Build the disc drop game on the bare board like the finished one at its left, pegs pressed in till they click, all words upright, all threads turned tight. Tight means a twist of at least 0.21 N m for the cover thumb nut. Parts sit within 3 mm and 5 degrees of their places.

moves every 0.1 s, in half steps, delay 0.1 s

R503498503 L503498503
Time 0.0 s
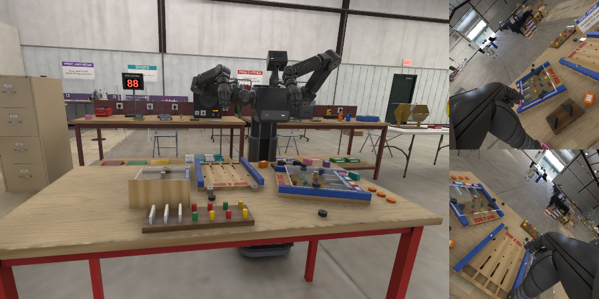C514 R498518551500600500513500401081t513490603i518589604m503590605r489590602l476588586e453490635 L586516567500600500487500599081t513510603i518411604m503410605r489410602l476412586e652449614

hold
Ri501500500r500491501l500498501
Rm501500500r500464495l502480506
Ri502500500m502500500r502446473l505455497
Rr502456456l506448473
Rl503468461
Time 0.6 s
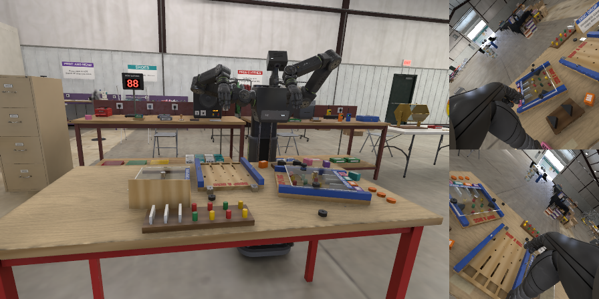C514 R498518551501600500513500401081t513490603i519589604m504590605r489553596l478566591e453490635 L586516567500600500487500599081t513510603i518411604m503410605r489410602l476412586e652449614

Rl502489470
Rl500500486
Rr500501496l501500495
L516502502
Rr500501497 L537508501500502500500
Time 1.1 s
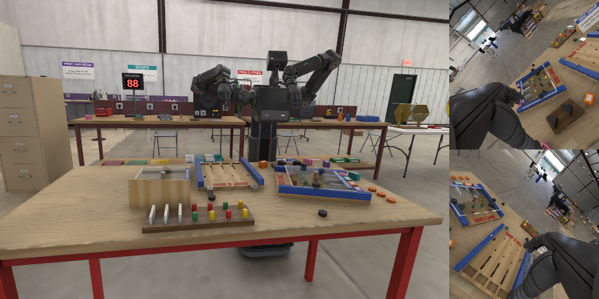C514 R498518551501600500513500401081t513489603i520589604m505590605r491533558l482532552e453490635 L586516567500600500487500599081t513510603i518411604m503410605r489410602l476412586e652449614

L572514497500504500500
R503498503 L606522493500506500500e593528525
L632526490500506500500e614540538
L643530491500506500500e621552548
L646530491500506500500e619562555
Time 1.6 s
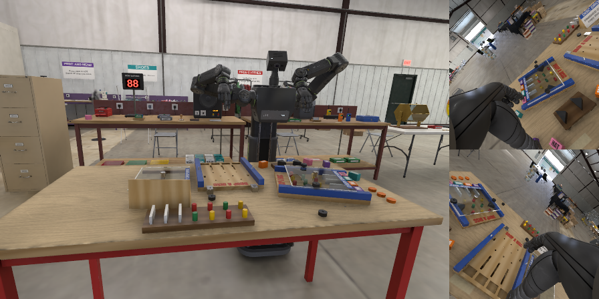C514 R498518551501600500513500401081t513489603i520589604m505590605r491534556l482533550e453490635 L602519565500600500490500599081t513510603i518411604m503410605r489410602l476412586e667453618

L646530491499506499500e616574561
L646530491499506499500e613596561
L646530491499506499500e603608565
L647532492501506499500e590614569
L647532492501506499500e573608574
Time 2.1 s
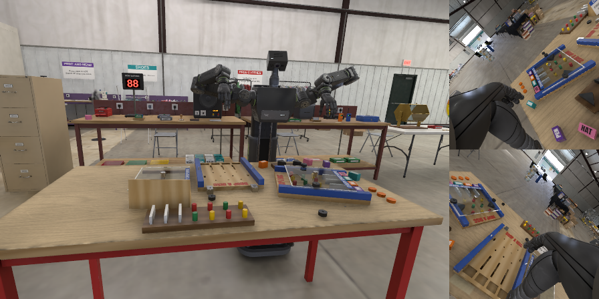C514 R498517551501600500513500401081t513489603i520589604m505590605r491534556l482533550e453490635 L634526562499600500495500600081t513510603i518411604m503410605r489410602l476412586e694472631

L646534502500506497500e560612578
L644536518499506499500e546602589
L636538541499508499500
L627540564500508500500
L614540585501510499500
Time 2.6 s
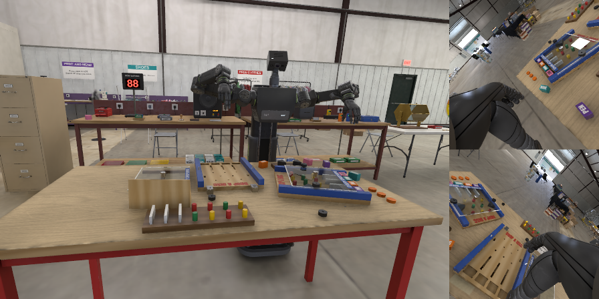C514 R498517551501600500513500401081t513489603i520589604m505590605r491534556l482533550e453490635 L666534563499600500500500600081t513510603i518411604m503410605r489410602l476412586e707496650

L605542596501510499500
L598542603500510497500
L595544606501508499500e468586614
L592544605501508499500e461554612
L594546604501508499500e458530604
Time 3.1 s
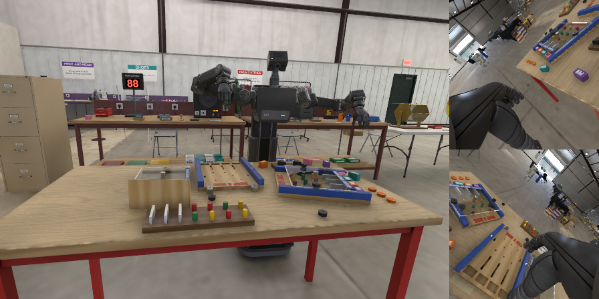C514 R498517551500600500513500401081t513489603i520589604m505590605r491534556l482533550e453490635 L690543583499600499507501600081t513510603i518411604m503410605r489410602l476412586e706520677

L580544590501508499500e463512585
L561540569501506499500e470506562
L537528542
hold
hold
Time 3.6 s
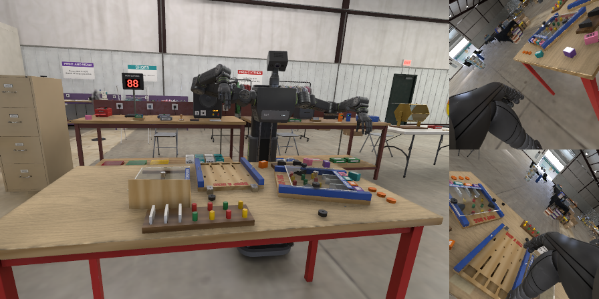C514 R498517551500600500513500401081t513489603i520589604m505590605r491534556l482533550e453491634 L707553600499600500512500599081t513510603i518411604m503410605r489410602l476412586e698524694

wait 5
L500498503
hold
hold
hold
B500498501
B501494504
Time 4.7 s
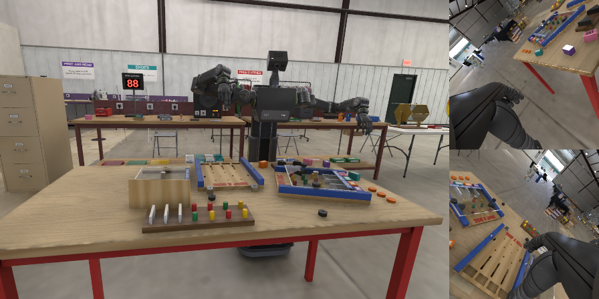C514 R498517551500600500513500401081t513489603i520589604m505590605r491534556l482533550e453491634 L707553601500600500512500599081t513510603i518411604m503410605r489410602l476412586e698524694

B501487508
B501480511
B502474515
L493496501 B503468518
B504463522
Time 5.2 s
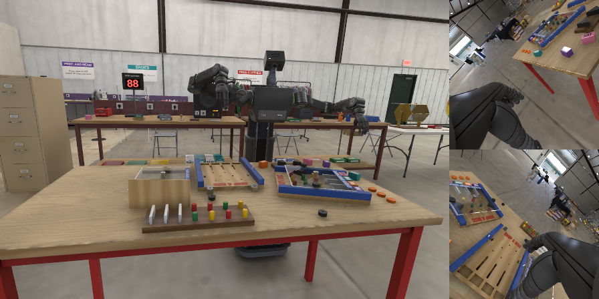C514 R496517548500600500516500401081t513489603i520589604m505590605r491534556l482533550e446491628 L703554603500600500510500600081t513510603i518411604m503410605r489410602l476412586e689524697

B504458525
B505453528
B506448530
B506443532
B506440534
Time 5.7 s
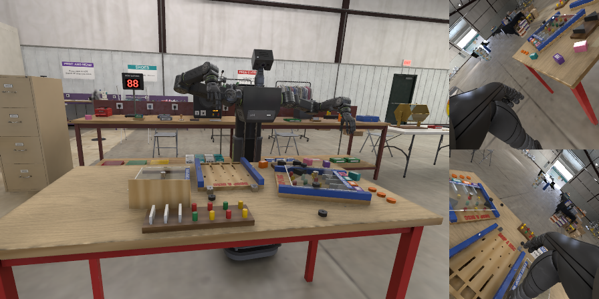C514 R484517533500600500526500403081t513489603i520589604m505590605r491534556l482533550e427491609 L684554610500600500499500600081t513510603i518411604m503410605r489410602l476412586e662524701

B507437537
B507435538
B508433539
B508432540
B508431541
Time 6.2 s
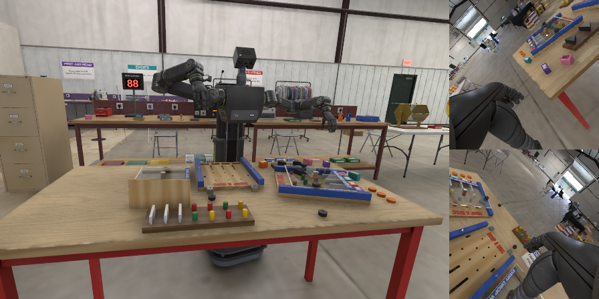C514 R469517511500600500540500408081t513489603i520589604m505590605r491534556l482533550e403491579 L657554616500600500485500599081t513510603i518411604m503410605r489410602l476412586e623524703

B508431541
B508431540
B507432539
B507434538
B507436537
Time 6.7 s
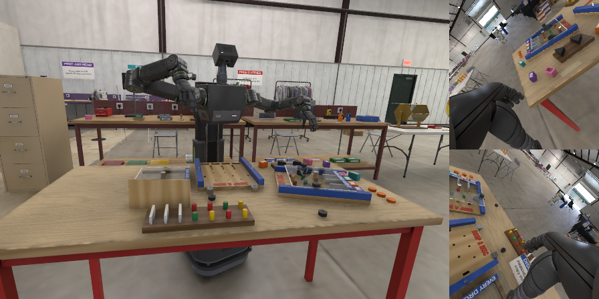C514 R458517485500600500553500415081t513489603i520589604m505590605r491534556l482533550e382491542 L627553618500600500470500595081t513510603i518411604m503410605r489410602l476412586e580524699

B507439536
B506442534
B506446532
B505450529
B505455526
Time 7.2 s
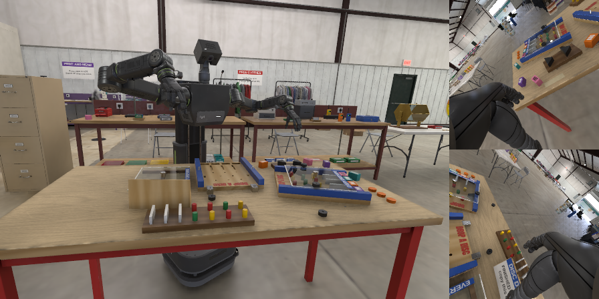C514 R452518461500600500564500423081t513489603i520589604m505590605r491534556l482533550e369491508 L602553616500600500457500590081t513510603i518411604m503410605r489410602l476412586e544524690

B504461523
B503466520
B502472516
B502478513
B502484509
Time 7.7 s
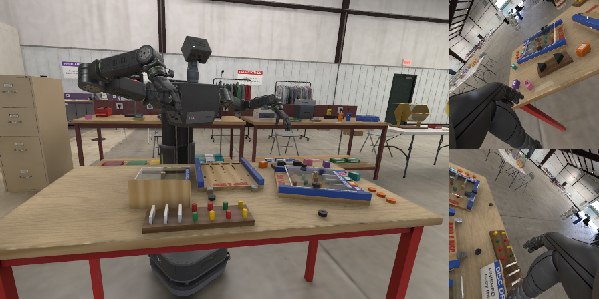C514 R450518446500600501571500429081t513489603i520589604m505590605r491534556l482533550e363491485 L586553613500600500450500586081t513510603i518411604m503410605r489410602l476412586e522524682

B501490506
hold
hold
Ri500499500
R500500503t500506501i500491501m500494500e498492504
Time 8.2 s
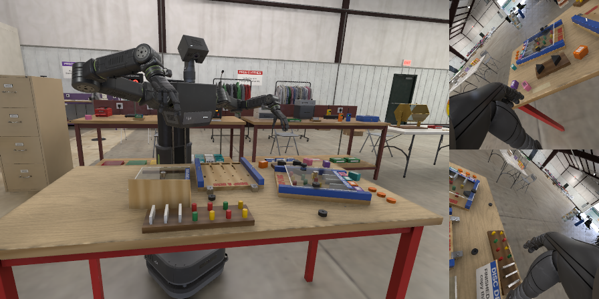C514 R450518443500600501572500431081t513489603i520589604m505590605r491534556l482533550e363491480 L582553612500600500448500585081t513510603i518411604m503410605r489410602l476412586e517524680

Rt500511501i500486501m500488500e498484507
Rt500511501i500486501m500488500
R497500500t500512500i500488500m500488500
Rt500512500i500489500m500488500
Rt500512500i500497500m500488500
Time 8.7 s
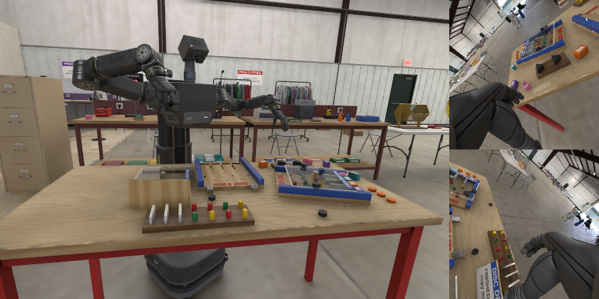C514 R450518443500600500572500431063t513500605i520574606m505578605r491534556l482533550e362489481 L582553612500600500448500585081t513510603i518411604m503410605r489410602l476412586e517524680

Rt500506500i500496500m500495500
Rt500504500m500496500
Rt500504499i500496499m500498499l500500499
Rt501516498i499491499m500491498r500500498l500500498
R496498501t500501500i500499500m500499500r500500499l500501500
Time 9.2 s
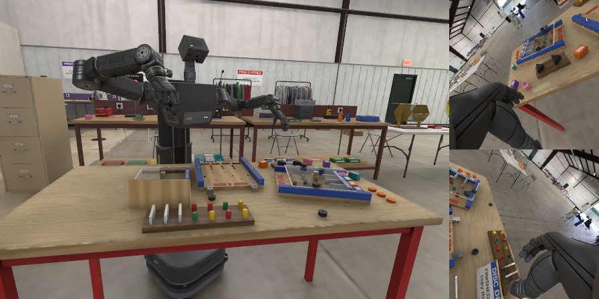C514 R450518443500600500572500431040t513512605i520565606m505566605r491534556l482533550e362489481 L582554612500600500448500585081t513510603i518411604m503410605r489410602l476412586e517524680

Ri500502501r500500501l500500501
Ri501504500m500504501r500500501l500500501
hold
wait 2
R499500501501500499500
R504502504506502494500
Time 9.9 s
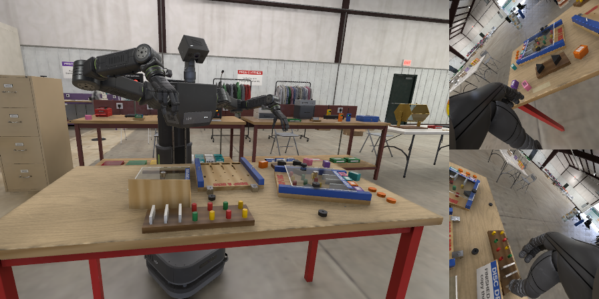C514 R450518443500600500572500431037t513514604i520564605m505565605r491534556l482533550e362489481 L582554612500600500448500585081t513510603i518411604m503410605r489410602l476412586e517524680

R511504509517506486500e500508497
R521506516530510477500e500516494
R531504521545514466500e499524493
R542500526560518456500e503530489
R553492527576524447500
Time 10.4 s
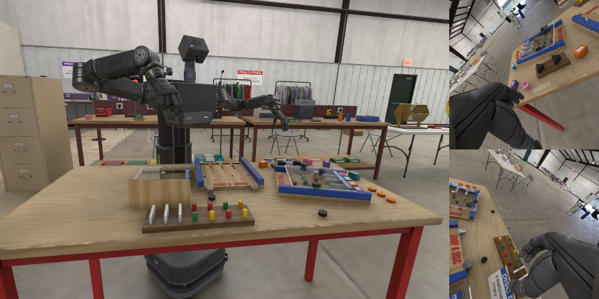C514 R453519446513598516568503427037t513514604i520564605m505565605r491534556l482533550e362491480 L583554612500600500448500585081t513510603i518411604m503410605r489410602l476412586e517524680

R562478524591530438500
R568462513606536432500
R569444497623540429500
R567430472639544428500
R562424443652546430500
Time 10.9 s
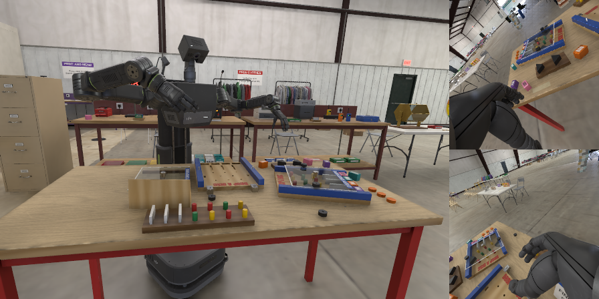C514 R469511451561549563557528423037t513514604i520564605m505565605r491534556l482533550e364501477 L582554612500600500448500585081t513510603i518411604m503410605r489410602l476412586e517524680

R554430409664548432500e537562470
R548450377677546436500e546552467
R543478351685542442500e555544467
R543518337691540448500e566544465
R546562334695536455500e569536468
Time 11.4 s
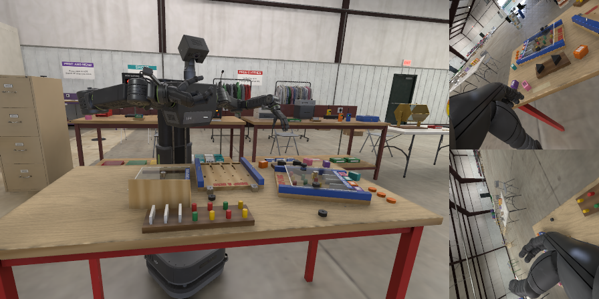C514 R481495429577441525564571472037t513514604i520564605m505565605r491534556l482533550e373514470 L582554612500600500448500585081t513510603i518411604m503410605r489410602l476412586e517524680

R550606347696534459500e573528469
R554640368695536466500e583520468
R556664397690538473500
R553670425683542480500
R546662456671546488500e590480475
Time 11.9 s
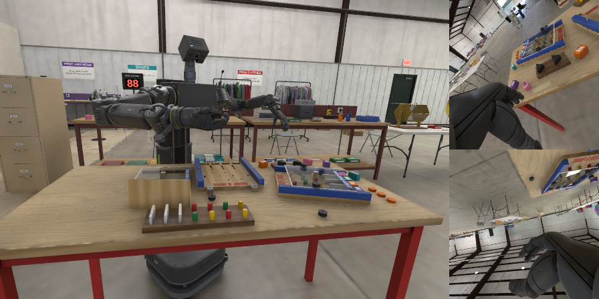C514 R492519393548468419587531539037t513514604i520564605m505565605r491534556l482533550e390521463 L583553612500600500448500585081t513510603i518411604m503410605r489410602l476412586e517524680

R536640485659550495500e590470478
R528614515647548501500e582462485
R520580533631548505500e577452490
R515548544616548506500e571446493
R512518550602546505500e564446497 Le501502499
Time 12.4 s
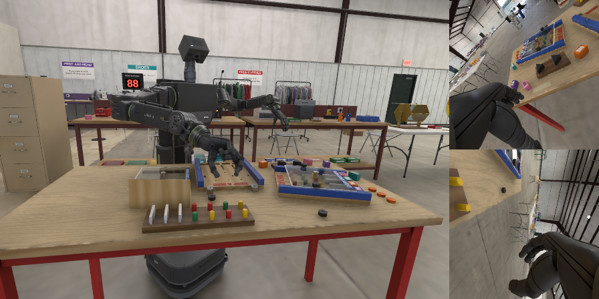C514 R499552389518569430598487512037t513514604i520564605m505565605r491534556l482533550e408514458 L583554612500600500448500585081t513510603i518411604m503410605r489410602l476412586e517524680

R507496548588542505500e555450503
R506480544573536505500e548456504
R505474540559530504500e541458505
R503470533545524504500e531464506
R501472524532518502500e524470505
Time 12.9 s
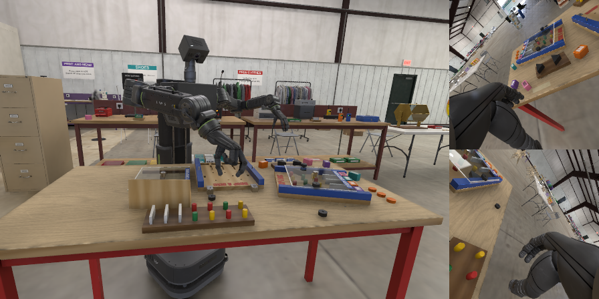C514 R501554401501599484597494474037t513514604i520564605m505565605r491534556l482533550e420503458 L583554612500600500448500585081t513510603i518411604m503410605r489410602l476412586e517525680

R500480517521512502500
R498488507511506500500
R498496504
hold
hold
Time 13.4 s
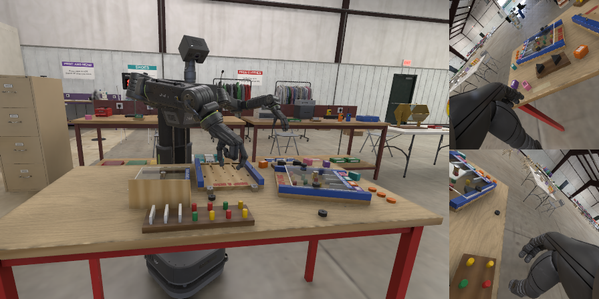C514 R501550405500600500594500465037t513514604i520564605m505565605r491534556l482533550e423499458 L583554612500600500448500585081t513510603i518411604m503410605r489410602l476412586e517525680

hold
R497518500
R497542500
R497574500
R499598501
R499614501
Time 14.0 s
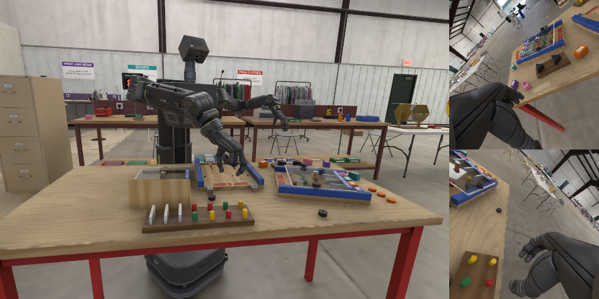C514 R501556405500600500594500466037t513514604i520564605m505565605r491534556l482533550e423502458 L583554612500600500448500585081t513510603i518411604m503410605r489410602l476412586e517525680

R497616500e521558505
R496598501
R497572503
R497542503
hold
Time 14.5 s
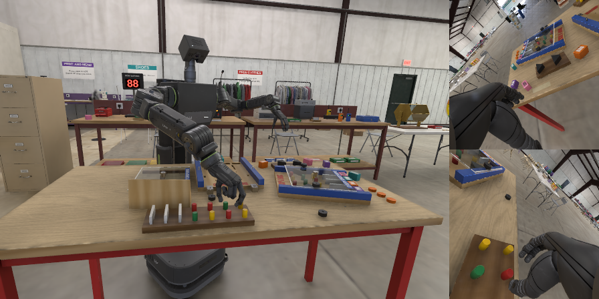C514 R501579405500600500594500466037t513514604i520564605m505565605r491534556l482533550e426514459 L583554612500600500448500585081t513510603i518411604m503410605r489410602l476412586e517525680

hold
hold
R497508503t500503500i500498500m500497500
R497520503t500506500i500496500m500495500
R497528503500498500500t500505500i500496500m500495500
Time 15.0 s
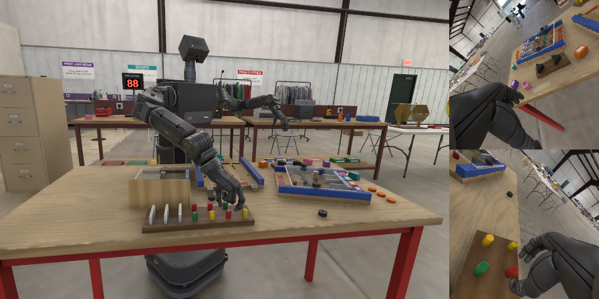C514 R501582405500600500594500466035t513516604i520563605m505563605r491534556l482533550e427516459 L583554612500600500448500585081t513510603i518411604m503410605r489410602l476412586e517525680

R497528503499496499500t500504500i500496500m500495500
Rt500504500i500496500m500495500
R499508501i500496500m500495500
R497500500t500504500i500496500m500495500
R497498500500502500500t500504500i500496500m500495500
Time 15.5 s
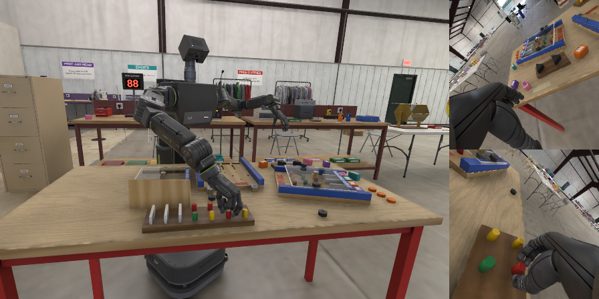C514 R501587405500600500594500467021t513522604i520557605m505555605r491534556l482533550e428519459 L583554612500600500448500585081t513510603i518411604m503410605r489410602l476412586e517525680

R497498500t500504500i500496500m500495500
Rt500504500i500496500m500495500
R499498501500502500500t500504500i500496500m500495500
Ri500496500m500497500
Rt499500500i500496501m500500499
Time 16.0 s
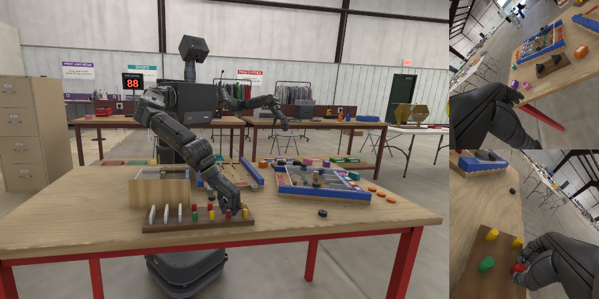C514 R501587405500600500594500466011t513526605i520551605m505549606r491534556l482533550e428519459 L583554612500600500448500585081t513510603i518411604m503410605r489410602l476412586e517525680

Rt500502499i499500500m500498499
Rt500509498i499498499m500495498r500500499l500500499
Rt501516495i499495497m500492497r500500497l501500498
Rt501514496
Ri499494498l501500498
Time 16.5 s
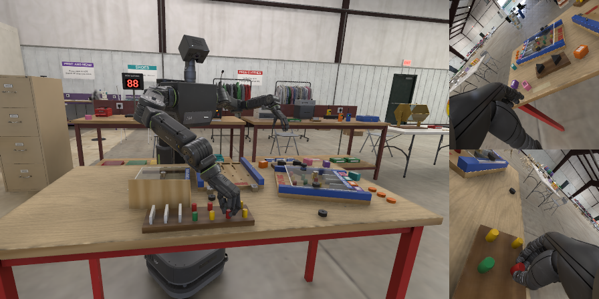C514 R501587405500600500594500466009t513528605i520550605m506549606r491534554l482533549e428519459 L583554612500600500448500585081t513510603i518411604m503410605r489410602l476412586e517525680

Rm499492497r500500498l501500498
Rr500500498
Rr500500498l500500498
hold
R497500500m500493497r500500498l500500498
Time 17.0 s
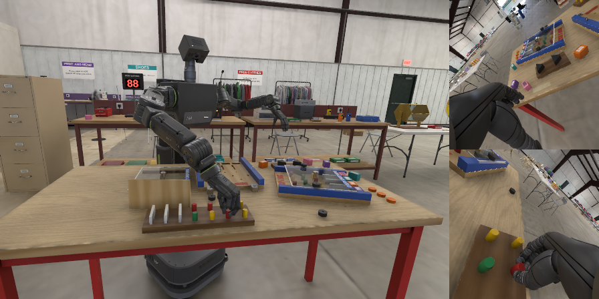C514 R501587405500600500594500466008t513528605i520550605m505548606r492533551l482533546e428519459 L583554612500600500448500585081t513510603i518411604m503410605r489410602l476412586e517525680

hold
hold
R497494503r500501498l500501499
R497488503
R499482501
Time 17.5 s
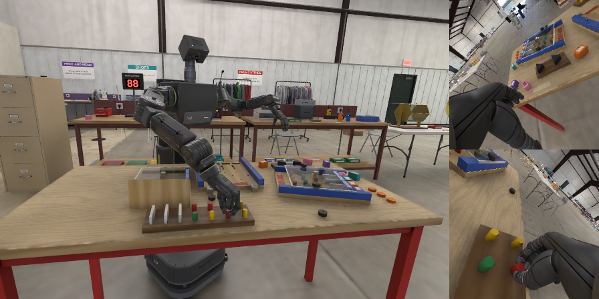C514 R501587405500600500594500466008t513528605i520550605m505548606r492534549l482533544e428519459 L583554612500600500448500585081t513510603i518411604m503410605r489410602l476412586e517525680

R498474504
R500460514
R504448530
R511450567r500501499l500501499e466434491
R517460605501500501500t501515495i499493498
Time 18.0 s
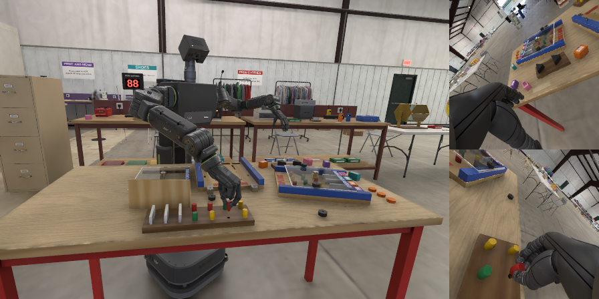C514 R502579408500600499594500466008t513528605i520550605m505548606r492534548l482534544e424514458 L583554612500600500448500585081t513510603i518411604m503410605r489410602l476412586e517525680

R518478632t501517494i498492497m499492496e470436498
R519490645t501518493m499491495r499501499e475464499
R522498648e484478501
R523498646i499491497m500491496e499484501
R525498645r500501500
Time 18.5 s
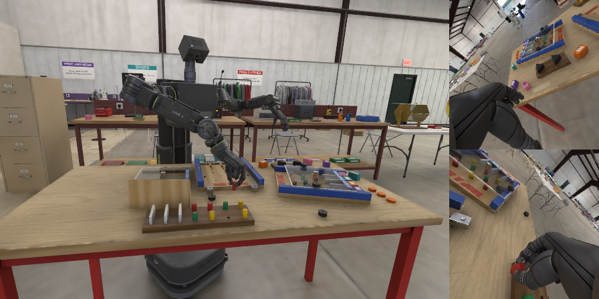C514 R507575436499600499594500465007t513529604i520550605m504547605r491536547l482535543e418502458 L583554612500600500448500585081t513510603i518411604m503410605r489410602l476412586e517525680

R523500646
R523500646
R524502643
R522510639e556512507
R521520629
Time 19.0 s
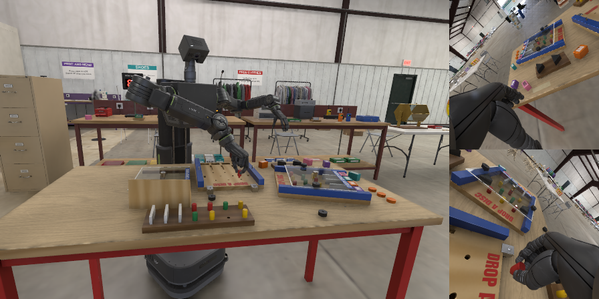C514 R513575468499600499594500466007t513529604i521550605m505547606r491536547l482535543e423502458 L583554612500600500448500585081t513510603i518411604m503410605r489410602l476412586e517525680

R516534598501500499500
R508540561
R501532527
R498516510t499511496i498493497m500494497
hold
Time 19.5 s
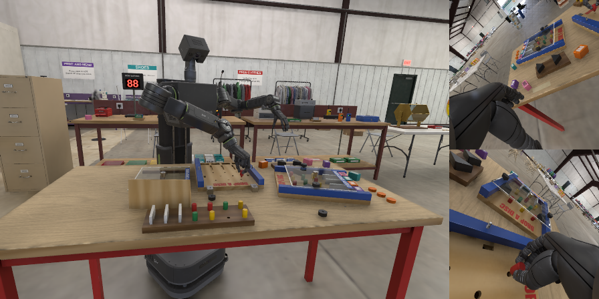C514 R516582485500600500594500465007t513529604i521550605m505547606r491536547l482535543e433507460 L583554612500600500448500585081t513510603i518411604m503410605r489410602l476412586e517524680

hold
Rt500512496
hold
R497502497497500497500
R496506496494500494500
R496510496
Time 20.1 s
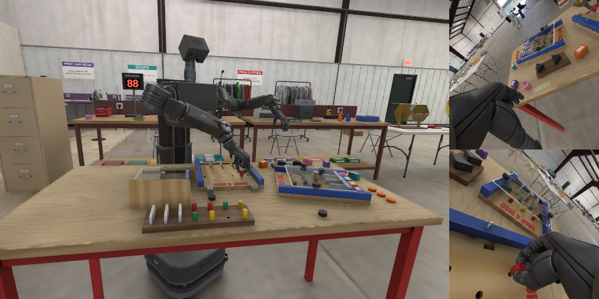C514 R517583485500600500594500466008t513528604i520550605m505547605r491536547l482535543e433508460 L583554612500600500448500585081t513510603i518411604m503410605r489410602l476412586e517524680

R496512498
R497514500
R497514500
R497512500t501513496
R497510500t501515495i498493498m500493497
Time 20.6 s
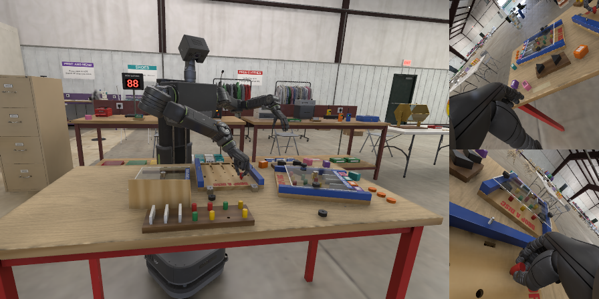C514 R516585484502600497594497466007t512528604i520549605m505547605r491536547l482535543e433511460 L583554612500600500448500585081t513510603i518411604m503410605r489410602l476412586e517524680

Rt501517494i498492497
Rt502518494m500492496
Ri498491497
hold
R497508500t502521492i498489496m500490496
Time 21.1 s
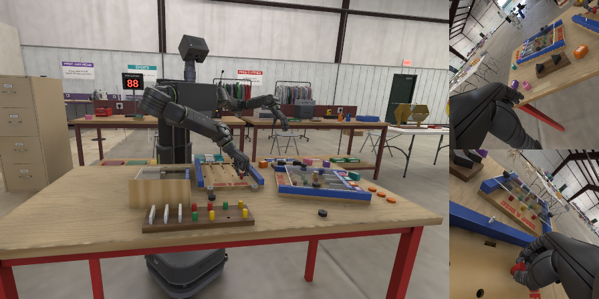C514 R516586484502600497594497466007t513529604i520550605m505547605r491536547l482535543e433511460 L583554612500600500448500585081t513510603i518411604m503410605r489410602l476412586e517524680

R497510500t502522491i498488495m500489495
R497512500
R497516500
R497518500
R497520503
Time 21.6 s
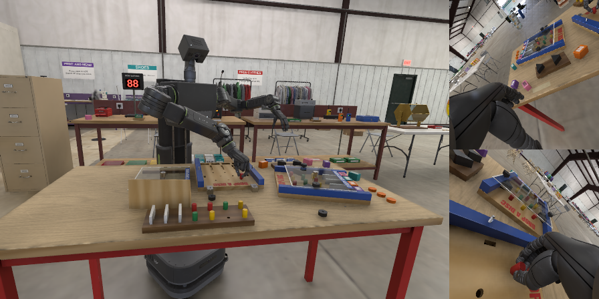C514 R516586484502600497594497465007t513529604i520550605m506547605r491536547l482535543e433512460 L583554612500600500448500585081t513510603i518411604m503410605r489410602l476412586e517524679

R497522503
Rt503523490i498489496m499488494
hold
hold
hold
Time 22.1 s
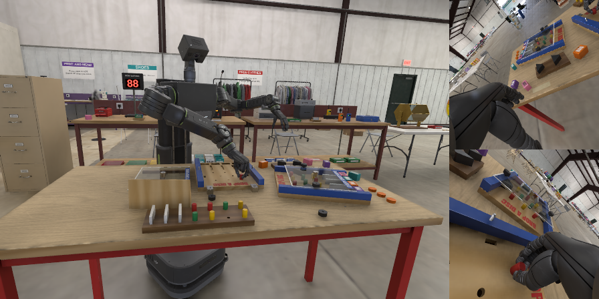C514 R516587484503600497594497465007t513528604i520549605m506547605r491536547l482535543e433512460 L582553612500600500448500585081t513510603i518411604m503410605r489410602l476412586e517524679

R497506503t501516495i498493498m498493497e507494502
R497498503t500504499i500498499m499498499e507488502
R499496501t500499500i500501500m500501500e503490500
R497494500t501499500m501502500e500494500
R497488500500500500500t501498500i500502500m501502500e500494500
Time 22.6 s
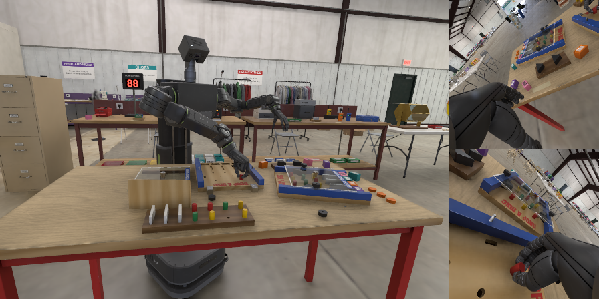C514 R517587484502600497594497466010t513526604i521550605m506548605r491536547l482535543e434511460 L583554612499600500448500585081t513510603i518411604m503410605r489410602l476412586e517525679

R497480500t500498500i500503500m501503500
R498464486500502500500t500494500i500507500m501510500r500500501l500500501
R497450465500504500500t499489500i500512500m500517499r500500503l501498502
R495452422500508500500m499513500r500499504l500498504
R494466381501512501500r500498506l500499503
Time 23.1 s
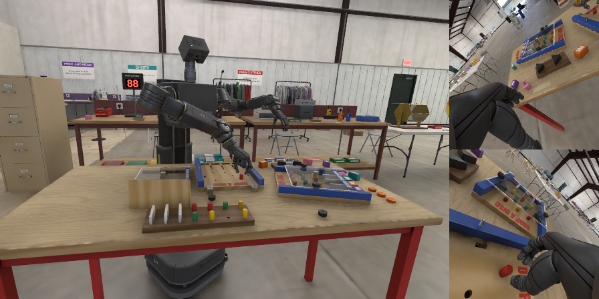C514 R516580480502600497593497464030t513518605i521560605m507562605r491536549l482534544e432507459 L583554612500600500448500585081t513510603i518411604m503410605r489410602l476412586e517525680

R494482354501514501500m499501500l500500502e468476495
R492492344501516501500i499501500r500500502l500501503
R492496344500516500500r500500502
R494496343500516500500l500500501
R494498343500514500500l501500501
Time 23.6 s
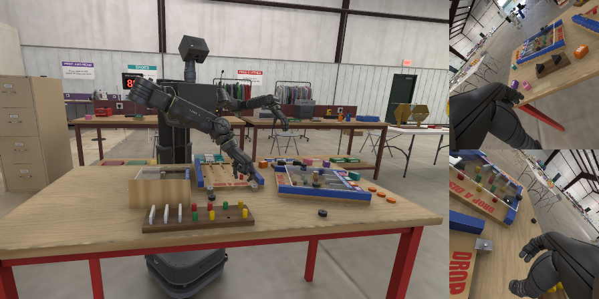C514 R515577449500600499589499454038t512514604i520564605m506565605r492534554l481534549e425503458 L583554612500600500448500585081t513510603i518411604m503410605r489410602l476412586e517525680

R494500343500514500500
R492502344500516500500
R494508351500516500500l500499501
R496520382500512500500
R495530419500508500500
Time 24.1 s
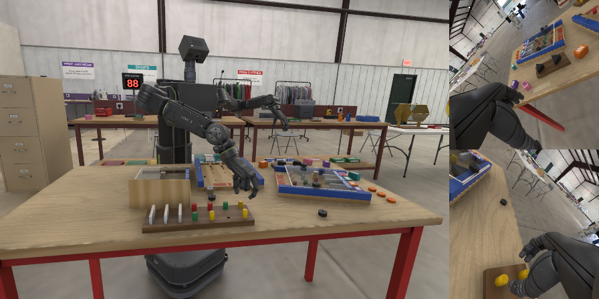C514 R514578414500600500583500444038t512514604i520564605m506565605r492534555l482533550e430508459 L583554612500600500448500585081t513510603i518411604m503410605r489410602l476412586e517525680

R495524457
R496514484
hold
hold
hold
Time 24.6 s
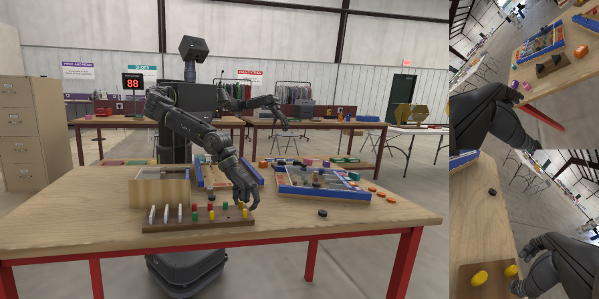C514 R513581407500600500582500442038t512514604i520564605m506565605r492534555l482533550e436515461 L583554612500600500448500585081t513510603i518411604m503410605r489410602l476412586e517525680

hold
hold
R500510503t500505500i500496500m500495500
R501520504499500499500
R501526504499498499500t500505500i500496500m500495500
R500526503499496499500t500504500i500496500m500495500
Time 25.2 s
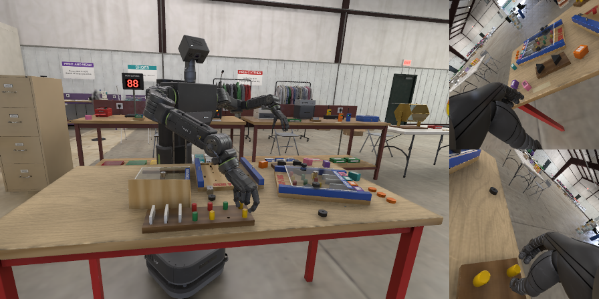C514 R513584407500600500582500443030t512518605i520561605m506561605r492534555l482533550e436516461 L583554612500600500448500585081t513510603i518411604m503410605r489410602l476412586e517525680

R499520501500496500500t500504500i500496500m500495500
Rt500504500m500495500
R497502500500500500500t500504500i500496500m500495500
Rt500504500m500495500
R497498503500502500500t500504500i500496500m500495500
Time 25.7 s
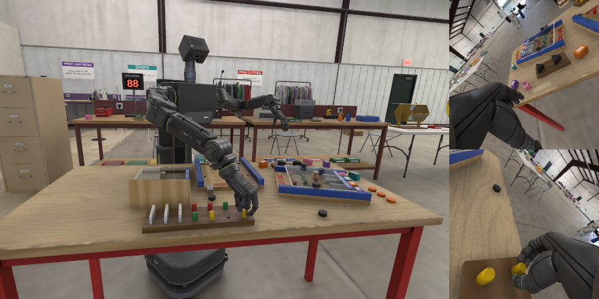C514 R514587407500600500583500444018t513523605i520556605m506553605r492534555l482533550e437519462 L583554612500600500448500585081t513510603i518411604m503410605r489410602l476412586e517525680

Rt500505500i500496500m500495500
R496498501500502500500t500505500i500496500m500495500
R497498500t500500499i500496501m499500500
Rt500500499i500496500
R499500501500502500500i500495500
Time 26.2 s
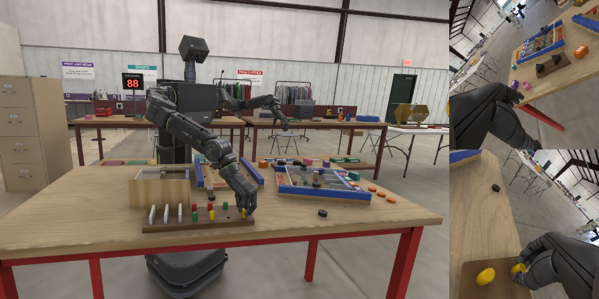C514 R514587407500600500582500443012t513526605i520550606m505550606r492534555l482533550e437519462 L583554612500600500448500585081t513510603i518411604m503410605r489410602l476412586e517525680

Rt500504499i500498499m500497499
Rt501511498i499496499m500494498r500500499l501500499
Rt501512497i499496498r500500497l501500498
Rt501512497i499494498m500494498
Rt501512496m500494497l501500498
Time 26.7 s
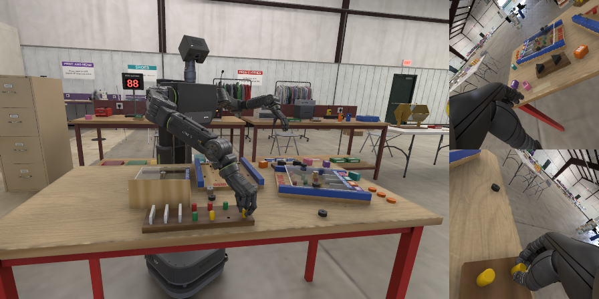C514 R514587407500600500582500442009t513527604i520549606m505549605r492534554l482533549e438519462 L583554612500600500448500585081t513510603i518411604m503410605r489410602l476412586e517525680

R497498500r500500498l501500498
R497492500r500500498
R497486500r500500498l500500498e500488500
R497480500500500497500e497484497
R496474501r500500498l500500498
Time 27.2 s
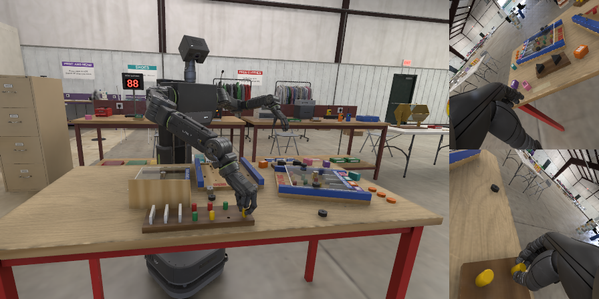C514 R514586407500600500582500442008t513528604i520549605m505549605r492534551l483533546e437518462 L583554612500600500448500585081t513510603i518411604m503410605r489410602l476412586e517525680

R496460510
R494446525500498500500
R489444561500494500500r500501498l500501499
R481452596500490500500t502513496i499493497m499493497
R477470624501488501500t502514495i498492497l500501499
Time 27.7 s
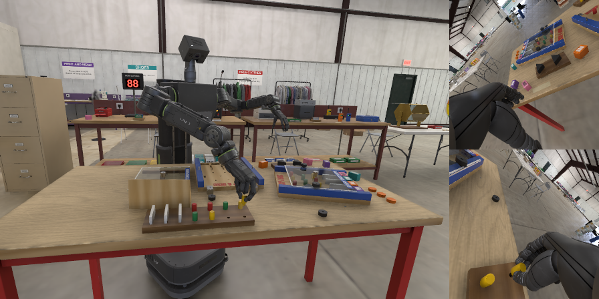C514 R513576413501600499583499444008t513528604i520549605m505549605r492534548l482533544e432510459 L583554612500600500448500585081t513510603i518411604m503410605r489410602l476412586e517525680

R474486638501486501500t502516494m500492496r500501499l500501499e445452494
R474496641503486500500t502517494i498492497m500492496e453464497
R475500642503486500500
R475500642503486500500r499501499
R475500642501484501500
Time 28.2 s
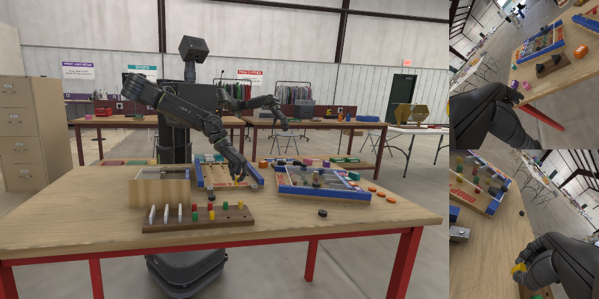C514 R508574443501600499588499452008t513528604i520549605m505549605r492535547l482535543e419500458 L583554612499600500448500585081t513510603i518411604m503410605r489410602l476412586e517525680

R474500641501484501500
R474504641501486501500e496506498
R476518637503486500500e510514499
R480530624501488499500e521526499
R485544589501490499500e524532499
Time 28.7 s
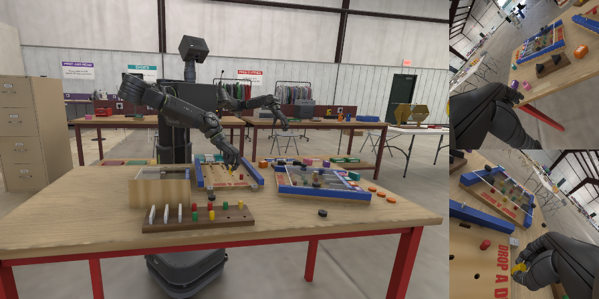C514 R504575473500600499592499462008t513528604i520549605m505549605r491536547l482535543e416501458 L583554612500600500448500585081t513510603i518411604m503410605r489410602l476412586e517525680

R490548551
R494536522
Rt501511496i499494497m500494497
hold
Ri499494498
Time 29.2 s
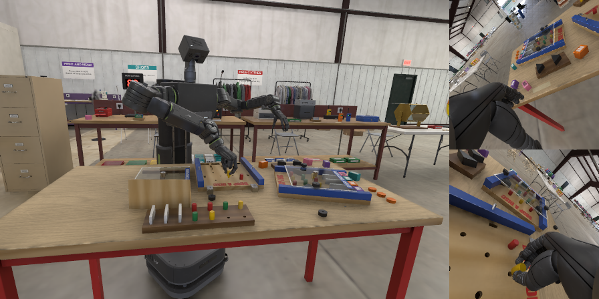C514 R503583482501600500594499465008t513528604i520549605m505549605r491536547l482535543e420507458 L583554612500600500448500585081t513510603i518411604m503410605r489410602l476412586e517525679

hold
hold
R499504499
R499508499497500500500
R497512500
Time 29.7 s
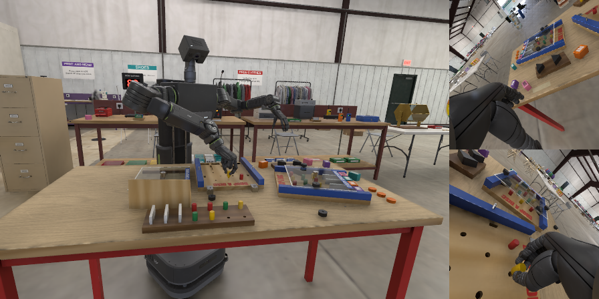C514 R503583482501600500594499465008t513528604i520549605m505548605r491536547l482535543e420507458 L583554612500600500448500585081t513510603i518411604m503410605r489410602l476412586e517525680

R497512500
R497512500
R497514500
R497512500
Rt501513496i498493498
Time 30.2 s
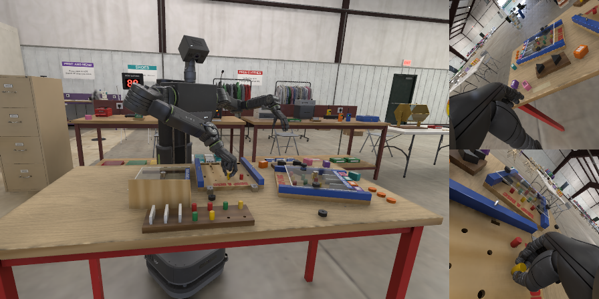C514 R503586482501600499594499465008t513528604i520548605m505548605r491536547l482535543e421509458 L583554612500600500448500585081t513510603i518411604m503410605r489410602l476412586e517525680

Rt501515495i498492497m500493497
Rt501517495m500492497
hold
Rt501517494
R496508498t502521491i498490496m499490495
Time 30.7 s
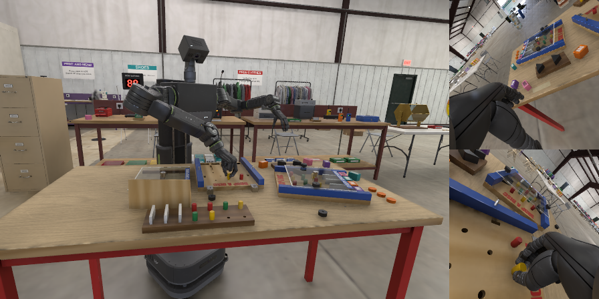C514 R503586482501600498594499465008t513528604i520548605m506548605r491536547l482535543e421509458 L583554612500600500448500585081t513510603i518411604m503410605r489410602l476412586e517525679

R494510497t502522491i498489496m499489495
R494512497
R494516497
R496520498
R496522498
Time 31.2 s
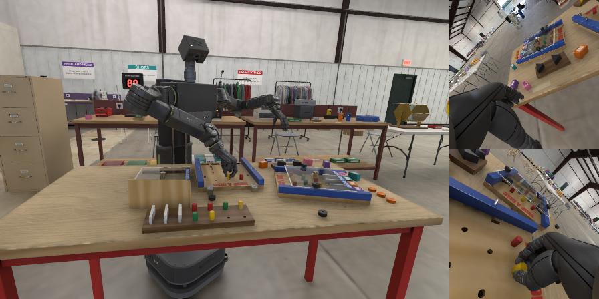C514 R503587482501600498594498465007t513529604i521548605m505549605r491536547l482535543e421510458 L583554612500600500448500585081t513510603i518411604m503410605r489410602l476412586e517525679

hold
hold
R494520497
hold
hold
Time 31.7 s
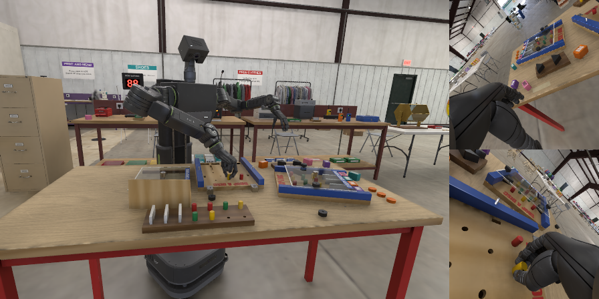C514 R503588482501600498594498465007t513529604i521548605m505549605r491536547l482535543e421510458 L582554613500600500448500585081t513510603i518411604m503410605r489410602l476412586e517525679

hold
R496506498t501511496i498494498m500494497
R496498498t500499500i500499500m500499500
R496496498i500501500m500501500
R496494498t500499500i500501500m500502500
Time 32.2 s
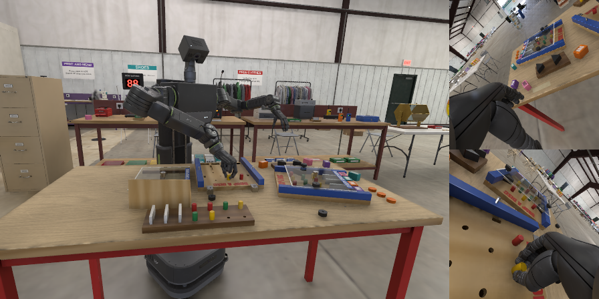C514 R503587482501600499594499465009t514527604i521549606m505549605r491536547l482535543e420510458 L583554612500600500448500585081t513510603i518411604m503410605r489410602l476412586e517525679

R496490501t500499500i500502500m500502500
R497482500t500498500i500502500m500503500
R497462500t499492500i500510499m500509500r500499503l500500502
R496438496t499487500i499514499m500513500l500499503e486458500
R491412481500496500500t499490501i499511500r500498506l500498505e467438501
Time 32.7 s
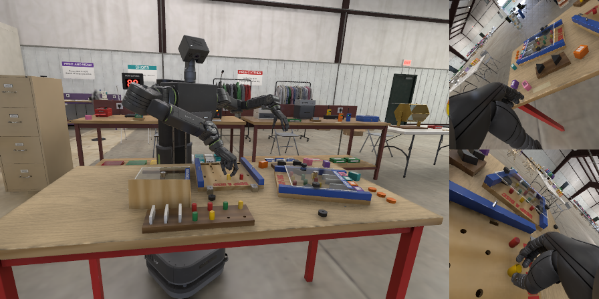C514 R502583482501600499594499465021t513522604i521556605m505556605r491535548l482535544e420509458 L583554612500600500448500585081t513510603i518411604m503410605r489410602l476412586e517525679

R483396461500490500500e446428504
R469408430501484501500t500498500r500500503l500500503
R458432401503478500500r500500502l501500501e404468509
R451462379503474500500l501500501e408496511
R447482369500472500500r500500502l501500501e422510511
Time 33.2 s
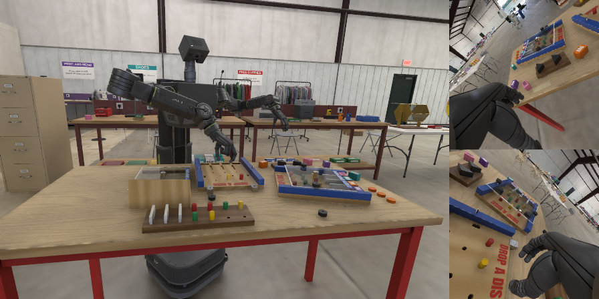C514 R497565469500600500597500475038t513514604i520565606m505565605r491534554l482533549e406496459 L583554612500600500448500585081t513510603i518411604m503410605r489410602l476412586e517525680

R447494366500470500500
R445498367500470500500l500500501
R445500367500470500500
R445500367499470501500
R445508370499468501500
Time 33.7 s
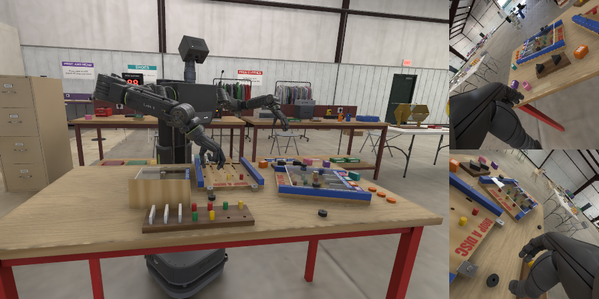C514 R485564439500600501600500497038t513514604i520565606m505565605r491534555l482533550e394500461 L583554612500600500448500585081t513510603i518411604m503410605r489410602l476412586e517525679

R449522377499470499500
R456554396499474499500e547536488
R467582419499482499500
R479586451497488500500
R489574480
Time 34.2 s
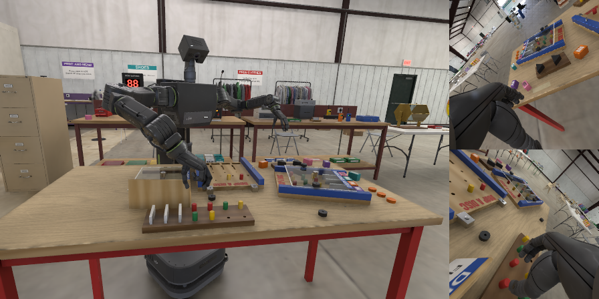C514 R475574415500600501599500516038t513514604i520565606m505565605r491534555l482533550e401509459 L583553612500600500448500585081t513510603i518411604m503410605r489410602l476412586e517525680

R496546496
hold
hold
hold
hold
hold
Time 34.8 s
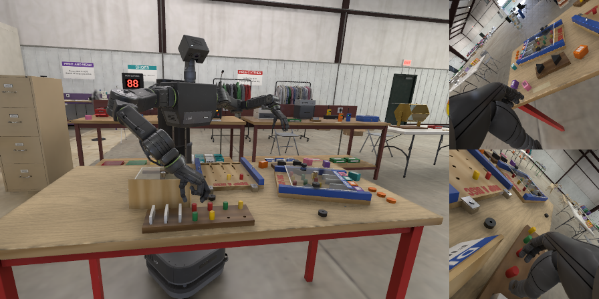C514 R474582414500600500598500517038t513514604i520565606m505565605r491534555l482533550e404514458 L583554612500600500448500585081t513510603i518411604m503410605r489410602l476412586e517525680

R499510501t500505500i500494500m500495500
R499520501
R499526501500498500500i500494500m500495500
R499526501500496500500t500504500i500494500m500495500
R499518501i500494500m500495500
Rt500503500i500494500m500494500
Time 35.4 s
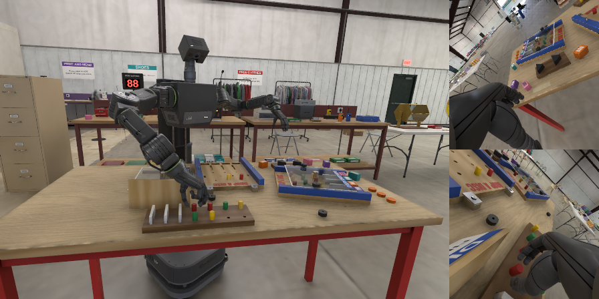C514 R474586414500600500598500518027t513519604i520557606m505559605r491534555l482533550e406516458 L583554612500600500448500585081t513510603i518411604m503410605r489410602l476412586e517525680

Rt500504500i500494500m500494500
R499498501t500504500i500494500m500494500
R499498501500502500500t500504500i500494500m500494500
Rt500504500i500493499m500494499
R499498501500502500500t500504500i500493499m500498499
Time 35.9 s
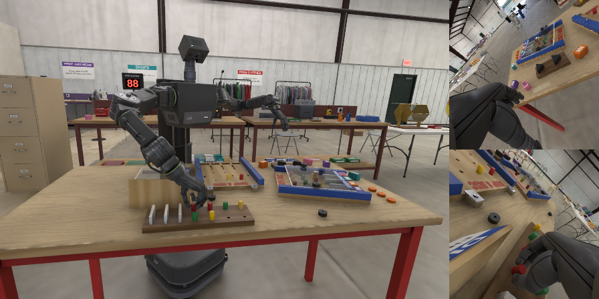C514 R474587414500600500598500519013t513524604i520548606m505550606r491534555l482533550e406517458 L583554612500600500448500585081t513510603i518411604m503410605r489410602l476412586e517525680

R499500501500502500500t500506498i499496498m500497498
Rt501513496i498495498m499495497r500500498l501500498
R497500500500502500500t502513496
Ri498495498m500494498r500500498
Rt502512497i498493498m500493498r500500498l501500498
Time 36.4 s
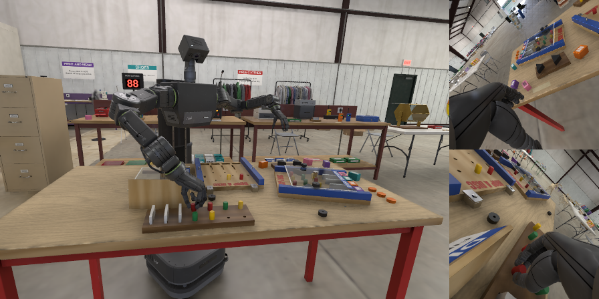C514 R474587414500600500598500518009t513526604i520546606m505548605r491534554l482533549e406517458 L583554612500600500448500585081t513510603i518411604m503410605r489410602l476412586e517525680

R499498501i498492497m500493497r500500498
Rt501512496r500500498l500500498
hold
Rt501514496m500493497r500500498l500500498
R497494500r500500498
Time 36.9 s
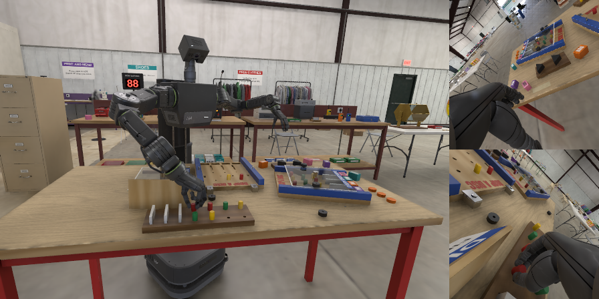C514 R474587414500600500599500517008t512526604i520545606m505548605r492534551l482533546e406517458 L583554612500600500448500585081t513510603i518411604m503410605r489410602l476412586e517525680

R497488500t502514495m499492496r500500498l500501498
R497480500t502515495r500501498
R499474501
R498456504i498492497l500501499e489476500
R501434510r500501499e483462500
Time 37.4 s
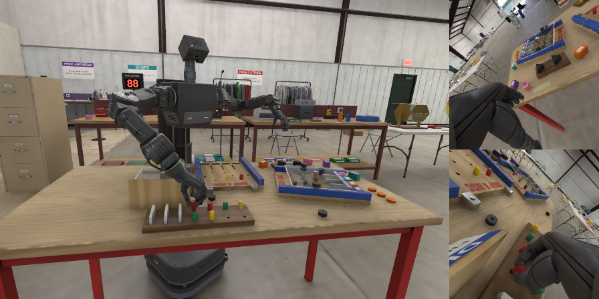C514 R474584414500600500599500517008t512527604i520546606m504548605r492535548l482534544e405515458 L583554612500600500448500585081t513510603i518411604m503410605r489410602l476412586e517525680

R505412534
R511404564t502516494i498491496m500491496r500501499l500501499
R517424599t503517494
R524452626
R528478642e459480512
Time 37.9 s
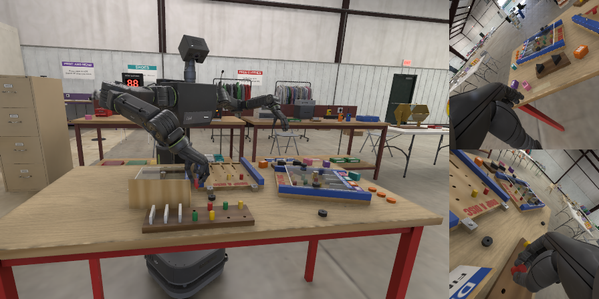C514 R476567423499600500599501517007t512527604i521545605m504548605r492536547l481535543e396506460 L582554612500600500448500585081t513510603i518411604m503410605r489410602l476412586e517525680

R528492648e473478509
R529498649501500499500
R529502649
R528508648
R526520643
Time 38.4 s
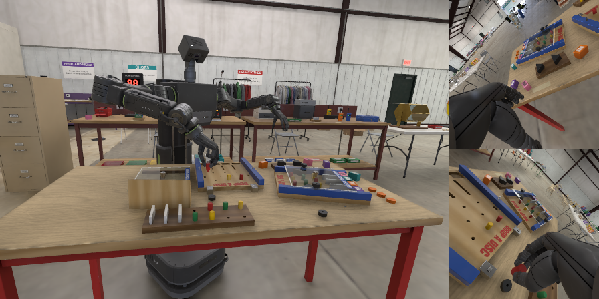C514 R483565454499600499599501517007t513527604i521545605m504548605r492536547l481535542e391502462 L583554612500600500448500585081t513510603i518411604m503410605r489410602l476412586e517525679

R521552624
R516580598
R510588562
R505576531
R500546511
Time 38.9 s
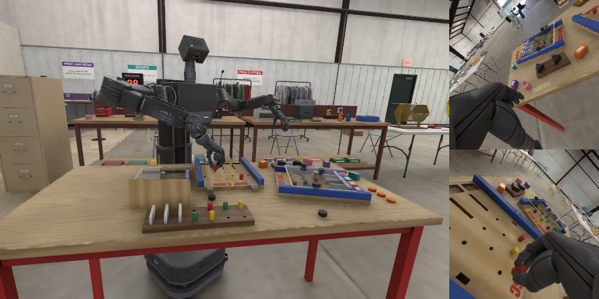C514 R489577479499600499599501517007t513527604i521545605m504548605r492536547l481535542e399504459 L583554612500600500448500585081t513510603i518411604m503410605r489410602l476412586e517525679

R497520503
hold
hold
hold
R499500501
R500504503494500500500
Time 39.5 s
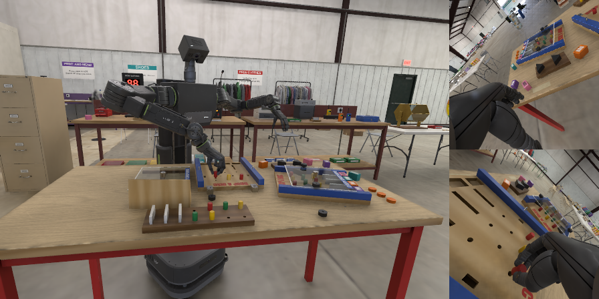C514 R489583480500600500599500517007t513527604i521545605m504548605r492536547l481535542e401507459 L583554612500600500448500585081t513510603i518411604m503410605r489410602l476412586e517525680

R500508503492500500500
R500512503492500500500
R499512501
R499514501
R499514501
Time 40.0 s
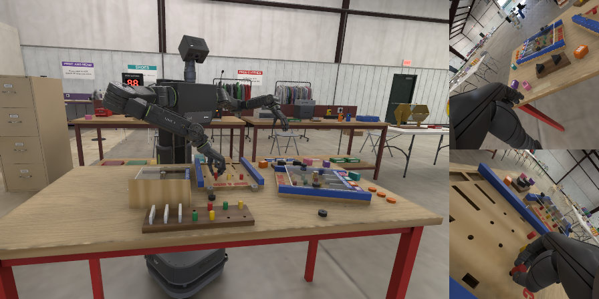C514 R489585480499600496599501517007t513527604i521545605m504548605r492536547l481535542e402508458 L583554612500600500448500585081t513510603i518411604m503410605r489410602l476412586e517525680

R497512500
R497508500
hold
hold
R497508500t502519493i497490496m500490495
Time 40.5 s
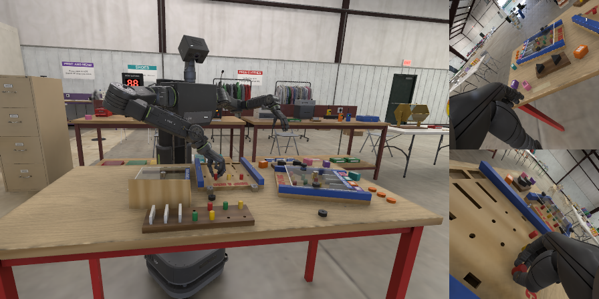C514 R489586480500600495599501517007t513527604i521545605m504548605r492536547l481535542e402509458 L583554612500600500448500585081t513510603i518411604m503410605r489410602l476412586e517525679

R499510499t502521492i496489495m500489494
R499514499i496488495m500488494
R499518499
R497520497t504522491i498488495
R497520497
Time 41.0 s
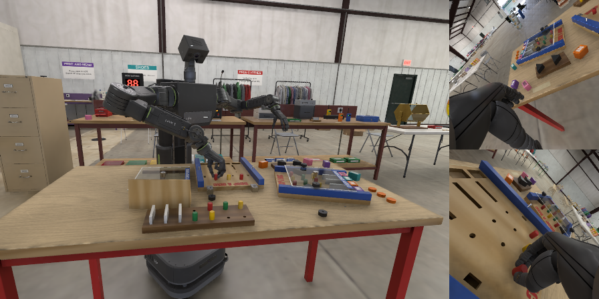C514 R489587481500600495599501517007t511527604i519545605m505548605r492536547l481535542e403509458 L582554612500600500448500585081t513510603i518411604m503410605r489410602l476412586e517525679

R497516497
hold
hold
R497506497t503517494i499492496m500492496
R497500497t501506499i500497499m500497499
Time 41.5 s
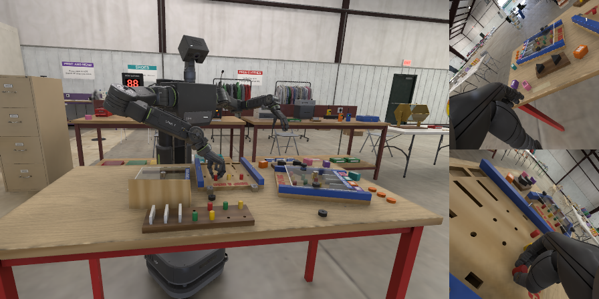C514 R489588481500600495599501517007t511527604i519544605m505547605r492536547l481535542e403510458 L582554613500600500448500585081t513510603i518411604m503410605r489410602l476412586e517525679

R497498497t500499500i500501500m500501500
R499496499t500499500m500501500
R497492500t500498500i499502500m500502500
R499484496t500498500i499502500m500502500
R502466482t500495500i499507500m500507500r500499501l500499501
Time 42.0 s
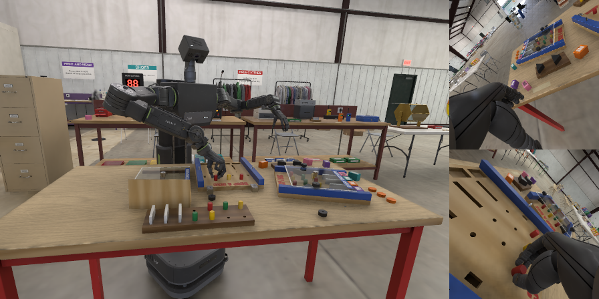C514 R489587480499600495599501517012t512524604i519547606m505550605r492536547l481535542e403510458 L583554612500600500448500585081t513510603i518411604m503410605r489410602l476412586e517525679

R504454460t500490500i500516499m500512500r500499504l501498502
R510458421501500499500t501489500i500520498m500513500r500499503l501498504
R517470384503500500500t501494501i501512500r500499506
R522484360t501498500i501503500l500499505
R525492352503500500500
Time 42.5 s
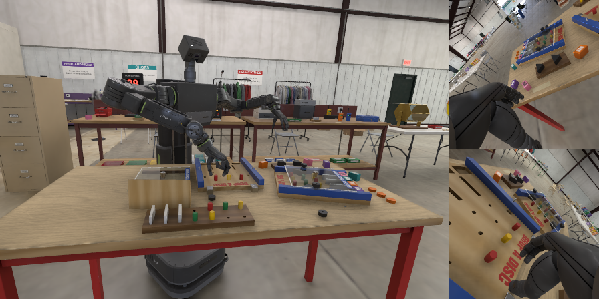C514 R491579465499600497599502517040t512513604i519567605m505564605r492534552l482533546e401505459 L583554612500600500448500585081t513510603i518411604m503410605r489410602l476412586e517525679

R525496349503500497500r500500502
R523498351503500497500
R523502351
R522506358501500499500
R518514386
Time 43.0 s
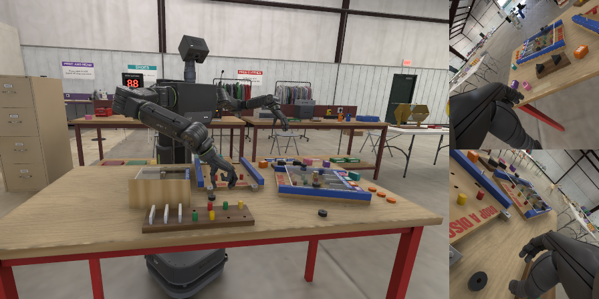C514 R497579432500600499599500517038t513514604i520565605m505565605r492534555l482533550e410511458 L583553612500600500448500585081t513510603i518411604m503410605r489410602l476412586e517525680

R512520420501500499500
R505518456500500500500
R500510483
hold
hold
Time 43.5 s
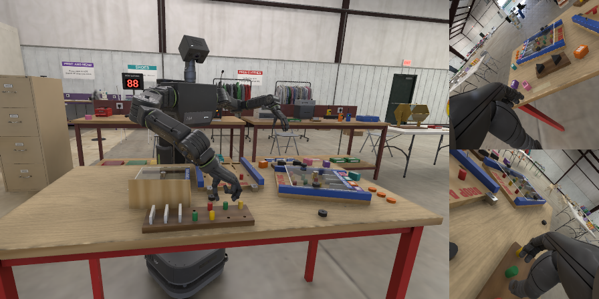C514 R499582418500600501598500517038t513514604i520565605m505565605r492534555l482533550e423518459 L583554612500600500448500585081t513510603i518411604m503410605r489410602l476412586e517525680

hold
R499510501t500502500i500498500m500497500
R498518504t500504500i500496500m500495500
R498526504499498501500i500496500m500495500
R497526503500496500500t500504500i500496500m500495500
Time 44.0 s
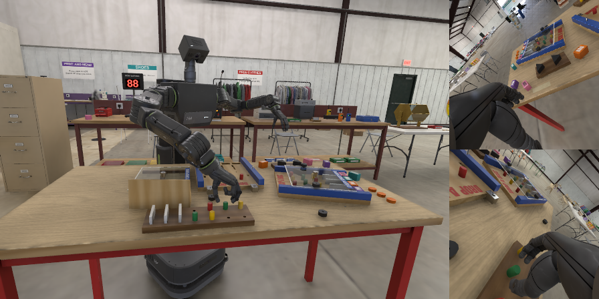C514 R499584418500600500599500517033t513516604i520562605m505561605r492534555l482533550e424519459 L583554612500600500448500585081t513510603i518411604m503410605r489410602l476412586e517525680

R499518501500496500500t500503500i500496500m500495500
Rt500503500i500496500m500495500
Rt500503500i500496500m500495500
Rt500503500i500496500m500495500
R497498500500502500500t500503500i500496500m500495500e503494500
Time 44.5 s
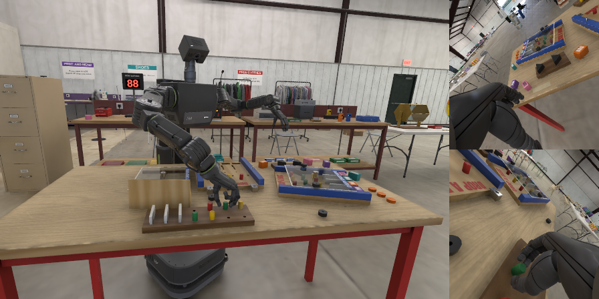C514 R499587418500600500598500519022t513521604i520556605m505554605r492534555l482533550e425521459 L583554612500600500448500585081t513510603i518411604m503410605r489410602l476412586e517525680

Rt500503500i500496500m500495499e503494500
R496498501500502500500t500504500i500496500m500495499
Ri500496500m500495500
R499498501499502499500t500504500i500496500
R499500501t499499500i500496500m500501500
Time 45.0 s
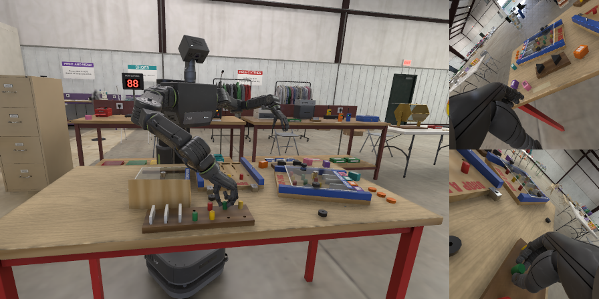C514 R499587418500600500598500518012t513525604i520550605m505548606r492534555l482533550e425520459 L583554612500600500448500585081t513510603i518411604m503410605r489410602l476412586e517525680

R499500501500502500500i500495500
Rt500505499i500499500m500497499
Rt501512497i499497498m500493498r500500499l501501499
Ri499497498r500500497l501500498
Rt501511497i498494498m500493497
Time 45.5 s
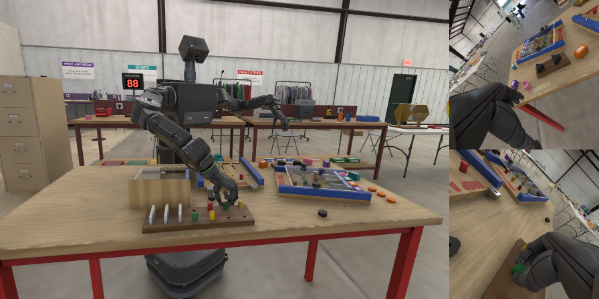C514 R499587418500600500599500517009t513526604i520549605m505547606r492534555l482533549e425520459 L583554612500600500448500585081t513510603i518411604m503410605r489410602l476412586e517525680

Rt501511497i498493498l500500498
R497498500m500492496r500500498l500500498
Rr500500498
Rr500500498l501501498
R496498501
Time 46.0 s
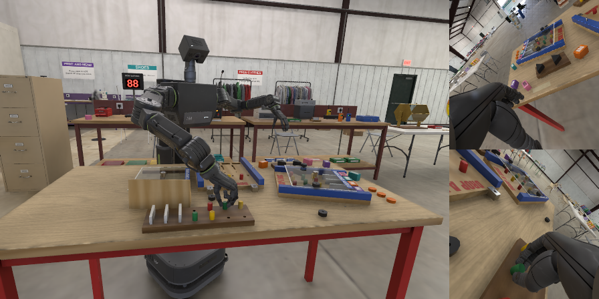C514 R499587418500600500599500517009t513526604i520548605m506547606r492534551l482533546e425520459 L583554612500600500448500585081t513510603i518411604m503410605r489410602l476412586e517525680

Ri499494497r500500498l500501498
hold
R497498500
Rt500512496i499495498r500501498l500501499
hold
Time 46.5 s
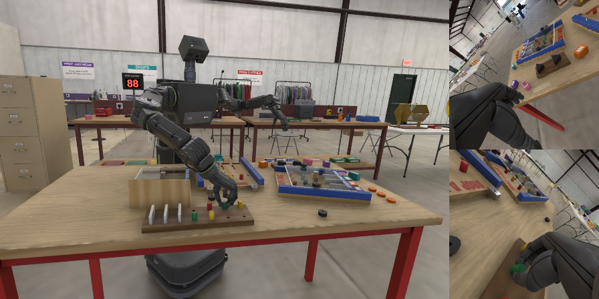C514 R499587418500600500599500517009t513526604i520548605m506547606r492534549l482534544e425520459 L583554612500600500448500585081t513510603i518411604m503410605r489410602l476412586e517525680

R499498501
R499494501499498499500
R499488501t499511497m499492496r499501499
R499480501
R497474503
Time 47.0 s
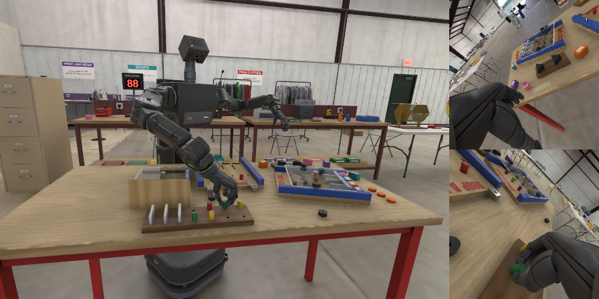C514 R499586418500600500598500518009t513526604i520548605m506547606r492535547l482535543e424520459 L583554612500600500448500585081t513510603i518411604m503410605r489410602l476412586e517525680

R498460510
R499448525
R504444562e458452491
R506454599t500513496m499491495r500501500e446446493
R508472628t500515495i499494498m499490494
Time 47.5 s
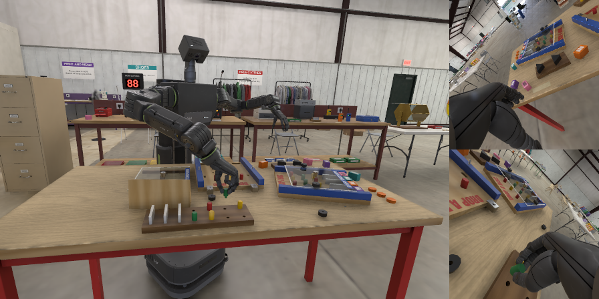C514 R500576424500600499598500518009t513526604i520548605m506547606r491536547l482535543e419514458 L583554612500600500448500585081t513510603i518411604m503410605r489410602l476412586e517525680

R509486640t500516494i499493498
R511496645
R512498646m499490495e499464501
R512500646503500500500m499489494e514456503
R511500647e518468502
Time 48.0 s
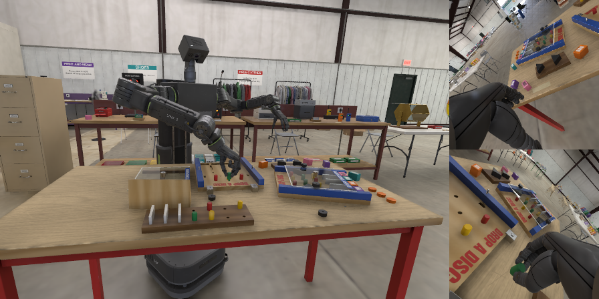C514 R503574455500600499598500517008t513527604i520548605m505547605r491536547l482535543e411504458 L583554612500600500448500585081t513510603i518411604m503410605r489410602l476412586e517525680

R509500646e530486502
R509504643e534500501
R509516637
R510530626
R508542592
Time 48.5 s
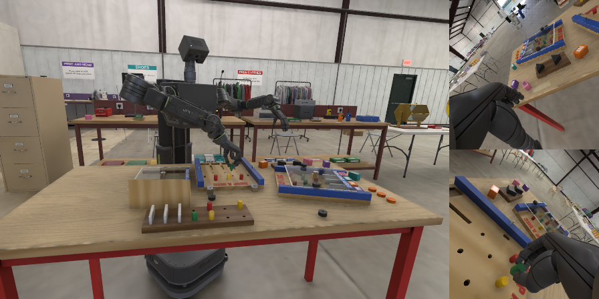C514 R506576486500600499598500518008t512527604i520548605m505547605r491536547l482535543e418501458 L583554612500600500448500585081t513510603i518411604m503410605r489410602l476412586e517525680

R504546554
R499534523
hold
hold
R497500500
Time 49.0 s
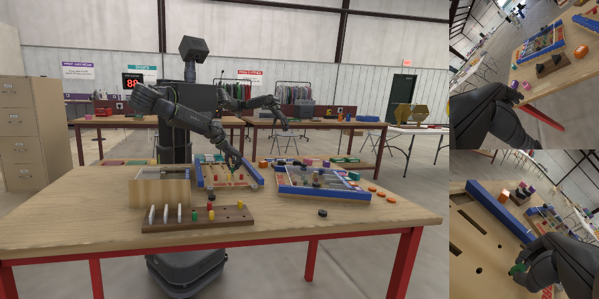C514 R507583495500600500598500517008t512527604i520548605m505547605r491536547l482535543e424508458 L583554612500600500448500585081t513510603i518411604m503410605r489410602l476412586e517525679

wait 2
R499502499497500497500
R500506497493500496500
R500510497
R499512499
R497514500
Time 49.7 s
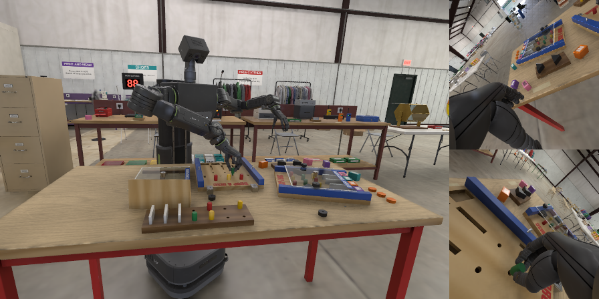C514 R508584495502600497598499518008t512527604i520548605m505547605r491536547l482535543e424510458 L583554612500600500448500585081t513510603i518411604m503410605r489410602l476412586e517525680

R497514500
R497512500
hold
hold
R497506500
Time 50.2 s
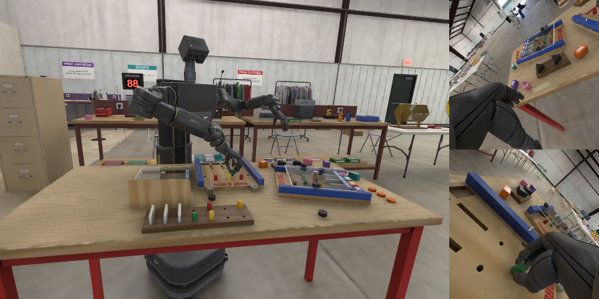C514 R508586495502600497598499518007t512527604i520548605m505546605r491536547l482535543e424512458 L583554612500600500448500585081t513510603i518411604m503410605r489410602l476412586e517525679

hold
hold
R497508500t501519494i498491497m499487493
R497510500t501520493i498491496m499487492
R497514500m499486492
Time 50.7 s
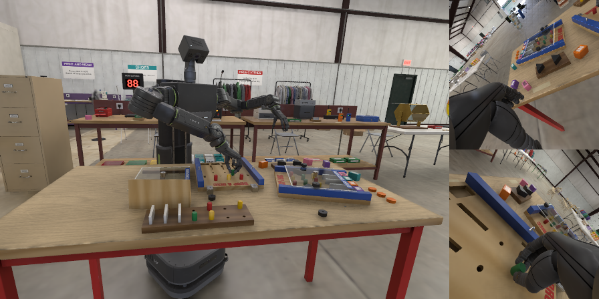C514 R508586495502600496598499517007t512527604i521548605m505546605r491536547l482535543e424512458 L583554612500600500448500585081t513510603i518411604m503410605r489410602l476412586e517525679

R496516501t502521492
R496518501
R496520498i498493498m501489494
hold
R497512500i497491497m501491495
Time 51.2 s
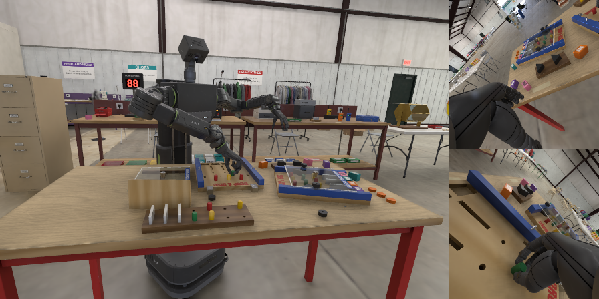C514 R508588495502600496598499518005t512528603i521548605m503543603r491536547l482535543e425513458 L582554612500600500448500585081t513510603i518411604m503410605r489410602l476412586e517525679

hold
Ri497489496
hold
Rt502515496i499491497m503494497
R499506499t501505499i500497499m501498499
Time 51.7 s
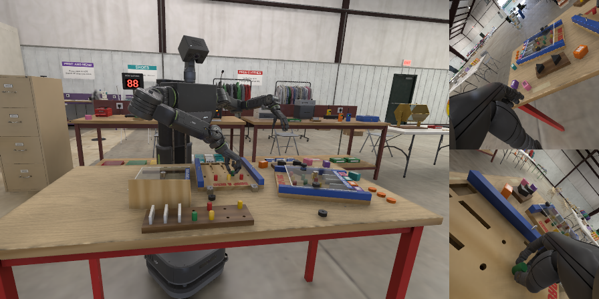C514 R508588495502600497598498518004t511528603i519548605m502542603r491536547l482535543e425513458 L582554612500600500448500585081t513510603i518411604m503410605r489410602l476412586e517525679

R499500499t500499500i500501500m499500500
R497496500i499502500m498501500
R497494500t500499500i499502500m499502500
R497490500t500498500i500502500m499503500
R499482499t500494500i500507500m499511501r500499502l500500501e499484499
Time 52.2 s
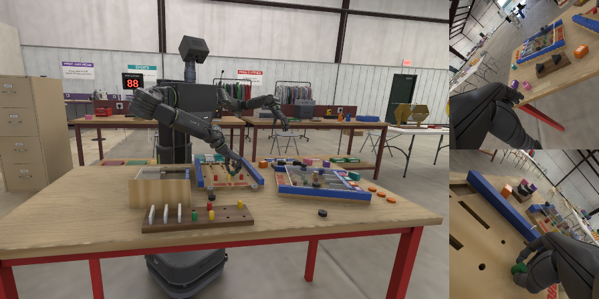C514 R508587495502600497598499518009t511526604i520551605m501544604r491536547l482535543e424513458 L583554612500600500448500585081t513510603i518411604m503410605r489410602l476412586e517525679

R495460491500502500500t501488500i500512500m499517501r500498503l501498503e492466497
R491440479500504500500i500512500m501516501r500498506l500498504e477450497
R479436440500510500500t501494501m503511501l500499502e452448496
R466444400503516500500l500500501e432452498
R456464370503520500500m503502500r500500502l500500501e417466499
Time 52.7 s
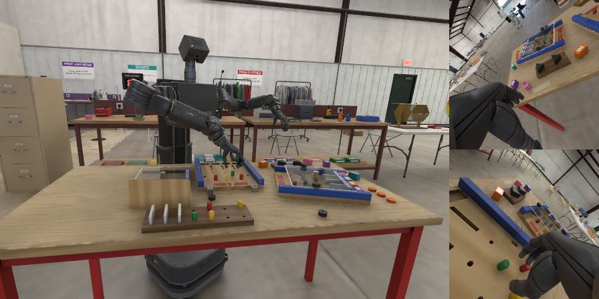C514 R506578489502600497599499514037t512514604i520564605m502563605r492534553l482533547e421505458 L583554612499600500448500585081t513510603i518411604m503410605r489410602l476412586e517525680

R452482357503522500500m503501500r500500502e422480502
R451494353500524500500l500500501e432500504
R453498352500524500500l500500501e436512506
R451500353500524503500r500500501l501500501e448516506
R450500352501524501500l501500501
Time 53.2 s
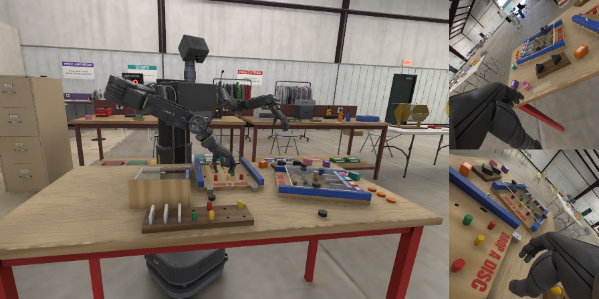C514 R495574457501600498600499497038t512514605i520565605m505565605r492534555l482533548e404502458 L583554612500600500448500585081t513510603i518411604m503410605r489410602l476412586e517524680

R450498352500524500500l500500501
R451498353500524500500l500500501
R451500353500524500500l500500501
R451502353500524500500
R452510355499524501500e530520494
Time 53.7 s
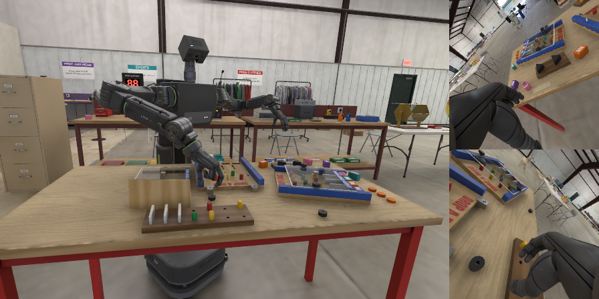C514 R484574425501600500598499478038t512514605i520565605m505565605r492534556l482533549e398506459 L583553612500600500448500585081t513510603i518411604m503410605r489410602l476412586e517525680

R455518363499522501500e541524494
R467534396499516501500e547530494 Le499498501
R480544436499510501500
R491534470
R496520490
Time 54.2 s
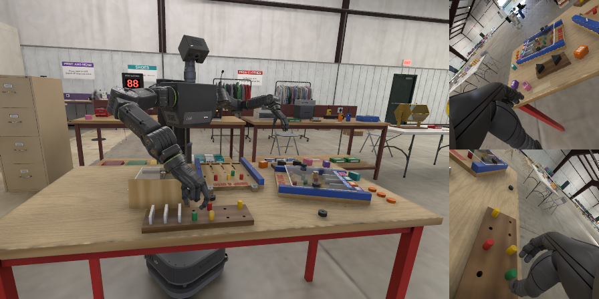C514 R476580401500600501594500466038t512514605i520565605m505565605r492534556l482533550e405512458 L583553612500600500448500585081t513510603i518411604m503410605r489410602l476412586e517525680

hold
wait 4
R500498503
hold
hold
R499498501
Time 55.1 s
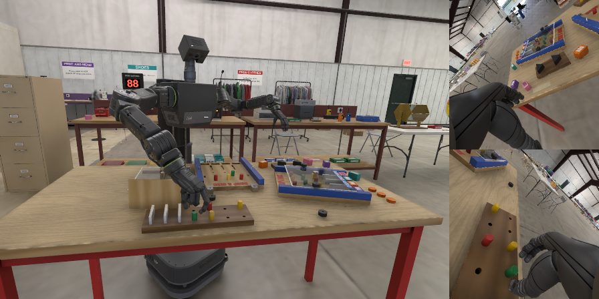C514 R476582400500600500594500466038t512514605i520565605m505565605r492534556l482533550e407514458 L583554612500600500448500585081t513510603i518411604m503410605r489410602l476412586e517525680

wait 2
R500508503501500499500t500506500i500495500m500495500
R498518504
R498526504501498499500i500495500m500495500
R498526504500494500500t500505500i500495500m500495500
R500516503t500505500i500495500m500495500
R499508501500498500500t500505500i500495500m500495500
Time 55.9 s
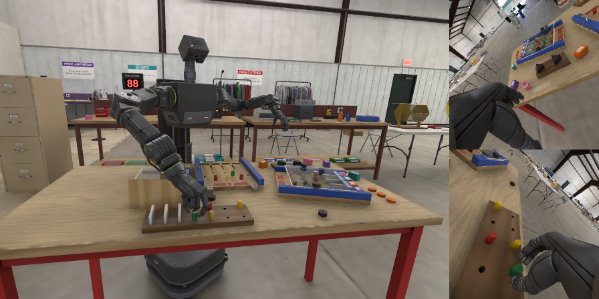C514 R476586401500600501594500467026t512520605i520559605m505559605r492534556l482533550e408516458 L583554612500600500448500585081t513510603i518411604m503410605r489410602l476412586e517525680

Rt500505500i500495500m500495500
R499498501499502499500t500505500i500495500m500495500
Rt500505500i500495500m500495500
R499498501500502500500t500506500i500495500m500495500
R499500501500502500500t500501500i500494500m500500499
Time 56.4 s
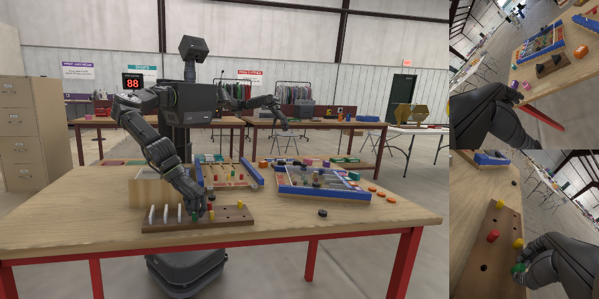C514 R476587401500600500595500467012t513527605i520551606m505552606r492534556l482533550e408517458 L583554612500600500448500585081t513510603i518411604m503410605r489410602l476412586e517525680

Rt500506498i499498499m500497498
R499500501500502500500t501514495i499496498m499494497r500500498l501500499
Rt502519493i498494497m499492497l501500498
Rt502514495i499494498m499493498r500500497
Rl500500498
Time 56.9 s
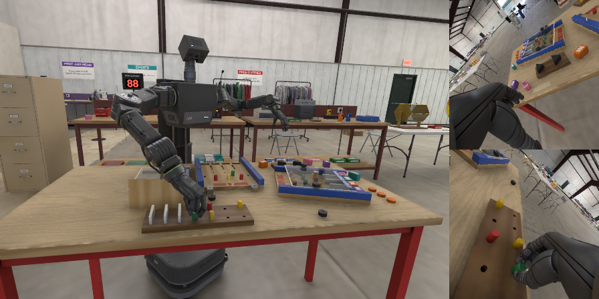C514 R476587401500600500594500466009t513529605i520550606m505551605r492534555l482533549e408517458 L583554612500600500448500585081t513510603i518411604m503410605r489410602l476412586e517525680

Rm500493497r500500498l500500498
Rt501512496i499493497r500500498
Rt501513496r500500498l501501498
R499498501
R500494500t501514495r500500498l500500498
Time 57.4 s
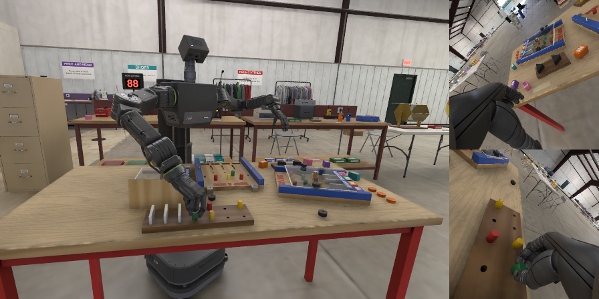C514 R476587401500600500594500466008t513529605i520550605m505550605r492534551l482533546e408517458 L583554612500600500448500585081t513510603i518411604m503410605r489410602l476412586e517525680

R499488499t501515495i498493498r500500498l500500498
R499482499m500493497r500500498
R499474501r500501498l500501499
R500460511500498500500t501515494i498492497
R502444528500494500500t501516494
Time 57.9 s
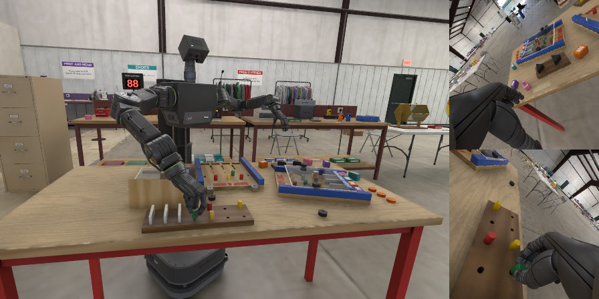C514 R477584400500600500594500466008t513529605i520550605m505550605r492534548l482534543e407516458 L583554612500600500448500585081t513510603i518411604m503410605r489410602l476412586e517525680

R508444567500484500500m500492497r500501499e456460503
R516454604500476500500t501517494i499491497e449462504
R521472632500468500500t501518493m500491496e454470510
R524486643500466500500r499501499e463480508
R525496648503464500500e473488506
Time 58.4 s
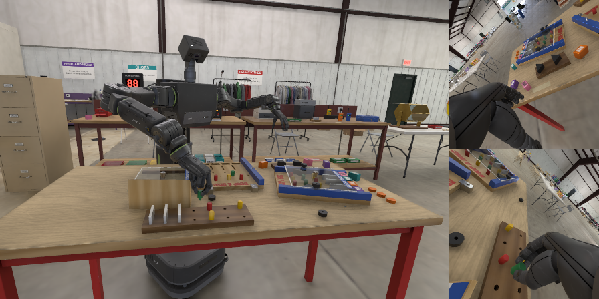C514 R479574416500600499598500478008t513529604i520550605m505550606r492535547l482535543e398508459 L582554612500600500448500585081t513510603i518411604m503410605r489410602l476412586e517525680

R523500649503464500500e484494504
R523500649503464500500e491492503
R523500649503464500500
R523498649501464499500
R523500649501464499500
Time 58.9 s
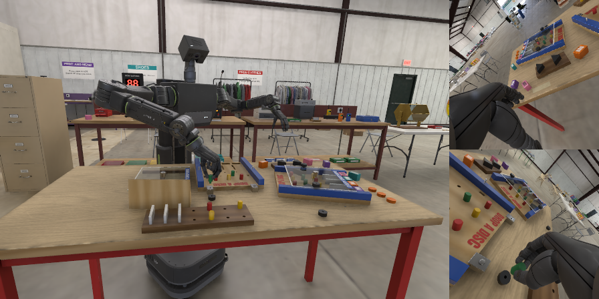C514 R486574448500600499600500505008t512530604i521550605m505550605r491536547l482535543e394506460 L583554612500600500448500585081t513510603i518411604m503410605r489410602l476412586e517525680

R523500649501464499500
R523502646503464500500e550494491
R524514643501464501500e561492489
R521528632501468501500
R513544598503476500500
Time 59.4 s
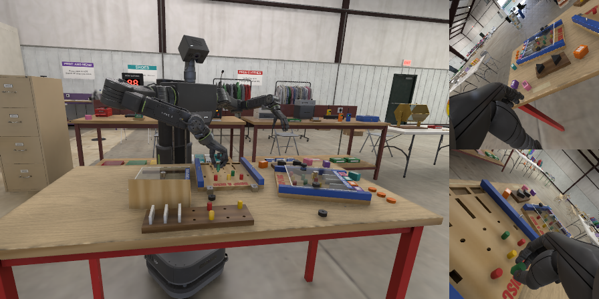C514 R492574479500600499595500531008t512530604i521550605m505550605r491536547l482535543e402504459 L583554612500600500448500585081t513510603i518411604m503410605r489410602l476412586e517525680

R507550560503486500500i498490497
R501538527501494499500
hold
hold
hold
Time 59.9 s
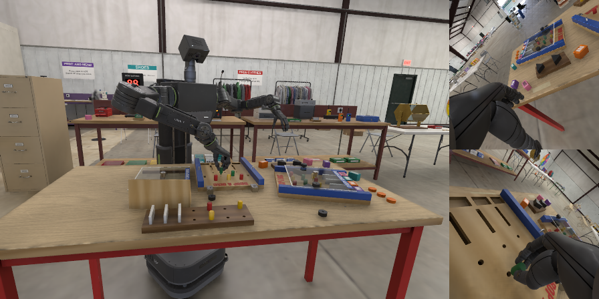C514 R494583493500600500591500541007t512529604i521549606m505550605r491536547l482535543e410508458 L583554612500600500448500585081t513510603i518411604m503410605r489410602l476412586e517524680

hold
hold
Rt503517494i497491496
hold
R496500498
hold
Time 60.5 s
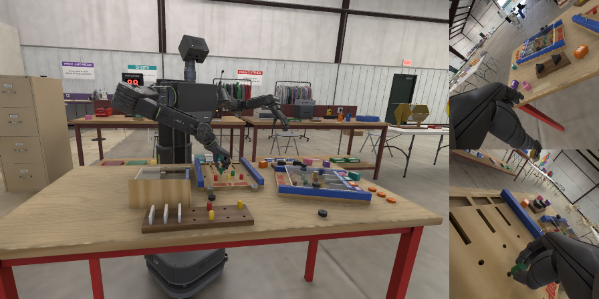C514 R494583493500600500591500541008t513529605i520549605m505550605r491536547l482535543e410508458 L583554612500600500448500585081t513510603i518411604m503410605r489410602l476412586e517524680

hold
hold
hold
R497502500500500494500
R494506500500500492500
R493510501
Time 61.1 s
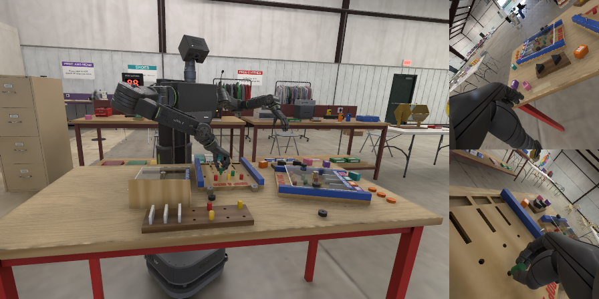C514 R494583493501600500591499541008t513529605i520549605m505550605r491536547l482535543e410508458 L583554612500600500448500585081t513510603i518411604m503410605r489410602l476412586e517524680

R494512500
R497512500
R499512501
R499512501
hold
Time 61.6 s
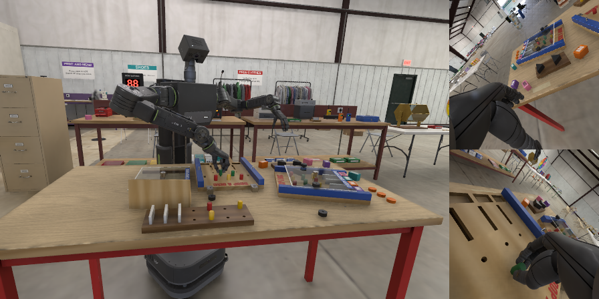C514 R493585493504600500591496541008t513529605i520549605m505550605r491536547l482535543e409510458 L583554612500600500448500585081t513510603i518411604m503410605r489410602l476412586e517524680

hold
Rt501518493
hold
hold
R499506499t502522491i498488495m499490495
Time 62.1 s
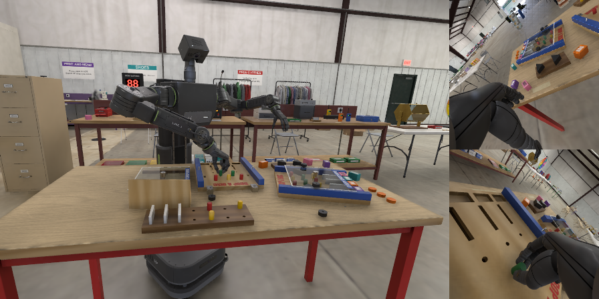C514 R493586493504600500591496541008t513529604i520549605m505550605r491536547l482535543e409511458 L583554612500600500448500585081t513510603i518411604m503410605r489410602l476412586e517524680

R499508499t502523491
R497512500t502523490
R497516500i498488495
R497518497
R499516499
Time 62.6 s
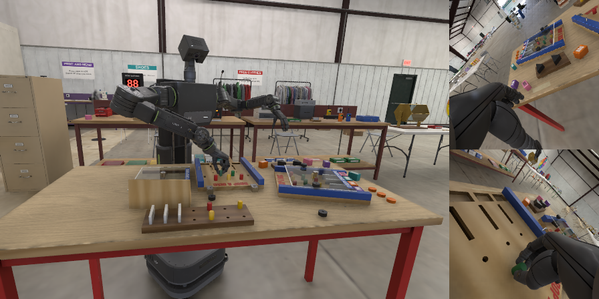C514 R493587493504600500591496541007t512530604i520549605m504549605r491536547l482535543e409511458 L582554612500600500448500585081t513510603i518411604m503410605r489410602l476412586e517524680

hold
R499512499
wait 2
R499504499t502518493i498491496m501493497
R499498499t500506498i499497499m500498499
R499496499t500499500i500501500m499500500
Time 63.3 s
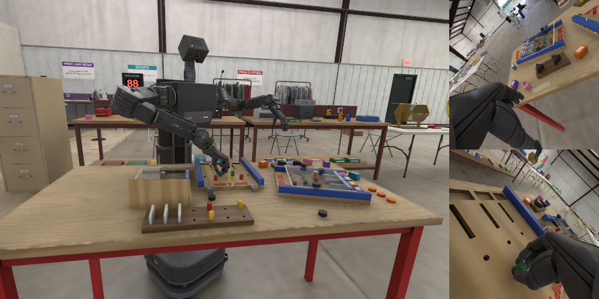C514 R493587493504600500591496541007t512529604i520549605m504549604r491536547l482535543e409512458 L582554612500600500448500585081t513510603i518411604m503410605r489410602l476412586e517524680

R497494500t500499500m499501500
R497490500t500499500i500501500m500502500
R499482499t500498500i500502500m500503500
R502464487501502499500t500494500i500505500m500506500r500499501l500500501e493476498
R505450468500506500500t500489500i500512500m501511501l501498502e487466501
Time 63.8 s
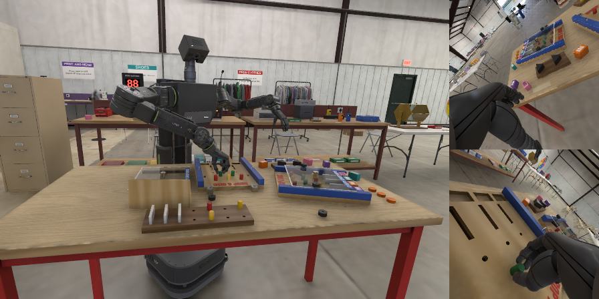C514 R493586493504600500591497541012t512527604i520551605m504551605r491536547l482535543e409511458 L583554612500600500448500585081t513510603i518411604m503410605r489410602l476412586e517524680

R516452430500514500500t500489500i500513500m501511501r500500504l500499504e487468501
R527464392499522501500i500508500m501508500r500499503l500499503
R533480366500528503500r500499506
R536492355500530503500l500500501
R536496352500530503500r500500504l501500501
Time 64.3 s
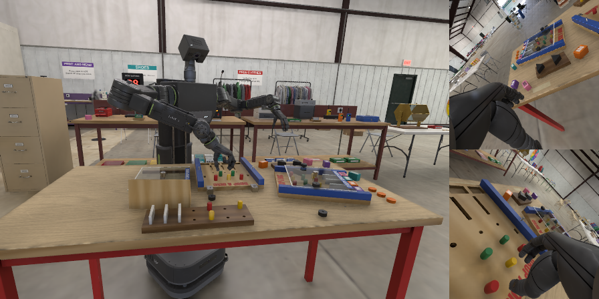C514 R498577476503600500595497531037t512515604i520564605m505564605r491534551l482533547e407506458 L583554612500600500448500585081t513510603i518411604m503410605r489410602l476412586e517524680

R536500352499530501500l501500501
R535500354499530501500l500500501e547514497
R535502354499530501500l500500501e554514501
R536502355499530501500l500500501
R534508362499530501500l500500501
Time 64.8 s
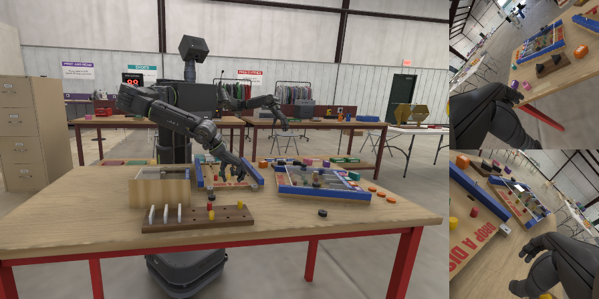C514 R505577443501600501600499509038t512514604i520564605m505564605r491534555l482533548e415509457 L583554612500600500448500585081t513510603i518411604m503410605r489410602l476412586e517525680

R525520390499524501500
R516528424497516500500l501500501
R508524459497510500500l501500501
hold
hold
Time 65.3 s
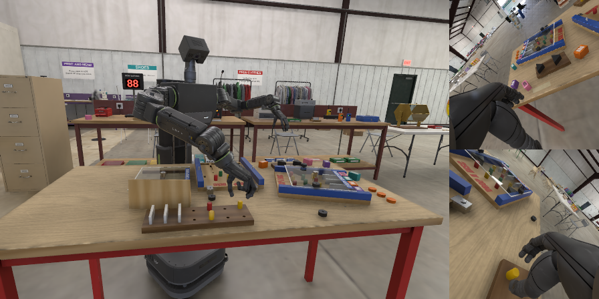C514 R511581421500600501600500493038t512514604i520564605m505564605r491534555l482533550e428516459 L583554612500600500448500585081t513510603i518411604m503410605r489410602l476412586e517525680

hold
hold
hold
hold
R497510503t500505500i500495500m501496500
R497520503500498500500
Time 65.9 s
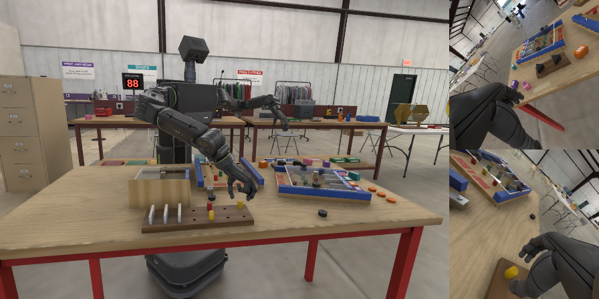C514 R511582420500600500600500492038t512514604i520564605m505564605r491534555l482533550e428516459 L583554612500600500448500585081t513510603i518411604m503410605r489410602l476412586e517525680

R497528503500496500500t500505500i500495500m500496500
R499528501500494500500t500504500i500495500m500495500
R499520501t500504500i500495500
Rt500504500i500495500m500495500
Rt500504500i500495500m500495500
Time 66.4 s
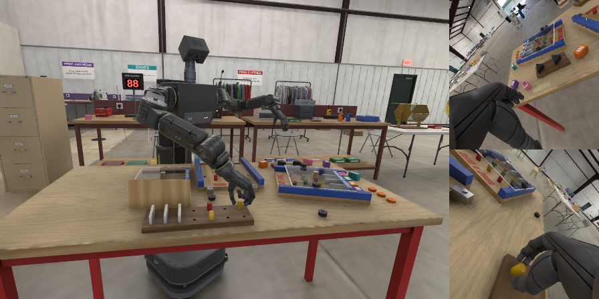C514 R511587421500600500600500494023t512521605i520556605m505557605r491534555l482533550e430520460 L583554612500600500448500585081t513510603i518411604m503410605r489410602l476412586e517525680

R497498500500502500500t500504500i500495500m500495500
Rt500504500i500495500m500495500
Rt500505500i499495500m500495500
R499500501500502500500t500505500i499495500m500495500
Rt500500499i500497500m500497500
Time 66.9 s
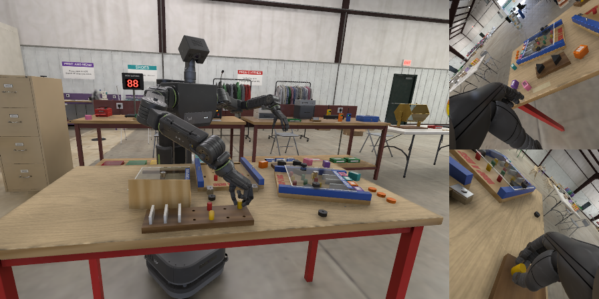C514 R511587421500600500600500494011t513526605i520549606m505550605r491534555l482533550e430520460 L583554612500600500448500585081t513510603i518411604m503410605r489410602l476412586e517525680

R499500501500502500500t501507498i499497499m500498499
R497500500t502515495i499494497m499495497r500500497l500500498
R497500500500502500500t502520493i498492496m499493496
hold
Ri498491497m500492497r500500498l501500498
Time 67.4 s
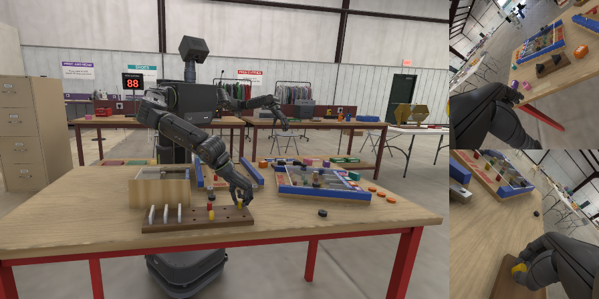C514 R511587421500600500600500492008t513528604i520548605m505549605r491534553l482533548e430520460 L583554612500600500448500585081t513510603i518411604m503410605r489410602l476412586e517525680

Rm500492496r500500498
Rr500500498l501501498
hold
R497494500499500499500r500500498l500500498
R497488500
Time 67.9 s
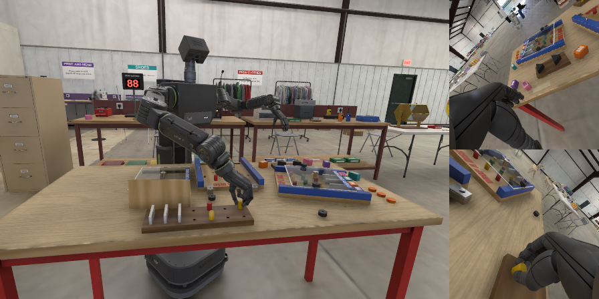C514 R511587421500600500600500492008t513528604i520548605m505549605r492534551l482534546e430520460 L583554612500600500448500585081t513510603i518411604m503410605r489410602l476412586e517525680

R497480500
R497472503t501516494r500501498l500501498
R497456514e486464494
R498442532500498500500
R497442572500494500500
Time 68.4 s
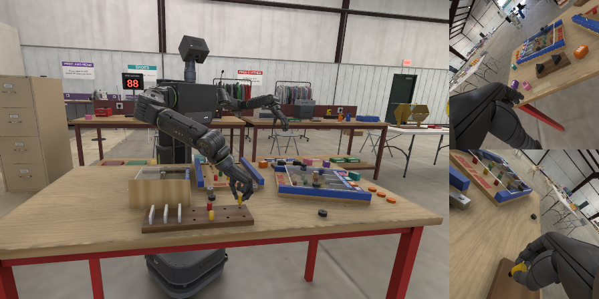C514 R511581422500600500600500492008t513528604i520548606m505549605r492535548l482534543e428517459 L583554612500600500448500585081t513510603i518411604m503410605r489410602l476412586e517525680

R497454613500490500500
R497474644500488500500r500501499
R498488657503486500500e483450500
R498496660503486500500e494452503
R496500661503486500500
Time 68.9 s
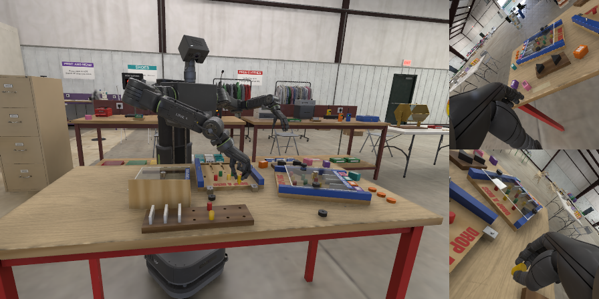C514 R511574448500600499600500499008t513528604i520548605m505549605r492536547l482535543e420504458 L582554612500600500448500585081t513510603i518411604m503410605r489410602l476412586e517525680

R496500661503486500500
R498500663503486500500
R498500663501486501500
R498502660500486500500
R498512654501486499500
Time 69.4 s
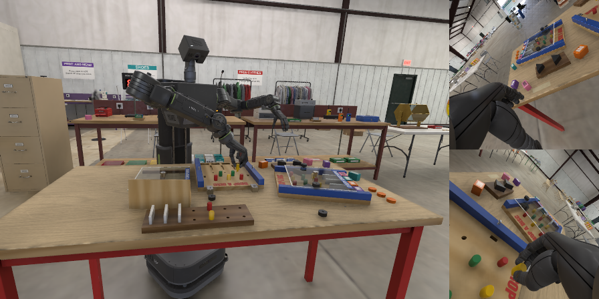C514 R512574483500600499600500510008t513528604i520548605m505549605r492536547l482535543e423498459 L583554612500600500448500585081t513510603i518411604m503410605r489410602l476412586e517525680

R497526644501488499500
R497542607503490500500
R497550566
R498538530e521528505
R497520511
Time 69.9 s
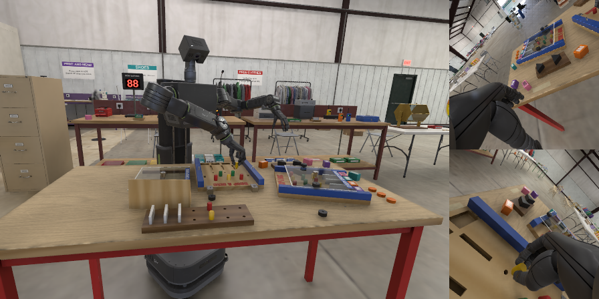C514 R512582508499600500599501517008t513528604i520548605m505549605r492536547l482535543e434507460 L583554612500600500448500585081t513510603i518411604m503410605r489410602l476412586e517525680

Rt500516494i498490496
hold
hold
hold
R496502498500500494500
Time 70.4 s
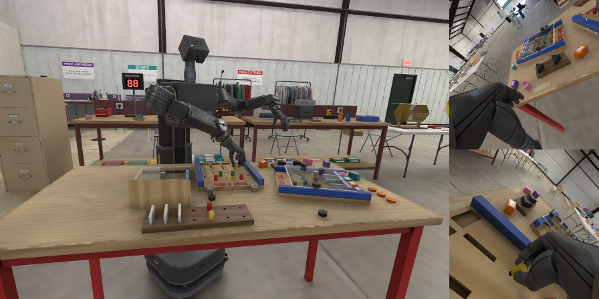C514 R512583509500600500599500517007t512528604i520547605m505549605r492536547l482535543e436509461 L583554612500600500448500585081t513510603i518411604m503410605r489410602l476412586e517525680

R496506498503500492500
R496510498503500492500
R497512500
R499512501
R499512501
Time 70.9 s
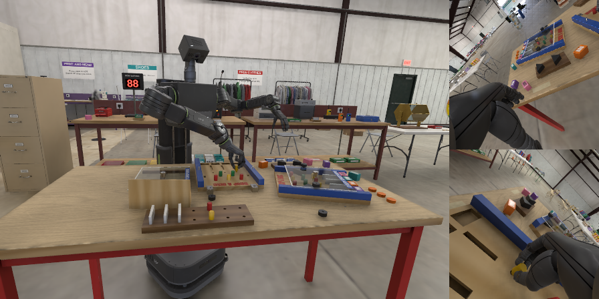C514 R512585508504600501598496517007t512528604i520547605m505549605r492536547l482535543e434512460 L583554612500600500448500585081t513510603i518411604m503410605r489410602l476412586e517525680

R497512500
hold
hold
hold
R499508499t502519493i498490496m500490496
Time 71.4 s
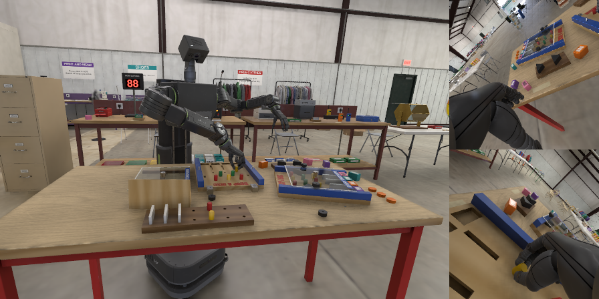C514 R512586509504600501598496517007t512528604i520547605m505549605r492536547l482535543e434513460 L583554612500600500448500585081t513510603i518411604m503410605r489410602l476412586e517525680

R499510499t502521492i497489495m500489495
R499514499
R497516500t503522492
R497520500
R496520498
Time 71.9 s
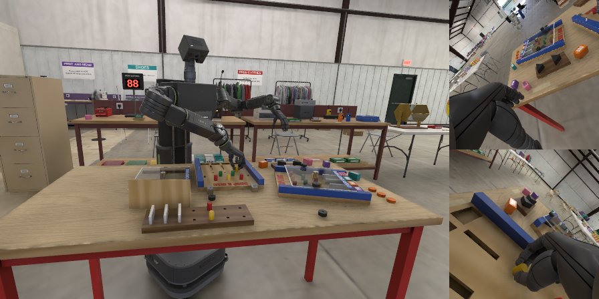C514 R512587509504600501598496517007t511528604i519547605m506549605r492536547l482535543e434514460 L583554612500600500448500585081t513510603i518411604m503410605r489410602l476412586e517524680

R497514497
R497514497
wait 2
R497506497t502512497i499494498m499494498
R497498497t499500500i500499500m500499500
R497496497t500499500i500501500m500501500
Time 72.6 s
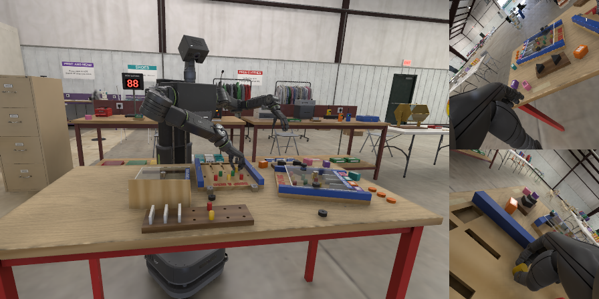C514 R512588509505600501598495517008t511528604i519547605m505549605r492536547l482535543e434515460 L582554612500600500448500585081t513510603i518411604m503410605r489410602l476412586e517525680

R497494497t500498500i500501500m501502500
R496490498t500498500i499502500m500502500
R496482498t500498500i499502500m500503500
R495466489t501493500i500510499m500508500r500500502l500500502
R489452471t501489500i500516499m500512500r500499503l500499502
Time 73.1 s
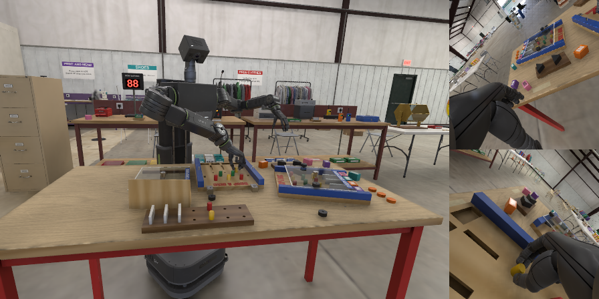C514 R512586508504600501598496517014t511525604i519551606m506552605r492536547l482535543e433513460 L583554612500600500448500585081t513510603i518411604m503410605r489410602l476412586e517525680

R479452434i501515499r500499506l500498505e455436490
R470462399t501494500i501507500r500499505l500499503e439432492
R465476373500500503500i501500500e429440493
R464486363i500498501l500500501e425474494
R462494359r500500502l500500501e424504495
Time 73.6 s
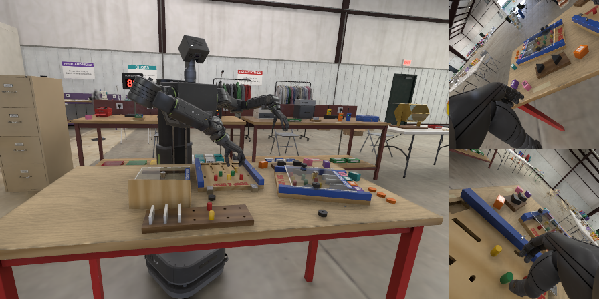C514 R508578493504600501598496517038t512514605i520566605m506564605r492534553l482533547e423502458 L583554612500600500448500585081t513510603i518411604m503410605r489410602l476412586e517525680

R462498359499500501500e428526497
R459500359l501500502
R458500360499498501500
R459498362499498501500
R461498360l500500501
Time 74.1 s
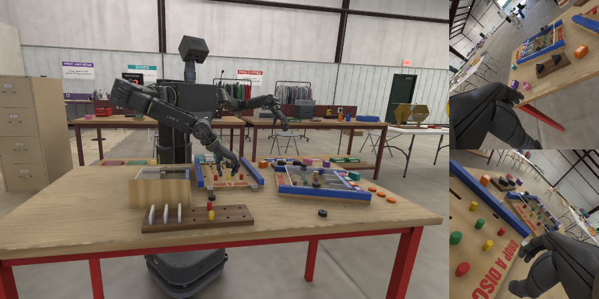C514 R499577461502600501599498517038t512514605i520565606m506564605r492534555l482533549e407505458 L583554612500600500448500585081t513510603i518411604m503410605r489410602l476412586e517525680

R461500360
R461500360499500501500e508520500
R462504365
R463508372496500501500
R471520400
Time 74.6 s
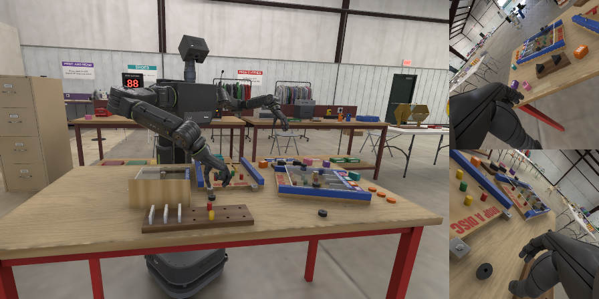C514 R490577430501600501598499517038t512514605i520564606m506564605r492534555l482533550e406511458 L583553612500600500448500585081t513510603i518411604m503410605r489410602l476412586e517524680

R480528433
R489522466
R496510487499500501500
hold
hold
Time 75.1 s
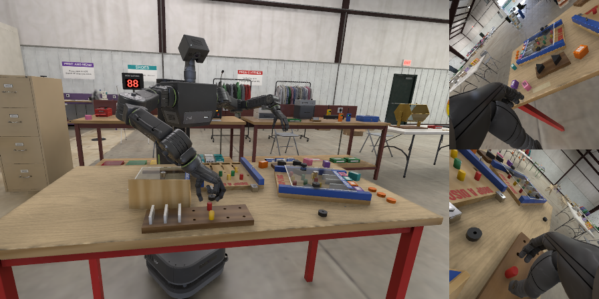C514 R486581416501600500598499518038t512514605i520564606m506564605r492534555l482533550e412516458 L583554612500600500448500585081t513510603i518411604m503410605r489410602l476412586e517524680

hold
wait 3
R501498501
hold
hold
R499500501
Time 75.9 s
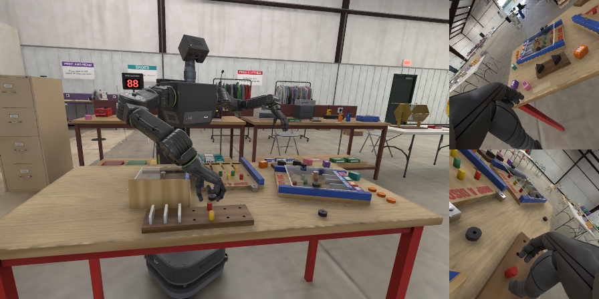C514 R486581416500600500598500518038t512514605i520564606m506564605r492534555l482533550e413516458 L583554612500600500448500585081t513510603i518411604m503410605r489410602l476412586e517524680

hold
hold
R497510503t500505500i500494500m500495500
R497520503500498500500
R497528503500496500500t500505500i500494500m500495500
R497528503500494500500t500505500i500494500m500495500
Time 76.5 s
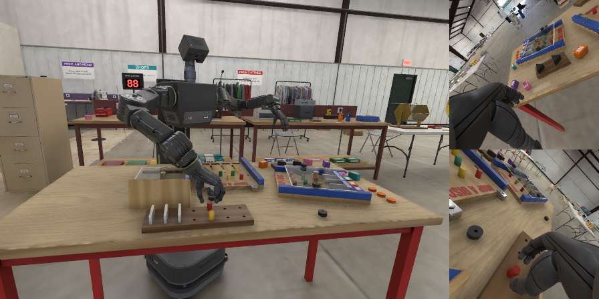C514 R486584416500600500598500518030t512517605i520559606m506560605r492534555l482533550e413517458 L583554612500600500448500585081t513510603i518411604m503410605r489410602l476412586e517524680

Rt500504500i500494500m500495500
Rt500505500i500494500m500495500
Rt500505500i500493500m500495500
R499500501500502500500t500505500i500494500m500495500
Rt500505500i500493500m500495500
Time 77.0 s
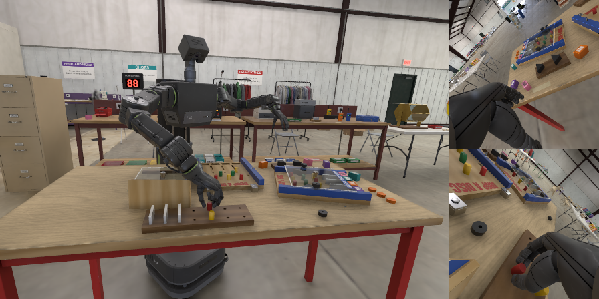C514 R486587416500600500598500520015t513524605i520550606m506553605r492534555l482533550e414520458 L583554612500600500448500585081t513510603i518411604m503410605r489410602l476412586e517524680

Rt500505500i500493500m500495500
R497500500500502500500t500502500i500497499m500499500
Rt501509497i499495497m499497498r500500499l500500499
R497500500500502500500t501516494i498493496m499494496r500500497l500500498
R497500500500502500500t502519493i497491496m499492496l501500498
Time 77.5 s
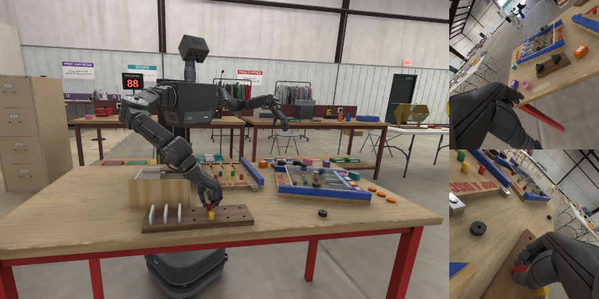C514 R486587416500600500598500519009t513527605i521546606m505550605r492534555l482533550e414520458 L583554612500600500448500585081t513510603i518411604m503410605r489410602l476412586e517524680

Rl501500498
R499498501i498490496m500491496r500500498l501500498
Ri498490496r500500498l500500498
Rr500500498l500500498
hold
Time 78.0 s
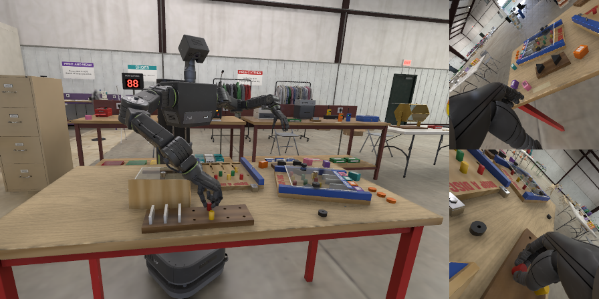C514 R486587416500600500598500518007t512528604i520546605m505550605r492534551l483533546e414520458 L583554612500600500448500585081t513510603i518411604m503410605r489410602l476412586e517524680

Rt502513495i498493497m499493497r500500498l500500499
Rt501505499i500498499m500498499r500501500
R499498499t500499500i500501500m500501500r500500501l500500501
Rt500499500i500501500
Rt500498500i500502500m500502500
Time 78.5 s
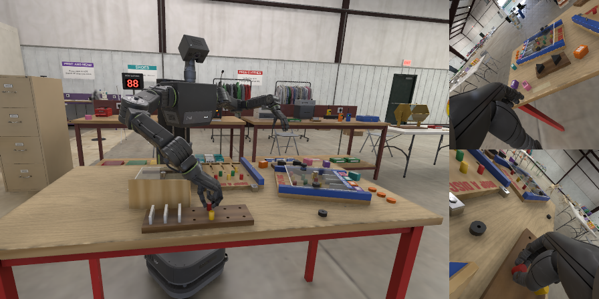C514 R486587416500600500598500518010t512526605i520548606m505551605r492534551l482533546e414520458 L583554612500600500448500585081t513510603i518411604m503410605r489410602l476412586e517524680

Rt500498500i500502500m500502500
R499498499t500495500i500507500m500506500r500500501
Rt500496500i500508500m500505500r500500502l500500501
Rt500498500m500503500l500500502
Rl500500502
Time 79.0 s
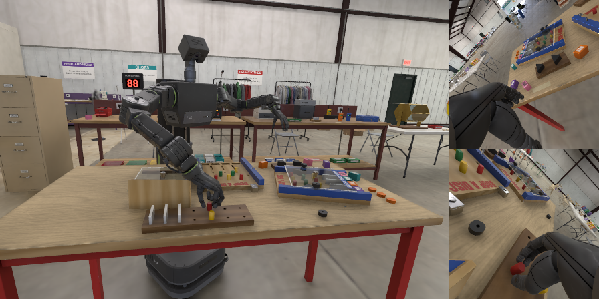C514 R486587416500600500598500518021t512522604i520555605m505557605r492534552l482533547e415520458 L583554612500600500448500585081t513510603i518411604m503410605r489410602l476412586e517524680

Rr499500502
Rl500500501
Rt500504500i499497500m500497500r500500502l500500502
Rt500505500i499494500m500495500
R499500501500498500500t500505500m500495500
Rt500505500i500494500m500495500
Rt500505500i500494500m500495500
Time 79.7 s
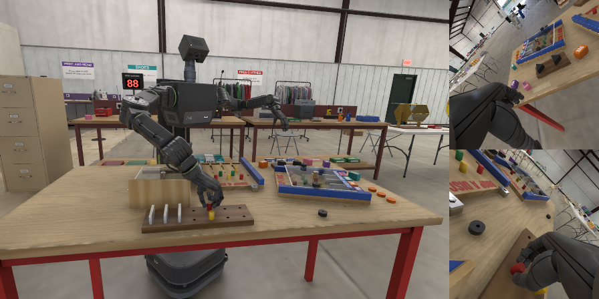C514 R486587416500600500598500518014t512526605i520552606m505553605r492534555l482533550e415520458 L583554612500600500448500585081t513510603i518411604m503410605r489410602l476412586e517524680

Rt501500500i500499500m500495500
R499498501499502499500i500500499m500495500
Rt501509497i499494498m500498498l500500499
Rt501516495i499491497m500496497r500500498l501500498
R497500500500502500500t501517495
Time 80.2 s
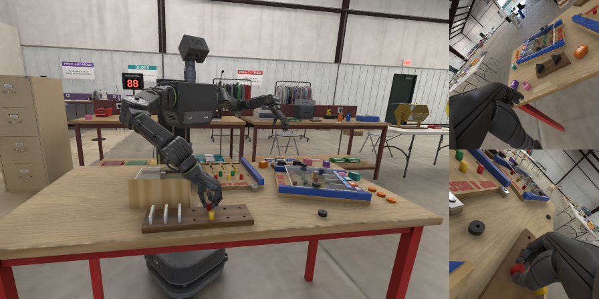C514 R486587416500600500598500519011t513525605i520550606m505548606r492534555l482533550e414520458 L583554612500600500448500585081t513510603i518411604m503410605r489410602l476412586e517524680

Rt501515496r500500497l501500498
Rt502514496m499495498l501500498
Ri498491497m499494497r500500498
Rt503514495r500500498l500500498
R499498501t503515495r500500498l500500498
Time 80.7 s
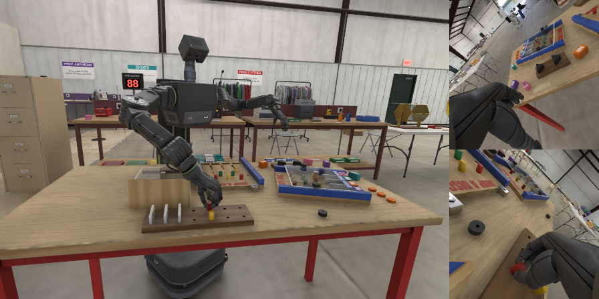C514 R486587416500600500598500518008t512529605i521549606m505548605r492534552l483533547e414520458 L583554612500600500448500585081t513510603i518411604m503410605r489410602l476412586e517524680

R500494500r500500498l500500498
R500488500i497490497r500500498l500500498
R499482501t503515494r499500498
R497474503t502516494i497489496r499501498l500501499
R498460510500498500500m500494497e490472496
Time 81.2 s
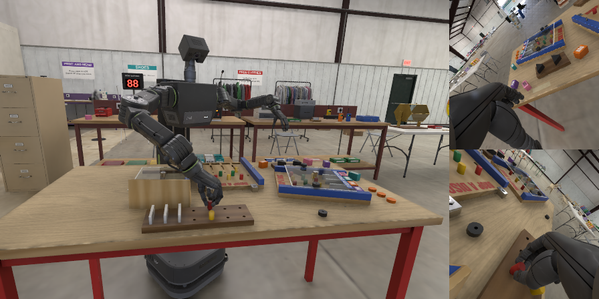C514 R487585416500600500598500518007t512529604i520550606m505548605r492534549l482533544e414519458 L583554612500600500448500585081t513510603i518411604m503410605r489410602l476412586e517524680

R501446524500496500500l500501499
R507444562500490500500
R510452601500484500500t503517493i497488495m500493497r500501499l500501499
R513470629500478500500
R512486640501476501500r500501499e466478502
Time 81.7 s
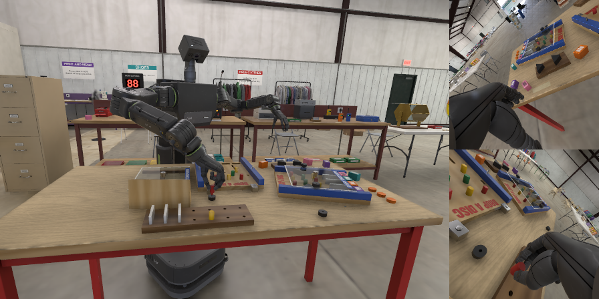C514 R488575427500600499597500524007t512529604i520550606m505548605r491535547l482535543e407512458 L583554612500600500448500585081t513510603i518411604m503410605r489410602l476412586e517525680

R515496643503476500500e482482501
R516498645503476500500
R516500648503476500500
R515500646501476499500
R515500646501476499500
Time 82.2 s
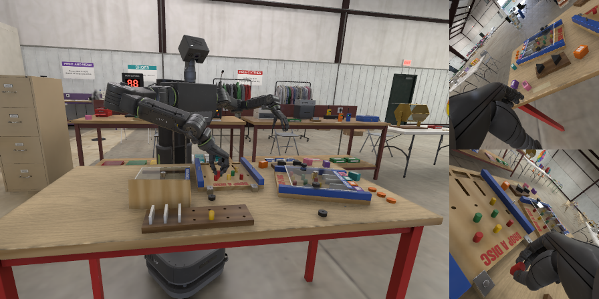C514 R492574459500600499591501541007t512529604i520550606m505548605r491536547l482535543e402508458 L583554612500600500448500585081t513510603i518411604m503410605r489410602l476412586e517525680

R515500646501476499500e535486497 Le500502500
R515500646501476501500
R516502645501476501500
R515514640503476500500
R513530629501478499500
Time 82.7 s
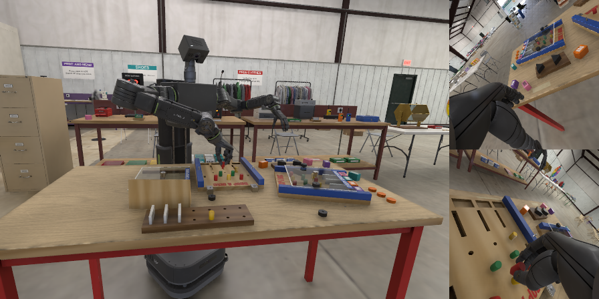C514 R497574490499600499582501557007t512529604i520550606m505548605r491536547l482535543e410505458 L583554612500600500448500585081t513510603i518411604m503410605r489410602l476412586e517525680

R506544594501484499500e564514503
R503548555e548518504
R499536523t501517494i498487495r500501500
hold
hold
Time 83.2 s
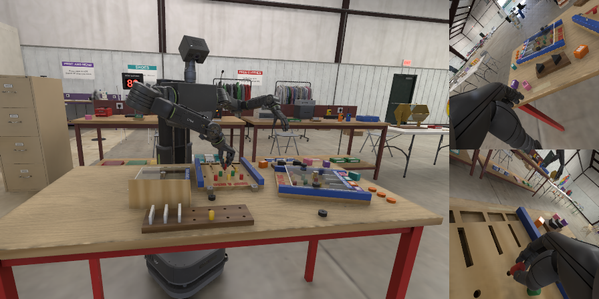C514 R499583506500600499577501564007t512529604i520550606m505548605r492536547l482535543e422507458 L583554612500600500448500585081t513510603i518411604m503410605r489410602l476412586e517525679

hold
hold
hold
hold
hold
R496500498
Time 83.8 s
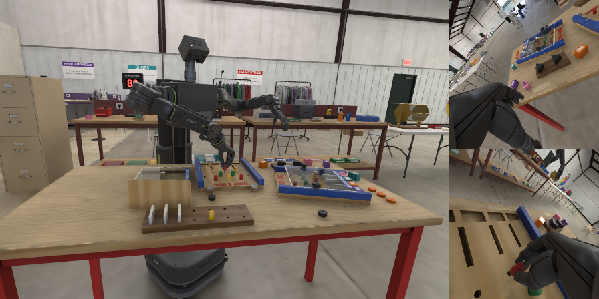C514 R499583506500600500577500564007t512529604i520549606m505548605r492536547l482535543e423508458 L583554612500600500448500585081t513510603i518411604m503410605r489410602l476412586e517525679

hold
hold
hold
hold
R499502501506498494500
R499504501509498489500
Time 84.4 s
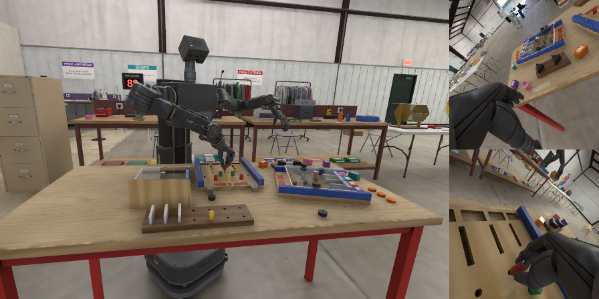C514 R499583506500600500577500564007t511529604i520549606m505548605r492536547l482535543e422508458 L583554612500600500448500585081t513510603i518411604m503410605r489410602l476412586e517525679

R497508500507500490500
R496512498
R497514500t503518494
R499514501
R499510501
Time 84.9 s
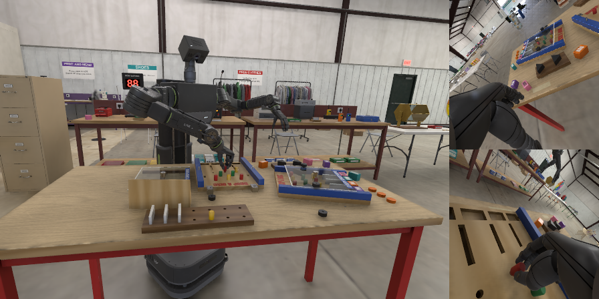C514 R499585506505600503577494564007t511529604i520549606m505548605r492536547l482535543e420511458 L583554612500600500448500585081t513510603i518411604m503410605r489410602l476412586e517525679

R496508501
hold
hold
hold
R497508500t505522491i497486495m499491496
R497510500t505523490i497486494
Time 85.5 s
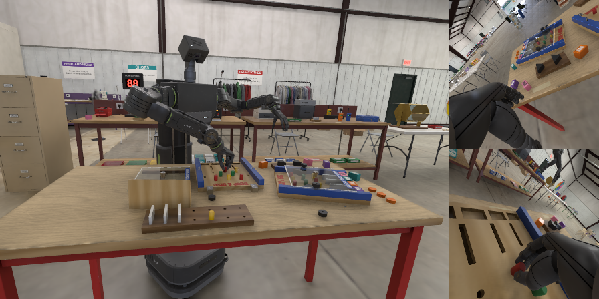C514 R499586506505600503577494564007t511529604i520549606m505548605r492536547l482535543e420511458 L583554612500600500448500585081t513510603i518411604m503410605r489410602l476412586e517525679

R497512500i497485494
R497516500
R497518500
R497520500
hold
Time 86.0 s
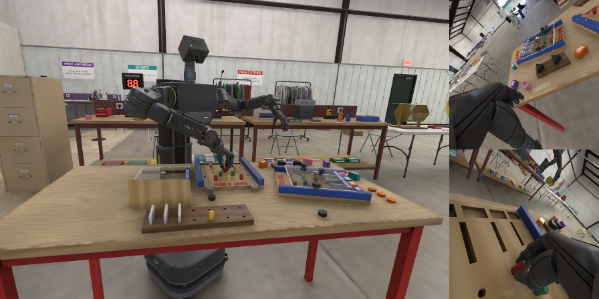C514 R499587506505600503577494564007t512529604i519550606m504548604r492536547l482535543e421512458 L583554612500600500448500585081t513510603i518411604m503410605r489410602l476412586e517525679

hold
hold
R499504501t503517494i499488496m500494498
R499498501t501506498i500496499m500498499
R499496501t500499500i500501500m500501500
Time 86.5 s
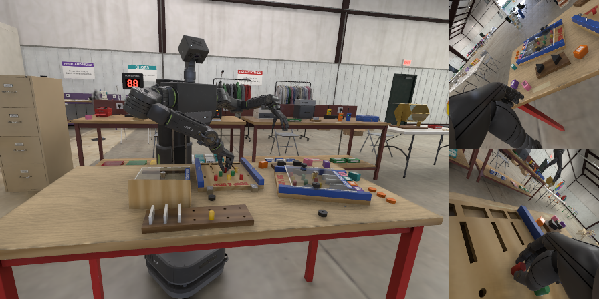C514 R499587506505600503577494564007t512529604i520549606m504547604r492536547l482535543e421512458 L582554612500600500448500585081t513510603i518411604m503410605r489410602l476412586e517525679

R499494501t500499500i499502500m500502500
R497490500t500499500i499502500m500502500
R496482498t500499500i499502500m500503500
R496462487500504500500t500495500i499506500m500506500r500499501l500500501
R496444470500508500500t500490500i500512499m500511501e473466498 Le500498500
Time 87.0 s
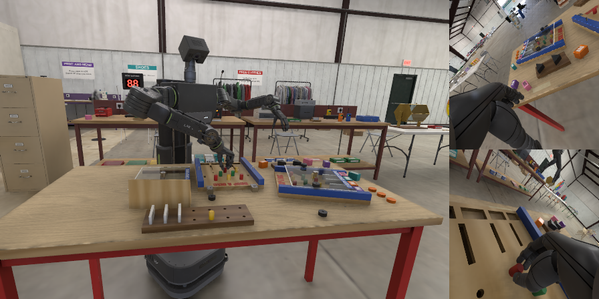C514 R499585506505600503577494564013t512526604i519553606m504551605r492536547l482535543e420511458 L583554612500600500448500585081t513510603i518411604m503410605r489410602l476412586e517525679

R493444429499520501500t501489500i501513499m501513501r500498505l500498504
R488456389499532501500i501508499r500499503l500499503
R485474360500542503500r500499503l501499505
R484488347500544503500r500499504l501499503
R485496343499546501500i500499500l501499503e455502505
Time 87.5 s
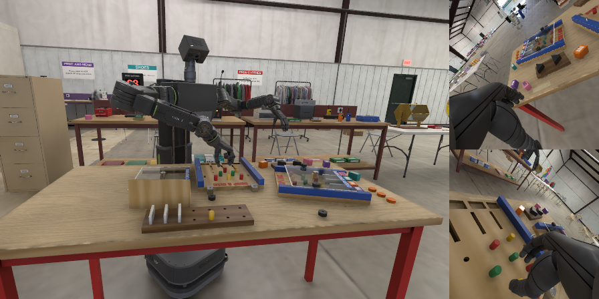C514 R497576485504600502588495547038t513515604i520565605m505564606r492534551l482533547e409506458 L583554612500600500448500585081t513510603i518411604m503410605r489410602l476412586e517525679

R485500343497546503500r500500503e467502503
R485502343497546503500l500500501e479500504
R485502343498544504500e493502501
R485500343497546503500r500500501e501506499
R487500344497546503500e513504499
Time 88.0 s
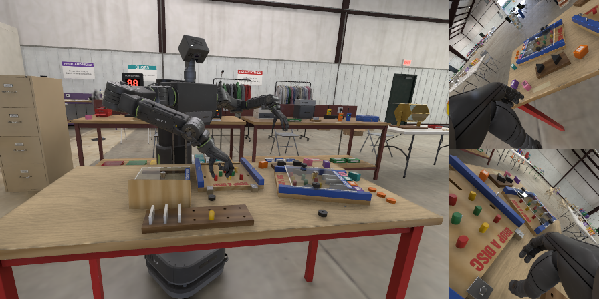C514 R493576450502600501599497514038t513514604i520564605m505564606r492534555l482533550e401507459 L583554612500600500448500585081t513510603i518411604m503410605r489410602l476412586e517525679

R487500344497546503500e524506496
R487500344499546501500e538508497
R487506344500546503500
R486514353500544503500
R490526385497534503500
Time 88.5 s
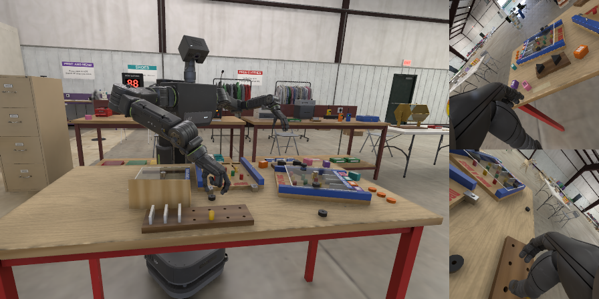C514 R490576416501600501598500480038t513514604i520564605m505564606r492534556l482533550e407509458 L583554612500600500448500585081t513510603i518411604m503410605r489410602l476412586e517525679

R493536423496522501500
R497530462496512501500
hold
hold
hold
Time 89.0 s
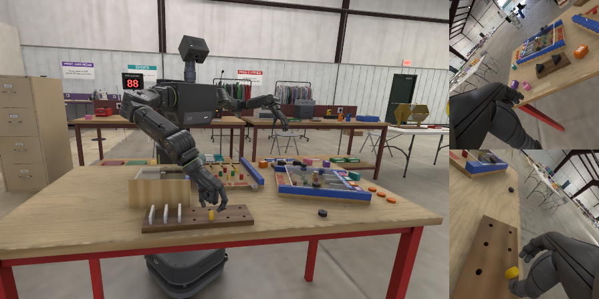C514 R489582403500600501594501467038t513514604i520564605m505564606r492534556l482533550e416515458 L583554612500600500448500585081t513510603i518411604m503410605r489410602l476412586e517525680

R499500501
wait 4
R500498503
hold
hold
hold
R497508500501500499500t500503500i500498500m500497499
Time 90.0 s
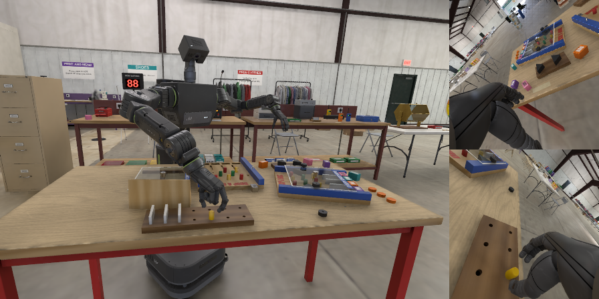C514 R489582403499600500594501466038t513514604i520564605m505564606r492534556l482533550e416515458 L583554612500600500448500585081t513510603i518411604m503410605r489410602l476412586e517525680

R496518498t500505500i500496500m500494499
R494526500501498499500m500495500
R496528501499496499500t500504500i500496500m500496500
Rt500504500i500496500m500496500
R499508501i500496500m500495500
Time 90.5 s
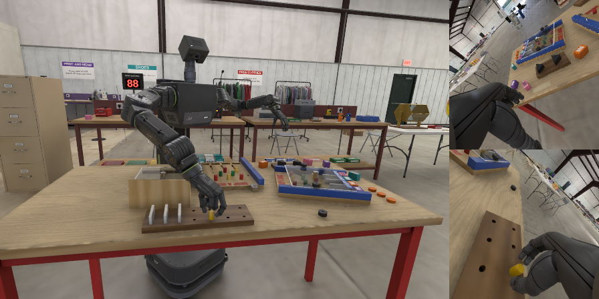C514 R489586403500600500595500468027t513519604i519560605m505559605r492534556l482533550e417518458 L583554612500600500448500585081t513510603i518411604m503410605r489410602l476412586e517525680

R499500501500500500500t500504500i500496500
Rt500504500i500496500m500496500
R499500501500502500500t500504500i500496500m500495500
Rt500504500i500496500m500495500
R499498501500502500500t500504500i500496500m500495500
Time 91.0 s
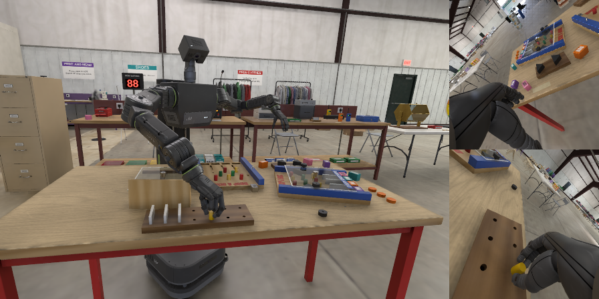C514 R489587403500600500595500468015t513525604i519553605m505551605r492534556l482533550e417518458 L583554612500600500448500585081t513510603i518411604m503410605r489410602l476412586e517525679

Rt500504500i500496500m500495500
R497498500500502500500t500499500i500496500m500500499
Rm500501499
Rt500508498i500498499m500496498r500500499
Rt501515496i499497499m500493498r500500497l500500498
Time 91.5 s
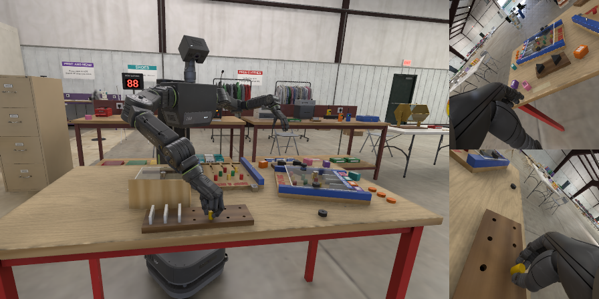C514 R489587403500600500594500467012t513525605i520549605m505550605r492534556l482533550e417518458 L583554612500600500448500585081t513510603i518411604m503410605r489410602l476412586e517525680

Rt501511497i500498499m500495499l501500498
R499498501t501510497i499496498m500495498
Rt500511496i499494498m499494497r500500498l501501498
Rt500512496m499493497r500500498
R499494501r500500498l500500498
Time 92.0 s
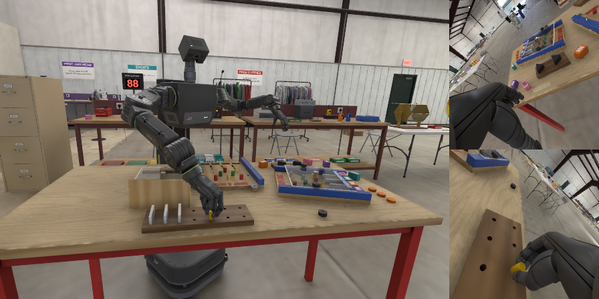C514 R489587403500600500594500466009t513528604i520550605m505548605r492534552l483533547e417518458 L583554612500600500448500585081t513510603i518411604m503410605r489410602l476412586e517525680

R499488501r500500498l500500498
R499480501r500500498
R500474503
R498458513500496500500r500501498l500501498e484470498
R496442531500490500500e468460498
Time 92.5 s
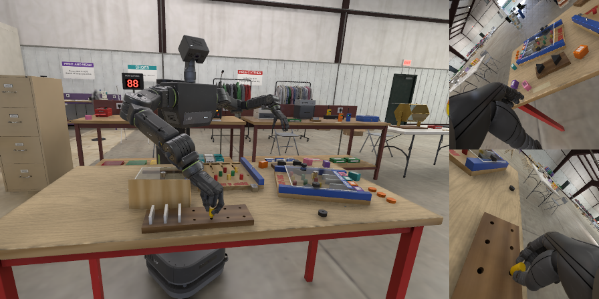C514 R489584403500600500594500467008t513528604i520550605m505548605r492534549l482534545e416517458 L583554612500600500448500585081t513510603i518411604m503410605r489410602l476412586e517525679

R493442573500474500500e443456499
R490456614500458500500i499494498m500493497r499501499l500501499e432464501
R490474643501448499500t501514495i499493497m500492496e431478505
R491486655501442499500t501516495i499492497e439490506
R491496658503440500500t501517494m500491496r500501499e450498506
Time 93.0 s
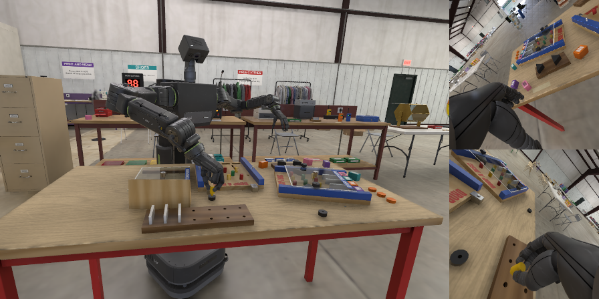C514 R488574423500600499600500491008t513528604i520550605m505548605r491535547l482535543e404508458 L582553612500600500448500585081t513510603i518411604m503410605r489410602l476412586e517525680

R489498660503440500500e463500505
R489500660501440501500e474500505
R489498660501440501500e484500501
R489500660503442500500e496502498
R491500658503440500500e507502496
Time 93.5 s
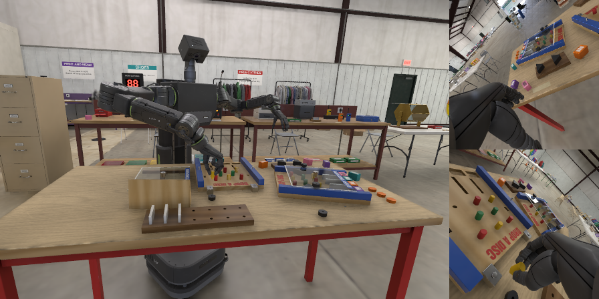C514 R487574458500600499594500535008t513528604i521549605m506548605r491536547l482535543e396508460 L583554612500600500448500585081t513510603i518411604m503410605r489410602l476412586e517525680

R491500658503440500500e520500495
R491502658503440500500e534500492
R489512657501442499500e548504490
R490526645503446500500e561510492
R490542609501460501500
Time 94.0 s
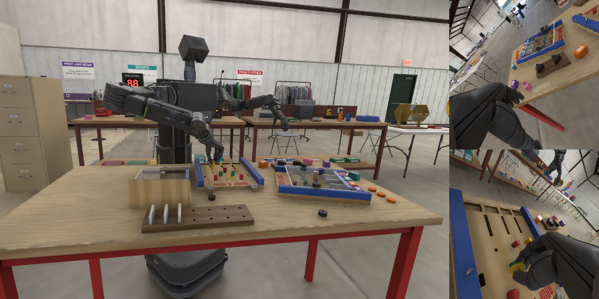C514 R485575492500600499569500572008t513528604i521549605m506548605r492536547l482535543e401508459 L583554612500600500448500585081t513510603i518411604m503410605r489410602l476412586e517525679

R494550566501476501500
R495540532501488499500
Rt501514496i498494498
Rt501511496i498495498m499493496
hold
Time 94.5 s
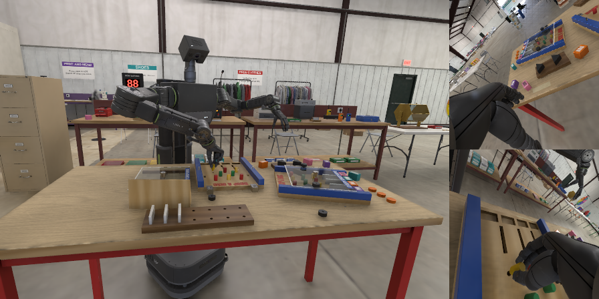C514 R485583503500600500558500582008t513528604i520550605m506548605r492536547l482535543e409511458 L583554612500600500448500585081t513510603i518411604m503410605r489410602l476412586e517525679

hold
R500500500
R500504500500500494500
R499508499499500490500
R499510499499500490500
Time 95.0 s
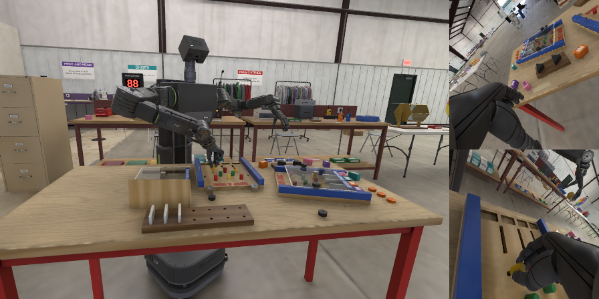C514 R485583504502600500558499582009t514527604i520550605m506547605r492536547l482535543e409512458 L583554612500600500448500585081t513510603i518411604m503410605r489410602l476412586e517525679

R497512500
R499514501
R497514500
R497512500t499513497m499493497
Rt499515495i499494498
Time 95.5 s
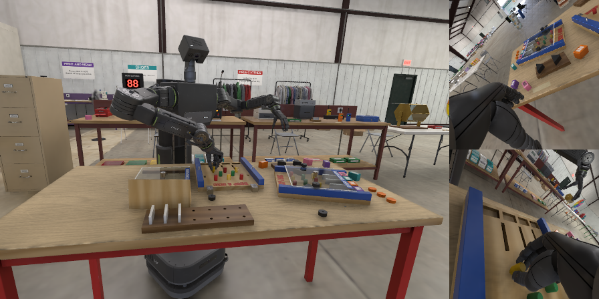C514 R485586503506600500558497582008t514527604i520550605m506547604r492536547l482535543e408513458 L583554612500600500448500585081t513510603i518411604m503410605r489410602l476412586e517525679

Rt500516495i499493498m499492496
Rt500517494
hold
Rm500492496
Rt501521492i498491497m500490495
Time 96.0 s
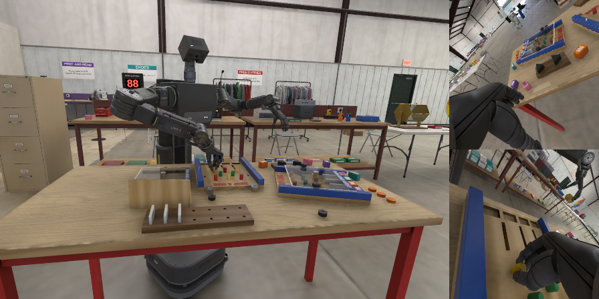C514 R485586503505600500558497582007t513528604i520549605m505547604r492536547l482535543e408514458 L583554612500600500448500585081t513510603i518411604m503410605r489410602l476412586e517525679

R499508501i498490496m500489494
R499510501t501522491
R497514500
R497516500
R497518500
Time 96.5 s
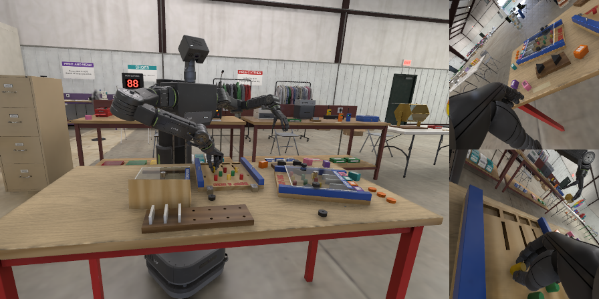C514 R486587503506600500558497582007t513528604i520549605m506547604r492536547l482535543e409514458 L583554612500600500448500585081t513510603i518411604m503410605r489410602l476412586e517525679

R496518501
R497514500
hold
R497512500
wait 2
R497506500t500512497i499495499m499495498
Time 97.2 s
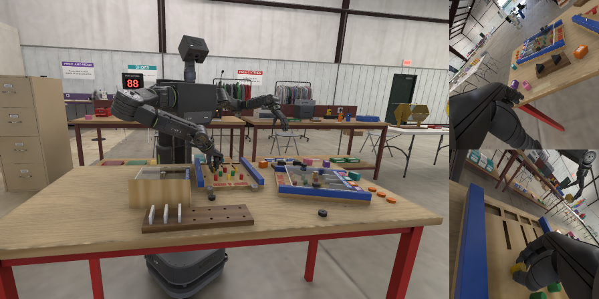C514 R485588503506600499558497582007t513528604i520549604m506547604r492536547l482535543e409515458 L582554612500600500448500585081t513510603i518411604m503410605r489410602l476412586e517525679

R497498500t500501500i500500501m500499500
R497496500t500499500i500501500m500501500
R499494499t500499500i500502500m500502500
R497492500t500498499i500502499m500502499
R497482500t500498499i500502499m500502499
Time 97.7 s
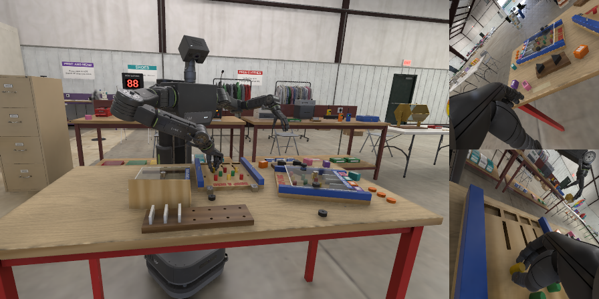C514 R485587503505600500558497582012t514526605i520552605m506549605r492536547l482535543e409514458 L583554612500600500448500585081t513510603i518411604m503410605r489410602l476412586e517525679

R497462500t500493500i500508500m500510500r500500502l500499503e497478500
R497438497m500509501r500499503
R495412480500504500500t499496500r500498506l501498505
R491396459500510500500t499499500m500503501r500499503l500499503
R483408425501518501500l500500502
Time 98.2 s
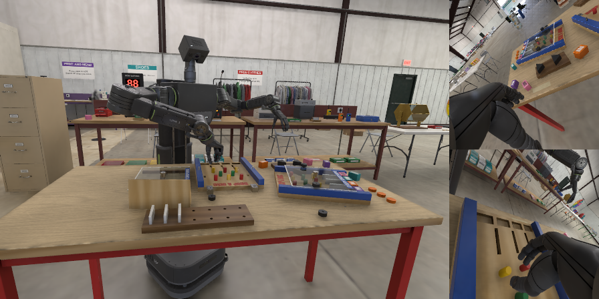C514 R485575501506600499559497581027t513519604i520559605m506558605r492534551l482533547e406509458 L583554612500600500448500585081t513510603i518411604m503410605r489410602l476412586e517525679

R476434393500524503500r500500502l500500501
R472464372500530503500r500500503l500500501e435494515
R471484362500532503500r500500502l500500501e446496516
R472496358500532503500r500500502l500500501e462500512
R471500356500532503500e470506509
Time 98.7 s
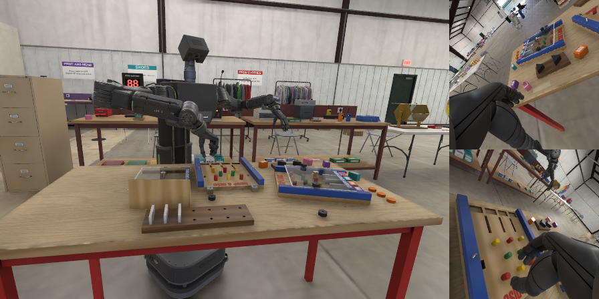C514 R480563477504600499574498567028t513519604i520560605m506559605r492534554l481533549e391506461 L583554612500600500448500585081t513510603i518411604m503410605r489410602l476412586e517525679

R471502356500532503500l501500501e481504507
R468502356500532503500e491504503
R469502358500532503500e504500499
R471502356500534503500
R471502356500534503500l500499500
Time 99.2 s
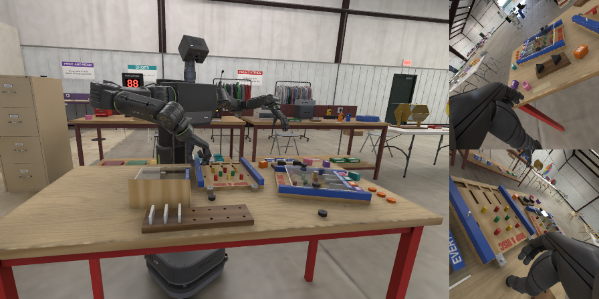C514 R473563445502600500588498548028t513519604i520560605m506559605r492534555l482533550e387507462 L583553612500600500448500585081t513510603i518411604m503410605r489410602l476412586e517525679

R469502358497534503500
R471510359497532503500
R471524365497530503500
R476556385500526503500
R481584410499522501500e570540486
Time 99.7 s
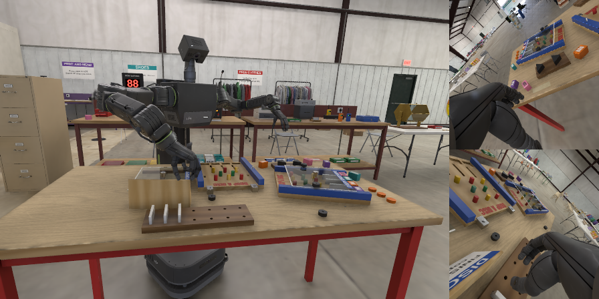C514 R467566415501600501597499525028t513519604i520560605m506559605r492534555l482532550e395508460 L582553612500600500448500585081t513510603i518411604m503410605r489410602l476412586e517525680

R489590447e557540493 Le501496501
R492576474
R496548493
R497524500499502501500
hold
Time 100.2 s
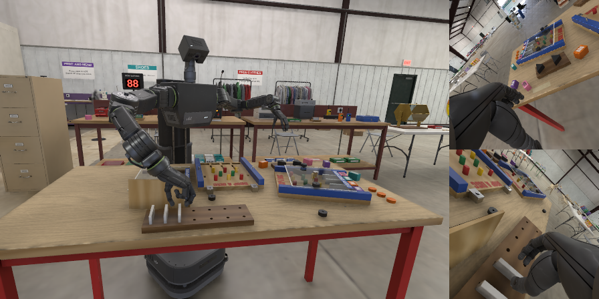C514 R465581405500600500598500518028t513519604i520560605m506559605r492534555l482532550e405516458 L583553612500600500448500585081t513510603i518411604m503410605r489410602l476412586e517524680

hold
hold
R500510500t500502500i500498500m500497500
R497520500499498499500t500504500i500496500m500495500
R497530500499496499500t500504500i500496500m500495500
R497530500t500504500i500496500m500495500
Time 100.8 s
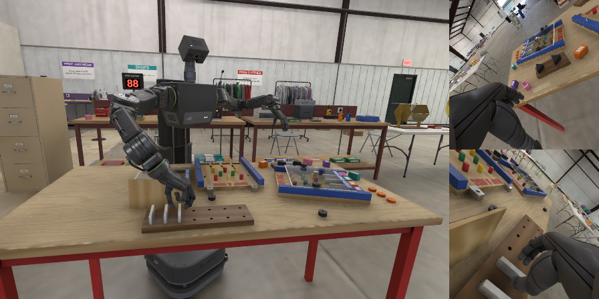C514 R465583405500600500598500518024t513521604i520558605m506557605r492534555l482532550e406517458 L583554612500600500448500585081t513510603i518411604m503410605r489410602l476412586e517524680

R499520501t500504500i500496500m500495500
R499510501i500496500m500495500
Rt500503500i500496500m500495500
Rt500503500i500496500m500494500
R499498501500502500500t500504500i500495500m500494500
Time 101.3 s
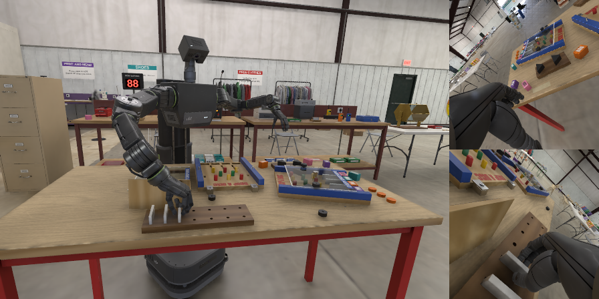C514 R465588405500600500598500519012t513526604i520552605m506549605r492534555l482532550e408520459 L583554612500600500448500585081t513510603i518411604m503410605r489410602l476412586e517524680

Rt500504500i500495500m500494500
R499494501t500499500i500495500m499499499
R499488501i500495500m499500499
R499482501t500503499i500498500m499496498
R499474501t500509498i499499499m500494498r500500499
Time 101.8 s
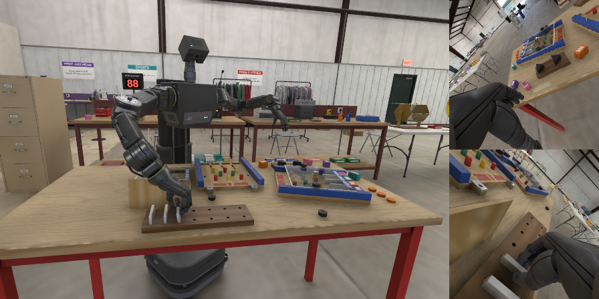C514 R465587405500600500598500518007t513526605i520546606m505546606r492534555l482532550e407520459 L583554612500600500448500585081t513510603i518411604m503410605r489410602l476412586e517524680

R499454501t500510498r500500497l501500498
R499430501i499499499
R499400501t500507498i499497499e477446499
R499382501r500500498l500500498
R497388503r500500498
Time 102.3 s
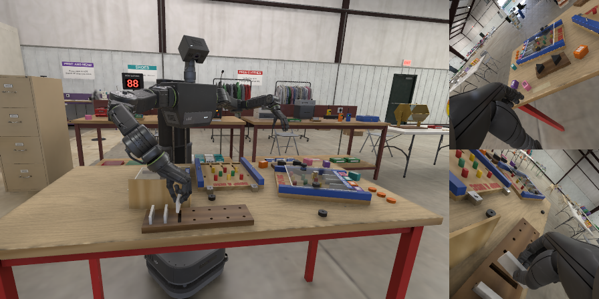C514 R465575405500600500598500518004t513529605i520547605m506545606r492534553l483532548e404514458 L583553612500600500448500585081t513510603i518411604m503410605r489410602l476412586e517524680

R497412503
R499446501
R499476501i500497499m499495498r500501499l500501499
hold
hold
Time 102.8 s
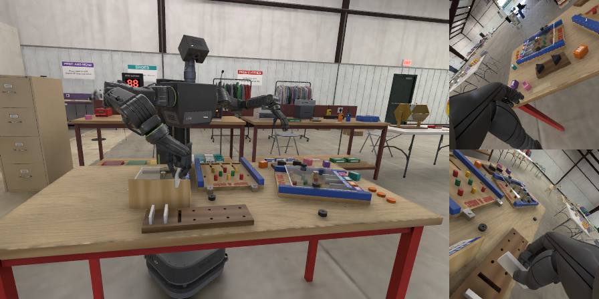C514 R465558405500600500598500518004t513528605i519546606m506545606r492534551l482533546e401506459 L582554612500600500448500585081t513510603i518411604m503410605r489410602l476412586e517524680

hold
B498496501
B490486501
B481473502
B475464502
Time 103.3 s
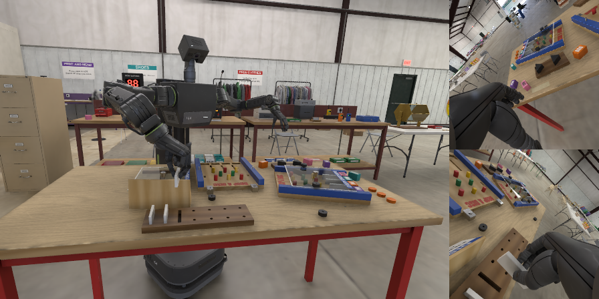C514 R464558405499600500598501519004t513528605i520546605m505544606r492535550l482533545e398506458 L581554612499600500448499585081t513510603i518411604m503410605r489410602l476412586e513524679

B474462502
B478468502
B486480501
hold
hold
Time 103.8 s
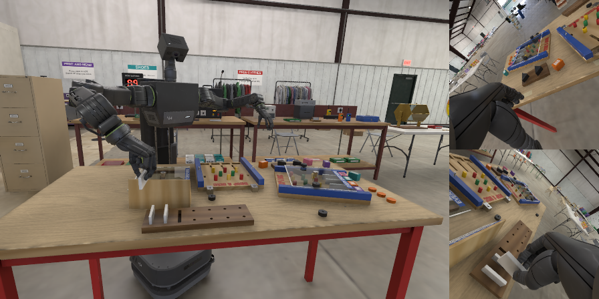C514 R441558400501600500598499519004t513528605i520546605m505544606r492535550l482533545e379506453 L557552608500600500447500585081t513510603i518411604m503410605r489410602l476412586e493524675

hold
hold
hold
hold
hold
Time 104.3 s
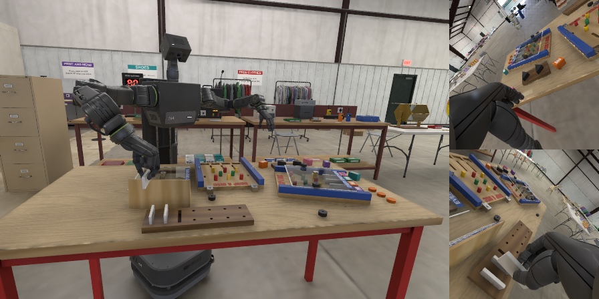C514 R443558401500600500598500519004t513528605i520546605m505544606r492535550l482533545e379506454 L559554609500600500447500585081t513510603i518411604m503410605r489410602l476412586e493524676

hold
R511498523
R522500546
R536502579t499506498i500498499m500494497r500500499l500501499
R551504606503500500500
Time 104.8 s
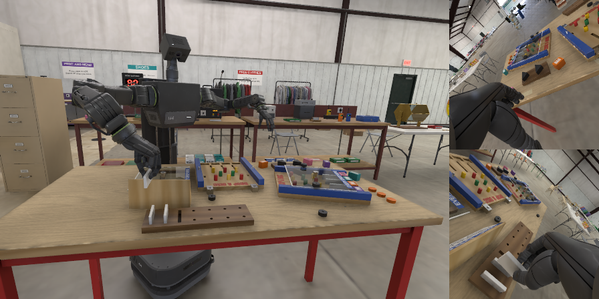C514 R445558404500600500598500519004t513528605i520546605m505544606r492535550l482533545e377506454 L559554608500600500447500585081t513510603i518411604m503410605r489410602l476412586e493524676

R561504624e473492506
R565502632e483484505
R568502635504500499500
R566504636
R566504636506500500500
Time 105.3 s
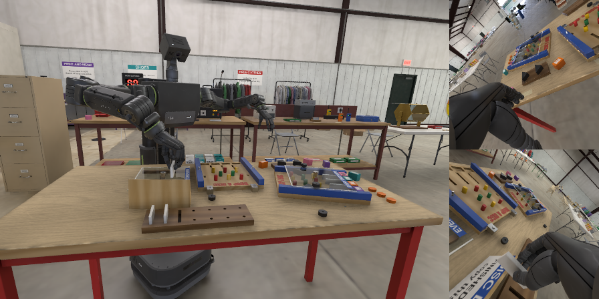C514 R458559429499600501598501519005t513528604i520546605m506544606r492535549l482534544e371504455 L559554608500600500447500585081t513510603i518411604m503410605r489410602l476412586e493524676

R565504634e536482494
R566504633504502499500
R568504635
R566504636504500499500
R565504634e585476496
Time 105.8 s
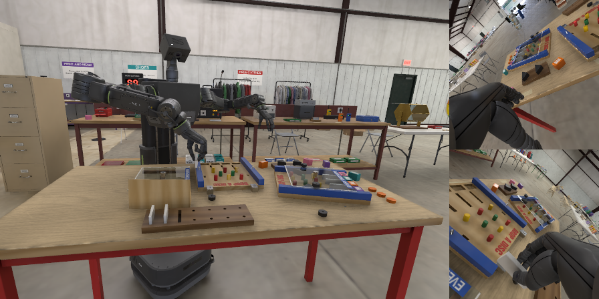C514 R474561458499600503598500518005t513528604i520546605m506544606r492535549l482534544e379500454 L559554609500600500447500585081t513510603i518411604m503410605r489410602l476412586e493524676

R563504633504500502500e595472501
R565504632e606474507
R566504633504502499500e613484514
R566506633e617492521
R565506632504502499500e618500528
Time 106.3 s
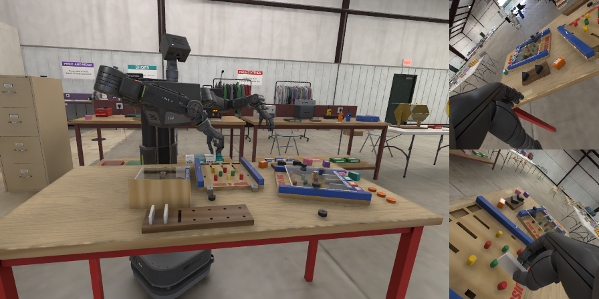C514 R489562487498600505598501518004t513528604i520546605m506544606r492535549l482534544e401495454 L559554609500600500447500585081t513510603i518411604m503410605r489410602l476412586e493524676

R565506632t500507498e622508538
R563516630504500499500e621522545
R561530624504500499500e616536552
R550562602e599558549
R536590576e577576543 Le500504500
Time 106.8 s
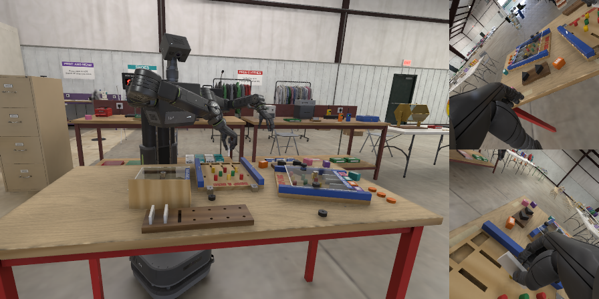C514 R504565516498600507598501518004t513528604i520546605m506544606r492535549l482534544e427497462 L559554609500600500447500585081t513510603i518411604m503410605r489410602l476412586e493524676

R520594541501502499500
R507580519
R500550503
hold
hold
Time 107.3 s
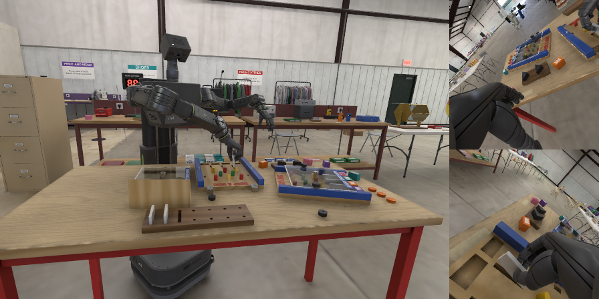C514 R510582526498600508599500517004t513528604i520546605m506544606r492535549l482534544e438511468 L559554609500600500447500585081t513510603i518411604m503410605r489410602l476412586e493524675

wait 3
R497498500
hold
R497496500
hold
hold
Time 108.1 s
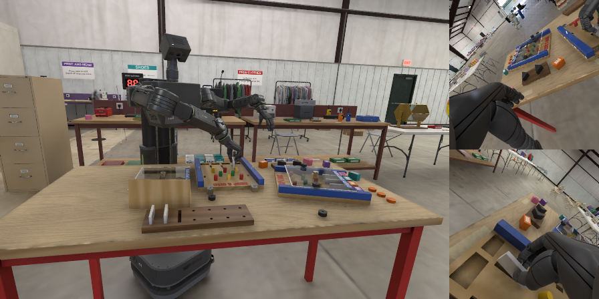C514 R510583526498600508599500517004t513528604i520546605m506544606r492535549l482534544e438512468 L559554609500600500447500585081t513510603i518411604m503410605r489410602l476412586e493524675

hold
R497500500500498500500
R499504499500488503500
R501506499500480506500
R501508499500482503500
R501510499
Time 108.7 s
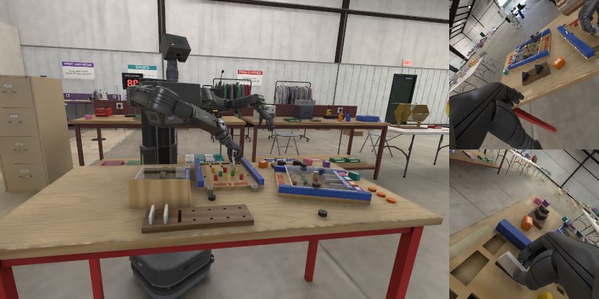C514 R510584526496600508597502523004t513528604i520546605m506544606r492535549l482534544e439510469 L559554609500600500447500585081t513510603i518411604m503410605r489410602l476412586e493524675

R499508499
R497506497497500500500
R496506498493500498500
R497508503487500498500
R497510506487500498500
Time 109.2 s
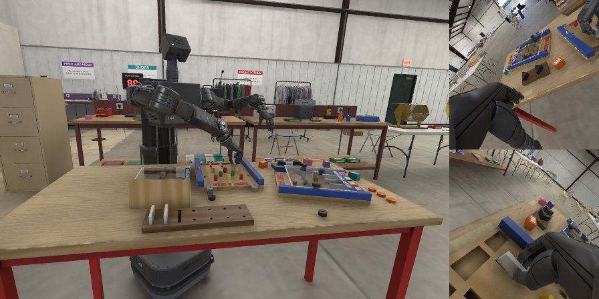C514 R510585526496600507596502527004t513528604i520546605m506544606r492535549l482534544e439510469 L559554609500600500447500585081t513510603i518411604m503410605r489410602l476412586e493524675

R497510506490500498500
R497508503493500498500
hold
hold
hold
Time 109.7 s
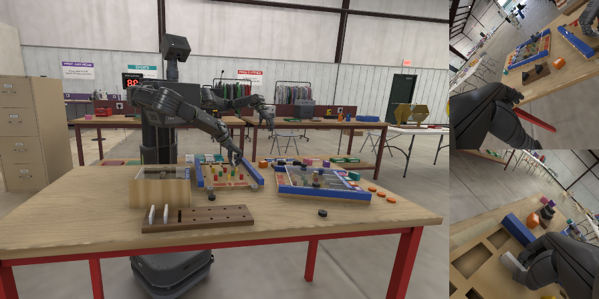C514 R510588526497600499596503527004t513528604i520546605m506544606r492535549l482534544e441512471 L559554609500600500447500585081t513510603i518411604m503410605r489410602l476412586e493524675

hold
hold
R497500500
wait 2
Rt500505499i500499500m499496498
Rt500501500i500499500m500499500
Rt500499500i500501500m500501500
Rt500499500i500502500m500502500
Rt500498500i500503500m500502500
Rt500498500i500503500m500503500
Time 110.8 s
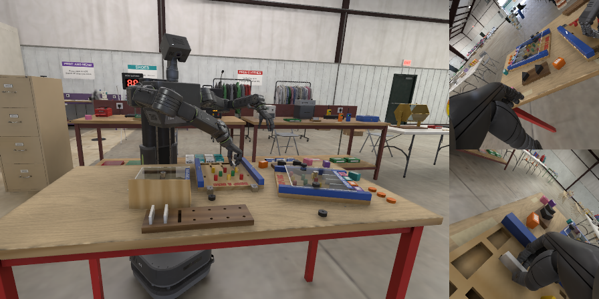C514 R510588526497600499596504527007t514526605i520547605m506545606r492535549l482534544e441512471 L559554609500600500447500585081t513510603i518411604m503410605r489410602l476412586e493524675

Rt500494500i500507500m500508500r500500501l500500501
Rt500491500i500511500m500514500r500500502
Rt499494500
Rt499498500l501498503
Rm499502499r500500502
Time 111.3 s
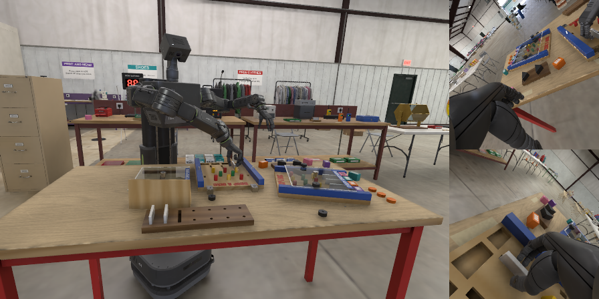C514 R510588526497600499596504527027t513518605i521558605m506558606r492535551l482534545e441512471 L559554609500600500447500585081t513510603i518411604m503410605r489410602l476412586e493524675

hold
Ri499500500l500500502
R497498500r500500502
R497494500e501492501
R497486500l500500501e501484501 Le499500501
R497476500r500499501e501476499
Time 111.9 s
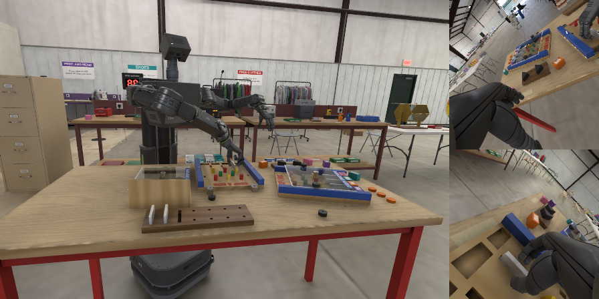C514 R510587526497600499596504527028t513519605i520560605m505560605r492535554l482533549e441511471 L559554609500600500447500585081t513510603i518411604m503410605r489410602l476412586e493524675

R496454498
R494428494
R485402473
R473394448
R458412413501502499500e419430456
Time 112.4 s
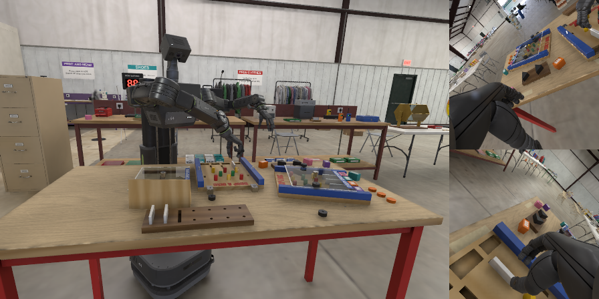C514 R509576525497600499596503527028t513519605i520560605m505560605r492534555l482533550e439502469 L559554609500600500447500585081t513510603i518411604m503410605r489410602l476412586e493525675

R447444387
R441472368501504499500
R437490361
R435498360500504500500e389498462
R435500360
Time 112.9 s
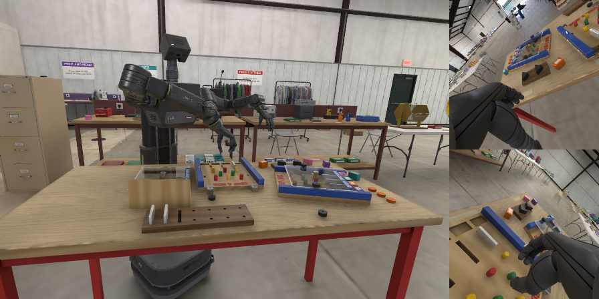C514 R497564498498600500597502525028t513519605i520560605m505560605r492534555l482533550e417493458 L559554609500600500447500585081t513510603i518411604m503410605r489410602l476412586e493525675

R437500361
R437500361500504500500
R437500361
R435500360e417528494
R435500360499502499500e429526498
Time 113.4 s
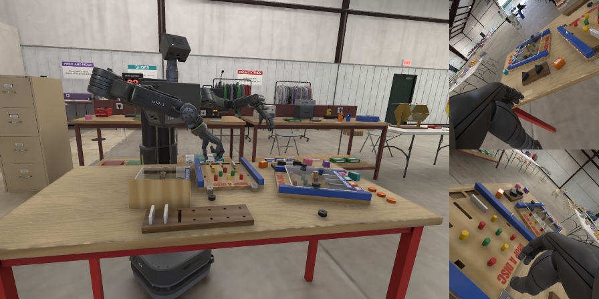C514 R483564467499600501598501522028t513519605i520560605m505560605r492534555l482533550e393497453 L559554609500600500447500585081t513510603i518411604m503410605r489410602l476412586e493524675

R437500361
R437500361499504499500
R437500361
R437500361
R438502363499502501500e501518499
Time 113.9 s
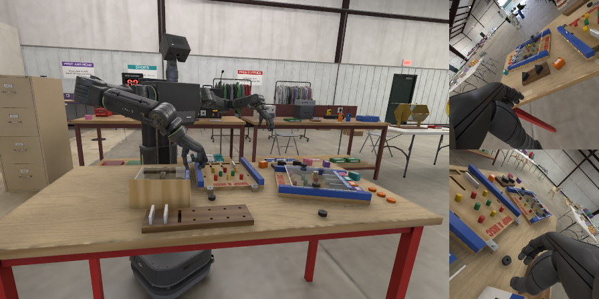C514 R469564436500600501598500520028t513519605i520560605m505560605r492534555l482533550e380503454 L559554609500600500447500585081t513510603i518411604m503410605r489410602l476412586e493524675

R438508363499504501500e514518498
R441520368e531522495
R449554388499502499500e545538495
R461582413
R477590447
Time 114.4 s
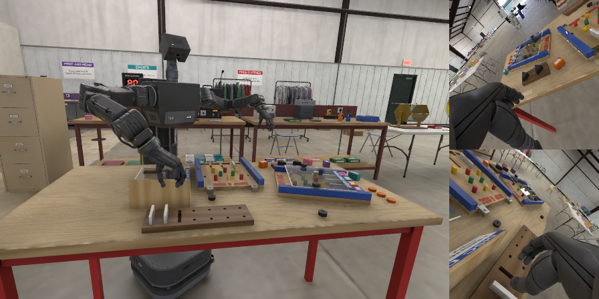C514 R456570408500600502598500518028t513519605i520560605m505560605r492534555l482533550e383509453 L559553608500600500447500585081t513510603i518411604m503410605r489410602l476412586e493524675

R488576476
R496546496
R499520501
hold
hold
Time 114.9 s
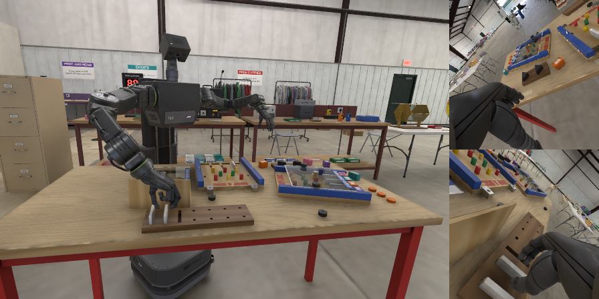C514 R454582403500600501598500518028t513519605i520560605m505560605r492534555l482533550e390517453 L559554609500600500447500585081t513510603i518411604m503410605r489410602l476412586e493524675

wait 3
R500498503
hold
hold
R499500501t500502500
R501508501t500506500i500495500m500496500
R501518501
R501526501t500506500i500495500m500496500
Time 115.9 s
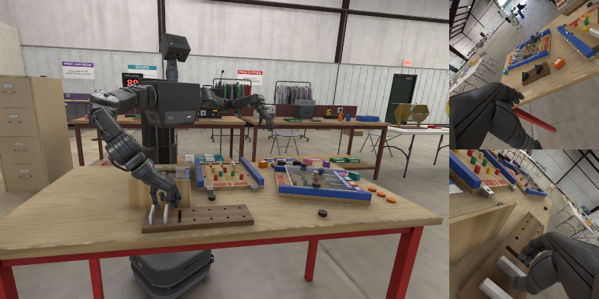C514 R455583403500600501598500518025t513521605i520559605m505559605r492534555l482533550e390518453 L559554608500600500447500585081t513510603i518411604m503410605r489410602l476412586e493524675

R500528503497498500500t500505500i500495500m500496500
R499520501t500505500i500495500m500496500
Rt500505500i500495500m500496500
R499500501500502500500t500506500i500494500m500496500
Rt500506500i500495500m500496500
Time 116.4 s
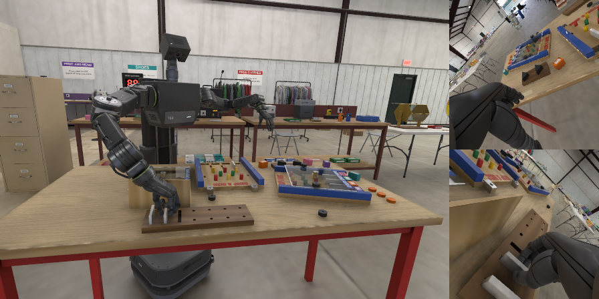C514 R455588403500600499598500519010t513529605i520551606m505552605r492534555l482533550e392520453 L559554608500600500447500585081t513510603i518411604m503410605r489410602l476412586e493524675

Rt500501499i500497499m500495500
Ri500500499m500495500
R497494500t500505499i500497499m500500499
R497488500t501511497i499495499m500500499r500500499l500500499
R499482501t501512497r500500498l500500498
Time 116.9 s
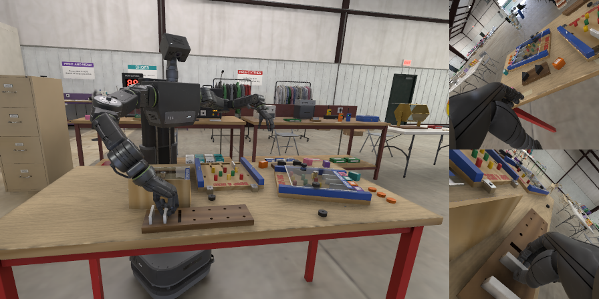C514 R455587403500600500598500518006t513530605i520548605m505548605r492534555l482533550e392520453 L559554608500600500447500585081t513510603i518411604m503410605r489410602l476412586e493524675

R499474501t501509497m500497499r500500497l501500498
R499454501i499494498l501500498
R498430504r500500498l501500498e482458495
R504398516t501508498r500500498
R509380536
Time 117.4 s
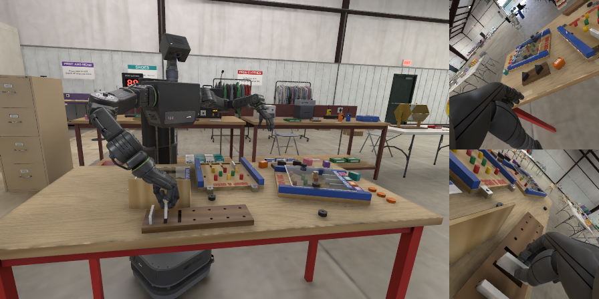C514 R455580403500600500598500518004t512532605i520548606m506550605r492534552l483533547e389516453 L559554608500600500447500585081t513510603i518411604m503410605r489410602l476412586e493524675

R521390571503500500500
R531418605
R541454630e453464509
R545480643504500499500r499501499l500501499e470470506
R546496647506500500500
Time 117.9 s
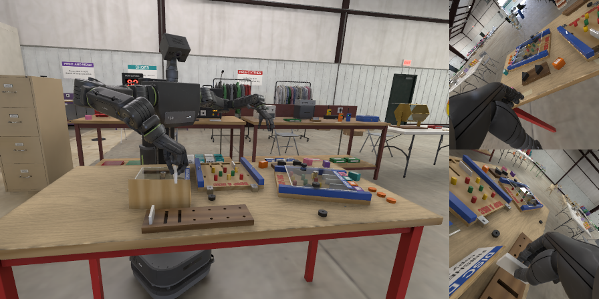C514 R460560417499600500598501518004t512532605i520548606m506550605r492534551l483533546e378504454 L559554609500600500447500585081t513510603i518411604m503410605r489410602l476412586e493524675

R546500650506500500500
R546500650506500500500
R546500650506500500500
R546500650e541474497
R546500650506500500500e555468497
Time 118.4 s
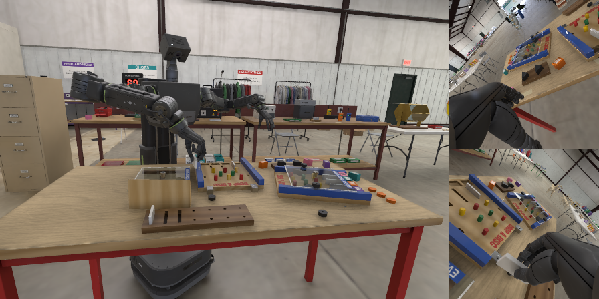C514 R472559451499600503599501517004t512532605i520548606m506550605r491534550l482534545e378500454 L559554608500600500447500585081t513510603i518411604m503410605r489410602l476412586e493525675

R546500650e568466499
R545500648e582470502
R545500648504500499500e590476505
R546500647506500500500e600480509
R545500645e610488517
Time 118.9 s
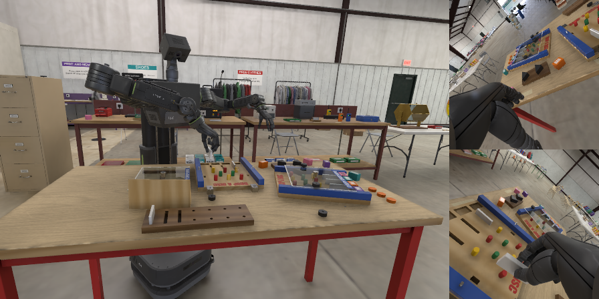C514 R483559484498600504599501517004t512532605i520548606m506550605r491534550l482534545e393493454 L559554609500600500447500585081t513510603i518411604m503410605r489410602l476412586e493524675

R545502645506502500500e617498524
R543520641t503508497m499496498r500501499e622516530
R539544631e621540534
R529580600504500499500e598572531
R518608566e570594521 Le499502501
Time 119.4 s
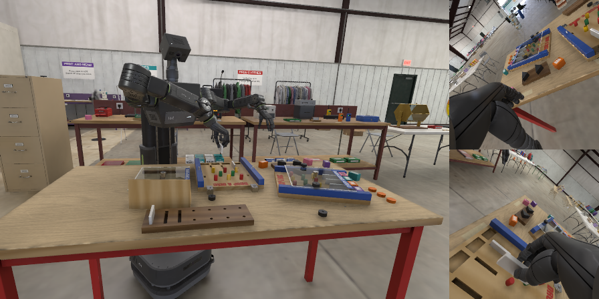C514 R494562515498600507599501517004t513532605i520548606m505549605r491535549l482534545e419493459 L559554609500600500447500585081t513510603i518411604m503410605r489410602l476412586e493524675

R508608531e539592512
R500588511e518574508
R496554501e506546503
R496524498
hold
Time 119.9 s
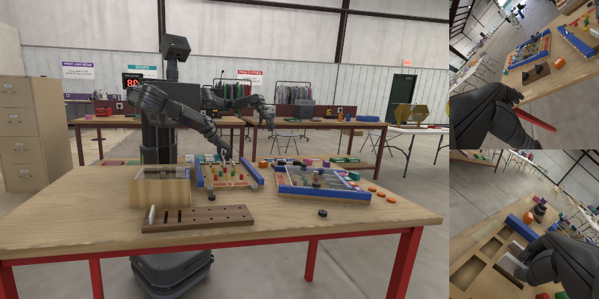C514 R496582524498600509599501517004t513532605i520548606m505549605r491535549l482534545e429510462 L559554608500600500447500585081t513510603i518411604m503410605r489410602l476412586e493524675

hold
hold
Rt501509498
hold
hold
R497498497
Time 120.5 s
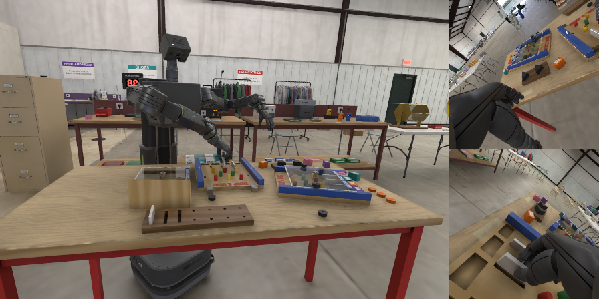C514 R496583524498600509599500517004t513532605i520548606m505549605r491535549l482534545e429511462 L559554609500600500447500585081t513510603i518411604m503410605r489410602l476412586e493524675

hold
hold
hold
R497500500500502500500
R494502500504506502500
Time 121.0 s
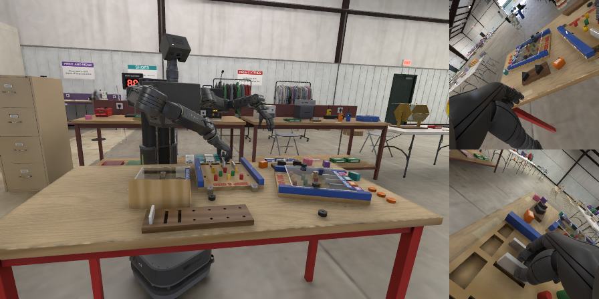C514 R496583523498600509599501517004t513532605i520548606m505549605r491535549l482534545e429511462 L559554609500600500447500585081t513510603i518411604m503410605r489410602l476412586e493524675

R493506501510510504500
R494508500510510504500
R496510498
R497508497
R497506497499500499500
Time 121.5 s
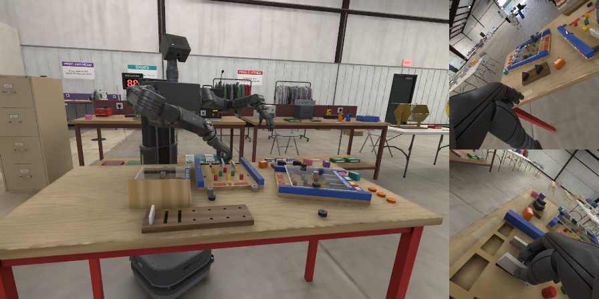C514 R495585524496599514599502511004t513532605i520548606m505549605r491535549l482534545e428513462 L559554609500600500447500585081t513510603i518411604m503410605r489410602l476412586e493524675

R497506500493500498500
R497508503487500498500
R497510506486500497500
R497510506489500497500
hold
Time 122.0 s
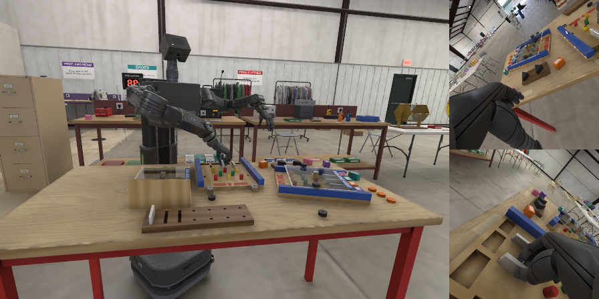C514 R496587524497600507599502511004t513532605i520548606m505549605r491535549l482534545e429514463 L559554609500600500447500585081t513510603i518411604m503410605r489410602l476412586e493524675

hold
R497500500
R497500500
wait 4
Lr500502500
Li501500500m501500500r500521501l501508504
Li502500500r501546487l503534504
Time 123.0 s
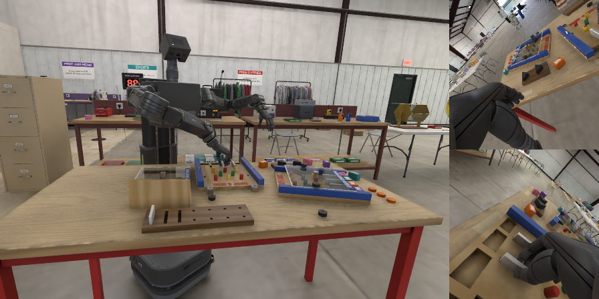C514 R495588524498600505599501511004t513532605i520548606m505549605r491535549l482534545e430515463 L559554609500600500447500585081t513510603i518411604m503410605r489412602l476412586e493524675

Lm502500500r502550465l506552486
Lr502533455l505544465
Ll503521463
Ll500503479
Lr500500496l500500493
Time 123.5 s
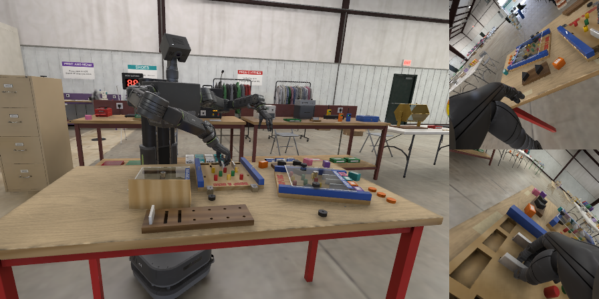C514 R495588524498600505599501511004t513532605i520548606m505549605r491535549l482534545e430515463 L559554609500600500447500585081t513511603i520411604m505411605r492466558l482468556e493524675

Rt501506498i499496499m500498499 Lr500500498
Rt500502500i500499500m500499500 Ll501500498
Rt500499500i500501500m500501500
Rt500499500i500501500m500502500 Ll500500498
Rt500498500i500502500m500502500
Rt500498500i500503500m500503500 Ll500500499
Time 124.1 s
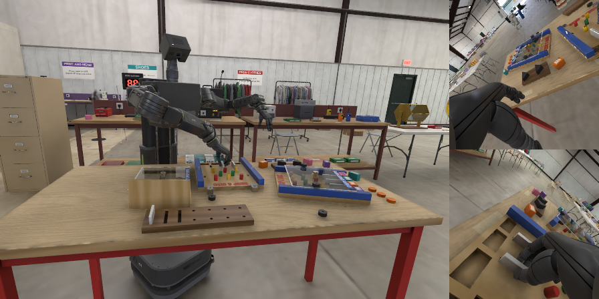C514 R495588524498600505599502511007t512530606i520549606m505550605r491535549l482534545e430515463 L559554609500600500447500585081t513511603i520411604m505411605r492466556l482468551e493524675

Rt500493499i500506499m500506500r500500501l500500501
Rt500493499i500506499m500507500r500499503l500500502
Rm500504500r500499504l500500503
Rm501500500r500499504
Rt501500500m500498500
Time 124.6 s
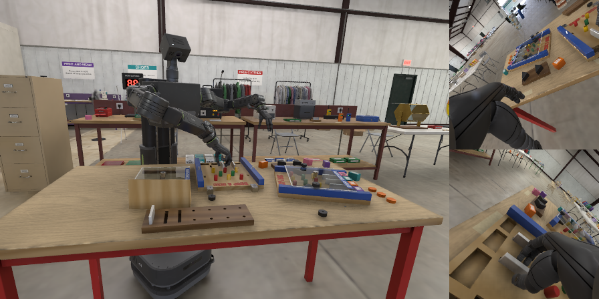C514 R495588524498600505599502511021t512523605i520556605m505557605r492534553l482534548e430515463 L559554609500600500447500585081t513511603i520411604m505411605r492466556l482467550e493524675

R497496500r500500502l500500501
R497494500l500500501
R497486500r500500501
R497476500
R497452500e501460499
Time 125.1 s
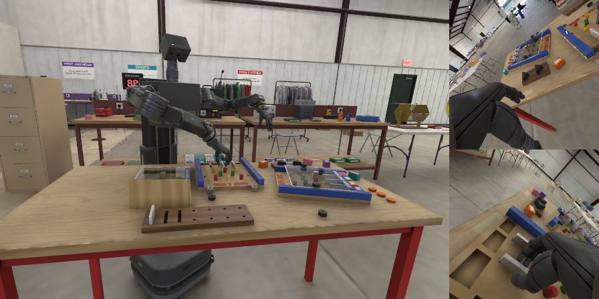C514 R495586524498600505599501511020t513523605i520556605m505555605r492534555l482534549e430515463 L559554609500600500447500585081t513511603i520411604m505411605r492466556l482467550e493524675

R497424500e497438497 Le501502499
R497390500e492414497
R493368493e476400495 Le500496500
R478362471500504500500e448398486
R457376444499508499500
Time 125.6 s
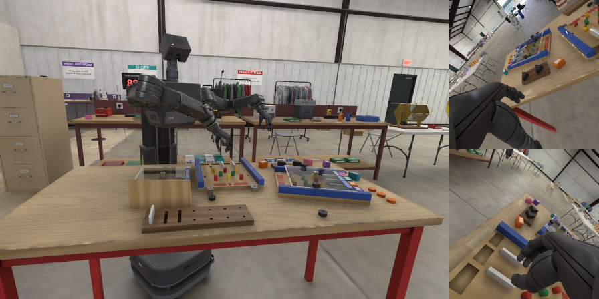C514 R495566523498600505599501511020t513523605i520556605m505555605r492534555l482534549e428501462 L559554609499600500447500585081t513511603i520411604m505411605r492466556l482467550e493525675

R436412412497512500500
R421450388499514501500
R412478376499516501500e344498467
R408492372500518500500e336512479
R408498372499518501500e338522492
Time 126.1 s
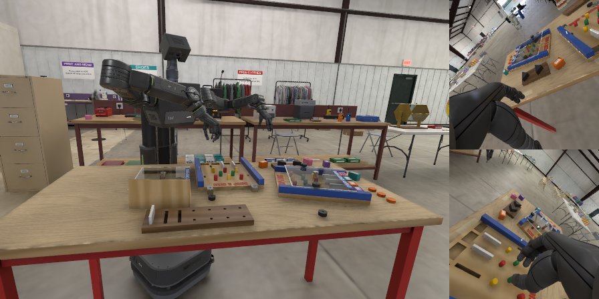C514 R480551502499600504600501501020t513523605i520556605m505555605r492534555l482534549e402490455 L559554608500600500447500585081t513511603i520411604m505411605r492466556l482467550e493524675

R407500370499518501500e340532506
R403502375497518500500e343542520
R398502376497520500500e349548533
R392502381497520500500
R387500387499520501500
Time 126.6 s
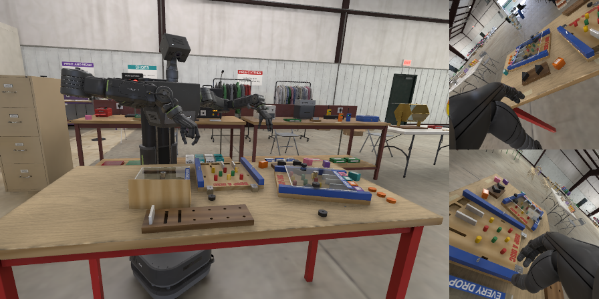C514 R459550475501600503599500487020t513523605i520556605m505555605r492534555l482534549e366497458 L559554609500600500447500585081t513511603i520411604m505411605r492466556l482467550e493524675

R379502394497520503500
R375502401497522503500
R368502408497522503500e398568584
R363502415497522503500e412568587
R359502425497522503500e423566590
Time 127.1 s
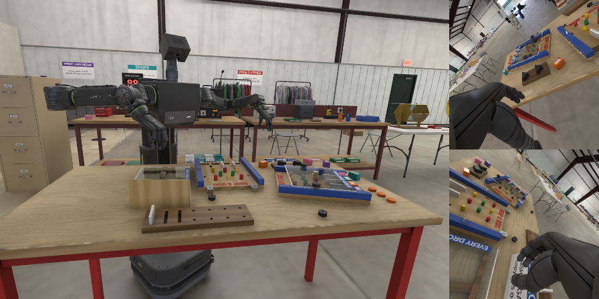C514 R433550453501600502596500472020t513523605i520556605m505555605r492534555l482534549e339511473 L559554608500600500447500585081t513511603i520411604m505411605r492466556l482467550e493524675

R357504429497522503500e437558588
R354506432497522503500e450552584
R363508437499522501500e462538573
R388516449499518501500e473528556
R419522464500514503500e484518538
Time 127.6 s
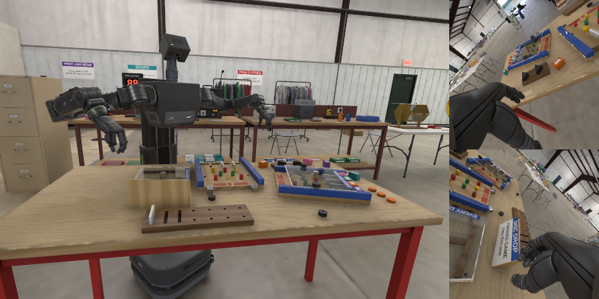C514 R403551438501600500590499457020t513523605i520556605m505555605r492534555l482534549e326523492 L559553609500600500447500585081t513511603i520411604m505411605r492466556l482467550e493524675

R454518478
hold
hold
R499500501499500501500
R499500501
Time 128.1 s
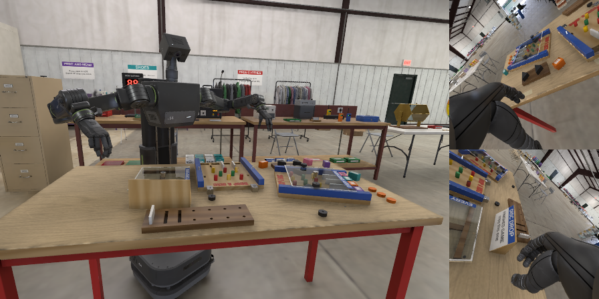C514 R395554434500600500588500453020t513523605i520556605m505555605r492534555l482534549e324526496 L559553609500600500447500585081t513511603i520411604m505411605r492466556l482467550e493524675

hold
B500500495
B500501488
B500501481
B500502474
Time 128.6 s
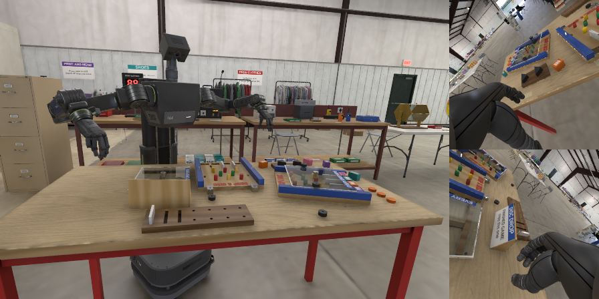C514 R391554435500600500587500451020t513523605i520556605m505555605r492534555l482534549e323526498 L560553605500600500449500586081t513511603i520411604m505411605r492466556l482467550e494524674

B500502466
B500503458
B501503452
B501503446
B500504441
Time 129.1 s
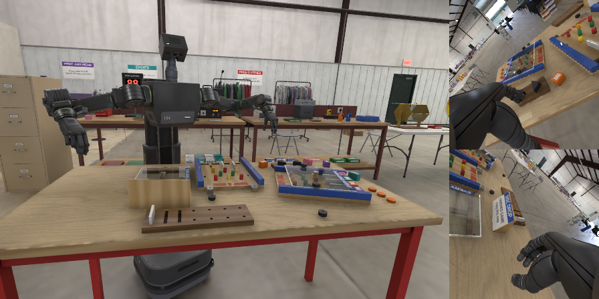C514 R370554441500600500578500438020t513523605i520556605m505555605r492534555l482534549e313526513 L563553584500600500463500593081t513511603i520411604m505411605r492466556l482467550e508524663

B500504436
B500504431
B501505427
B501505424
B501505422
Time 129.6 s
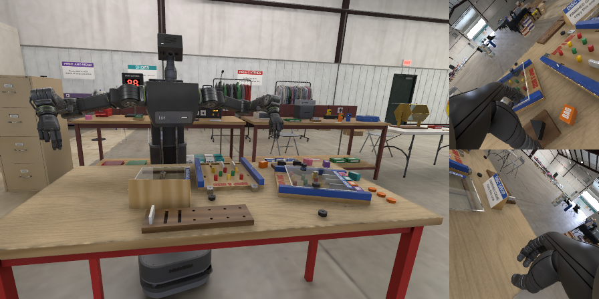C514 R338554459500600500559500420020t513523605i520556605m505555605r492534555l482534549e302526542 L561553546500600500488500599081t513511603i520411604m505411605r492466556l482467550e528524638

B500505420
B500505418
B501505418
B501505418
B500505419
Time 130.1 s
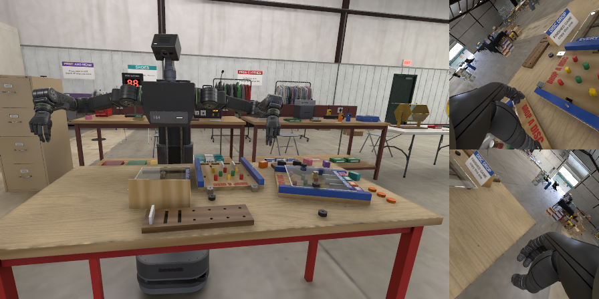C514 R307554490500600500532500405020t513523605i520556605m505555605r492534555l482534549e298526580 L546553505500600500520500598081t513511603i520411604m505411605r492466556l482467550e543524602

B500505421
B501505424
B501505427
B500505431
B500504436
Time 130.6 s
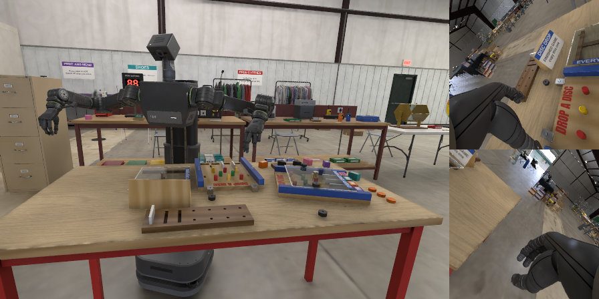C514 R287554527500600500503500400020t513523605i520556605m505555605r492534555l482534549e305526616 L520553471500600500547500588081t513511603i520411604m505411605r492466556l482467550e546524565

B501504441
B501503446
B500503452
B500503458
B500502465
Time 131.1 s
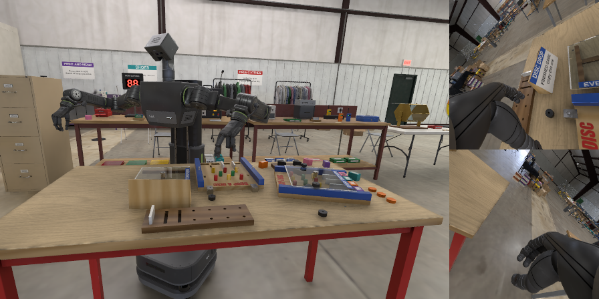C514 R281554556500600500482500402020t513523605i520556605m505555605r492534555l482534549e318526641 L497553453500600501565499576081t513511603i520411604m505411605r492466556l482467550e541524538

B500501473
B500501480
B500501488
B500501495
hold
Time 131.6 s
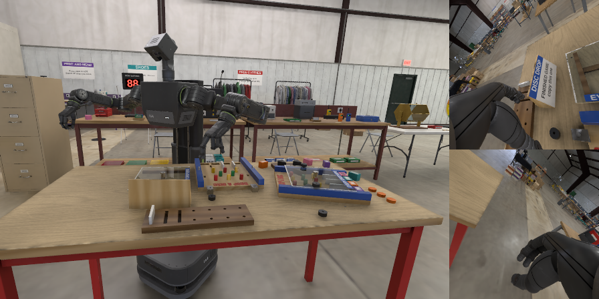C514 R280554568500600500474500404020t513523605i520556605m505555605r492534555l482534549e325526650 L487553447500600500571500571081t513511603i520411604m505411605r492466556l482467550e537524527

hold
hold
hold
L488506487500506500500t500495501i500508501m500506500
L472512468500512500500t500489501i500514501m500511500
L449524444500520500500t500489501i500514501m500512500
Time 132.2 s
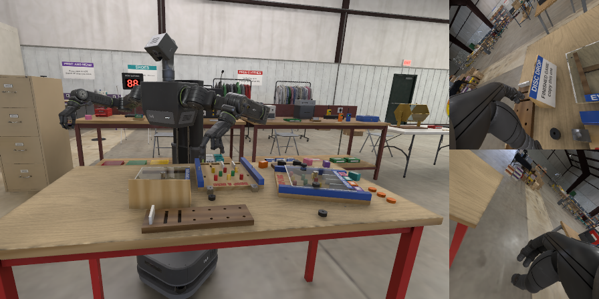C514 R280554568500600500474500404020t513523605i520556605m505555605r492534555l482534549e325526650 L486554446500600500571500570081t513510604i520413605m505412605r492466556l482467550e537524526

L431532425500528500500t500487500i500511500m500512500
L420538410500534500500t500488500i500511500m500512500
L413538403497536500500t500488500i500511500m500512500
L412538402497536500500t500488500i500510500m500512500
L412540402497536500500t500490500i500505500m500505500
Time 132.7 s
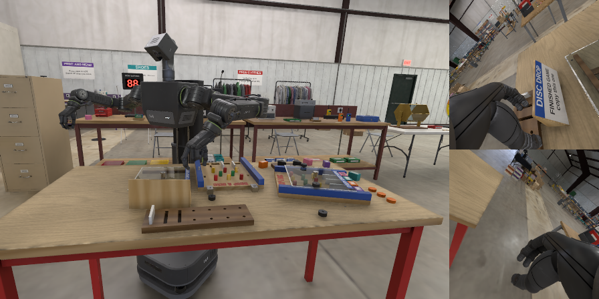C514 R280554568500600500474500404020t513523605i520556605m505555605r492534555l482534549e325526650 L472561430500600501585499553046t513491605i520434606m505431605r492466556l482467550e531513503

L412542402499538501500t500497500i500504500m500505500
L413544403499536501500t500497500m500503500
L417554408497534500500t500493499i500505499m500505499r500500499l500500499
L426564419496530501500t500499500i500500499m500501500r500501500
L446566446497522503500t499500500i500499500r500501500
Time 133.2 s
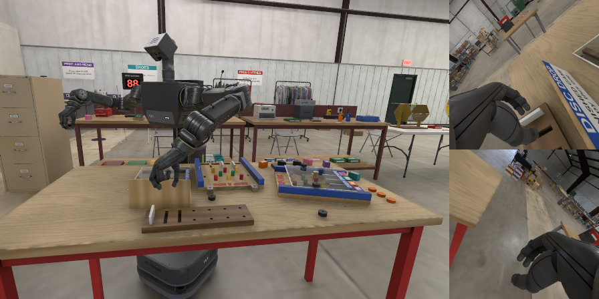C514 R280554568500600500474500404020t513523605i520556605m505555605r492534555l482534549e325526650 L453570409501600501596499528028t513481604i520441605m505440605r492466555l482467550e506505476

L468560472497512503500t500502500r500500501
L488538490r500499500
L499518499
hold
hold
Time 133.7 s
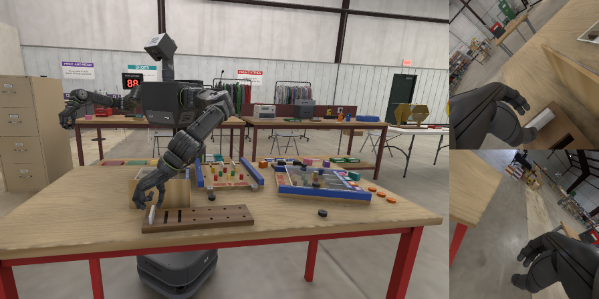C514 R280554568500600500474500404020t513523605i520556605m505555605r492534555l482534549e325526651 L445581401500600500598500518028t513481604i520440605m505440605r492466556l482467550e492513468

Ll500500501
L500500503t500498500i500503500m500503500
L500510503t500496500i500505500m500505500
L500522503t500496500i500505500m500505500
L501530501t500496500i500505500m500505500
L501532501500498500500t500496500i500506500m500505500
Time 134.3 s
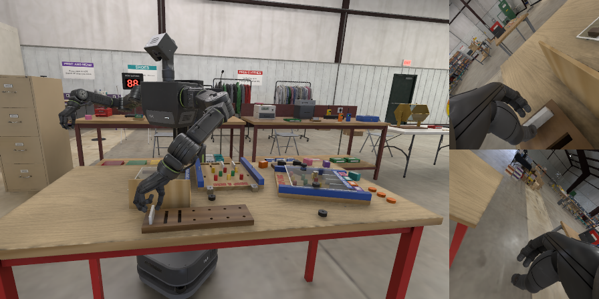C514 R280554568500600500474500404020t513523605i520556605m505555605r492534555l482534549e325526651 L445584402500600500598500518020t513477604i520445605m505445605r492466555l482467550e492514468

L501522501i500506500m500505500e496518501
L500510503500500500500t500497500i500506500m500505500e499518501
Lt500496500i500506500m500505500
Li500506500m500505500
L501498501500502500500t500496500i500506499m500506499
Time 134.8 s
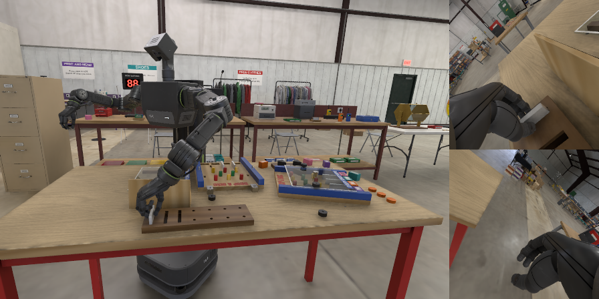C514 R280554568500600500474500404020t513523605i520556605m505555605r492534555l482534549e325526651 L445588402500600500598500519008t513473604i520453606m505452606r492466555l482467550e491518468

Lt500499500i500503499m500501499
L501494501t500493498i499504498m500502498r500500498l500499498
L501488501i499503499m500501499l501500498
L501482501t500491498i499504499m500503500r500500497l501500498
L503474503t501493498m499503499l501500498
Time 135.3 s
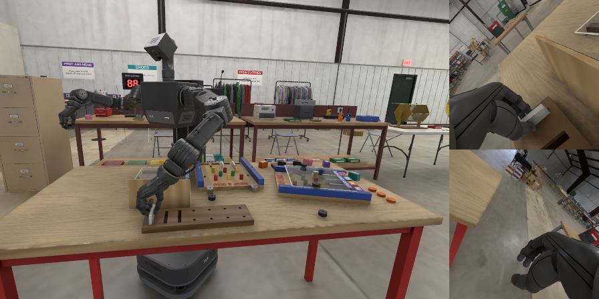C514 R280554568500600500474500404020t513523605i520556605m505555605r492534555l482534549e325526651 L445587401500600500598500518005t513472604i520455606m506454605r492466554l482467549e491517468

L503454503i499506498r500500498l500500498
L501428501r500500498l500500498
L501398501
Re499502499 L501380501e521446508
L500388503i498504499r500499499l500499499e515452507
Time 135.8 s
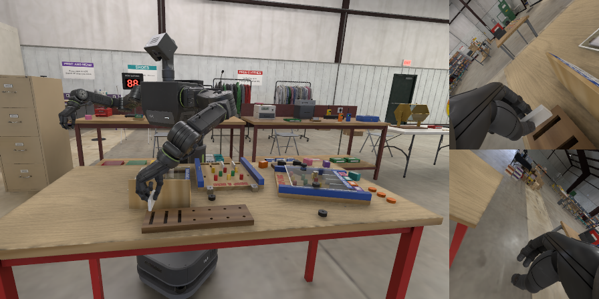C514 R280554568500600500474500404020t513523605i520556605m505555605r492534555l482534549e325526651 L445572401500600500598500518005t513472605i521456606m505454605r492466551l482467546e495512469

L500410503e508462506
L500446503
L501474501
hold
hold
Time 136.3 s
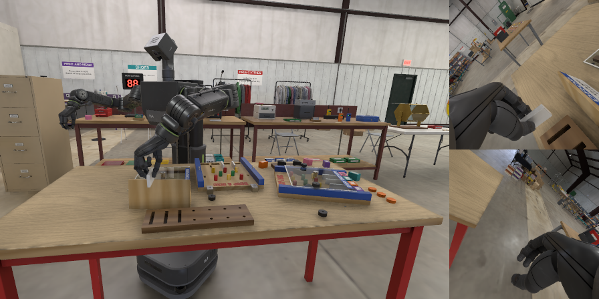C514 R280554568500600500474500404020t513523605i520556605m505555605r492534555l482534549e325526650 L445558402500600500598500518005t513472605i520455606m505454605r492465550l482466545e497505470

hold
hold
B494502502
B485505506
B474508510
B464511514
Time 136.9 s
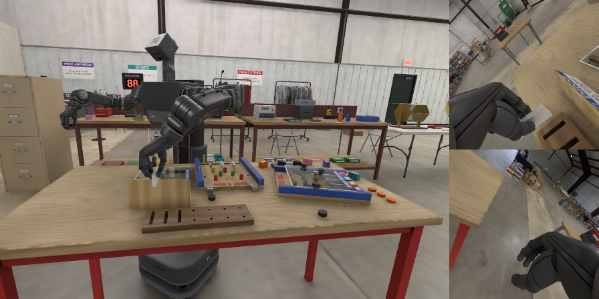C514 R283554568500600500475500403020t513523605i520556605m505555605r492534555l482534549e327526652 L450558404500600501598499519005t513472605i520455606m505454605r492465550l482466545e500504473

B455514517
B448515520
B443517522
B440518523
Li499505498m500502500r500500499 B438518524
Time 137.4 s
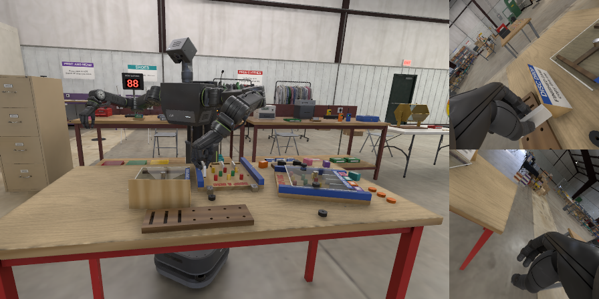C514 R305554578500600500482500402020t513523605i520556605m505555605r492534555l482534549e341526663 L484558427500600500597500526005t513472605i520455606m505454605r492465550l482466545e527504497

L501500501 B438518524
B440518523
B445516521
B451514519
B459513516
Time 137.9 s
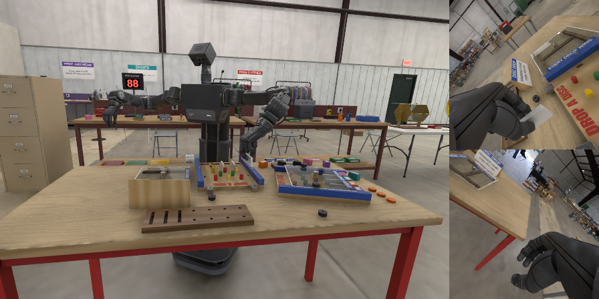C514 R329553591500600500490500401020t513523605i520556605m505555605r492534555l482534549e359526680 L519558454500600500594500534005t513472605i520456606m505454606r492465549l482466545e558505530

B467510513
B477507509
B488504505
hold
hold
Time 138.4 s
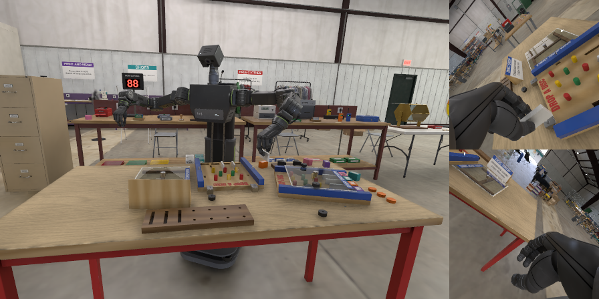C514 R341553598500600500494500400020t513523605i520556605m505555605r492534555l482534549e367526688 L537558470500600500593500538005t513472605i520456606m505454606r492465549l482466545e572505547

hold
hold
hold
L487504521500502500500
L465514536501504501500m500503498
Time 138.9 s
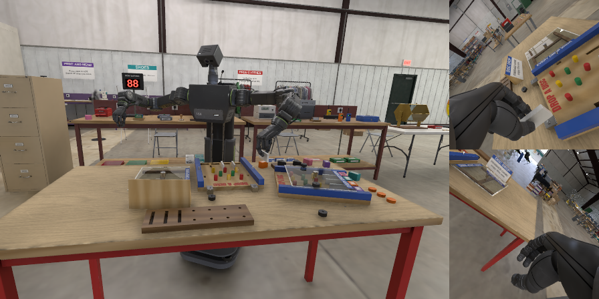C514 R340554598500600500494500400020t513523605i520556605m505555605r492534555l482534549e367526688 L536558470500600500593500538005t513472605i520456606m505454606r492465549l482466545e573505547

L436526561503508500500
L415532581504510502500
L402538597504512502500e521502519
L394540604504512504500e515498516
L393540605504512504500
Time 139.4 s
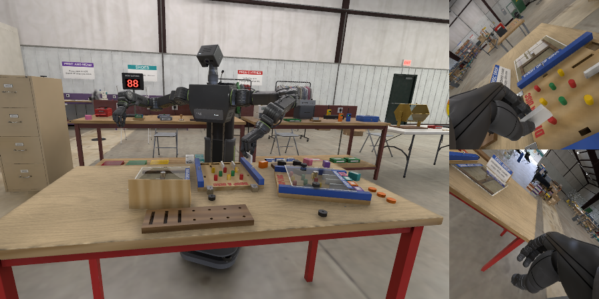C514 R340554598500600500494500400020t513523605i520556605m505555605r492534555l482534549e367526688 L522564483500600502595499533005t513472605i520456606m505454606r492465549l482466545e577505552

L393542605506512503500
L391542604506512503500
L393542605506514503500
L394542604506514503500e465500469
L400544598506512503500e457496464
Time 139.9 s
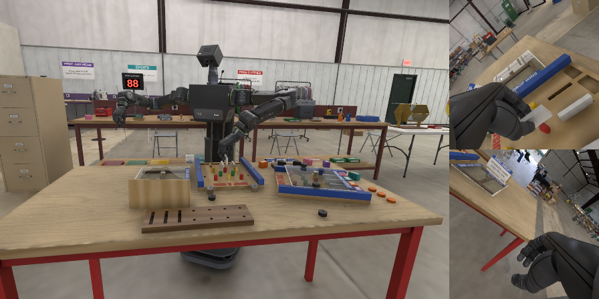C514 R340554598500600500494500400020t513523605i520556605m505555605r492534555l482534549e367526688 L496574508499600506597500523005t513472605i520456606m505454606r492465549l482466545e576506551

L420544579504510502500
L443540557
L470526532501504501500
hold
hold
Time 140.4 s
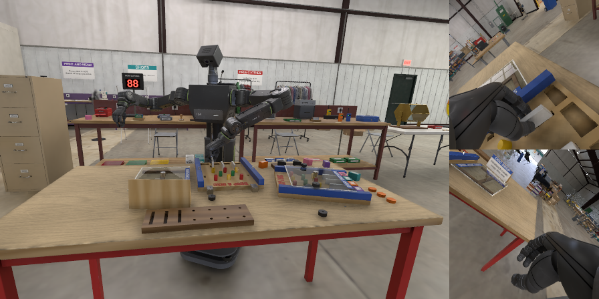C514 R340554598500600500494500400020t513523605i520556605m505555605r492534555l482534549e367526688 L482582521499600508599500517005t513472605i520456606m505454606r492465549l482466545e568506544

hold
L501500501
hold
L500504500503494500500
L497506497507488502500
L497510497507488502500t502492498
L499512499504492502500
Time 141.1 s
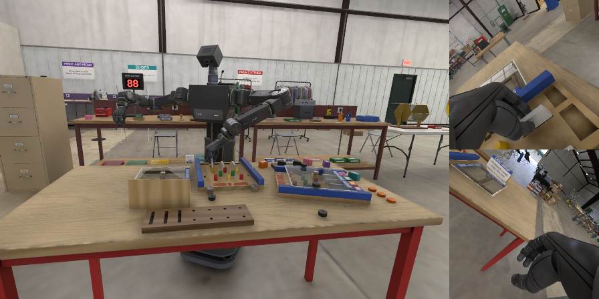C514 R340554598500600500494500400020t513523605i520556605m505555605r492534555l482534549e367526688 L482583522498599510598500520005t513472605i520456606m505454606r492465549l482466545e567506544

L500512500
hold
L503504500496500498500
L503506503490500498500
L500508506486500497500
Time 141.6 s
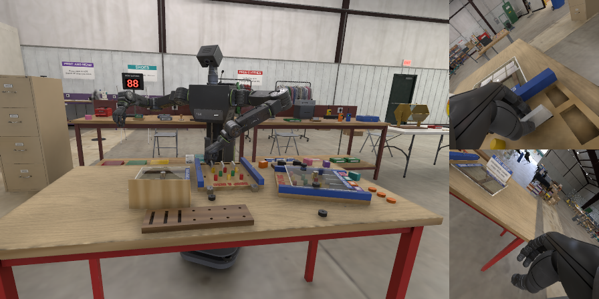C514 R340554598500600500494500400020t513523605i520556605m505555605r492534555l482534549e367526688 L481586521497599511597500523004t513472605i520456606m505454606r492465549l482466545e567507543

L500510506487500498500e501506499
L500508506e500510500
Le503512506
L503504503497500500500
L501500501
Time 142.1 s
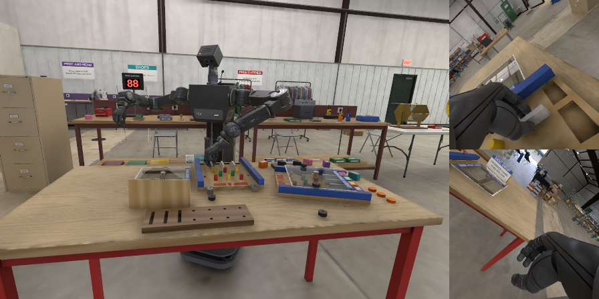C514 R340554598500600500494500400020t513523605i520556605m505555605r492534555l482534549e367526688 L481588522498600504597501523004t513472605i520456606m505454606r492465549l482466545e567508543

hold
hold
Lt502495499i499503499m500502500
Lt500498500i500501500m500501500
Lt500501500i500499500m500499500
Lt500501500i500499500
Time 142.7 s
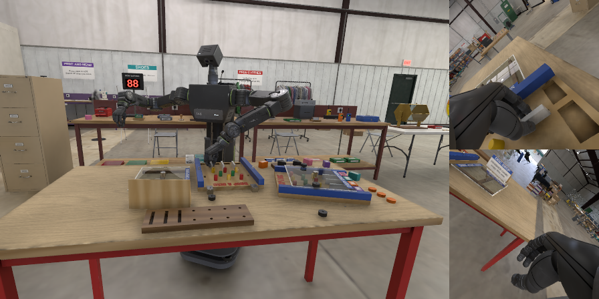C514 R340554598500600500494500400020t513523605i520556605m505555605r492534555l482534549e367526688 L481588522499600503597501523005t513472605i520455606m505454606r492465549l482466545e567509543

Lt500502500i500498500m500498500
Lt500502500i500497500m500497500
Lt500506500i500492500m500492500r500500501l500500501
Lt500510500i500485500m500488500r500500502l500501502
Lt500514499i500483499m500484499
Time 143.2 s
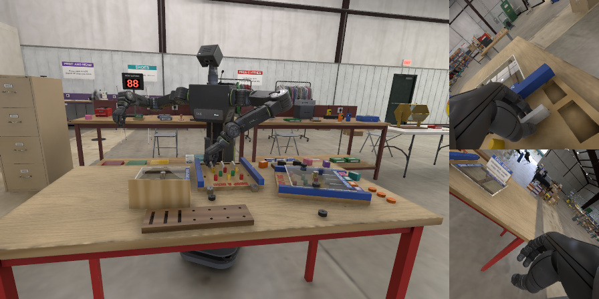C514 R340554598500600500494500400020t513523605i520556605m505555605r492534555l482534549e367526688 L481588522499600503597501523013t513476605i520451606m505450606r492465550l482466545e567509543

Lt500514499i500484499m500484499r500500502l501501502
Lt500509499l501501502
Lt500503500m500495500r500500502l500500501
Ll500500501
Lr500500502l500500501
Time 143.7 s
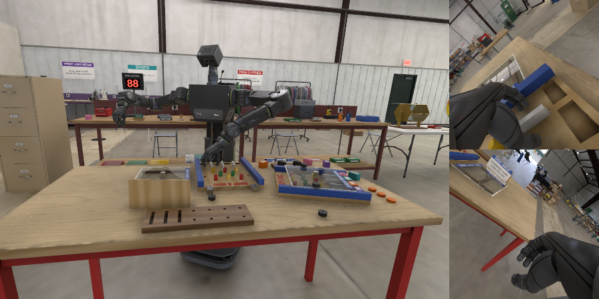C514 R340554598500600500494500400020t513523605i520556605m505555605r492534555l482534549e367526688 L481588522499600503597501523048t512491604i520431605m505430605r492465553l482468548e567509543

hold
L501498501l500500501
L501494501r500501501
L501486501
L506476503
L518460505
L539450509501502499500
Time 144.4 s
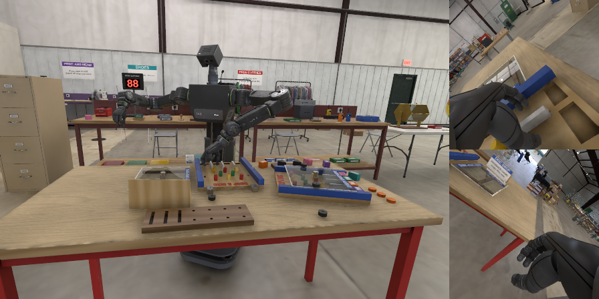C514 R340554598500600500494500400020t513523605i520556605m505555605r492534555l482534549e367526688 L481586522499600503597501523048t512491604i520431605m505430605r492466555l482468550e568508544

L577454517500502497500
L614466524502504496500
L638482529500504494500
L648492530500504494500
L649498532500504494500
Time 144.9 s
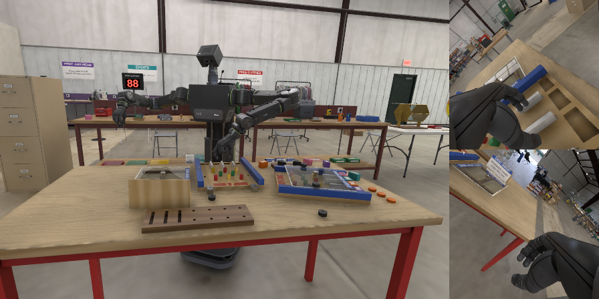C514 R340554598500600500494500400020t513523605i520556605m505555605r492534555l482534549e367526688 L499577525501600503598499522048t512491604i520431605m505431605r492466555l482468550e583507558

L649500532500504494500
L651500533500506494500
L651500533500506494500e539532628
L651500533502506493500e528534619
L648500533
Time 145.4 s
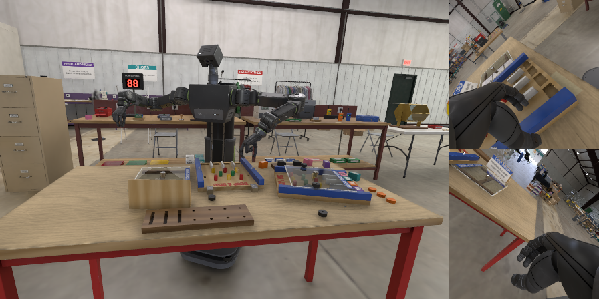C514 R340554598500600500494500400020t513523605i520556605m505555605r492534555l482534549e367526688 L532577531504600502598495518048t512491604i520431605m505431605r492466555l482468550e599512586

L649502532502504493500
L649502532502504493500
L651502533502504493500
R500500500 L651500533500504494500e502476545
L649502532499504493500e504450527
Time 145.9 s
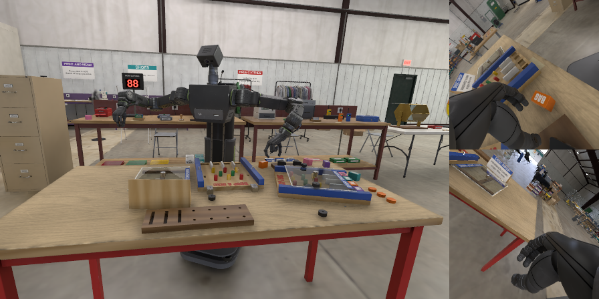C514 R340554598500600500494500400020t513523605i520556605m505555605r492534555l482534549e367526688 L561577537507600502598492516048t512491604i520431605m505431605r492466555l482468550e601517607

L641506529500504492500e505436509
L613514522e503454497
L580518515500504494500e499474490
L544514508
L520508503
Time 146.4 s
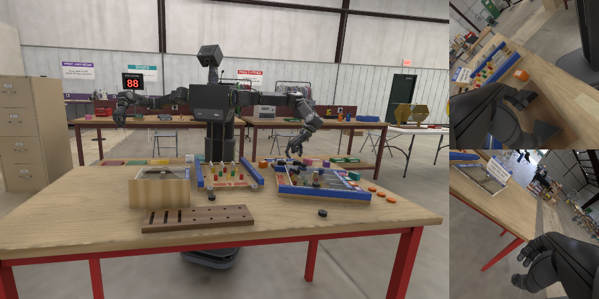C514 R340554598500600500494500400020t513523605i520556605m505555605r492534555l482534549e367526688 L592579543511599502599489513048t512491604i520431605m505431605r492466555l482468550e602508610

hold
L501500501
hold
L499502501t500496500i500503500m500503500
L499512501t500495500i500505500m500505500
L497522503500498500500t500495500i500505500
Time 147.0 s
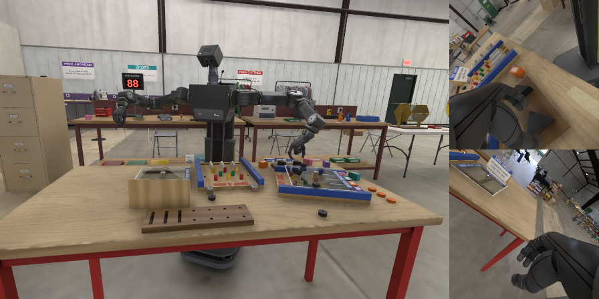C514 R340554598500600500494500400020t513523605i520556605m505555605r492534555l482534549e367526688 L594580543512599502599488512047t513490604i520431605m505431605r492466555l482468550e602507609

L499530501t500496500i500505500m500505500
L499530501500498500500t500496500i500505500m500505500
L499520501t500496500i500505500m500505500
Lt500496500i500505500m500505500
Lt500496500i500505500m500505500
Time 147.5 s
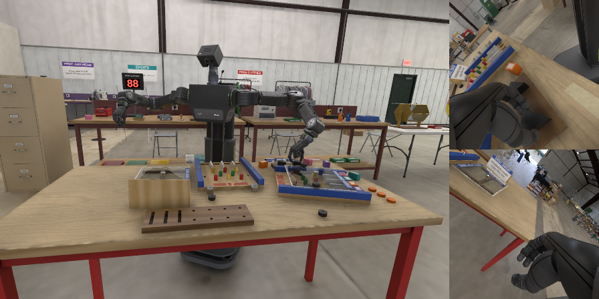C514 R340554598500600500494500400020t513523605i520556605m505555605r492534555l482534549e367526688 L594586543512599502598488513032t513483604i520439605m505439605r492466555l482468550e602508608

L500500500t500500499i500501500m501500500
Lt500495499i499502499m500501499
L500500500500502500500t501490498i499503499m500503499r500500498l500500498
Ll501500498
Li499504499m500504499r500500497
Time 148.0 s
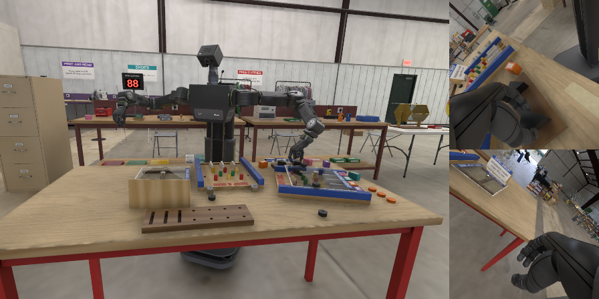C514 R340554598500600500494500400020t513523605i520556605m505555605r492534555l482534549e367526688 L594586543512599502598488512028t513482604i520441605m505441605r492466554l482468549e602508608

Li499505499l501499498
Lr500500498
Lr500500498l500500498
hold
L500498500m500504499r499500498l500500498
L501494501
L501490501r500500498l500499498
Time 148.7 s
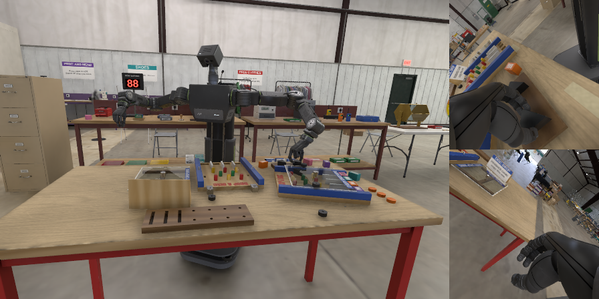C514 R340554598500600500494500400020t513523605i520556605m505555605r492534555l482534549e367526688 L594586543512599502599488512028t513481604i520442605m505441605r492466550l482467545e602508608

L500488500
L500486500
L500482500t500492499r500499499l500499499
L499478501
L497466500
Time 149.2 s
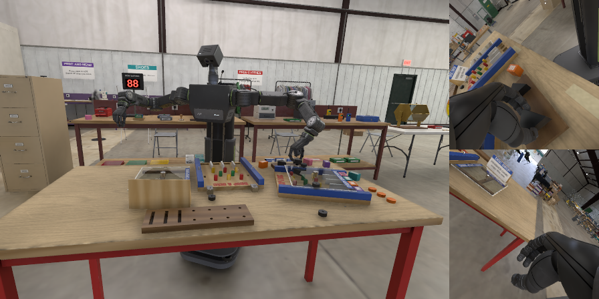C514 R340554598500600500494500400020t513523605i520556605m505555605r492534555l482534549e367526688 L594583543512599502599488512028t513482604i520442605m505441605r492466548l482466543e602508608

L494448497e498482513
L474432484500498497500i500504499r499499499e498474504
L443426463500498494500
L411440444502498493500
L391462430500498492500
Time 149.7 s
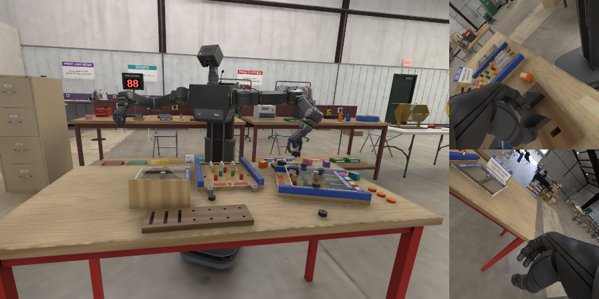C514 R340554598500600500494500400020t513523605i520556605m505555605r492534555l482534549e367526688 L588570539514599502598486513028t512482604i520442605m505441605r491465547l482465543e602504610

L383484424502498490500
L377494421502498490500
L376498422502498490500
L377500421500498492500
L377500421500498492500
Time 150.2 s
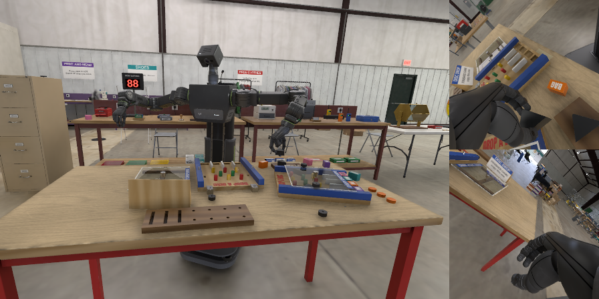C514 R340554598500600500494500400020t513523605i520556605m505555605r492534555l482534549e367526688 L562567522522597504596477514027t512481604i521442605m505441605r491465547l482465543e600505592

L376500422500498492500
L376502422499498490500
L379504422499498490500e432518380
L386520427499498490500e423516388
L398544434500498492500e422522403
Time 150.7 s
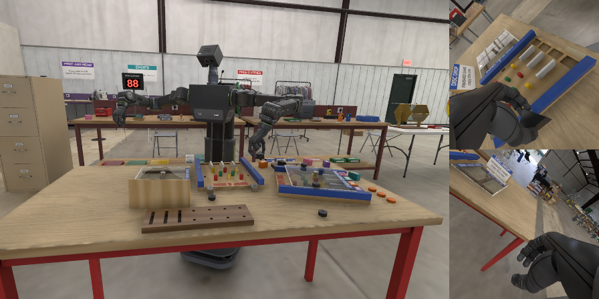C514 R340554597500600500494500400020t513523605i520556605m505555605r492534555l482534549e367526688 L534568505529595505594470515027t512481604i521442605m505441605r491465547l482465543e589511566

L425562453499498493500e434524428
L458568474e456524457
L485554490t502492498r500499500e478516480
Le493512496
hold
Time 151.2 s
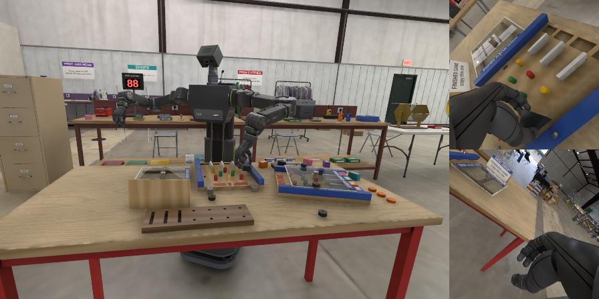C514 R340554597500600500494500400020t513523605i520556605m505555605r492534555l482534549e367526688 L521580497533594506593466516027t513481604i521442605m505441605r491464547l482465543e576516551

L501502501500500500500
hold
hold
hold
L503500503
L503506503500502500500
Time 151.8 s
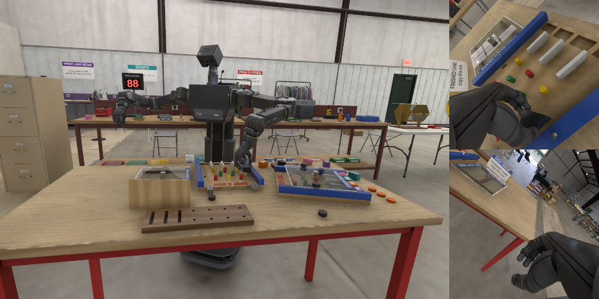C514 R340554598500600500494500400020t513523605i520556605m505555605r492534555l482534549e367526688 L522581497533594506593466516027t514481604i521442605m505441605r491464547l482465543e576516551

L503510503500502497500t499492499
L503512503500504497500
L503512503
L503512503501502499500
L503510503
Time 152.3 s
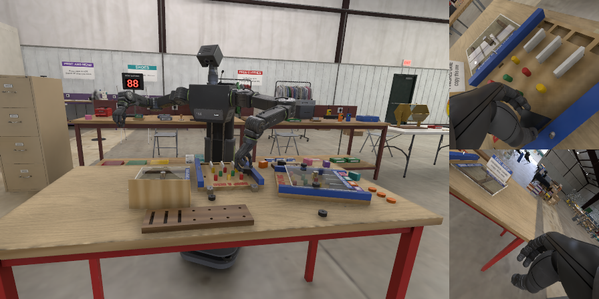C514 R340554597500600500494500400020t513523605i520556605m505555605r492534555l482534549e367526688 L522583497535594505593465514027t512481604i521442605m505441605r491464547l482465543e576517551

L501510501
hold
hold
L501500501
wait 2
Lt501495499i499502500m500503499
Lt500499500i500501500m500501500
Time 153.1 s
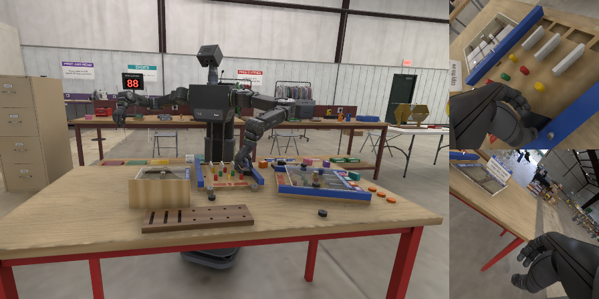C514 R340554598500600500494500400020t513523605i520556605m505555605r492534555l482534549e367526688 L522585497535593506592464514027t512481604i521442605m505441605r491464547l482465543e575518550

Lt500501500i500499500m500499500
Lt500502500i500498500m500498500
Lt500502500i500498500m500497500
Lt500503500i500497500m500497500
Lt500507500i500492500m500492500r500501502l500501502
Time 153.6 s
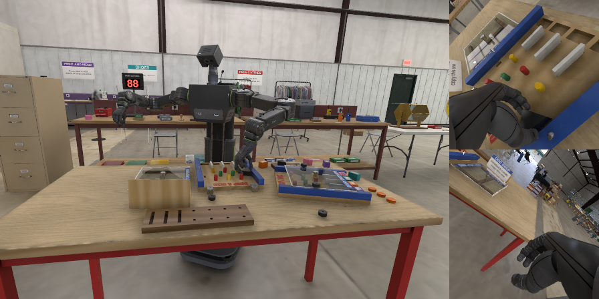C514 R340554598500600500494500400020t513523605i520556605m505555605r492534555l482534549e367526688 L522585497535593506592464514032t512484605i521440605m505439605r491464547l482465543e575518550

Lt500507500i500492500r500501503l500501505
Lm500494500r500503504l500501504
Li499497500r500501505l500500502
Lm500499500l500500501
Lr500499503l500500501
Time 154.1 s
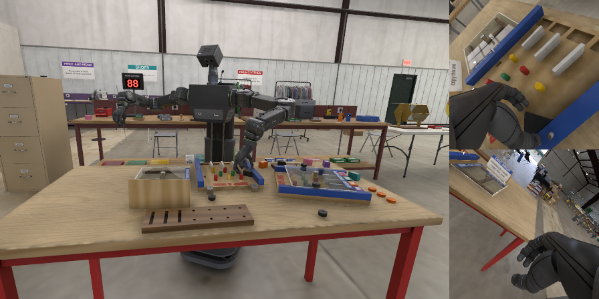C514 R340554598500600500494500400020t513523605i520556605m505555605r492534555l482534549e367526688 L522585497535593506592464514048t512491605i520431605m505431605r491467552l482466547e575518550

Lr500500502
Ll501500501
L501498501l501500501
L503496503
L504492502l500500501
L506486503
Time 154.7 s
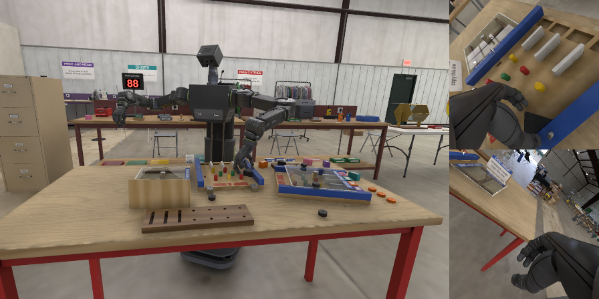C514 R340554598500600500494500400020t513523605i520556605m505555605r492534555l482534549e367526688 L522585498535593506592464514049t512491605i520430605m505430605r492466555l482467549e575518550

L508482503
L510476504
L514466506
L517452512
L533446529498500504500
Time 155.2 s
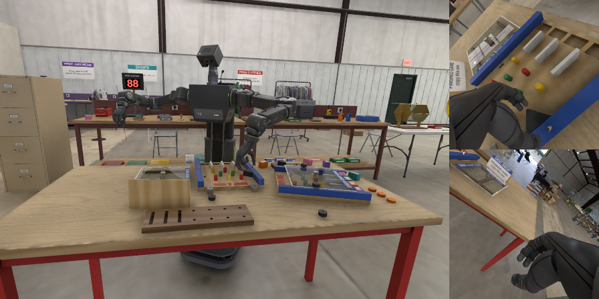C514 R340554597500600500494500400020t513523605i520556605m505555605r492534555l482534549e367526688 L524580498535593506592464514049t512491605i520430605m505430605r492466555l482467549e577516552

L561450555498500510500
L587464577498502513500
L603480590500502514500
L608492596500502514500
L607496597498500516500
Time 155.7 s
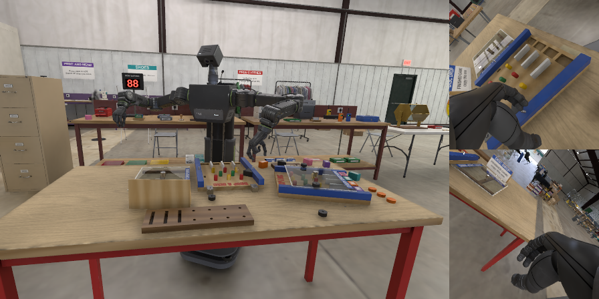C514 R340554598500600500494500400020t513523605i520556605m505555605r492534555l482534549e367526688 L540571512528596504595472513049t512491605i520430605m505430605r492466555l482467549e590511567

L607500597498500516500
L608500599498502516500e536472634
L607508597500502514500
L602522593500502514500
L584538577500502511500
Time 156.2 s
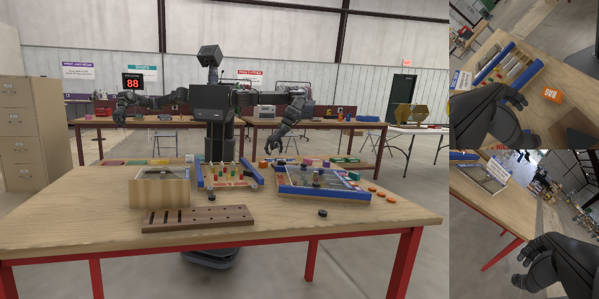C514 R340554598500600500494500400020t513523605i520556605m505555605r492534555l482534549e367526688 L563572532517599502598483513049t512491605i520430605m505430605r492466555l482467549e601505596

L557548551500500508500
L531544526
L512528510
hold
hold
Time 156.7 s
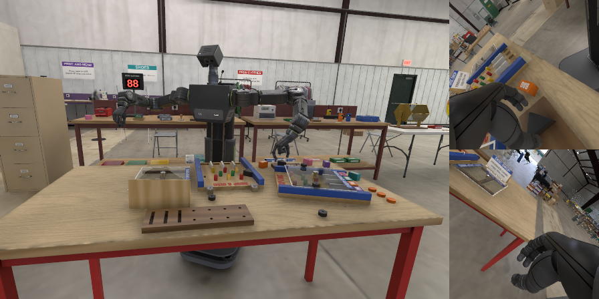C514 R340554598500600500494500400020t513523605i520556605m505555605r492534555l482534549e367526688 L573580541512599502598488513049t512491605i520430605m505430605r492466555l482467549e602503606

hold
L499512501500502500500t500498500i500502500m500502500l501501501
L497524500t500495500i500505500m500505500
L499532499m500505500
L499530499500498500500t500495500i500505500m500505500
L500520500t500496500i500505500m500505500
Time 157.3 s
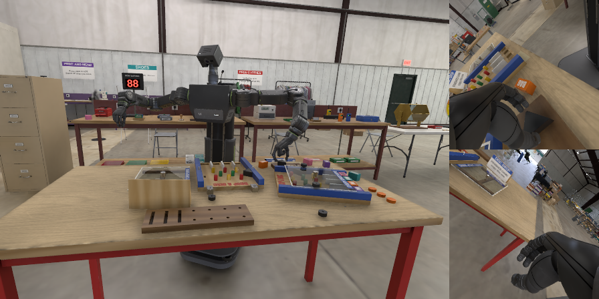C514 R340554598500600500494500400020t513523605i520556605m505555605r492534555l482534549e367526688 L573584541512599502599488512041t512488605i520434605m505434605r492466555l482467550e602504604

Lt500496500i500505500m500505500
Lt500496500i500505500m500505500
L500500500499502499500t500496500i500505500m500505500
Lt501500500i500505500m500505500
L500500500500502500500t500497499i500501499m500501499
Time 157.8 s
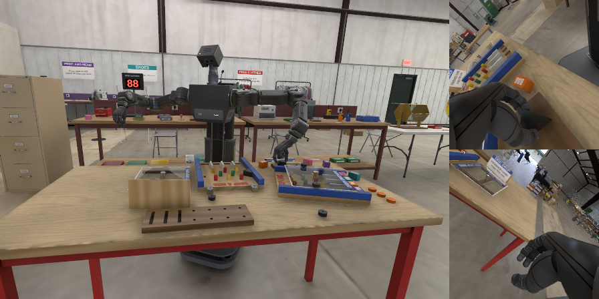C514 R340554598500600500494500400020t513523605i520556605m505555605r492534555l482534549e367526688 L573586541512599502598488513030t512483605i520441606m505441606r492466555l482467550e602504603

Lt501492498i500502499m500502498r500500499l500500499
Lt500488498i500503499m500503499r500500497l500500498
Lt500490498m500504499l501500498
Lt500492499i499505499l501500498
Lr500500498l501500498
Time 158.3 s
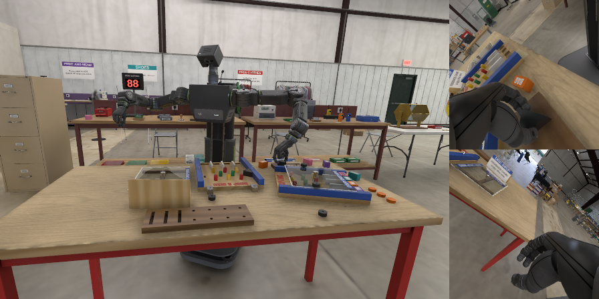C514 R340554598500600500494500400020t513523605i520556605m505555605r492534555l482534549e367526688 L573586540512599502599488512028t512481604i520441605m505442605r492466553l482467548e602504603

Lr500500498l500500498
L501498501r500500498l500500498
L501496501
L501492501r500500498l500500498
L500490503
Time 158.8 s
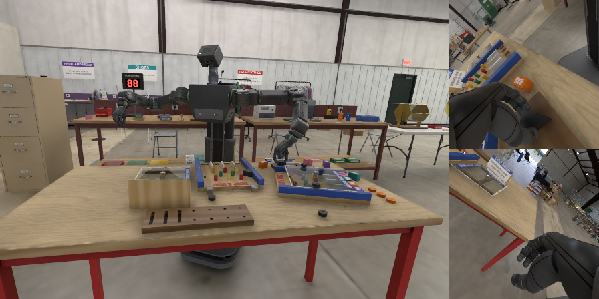C514 R340554598500600500494500400020t513523605i520556605m505555605r492534555l482534549e367526688 L573586540512599502599488512028t512482604i520442605m505442605r492467550l482467546e602504603

L499486501
L500484500
L500480500r500499499l500499499
L501476501
L501462501
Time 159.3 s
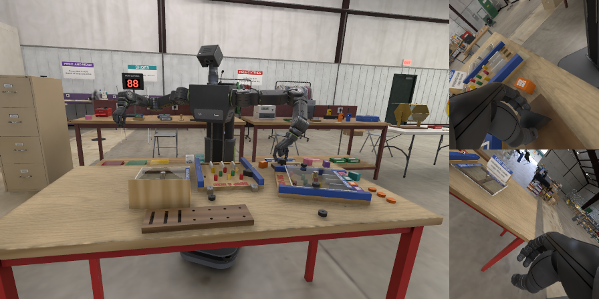C514 R340554598500600500494500400020t513523605i520556605m505555605r492534555l482534549e367526688 L573583541512599502599488512028t512482604i520442605m505442605r492467549l482467544e602504604

L500446503
L499440501t501492498r500499499l500499499e499496523
L500444500e500500517
L500462500
L500482500500500500500
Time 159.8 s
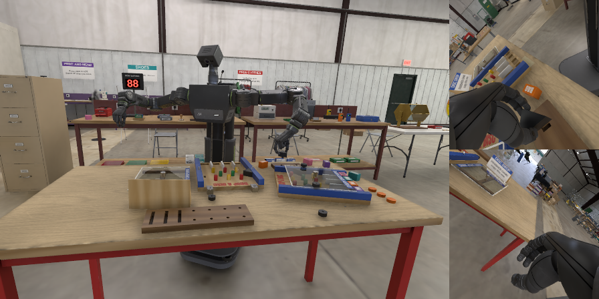C514 R340554598500600500494500400020t513523605i520556605m505555605r492534555l482534549e367526688 L573573541512599501599488512027t513482604i520442605m505442605r492465547l482466543e602503608

L500494500t501492499r499499499l500499500
hold
hold
hold
hold
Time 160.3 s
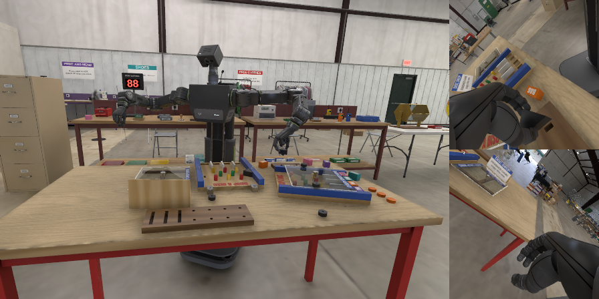C514 R340554598500600500494500400020t513523605i520556605m505555605r492534555l482534549e367526688 L573570541512599501599488512028t513482604i520442605m505442605r491464547l481465543e602503609

L500500500
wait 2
L500500500 B501498500
B504493500
B508486500
B512478500
B515471500
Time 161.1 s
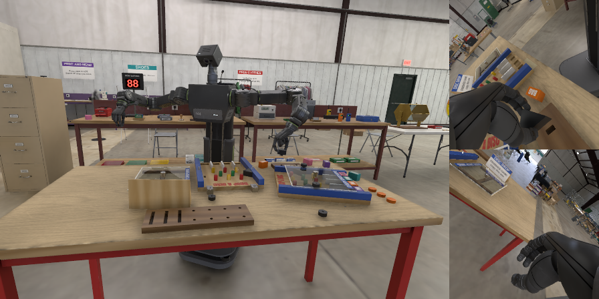C514 R338553597499600500494500400020t513523605i520556605m505555605r492534555l482534549e363526687 L570571540512599501599488512028t513482604i520442605m505442605r491464547l481465543e598503608

B518465500
B522459500
B525454500
B527449500
B528445499
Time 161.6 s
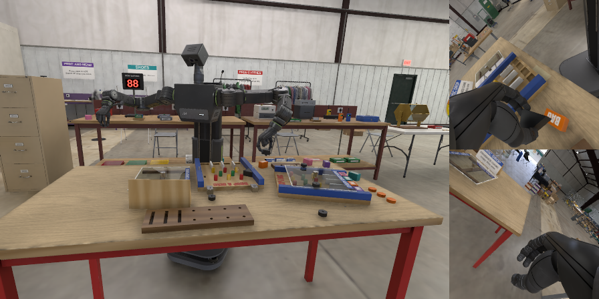C514 R314553593500600500494500400020t513523605i520556605m505555605r492534555l482534549e340526683 L547570536512599501599488512028t513482604i520442605m505442605r491464547l481465543e575503604

B530442499
B532440500
B533439500
B532439500
L500500500 B532440500
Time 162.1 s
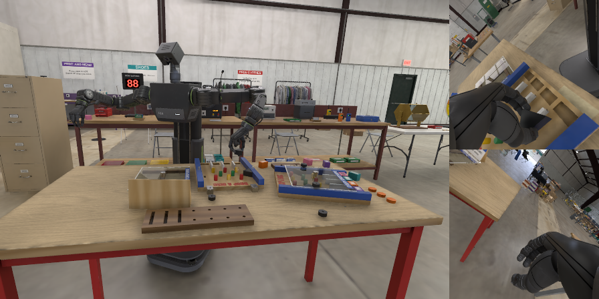C514 R278554587500600500494500400020t513523605i520556605m505555605r492534555l482534549e305526677 L510570530512599501599488512028t513482604i520442605m505442605r491464547l481465543e539503598

B531441500
B530443500
B528447500
B526452500
B523456500
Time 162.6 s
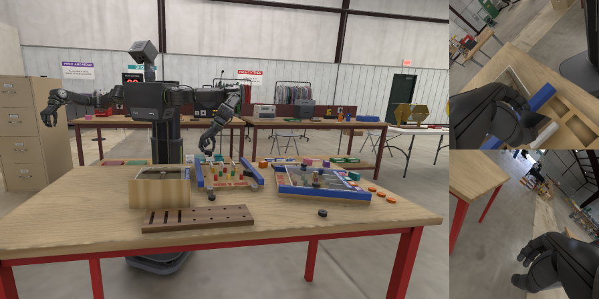C514 R242554581500600500494500400020t513523605i520556605m505555605r492534555l482534549e269526672 L474570524512599501599488512028t513482604i520442605m505442605r491464547l481465543e504503592

B520461500
B517468499
B513475499
B510482500
B506489500
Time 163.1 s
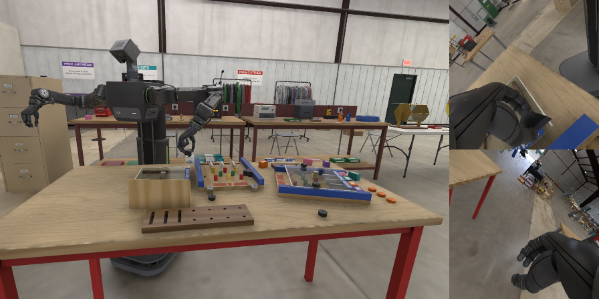C514 R219554578500600500494500400020t513523605i520556605m505555605r492534555l482534549e247526668 L451570520512599501599487511028t513482604i520442605m505442605r491464547l481465543e481503589

hold
hold
L504500502500498500500 B500500500
L506500497500486500500
L507500490500470497500
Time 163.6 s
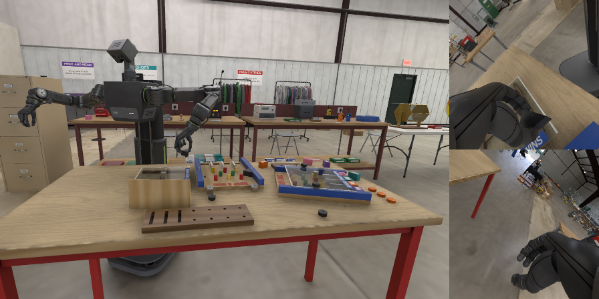C514 R217554578500600500494500400020t513523605i520556605m505555605r492534555l482534549e244526668 L449570520512599501599488512028t513482604i520442605m505442605r491464547l481465543e478503588

L515500483502448496500
L523500478502430496500
L530500474502418496500
L532500472503412494500
L530500471503412494500
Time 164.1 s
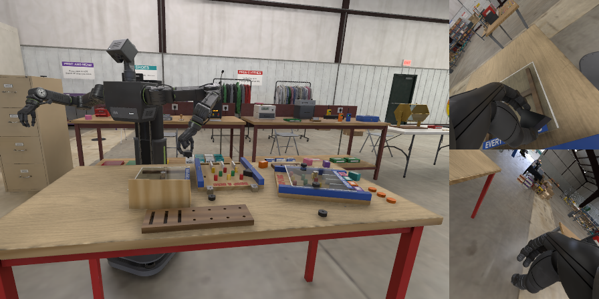C514 R217554578500600500494500400020t513523605i520556605m505555605r492534555l482534549e243526668 L453571516513599508586485549028t513482604i520442605m505442605r491464547l481465543e478500590

L530500471504410496500e497478497
L532500470503410497500e497480491
L533500471503410497500e498482486
L533500471506410497500e498484477
L533500471506410497500e499490476
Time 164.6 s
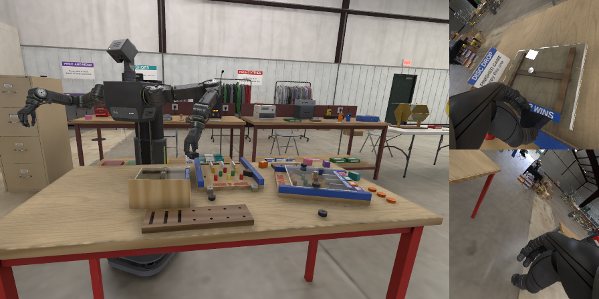C514 R217554578500600500494500400020t513523605i520556605m505555605r492534555l482534549e243526668 L460571509506598519535480592027t513482604i520442605m505442605r491464547l481465543e477495589

L532500470504410499500e499498470
L533500471504408499500e501506469
L535502473506408500500
L533502474507410502500
L533502474506410503500
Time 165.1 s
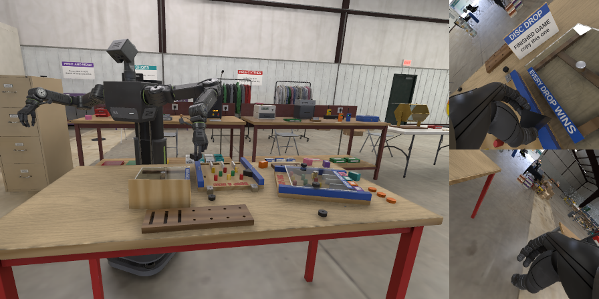C514 R217554577500600500494500400020t513523605i520556605m505555605r492534555l482534549e243526668 L466571503491597523469475592027t513482604i520442605m505442605r491464547l481465543e477495583

L533500474504410502500
L533500474504410502500
L533500474504410504500
L532502475503410506500
L532504478503410506500
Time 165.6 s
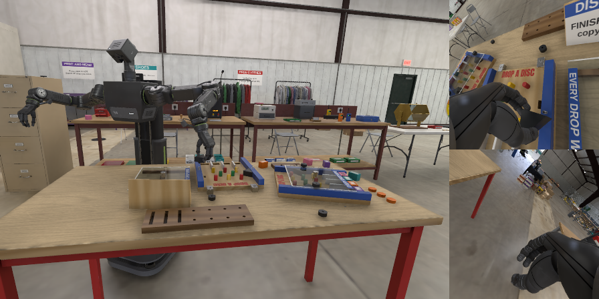C514 R217554577500600500494500400020t513523605i520556605m505555605r492534555l482534549e243526668 L473571497475596515419471550027t513482604i520442605m505442605r491464547l481465543e477499574

L532514478501410504500
L529526478501416504500
L520544483500438503500
L512552492500462500500t499492499
L504538499500482500500
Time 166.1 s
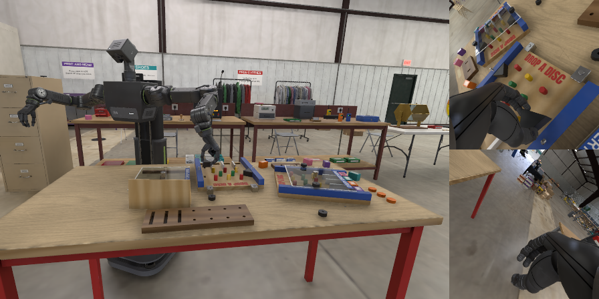C514 R217554577500600500494500400020t513523605i520556605m505555605r492534555l482534549e243526668 L479576491466594497406466491027t513482604i520442605m505442605r491464547l481465543e475505564

L501518501
hold
hold
hold
Lt502492498
L501498501
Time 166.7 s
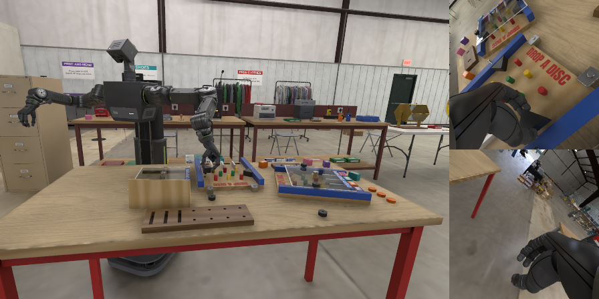C514 R217554577500600500494500400020t513523605i520556605m505555605r492534555l482534549e243526668 L480581490467594494407466484028t511482605i520442605m505442605r491464547l481465543e474507561

hold
hold
L500498503
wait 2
L500500503
L499504501
L497510503
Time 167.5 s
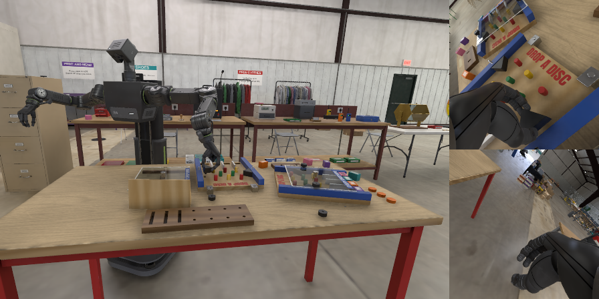C514 R217554577500600500494500400020t513523605i520556605m505555605r492534555l482534549e243526668 L480581491467594494407466484027t513482604i520442605m505442605r491464547l481465543e474507561

L497512503
L497512503
L497510503
L499510501
L499508501
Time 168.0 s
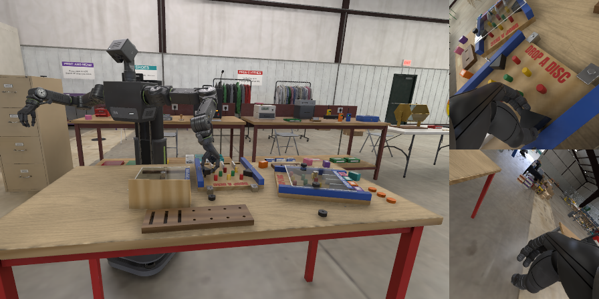C514 R217554577500600500494500400020t513523605i520556605m505555605r492534555l482534549e243526668 L479583491467594494407466484027t513482604i520442605m505442605r491464547l481465543e474507561

L500506503
L500504503
hold
hold
Lt500493499
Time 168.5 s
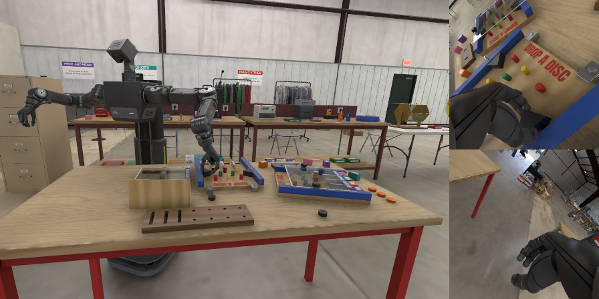C514 R217554577500600500494500400020t513523605i520556605m505555605r492534555l482534549e243526668 L479585491467594494407466484027t513482604i520442605m505442605r491464547l481465543e474507560

Lt500497500i499502500m500502500
Lt500501500i500499500m500499500
Lt500501500
Lt500501500i500498500m500498500
Lt500502500i500498500m500497500
Lt500504500i500496500m500496500
Lt500505500i500494500m500493500r500501503l500501503
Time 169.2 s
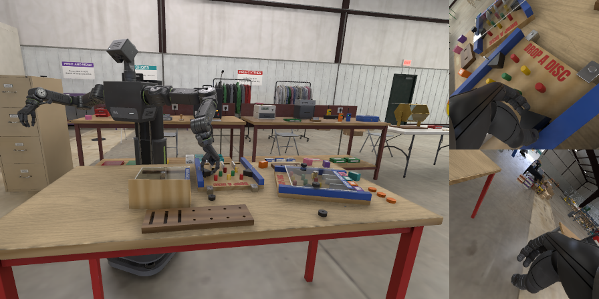C514 R217554577500600500494500400020t513523605i520556605m505555605r492534555l482534549e243526668 L479585491467594494407466484032t512484604i520439605m505440605r491464547l481465543e474507560

Lm500495500l501502504
Lt500501500r500502506l501503504
Lr500501503l501501504
hold
Lr500500502l500500502
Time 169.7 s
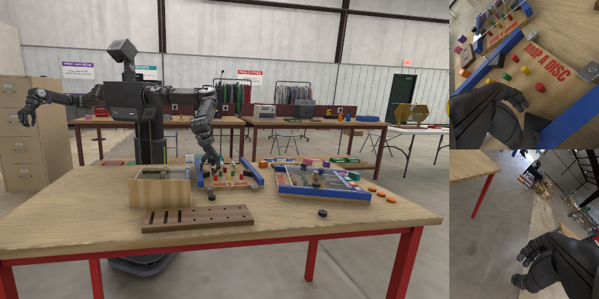C514 R217554577500600500494500400020t513523605i520556605m505555605r492534555l482534549e243526668 L479585491467594494407466484042t512488604i520434605m505433605r491466552l482467547e474507560

L499496501r500501502
L499494501r500500502l500500501
L497490500r500500502
L494486500
L492480500l501500501
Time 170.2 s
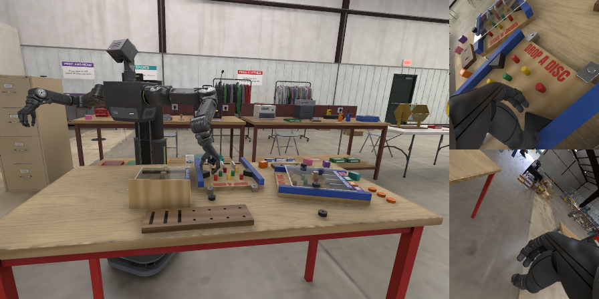C514 R217554577500600500494500400020t513523605i520556605m505555605r492534555l482534549e243526668 L479584491467594494407466484042t512488604i520434605m505433605r491466555l482467550e474507561

L492474500
L493458501
L496440501
Re500500500 L497428503500502500500e503468511
L500422503500504500500e498448510
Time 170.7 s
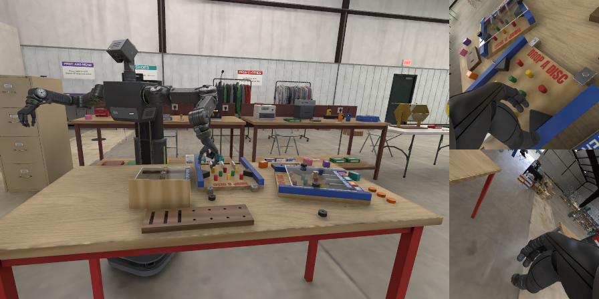C514 R217554577500600500494500400020t513523605i520556605m505555605r492534555l482534549e243526668 L477575490467594494407466484042t512488604i520434605m505433605r491466555l482467550e474506562

L499420501500506500500e494432506
L494416500500508500500e491430505
L483412502500528497500e487418510
L470410506499554493500e480400519
L460432510499574490500e470390521
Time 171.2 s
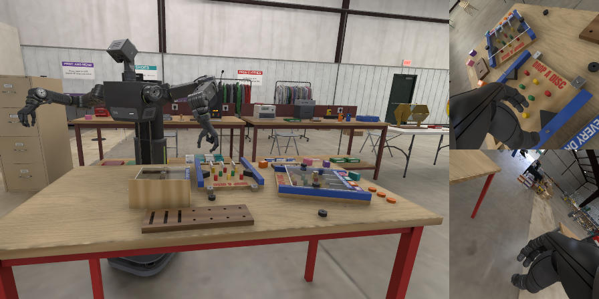C514 R217554577500600500494500400020t513523605i520556605m505555605r492534555l482534549e243526668 L476557491468595498406468494042t512488604i520434605m505433605r491466555l482467550e473492564

L453462512499586487500e471408522
L452486513496590487500e481438526
L454496513495590489500
L456498515492590491500
L454500516492590491500
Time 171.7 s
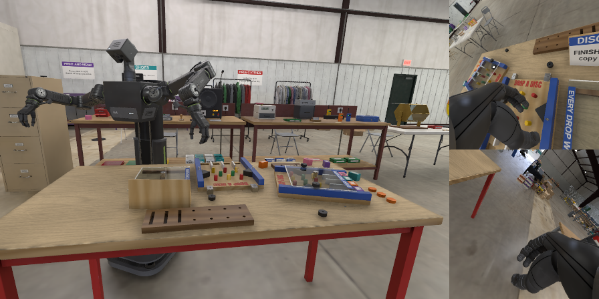C514 R216554577500600500494500400020t513523605i520556605m505555605r492534555l482534549e243526668 L466551494481597513420477555042t512488604i520434605m505433605r491466555l482467550e469474570

L453498517490590493500
L453498517489590494500
L453498517487590495500
L453500517486590497500
L454500516486590500500
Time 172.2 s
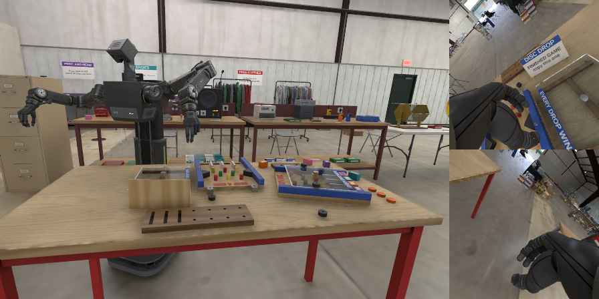C514 R216554577500600500494500400020t513523605i520556605m505555605r492534555l482534549e243526668 L456550497496599513473487595042t512488604i520434605m505433605r491466555l482467550e469472579

L454500516486590500500
L457500516486588502500
L459504515487586504500
L464512512489572505500
L474518508493556504500
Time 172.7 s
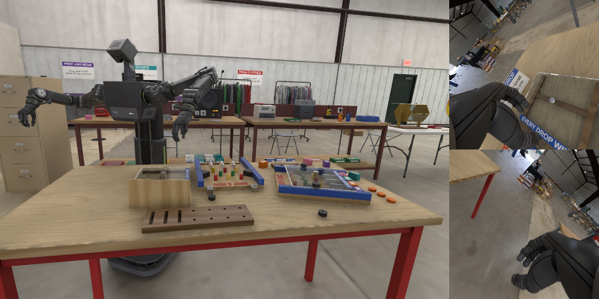C514 R216554578500600500494500400020t513523605i520556605m505555605r492534555l482534549e243526668 L447551501501600503538497592042t512488604i520434605m505433605r491466555l482467550e473479587

L486516505496532501500
L491508503499516501500
hold
hold
L501500501
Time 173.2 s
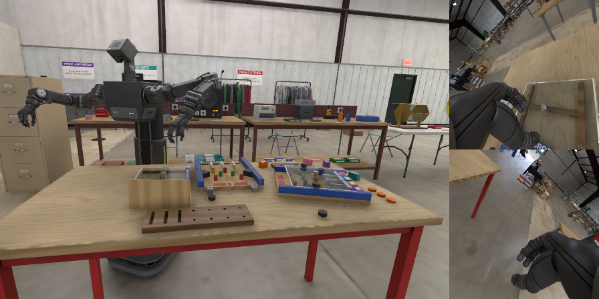C514 R216554578500600500494500400020t513523605i520556605m505555605r492534555l482534549e243526668 L444553501499600500556500583042t512488604i520434605m505433605r491466555l482467550e475486588

hold
B500502502
B501507505
B502512509
B503518514
B504523518
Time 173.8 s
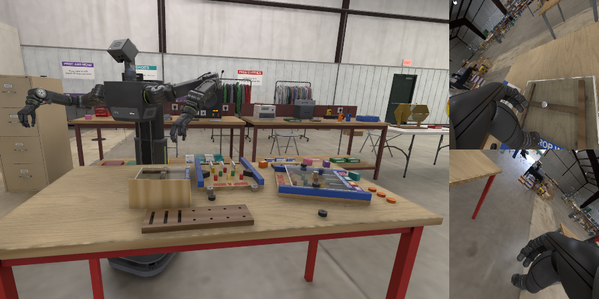C514 R219554575500600500495500400020t513523605i520556605m505555605r492534555l482534549e245526665 L447553502500600500555500584042t512488604i520434605m505433605r491466555l482467550e478486588

B505528521
B505532525
B505537529
B506541532
B507545535
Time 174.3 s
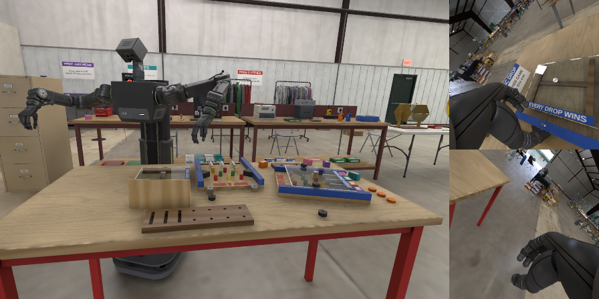C514 R239554555500600500504500400020t513523605i520556605m505555605r492534555l482534549e257526647 L472553503500600500547500588042t512488604i520434605m505433605r491466555l482467550e495486592

B507550538
B507554541
B507557544
B508559546
B508562548
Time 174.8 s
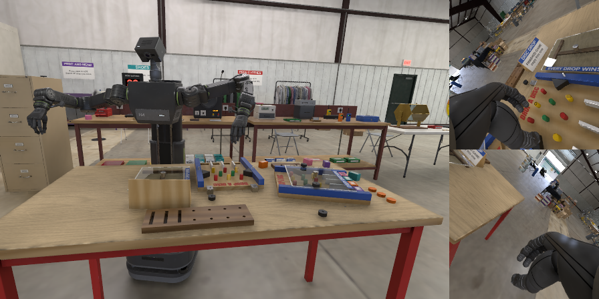C514 R276554526500600500519500402020t513523605i520556605m505555605r492534555l482534549e280526620 L515553510499600500533500594042t512488604i520434605m505433605r491466555l482467550e524486601

B508565550
B509567551
B509568552
B509569554
B508570555
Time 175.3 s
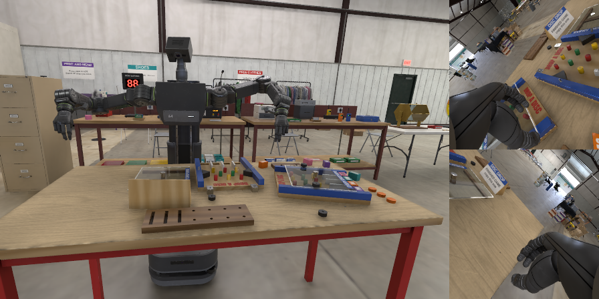C514 R329554498500600500538500407020t513523605i520556605m505555605r492534555l482534549e314526591 L567553528499600500514500599042t512488604i520434605m505433605r491466555l482467550e558486620

B508571555
B509571554
B509571554
B509570554
B509568553
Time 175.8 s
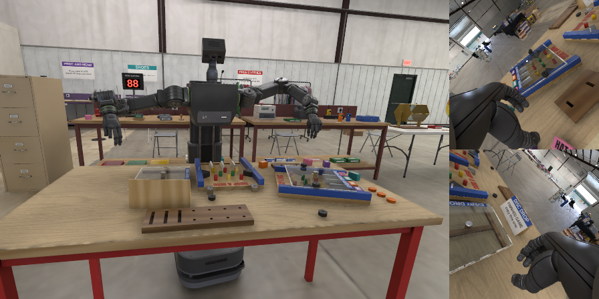C514 R392554480500600500556500417020t513523605i520556605m505555605r492534555l482534549e358526568 L618553559499600500493500600042t512488604i520434605m505433605r491466555l482467550e590486647

B509567552
B508565550
B508563549
B508560547
B508558544
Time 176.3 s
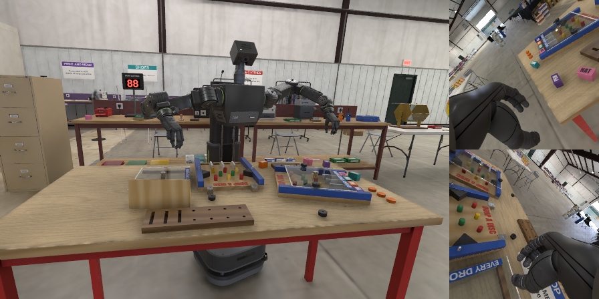C514 R453554475500600500572500430020t513523605i520556605m505555605r492534555l482534549e403526555 L659554598499600500474500596042t512488604i520434605m505433605r491466555l482467550e614486678

B507554541
B507550539
B506546536
B506543533
B506538530
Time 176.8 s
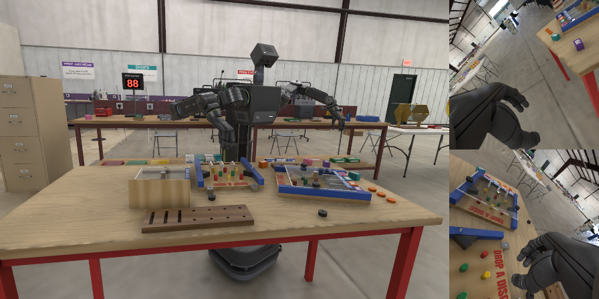C514 R502554480500600500582500442020t513523605i520556605m505555605r492534555l482534549e439526551 L686554634499600499459500591042t512488604i520434605m505433605r491466555l482467550e629486706

B505533526
B504529522
B504524518
B503519514
B502514511
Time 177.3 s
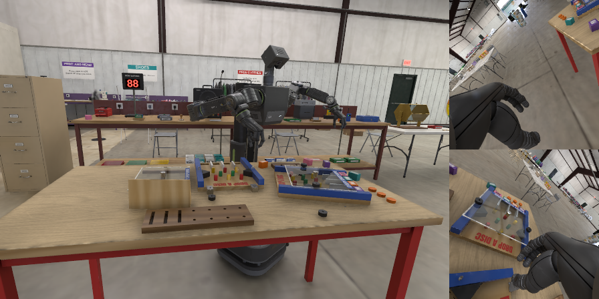C514 R531554487500600500587500450020t513523605i520556605m505555605r492534555l482534549e462526551 L700554657499600499450500587042t512488604i520434605m505433605r491466555l482467550e636486724

B502508507
hold
hold
hold
hold
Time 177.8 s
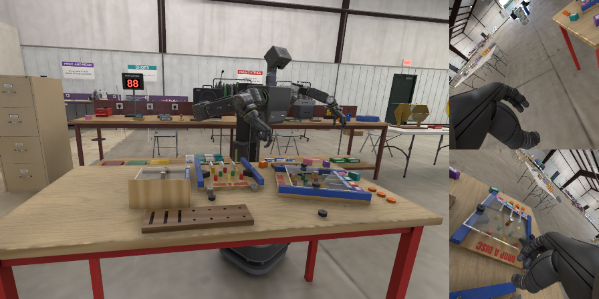C514 R537554489500600500588500452020t513523605i520556605m505555605r492534555l482534549e467526551 L702554663500600499448500586042t512488604i520434605m505433605r491466555l482467550e637486728

hold
hold
hold
hold
R523504503500494500500t500497500i500502500m500503500
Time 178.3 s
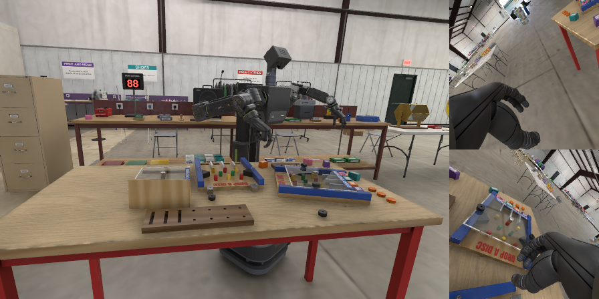C514 R537554489500600500588500452020t513523605i520556605m505555605r492534555l482534549e467526551 L702553663500600499448500586042t512488604i520434605m505433605r491466555l482467550e637486728

R552510508500486500500t500491500i500508500m500509500
R593516516500476500500t500487500i500512500m500513500
R623522521500468500500
R642526525500462500500
R649526526500460500500
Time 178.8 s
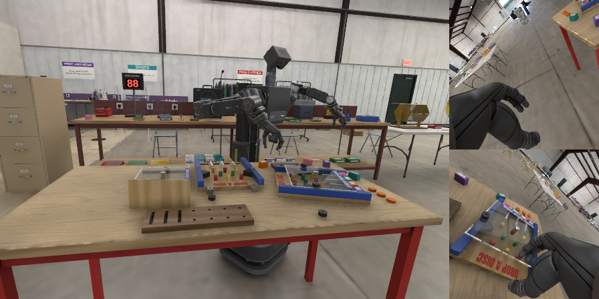C514 R551556491500600500593500464042t513512605i520567605m505567605r492534555l482534549e471521542 L702553663500600499448500586042t512488604i520434605m505433605r491466555l482467550e637486728

R651526528500460500500
R652528529500460497500
R652528529500458497500
R654528528500458497500
R654528528500460497500
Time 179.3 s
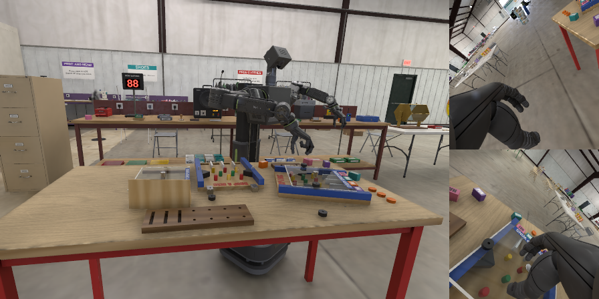C514 R584562496499600500600501494046t513510605i520568605m505569605r492534555l482534549e492506519 L702553662500600500448500586042t512488604i520434605m505433605r491466555l482467550e637486728

R654528528499460499500
R654526528499460499500e664496463
R652526529499460499500e669512477
R654526528500460497500e667530493
R652528529500460497500e668544508
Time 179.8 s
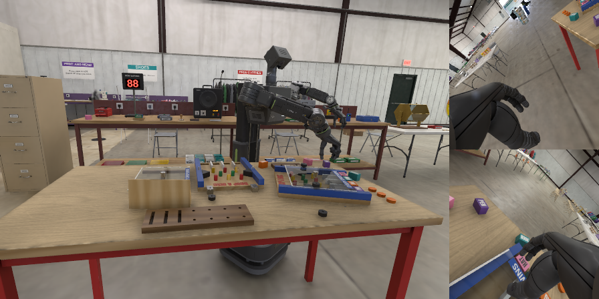C514 R618569501499600500597501525046t513510605i520568605m505569605r492534555l482534549e528502507 L702553663500600500448500586042t512488604i520434605m505433605r491466555l482467550e637486728

R648538528500460497500e666556527 Le501500499
R637550524499464496500e660566543
R600560521499474496500
R558562514500484497500
R522544506
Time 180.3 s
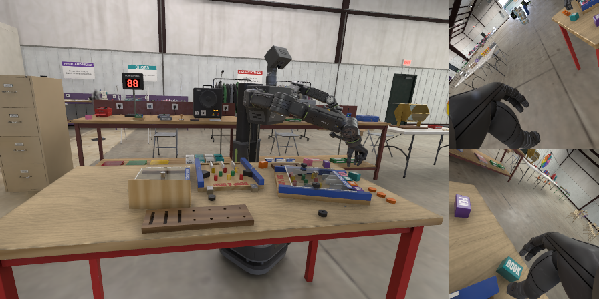C514 R649578506499600500586500551046t513510605i520568605m505569605r492534555l482534549e562513513 L703554663500600500448500586042t512488604i520434605m505433605r491466555l482467550e637486728

R506520500499498499500
R499504499
hold
hold
R496512501
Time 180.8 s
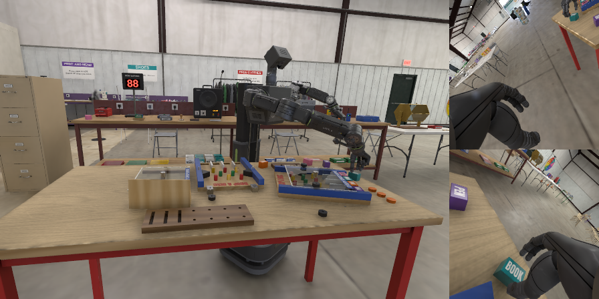C514 R652584506500600500585500553046t513510605i520568605m505569605r492534555l482534549e567518515 L702553663500600499448500586042t512488604i520434605m505433605r491466555l482467550e637486728

R496524501
R494532503
R496530501
R496522501
hold
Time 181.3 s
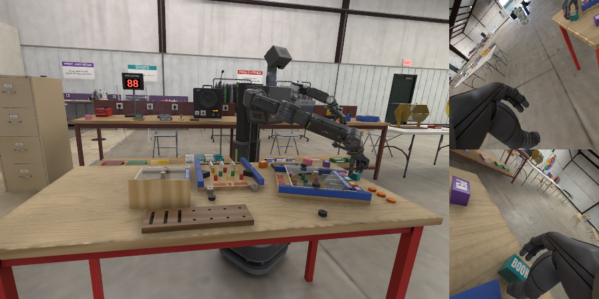C514 R652589507500600500585500553046t513510605i520568605m505569605r492534555l482534549e568521516 L702554663500600499448500586042t512488604i520434605m505433605r491466555l482467550e637486728

hold
hold
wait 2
Rt500507500i499495500m500495500l500499501
R496498498499498499500
Ri500495500
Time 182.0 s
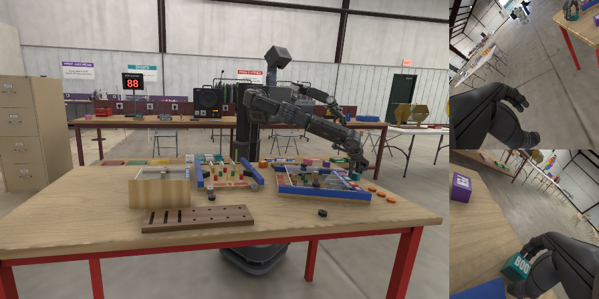C514 R652590507500600500585500553041t513513605i520566605m505566605r492534555l482533550e568522516 L702554663500600499448500586042t512488604i520434605m505433605r491466555l482467550e637486728

Rt500505500i500495500m500495500
R497498500500502500500t500505500i500495500
Ri500495500m500496500
Rt500505499i500496500m500496500
R497498500501502499500t500505499i500495500m500496500
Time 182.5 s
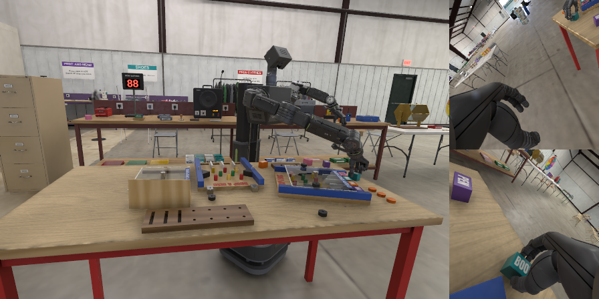C514 R652590506500600499585500553027t513520605i520559605m505560605r492534555l482533550e568522516 L702554663500600499448500586042t512488604i520434605m505433605r491466555l482467550e637486728

R497494500t499500500i500501500m500496500
R497486500t500503499i500498499m500499499
R499464501t500505499r500500498l501501498
R499438501t500507499i500497500e490458490
R496406501t500506499m500498500r500500497e488442484
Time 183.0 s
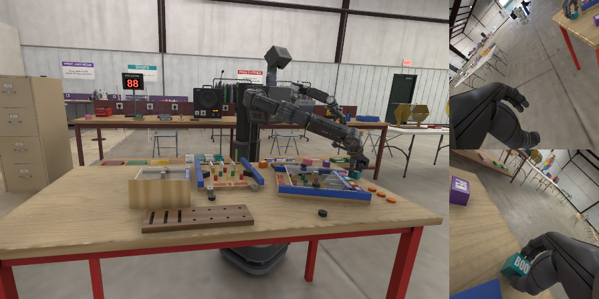C514 R652586507501600500585500552025t513520604i520558605m505559605r492534554l482533549e567521515 L702554663500600499449500586042t512488604i520434605m505433605r491466555l482467550e637486728

R496388501t501505499l500500498e482432487
R496396501i499497499
R496418501
R497452500r500501499l500500499
hold
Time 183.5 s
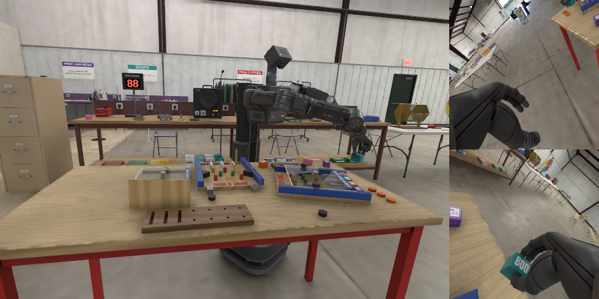C514 R652566507501600500585500552025t513521604i520558605m505559605r492534552l482533547e563508513 L702554663500600499449500586042t512488604i520434605m505433605r491466555l482467550e637485728

R497492500
hold
hold
hold
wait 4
B498501496
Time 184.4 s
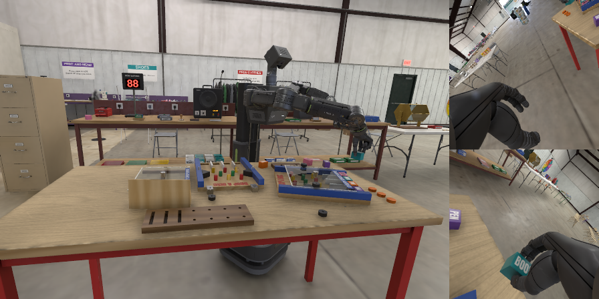C514 R652565507500600500585500552025t513521604i520558605m505559605r492534551l482533546e563507513 L702554663500600499448500586042t512488604i520434605m505433605r491466555l482467550e637485727

B493506486
B485513470
B478520456
B473526444
B469530436
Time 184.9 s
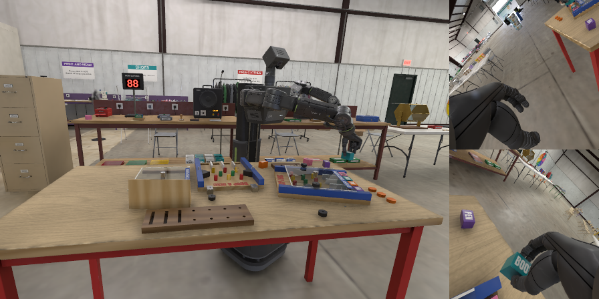C514 R637565507501600500590499543025t513521604i520558605m505559605r492535551l482533546e552507520 L704553657500600500458500591042t512488604i520434605m505433605r491466555l482467550e644485728

R500500503 B467532432
B467531432
B469530435
B473527442
B478522452
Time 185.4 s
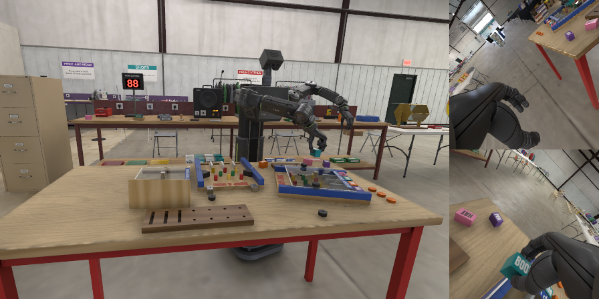C514 R603565516501600500598499519025t513521604i520558605m505559605r492534551l482533546e524507550 L705553644499600500482500598042t512488604i520434605m505433605r491466555l482467550e666486728

B484515466
B490508481
hold
hold
hold
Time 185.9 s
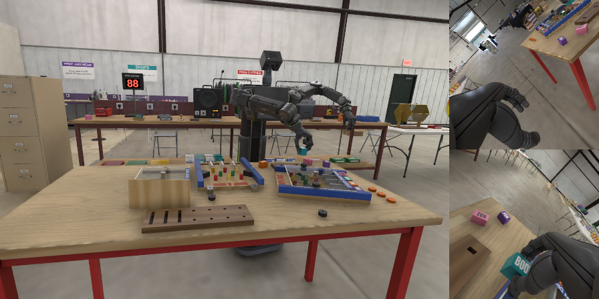C514 R592565521501600500599499510025t513521604i520558605m505559605r492535551l482533546e515507565 L705554639499600500491500600042t512488604i520434605m505433605r491466555l482467550e675485726

hold
R500496506499500501500
hold
hold
hold
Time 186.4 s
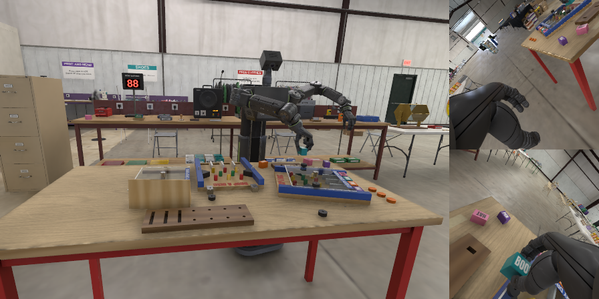C514 R592564521500600499599500510025t513521604i520558605m505559605r492535551l482533546e515507564 L705554639499600500491500600042t512488604i520434605m505433605r491466555l482467550e675485726

R476502504500508500500
R449502507503520500500
R412506512503534500500
R384508517504546499500e381474525
R365510521504552499500e370468538
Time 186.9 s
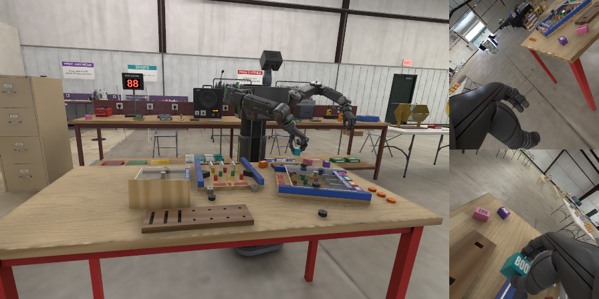C514 R582566522499600500600501496025t513521604i520558605m505559605r492535551l482533546e506505565 L705554639499600500491500600042t512488604i520434605m505433605r491466555l482467550e675485726

R357512524506556497500
R355512525507558499500t499504500i500497500m500497499
R355512525509558497500
R357512524507558496500
R355512522506558497500t501505499i500498499m500498499e392522587
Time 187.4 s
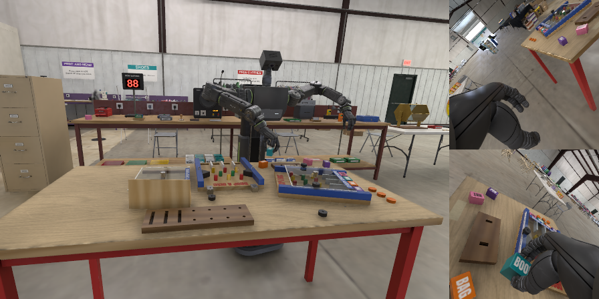C514 R551568527503600504589500454025t512520605i520558606m505558605r492535551l482533546e477500577 L705554639499600500491500600042t512488604i520434605m505433605r491466555l482467550e675485726

R355514522506558497500e397536595
R354514521506558497500
R352514519506558497500
R352512519503558497500
R352514522503558497500
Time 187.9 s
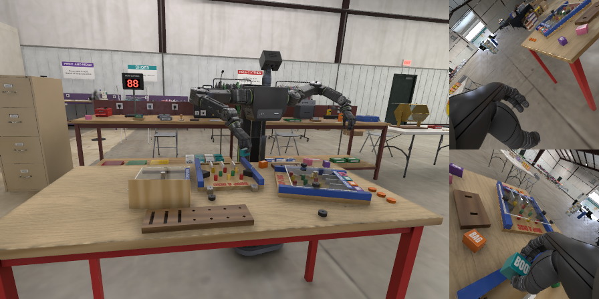C514 R520571532509599506561499420025t513521605i520558605m505558605r492535551l482533546e455507599 L705553639499600500491500600042t512488604i520434605m505433605r491466555l482467550e675486726

R354516523503558497500
R358528522503556497500
R371540518503550497500e476520579
R406552515501536499500e489518544
R445554509501522499500e495502515
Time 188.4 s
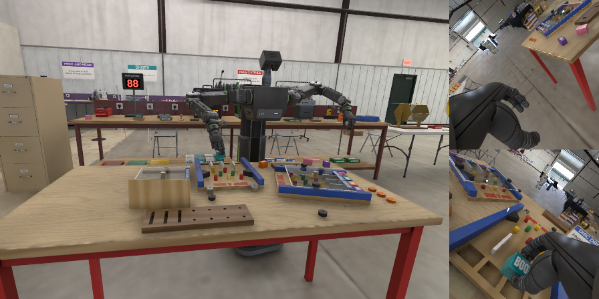C514 R490577537514599503523500403025t513521605i520558605m505558605r492535551l482533546e446513621 L705553639499600500491500600042t512488604i520434605m505433605r491466555l482467550e675486726

R476538504e502498496
hold
hold
hold
hold
hold
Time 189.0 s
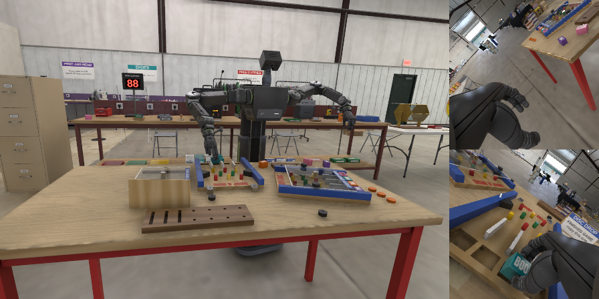C514 R485584538514599502517500401025t513521605i520558605m505558605r492535551l482533546e445513623 L705553639499600500491500600042t512488604i520434605m505433605r491466555l482467550e675485726

hold
R503498500
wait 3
R499500501
R497504503501502499500
R496506504503502497500
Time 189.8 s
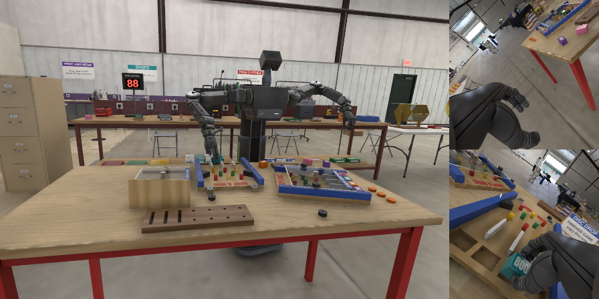C514 R485584538514599502517500401025t513521605i520558605m505558605r492535551l482533546e445513622 L705553639499600500491500600042t512488604i520434605m505433605r491466555l482467550e675485726

R497510503
R497512503
hold
R497504500500500503500
R500504500498500510500
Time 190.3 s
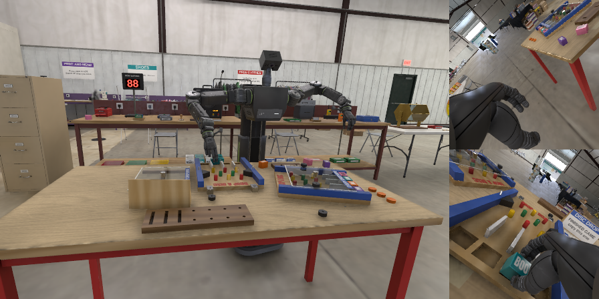C514 R485586538516599504516501401025t513521605i520558605m505558605r492535551l482533546e445513622 L705553639499600500491500600042t512488604i520434605m505433605r491466555l482467550e675485726

R504508502497500520500
R508510503495500521500
R507510502497500517500
R504506502497500511500
hold
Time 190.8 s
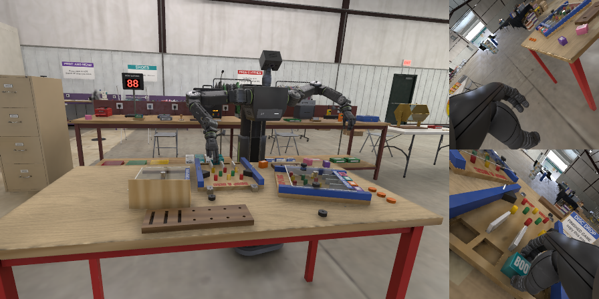C514 R485588538504600502516501401025t513521605i520558605m505558605r492535551l482533546e446512620 L705553639499600500491500600042t512488604i520434605m505433605r491466555l482467550e675485726

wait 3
Rt500503500i500499500m500499500
Rt501500500i500499500m500499500
R500500503t500499500i500501500m500501500
Rt500498500i500502500m500502500
Rt500498500i500503500m500503500
Rt500497500i500503500m500503500
Rt500491500i500508500m500508500r500500502l500500501
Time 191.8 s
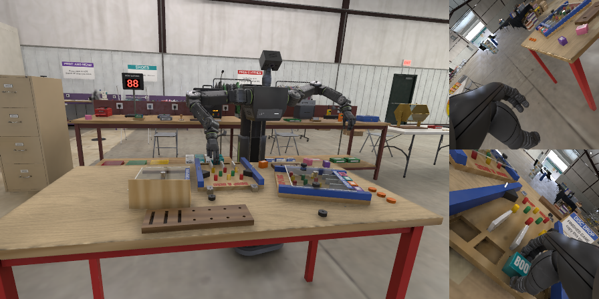C514 R486588538502600501516501401029t513519605i520560605m505560605r492535551l482533546e446512619 L705553639499600500491500600042t512488604i520434605m505433605r491466555l482467550e675485726

hold
Rl500500501
Rr500500502l500500501
Rl500500501
Rl500500501
R500498500r500500501l500500501
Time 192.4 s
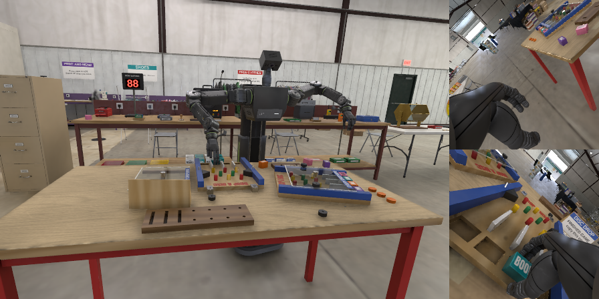C514 R486588538502600501516501401046t513510605i520568605m505568605r492534555l482533548e446512619 L705553639499600500491500600042t512488604i520434605m505433605r491466555l482467550e675485726

R500496500r500499501l501499502
R499492501l501500501
R499484501
R506468503l500500501
R517450503500496500500
R548444507500488500500
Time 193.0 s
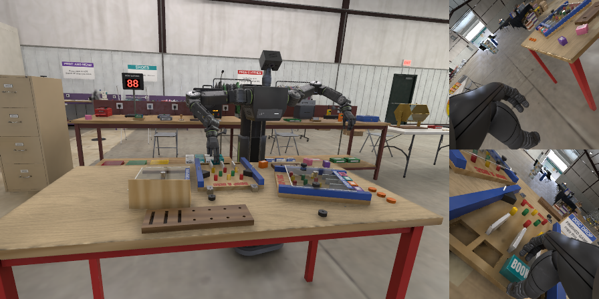C514 R486584538502600501516501401046t513510605i520568605m505568605r492533556l482533550e446512620 L705553639499600500491500600042t512488604i520434605m505433605r491466555l482467550e675485726

R590450511500478500500
R627466514500470500500
R645484516500466500500
R651494516500464500500
R652498518500464500500
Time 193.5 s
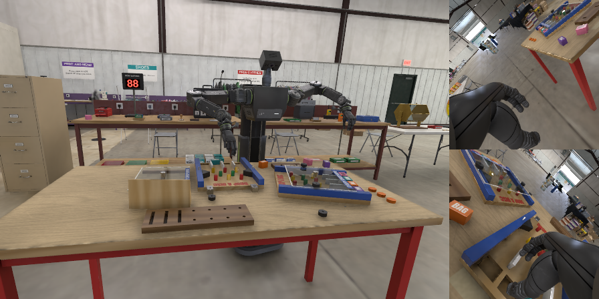C514 R509576540501600501534501406046t513510605i520568605m505568605r492533556l482533550e448510613 L705553639499600500491500600042t512488604i520434605m505433605r491466555l482467550e675485726

R651498519500464500500
R651498519499462499500
R651498519499462499500
R651500519500464497500e591486402 Le500502500
R651500519500464497500
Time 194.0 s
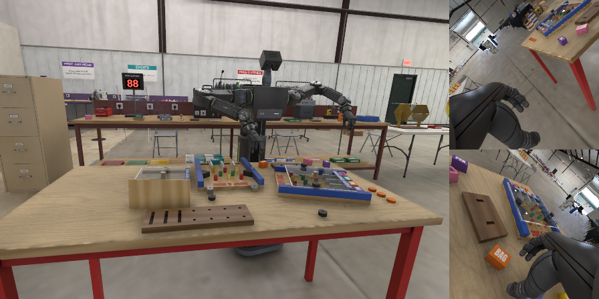C514 R543576543500600501559501419046t513510605i520568605m505568605r492533556l482533550e461508591 L705553639499600500491500600042t512488604i520434605m505433605r491466555l482467550e675485726

R650498518499464499500
R650498518499464499500
R650498518499464499500e622492434
R650498518499462499500e629492444
R651498516499462499500e635492454
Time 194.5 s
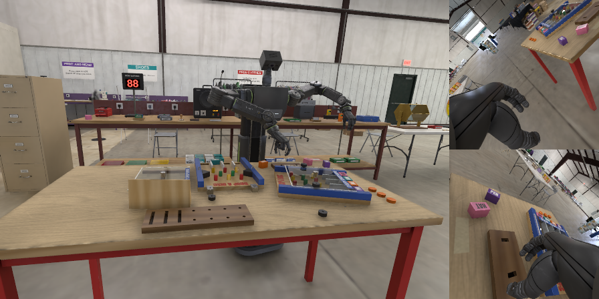C514 R577576546500600501579501439046t513510605i520568605m505568605r492533556l482533550e485506572 L705553639499600500491500600042t512488604i520434605m505433605r491466555l482467550e675485726

R651498516499464499500e638498465
R651496516499464499500e643498476
R650496515499464499500
R650496515499464499500
R647502515499464499500
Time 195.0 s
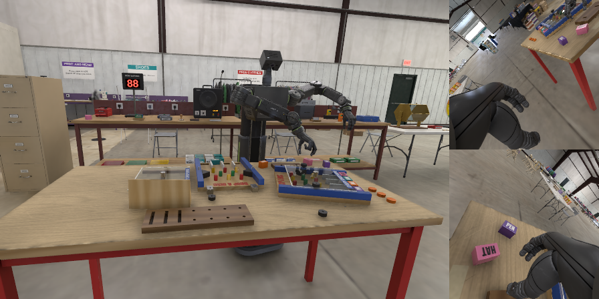C514 R611576550499600501593501464046t513510605i520568605m505568605r492533556l482533550e516504564 L705554639499600500491500600042t512488604i520434605m505433605r491466555l482467550e675485726

R644510515497464497500
R621524511499470496500
R585538508499480496500
R544540502
hold
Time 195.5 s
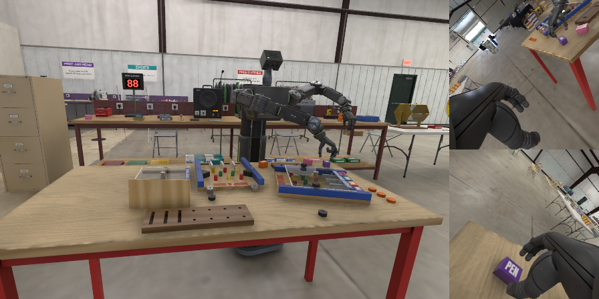C514 R638581552499600501599501485046t513510605i520568605m505568605r492533556l482533550e544514568 L706554639499600500491500600042t512488604i520434605m505433605r491466555l482467550e675485726

R500510497
R497500500499500499500
hold
hold
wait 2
R496498498
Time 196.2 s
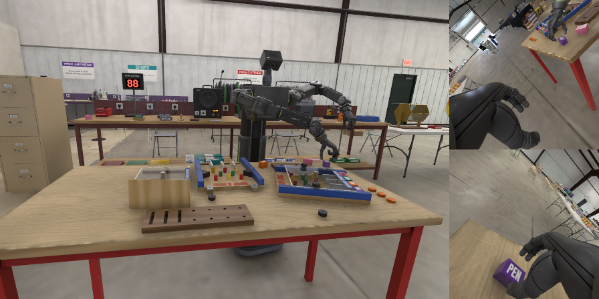C514 R639584552500600500599500486046t513510605i520568605m505568605r492533556l482533550e546517570 L705554639499600500491500600042t512488604i520434605m505433605r491466555l482467550e675485726

hold
hold
R496498501
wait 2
R496510504t499501499i500497500m500498500
R494524506t499504499i500495500m500495500e506506503
R494532506499498501500t500505499e510514504
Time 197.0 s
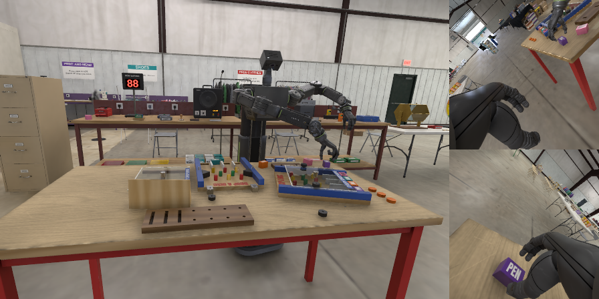C514 R639584552500600500599500486045t513510605i520568605m505568605r492533556l482533550e546517570 L705554639499600500491500600042t512488604i520434605m505433605r491466555l482467550e675485726

R496532504t500505500i500495500m500495500e508518506
R497522503500498500500t500504500i500495500m500495500e506518506
Rt500504500i500495500m500495500
Rt500504500i500495500m500495500
R497500500500502500500t500504500i500495500m500496500
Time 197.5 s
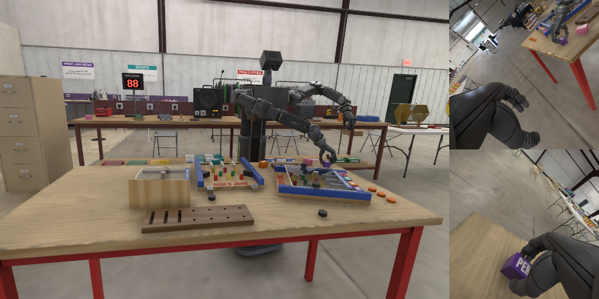C514 R638590553500600500599500487031t513516604i520560605m505560605r492533556l482533550e547520570 L705553639499600500491500600042t512488604i520434605m505433605r491466555l482467550e675485726

Rt500504500i500495500m500496500
R499498501t500499500i499500500m500495500
R497494503t500503499i499498499m500499499l500500499
R496484501t500505499r500500498l500500498
R496460501t500507499i500497499m500500499
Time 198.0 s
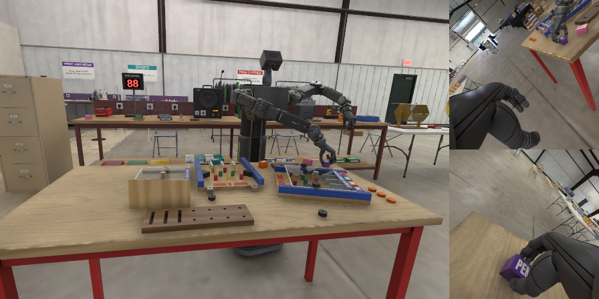C514 R638590553500600500599500486026t513517604i520556605m505555605r492533556l482533550e547520570 L705554639499600500491500600042t512488604i520434605m505433605r491466555l482467550e675485726

R493432501500502500500m500498500r500500497l501500498
R472402499500508500500t501505500i500497500l501500498e462428481
R444388496501516499500e435412476 Le501500499
R404406492504528499500r500501499l500501499e402410475
R372438490504536499500
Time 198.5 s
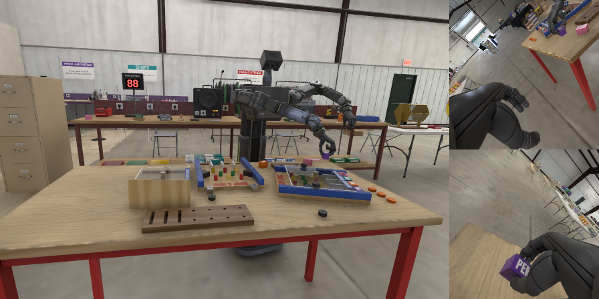C514 R634575552500600500598500482025t513519605i520556606m505557605r492533552l482533547e541509567 L706554639499600500491500600042t512488604i520434605m505433605r491466555l482467550e675485726

R350468488506542500500
R343486489507544499500
R342496488507544499500
R342500488506544497500e355496519
R342500488504546499500e358502531
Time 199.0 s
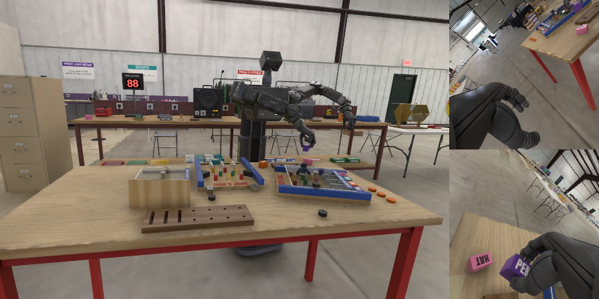C514 R604567550502600503588499453025t513519605i520556606m505556605r492534552l482534547e511498565 L705554639499600500491500600042t512488604i520434605m505433605r491466555l482467550e675486726

R340500489504546499500e363506542
R340502489506546497500e364512555
R340500486506544497500
R340500486504544499500
R339502488504544499500
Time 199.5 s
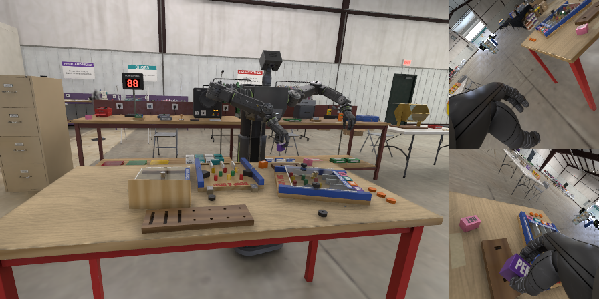C514 R570566547506600505567499426025t513519605i520556606m505556605r492534552l482534547e480500576 L705554639499600500491500600042t512488604i520434605m505433605r491466555l482467550e675485726

R340502489503546497500
R340502489503546497500
R342504488503546497500
R345514488503544497500
R360544490503540497500
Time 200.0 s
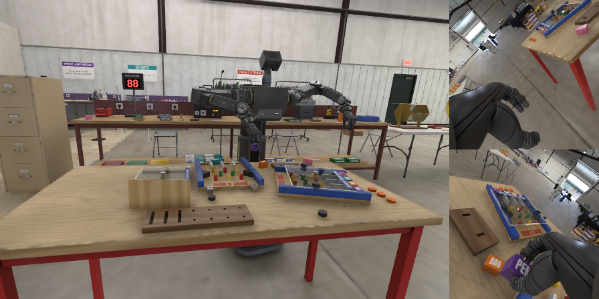C514 R535567544511599504539499408025t513519605i520556606m505556605r492534552l482534547e456507598 L705553639499600500491500600042t512488604i520434605m505433605r491466555l482467550e675485726

R383572493503534497500
R422584494501522499500
R459576498
R484550501499504501500
hold
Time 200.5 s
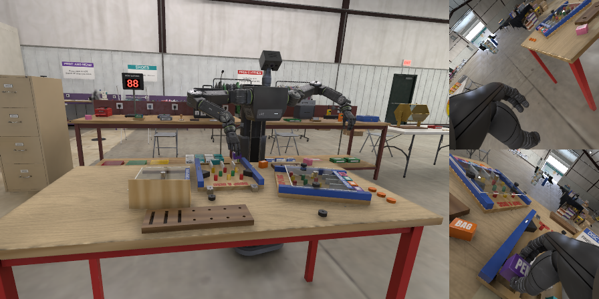C514 R513580543514599503518500402025t513519605i520556606m505556605r492534552l482534547e449510611 L705553639499600500491500600042t512488604i520434605m505433605r491466555l482467550e675485726

hold
hold
hold
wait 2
R501498501
hold
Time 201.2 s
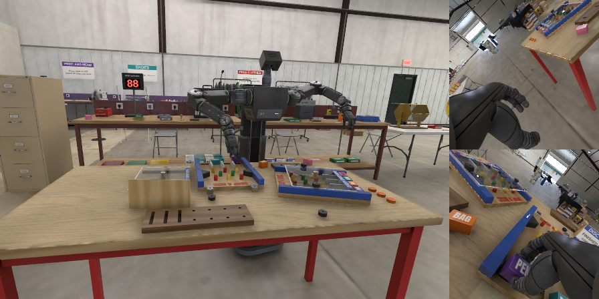C514 R512583543513599502517500401025t513519605i520556606m505556605r492534552l482534547e449511610 L705553639499600500491500600042t512488604i520434605m505433605r491466555l482467550e675485726

R501498501
hold
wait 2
R500502500500500497500
R497506497503502494500
R496510496504504490500
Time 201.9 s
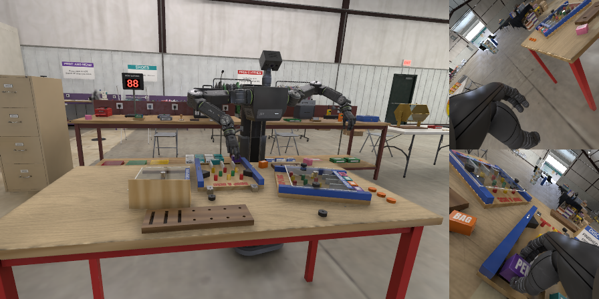C514 R513583543514599502517500401025t513519605i520556606m505556605r492534552l482534547e449511610 L705553639499600500491500600042t512488604i520434605m505433605r491466555l482467550e675485726

R497512497
R499512501
R497508500500500500500
R496506501500500506500
R500506503498500513500
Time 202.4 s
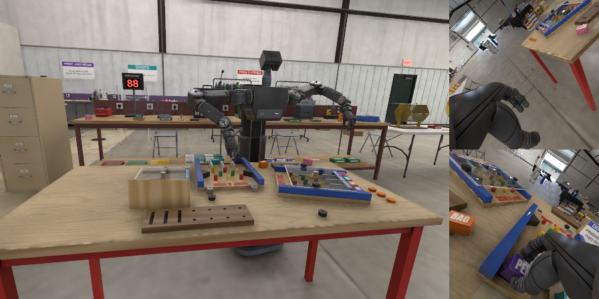C514 R513585542518598504515501401025t513519605i520556606m505556605r492534552l482534547e450511609 L705553639499600500491500600042t512488604i520434605m505433605r491466555l482467550e675485726

R506508503497500520500
R507508502497500520500
R507508502497500517500
R504506502
hold
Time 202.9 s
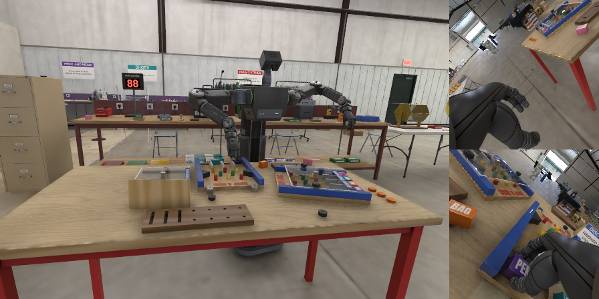C514 R513588542506600502515501401025t513519605i520556606m505556605r492534552l482534547e452511605 L705554639499600500491500600042t512488604i520434605m505433605r491466555l482467550e675485726

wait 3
R499502501
R497502503
hold
hold
Rr500500499
Rt500502500i500499500m500499500
Rt500499500i500501500m500501500r500500501
Rr500500501
Rt500498500i500502500m500502500
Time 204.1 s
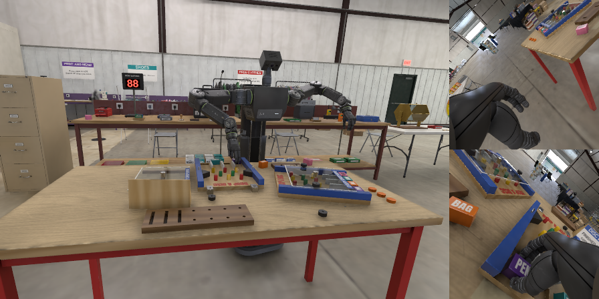C514 R513588542504600502515501401026t513518605i520556606m505557605r492534551l482534547e452511604 L705554639499600500491500600042t512488604i520434605m505433605r491466555l482467550e675485726

Rt500498500i500503500m500503500
Rt500496500i500504500m500504500
Rt500492500i500510500m500510500r500500501l500500501
Rt500494500i500509500r500500502l500499502
Rl500499502
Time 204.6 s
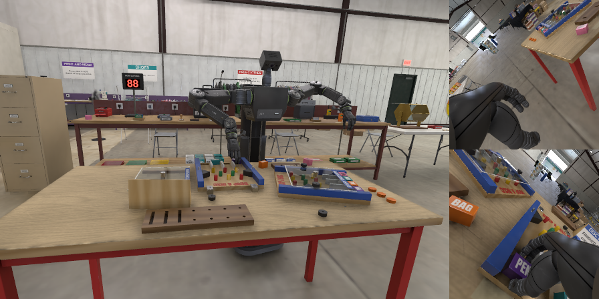C514 R513588542504600502515501401036t513513605i520562606m505562605r492534552l482534547e452511604 L705553639499600500491500600042t512488604i520434605m505433605r491466555l482467550e675485726

Rr500500502l500499502
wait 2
Rr500500501
R500496503
R500490503
R499482501
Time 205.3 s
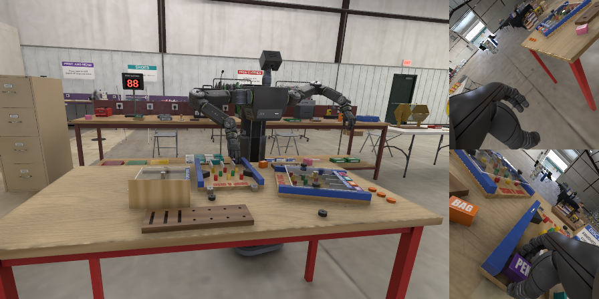C514 R513588542504600502515501401046t513509605i520568606m505568605r492534555l482533550e452511604 L705553639499600500491500600042t512488604i520434605m505433605r491466555l482467550e675485726

R504468502500496500500
R516456502499494501500
R547454503499484501500
R581460503499470501500
R606474504497460503500
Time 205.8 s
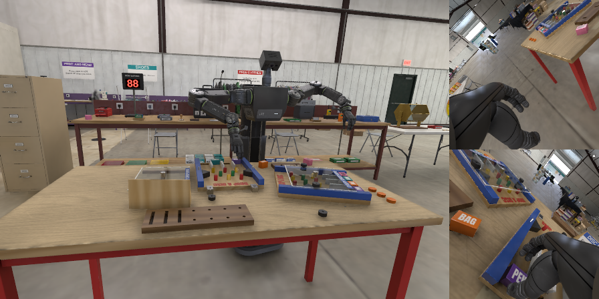C514 R518580542503600502521501402046t513509605i520568606m505568605r492534555l482533550e452510605 L705553639499600500491500600042t512488604i520434605m505433605r491466555l482467550e675485726

R620486504497454503500
R622500506497454503500
R619512506497456503500
R595524506499466501500e562500435
R561532506499478501500e548502454
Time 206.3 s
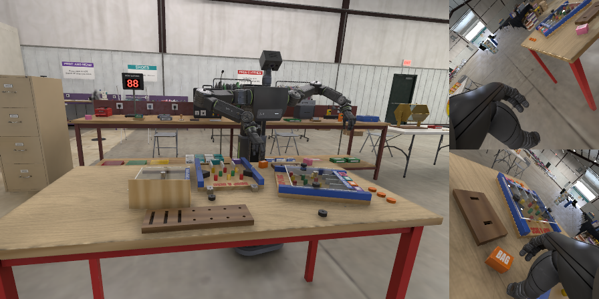C514 R544580542500600501552500415046t513509605i520568606m505568605r492534555l482533550e463509589 L705554639499600500491500600042t512488604i520434605m505433605r491466555l482467550e675485726

R530528505499488499500
hold
hold
hold
hold
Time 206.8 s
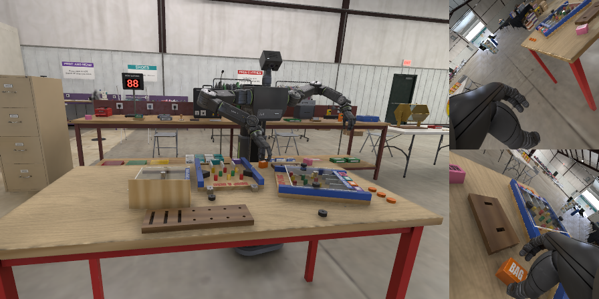C514 R550584543500600500559500419046t513509605i520568606m505568605r492534555l482533550e470510583 L705553639499600500491500600042t512488604i520434605m505433605r491466555l482467550e675485726

hold
hold
R497498500
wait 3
R499510501500502500500t500503500i500496500m500496500
R499522501501504501500t500504500i500495500m500495500
R499532501500502503500t500505500i500494500m500495500
R499532501t500504500i500494500m500495500
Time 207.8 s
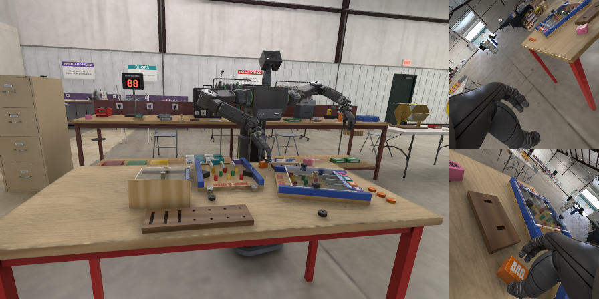C514 R550586543500600500557500418040t513512605i520564606m505565605r492534555l482533550e470510582 L705553639499600500491500600042t512488604i520434605m505433605r491466555l482467550e675486726

R499522501500498500500t500504500i500494500m500495500
Rt500505500i500493500m500495500
R499502501499500499500t500505500i500493500m500495500
Rt500505500i500493500m500495500
R499498501500502500500t500501500i500498500m500494500
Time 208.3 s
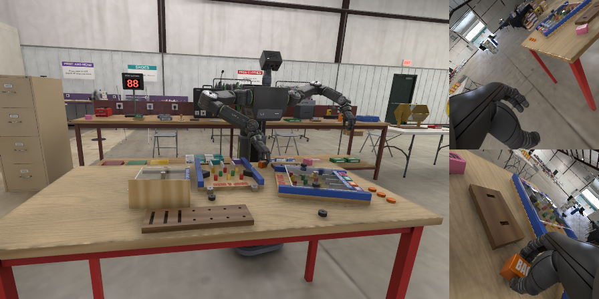C514 R550590543500600500558500418026t513518605i520556606m505557606r492534555l482533550e471512581 L705554639499600500491500600042t512488604i520434605m505433605r491466555l482467550e675485726

Rt500503499i499497499m500499499
R499494501500502500500t500508498i499495498m500498498r500500499
R497486500m500499499r500500498l500501498
R494464500r500500497
R484442501500504500500t501507499
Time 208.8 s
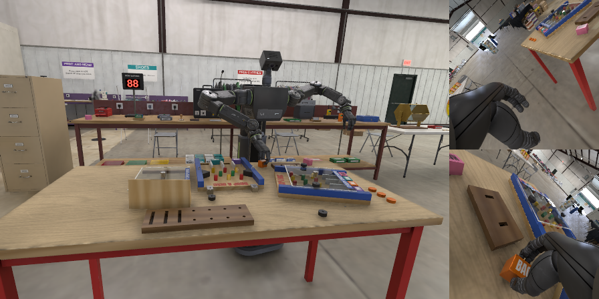C514 R550588543500600500557500418024t512518605i520554606m505556605r492534554l482533549e471512582 L705554639499600500491500600042t512488604i520434605m505433605r491466555l482467550e675486726

R452428499503512497500
R417426497503520494500r499501498l501500499
R384446494504528490500
R364470494504532490500
R353490494504536490500
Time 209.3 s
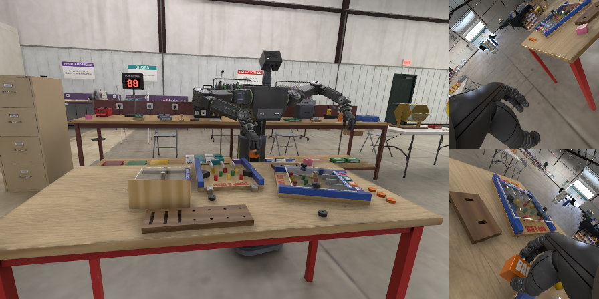C514 R534575542504600502546500411025t512518605i520554606m505556605r491535551l482534547e460508593 L705554639499600500491500600042t512488604i520434605m505433605r491466555l482467550e675486726

R352500492504536490500
R356514494504536490500
R367528494503532492500
R404542498502524493500
R443548499502514496500
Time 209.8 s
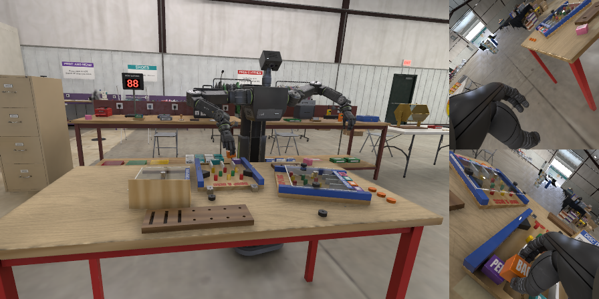C514 R504577541512599503521500402025t512518605i520554606m505556605r491535551l482534547e447510615 L705553639499600500491500600042t512488604i520434605m505433605r491466555l482467550e675486726

R476536501
R492518500
hold
Rt502507499m500497499l500500499
hold
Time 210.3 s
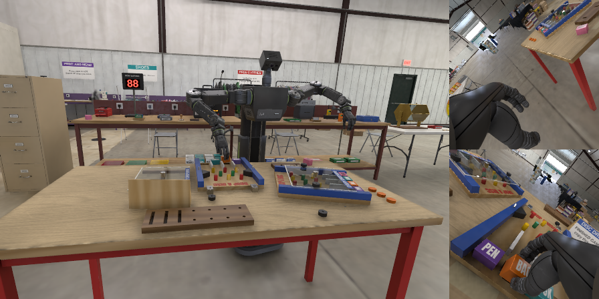C514 R499583540514599503517500401025t512518605i520554606m505556605r491535551l482534547e447510617 L705553639499600500491500600042t512488604i520434605m505433605r491466555l482467550e675486726

hold
R500502497500506500500
R500506494500512497500
R500510494500512497500
R500512497500508497500
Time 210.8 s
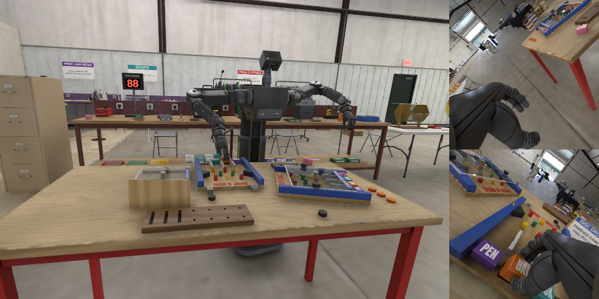C514 R499584540515599502513500401024t513518605i520554606m505556605r491535551l482534546e447510617 L705553639499600500491500600042t512488604i520434605m505433605r491466555l482467550e675486726

R499510501
R497508503500502503500
R499506501498500507500
R503506503498500516500
R507508502495500521500
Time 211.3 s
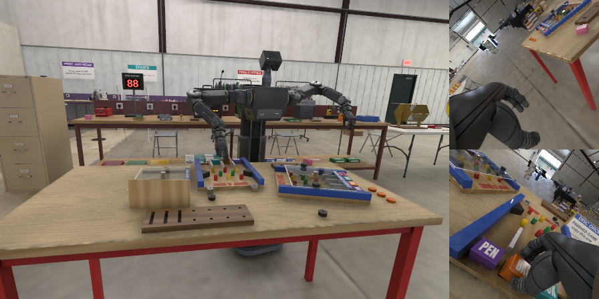C514 R499586539513599502510500401024t513518605i520554606m505556605r491535551l482534546e447511615 L705553639499600500491500600042t512488604i520434605m505433605r491466555l482467550e675486726

R507508502495500518500
R504508502497500514500
hold
R501502501
hold
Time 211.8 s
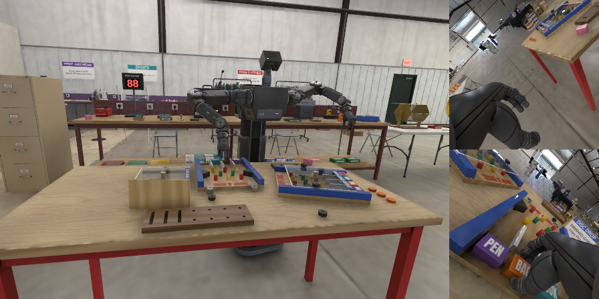C514 R500588540502600500510500401024t513518605i520554606m505556605r491535551l482534546e449511611 L705553639499600500491500600042t512488604i520434605m505433605r491466555l482467550e675486726

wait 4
R500500503
hold
hold
Ri499496499m500498499
Rt500503500i500498500m500499500
Rt500499500i501500500m500501500
Ri500501500
Rt500498500i500502500m500502500
Rt500498500i499503500m500503500
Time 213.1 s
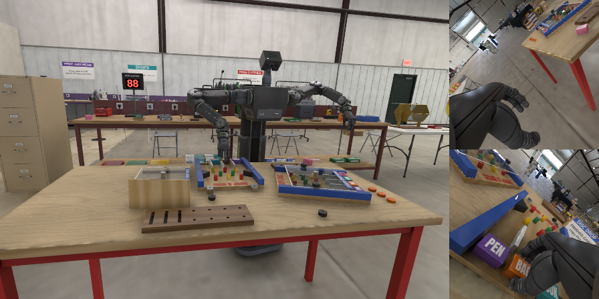C514 R500588540501600500510500401027t513516605i521556606m505557605r491535551l482534546e449511611 L705553639499600500491500600042t512488604i520434605m505433605r491466555l482467550e675486726

Rt500497500i500503500m500504500
Rt500492500i500511500m500509500r500500502l500500501
Rt500493500i500511500m500509500l500499502
Rt500497500m500507500l500499503
Rr500500502l501499502
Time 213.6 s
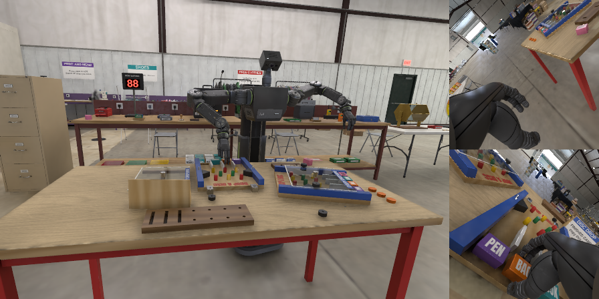C514 R500588540501600500510500401045t513509605i521567606m505567605r491535552l482533547e449511611 L705553639499600500491500600042t512488604i520434605m505433605r491466555l482467550e675486726

hold
Rl500500501
Rr500500501
R499496501
R499490501
R500482503r500499501
R510468504500494500500
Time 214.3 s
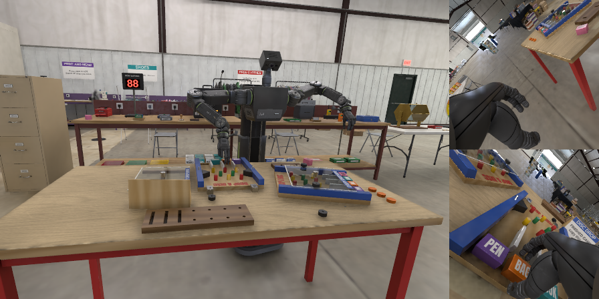C514 R500587540501600500510500401046t513510605i520569606m505568605r491535555l482533550e449511611 L705553639499600500491500600042t512488604i520434605m505433605r491466555l482467550e675486726

R525452506500486500500
R560450514500470500500
R601460522500450500500
R632476529500434500500
R648490530500424500500e539494422
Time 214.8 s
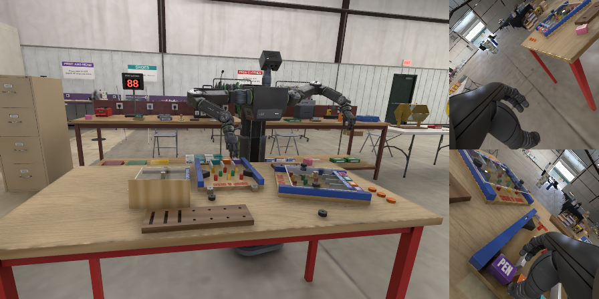C514 R512579542501600500531500405046t513510605i520569606m505568605r491534555l482533550e449510611 L705553639499600500491500600042t512488604i520434605m505433605r491466555l482467550e675486726

R652496532500422500500e552490409
R653498533500422500500e566484401
R653500533500422500500e579484397
R653500533500422500500e593480400
R653500533499422499500e608482402
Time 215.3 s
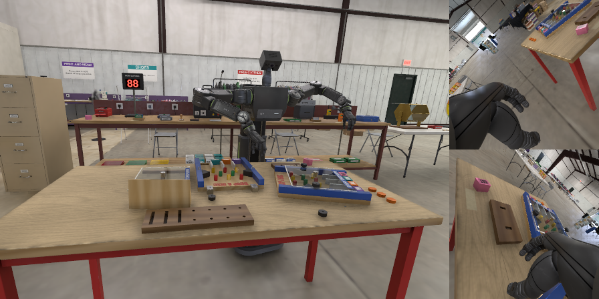C514 R546578548500600501579501438046t513510605i520569606m505568605r491534555l482533550e461508592 L705554639499600500491500600042t512488604i520434605m505433605r491466555l482467550e675485725

R653498533499422499500e624476407
R653498533499422499500e631484417
R653498533499422499500e639498428
R653500533499424499500e646516441
R653500533499424499500
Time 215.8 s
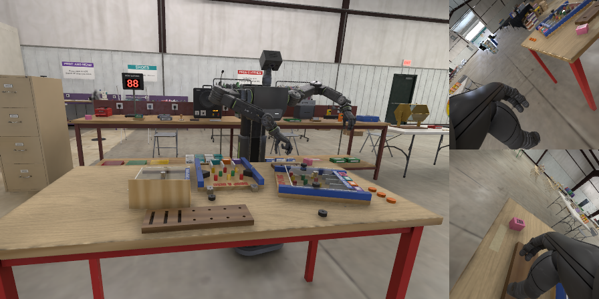C514 R580578555499600500600501494046t513510605i520569606m505568605r491534555l482533550e487504571 L705554639499600500491500600042t512488604i520434605m505433605r491466555l482467550e675485726

R653502533501424499500
R651508533501424499500
R628520530500436497500e649560499
R591532523500454497500e612550510
R551532515500474497500e570536510
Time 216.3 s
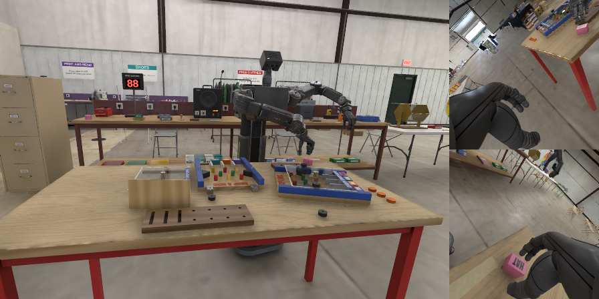C514 R612580561499600500589501546046t513510605i520569606m505568605r491534555l482533550e521515564 L706554639499600500491500600042t512488604i520434605m505433605r491466555l482467550e675485726

R518520508500488497500
R503508503
hold
hold
hold
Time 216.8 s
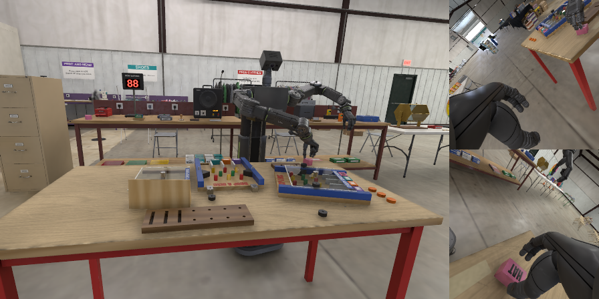C514 R616584562500600500585500553046t513510605i520569606m505568605r491534555l482533550e529519566 L705553639499600500491500600042t512488604i520434605m505433605r491466555l482467550e675485726

hold
R497498500
R496498498
hold
hold
R497498500
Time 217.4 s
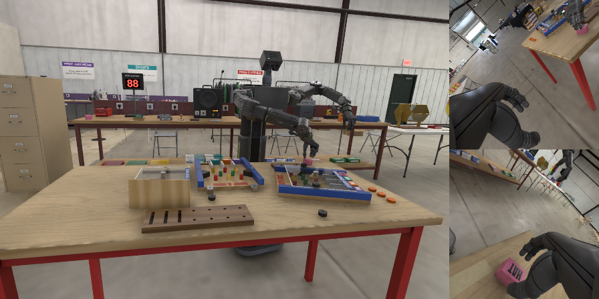C514 R616584562500600500585500553046t513510605i520569606m505568605r491534555l482533550e529519566 L705554639499600500491500600042t512488604i520434605m505433605r491466555l482467550e675485726

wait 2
R496510501t500503500i499497500m500497500
R496522501t500505500i499495500m500495500
R497532503m500495500
R497532503500498500500t500505500i500494500m500495500
R499520501t500505500i500493500m500495500
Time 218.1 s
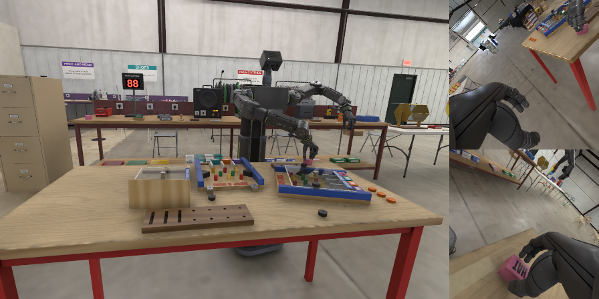C514 R616588562500600500585500553037t513514605i519564606m505564605r491534555l482533550e529521566 L705554639499600500491500600042t512488604i520434605m505433605r491466555l482467550e675485726

Rt500505500i500493500m500495500
R499502501t500505500i500493500m500495500
R497500503500502500500t500505500i500493500m500495500
Rt500501499i500498499m500495500
R497498500t500504499i500496499m500499500
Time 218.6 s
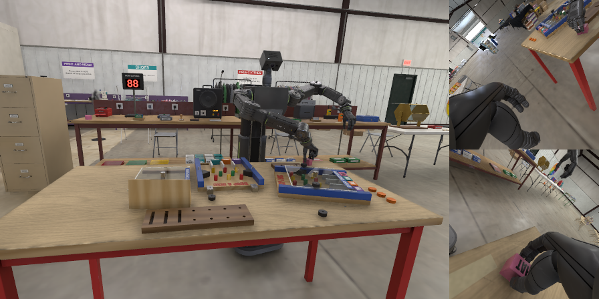C514 R616590562500600500585500553025t513519605i520556606m505557606r491534555l482533550e530523567 L705554639499600500491500600042t512488604i520434605m505433605r491466555l482467550e675485726

R497494500t501508498i500495498m500499499r500500498l501500499
R497486500i500496499l501501498
R499466501t501507499r500500497
R499444501l500501498e496462493
R497416503
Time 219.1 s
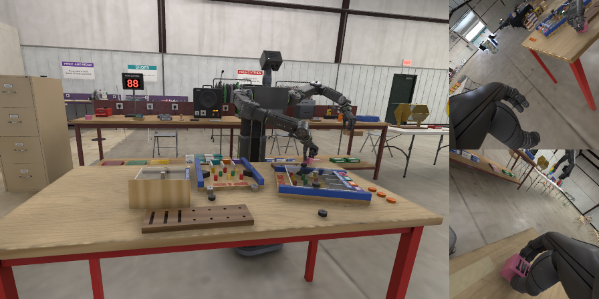C514 R616586562500600500585500553025t513519605i520556606m506557605r491534553l482533548e529522566 L705554639499600500491500600042t512488604i520434605m505433605r491466555l482467550e675485726

R497400503m500498499r500501498l500500499
R497406503
R499426501500500500500
R497456500
hold
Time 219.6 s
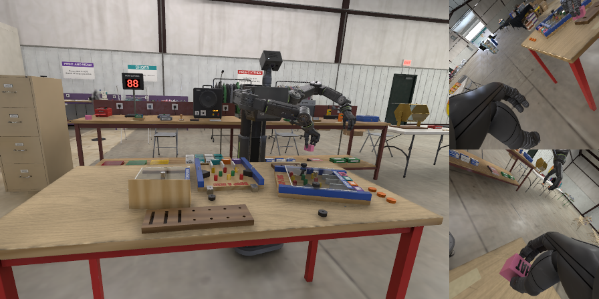C514 R616568562500600500585500553025t513519605i520556606m506557605r492535551l482534546e527511565 L705554639499600500491500600042t512488604i520434605m505433605r491466555l482467550e675485726

hold
hold
hold
B501496500
B502489500
B504481500
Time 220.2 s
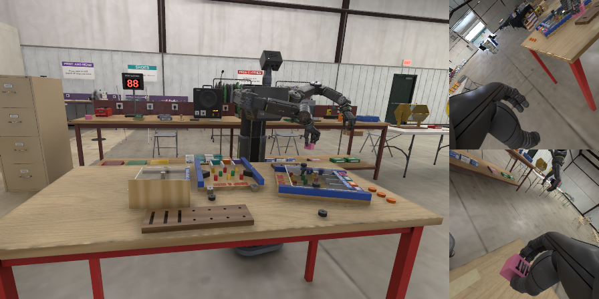C514 R615567561499600500585500553025t513519605i520556606m506557605r492535551l482534546e526510564 L705554639499600499491500600042t512488604i520434605m505433605r491466555l482467550e674485725

B505473500
R493498498 B506466500
B507460500
B509454500
B510448500
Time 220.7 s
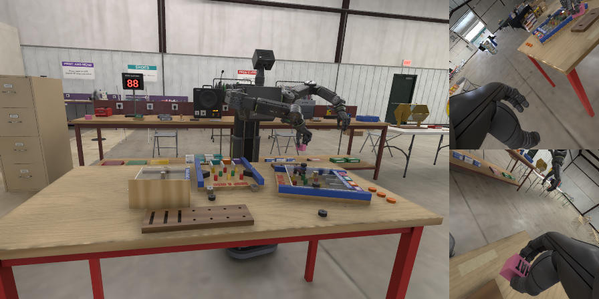C514 R599567552500600500585500553025t513519605i520556606m506557605r492535551l482534546e512510556 L689554629499600500491500600042t512488604i520434605m505433605r491466555l482467550e660485717

B511443500
B511440499
Rt502507499i499495499 B512436499
B513434500
B513432500
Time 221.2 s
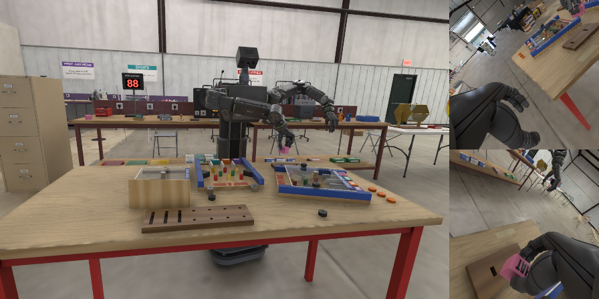C514 R570567534500600500585500553025t513519605i520556606m506557605r492535551l482534546e484510539 L660554611499600500491500600042t512488604i520434605m505433605r491466555l482467550e633485700

B513431500
B513431500
B513433500
B512435500
B512438500
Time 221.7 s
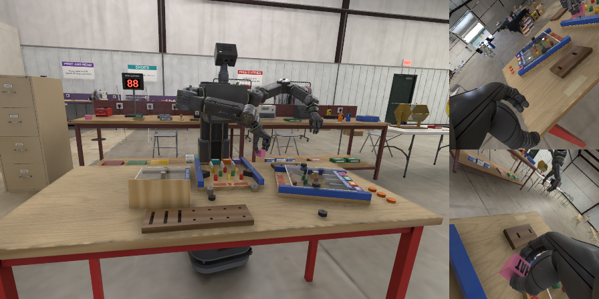C514 R538567514500600500585500553025t514519605i520556606m506557605r492535551l482534546e452510519 L627553591499600500491500600042t512488604i520434605m505433605r491466555l482467550e600485680

B511441499
B510445499
B509451500
B508457500
B507463500
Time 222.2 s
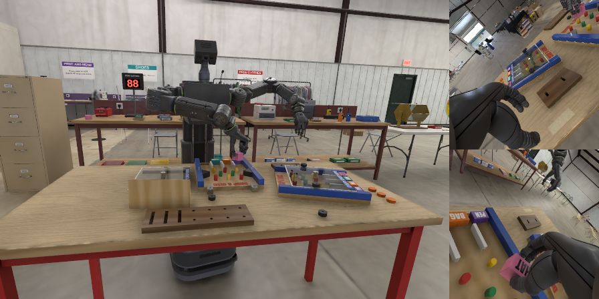C514 R511567498500600500585500553025t514519605i520556606m506557605r492535551l482534546e424510502 L600553575500600500491500600042t512488604i520434605m505433605r491466555l482467550e573485663

B506470500
B505477500
B503484500
B501492500
hold
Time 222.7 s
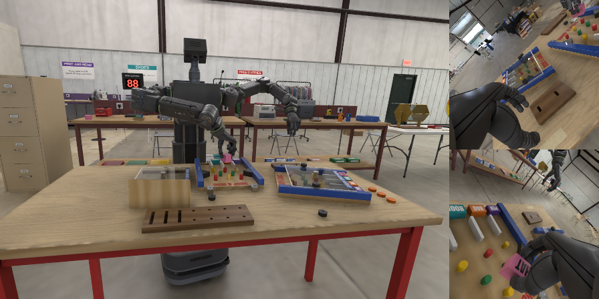C514 R499567490500600500585500553025t514519605i520556606m506557605r492535551l482534546e411510494 L589553567500600500491500600042t512488604i520434605m505433605r491466555l482467550e559485655

hold
hold
hold
hold
hold
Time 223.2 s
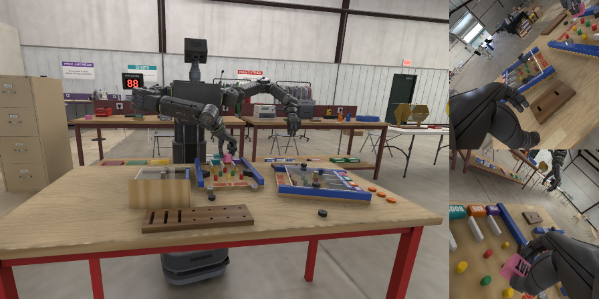C514 R500567491500600500585500553025t514519605i520556606m506557605r492535551l482534546e410510494 L589554568499600500491500600042t512488604i520434605m505433605r491466555l482467550e559485655

hold
hold
R487502518499488499500
R472506538497472497500
R455512565496450496500
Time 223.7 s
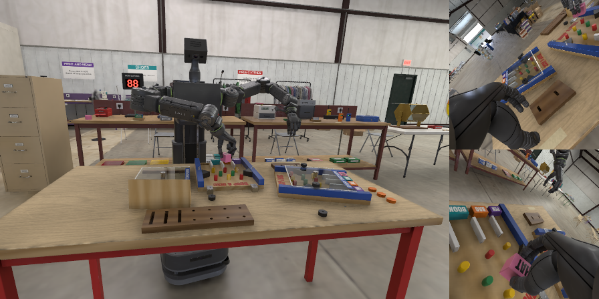C514 R498567492500600500583500556025t514519605i520556606m506557605r492535551l482534546e410510494 L589554568499600500491500600042t512488604i520434605m505433605r491466555l482467550e559485655

R441516589494432494500e475516499
R431518604493420493500e475514499
R425522613496416493500e476516501
R424522614497414491500e482518501
R424524614497412491500
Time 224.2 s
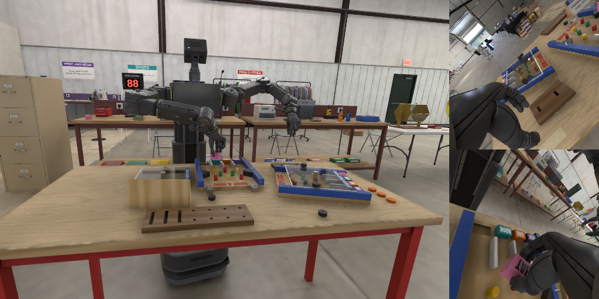C514 R486571513506600497543500590025t514519605i520556606m506557605r492535551l482534546e404514494 L589553568499600500491500600042t512488604i520434605m505433605r491466555l482467550e559486655

R425534610499414490500
R431542602500420492500t500506499
R449550577502442496500e510530504
R468550547501464499500
R484536521501482499500
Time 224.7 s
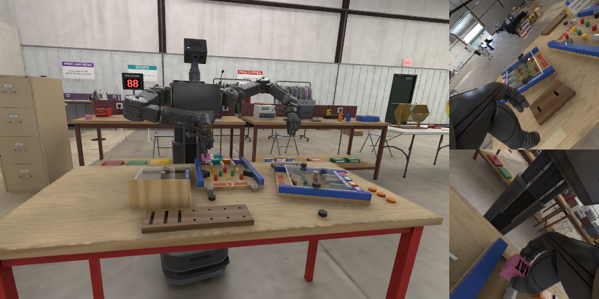C514 R473580534514599501488501599025t513519605i520556606m506557605r492535551l482534546e402520494 L589553568499600500491500600042t512488604i520434605m505433605r491466555l482467550e559486655

hold
hold
R497500503
hold
hold
hold
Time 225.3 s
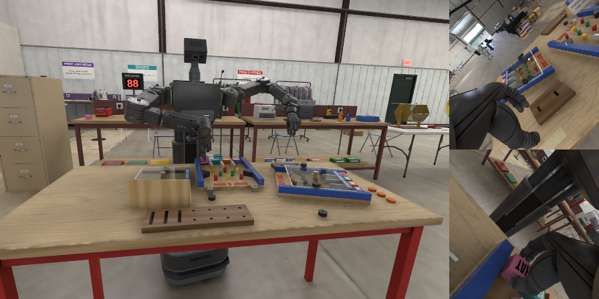C514 R472583536514599502483500598025t513519605i520556606m506557605r492535551l482534546e403522495 L589554568499600500491500600042t512488604i520434605m505433605r491466555l482467550e559485655

R497500503500502500500
R496504504499504501500
R496508504
R496510504
R497510503500502500500
R496506501499502501500
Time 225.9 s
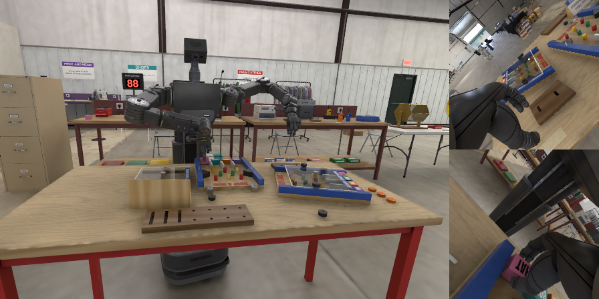C514 R471585536513599502484501599025t513519605i520556606m506557605r492535551l482534546e403523495 L589554568499600500491500600042t512488604i520434605m505433605r491466555l482467550e559485655

R497504500497502506500
R500506500497500514500
R504508502497500520500
R506510503497500520500e545490501
R504510504497500514500e537488501
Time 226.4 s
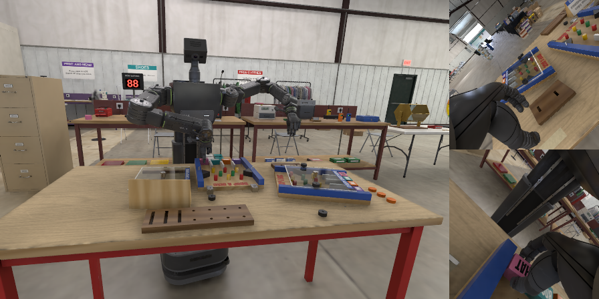C514 R471587536506600500485501599025t513519605i520556606m506557605r492535551l482534546e407523495 L589554568499600500491500600042t512488604i520434605m505433605r491466555l482467550e559485655

Re523490501
hold
hold
hold
hold
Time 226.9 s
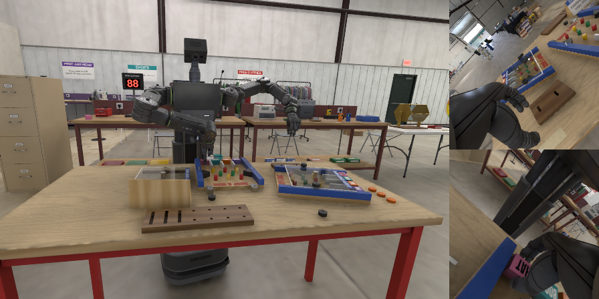C514 R472588536500600499485501599025t513519605i520555606m506557605r492535551l482534546e411521495 L589554568499600500491500600042t512488604i520434605m505433605r491466555l482467550e559485654

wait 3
R499500501
hold
hold
Rt501503499i500498499m500499500
Rt500499500i500500501m500499500
Ri500501500m500501500
Rt500499500i500502500m500502500
Rt500498500i500502499m500503500
Rt500497500i500503500m500504500
Rt500493500i500510500m500508500r500500502l500500501
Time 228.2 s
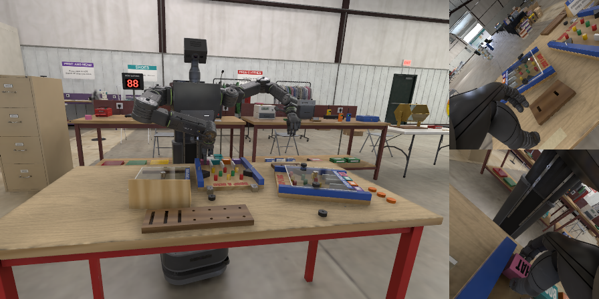C514 R472588536500600499485501599028t513517605i520557606m506558605r492535551l482534546e411521495 L589554568499600500491500600042t512488604i520434605m505433605r491466555l482467550e559485655

Rt500496500r500499502
Rr500499503
Ri500502499r500500502l500500501
Rr500500502l500500501
Rl500500501
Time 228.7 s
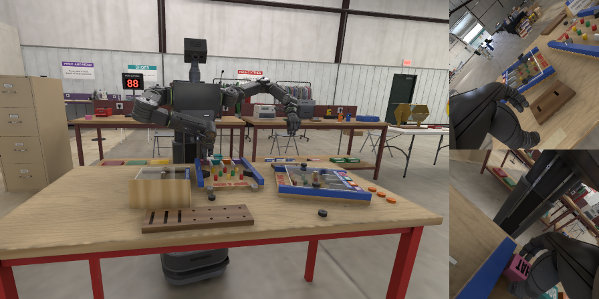C514 R472588536500600499485501599042t513512605i520567605m506566605r492534554l482534548e411521495 L589554568499600500491500600042t512488604i520434605m505433605r491466555l482467550e559485655

Rr500500501l500500501
R499496501
R499492501l501500501
R496484501
R493470496500504500500
R488454490500514500500l500499501
R477448473500534500500e442464492
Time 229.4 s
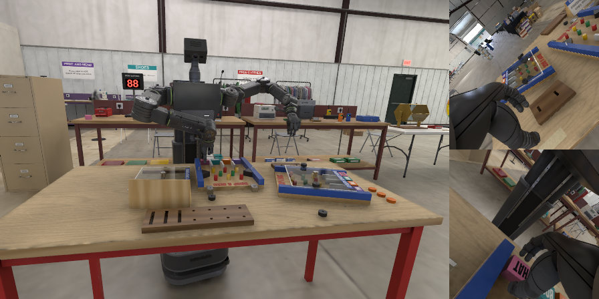C514 R472585536500600499486501599042t513512605i520567605m506566605r492534555l482533549e410520495 L589554568499600500491500600042t512488604i520434605m505433605r491466555l482467550e559485655

R460458452500558500500
R445474436500576500500
R439486428501586499500
R437494425501588499500e364486528
R438498426500590500500e372486537
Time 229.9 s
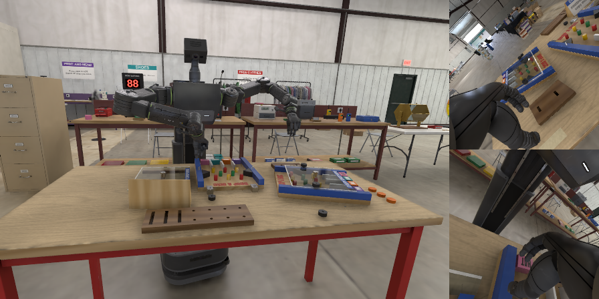C514 R463578526500600499529501596042t513512605i520567605m506566605r492534555l482532550e389514495 L589554568499600500491500600042t512488604i520434605m505433605r491466555l482467550e559485655

R438500426500590500500e382484544
R440500425500588500500e391484548
R438498426500588500500
R438498426500588500500
R438498426499588499500
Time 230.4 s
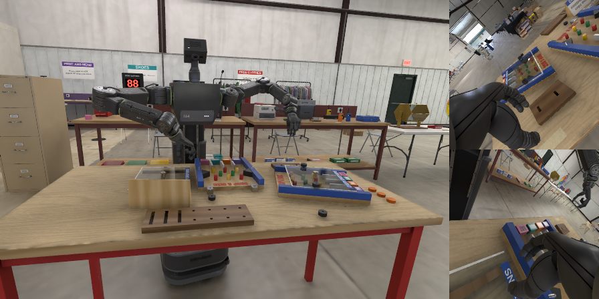C514 R450577509499600500583501555042t513512605i520567605m506566605r492534555l482532550e363511505 L589554568499600500491500600042t512488604i520434605m505433605r491466555l482467550e559486655

R440498425499590499500
R441502426499588499500
R441504426500588500500
R448514437500576500500
R460524452497558500500
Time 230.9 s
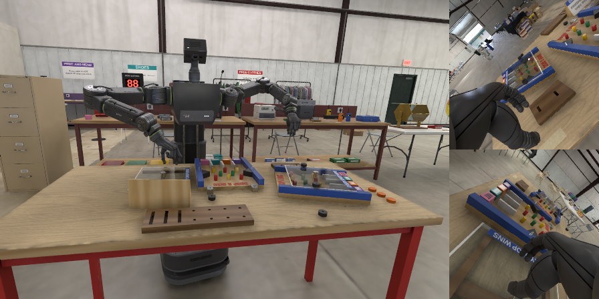C514 R436578492500600501600500490042t513512605i520567605m506566605r492534555l482532550e348510517 L589553568499600500491500600042t512488604i520434605m505433605r491466555l482467550e559486655

R475526471497536500500
hold
R494508497
hold
hold
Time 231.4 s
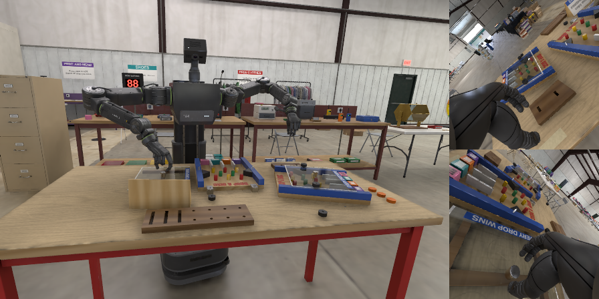C514 R431582486500600500593500463042t513512605i520567605m506566605r492534555l482532550e345511520 L589554568499600500491500600042t512488604i520434605m505433605r491466555l482467550e559486654

hold
R496508504t500501500i500499500m500499500e503496497
R491518505501500501500t500506499i499497500m499497499l500500499
R491526505t500502500i500498500m500498500l501500500
R493528504t500504500i500498500
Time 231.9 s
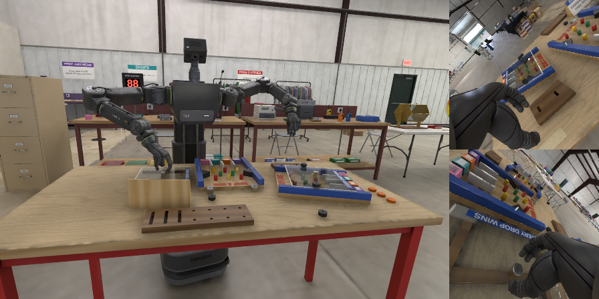C514 R430584486500600500593500463038t513515604i520565605m505565605r492534555l482533550e345511520 L589553568499600500491500600042t512488604i520434605m505433605r491466555l482467550e559485654

R497518503t501511499i500495500m500495500r500500498l500501499
R499508501t500502500i500499500m500499500r500500501l500501500
Rt500498500i500499500r500500501
Rr500500501l500500501
hold
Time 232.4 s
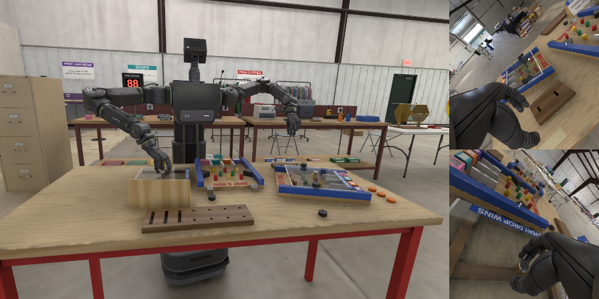C514 R430587486499600500593501463032t513518604i520563605m505563605r492534556l482533550e346512520 L589554568499600500491500600042t512488604i520434605m505433605r491466555l482467550e559485654

Rt501506500i498496500m498495500
Rt500508501i499496501m497496501
Rt500508501i499496501m498495501
Rt500509500i500496500m499494499
Rt501510500i500494500m500493499
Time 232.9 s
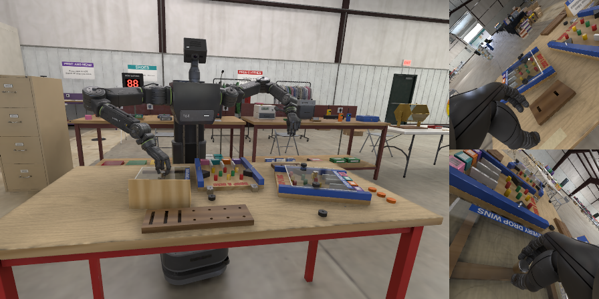C514 R430587486499600500593501463022t513524605i519559606m503559606r492534556l482533550e346512520 L589554568499600500491500600042t512488604i520434605m505433605r491466555l482467550e559485654

Rt501508499i500494499m500493498
Rt501509499i499494500m501493498
Rt501513497i499493499m501493498
Rt500514496
Rt499513496m500493497
Rt498512496
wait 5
R500498500
hold
hold
R499496499499500499500
R499492499
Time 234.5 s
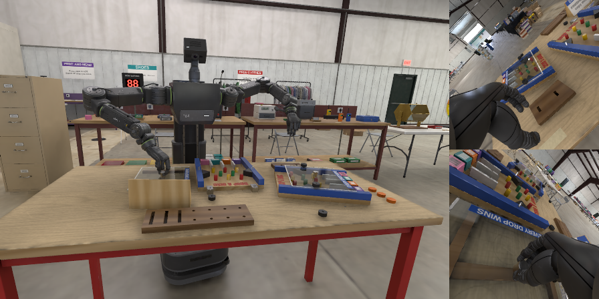C514 R430587486499600500593501463014t513529606i519555606m502556605r492534556l482533550e346512520 L589553568499600500491500600042t512488604i520434605m505433605r491466555l482467550e559485654

R497488500
R499482501
R499474501
R500466503
R500462503
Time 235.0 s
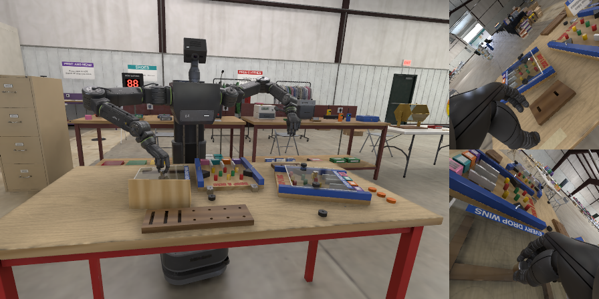C514 R430584486500600500593500463014t512529606i519555606m502556605r492534556l482533550e345511520 L589553568499600500491500600042t512488604i520434605m505433605r491466555l482467550e559485654

R500464503
R499474501
hold
hold
hold
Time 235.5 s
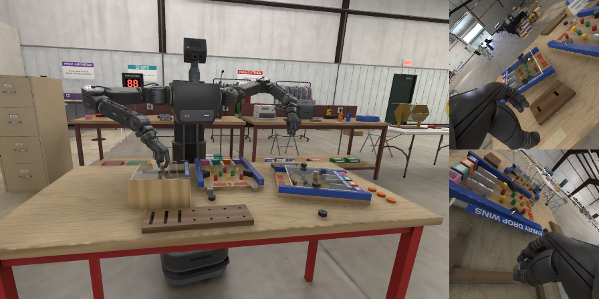C514 R430579486500600500593500463014t512529606i519555606m502556605r492534556l482533550e344510522 L589553568499600500491500600042t512488604i520434605m505433605r491466555l482467550e559485654

R500476503
R500452503
R499418501
R499396501
R499400501
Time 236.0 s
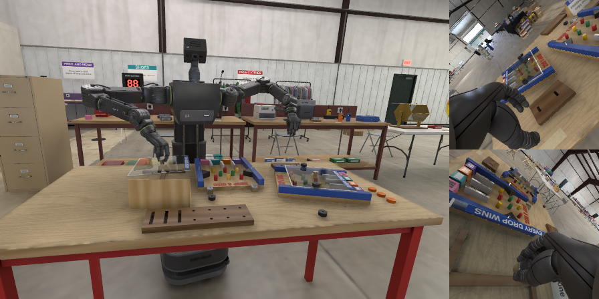C514 R430570486500600500593500463014t512529606i519555606m502556605r492534556l482533550e343509523 L589553568499600500491500600042t512488604i520434605m505433605r491466555l482467550e559485654

R500420503
R500450503
hold
hold
hold
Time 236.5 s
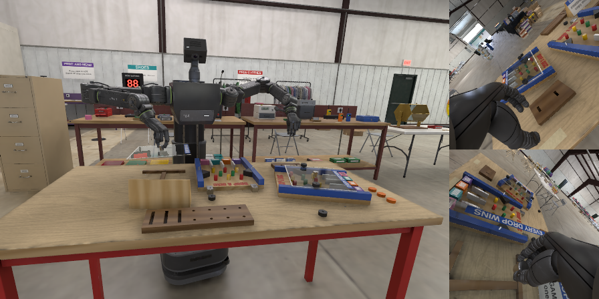C514 R430557486500600500593500463014t512529606i519555606m502556605r492534556l482533550e341506525 L589554568499600500491500600042t512488604i520434605m505433605r491466555l482467550e559485654

hold
B502503498
B509510491
B519520482
R507498499500500500500 B528529473
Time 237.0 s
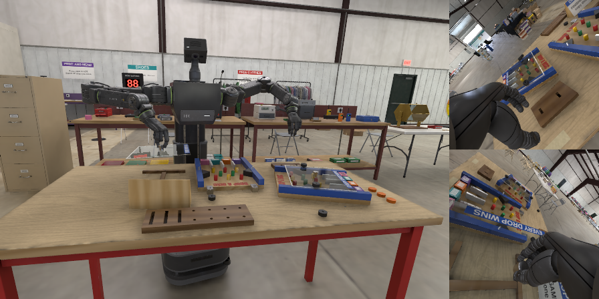C514 R430557486500600500592500462014t512529606i519555606m502556605r492534556l482533550e342506526 L591553564500600499493501600042t512488604i520434605m505433605r491466555l482467550e562485652

B535537467
B540541463
B541542462
R497498500 B539540463
B535536466
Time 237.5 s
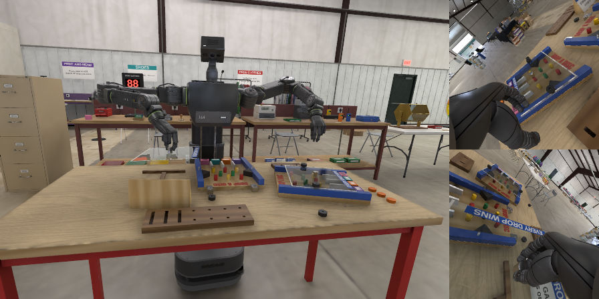C514 R442557475500600500586500450014t512529606i519555606m502556605r492534556l482533550e358506528 L612554532499600500506500600042t512488604i520434605m505433605r491466555l482467550e592485626

B528530472
B520521481
B510511491
hold
hold
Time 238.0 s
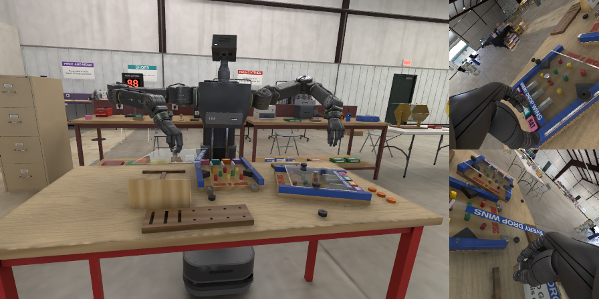C514 R448557469500600500582500443014t512529606i519555606m502556605r492534556l482533550e369506529 L621554513499600500514500599042t512488604i520434605m505433605r491466555l482467550e611485605

hold
hold
hold
R503498500
hold
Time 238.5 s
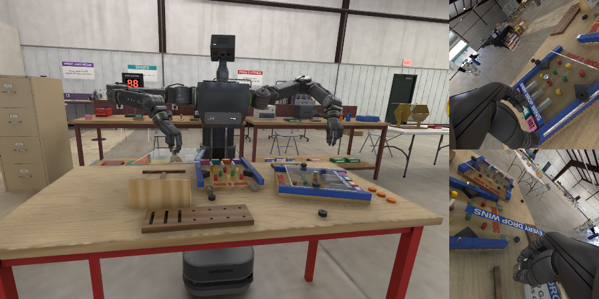C514 R447557469500600500582500443014t512529606i519555606m502556605r492534556l482533550e369506528 L621554513499600500514500599042t512488604i520434605m505433605r491466555l482467550e611485605

hold
hold
hold
hold
hold
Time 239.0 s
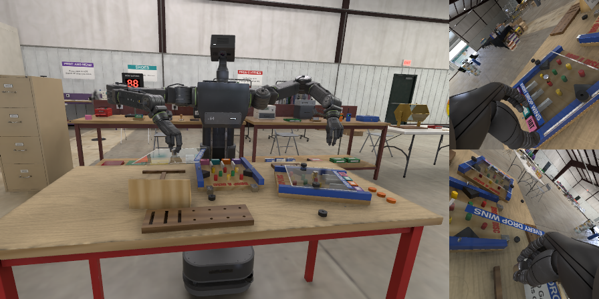C514 R447557470500600500582500443014t512529606i519555606m502556605r492534556l482533550e369506528 L621553513499600500514500599042t512488604i520434605m505433605r491466555l482467550e611485605

R507498507500494500500
R514498514500486500500
R525500520500474500500
R533500526500464500500
R545502532501454501500
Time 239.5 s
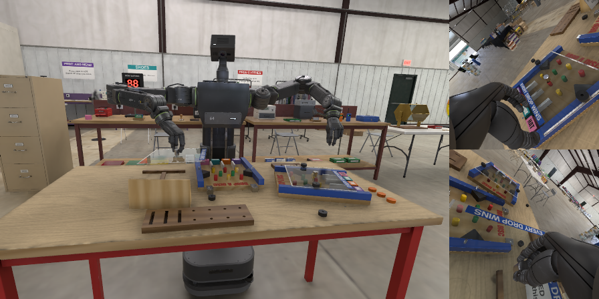C514 R450557472500600500588500452014t512529606i519555606m502556605r492534556l482533550e370506527 L621553514499600500514500599042t512488604i520434605m505433605r491466555l482467550e611485605

R553504538500446503500
R558504541500442503500
R560504542500440503500
R560504545501438501500
R560504545501438501500e547494439
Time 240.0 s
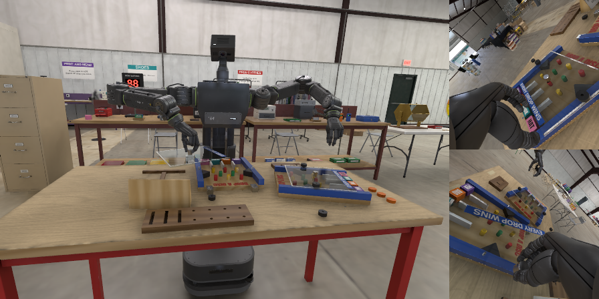C514 R462559480497600500600503492014t512529606i519555606m502556605r492534556l482533550e375506517 L621554513499600500514500599042t512488604i520434605m505433605r491466555l482467550e611485605

R560504545501438501500
R561504544499438501500
R560506545499440501500
R560506545499440501500
R558506544500440503500
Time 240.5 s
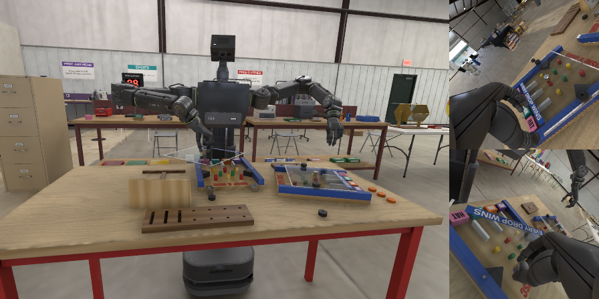C514 R476561489496600498592504539014t512529606i519555606m502556605r492534556l482533550e386506503 L621554513499600500514500599042t512488604i520434605m505433605r491466555l482467550e611485605

R558504544499438501500e578506442
R560504545499438501500e585500447
R558504544499438501500
R558506544499440501500
R554512542499442501500
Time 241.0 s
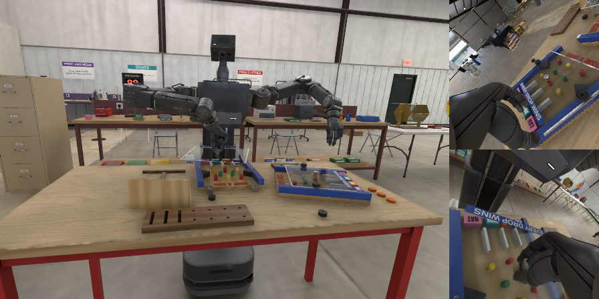C514 R490563498495600495564507577014t512529606i519555606m502556605r492534556l482533550e404507490 L621554514499600500514500599042t512488604i520434605m505433605r491466555l482467550e611485605

R544526535499452499500
R532542528499466499500
R518546516499480499500e540522490
R505540509
R500522503
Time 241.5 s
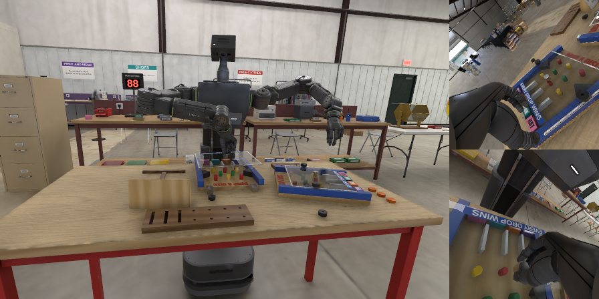C514 R498570504497600493539507592014t511529606i519555606m502556605r492534556l482533550e420512484 L621554514499600500514500599042t512488604i520434605m505433605r491466555l482467550e611485605

R497508503
hold
hold
hold
hold
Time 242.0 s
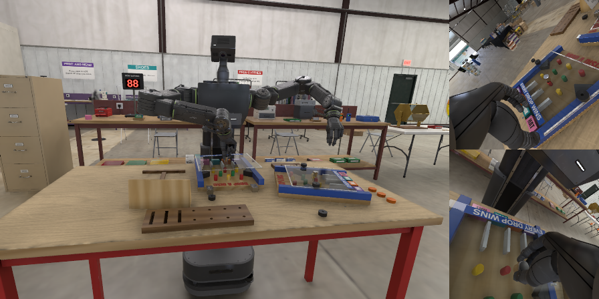C514 R498573504497600493538507592014t511529606i519555606m502556605r492534556l482533550e421513483 L621554514499600500514500599042t512488604i520434605m505433605r491466555l482467550e611486605

hold
hold
R497496503
hold
hold
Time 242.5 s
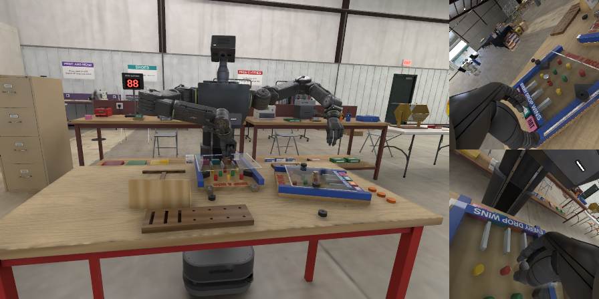C514 R498573504497600493538507592014t511529606i519555606m502556605r492534556l482533550e421513483 L621554514499600500514500599042t512488604i520434605m505433605r491466555l482467550e611486605

R497500503500502500500
R496504504497504503500
R496508504496504504500
R496510504
R497510503497502500500
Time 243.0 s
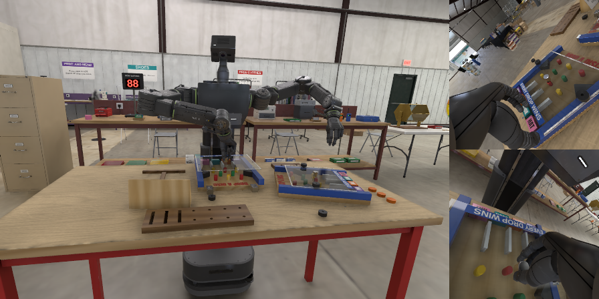C514 R498574504495600492540509591014t511529606i519555606m502556605r492534556l482533550e421513483 L621554514499600500514500599042t512488604i520434605m505433605r491466555l482467550e611486605

R497510503
R497510503
R497512503
R499512501
R499512501
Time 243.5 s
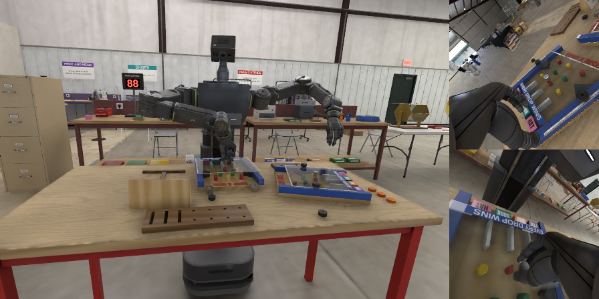C514 R498577505495599491541510591014t511529606i519555606m502556605r492534556l482533550e421514484 L621554514499600500514500599042t512488604i520434605m505433605r491466555l482467550e611486605

R499510501
R497508503
hold
hold
hold
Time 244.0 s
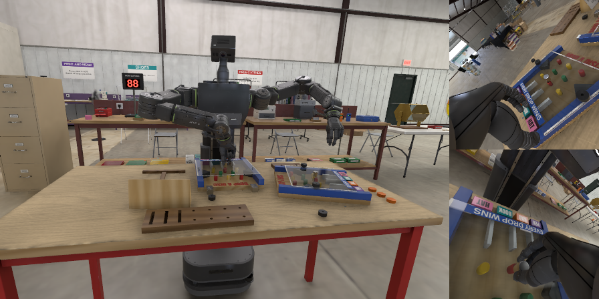C514 R498579505495599491541510591015t511528606i519555606m502556605r492534556l482533550e421516484 L621554514499600500514500599042t512488604i520434605m505433605r491466555l482467550e611486605

R499500501t499503500i500498500m500496499
Rt500501500i500501500m500499500
R499498501t500499500m500501500
Rt500499499i500502500m500502500
Rt500498500i500502500m500503500
Rt500498500i499503500m500503500
Rt501490499i500507499m501508500
Rt501486499i500511499m502513500
Rt501485499i501511499m502514500
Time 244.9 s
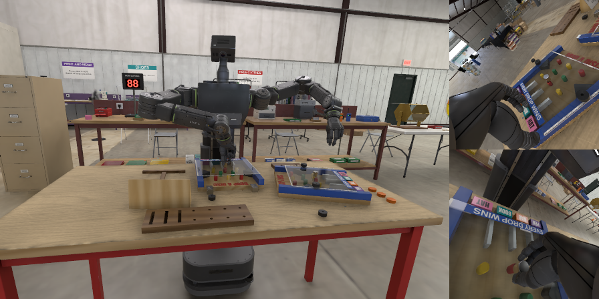C514 R498579504495599491541510591024t512524606i518559606m502561606r492534556l482533550e421516484 L621554514499600500514500599042t512488604i520434605m505433605r491466555l482467550e611486605

Rt500491499i501506499m502508499
Ri501502500m501501500
Rm501497500
Rm501496500
R497498503m501497500
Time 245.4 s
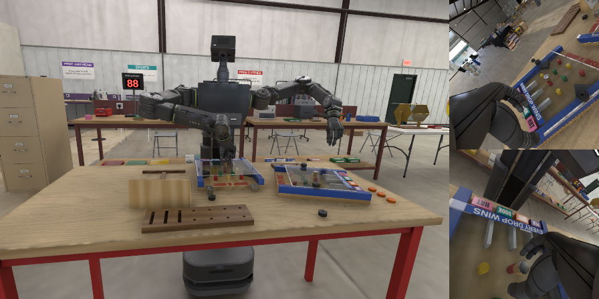C514 R498579504495599491541510591048t512510604i520569605m505572605r492534556l482533550e421516484 L621554514499600500514500599042t512488604i520434605m505433605r491466555l482467550e611486605

R497492503m500498500
R499484501
R497468497500504500500
R497450491500510500500e490470501
R494444473500528500500e474464505
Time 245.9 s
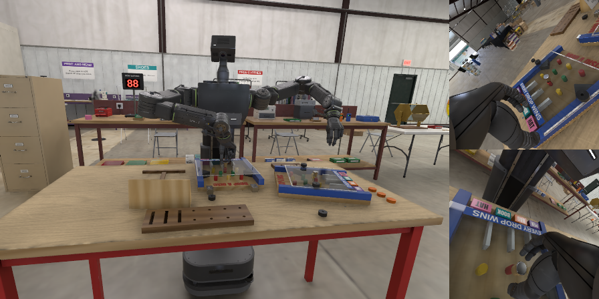C514 R498577504495599491541510591046t512510604i520569606m505569605r492534556l482533550e421515484 L621554514499600500514500599042t512488604i520434605m505433605r491466555l482467550e611486605

R490448446501552499500e456468512
R485464423503572497500e440478518
R484480410503582497500e440486521
R482492409502586496500e446488521
R484498408502586496500e451488519
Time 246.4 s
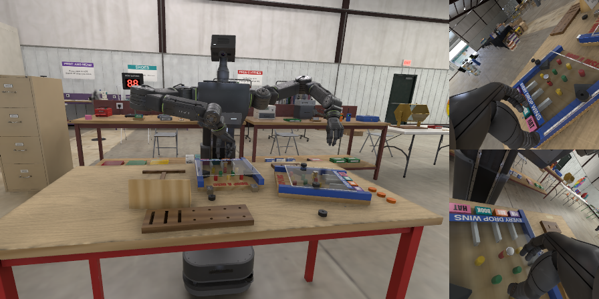C514 R496568494493600494569509572046t512510604i520569606m505569605r492534556l482533550e411508487 L621554514499600500514500599042t512488604i520434605m505433605r491466555l482467550e611485605

R482498409502588496500
R484498408500588494500
R482498409499588496500
R482500409497586494500
R482500409497586494500e491480505
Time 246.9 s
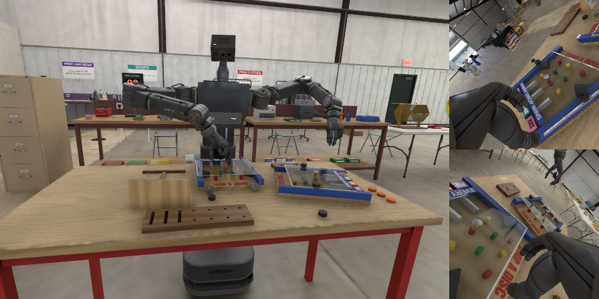C514 R492567472494600501600506507046t512510604i520569606m505569605r492534556l482533550e403506491 L621554514499600500514500599042t512488604i520434605m505433605r491466555l482467550e611485605

R482500409496586496500
R482506409496586496500
R482522409496588496500
R485552420494578497500
R489586439496560498500
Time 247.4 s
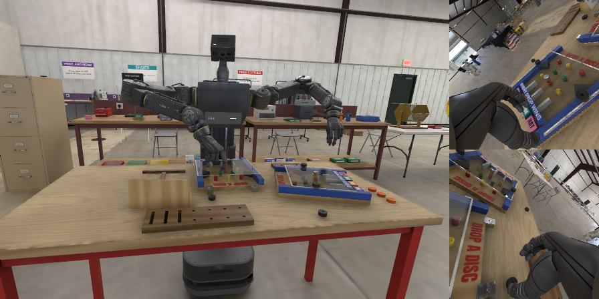C514 R488569451498600502583502444046t512510604i520569606m505569605r492534556l482533550e403504491 L621554514499600500514500599042t512488604i520434605m505433605r491466555l482467550e611485605

R492600463496538498500
R495592483
R497564497e516538496
R499534501e509514497
hold
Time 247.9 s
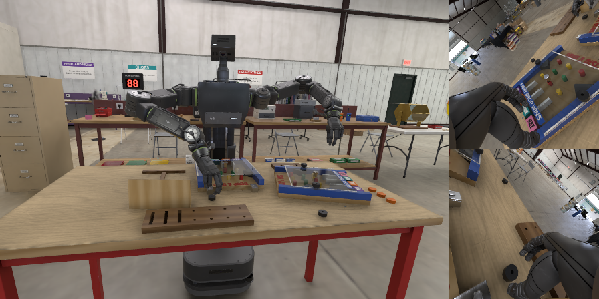C514 R487586442500600501564501423046t512510604i520569606m505569605r492534556l482533550e407515489 L621554513499600500514500599042t512488604i520434605m505433605r491466555l482467550e611485605

hold
hold
R499510501t501503500i500497500m500497500 L489502483t500502500i500498500m500498500
R499518501t501505500i500495500m500495500 L480508459
R499524501500498500500i500495500m500495500 L465516423
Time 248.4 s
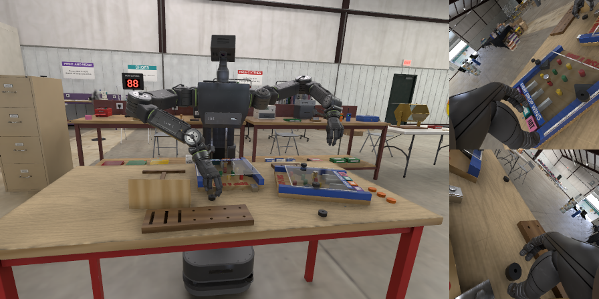C514 R487588442500600500564500423045t512510604i520568606m505568605r492534556l482533550e408515488 L620554513499600500514500599042t512488604i520433605m505433605r491466555l482467550e611486604

R499524501t500504500i500495500m500495500 L454524397500498500500
R499518501t500504500i500495500m500495500 L446528380
Rt500504500i500494500m500495500 L442530373
Rt500504500i500494500m500495500 L441528371
Rt500504500i500494500m500495500 L441528371497496497500
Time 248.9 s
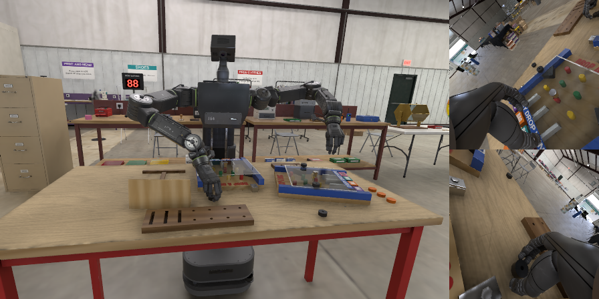C514 R487593442500600500565500424031t513517604i520560606m505560605r492534556l482533550e409518488 L611559491499600501513499599045t512489604i520432605m505431605r491466555l482467550e620496585

R497498503500502500500t500504500i500494500m500495500 L441528371
Rt500504500i500494500m500495500 L441528368e482618368
R499494501t500502499i500498499m500499499 L439528367499498499500
R499484501t500507499i499497499m500498499r500500499l500500499 L438528368499498499500
R499462501t501511497i499497498m500497498r500500497l501500498 L438528368
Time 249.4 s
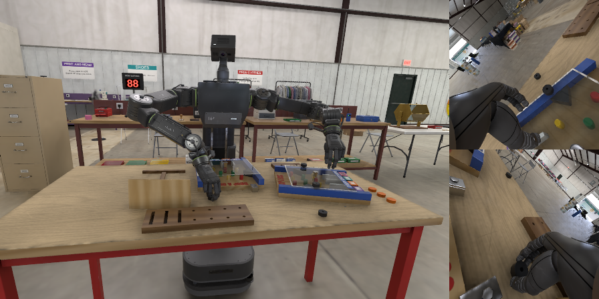C514 R487593443499600500564500423023t513519605i520554606m505555606r492534556l482533550e409518489 L599566462499600501511499599045t512489604i520432605m505431605r491466555l482467550e619523558

R497434503t501510498i499496499 L439528370499498499500
R498398504t501510498i499495499m500495499l501500498 L439530370
R498372504i499494499r500500498l500500498e482428504 L441534374497498497500
R491356505r500500498e477418511 L445552384497498497500
R479356509500502500500m500495498r500500498l500500498e468422519 L453566401
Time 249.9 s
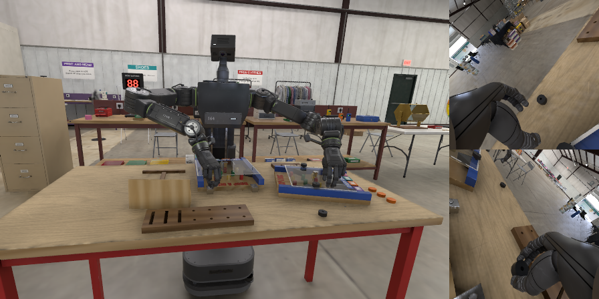C514 R487577442500600500564500423022t513521604i520554606m505555606r492534553l482533547e406510489 L586573433499600501510499599045t512489604i520432605m505431605r491466555l482467550e603534529

R446374521500504500500 L468572434
R411400535500508500500r500500498l500501498 L482562464
R383438548501510501500 L492542488
R367468552501510501500
R360488553501510501500r500501498l500501498
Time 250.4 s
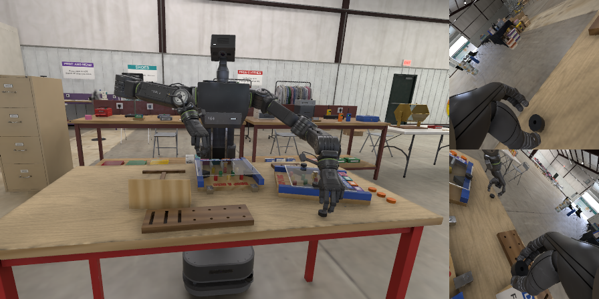C514 R473552447500600499560499420021t513520604i520554606m505555605r492534550l482534545e391498499 L579587419499600501509499600045t512489604i520432605m505431605r491466555l482467550e588538517

R357498553503512500500
R357500553503512500500
R357500556501512501500
R357500556501512501500r500501499
R357500556501512501500
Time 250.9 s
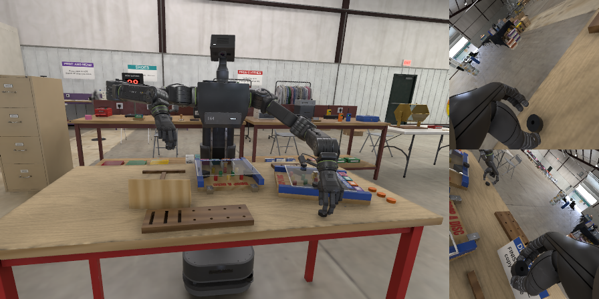C514 R443550459500600500554500416021t513520604i520554606m505555605r492534548l482535543e371503526 L579588419500600500509500600045t512489604i520432605m505431605r491466555l482467550e588539516

R357500553501512501500
R357500553501512501500e480542635
R357500553501512501500e490542628
R359500555500512500500e501544620
R359502555501512501500e509538605
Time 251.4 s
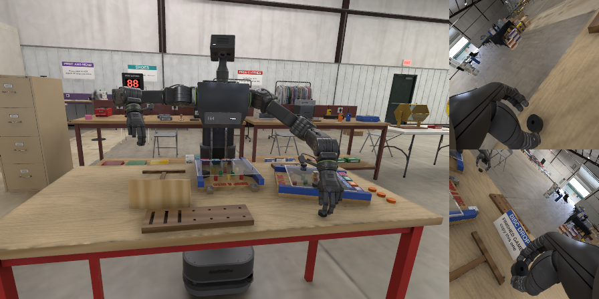C514 R411550471500600500546500411021t513520604i520554606m505555605r492535547l482535543e364512557 L579588419500600500509500600045t512489604i520432605m505431605r491466555l482467550e588539516

R364506552501512501500e513532589
R390512541
R421518531501506501500
R454516519
hold
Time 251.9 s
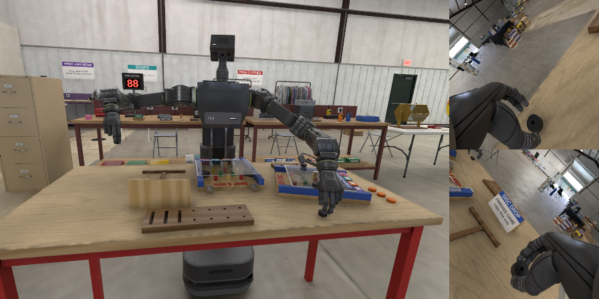C514 R385552481500600500539500408021t513520604i520554606m505555605r492535547l482535543e366518575 L579588419500600500509500600045t512489604i520432605m505431605r491466555l482467550e588539516

hold
hold
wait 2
R503498503
R504498502 L503498503
R504498502
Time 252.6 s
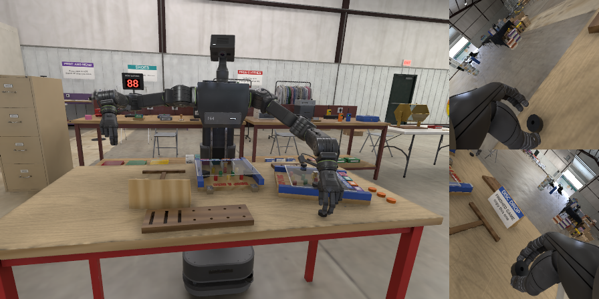C514 R383554482500600500539500408021t513520604i520554606m505555605r492535547l482535543e367518576 L579588419500600500509500600045t512489604i520432605m505431605r491466555l482467550e588539516

R504498502
hold
hold
hold
L503510503
L501518504
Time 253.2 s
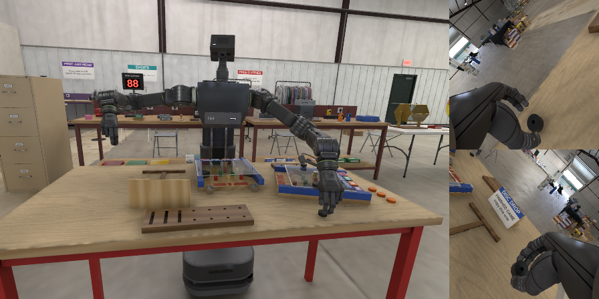C514 R383553482500600500539500408021t513520604i520554606m505555605r492535547l482535543e366518576 L579588419500600500509500600045t512489604i520432605m505431605r491466555l482467550e588539516

L501526504
L500524503
L500518503
hold
hold
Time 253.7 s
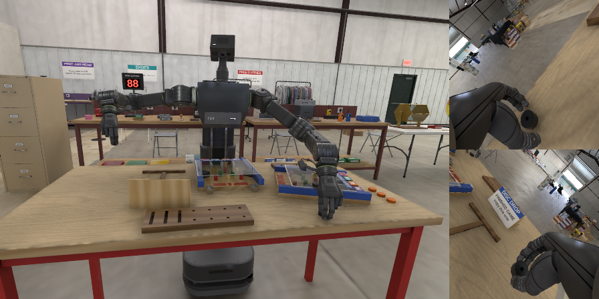C514 R383554482500600500539500408021t513520604i520554606m505555605r492535547l482535543e366518576 L579593419500600500509500600045t512489604i520432605m505431605r491466555l482467550e587540516

hold
L501498501499498501500t500497500i500503500m500503500
L501496501499496501500t500495500i500505500m500505500
Lt500495500i500505500m500505500
Lt500495500i500505500m500505500
L500498503500500500500t500496500i500505500m500505500
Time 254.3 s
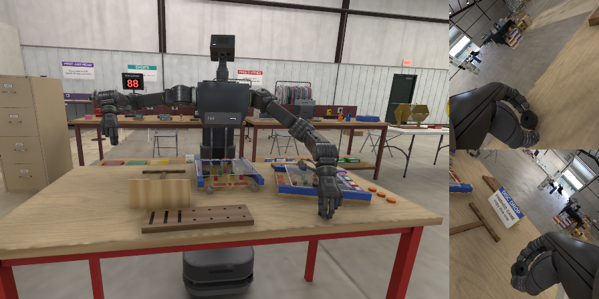C514 R383553482500600500538500408021t513520604i520554606m505555605r492535547l482535543e366518576 L579593419500600500508501600036t512485604i520436605m505436605r491466555l482467550e587540517

L500498503500502500500t500496500i500505500m500505500
Lt500496500i500505500m500505500
L501498501500502500500t500496500i500505500m500506500
L501494501t500496500i500505500m500506500
L501486501t500501500i500505500m500506500
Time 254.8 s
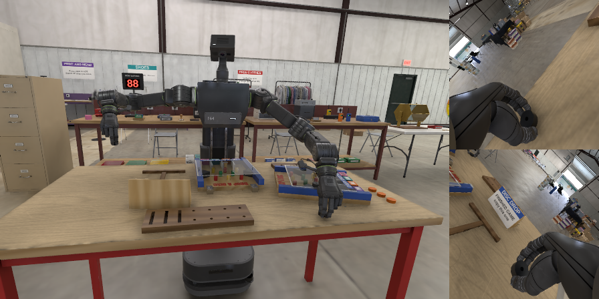C514 R383553482500600500539500408021t513520604i520554606m505555605r492535547l482535543e366518576 L579593419500600500509500600024t513480605i520444605m505444606r491466555l482467550e587540516

L501462501t500497499i500501499m500502499
L503432503t501491498i499502499m500502498r500500499l500500499
L503398503t501487497i499502499m500502498r500500497l500500498
L501376504t501489498m500504498e527450496
L500382503t500491498i499504499l501500498e521450493
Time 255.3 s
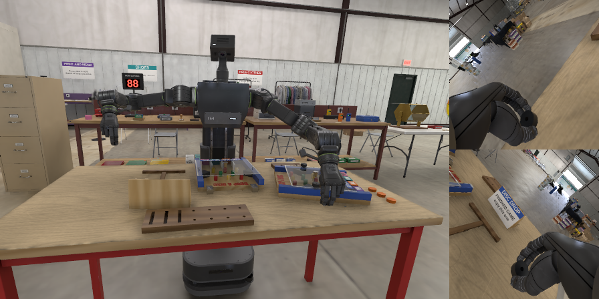C514 R383553482500600500539500408021t513520604i520554606m505555605r492535547l482535543e366518576 L579579419500600499509501600022t513479604i520445605m505445605r491466554l482467549e590537517

L500404503i499505499m500505498r500500498l501500498
L501442501r500500498
L501472501r500500498l500500498
hold
Lr500500498l500500498
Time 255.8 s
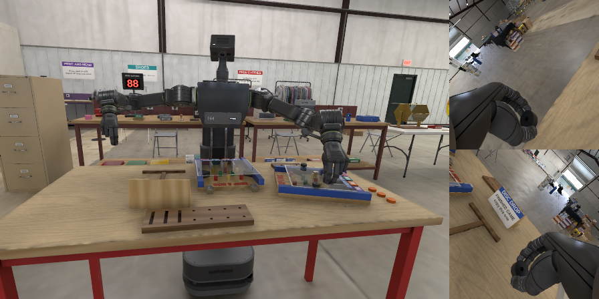C514 R383554482500600500538500408021t513520604i520554606m505555605r492535547l482535543e366518576 L579564419500600500509500600022t513479604i520445605m505445605r492467551l482467546e593529516

hold
B499500500
Lr500499498l500499498 B491499501
B477497503
B463494505
B452493507
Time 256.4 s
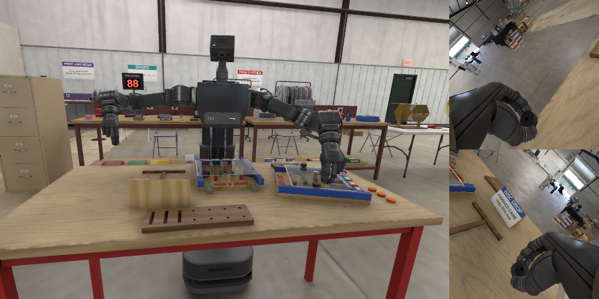C514 R382554486499600501539501408021t513520604i520554606m505555605r492535547l482535543e365518580 L579565425500600500508500600022t512479604i520445605m505445605r492466548l482466543e592529521

L497492511 B447492508
Lr500499499l500499500 B448493507
B455494506
B466495505
B482497503
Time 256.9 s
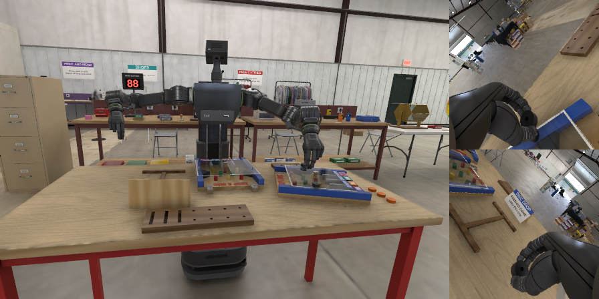C514 R377553512500600500541500409021t513520604i520554606m505555605r492535547l482535543e358518603 L575563455500600499506501600022t512479604i520445605m505445605r492465547l481465543e586529549

Lr500499500
hold
hold
hold
hold
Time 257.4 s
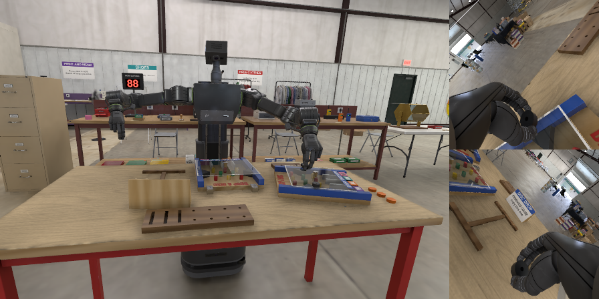C514 R377554512499600501542501409021t513520604i520554606m505555605r492535547l482535543e356518606 L575565456500600500505500600022t512479604i520445605m505445605r492464547l481465543e585529554

hold
hold
hold
hold
hold
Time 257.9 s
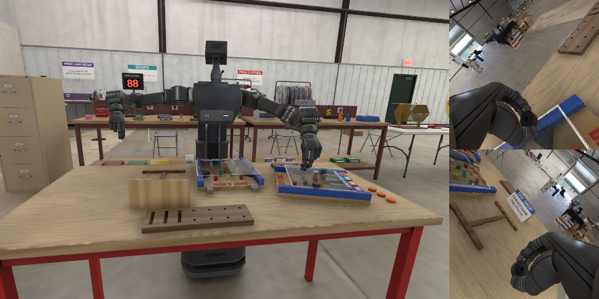C514 R376554513500600500542501409021t513520604i520554606m505555605r492535547l482535543e357518606 L574564457500600500505500600022t512479604i520445605m505445605r492464547l481465543e585529554

hold
R524502499500486500500 L483502522500486500500
R553508491500468500500 L461508543500472500500
R587516484500448500500 L435514571500454500500
R608522480500434500500 L416516589500440500500e525514535
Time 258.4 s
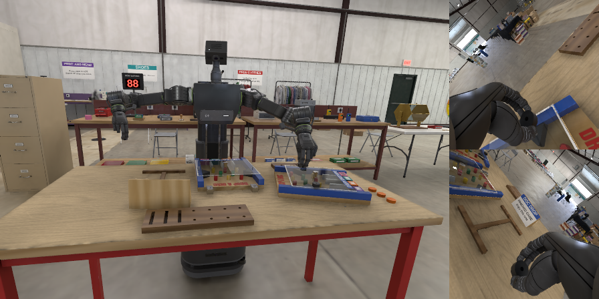C514 R382555512499600500552501415021t513520604i520554606m505555605r492535547l482535543e356518604 L570565462500600500495500600022t512479604i520445605m505445605r492464547l481465543e587531557

R614522480500430500500 L412516593500438500500e519496520
R608520483499432499500 L414514587501442501500e517454498
R602520483499436499500 L417514582501446501500e512394472
R601520484499438499500 L420516582501446501500e494346450
R601520481500438500500e507472432 L427516583501444501500e465322437
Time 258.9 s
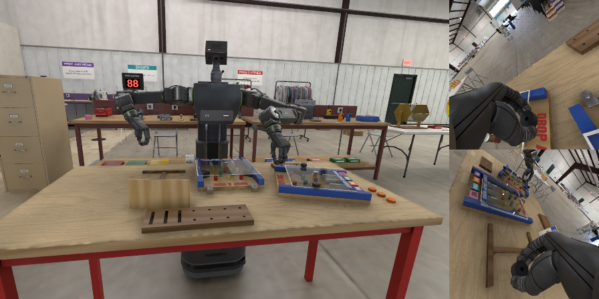C514 R405560507499600500587501451021t513520604i520554606m505555605r492535547l482535543e354513586 L550568480500600499453501589022t512479604i520445605m505445605r492464547l481465543e591526559

R608520480500434500500e528462376 L429518590503440500500e427324426
R619522477500426500500e547458355 L424520597503434500500e384340422
R632524476501420499500 L431522590504436499500e373376431
R636528475501416499500 L449526571503448497500e389426448
R639526475499416499500 L469522546503466497500e423470466
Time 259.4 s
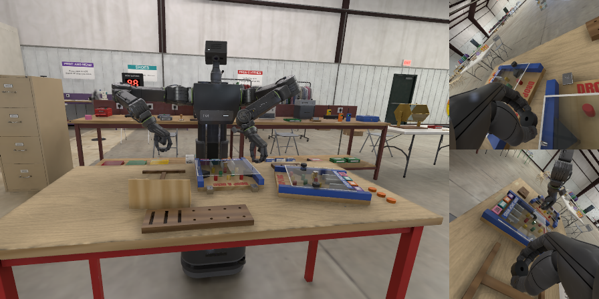C514 R430565501499600500600501503021t513520604i520554606m505555605r492535547l482535543e362504558 L533573499499600499420500560022t512479604i520445605m505445605r492464547l481465543e575491545

R641526476499416499500 L485512525e458490482
R639526478499418499500
R636530478499418499500
R618532482499430499500
R588532488499448499500
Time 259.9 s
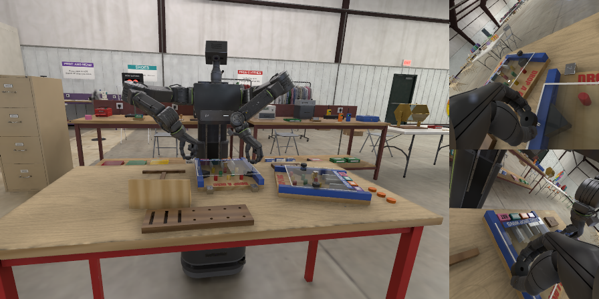C514 R460572495499600500578500562021t513520604i520554606m505555605r492535547l482535543e389504527 L531576504500600500414500551022t512479604i520445605m505445605r492464547l481465543e565487541

R552526494499468499500
R524514499
hold
hold
hold
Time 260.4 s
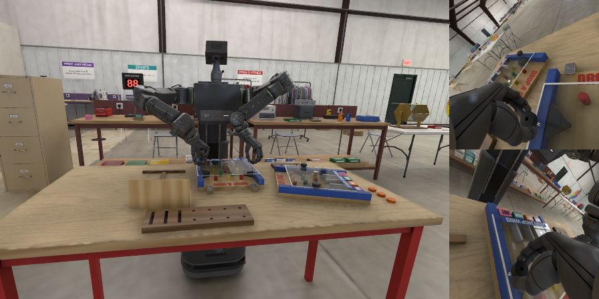C514 R469576493500600500565500576021t513520604i520554606m505555605r492535547l482535543e403508519 L530576504500600500414500551022t512479604i520445605m505445605r492464547l481465543e565487541

L501500501
hold
hold
R499498501
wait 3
R500500503 L500500503
R500504506 L500504503497500500500e494500497
R501506507501500501500 L499508501m499504499e487498495
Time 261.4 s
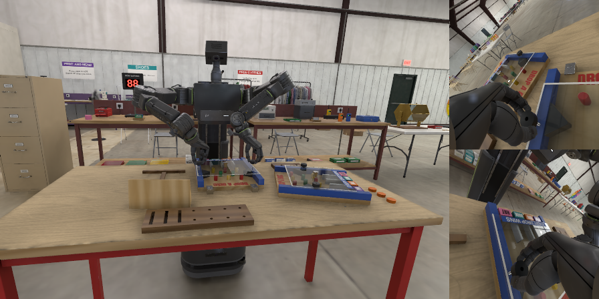C514 R469576493500600500565500576021t513520604i520554606m505555605r492535547l482535543e403508519 L531576504500600500414500551022t512479604i520445605m505445605r492464547l481465543e565487541

R500510506 L500512500e486498494
R501512504 L501512501e490500496
R500512503 L501512501e489502494
R500514503 L500514503e489504494
R500510503 L500510503e490502496
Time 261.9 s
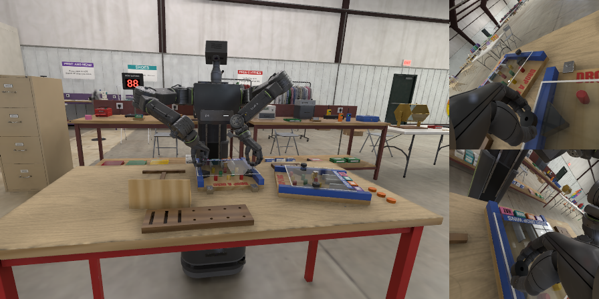C514 R469579494499600500565500576021t513520604i520554606m505555605r492535547l482535543e404509519 L530579503500600499414501551022t512479604i520445605m504445605r492464547l481465543e563487540

hold
hold
Rt502509498i500495498m500496499r499501500
R500498500499506499500t503515496i499492497m500494498 L500500503501508501500t501487497i500508498m500507498
R500496497499520499500t503521493i499489496m500491496e491492503 L500500503501520501500t502481495i499511497m500509497
R499498499499556499500m499490496 L500500503501556501500t502480494
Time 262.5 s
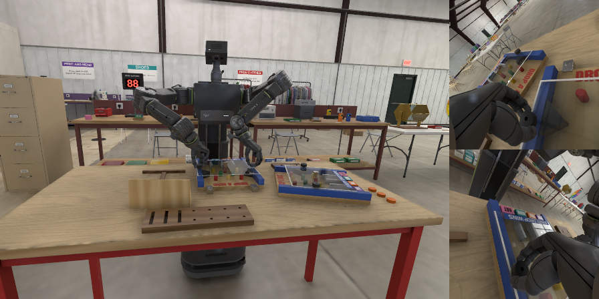C514 R469580493500600500566500575021t513521604i520554605m505555605r491536547l482535543e404510519 L530580503500600499414501552021t512479604i520445605m504445605r492464547l481465543e562486539

R499498499500590500500t503521493 L500500503500590500500i498511496m500510496e556494530
R500498500500614500500t503520494i497488496e430470534 L498500504500614500500t502479493e596524549
R500496500499620499500m500489496 L498500504500620500500e624552567
R500496500500606497500 L500500503499604501500e616560569
R499496501500586497500 L501500501497584500500t501481494m501511496e593554563
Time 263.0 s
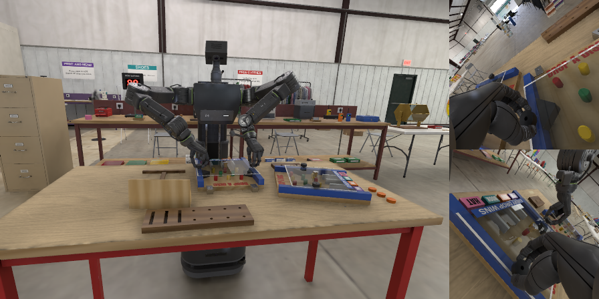C514 R469580493499600500598501521020t514522604i520554605m504555605r491536547l482535543e393505524 L530580504500600501462499593020t512477604i520445605m504445605r492464547l481465543e577488547

R499498501500570497500 L501500501497570500500e568544554
R499498501499562499500t500520494i498487496m500491497e551402493 L501500501499562501500e553538547
R497496503500554500500e543428495 L500500503499554501500e539528538
R498496504501544499500 L500500500499546501500e526522527
R498498504501540499500 L499500501500540500500e521514522
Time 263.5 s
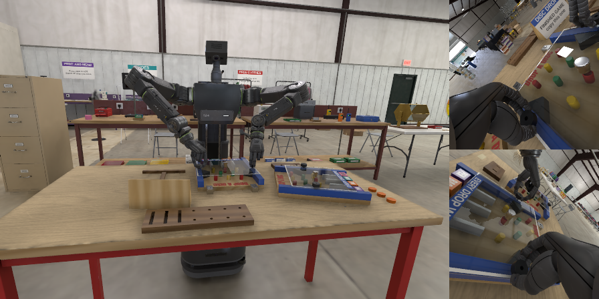C514 R469580493500600499594500466020t515522604i520555606m504554606r491536547l482535543e397487525 L530580504500600500517500598020t512478604i520445605m505445605r492464547l481465543e592497558

R500498503500538500500 L499498501500536500500e512512516
R499498501500538500500m501489495e462562509 L499500501500536500500e510508513
R499498501500538500500 L500500503500536500500e508502509
R499498501499540499500 L500500503500538500500e506496506
R499498501497548500500 L500500503500546500500
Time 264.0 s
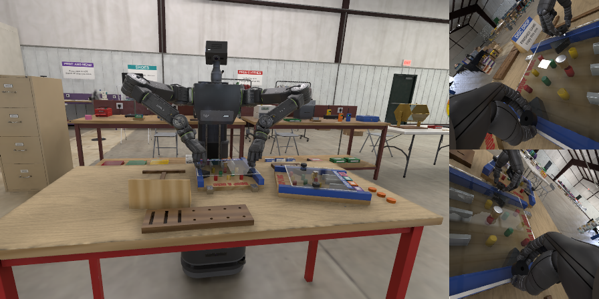C514 R469580493500600501580500441020t512522604i520554606m505555606r491536547l482535543e389497527 L530580504500600500545500589020t512478604i520446605m505445605r492464547l481465543e596500562

R499498501497556500500 L498500504500554500500e479458484
R499496501500560500500 L500500503500558500500e475458480
R499496501500564500500 L500500500499562499500e495506491
R499498501500572500500 L500500500499572499500e515566507
R499498501500582500500e547514471 L501500501500584500500
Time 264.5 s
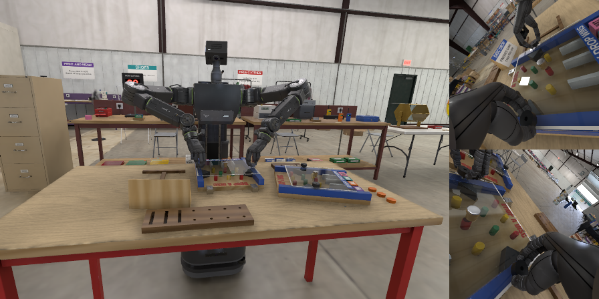C514 R469580493500600500550500413020t513522604i521554606m505555606r491536547l482535543e389505526 L530580504500600500577500564020t512478604i520446605m505445605r492464547l481465543e594494560

R500498503500594500500e570496463 L501500504500596503500
R500498503500608500500e606464454 L500500503500610503500
R500498503501618501500e637426455 L500500503500620503500
R500498503500624503500e662400467 L500500503501624501500
R497496503500606503500t504520494e642414484 L500498503501608501500e438522438
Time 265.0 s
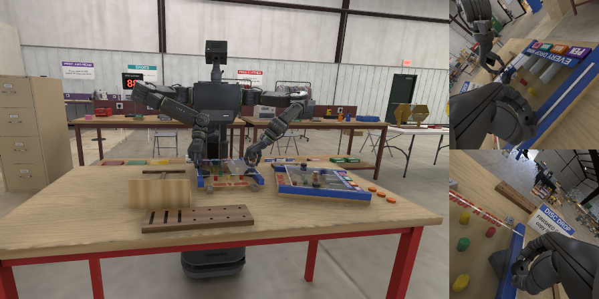C514 R469580493501600501478501402020t512522604i521554606m505555606r491536547l482535543e406502518 L530580503501600499600499496020t513478604i520445605m505446605r492464547l481465543e592510557

R497496503497568503500 L500498503501568501500
hold
R500496503
hold
hold
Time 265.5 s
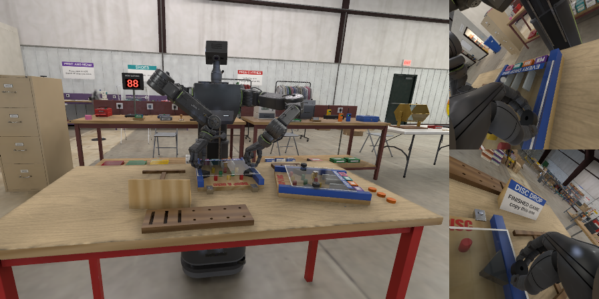C514 R469580493500600499435499424020t514522604i521554606m505555605r491536547l482535543e424491516 L530580503499600499586501450020t513478604i520445605m505445606r492464547l481465543e585512550

R500498503501492499500t501512497i499493498m499494498e506486503 L500500503501492499500t500489497i499507498m500506498
R500498503501478499500t500501500i500499500m500499500e501482504 L500500503500480500500t500499500i500501500m500501500
R500498503500444500500t500499500i500501500m500501500 L500500503499446499500t500501500i500499500m500499500
R500498503500410500500t500498500i500501500m501502500 L500500503499410499500t500501500i500498500m500498500e550484549
R498500504500386500500t500498500i500502500m500502500e402506516 L501500501500386500500t501502500i500498500m500498500
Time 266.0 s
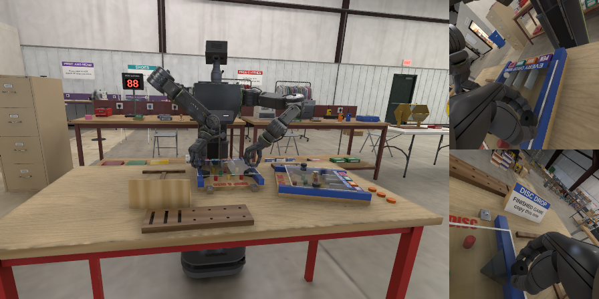C514 R469580493501600500446500416023t514520605i521555606m505556606r491536547l482535543e423488517 L530580504500600500592500461023t513479604i521444605m505444606r492464547l481465543e587512552

R498498504500380500500t500498500i500503500m500502500e369540522 L500498503501380501500t501502500i500497500m500498500e545458551
R498500504500394500500t500497500i500504500m500503500e368560527 L499498501500394503500i499497500m500498500
R496498501499412499500t500499499m500503499e390556530 L496496501500412503500m500499499
R497498500499426499500t500499500i500501500e417546529 L499498501499426501500t500501500m500498499r500500501l500500501
R497498500499432499500t499501500i499501500m500501500r500498502l500499502e433538528 L498498504499430501500t499500500i500501500r500500503l501502502e483434491
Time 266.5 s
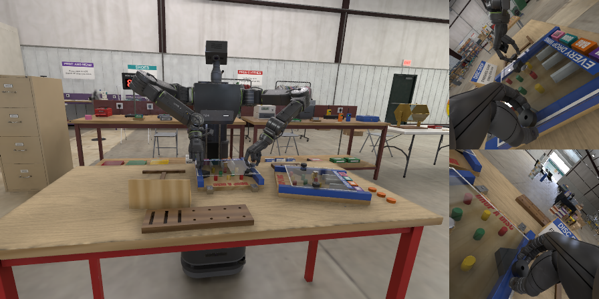C514 R470580493500600501524501403030t514517605i521559606m505560606r491536547l482535543e400494521 L531580503501600500591499540029t514481604i520440605m505441606r492464547l481465543e595503561

R499498501499434499500i499501499r500498503l501498503e446532524 L497498506500434503500i500501500m500499500r500501503l500501502e496478501
R497498500499434499500m500499500r500499505l501498504e456526523 L494498506500434503500r500502505l501501504
R499500501500434500500r500500504l500499502e473512515 L499498501499434501500r500501504
R500500500500434500500r500500502l500500501e484500510 L503496497499432501500m500501500l500500502
R500500503501434499500r500500502l500500501 L503496497499432501500r500500502l500500501
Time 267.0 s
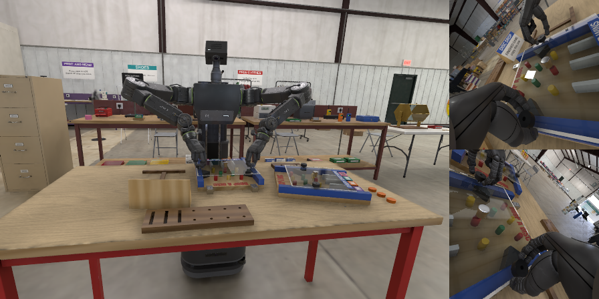C514 R469580493499600500569501428030t513518605i520561605m505560605r491534552l482533547e389500527 L530580504500600501560499580029t513482604i520440605m505439605r492466552l482467547e596500562

R499500501500434497500e523460492 L501498499499430501500i500499500l500500501
R500496497499434499500r500500502l500500501e517480492 L500498500497430500500r500500502
R502496496497426500500i500499500r500500502l501500501e497538497 L499498501499424499500l500500501
R500498500497416500500l501500501 L499498501500416500500l500500501e464520457
R498498504500402497500l501500501 L499498501500404500500e450506442
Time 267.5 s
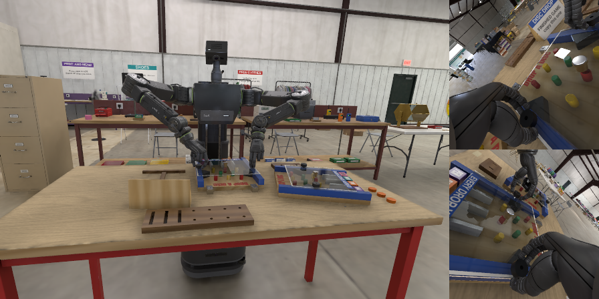C514 R469580493499600500596501471030t513518605i520561605m505560605r491534554l482533548e390498526 L531580504500600500511500599029t513482604i520440605m505440605r492466555l482467549e595508561

R498498504500390497500l500500502e509550495 L496500501500392500500l500501501e425474422
R501498504503380497500 L496502504501384501500e385420403
R504498504501376499500 L500498503501378499500e358386403
R504496504501386499500 L506494500500386497500e363392426
R501498504501424499500 L506494500499422496500
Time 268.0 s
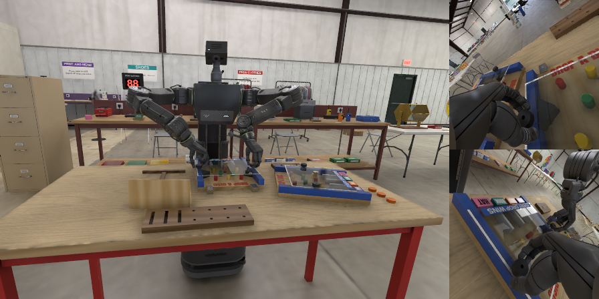C514 R469580493499600500586500551029t513518605i520560605m505560605r491534555l482533550e397510522 L530581504498600500436498576030t513482604i520440605m505439605r492466555l482467550e577499545

R501498504500464500500
R500498503 L503496503
R500498503499498501500
hold
R500500503499502501500t500504500i500497500m500496500 L501500501501502499500t500496500i500504500m500504500e489492497
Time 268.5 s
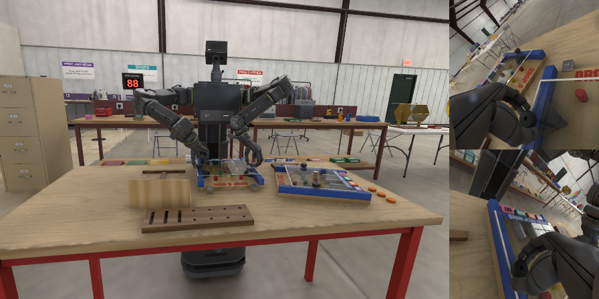C514 R469580493500600500565499576029t513518605i520560605m505560605r491534555l482533550e404512519 L530580504499600499414500550029t513482604i520440605m505440605r492466555l482467550e566491540

R501498501499510501500t500505500i500496500m500495500 L501500501501510499500t500495500i500505500m500505500e484478498
R501498501499526501500t500505500i500496500m500495500 L500498503501528499500i500505500m500505500e490468504
R500498503499562501500t499500500i500501500 L500498503501562499500t500501500i500505500m500501500
R499500501500596500500t500506498i499498499m500497498l500500499 L500498503501596501500t500498500i500501500m500502500e560490534
R499498501499618499500t502515496i499494498m500493497r500500498l501500498 L500498503501616501500t500490498i499504499m500505498r500500499l501500499e603526553
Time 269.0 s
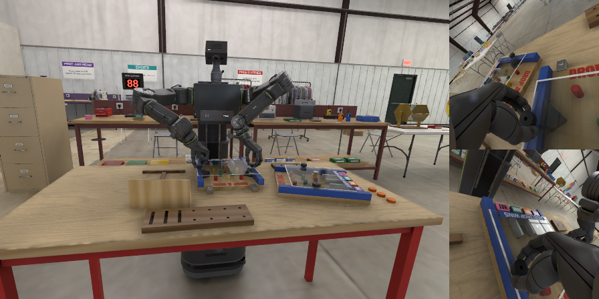C514 R469580493499600499576501565024t512521605i520558605m505557606r491534555l482533550e400511520 L530580503500600500423500564024t513480605i520444606m505443606r492466555l482467550e565487541

R499498501499620499500t503521493i499490497m499490495 L501498504501618501500t500481495i499507498m500509497r500500497l501500498e624552569
R501498504500604497500t503519494m499489496r500500498l501500498 L501498504499604501500t501478493i498510497m499511496e613560572
R501498504499588496500i498489497r500500498l501500498 L503498503496588501500m499511495l501500498e588554566
R501496504499576496500i498490498r500500498 L501498501497576500500t500479493i498511496m500512495r500500498l501500498e571548560
R500496506500570497500r500500498l500500498e511448500 L503498500499572501500r500500498e554538551
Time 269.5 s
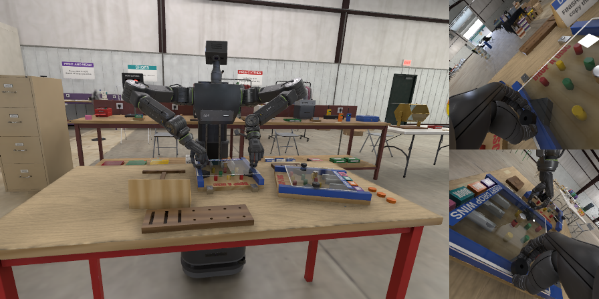C514 R469580493498600500599502489020t512523604i520557605m504555604r491534553l483533548e389502526 L530580504500600501493499600020t514477604i520445605m504444606r492466553l483467548e587495553

R503498506501568499500r500500498l500500498e488504508 L503498500499570501500t499480494i499510497m500511496r500500498l500500498e544530543
R503498506501568499500e470558512 L501498501499568501500r500500498l500500498e529518533
R501498501499570499500t505519494r500500498l500500498 L501498501499568501500t499479493i499510497r500500498e519508523
R500496500499570499500 L501498501501568501500r499500498l500499498e505492509
R501496501499572499500 L501500501501568501500r499499498
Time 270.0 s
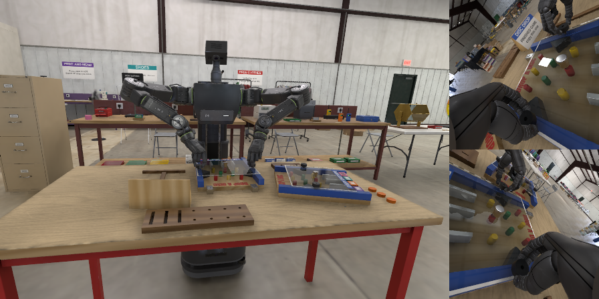C514 R469580493499600501581501441020t510523604i520556605m504556605r492534550l482533545e387502528 L530580504501600501546499589020t514478605i520446605m505445605r492466550l483467545e596501562

R501496501499572499500t506520493r500501498l500501499 L503498500499568501500e483468485
R501496501497576500500 L501498499499572501500e499514496
R501496501499584501500e542522474 L501498499499582501500
R503498500500592500500e559510466 L501498501500592503500r500499499l500499499
R504498502500604500500e589482454 L501498501500604503500
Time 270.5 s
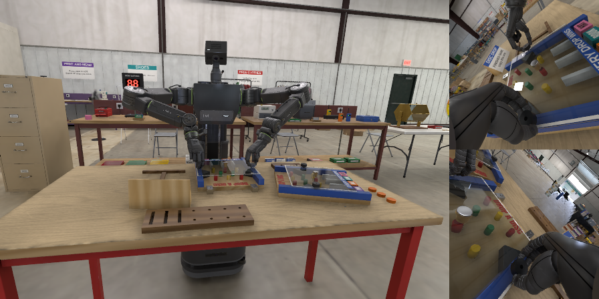C514 R469580493500600500537500407020t512523604i520557605m504555605r492535548l482534543e390510526 L530580504502600501585498553020t514478605i521446605m505445605r491465548l482466544e595501561

R504498502500614500500e629428446 L501498501500616503500
R503498500500622503500e664388452 L501498501500624503500t497479493r500499499l500499500
R501496499498624504500e673384470 L501498501501624504500
R500494497498594504500t506518494i498489497r500501499l500501499e633418489 L499498501501592504500
R499494499497554503500 L499496501501552501500
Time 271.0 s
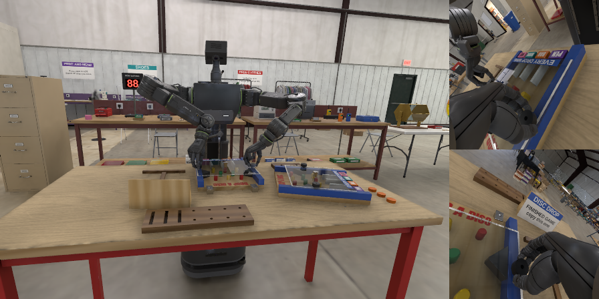C514 R469580493501600501455501411020t511524604i520557605m504556605r492535548l482534543e416495516 L531580504501600500595499470020t514477605i521445605m505445605r492464547l482465543e588512553

R499496499
Rt507520494i499491497
L499498501
R499500501500500500500 L499498501500500500500
Rm501492497
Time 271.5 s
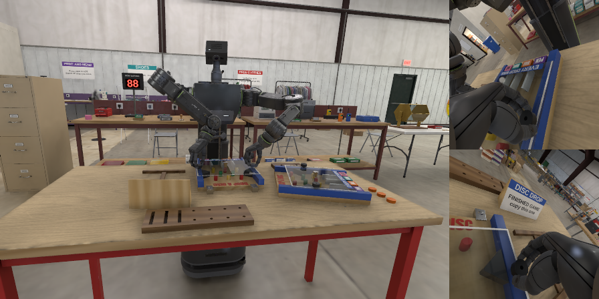C514 R469580493500600499436500423020t511522604i520556605m504555605r492536547l482535542e425490516 L531580504500600500586500449020t513477605i521445605m505444606r492464547l482465543e584513550

hold
R500498500
Rm500493497 L499498501t498480493
R500498500501496501500t503510498i499496499m500496499 L499498501501496499500t499490497i499505499m500505498
R500498500501488501500t500499500i500501500m499500500e506486503 L499498501501488499500t500501500i500499500m500500501
R500498500501462501500m500501500 L499498501500460497500m500499500
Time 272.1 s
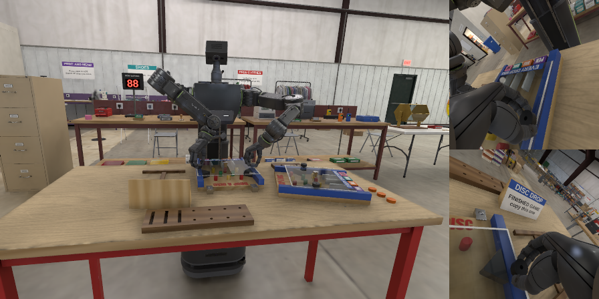C514 R469580493501600499436500423021t512522604i520556605m505555605r492536547l482535542e424490516 L531580504499600500586501450020t513477605i521445605m505444606r492464547l482465543e584513550

R500498500501424501500t500499500i500502500m500502500e469472511 L500500500500422497500t500501500i500498500m500498500e544488541
R500500503501394501500t500499500i500502500m500502500e423494512 L501500501500392497500t500501500i500498500m500498499
R498498504501380501500t500499500i500502500m500502500e376530518 L500498503500380500500t500503500i500498500m500497500
R497498506500386500500i500501500e365556524 L498498504500386500500i500498500m500497500
R496498501497402500500e378560528 L497496503499402501500m500498500
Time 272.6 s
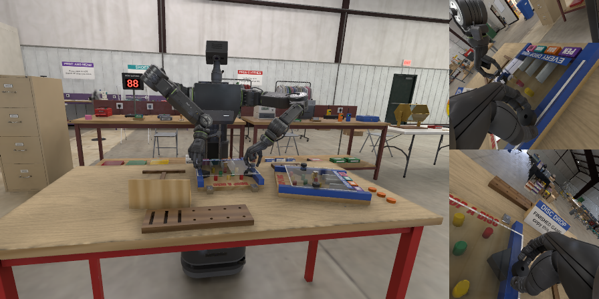C514 R470580493500600501488501401027t512519605i520559605m504558605r492536547l482535542e414488518 L531580503501600500600499506027t514480605i521441606m505441606r492464547l482465543e593509558

R496498498497414500500e397552532 L497498503499416501500
R497498500499422499500e420544532 L498498504499422501500i499500500r500500501l500500502e494442500
R497498500499424499500t500499500m500501500r500500501l500500501e436536528 L497498506500424503500t499500500m500501500r500502505l500502504e501484507
R497500500500424500500m501501500r500499503l501498504e451524524 L496496504500424503500r500501504l501503504
R499500501500424500500i500501500r500498506l500499503e467512518 L497496500499424501500r500502506l501502504
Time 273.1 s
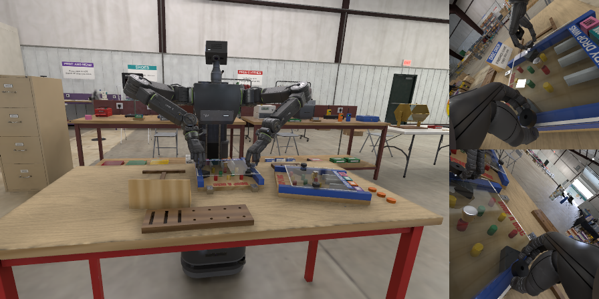C514 R469580493499600500553500415027t512519605i520559605m504559605r492536547l482535542e392498525 L531580504501600501574498567030t513482605i521440606m505439606r492464548l481465545e595498562

R499500501501428499500l501499505e488494508 L500496497497426500500l500500502
R501498501500432497500r500500503 L500496497496430501500l500500502
R499496499499436499500r500500502l500499503e527458491 L501498499497432500500r500500502
R500496497497436500500r500500502e513494493 L501498501497432500500
R500498497499428501500l500500501e489556500 L501500501500424500500l500500501
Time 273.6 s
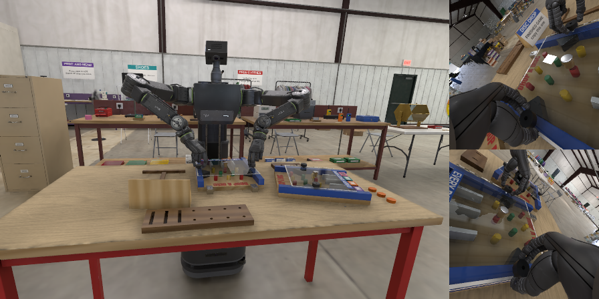C514 R469580493499600500590501456029t512518605i520560605m505560605r492534553l482533548e390495527 L530580504500600501529499596030t512482605i520440606m505440606r492466554l482467549e597507563

R501498501500416500500 L499498501500416500500
R498498504503402497500r500500501 L496498501500406500500e448498439
R498498504503390497500l500500501e513552493 L494500503500394500500e416456415
R501498504501380499500 L497500503501384499500e375402398
R503498503501374499500 L503498500500376497500e354382405
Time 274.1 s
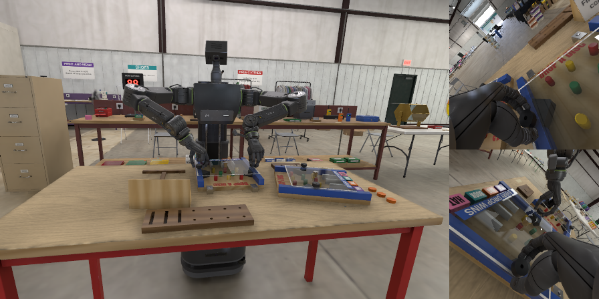C514 R469580493498600500598502519029t512518605i520560605m505560605r492534555l482533550e391508525 L530580504499600501464499593030t512482605i520440606m505440606r492466555l482467550e588508553

R503496503501392499500 L506494500499392496500m501500499e364400430
R501496504501434499500 L506492500499432496500
L503494503500468497500
R501498504499492501500
hold
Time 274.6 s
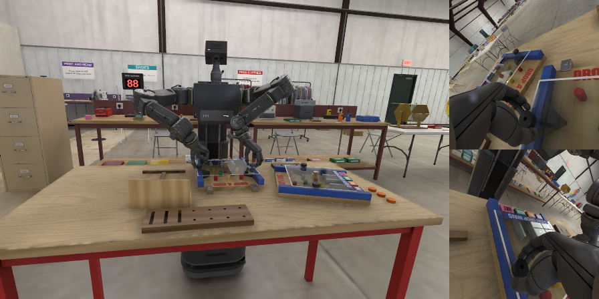C514 R469580493500600500565500576029t512518605i520560605m505560605r492534555l482533550e403512519 L530580503500600500414500551030t512482605i520440606m506440605r492466555l482467550e566491540

hold
R500500500500508500500t500505500i500496500m500495500 L500500500500508500500t500494500i500506500m500505500e494490500
R500500500500522500500 L500500500500522500500e497482503
R500500503500556500500t500505500i500496500m500495500e460490516 L501498501500556500500t500494500i500506500
R500498503499590501500t501503499i500499500m500498499 L501498501500592500500t500500499i500507500m500499500
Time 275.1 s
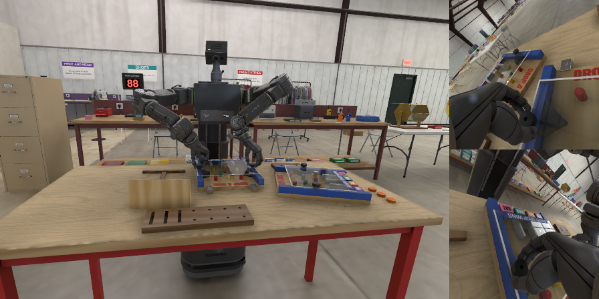C514 R469580493500600500568500573024t512521605i520558605m505557606r492534555l482533550e403512519 L530580503500600500416500554024t512479605i520444606m506443605r492466555l482467550e565490540

R500498503499614499500t502511497i499496499m500495498r500500499l500500499e430470534 L501500504500614500500t500494498i499503499m500502499e588508549
R500498503499620499500t503518494i499492498m499491496r500500497l501500498 L501500504500620500500t500485496i499506498m499506498r500500498l501500498e619540566
R501498501500606497500t503520493i499490497m499489495 L501498504500606500500t501477493i498509496m499510497e613556569
R503496503500588497500i499489497m499488496l501500498 L504498504499588501500i498511496r500500497e589552564
R501496501499576499500m500490496r500500498l500500498 L504498502499576501500t500479493i498512496m500510496l501500498e569544558
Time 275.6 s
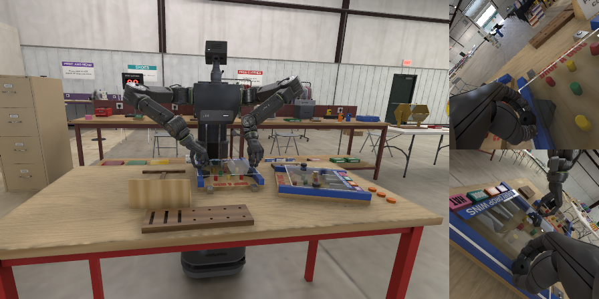C514 R469580493498600500600502505020t512524604i520557605m505556605r492534553l482533548e390504526 L530580504500600501478499597021t514478604i520445606m505444605r492466554l482467548e582492550

R500496503499568499500m500490497r500500498e523430498 L504498502499570501500r500500498e558538552
R501496504500564497500t502520494r500500498l500500498e504474502 L506498500499566501500t499480493r500500498l501500498e543532545
R503498506500562497500 L504498502499562501500r500500498l500500498e530524535
R503498503500562497500i498491497r500500498l500501498 L504498502500560500500e523514527
R501496501499564499500 L504498502500562500500t497479493m500509497r500500498l500500498e515506519
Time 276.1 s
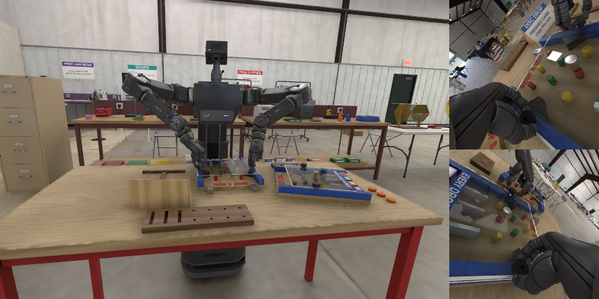C514 R469580493499600500589501454020t511523604i521556605m505556605r492534551l482533546e390495527 L530580504500600501531499595020t515477604i521446605m505444605r492466551l483467546e594500560

R500496500499566499500 L504498502500564503500
R500496500497568500500t505520494r500501498l500501498 L504498502500566503500e488464490
R501496499499568501500 L504498499499566501500t498480493r500499498l500499499e486474486
R501496499500574500500t504517495i498492498m500491496 L504498496497570500500e500522497
R503498500500584500500t503515496i498493499m500493497r499501499e544524474 L504498496499580501500
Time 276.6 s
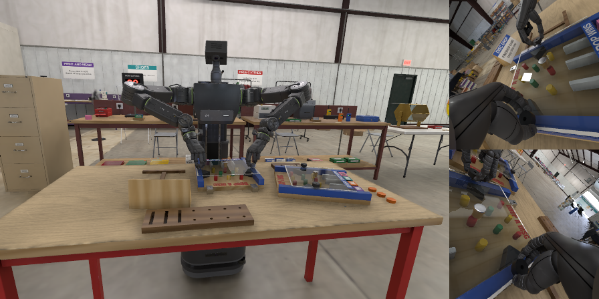C514 R469580493499600500557500418020t512523604i520556605m505556605r492534548l482535543e388505527 L530580504501600501572499569020t513477604i521446605m505443605r492466549l482467544e595497561

R501498501499592499500t503518494i498492498m500491496e556512469 L503498497500592503500
R503498500500604500500t503520493i498490497m500490496r499501500e587486458 L503498497501606504500
R504500502500614500500r500501500e623442452 L501498499501618504500m499510496r499499499l500499500
R501498501500622503500e661400457 L501498499501624504500
R500496500498622504500e666392474 L501498499501622504500
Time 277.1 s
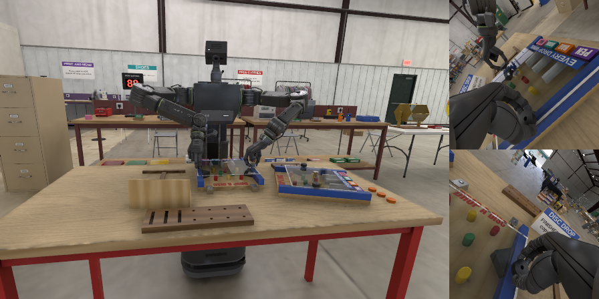C514 R469580493501600501488501401020t511523604i519556605m505556605r491535547l482535543e403505519 L531580504502600501600498505020t514477604i521445606m506444605r492465547l482466543e593509558

R499496499497590503500e623424490 L500496497500588503500
L499496499500546503500
R497496500499518501500
Lt497481494m500511496r500499500
Rt506520493
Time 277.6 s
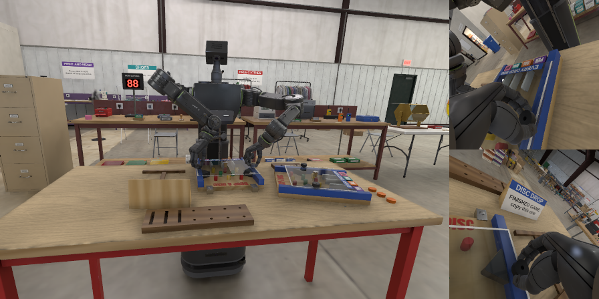C514 R470580493500600499436499423020t511523604i519556605m506556605r492536547l482535543e425491516 L531580504500600500586500449020t514476604i521445606m505443605r491465547l482465543e584513550

L499498501
hold
hold
hold
R500498500501492499500t504518494i499492497m499491496e501494501 L499498499500492500500t498482494i498510497m500510496
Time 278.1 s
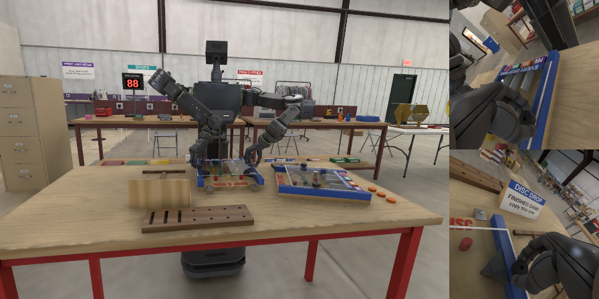C514 R469580493500600499435499424020t512523604i519556605m506556605r492536547l482535543e425491516 L531580504500600500586500449020t512477604i521446605m505443605r491464547l482465543e584513550

R500498500503478500500t502508498i500496499m500496498e498484504 L499498499500478500500t499492498i499504499m500505499
R500498500501444501500t500499500i500501500m501500500 L499498499499444499500t500501500i500499500m499500500
R500498500501410501500m501501500 L499498499499410499500m500499500e550488549
R500498503501386499500t500499500i500502500m500502500e401506515 L500498500500386500500t500502500i500499500m500499500e555474555
R500498503501378499500t500499500i500503500m500502500e367538522 L500498500500378500500t500502500i500499500m500498500
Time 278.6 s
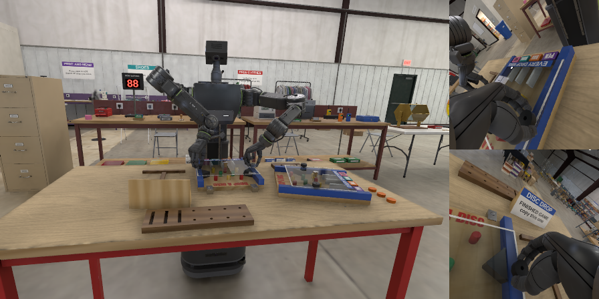C514 R469580493500600499459499409024t512520604i520557605m506557605r492536547l482535543e422487517 L531580504501600500597499475023t512478605i521444606m505441606r491464547l482465543e589512554

R497500503500390500500t500499500m500503500e361558528 L499498501499390501500t500504500i499498500m500497500
R496498501497406500500i500501500e386556531 L497498500499406501500t500503500i499498499m500498499
R496498501499418499500t500499500r500500501l500500501e412548532 L499498501498418504500i499499499m500499499
R497498500500422500500t500499500e429538529 L498498504500424503500m500502500e497460503
R496500501500424500500r500500501e441530528 L497496506500424503500m500502500
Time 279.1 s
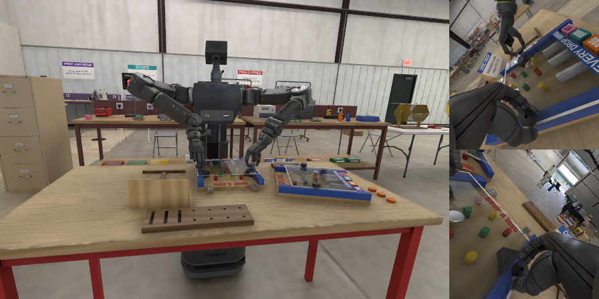C514 R470580493499600500537500407028t513519605i520560605m506560605r492536547l482535543e397496523 L531581503502600500585498552030t512482604i521440605m505438605r491464547l482465543e595500561

R497500503500424500500r500499503l500500502e456520523 L498496504499424501500r500500501l500500501
R499500501501426499500l501498504e477508514 L500496500497424500500
R501498501500430497500r500500503 L500496497497428500500r500500501
R500498500500432497500i500501500r500500503l500500502e521458493 L500498497497430500500r500500501l500500501
R499498499499436499500r500500503l500500501e524464491 L501498499497434500500r500500501
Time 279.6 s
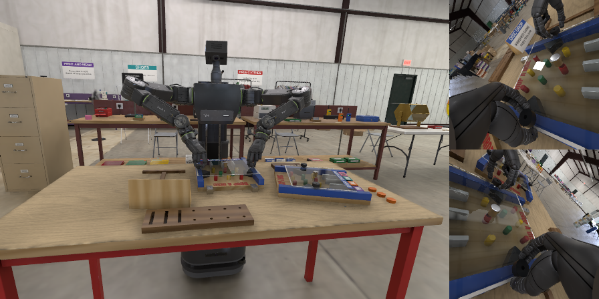C514 R469580493499600500581501442029t513519605i520559605m506560605r492535551l482533547e389499527 L531580504501600501545498590030t512482604i521440605m505440605r491464548l482465544e597504563

R499496496497432500500r500500502l500500501e500520497 L500498500499430501500r500503503l501502503
R501498499499424501500r500500502l501499502 L499498501499420501500r500502504l500501503
R500498503501412499500l500500501 L497500503500412500500t501500500r500501502e460518452
R498498504503398497500l500500501 L497500503500400500500r500500502l500500501e435486429
R500498506503384497500r500499501l500500501 L496500501501388499500i499500500r500500502l501500501e402430406
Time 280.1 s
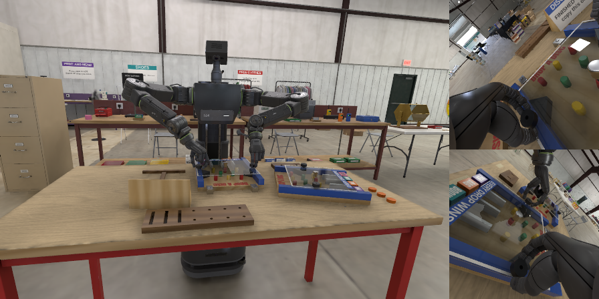C514 R469580493498600499600502493029t513519605i520560605m506560605r492535554l482533549e390503526 L531580504499600501489499599029t512482604i521440605m505440605r491466552l481466547e593511558

R501498504500376497500 L499498501500380497500l501500501e367392398
R503496503500378497500e587524461 L503496500499378496500r500500502l500500501e349382412
R501496504501408499500 L506494500497408494500l500500501e383418443
R501496504500450500500 L504492502499448496500l500500501
Lr500500501
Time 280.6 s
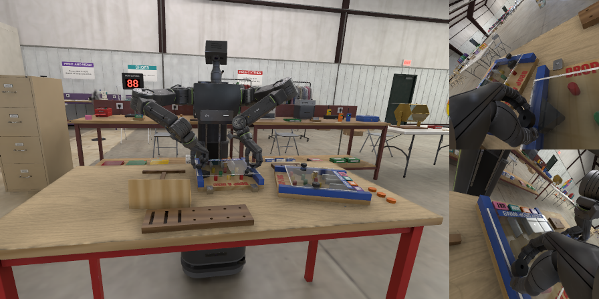C514 R469580493500600500571500571029t513519605i520560605m506560605r492534555l482533550e402512520 L530581503499600500419500558030t513482604i520440605m505440605r492466555l482467549e568493541

hold
hold
R500500500499508501500t500502500m500498500 L500500500500508500500t500498500i500501500m500501500l501501501e494490500
R500500500499520501500t500505500i500496500m500495500 L500500500500522500500t500495500i500504500m500504500e497484503
R499500501499556501500t500505500m500495500 L501498501500556500500m500504500
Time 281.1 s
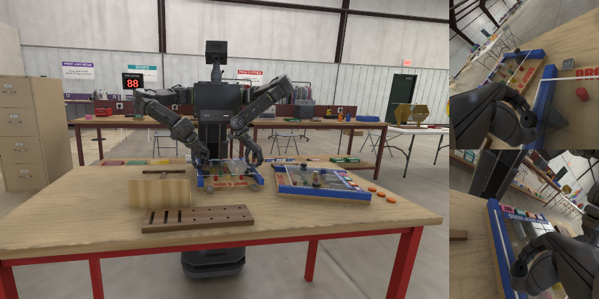C514 R469580493500600500566500575029t513519605i520560605m506560605r492534555l482533550e404512519 L531580504500600500414500552029t513482604i520440605m505440605r492466556l482467549e565491540

R498498504500590500500t500505500i500496500m500495500e437484527 L501498504501590501500t499500500i500504500m500504500
R498498504500614500500t501503499i500499500m499498499 L501498504501614501500t499501500i500504500m500505500e585506549
R500498503499620499500t502511497i499496499m499494497r500500498l500500499 L501500504501620501500i500504500m500502500e617540568
R501498501500606497500t503518494i499492498m499490496l501500498 L501498504499606501500t500494499i500501500e616560572
R503498503499588496500t504520493i499490497m500489496r500500497 L501498504499588501500t501486496i499505498m500505497r500500498l500500498e589554564
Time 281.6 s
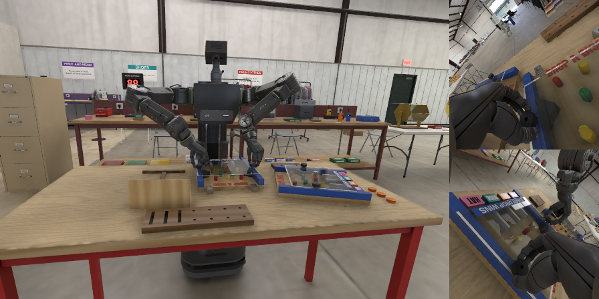C514 R469580493498600499598502521022t512522604i520558605m505557605r492534555l482533550e392507524 L530580503500600501463499593024t513481605i520444606m505445606r492466556l482467550e578489547

R501498504500576497500t504521493l501500498 L501498504497576500500t502479494i499509497m500509496e568544557
R500496506499568499500r500500498l500500498e521432496 L501498501499570501500t501480494i499511497m499510496r500500497l501500498e551538551
R501496507501564499500r500500498l500500498e503476503 L501498501499566501500t501480494i499511497l501500498e543532542
R503498506500562497500r500500498l500500498 L501498501499562501500r500500498e529524533
R501498504499562499500 L500498503499562501500r500500498l500500498e523512527
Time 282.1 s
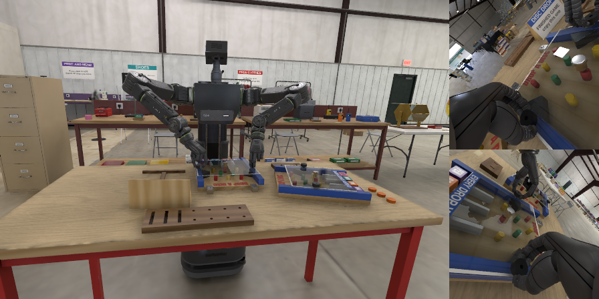C514 R469580493498600500593501462020t511523604i520556605m505555605r492534552l482533547e391494526 L531580504501600501522499597020t513478604i520445605m504446605r492467553l483467548e593499559

R501496504497564500500t506521493r500500498l500501498 L501498504501562501500r500500498l500500498e512504516
R503496503497566500500 L501500504501566501500
R503496503497568500500 L501500504500568503500r500500498l500500498e483460485
R503496503497568500500t507520493r500501498l500501499 L501498501499566501500e485478484
R503496503497574500500 L503498500497572500500e503528500
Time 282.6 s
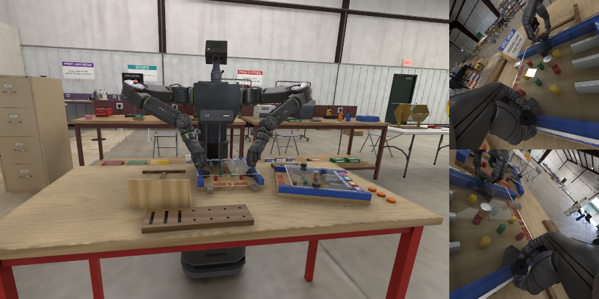C514 R469580493499600501564501423020t510523604i520556605m505555605r492534549l482534544e388504527 L530580504500600502566499575020t512477604i520445605m504445605r492467550l482467545e595497562

R504496502497584500500e544526474 L501498501497582500500m501510496r500499498l500499499
R504498502499594499500e562512466 L503498503499594501500
R506498500500606500500i498490497r499501499l500501499e594480454 L503498503500608503500e495548491
R507498502500616500500e634432449 L501498504501618504500e461562454
R504498502498622504500e667394457 L500498503503624503500t500482494i497512496r500499499l500499499
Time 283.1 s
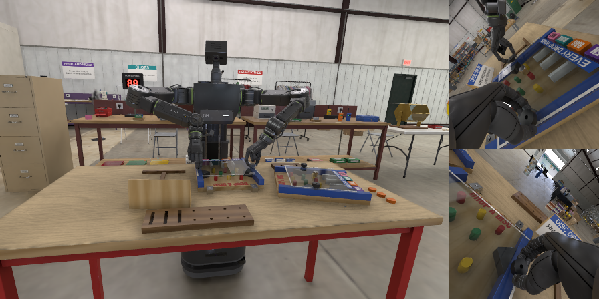C514 R469580493501600501504501400020t512523604i520557605m505555605r492535547l482535543e397508522 L531580503501600500598499522020t513477604i521444605m505445605r492466548l482466543e595506560

R503496500497620506500e666396474 L500498503503620503500e434530433
R501494499496586504500e619432491 L501498504501584501500
L500498503500544500500
Li499512496r499499500
hold
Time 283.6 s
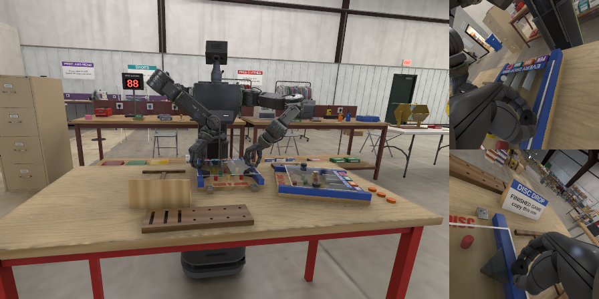C514 R469580493500600500437500423020t511523604i520556605m505555605r491535547l482536543e424491516 L531580504500600501587501451020t512477604i519444605m505445605r492465547l482465543e584513550

hold
R501498501500500500500t507521493r500501500
hold
hold
R501498501
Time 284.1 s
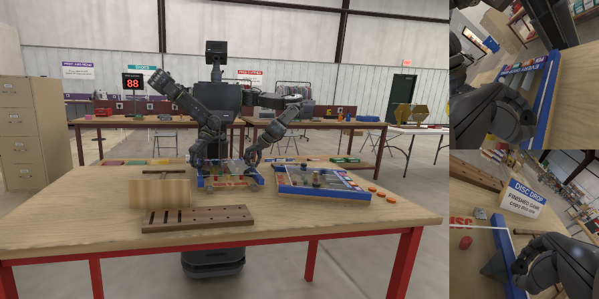C514 R469580493500600500435500424020t512523604i520557605m505555605r491536547l482536543e425491516 L531580504500600501586500449020t512477604i520445605m505445605r491464547l482465542e584513549

Rt505518494i499492498m500493497 Lt502484495i498509497m500509496
R501498499499494501500t502508498i499496499m500497499 L503498503500494500500t501493499i499504499m500504499
R501496499500484503500t500499500i500501500m500501500e506486503 L503498503499484501500t500501500i500499500m500499500
R501496499500452503500t500499500m500501500 L503498503497452500500t500501500m500499500
R501498499501416501500t500499500i500502500m500502500e462472512 L503498503499416499500t500502500i500499500m500499500e547486546
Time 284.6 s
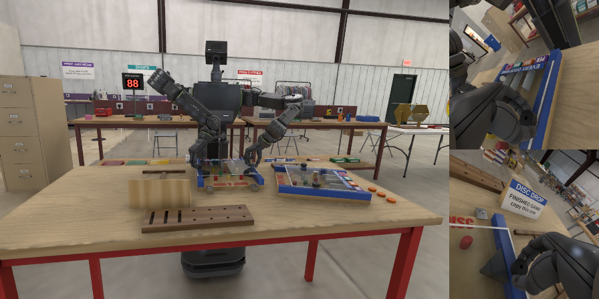C514 R469580493500600500438500422022t512522604i520557605m505555605r491536547l482536543e425490516 L531580504500600500588500453022t512478605i520444605m505444605r491464547l482465542e585513550

R501498501501388501500t500499500i500502500m500502500e413498514 L501498501500388500500t500502500i500498500m500499500
R498498504500378500500i500501500e372534520 L499498501499378501500t500503500i500498500m500499500
R497498503500390500500i500499500m500501500e364556525 L499498501499388501500m500500499
R496498501499406499500e385556530 L497498500499406501500
R497498500499420499500e407546530 L499498501499420501500
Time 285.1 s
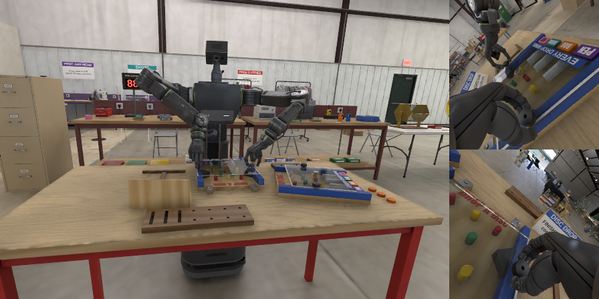C514 R470580493499600501509501400027t513520604i520559605m505559605r491536547l482536543e406491520 L531580504502600500597498526029t511481604i521440606m505440606r491464547l482465542e595506561

R499498501499426499500e426542529 L498498504499428501500i499500499e490444496
R499498501499428499500e439536528 L497496506500430503500e504486507
R497500500500428500500t500499500m500501500r500500501l500500501e456528523 L494496506500430503500e521544522
R499500501500428500500e471512516 L499498501499428501500e525570523
R500498500500430500500e488494508 L501498499497428500500
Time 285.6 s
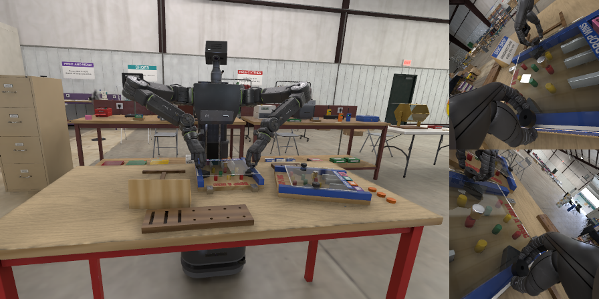C514 R469580493499600500562501422027t513519604i520558605m505559605r491536547l482536543e390500526 L531580504501600501567499574029t511482604i520440605m505440605r491464547l482465542e596500563

R501498501500432497500 L503496497497428500500i501500501
R500498500500434497500e523458492 L501496499497432500500r500500501l500500501
R500498497499434499500e513490493 L500496500497432500500t501500500
R500498497497428500500i500501500r500500501l501498502e492548500 L500498500497424500500i499500500r500502505l500501503e475520468
R500498500500416500500l500499502 L499500501499416501500i499500500r500501503l501502504e466510455
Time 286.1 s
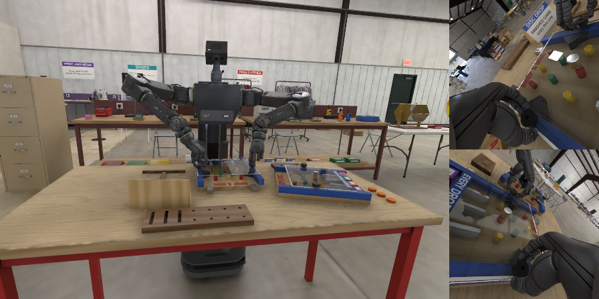C514 R469580493499600500593501463027t512519604i520558605m505560605r491536548l481536543e391495526 L531580504500600501520499598029t512482604i521440606m505440605r491464548l481465543e597510563

R498498504501404499500r500498503l500500502 L496500501500406500500l501501505e448492437
R498498504501390499500r500498503l500500501e513548493 L494500503500394500500r500500502e417452413
R501498504501382499500r500500503l500500501 L497500503501384499500l500500503e379400397
R503498503501376499500r500500502l500500501 L501498501500376497500e354374402
R503498503501390499500r500500502l500500501 L506494500499390496500r500500502e362392427
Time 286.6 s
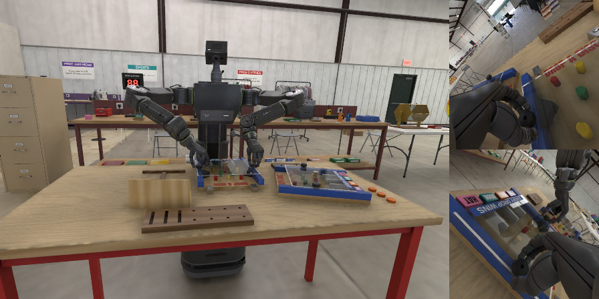C514 R469580493498600499594502535028t513519604i520560605m505560605r491534551l481534546e394509524 L530581504498600501449498586029t512482604i520440606m505440605r491466552l482467549e583505549

R501496504501428499500 L506492500499428496500
L504494502500466497500r500500502
Rr500500501l500500501
Ri500501500
Rr500500501
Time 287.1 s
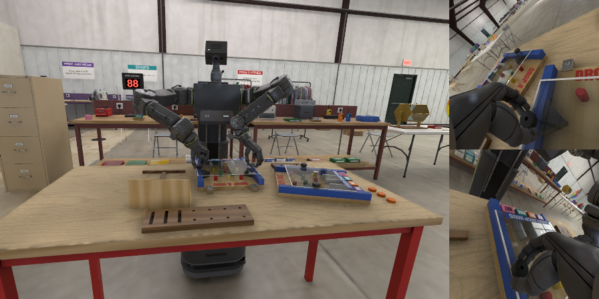C514 R469580493500600500565500576028t513519604i520559605m505560605r492534553l481534547e404512519 L531580504500600500414500551029t512482604i520440606m505440605r491466555l482467550e566491540

R499500501500502500500t500504500i500497500m500496500r500499502l501498503 L499498501500502500500t500496500i500505500m500504500e496496498
R499498501500510500500t500505500m500495500 L499498501500510500500t500495500i500506500e494486500
R500498503500530500500m500495500r500500501l501499502 L500500503500530500500i500506500m500504500e498482504
R500498503499566501500t500499500m501500500 L501500501500566500500t501501500m500504500
R499498501497598500500t501507499m500497499r500500499l500500499e430480531 L500500503501598501500t501499499i500502499m500500501
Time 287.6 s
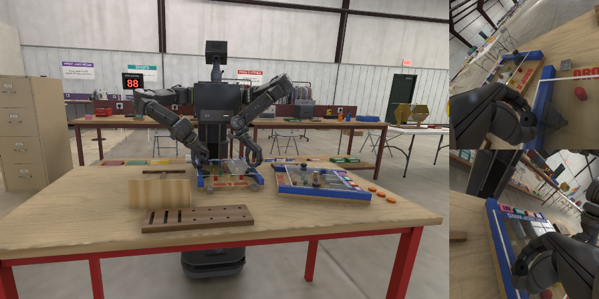C514 R469580493500600500570500572024t512521605i520557605m505557606r492533556l482533550e402512520 L531580503500600500417500556024t512480605i520444606m505444605r491466555l482467550e565489540

R499498501499618499500t502515496i499495499m500493497r500500497l500500498 L501500504501618501500t500491498i500504499m500502499e596518555
R500498503500618497500t502521493i499491497m499489495 L500498506500616500500t500482496i499507498m500505498r500500498l501500498e617548568
R501498501500602497500t502518494l501500498 L501498504499600501500t500478493i498511496m500510495e612560571
R503498503500584497500t502518494i499489497m500488496r500500498l501501498 L503498503499582501500i498512496r500500498e586554564
R501496501499572499500t502519494m500489497r500500498 L504498502499572501500i498513496m499511495r500500498l501500498e565544557
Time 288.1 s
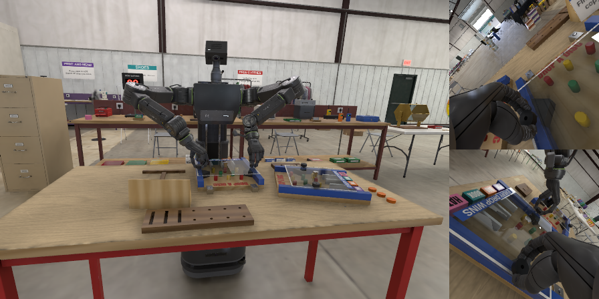C514 R469580493498600500600502501020t513524604i520557605m505556605r492534553l482533548e390504526 L530580504500600501482499598021t513477604i520444606m505444605r491466554l482467549e584493551

R501496504499566499500m500490497r500500498l500500498e520440498 L503498500499568501500r500500498e553536549
R500498506501564499500t501520493i498491498r500500498l500500498e496492504 L503498500499564501500r500500498l500500498e539528541
R501498504500562497500 L503498500499562501500e528522532
R500498503499564499500r500500498l500500498 L501498501500562500500r500500498l500500498e521510525
R500498500499566499500 L503498503500564500500e511500514
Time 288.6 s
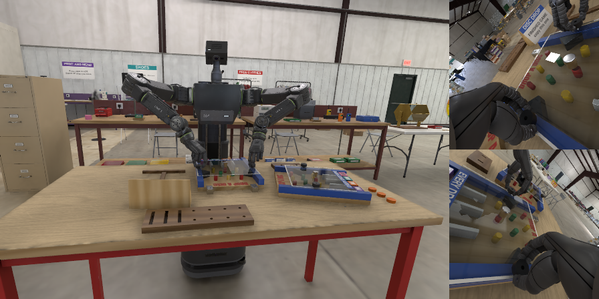C514 R469580493499600501588501452020t511524604i520556605m505557606r492534550l482533545e390497527 L530580504500600501534499594020t513477604i520445605m504445605r491466551l482467546e595500561

R500496500499568499500 L503498503501566501500
R500496500497570500500t505519493m499488495r500501499l500501499 L503498503500566503500t500481494m501510496r500499498l500499498e483460485
R500498500497570500500 L503498500499566501500e489484488
R500498500499576499500 L501498499499572501500e504544499
R501498501500584500500t502520493m500490496r500501499l500501499e550518471 L503498500500582500500
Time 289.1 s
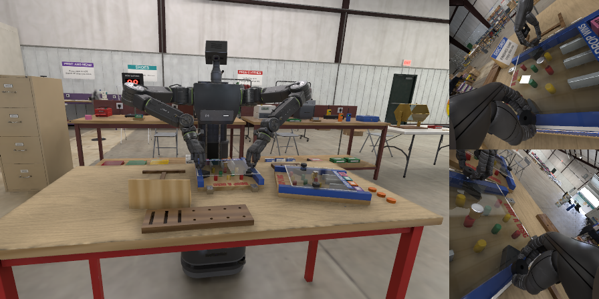C514 R469580493499600500553500415020t513523604i520556605m505556605r492534548l482534543e388507527 L531580504501600501575499566020t512477604i520445606m505444605r492465548l482466544e595496561

R503498500500594500500e567502463 L503498500501592501500t500480494r500499499l500499500
R503498500500606500500e596474456 L501498501503606503500
R503498503500616500500e634424452 L501498501501618504500
R501498501500622503500e665392461 L501498501503624506500e441534438
R500496500498614504500t502519494i498490497r499501499e657398480 L501498501501612504500
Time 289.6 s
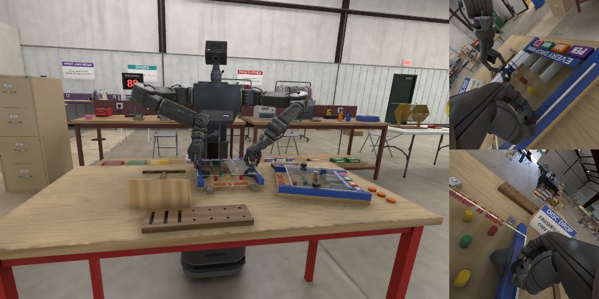C514 R469580493501600501482501402020t513524604i520556605m505556605r492535547l482535543e405504519 L531580504502600500600498499020t513477604i520444606m506444605r492464547l482465543e593510558

R497496500497576503500e605436494 L500496503503574503500
R497496500499538501500 L499496501501536501500
hold
hold
hold
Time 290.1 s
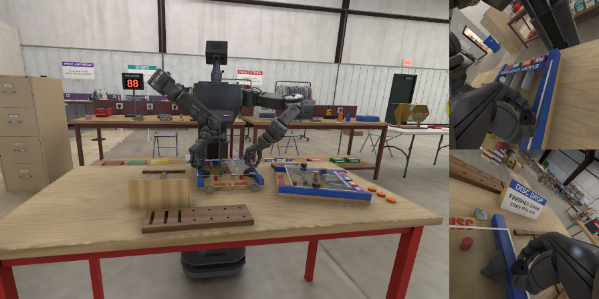C514 R469580493500600499435500424020t512523604i520556605m505556605r491536547l481535542e425491516 L531580504500600500586500450020t512476604i520445606m506443605r492464547l482465543e584513550

R499496501500492500500t502514496i499494498m500494497e503490503 L500498503501492499500t501488497i499509498m499508498
R499496501501478501500t500503500i500499500m500498500e498484504 L500498503501478499500t500497499i500502499m500502499
R499498501501444501500t500499500i500501500m500501500 L500498503501444499500t500501500i500499500m500499500
R499498501500410500500t499499500i500502500m500502500 L500498500500408500500t500501500i499498500m500499500e550484549
R498498504501386499500t500499500i500502500m500502500e402504516 L499498501500384500500t501502500i499498500m500499500
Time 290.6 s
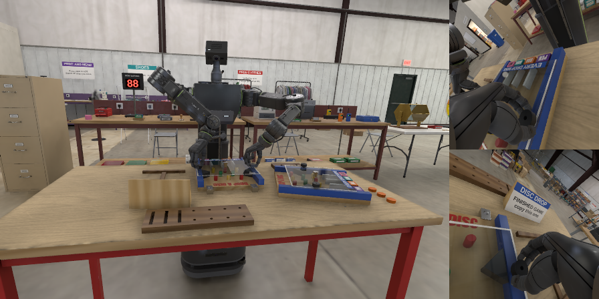C514 R469580493500600500446500416023t512521605i520556605m505556606r491536547l481535542e424488516 L531580504501600500592499461023t511477604i521443606m506442605r492464547l482465543e587512552

R498498504501380499500t499499500i500503500m500503500e369538522 L499498501500378503500t501503500i499498500m500498500e545456551
R497500503500394500500t499498499i500502500e369558525 L499498501500392503500t500503500i499498500
R496498501499412499500e392556529 L497496500500410503500t500502500m500498499
R497498500499424499500m500501500r500499501l500500501e416546528 L497498503499424501500m500500499e490428498
R499498501499428499500e430540528 L498498504499430501500t500501500m500501500e486440494
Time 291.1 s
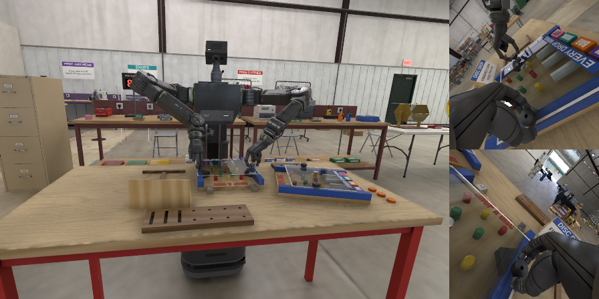C514 R469580493499600501524501403028t512518604i520559605m505560606r491536547l481535542e401494521 L531580503501600500591499541029t511480604i520439606m506439605r492464547l482465543e595502561

R499498501499432499500t501500500r500500504l500499503e443532527 L497498506500434503500r500501504l500501503e503488506
R499498501500434497500r500499503l501498505e456526523 L496496504500434503500t501501500r500501503
R499500501501434499500t501501501r500499506l501499504e471516516 L499498501499432501500i500501499r500502504l501502503
R501500501501434499500l500500502e484500510 L501498499497432500500r500501504l501501503
R500500503501432499500i500501500r500499504l500500501 L501498499497430500500l501501503
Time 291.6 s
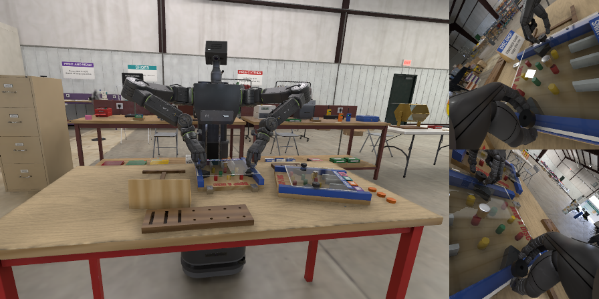C514 R469580493499600501569501428029t512518604i520559605m505560606r491534551l482533547e389500527 L531581504500600501559499580030t512482604i520439606m506439605r492466551l482466546e596500563

R499498501499432499500r500500502l500500501e523458492 L501496499497432500500r500499503l500500502
R500496497499432499500e513486493 L500496500499430501500r500500502
R500498497497426500500l500500501e492546500 L500498500500424500500l500500501
R500498500500416500500 L499500501500414500500l500500501e461518454
R498498504501402499500 L499500501500404500500e449502441
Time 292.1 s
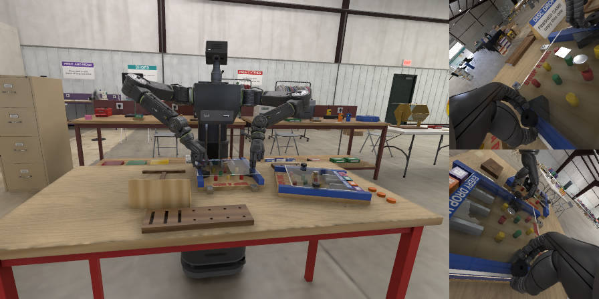C514 R469580493498600500596502472029t513519605i520560605m505560606r491534555l481534549e390499526 L531580504500600501510499600029t512482604i520440605m506439605r492466555l482467549e595508561

R500496506502388496500l501500501 L496498501500392500500e421468420
R501498504502380496500 L497500503501382499500e381418401
R503498503503376497500e582530461 L500498503500376497500e355388403
R501498504501390499500l500499501 L506494500500390494500e362398427
R501498504501428499500 L506492500499428496500
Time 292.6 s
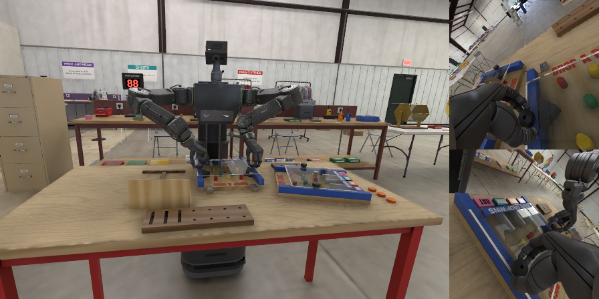C514 R469580493499600500585501552029t513519605i520560605m505560606r491534555l482534550e397512522 L530581504498600501434498575029t512482604i520440605m506440605r492466555l482467550e577499544

L504494502500466497500
hold
R501498504499498501500
hold
hold
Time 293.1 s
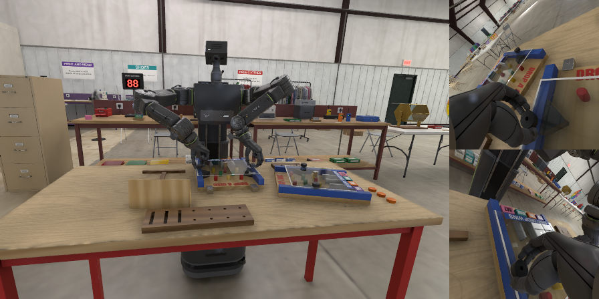C514 R469580493500600501565500576029t513519605i520560605m505560606r491534555l482533550e404513519 L531580504500600500414500550029t512482604i520440605m506440605r492466555l482467550e566491540

R500500500499508501500t500505500i500496501m500495500 L499500501500508500500t500496500i500503500m500505500e494488500
R501500501499522501500t500506500m500494500 L499500501500520500500i500504500e493482501
R500500503497556500500t500506500i500495500e461490515 L500500503500556500500t500496500m500505500
R500498503499590499500t500501499i500493499m500499499 L500500503500590500500t500501500i500504500m500505500
R500498503499614499500t501506499i499495499m500496499e427472534 L501500504500614500500i500504500m500501500e588508549
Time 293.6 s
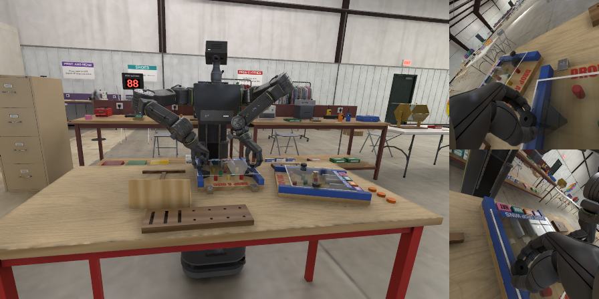C514 R469580493499600500575501567023t512521605i520557606m505557606r491534555l482533550e401512520 L531580503500600500421500562024t512480604i520444605m506444605r492466555l482467550e566488540

R500498503499620499500t502513496i499492498m500492497r500500498l501500498 L500500506500620500500i500504500e620542568
R501498501499608499500t503521494i498490497m500488496 L501498504499606501500t500494499i500501499m500504498e616558572
R501498501500590497500t503522492i498488496m500488495r500500497 L503498503499590501500t501486497i499506498m499508497r500500498l500500498e590554566
R499498501500576497500l501500498 L500498503499576501500t502479494i498510497m499511496l501500498e569548558
R499496501500570497500r500500498e513442499 L499498501499572501500t501480494i498511497m499511496r500500497e555540552
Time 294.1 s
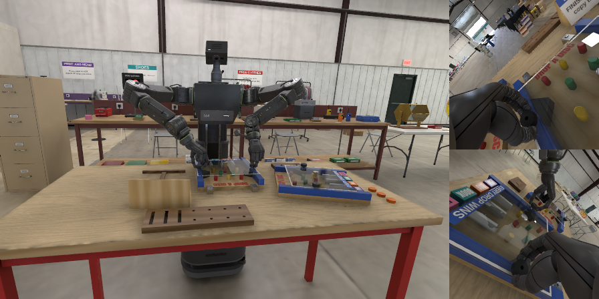C514 R469580493498600500600502491020t512522605i521555605m505555605r491534553l482533549e390502526 L531580504501600501490499600022t513479604i520443605m505445605r492466555l482467549e586494552

R500496506500568497500r500500498l501500498e496488504 L501498501499570501500i498512497m500511496l501499498e544532546
R501498504500568497500r500500498l500500498 L501498501499568501500r500500498e530522535
R500498503499568499500 L500498503500568500500r500500498l500500498e523510527
R500496500499568499500t505521493r500500498l500500498 L498498504501568501500r500500498l500500498e510498513
R500496500497570500500 L498500504500568503500
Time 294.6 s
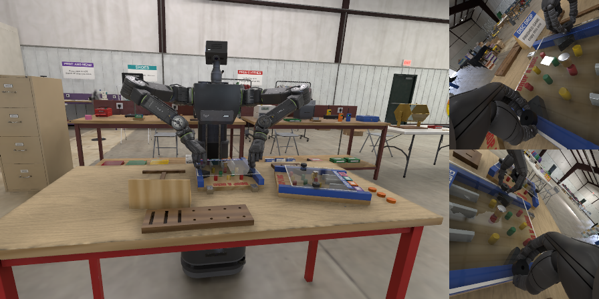C514 R469581493499600501582501443020t511523604i521555605m505556605r492534550l482533546e388500527 L531580503501600501543499590020t514478604i520444605m505446605r492466552l483466546e596500562

R500496500497568500500 L501500504500566503500t500481494r500500498l500500498e482458484
R500496500499570499500t505522493r500501498l500501499 L501500501499564501500e486482486
R500496500499576499500 L500500500499570499500e503542497
R501496501500584500500t503516495i498492498m500492497l500501499e546520473 L501498501500582500500r500499499l500499499
R501498501500592500500r500501499l500501499e566504465 L501498504501594501500
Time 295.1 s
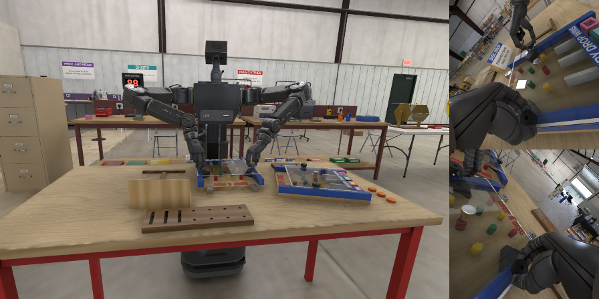C514 R469580493500600500542500409020t513523604i521555605m505556605r492534548l482534544e389508526 L531580503501600500582499558020t513478604i520444606m505446605r492467549l482467544e595498561

R501498501500604500500t503517495i498491498m499491497e597470454 L501498504503608503500e492548488
R503498503500616500500t503520494i498490497m499490496r500501499l500501499e643416450 L501498504501618504500
R500498503500624503500t504522493i498489497m499489496r500501499e669386460 L501498504503624503500t498482494r499499499l500499499
R499496501498614504500e660394480 L501498504503614503500
R497494500498578504500 L501498504501576501500
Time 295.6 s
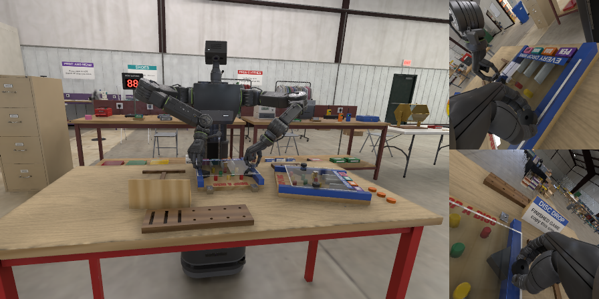C514 R469581493501600501464501407020t512523604i521555606m504556605r492535547l482535543e412498517 L531580503501600500598499481020t514477604i520444606m505445606r492465548l482465543e590510555

R499494501497538503500i497488496
R499496501 L500498503501512499500
Rt503521493i498489497
Rt502516495i499492497m501493497
R499496501501498501500t501511497i499495498m501495498e504490502 L500498503499498499500t500488497i499508498m500508497r500499500
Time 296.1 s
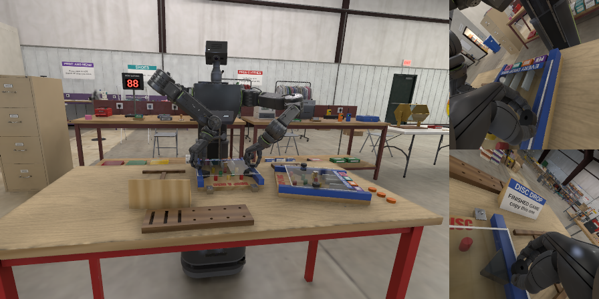C514 R469580493500600499435499424020t513523605i520555606m504555605r492536546l482535542e425491516 L531580503499600500586501450020t512477604i520444606m505445606r491465547l482465542e584512550

R499496501503490500500t500503500i499499500m500499500e510480504 L500498503499490499500t500497499i500502499m500502499r500499500
R499496501501474499500t500499500i500501500m499500500e504468507 L501498504500474497500t500501500i500499500m500499500r500501500
R499496501501438499500i500501500m499501500 L501498504500438497500t500501500i500498500m500499500r500501500
R500498503500404500500t500499500i500502500m500502500e432492510 L500498503500404500500t500502500i500498500m500498500
R500498506500382500500t500499500i500503500m500503500e384524514 L500498503500382500500t500502500i500498500m500498500
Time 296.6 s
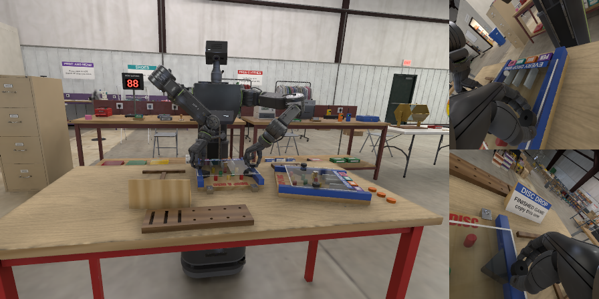C514 R469580493500600500448500415024t514520605i520557606m504556606r492536546l482535542e425487517 L531580503501600500593499464024t511479604i520442606m505442606r491465547l482465542e587511552

R498498504500382500500t499497500i500504500m500504500e362552521 L499498501499382501500t500503500i499497500m500498499
R497500503499398499500e368560527 L497498503499398501500
R494500500499416499500t500499500r500500501l500500501e397554529 L496498501499416501500
R497500500499426499500m501500500r500498503l500499503e417544529 L497498503499426501500t501500500r500500502l500500502
R499498501499432499500t500501500r500499504l501497503e433536528 L498498504499432501500i501501500r500501505l500501503e482436490
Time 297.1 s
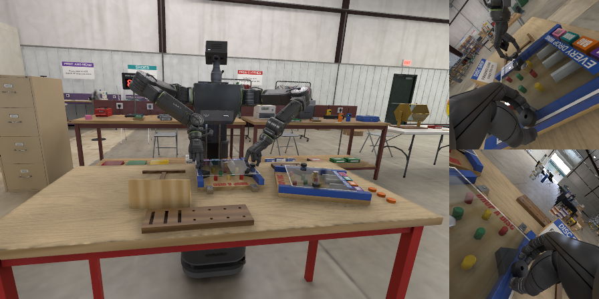C514 R469580493499600501525501403031t513517605i520561606m504561606r492536547l481535543e400495521 L531581503502600500591498542030t511482604i519438606m505439605r491465547l482465542e595502561

R499498501499434499500i500499500r500498504l500499503e447530526 L498496507500436503500r500501504l501502505e503488506
R497498500500436497500r500499505l500500502e460524522 L497496506500436503500l500501503
R499500501501436499500l500500502e471516516 L500498500499434501500r500500502l501502503
R501498501501434499500r500501503e484500510 L501498499497432500500m501501500l500501502
R500500503500432500500r500501502l501499503 L500496497497432500500r500500502l501501502
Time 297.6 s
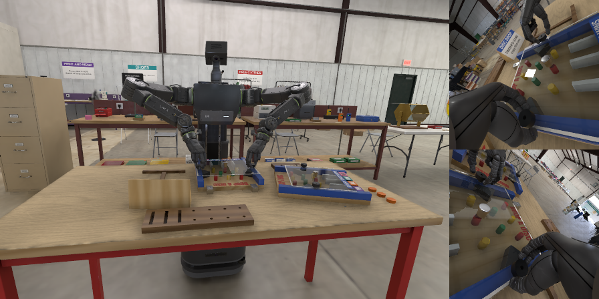C514 R469580493499600501566501425030t513518605i520560606m505560606r492533553l482533546e389501527 L531581504501600501563498578030t512481604i520439606m505439605r492466552l482466547e596500562

R499498501499432499500e524460491 L500496497497432500500i500501500r500500502
R499498499499434499500e513486493 L500498500497432500500l500500501
R500498497499426499500e492546500 L500500503497424500500
R500498500500414500500 L499500501497414500500r500500501e464522457
R498498504501402499500 L497498500500404500500e449502441
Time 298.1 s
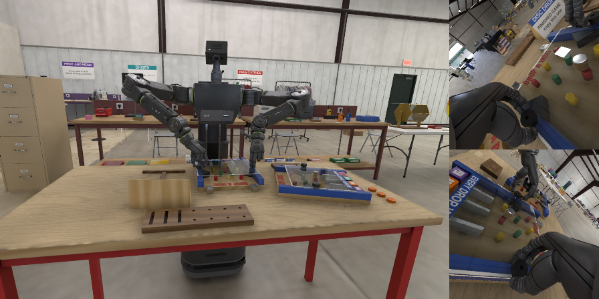C514 R469580493498600500596502472029t513518605i520560606m505560606r492534555l482532550e390499526 L531580504501600500510499599029t512481604i520440606m506440605r492466555l482468549e595508561

R498496504500390497500 L496498501500392500500e421470420
R501496504502380496500 L497500503500382500500e383416404
R503498503502374496500m500500499e582532461 L500498503500376497500e354388405
R501498504501390499500 L506496500499390496500e363400429
R501496504501428499500 L506492500499428496500
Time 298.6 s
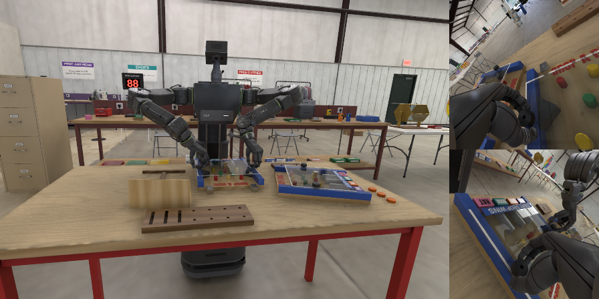C514 R469580493499600500585500552030t513518605i520560606m505560606r492534555l482532550e397512522 L530581504499600501434499575029t512481604i520440606m506440605r492466555l482468550e576499544

L503494503500466497500
R503498503499490501500
hold
hold
hold
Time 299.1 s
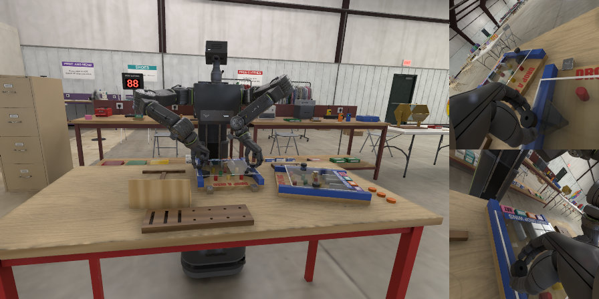C514 R469580493500600501565500576029t513518605i520560606m505560605r492534555l482532550e404513519 L531580504500600500414500551029t512481604i520440606m506440605r492466555l482468550e565491540

R500500503500508500500t499504500i500497500m500499501 L500500500500508500500i500503500m500502500e494490500
R500500503500522500500t499507499i500494499m500496500 L501500501500522500500t500496501i500507500m500505500e498478504
R498500504497556500500i500494499m500495500 L501500501500556500500m500505500
R498500504497590500500t500501500i500499500m500495500e437482527 L501498501500590500500t500498500i500507499m500506500
R500498503497614500500t501501500i499499500m501500500 L501498504501614501500t500495499i499504499m500502499e588506549
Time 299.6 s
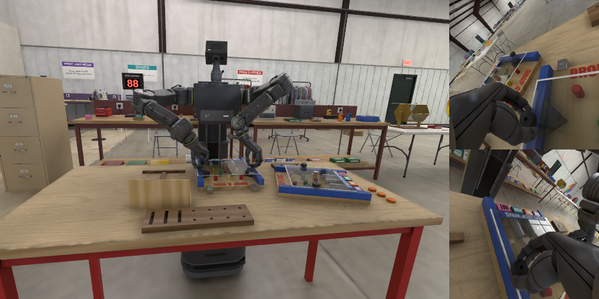C514 R469580493500600500571500571024t512521605i520557605m505558605r492534555l482532550e401512520 L531580503500600500419500558024t512480605i520444606m506443606r492466555l482468550e566488540

R500498503499620499500t502509498i499496499m500496498r500500499 L500500506501620501500t501486496i499506498m499505498r500500498l500499499e620542568
R501498501500608497500t503517495i498491498m500492497r500500497l500500498 L501500504499606501500t501479493i498509497m499508496l501500498e616560572
R501496501500590497500t502521493i498488497m499489496 L503498503499588501500t501479493i498512496m499511496r500500497l501499498e595554567
R501498501500576497500l501500498 L503498503499576501500l501499498e569548558
R500498503500570497500r500500498l501501498e516440499 L503498500499572501500t500481494i498513496r500500498l501500498e558538552
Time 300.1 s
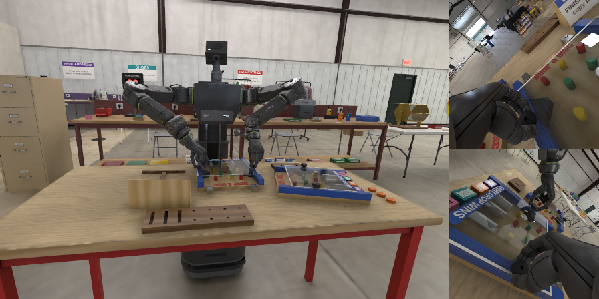C514 R469580493498600500600501491020t513523604i520556605m505556605r492534553l482532548e389503526 L530581504500600501491499600020t514477604i520445606m505444605r492466553l482467548e586494552

R500498506501568499500m500491497r500500498e496488504 L504498502499570501500m500510496r500500498l500500498e544530546
R501498504501568499500t501521493r500500498l500500498 L504498502499570501500t499480494r500500498l500500498e533520538
R501498501499570499500 L501498501500570500500e523508527
R500496500497570500500r499500498l500500498 L501498501500568500500r500500498l500500498e510496513
R500496500497568500500 L503500503500566503500
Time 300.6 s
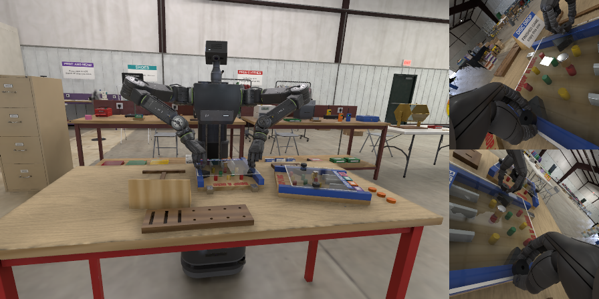C514 R469581493499600501582501443020t510524604i520556605m504556605r492534551l483533546e388501528 L530581504501600501544499590020t514478604i521446606m505445605r492466550l482467545e595500561

R500496500497566500500t504518494r500500498 L503498503500564503500e478452483
R500496500499566499500t504517495i499491497m500492497r500501498l500501499 L504498499499562501500r500499499l500499499e486482486
R500496500499572499500t503514496i499492498m500493498 L503498497499568499500e507540502
R501498501500582500500e546518473 L501498499500578500500
R501498501500592500500t501515496r500501499l500501499e562508466 L503498500500592503500
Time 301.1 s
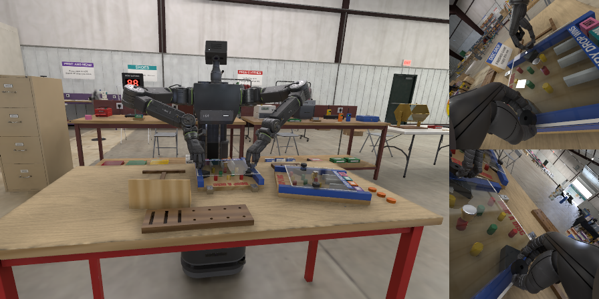C514 R469580493500600500543500410020t513523605i521556605m505556605r492535548l482534544e389509526 L530581504502600500581499558020t513477605i521445606m505444605r492466548l482466543e594497561

R501498501500604500500e592476454 L503498500501606504500r500499499l500499500
R503500503501614501500t501517495i498491497m500492497e634418449 L503498500501616504500
R501498501500622503500t502519494i498490497m500491496e668384459 L501498501501622504500e441536441
R497496500498616504500t503520493i498489497m500489496e663392477 L501498501500616503500t499481493r499499499
R497496500497582503500e609434493 L501496501500580503500
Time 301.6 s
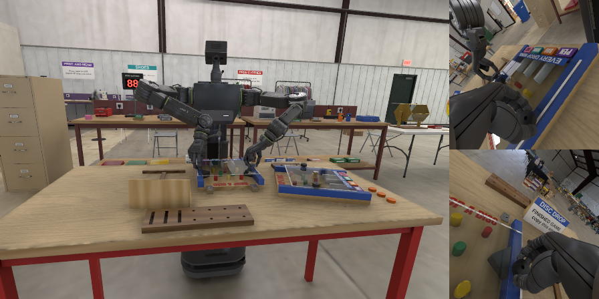C514 R470581493501600501466501406020t511524604i521556605m505557606r492536547l482535543e411499517 L531581504501600500598499483020t513477605i521445606m505444605r492465548l482465543e590511555

R497496500m500490496
hold
Rt503518494i498491497m500492497 Lt501483494i497514495m500512495
Rt503520493i498490497m500491497
Rt502515496i498493498m500494498 Lt500487496i498510497m500509497
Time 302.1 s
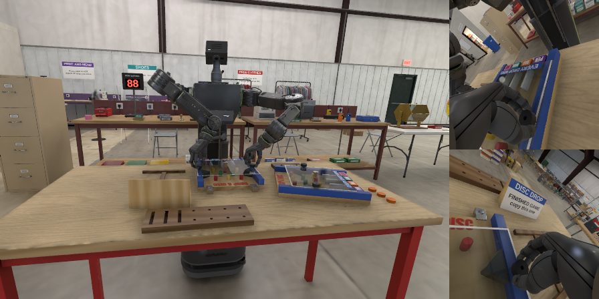C514 R470580493500600499435500424020t511523604i520555605m505556605r492536547l482535543e425491516 L531581504500600500586500450020t511477604i521445606m505443605r491464547l482465543e584512550

R499498501500492500500t501505499i500498499m500498499e506486503 L500498500500492500500t500496499i500503499m500502499
R499498501500476500500t500499500i500501500m500501500e501482504 L500498500500476500500t500501500i500499500m500499500
R499498501501440501500t500499500i500501500m500501500 L500498500500440500500t500501500i500498500m500498500
R499498501501406501500t500499500i500502500m500502500 L500498500500406500500t500502500i500498500m500498500e550482549
R498500504501384501500t499499500i500503500m500503500e398510515 L499498501500384500500t500502500i500498500m500498500
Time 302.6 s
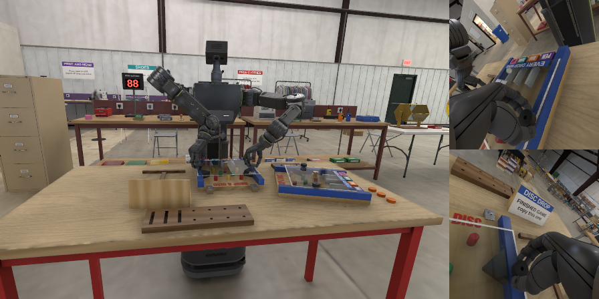C514 R470580493500600500453500412024t512520605i520557605m505557606r492536547l482535543e424488516 L531581504500600500595500470024t511478604i521442606m505441606r491464547l482465543e587512552

R497500506500382500500t499498500i500504500m500503500e368542521 L499498501500380500500t500503500i499498500m500497500
R496500504500398497500t499498499m500502500e371560527 L497498503499396501500
R496498501499416499500r500500501l500500501e393552530 L496496501499416501500i499499499m500499500e508436512
R497498500499426499500t501499500r500497503l500498504e414544529 L499496501499428501500m500501500
R499498501499432499500t501500500m501500500r500498505l500499504e430538528 L500498503500434503500t501500500i500498499r500500502l500501502e479430487
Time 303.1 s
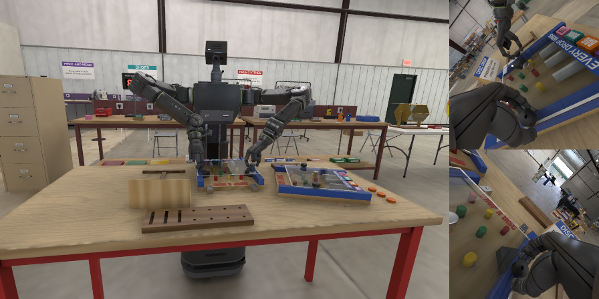C514 R469580493499600500529501404030t511518604i520561605m505560605r492536548l482535543e401494521 L531581503502600500589499546030t511481604i520440606m505438606r491464547l482465543e595502561

R499498501500436497500i500499500r500499503e446530524 L497498506500438503500i500499500r500501503e493472498
R499498501500438497500t501501500r500500502l501499502e456524523 L496498507500440503500i500501500r501503504l501502504
R499498501500438500500r500501503l501499503e471514516 L499496501499438501500r500501505l500501502
R501498501500438500500r500500504e478504512 L501498499497436500500m501501499
R500500503500438500500 L503498497497434500500r500500503l501501502
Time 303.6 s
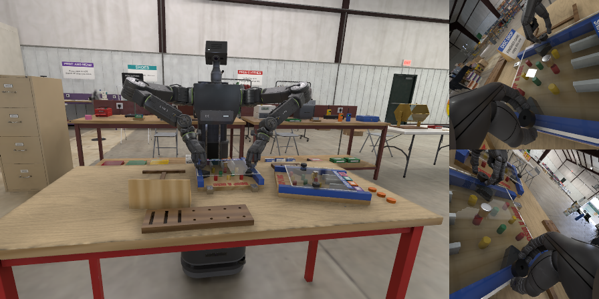C514 R469580493499600500571501429029t512518604i520560605m505560605r492534553l482533548e389500527 L531581504500600501558499581029t512481604i520440605m505439606r492466552l482467547e595498562

R500500503501436499500l500500501 L501498499497434500500t501500500r500500502
R499498499499436499500e524458491 L500496500499436501500l501501502
R499496496497434500500e504508496 L499498501499432501500r500500501
R500498497497426500500 L499498501500424500500l500500501
R500498503501414499500 L499500501500414500500e460514452
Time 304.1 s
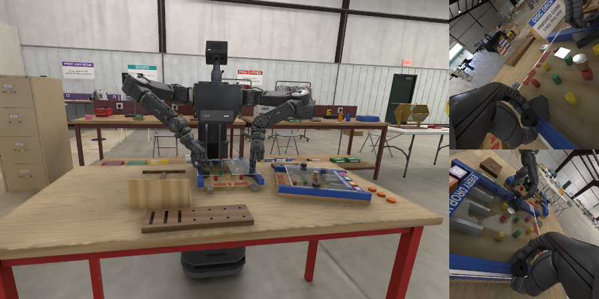C514 R469580493498600499596502471029t512519604i520560605m506560605r492534555l482533550e391496526 L531581504500600500511500599029t513481604i520440605m506440605r492466555l482468549e596507562

R498498504503400497500 L496500501500402500500e441490432
R501498504503388497500 L496500501500390500500l500499501e413452414
R501498504500378497500 L499500501500382497500i499500500e376408402
R501496504500376497500 L501496501500376497500e354390410
R501496504501400499500 L504494502499400496500e374412438
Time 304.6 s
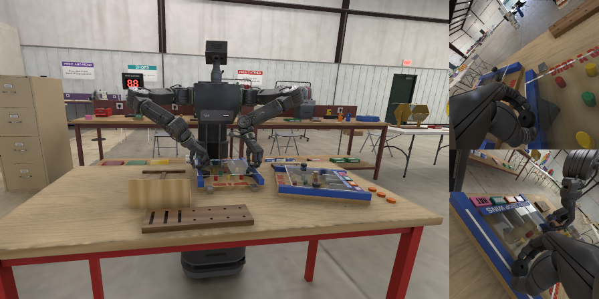C514 R469581493499600500587501549029t512519604i520560605m506560605r492534555l482533550e395510523 L530581504498600501437498578029t513481604i520440605m506440605r492466555l482467550e581502547

R501498504501442499500 L504492502499440496500
hold
R501498504499494501500
hold
Ri500499500m500499500 Lt500501500
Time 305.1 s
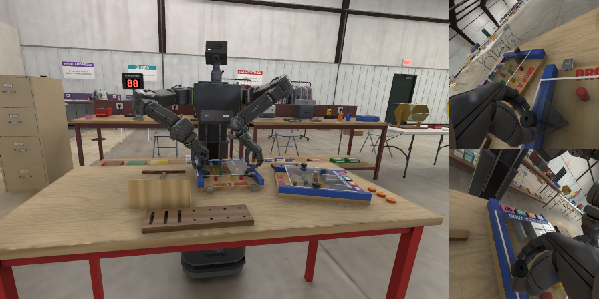C514 R469580493500600500565499576029t512519604i520560605m506560605r492534555l482533550e403513519 L531580504500600500414500551029t513481604i520440605m506440605r492466555l482467550e565491540

R501500501499506501500t500505500i500495500m500494500 L500500500500504500500t500496500i500504500m500504500
R501500501499514501500 L501500501500512500500e496488501
R500500503499540501500i500494500m500494500 L501500501501540501500i500504500m500504500
R500498503500576500500t501504499i499498499m500498499e447488523 L503498503503578500500t500502500i500505500m500504500e531470523
R499498501500606500500t502512497i499495498m499495497r500500498l500501499 L503498503501606501500m500499500e570492541
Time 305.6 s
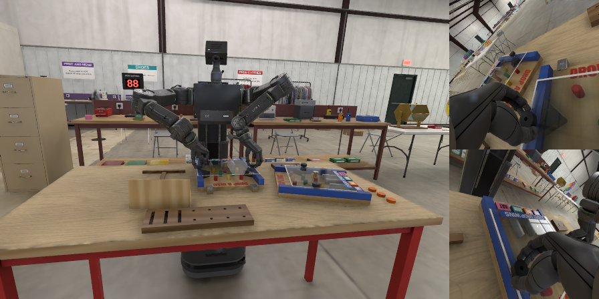C514 R469580493499600500576501565023t512521605i521556606m506556606r492534555l482533550e402512520 L531581503500600500422500563024t513480604i520444605m506444605r492466555l482467550e566490540

R499498501499622499500t503520494i498491497m499491496l501500498 L501500504500622500500t499499500i500501500m499500500e608526561
R501498501499614499500t503520494i498489497m499489496r500500497 L500500506499614501500t500490498i500503499m499503499r500500499l500500499e617552571
R503498503497598497500i498488497m500489496l501500498 L501498504499598501500t501482496i499507498m499508498r500500497l500500498e603558570
R501498501499582496500t503519494r500500498l500500498 L503498503499582501500t501479493i499511496m500510496e579550563
R500498503500574497500r500500498l500500498e510440502 L501498501499576501500t501481494i498512496l501500498e564542555
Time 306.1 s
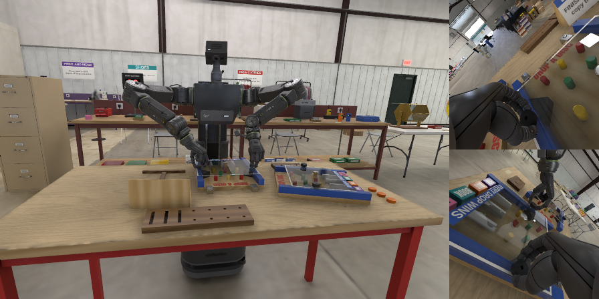C514 R469581493498600499599502490020t512522604i520556605m505555605r492534552l483533547e390504526 L531581504500600501492499600022t514478604i520444606m505445605r492466553l482467549e585494552

R500498506501570499500t503520493r500500498l500500498e497484503 L501498501499574501500t501481494i498513496m500510496r500500498l501499498e547534549
R501498507501572499500 L501498501499574501500r500500498e536528540
R501498504499574499500r500500498l500500498 L500498503499574501500t500481494r500500498l500500498e528512532
R500498503497574497500 L500498503499572501500r500500498l500500498e514500517
R500496500497572497500 L500498506500570503500
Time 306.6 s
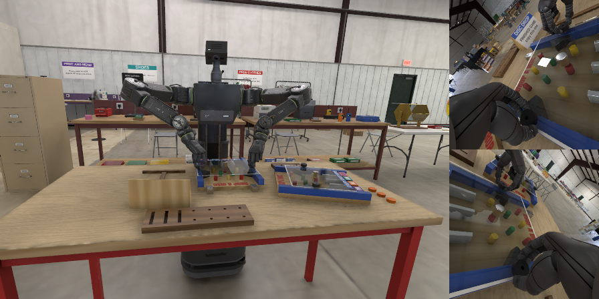C514 R469581493499600501580501440020t511523604i520555605m505556605r492533550l482533545e388501527 L531581503501600501547499588021t514478604i520444605m505446605r492466551l482466546e595501561

R500496500499570499500r499501499l500501499 L501498504500568503500r500499498l500500498e483460485
R500496500499570501500 L501498501499566501500e489488488
R500498503499578501500 L503498500497572500500e506548500
R501498504499586501500e547520471 L501498501500584500500
R503498503500596500500t504520494r500501499l500501499e573494461 L503498503500598503500r500499499l500499499
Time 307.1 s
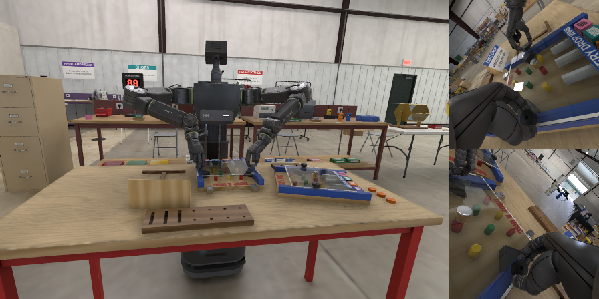C514 R469581493500600500536500407020t512523604i520556606m505556605r491534548l482534544e390509526 L531581503502600500585498553021t514478604i520444606m505445605r492465548l482466544e595499561

R503498503500608500500 L501498504501612504500
R503498503501618501500e645410450 L501498504501620504500e456550448
R500498503500624503500e675378460 L501498504501624504500e438528435
R499496501497612506500e662388478 L501496504501610504500
R499496501496574504500e602442494 L501496504501572501500
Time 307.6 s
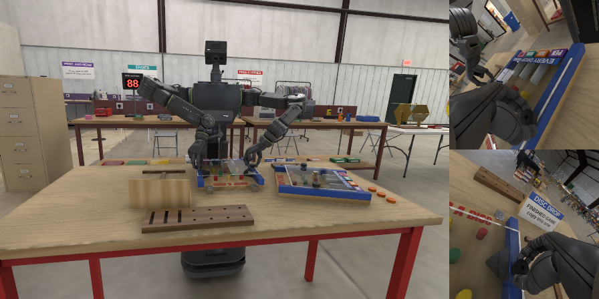C514 R469581493501600501455501411020t512523604i520556606m505556605r491535547l482535543e412498517 L531581503501600500595499470021t514477604i520444606m505445605r492465548l482465543e590512555

R499496501497536503500
hold
hold
hold
R501498501501492501500t502512497i499493498m500494498r500501500e508484503 L503498503500492500500t500489498i499508498m500507498
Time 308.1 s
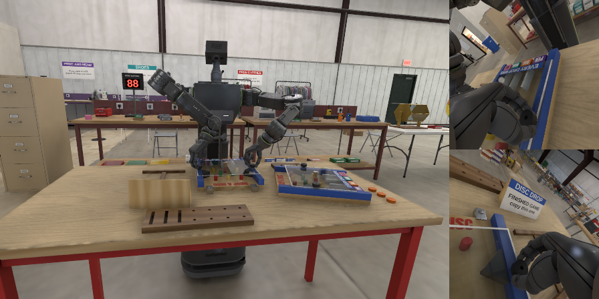C514 R469581493500600499435499424020t512522604i520556605m505555605r491535547l482535543e425491516 L531581503500600500586500449021t513477604i520444606m505444605r492465548l482465543e584513549

R501498501503478500500t500502500i500499500m500499500r500501500e508474506 L503498503500478500500t500498500i500501500m500501500
R500498503503444500500t500499500i500501500m500501500r500499500 L503498503500442500500t500501500i500499500m500499500
R500498503503410500500t500499500i500502500m500502500r500499500 L503500503499408499500t500501500i500499500m500499500e550482546
R501498504501386499500t500498500i500502500e396514513 L501500501499384499500t501502500i500498500m500499500
R501498504501380499500t500498500i500503500m500502500e365548518 L500498503500378500500t500503500i500498500m500498500
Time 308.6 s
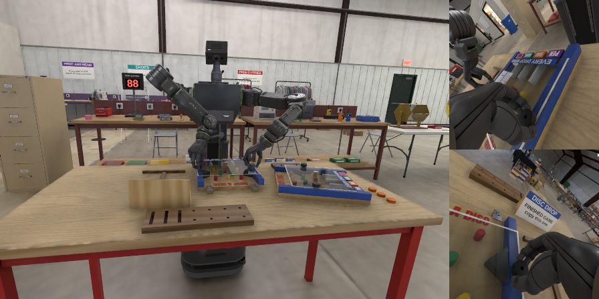C514 R470580493499600501468501405025t513520605i521557606m505558606r492535547l482535543e423486517 L531581503501600500599499484025t512479604i520441606m505441606r492465548l482465543e589512554

R497498503499394499500t500497500i500503500m500502500e365562524 L499496501499392501500i499498499m500499499
R496498501499412499500m500501499e389558529 L497498500500408503500
R497498500499426499500e412548529 L499498501497422503500e492432500
R497498500499432499500r500500503l500499501e430540528 L498496504499430501500r500501503l500501502e486440494
R497498500500434497500t500501500r500499503l500498504e443532527 L496496507500434503500i501501500l500501504e503484506
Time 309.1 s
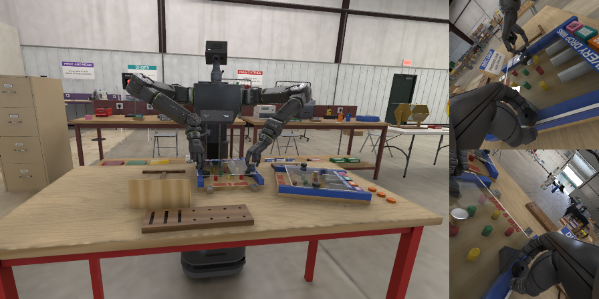C514 R470580493499600501540501408030t512518605i521561606m505560605r492535548l482535543e398496522 L531581503502600500583499556030t512481604i519439605m505440605r492465548l482465543e594499560

R497500500500434497500i499500500l500499503e459524520 L496496507500436503500m501500500l501502504e515532516
R499500501500436497500r500499505l500499503e471514516 L499498501499434501500r500502503l500500502
R501498501499436499500r500500504l500501503e484502510 L503498497497434500500r500502503l501501502
R500500503500434500500e501480501 L503498497497432500500
R499500501500432500500r500500502l500500502 L501496499497432500500r500500502l501501502
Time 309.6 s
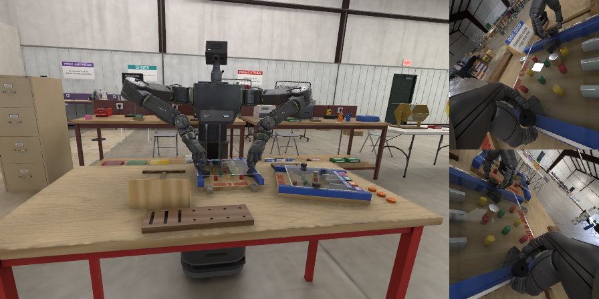C514 R469580493499600501579501439029t513519605i520561606m505560605r492534554l481533548e388500527 L531581504500600501547499588029t512482604i520440605m506440605r492467553l482467548e597502563

R499498499499432499500e517482492 L499498501497430500500
R502496496499428499500r500500501l501499502e497540497 L499498501499424499500l500500501
R500498500500416500500 L499498501500414500500r500499501e463518455
R498498504501404499500 L497498500500406500500e450502442
R500496506502390496500e509548495 L496500501500394500500l500499501e425472422
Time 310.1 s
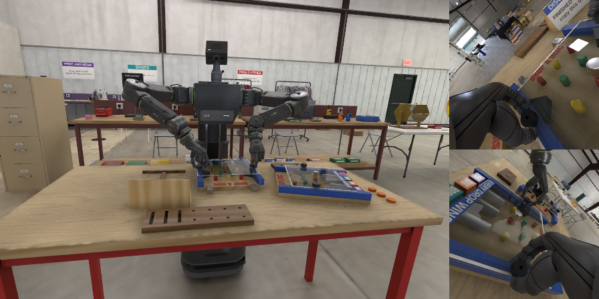C514 R469581493497600500600503491029t513518605i520561606m505560605r492534555l482533550e389502526 L531581504500600501490499600029t512482604i520440605m506440605r492467555l482468549e594509559

R501496504502380496500 L497500503501384499500r500500501e390422405
R503498503503374497500 L500498503500376497500e358390403
R503498503501386499500 L504494502499386496500e362398425
R501498504501424499500 L506494500499424496500e403436457
L504494502500462497500
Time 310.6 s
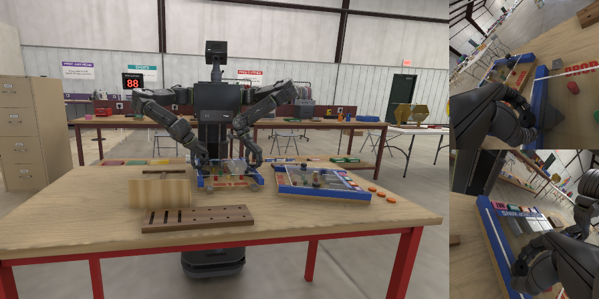C514 R469580493500600501572500570029t513519605i520561606m505560605r492534555l482533550e400511520 L530581503499600500419499559029t512482604i520440605m506440605r492467556l482467550e571495542

hold
hold
hold
R500500500499508501500t500505500i500495500m500497501 L499500501500508500500t500497500i500503500m500504500e497494500
R500500500499522501500t500506500i500494500m500496501 L499500501499522499500t500495500i500504500m500505500e500486503
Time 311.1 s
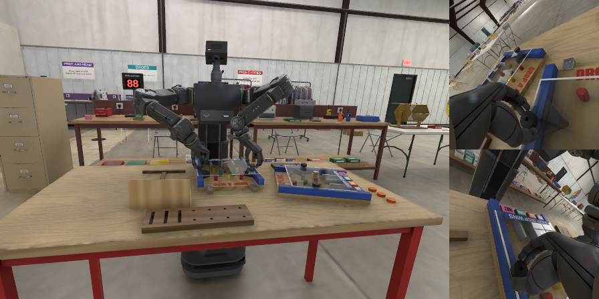C514 R469580493500600501565500576029t513519605i520561606m505560605r492534555l482533550e404512519 L531581503500600500414500550029t512482604i520440605m506440605r492467556l482467550e565491540

R500500500497556500500i500494500m500495500 L501500501499556499500i500504500e515476513
R500500503497590500500t500499500i500499500m500494500 L503500503500590500500t500501500i500504500m500505500
R500498503499614499500t501505499i500496499m500497499 L501500504501614501500t500501500i500504500m499500500e588506549
R501498501499620499500t502513497i499492498m500494498r500500498l500500498 L501500504501620501500i500504500m500499500e616542566
R501498501500608497500t502520494i498489497m500490496 L501500504500608500500t500494499i499502499m500503499e616556572
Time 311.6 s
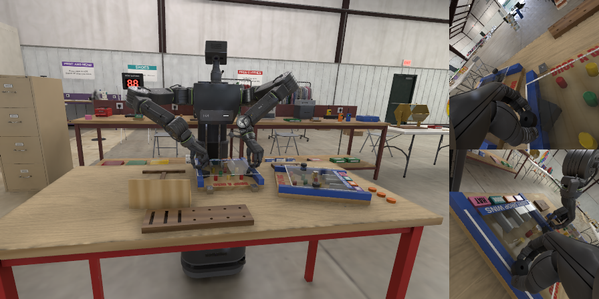C514 R469581493498600499595502530022t512522605i520557606m505557606r492534555l482533550e394510523 L531581503500600501454499589025t513481605i520444606m505444605r492467556l482467550e572488544

R501498501500590497500t502521492i498488496m499489495r500500497l501500498 L503498503497590500500t501486497i499506498m500507498r500500498l500500498e590556566
R501498501500576497500t502523492i498488496l501500498 L500498503499578501500t502479494i498510497m500511496e569548558
R500498503499570499500r500500498e517440498 L501498501499572501500t501480494i498512497m500511496r500500497e555538552
R501496504501566499500m500491497r500500498l500500498e496488504 L501498501499570501500t501480494m500512496l501500498e543530545
R501498504501566499500r500500498l500500498 L501498501499568501500i499512496r500500498e530522535
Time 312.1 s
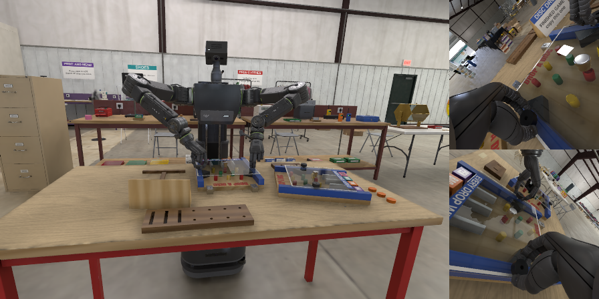C514 R469581493498600500594501465020t512523604i520555605m504555605r492534552l483533547e391497526 L531581504501600501518499598021t513478604i520445606m506445605r492467553l482467548e591498557

R500498503499568499500 L500498503500568500500r500500498l501500498e522512526
R501496501497570500500m500490496r500500498l500500498 L500498503501566501500r500500498l500500498e510498513
R500496500497570500500 L500500506501566501500
R500496500497568500500 L501500504500564503500m499511495r500500498l500500498e479456481
R500496500497566500500t505522493r500501498l500501499 L501498501499564501500e486480486
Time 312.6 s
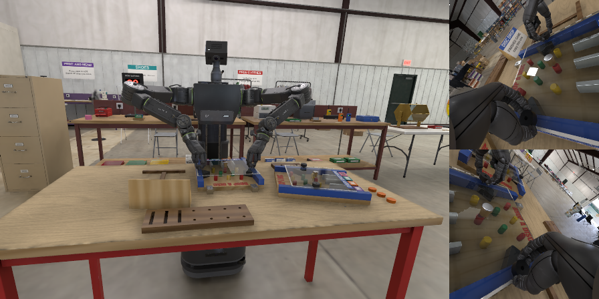C514 R469581493499600501565501424020t511523604i520555605m505555605r492533549l482533544e387505528 L530581504501600501564499576020t512478604i521445605m506445606r492467550l482467545e596499562

R500496500499572499500 L503498500500570500500e504540499
R501496501499582499500 L501498501500580500500i497511497r499499498l500499499
R501498501500592500500e564510466 L503498503500592503500
R501498501500604500500e594476454 L501498504501606504500
R503498503500614500500r499501499l500501499e637418449 L501498504503616503500
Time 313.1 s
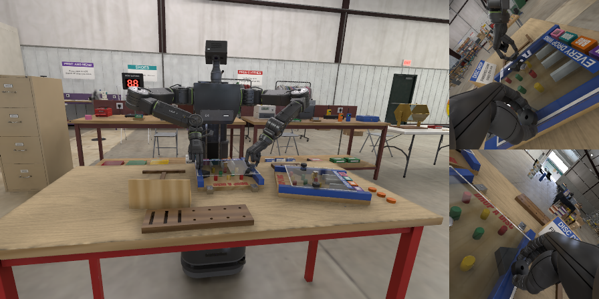C514 R469581493500600501510501400020t511523604i521555605m505555605r492534548l482534543e394510523 L531581503502600500596498528021t514478604i520444606m505445605r492466548l482466544e595505561

R501498501499622501500e668384459 L501498504503624503500e441536438
R499496501498616504500e663392477 L501498504503616503500t499481494i499513496r500499499l500499499e434520433
R497494500497582506500e612434493 L501498504501580501500
R499496501498542504500 L501498504501540501500
R499496501t507522493i498488497m500489496r500501500
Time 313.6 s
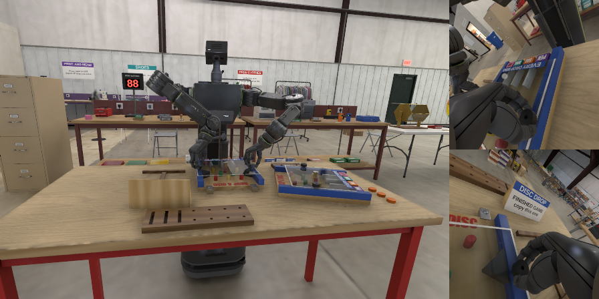C514 R470581493500600500440500420020t510523604i521555605m505556605r491535547l482535543e423492516 L531581503500600500589500454020t513477604i521444606m505445605r492465547l482465543e585512550

Lm500513495r500499500
hold
hold
Rt508521493i497489496 Lt502483494m499512495
R499496501500492500500t504511497i498495498m500495498e506484503 L500498503500492497500t501492498i499506499m500506498
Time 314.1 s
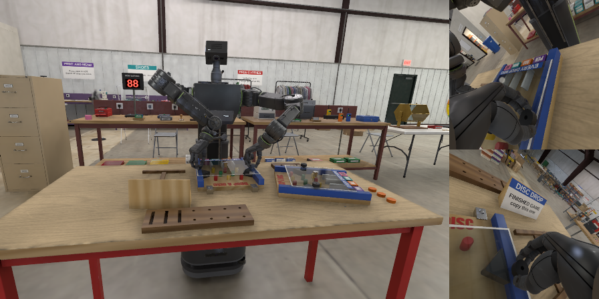C514 R470581493499600500435499424020t510523604i521554606m505556606r491536547l482535543e425491516 L531581503499600500586500449020t512477604i521444606m506444606r492464547l482465543e584513549

R499496501501480499500t499500500i501500500m500501500e507468507 L501498501500478497500t500501500i500499500m501500500
R497496503501446499500t500499500i501501500 L501498501501444499500m500499500
R499496501501410499500t500499500i500502500m500502500e442482511 L501498501500410500500t500501500i500498500m500499500e550484546
R498498504500386500500t500499500i500502500m500502500e391514513 L500498503500386500500t500502500i500498500m499499500
R498500504499380499500t499498500i500503500m500503500e361548519 L500498503500378500500t500504500i499497500m500498500
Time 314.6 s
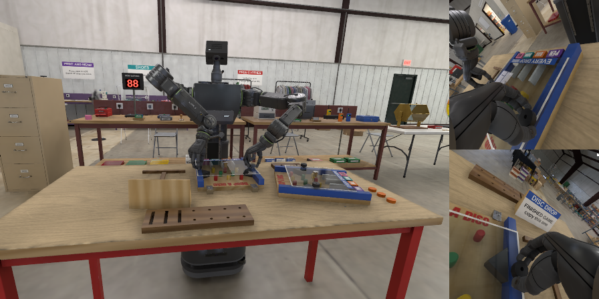C514 R470580493500600501468501405025t510520605i521556606m505558606r491536547l482535543e422486517 L531581503501600500599499484025t511478604i522441606m506441606r492464547l482465543e589511554

R497500503499394499500t500497500i500505500m500504500r500498502l500500501e364560525 L497498503500392500500t500503500m500498499
R496498501499412499500t502498500i499503500r500498505l500498504e392556529 L497498503500410503500i499499499m500498499
R497498500499426499500t502500500m500500499r500499504l500499503e414548529 L497498503499424501500r500501501l500500501
R499498501499432499500t502501500r500500503l501499505e430538528 L500498503499432501500t501500500m499500500l500501503e482434490
R499498501499436499500r500500502e443528527 L497496506500438503500m500501500r500501505l500501502e499474501
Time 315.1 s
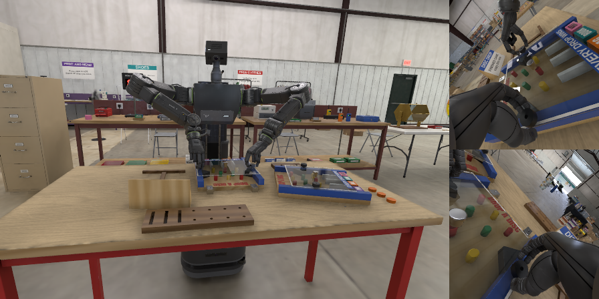C514 R470580493499600500539501408030t511518605i520561606m505561605r491534551l481534546e397496522 L531581503502600500584499555030t511482604i521439605m505439605r492465547l482465543e594499560

R499500501499438499500l501499503e457524522 L497496506500438503500i499501500r500501504l501502504
R499500501501438499500r500500502e471516516 L497498503499438501500l500500503
R501500501501438499500l500500501e478504512 L501498499497436500500r500500502
R500498503501438499500r500500502l500500501 L503496497497436500500l500500501
R500500503499436499500 L501496499497434500500r500500502l500500501
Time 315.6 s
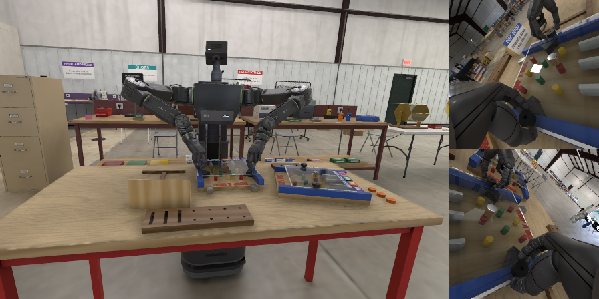C514 R469581493499600501577501436029t512519605i520561606m505561605r492534554l482533549e388501527 L531581504500600501550499587029t512482604i520440605m505440605r492466552l481466548e596501562

R499496499499436499500e524458491 L500498500497436500500
R500498497497434500500r500500501e506510494 L499498501499432501500r500500502l500500501
R500498497497426500500 L499500501500424500500r500500502l501501502
R500500503500414500500 L499500501500414500500e461516454
R498498504501400499500 L497500503500402500500e439492434
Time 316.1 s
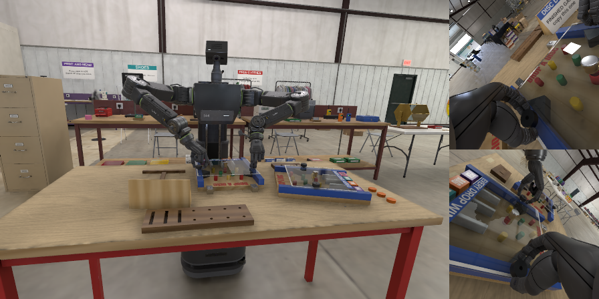C514 R469581493498600500599502483029t512519605i520560606m505561605r492534555l482533550e390499526 L531581503500600501498499600029t512482604i520440605m505440605r492466555l482467550e595509560

R500496506502388496500 L496500501500390500500e409454413
R501496504502378496500 L497498503501382499500e372406401
R501498504500374497500 L501496501500376497500e352390409
R501498501501400499500 L506494500499400496500e374412438
R501498504500442500500 L506494500499440496500
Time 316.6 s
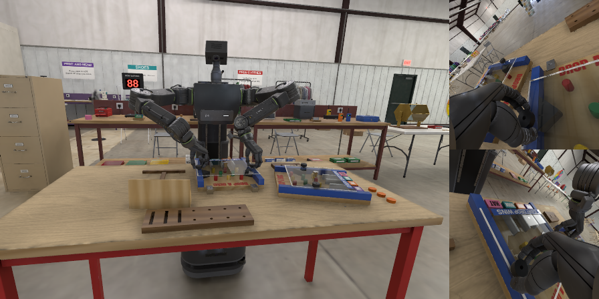C514 R469581493500600500577500564029t512519605i520560606m505561605r492534556l482533550e398512521 L530581503499600500424499565029t512482604i520440605m505440605r492466556l482467550e574497543

hold
R501498504
hold
Rt500502500i500498500
R500500500500504500500t500506500i500493500m500496501 L499498501500504500500t500496500i500504500m500505500
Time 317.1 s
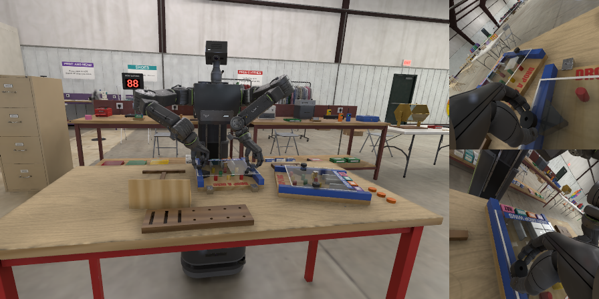C514 R469580493500600500565500576029t512519605i520560606m505561605r492534556l482533550e403513519 L531581503500600500414500551029t512482604i520440605m505440605r492466556l482467550e565492539

R501500501500512500500 L500498503500512500500e496486501
R501500501499540501500t500506499i500493499m500495500e476488509 L501498501500540500500t500498500i500504500m500505500
R500500503499578501500t500500499i499498499m500494499 L503500503500578500500t500501500i500504500
R500498503499608501500t501503499i499497499m500498499 L501500504500608500500i500504500m500499500e568494540
R500498503499622499500t503511497i498493498m500496498r500500499l500500499e431464535 L500500506501620501500i500504500m500499500e609528562
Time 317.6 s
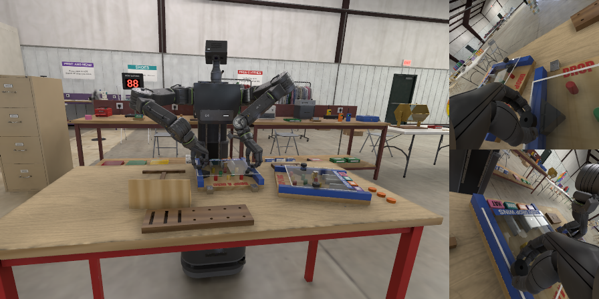C514 R469581493499600500585501553023t511521605i521556606m505556606r492534556l482533550e399511521 L531581503500600500433500574024t513482605i520445605m505444606r492466556l482467550e567488541

R501498501500612497500t503519495i498489497m500492497r500500497l501500498 L500498503500612500500t500495499i500501499m500503499e613550569
R501496501499594496500t504523493i498486496m500489496 L501498501499594501500t501487497i499506498m500507498r500500498l500500498e602554569
R501496501500578497500t506523493l501500498 L503498503499578501500t502480495i499510497m499511496e578548561
R501496501499568499500t508516496i498491498m500493498r500500498l501500498e521424496 L503498503499570501500t502479494i499511497r500500497e560540554
R500496503501564499500t510517495m499493497r500500498e517448498 L501498501499566501500t501480494m500510496l501500498e547532546
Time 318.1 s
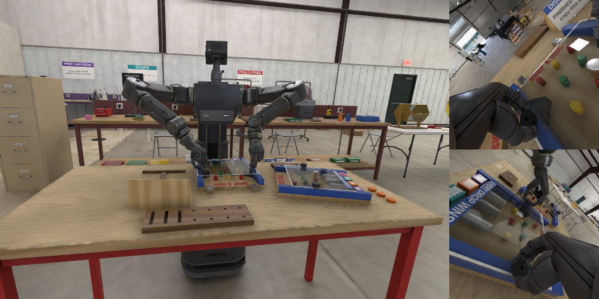C514 R469581493499600500598501480019t507523604i522554605m505555605r492534553l483533548e390500526 L531581504501600501502499600021t513478604i520445605m505445605r492466554l482467549e588496554

R501496504501562499500t511519494i497490497m499492497r500500498l500500498e491502505 L501498501499564501500i498512496r500500498e536526538
R501498504501564499500t511522493i497488496m499491496r500500498l500500498 L501498501500562500500t500481494r500500498l501500498e525520529
R500496500499566499500t512523493m500490496r500500498 L500498503500560500500r500500498l500500498e518508522
R499496499496556498500m500489495r500500498l500501498 L500498503500550503500e508504512
R499496499497542500500r500501498 L501498501500538503500i498511497r500500498l500500498
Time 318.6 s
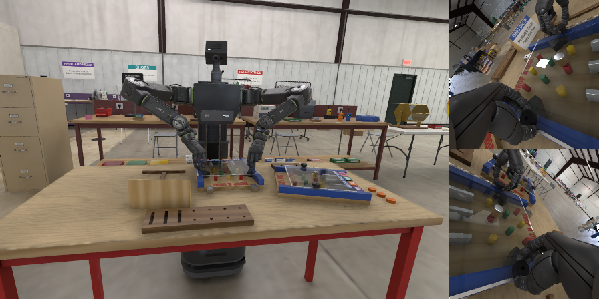C514 R469581493499600501579501438019t508523604i522553605m505556605r492533550l482533545e388500527 L531581503501600501548499588020t513478604i521445605m506445605r492466551l483467546e596501562

R500496500497530500500 L501498501500528503500
R500498503500494500500t513523492i496489496l500501499 L500498503500494500500
Lr500499498l500499499
Rt514523492m499488495r500501499
hold
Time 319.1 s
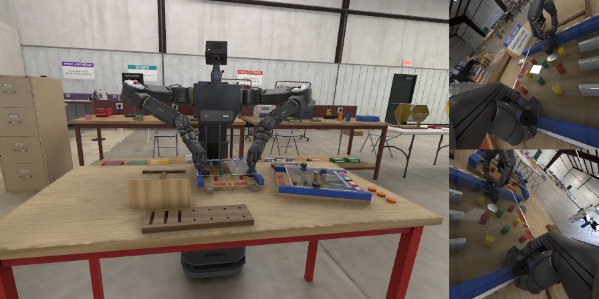C514 R469581493500600500574501433019t508523604i521553606m505556605r492534548l482534543e387503528 L530581504500600500554499584020t512478604i521446605m506445605r492466548l482466544e596501563

R499498501500500500500
Rt514523492r499501499l500501500 Lt502486496i498508497m499509497r499499499l500499499
L501498501499508499500t502484495i498509497
L500498503500522500500t502482495i498511497m499510496e499494499
L500500503500542500500t502481494i498511496m500511495r500499500
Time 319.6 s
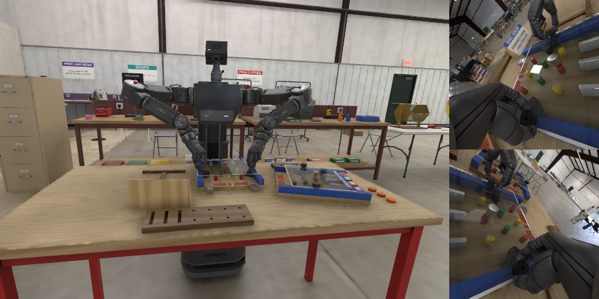C514 R469581493500600501575501434019t510523604i521554606m505556605r491536547l482535543e387503528 L530581504501600500556499583020t512478604i521445605m505445605r491465547l482465543e596501563

L500500503500558500500e486472486
L501498501500568500500i497512496e493508490
L501498501500580500500
R501498501 L501498501500596503500
L500498503500610503500
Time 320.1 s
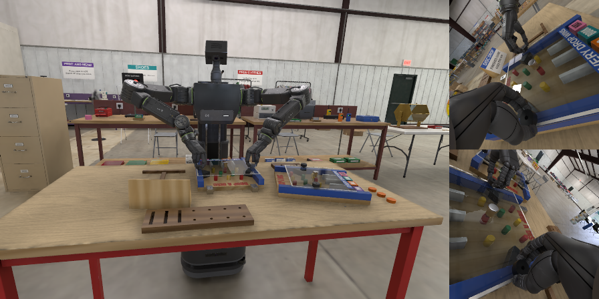C514 R469581493500600500575501434019t511523604i521554606m505556605r491536547l482535543e387503528 L531581503502600500588498548020t514477604i520444605m506445605r492464547l482465543e596501561

L500498503501616504500
L500498503500620503500e449542444
L500498503500620503500e436520436
L500496503500592503500
L500496503501552501500
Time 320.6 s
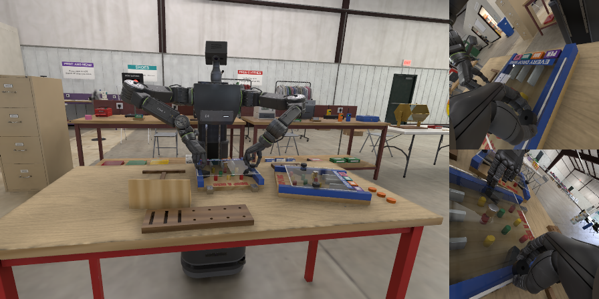C514 R469581493500600501575501434019t511523605i521554606m505556605r491536547l482535543e387503528 L530581503501600499593499463020t514477604i520444605m506445605r492464547l482465543e588513553

hold
Lt499486496i499510497m499509497
Lt498488496i499509497m499508497
Rt512521493m500490496 Lt499488497i499508498
R500496500500496500500t506510498i498495499m500495499 L501498501500494500500t500494499i499504499m500503499
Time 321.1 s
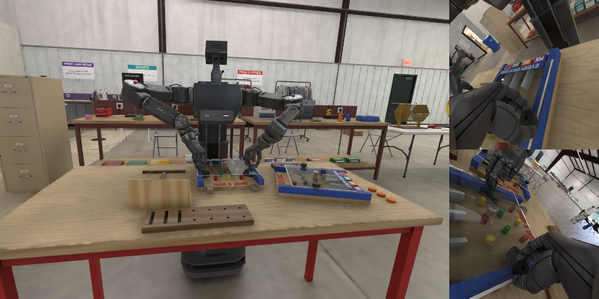C514 R469581493500600501575501434019t511523605i521554606m505556605r491536547l482535543e387503528 L530581504500600500587500450021t513478604i520445605m505445605r492464547l482465543e584513550

R500496500499488499500t500499500i500501500m500501500 L501496501500486500500t501500500i500499500m501500500
R500496500499476499500t500499500i500501500 L503496503500456500500t501501500i500499500m501499500
R500498500500468500500t500499500i500502500m500502500e506484497 L501498501500420500500t501501500i500498500m501498500e544484541
R500498500500470500500t500499500i500502500m500502500 L503498503500390500500t500502500i499498500
R501498501t500497500i500504500m500504500 L503498503499378501500t500503500i499497500m500498500
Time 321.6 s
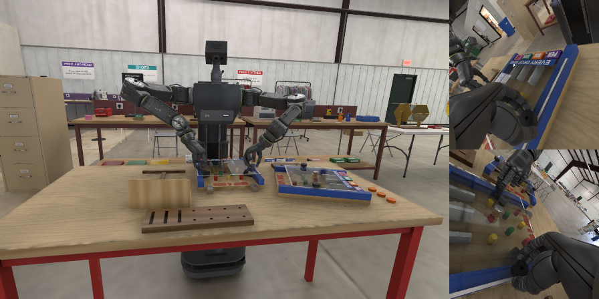C514 R469581493500600500584500446024t511520605i521556606m505558605r491536547l482535543e388501528 L531581503501600500598499480025t514480604i520442606m506442606r492464547l482465543e588512553

Rt501497500i499504500m500502500r500499504l501498502 L500498503499388501500t500502500m500498499e534452542
Rr500499503l500499502 L499498501497406503500m499499499
Rt502500500r500498506l500499503 L499498501499420501500
Rr500499504l500499502 L498498504499426501500r500500501l500501502e490438496
Rm501500500r500500503l501498503 L496498507500430503500l500501503e501480504
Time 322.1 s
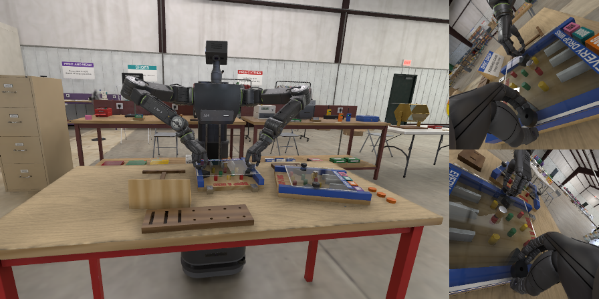C514 R470580493500600500587500451030t512518605i520560606m505561605r491534550l481534545e388499527 L531581503502600500587499549030t513482604i520439606m505440605r492464547l482465543e595501561

Rr500500502l501499503 L494496506500430503500r500503503e517526517
Rl501499502 L499496501499428501500t499500500r500502505
Rr500500502 L501498499497414500500r500500504l501502503
Rl500500501 L503498497497396500500r500500503l501501503
L500496497497380500500l501501502e471546464
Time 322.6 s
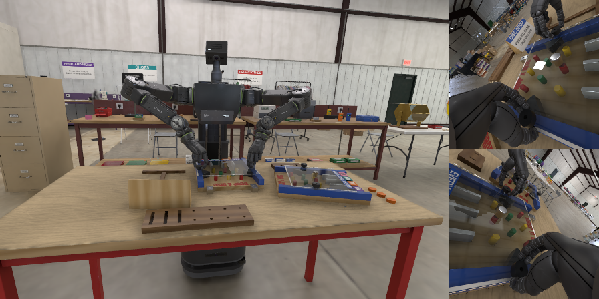C514 R470580493500600500587500450030t513518605i520560606m506561605r491534555l482532549e388499527 L531581504501600501548498587030t513482604i520439606m505440605r492466552l482467546e597505564

L499496499497374500500r500500502l500500502e450522439
L497496500497374500500r500500502e426488416
L496500501499374499500e396438400
L499498501500374497500e365396396
L501496501499376496500e351388410
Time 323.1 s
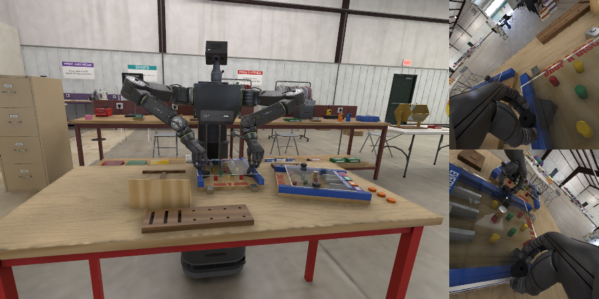C514 R470580493500600500587500450030t513518605i520560606m506561605r491534556l482532550e388500527 L530581504498600501451498587030t513482604i519439606m505440605r492466555l482468549e586507551

L506494500497404494500e381416442
L504494502499444496500
hold
hold
L504498502
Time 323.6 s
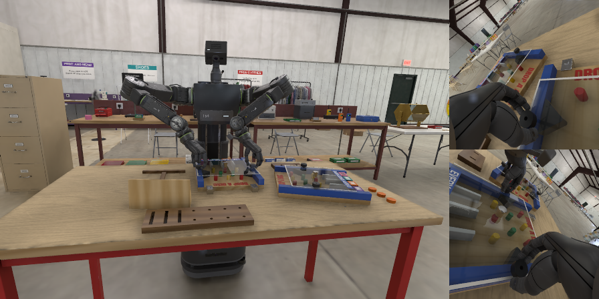C514 R469580493500600500587500450030t513518605i520560606m506561605r491534556l482532550e388499527 L530581504500600499414500551030t513482604i519439606m505440605r492466555l482468550e566492540

hold
hold
R500498503 L499500501500508500500t500496500i500505499m500503500e490490498
L499500501501520499500t500495500i500506499m500504500e493482501
L500500503501556499500i500506500m500504500
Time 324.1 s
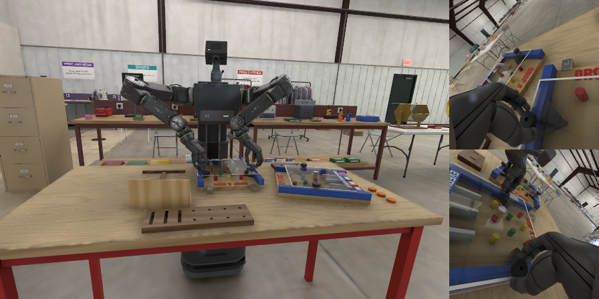C514 R469580493500600500587500450030t513518605i520560606m506561605r491534556l482532550e388499527 L530581503500600500414500551029t513481604i519440606m505440605r492466555l482468550e565491540

L503498503500590500500t500501500i500504500m500504500
L501500504501614501500t500496499i500501499m500501499e587508547
L501500504501624501500t499487497i500503499m500504499r500500498l500499499e621540569
L501498504501626501500t500479494i499507498m500507497l501500498e631566585
L503498503499626501500t500480494i499509498m500509497r500500497e617572590
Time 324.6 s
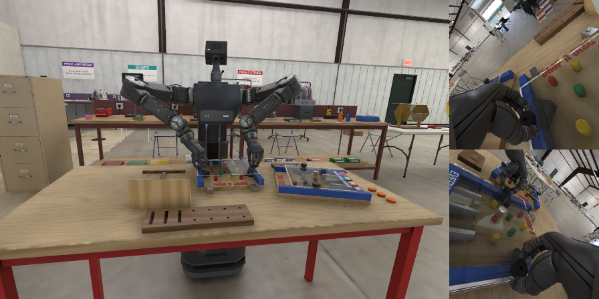C514 R469580493500600500587500450030t513518605i520560606m506561605r491534556l482532550e388499527 L530581503500600502472498596022t514478604i520444605m505443605r492466554l482467549e577490546

L504498502499626501500t499480493i499510497m500510496l501500498e590562583
L504498502499624501500i499511497r500500498l500500498e561536564
L504498502497606503500t496481494r500500498e526506533
L501498501497588506500r500500498l500500498
L501498501498572504500e486464488
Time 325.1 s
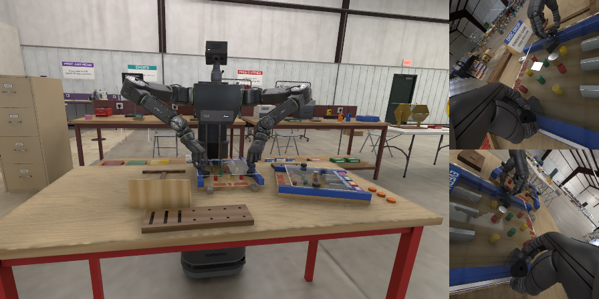C514 R469580493500600500587500450030t513518605i520560606m506561605r491534556l482532550e388499527 L530581504502600502557498582019t518476604i520444605m505444605r492466551l482467546e595500561

L501498499499568501500t492483494r500500498l500499498e496502493
L500498497497576500500
L500498500499586501500t488483494r500499498
L501500504501482501500e494484497
L501500504t485482493i498512496m501507497l500499499
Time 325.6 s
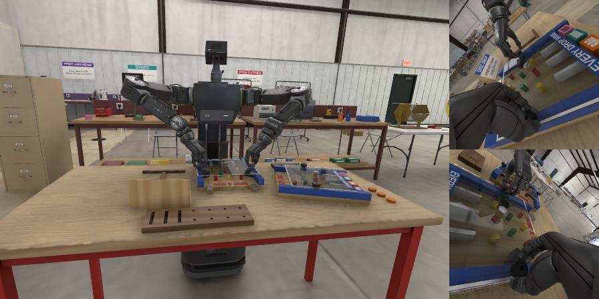C514 R469580493500600500587500450030t513518605i520560606m506561605r491534556l482532550e388499527 L531581503502600500592498540018t521475604i520444605m504446604r492466548l482466544e595502561

L500498506500446503500
L498498504
Lt494482493i498511496r499499499
L501498501500496500500t497488497i499506499m500505499r500499500e504508502
L500496503499492501500t500498500i500501500m500501500r500500501e510514507
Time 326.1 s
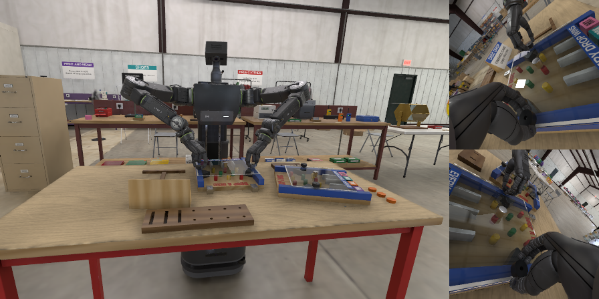C514 R469580493500600500587500450030t513518605i520560606m506561605r491534556l482532550e388499527 L531581504501600501578498562020t512477604i521445605m505444604r492465547l482465543e594497560

L500496503497482503500t501500500i500499500m500499500r500501500e512522513
L499498501497470503500t501501500i500499500m500499500e514532514
R500498503 L499498501499466501500t500501500i500498500m500498500
L499496501499474501500t500502500i499497500m500497500
hold
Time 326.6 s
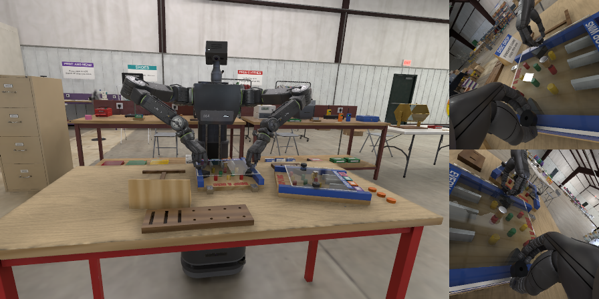C514 R470580493500600500587500450030t513518605i520560606m506561605r491534556l482532550e388499527 L531581504500600500566500575025t512480605i521442606m505442605r492466548l482465543e597501563

Lt500502500i500498500m500500499
L501500501500500500500m500501500
Lr500500501l500500501
Li499500500m500499501r500500505l500501503
hold
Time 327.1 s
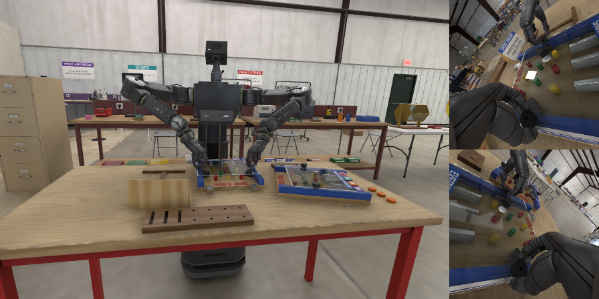C514 R469580493500600500587500450030t513518605i520560606m506561605r491534556l482532550e388499527 L531581504499600500564501577029t512482605i521440605m505441605r492466548l482465543e597503564

Rt500506500i500493500m500495500 L499498501t500494500i499505500m500504500r500500506l501502506
Rt500507500
R500500503500502500500i500492500m500494500e496516501 L497498503500504497500t500494500i500506500m500505500
R500498503500506500500t500501499i500496499e490522504 L497500503500506497500t500498500i500501500m501500500
R500500503500512500500t501512497i499493498m499495498r500500499 L499500501500512500500t501489497i499505498m500504498l500499500e496500496
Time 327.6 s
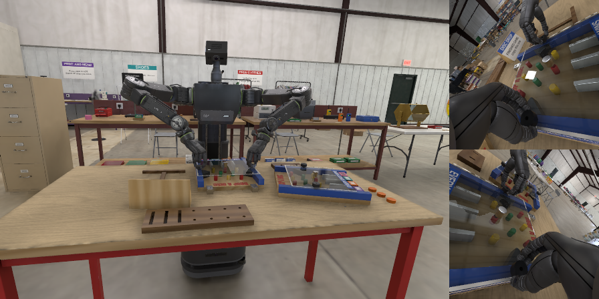C514 R470580493500600500587500450023t512520605i521555606m506556606r491534556l482532550e388500527 L531581503500600500565500576023t512479605i520443606m505444606r492466555l482468550e597503564

R500500503500524500500t502523492i498489496m499491496r500500497l501501498 L500500503500524500500t503478492i499510496m500509496r500500498l500500498e499502496
R498500504500536500500t504533487i497484494m499486493 L500500503500536500500t504469487i498515495m499513494e497506497
R499498501499544501500t505531487 L499498501500542500500r500500498l501500498
R499498501497546500500t506531487i497484494r500500498l500500498 L497498503500546500500t502472488i498516495m500513495r500500498l501499498
R499498499499546499500t508530488m500485494r500500498 L497498503500546500500r500500498
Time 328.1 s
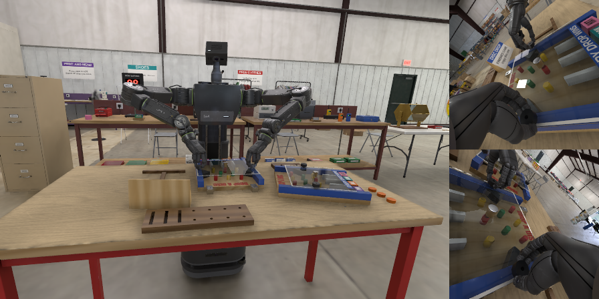C514 R470580493500600501573501432019t509523604i521553606m505556605r491534553l482533548e386506528 L531581504500600500580500560020t515476604i520443605m504445604r492466553l483467548e597503563

R499498499499546499500r500500498l500500498 L497498503500546500500t499475490i498516495m501511496r500500498l500500498
R499498499500546500500t512530487r500500498l500501498 L496498504500546500500t498473488i498517494m500512495r500500498l500500498e495526489
R497498500499542501500 L496498504500544500500t496473488m500511495r500500498
R496498498499534501500t516531487i496487495m498484493r500501498l500501498 L494498506500534500500t494473488r500500498l500500498
R496498498499524501500 L496498507500526500500r500500498l500499498
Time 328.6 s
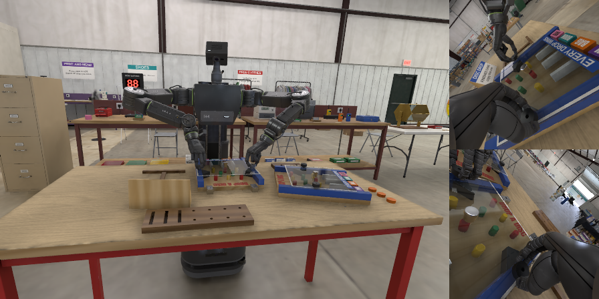C514 R470580493500600500547500412018t505523604i521551605m507556605r492534550l482534545e388511527 L531581503500600500595500531018t520476604i519443605m504447604r492466550l482467545e596508562

R494496500500520500500 L496496507500520500500t491473489
R497498503500494500500t518532487r500501498l500501499 L497498503500494500500
Lt490473489r500499499l500499499
Rt519532486i497485494 Lt489473488m501509496
hold
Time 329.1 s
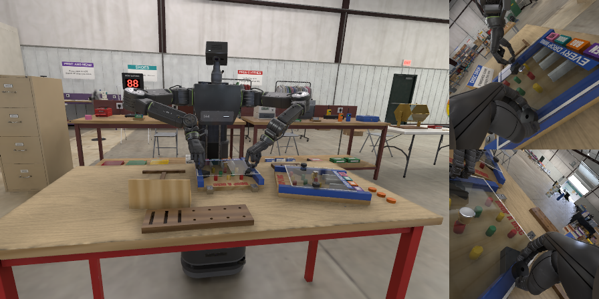C514 R470580493500600500544500410019t506523604i520553606m507556605r492536547l481535543e388512527 L531581503500600500596500529018t519476604i520443605m504447604r492465548l482465543e596509562

Lt489472488i499516495r499499499
L497496503499510499500
Rt502525489i498485494m498482492 L497496506499530499500t488472488
Rt492510495i499488495m498487494 L497496508500542500500
R496498504500500500500t492505499i499486495m498487495r500501500 L496496504500498500500t487473488r500499500
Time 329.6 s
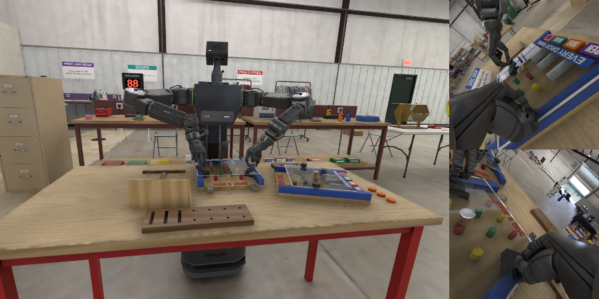C514 R471581493500600500545500411000t525546596i519550605m506552604r492536547l481535543e389512527 L531581503500600500598500520019t518476604i521443605m505447605r491464547l482465542e596510561

Rt492506498m498487494
Ri498485494m499487494 L496496504499482499500
Rt493508496i497484494m500486494
hold
Rt496508496 Lt495476491i497514496m500509496
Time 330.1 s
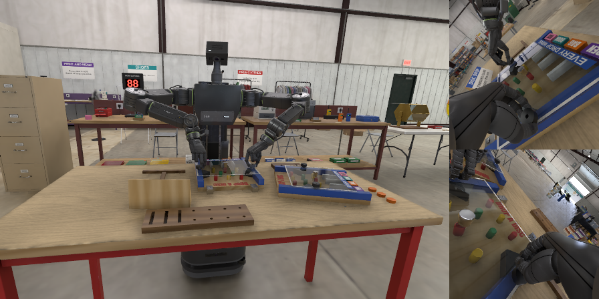C514 R471580493500600500545500411000t523545597i519549605m505551605r492536547l481535543e389512526 L531581503500600500597500526019t516476604i521443605m505446605r491464547l482465542e596510562

R491498505500494500500t495502499i499490495m500491495r500499501l500499501 L496496501500496500500t495490497i499506499m500504499
R493496507500486500500t492487505i501502499m500501499r500498503l501497503 L496494501500490500500t500501500i500499500m500499500
R493488507500486500500t490473507i502513500m500511500r500499505l501498506 L497486503500488500500
R493478507t489468507i501514500m500512500r500499504l500499504 L496476504t499501500i500498500m500498500e503482500
R491458505t487464506m500511500l500500502e496490504 L496456504t499501500i500498500m500498500e501474501
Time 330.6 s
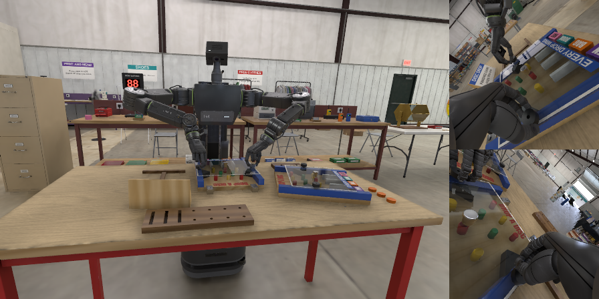C514 R471579493500600500551500414003t522540599i519556605m506557605r492535551l482533547e388511527 L531580503500600500595500531023t517479605i521441606m504445605r491464547l482465542e596510562

R493444504t489470502i500505500m500504500r500500502l500500501e491468505 L496438501t499504500i500496500m500496500e499482499
R497424500t497491500r500500502l501500501 L499424501t498507500i500494500m500493500r500500503l500501501e505468511
R501416501t501503500e494450506 L501416501t497506500i499497500m501494500r500502505l500502504e504462510
R503422503t503508500r500500502l500500502 L503422503m501496500r500501503l500501503
R501432504 L500432503t498501500r500502504l501501505
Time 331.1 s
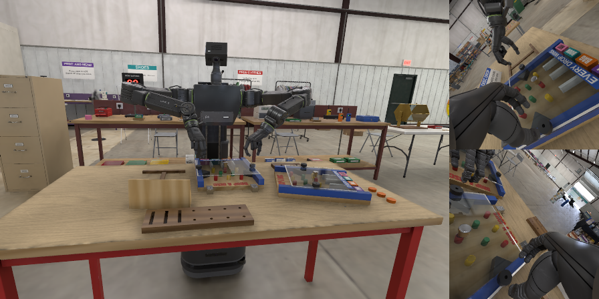C514 R470565493500600500551500414040t511511604i520564605m506564605r492534554l482533549e386504529 L530565503500600500595500532035t514485605i521436606m505438605r491465551l482467545e598503564

R499458501t501503500r500499501l500500501 L497458503r500501504
R499478501
L499494501
Lr500500501l500500501
Ll500500501
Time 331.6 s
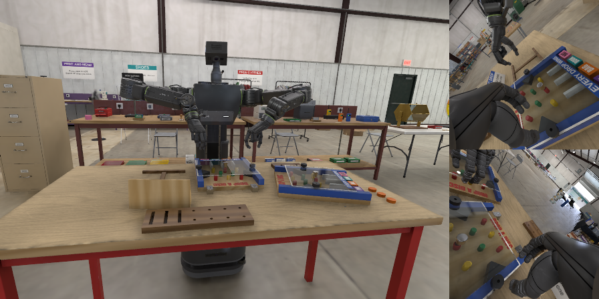C514 R470558493500600500551500414036t512515604i520564605m506564605r492534555l482533550e385500530 L530558503500600500595500532036t513485605i520436606m505437605r491466555l482467549e598499565

hold
hold
hold
hold
hold
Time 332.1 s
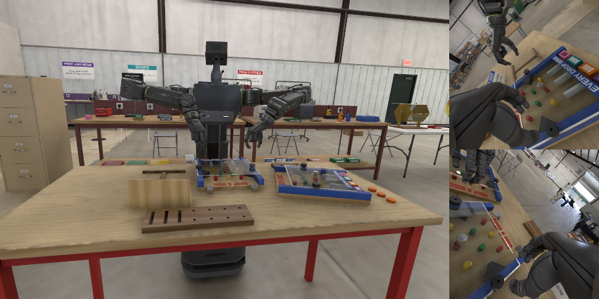C514 R470558493500600500551500414036t512515604i520564605m506564605r492534555l482533550e385500530 L530558503500600500595500532036t513485605i520436606m505437605r492466555l482467550e598499565

hold
hold
hold
hold
hold
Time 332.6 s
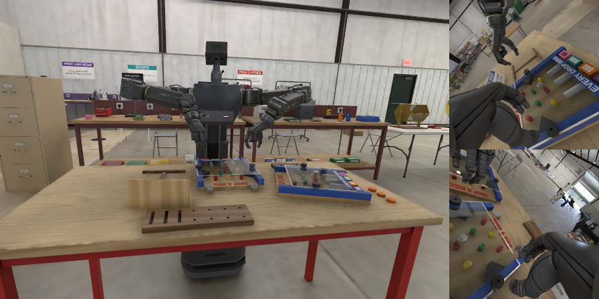C514 R470558493500600500551500414036t512515604i520564605m506564605r492534555l482533550e385500530 L530558503500600500595500532036t513485605i520436606m505437605r492466555l482467550e598499565

done
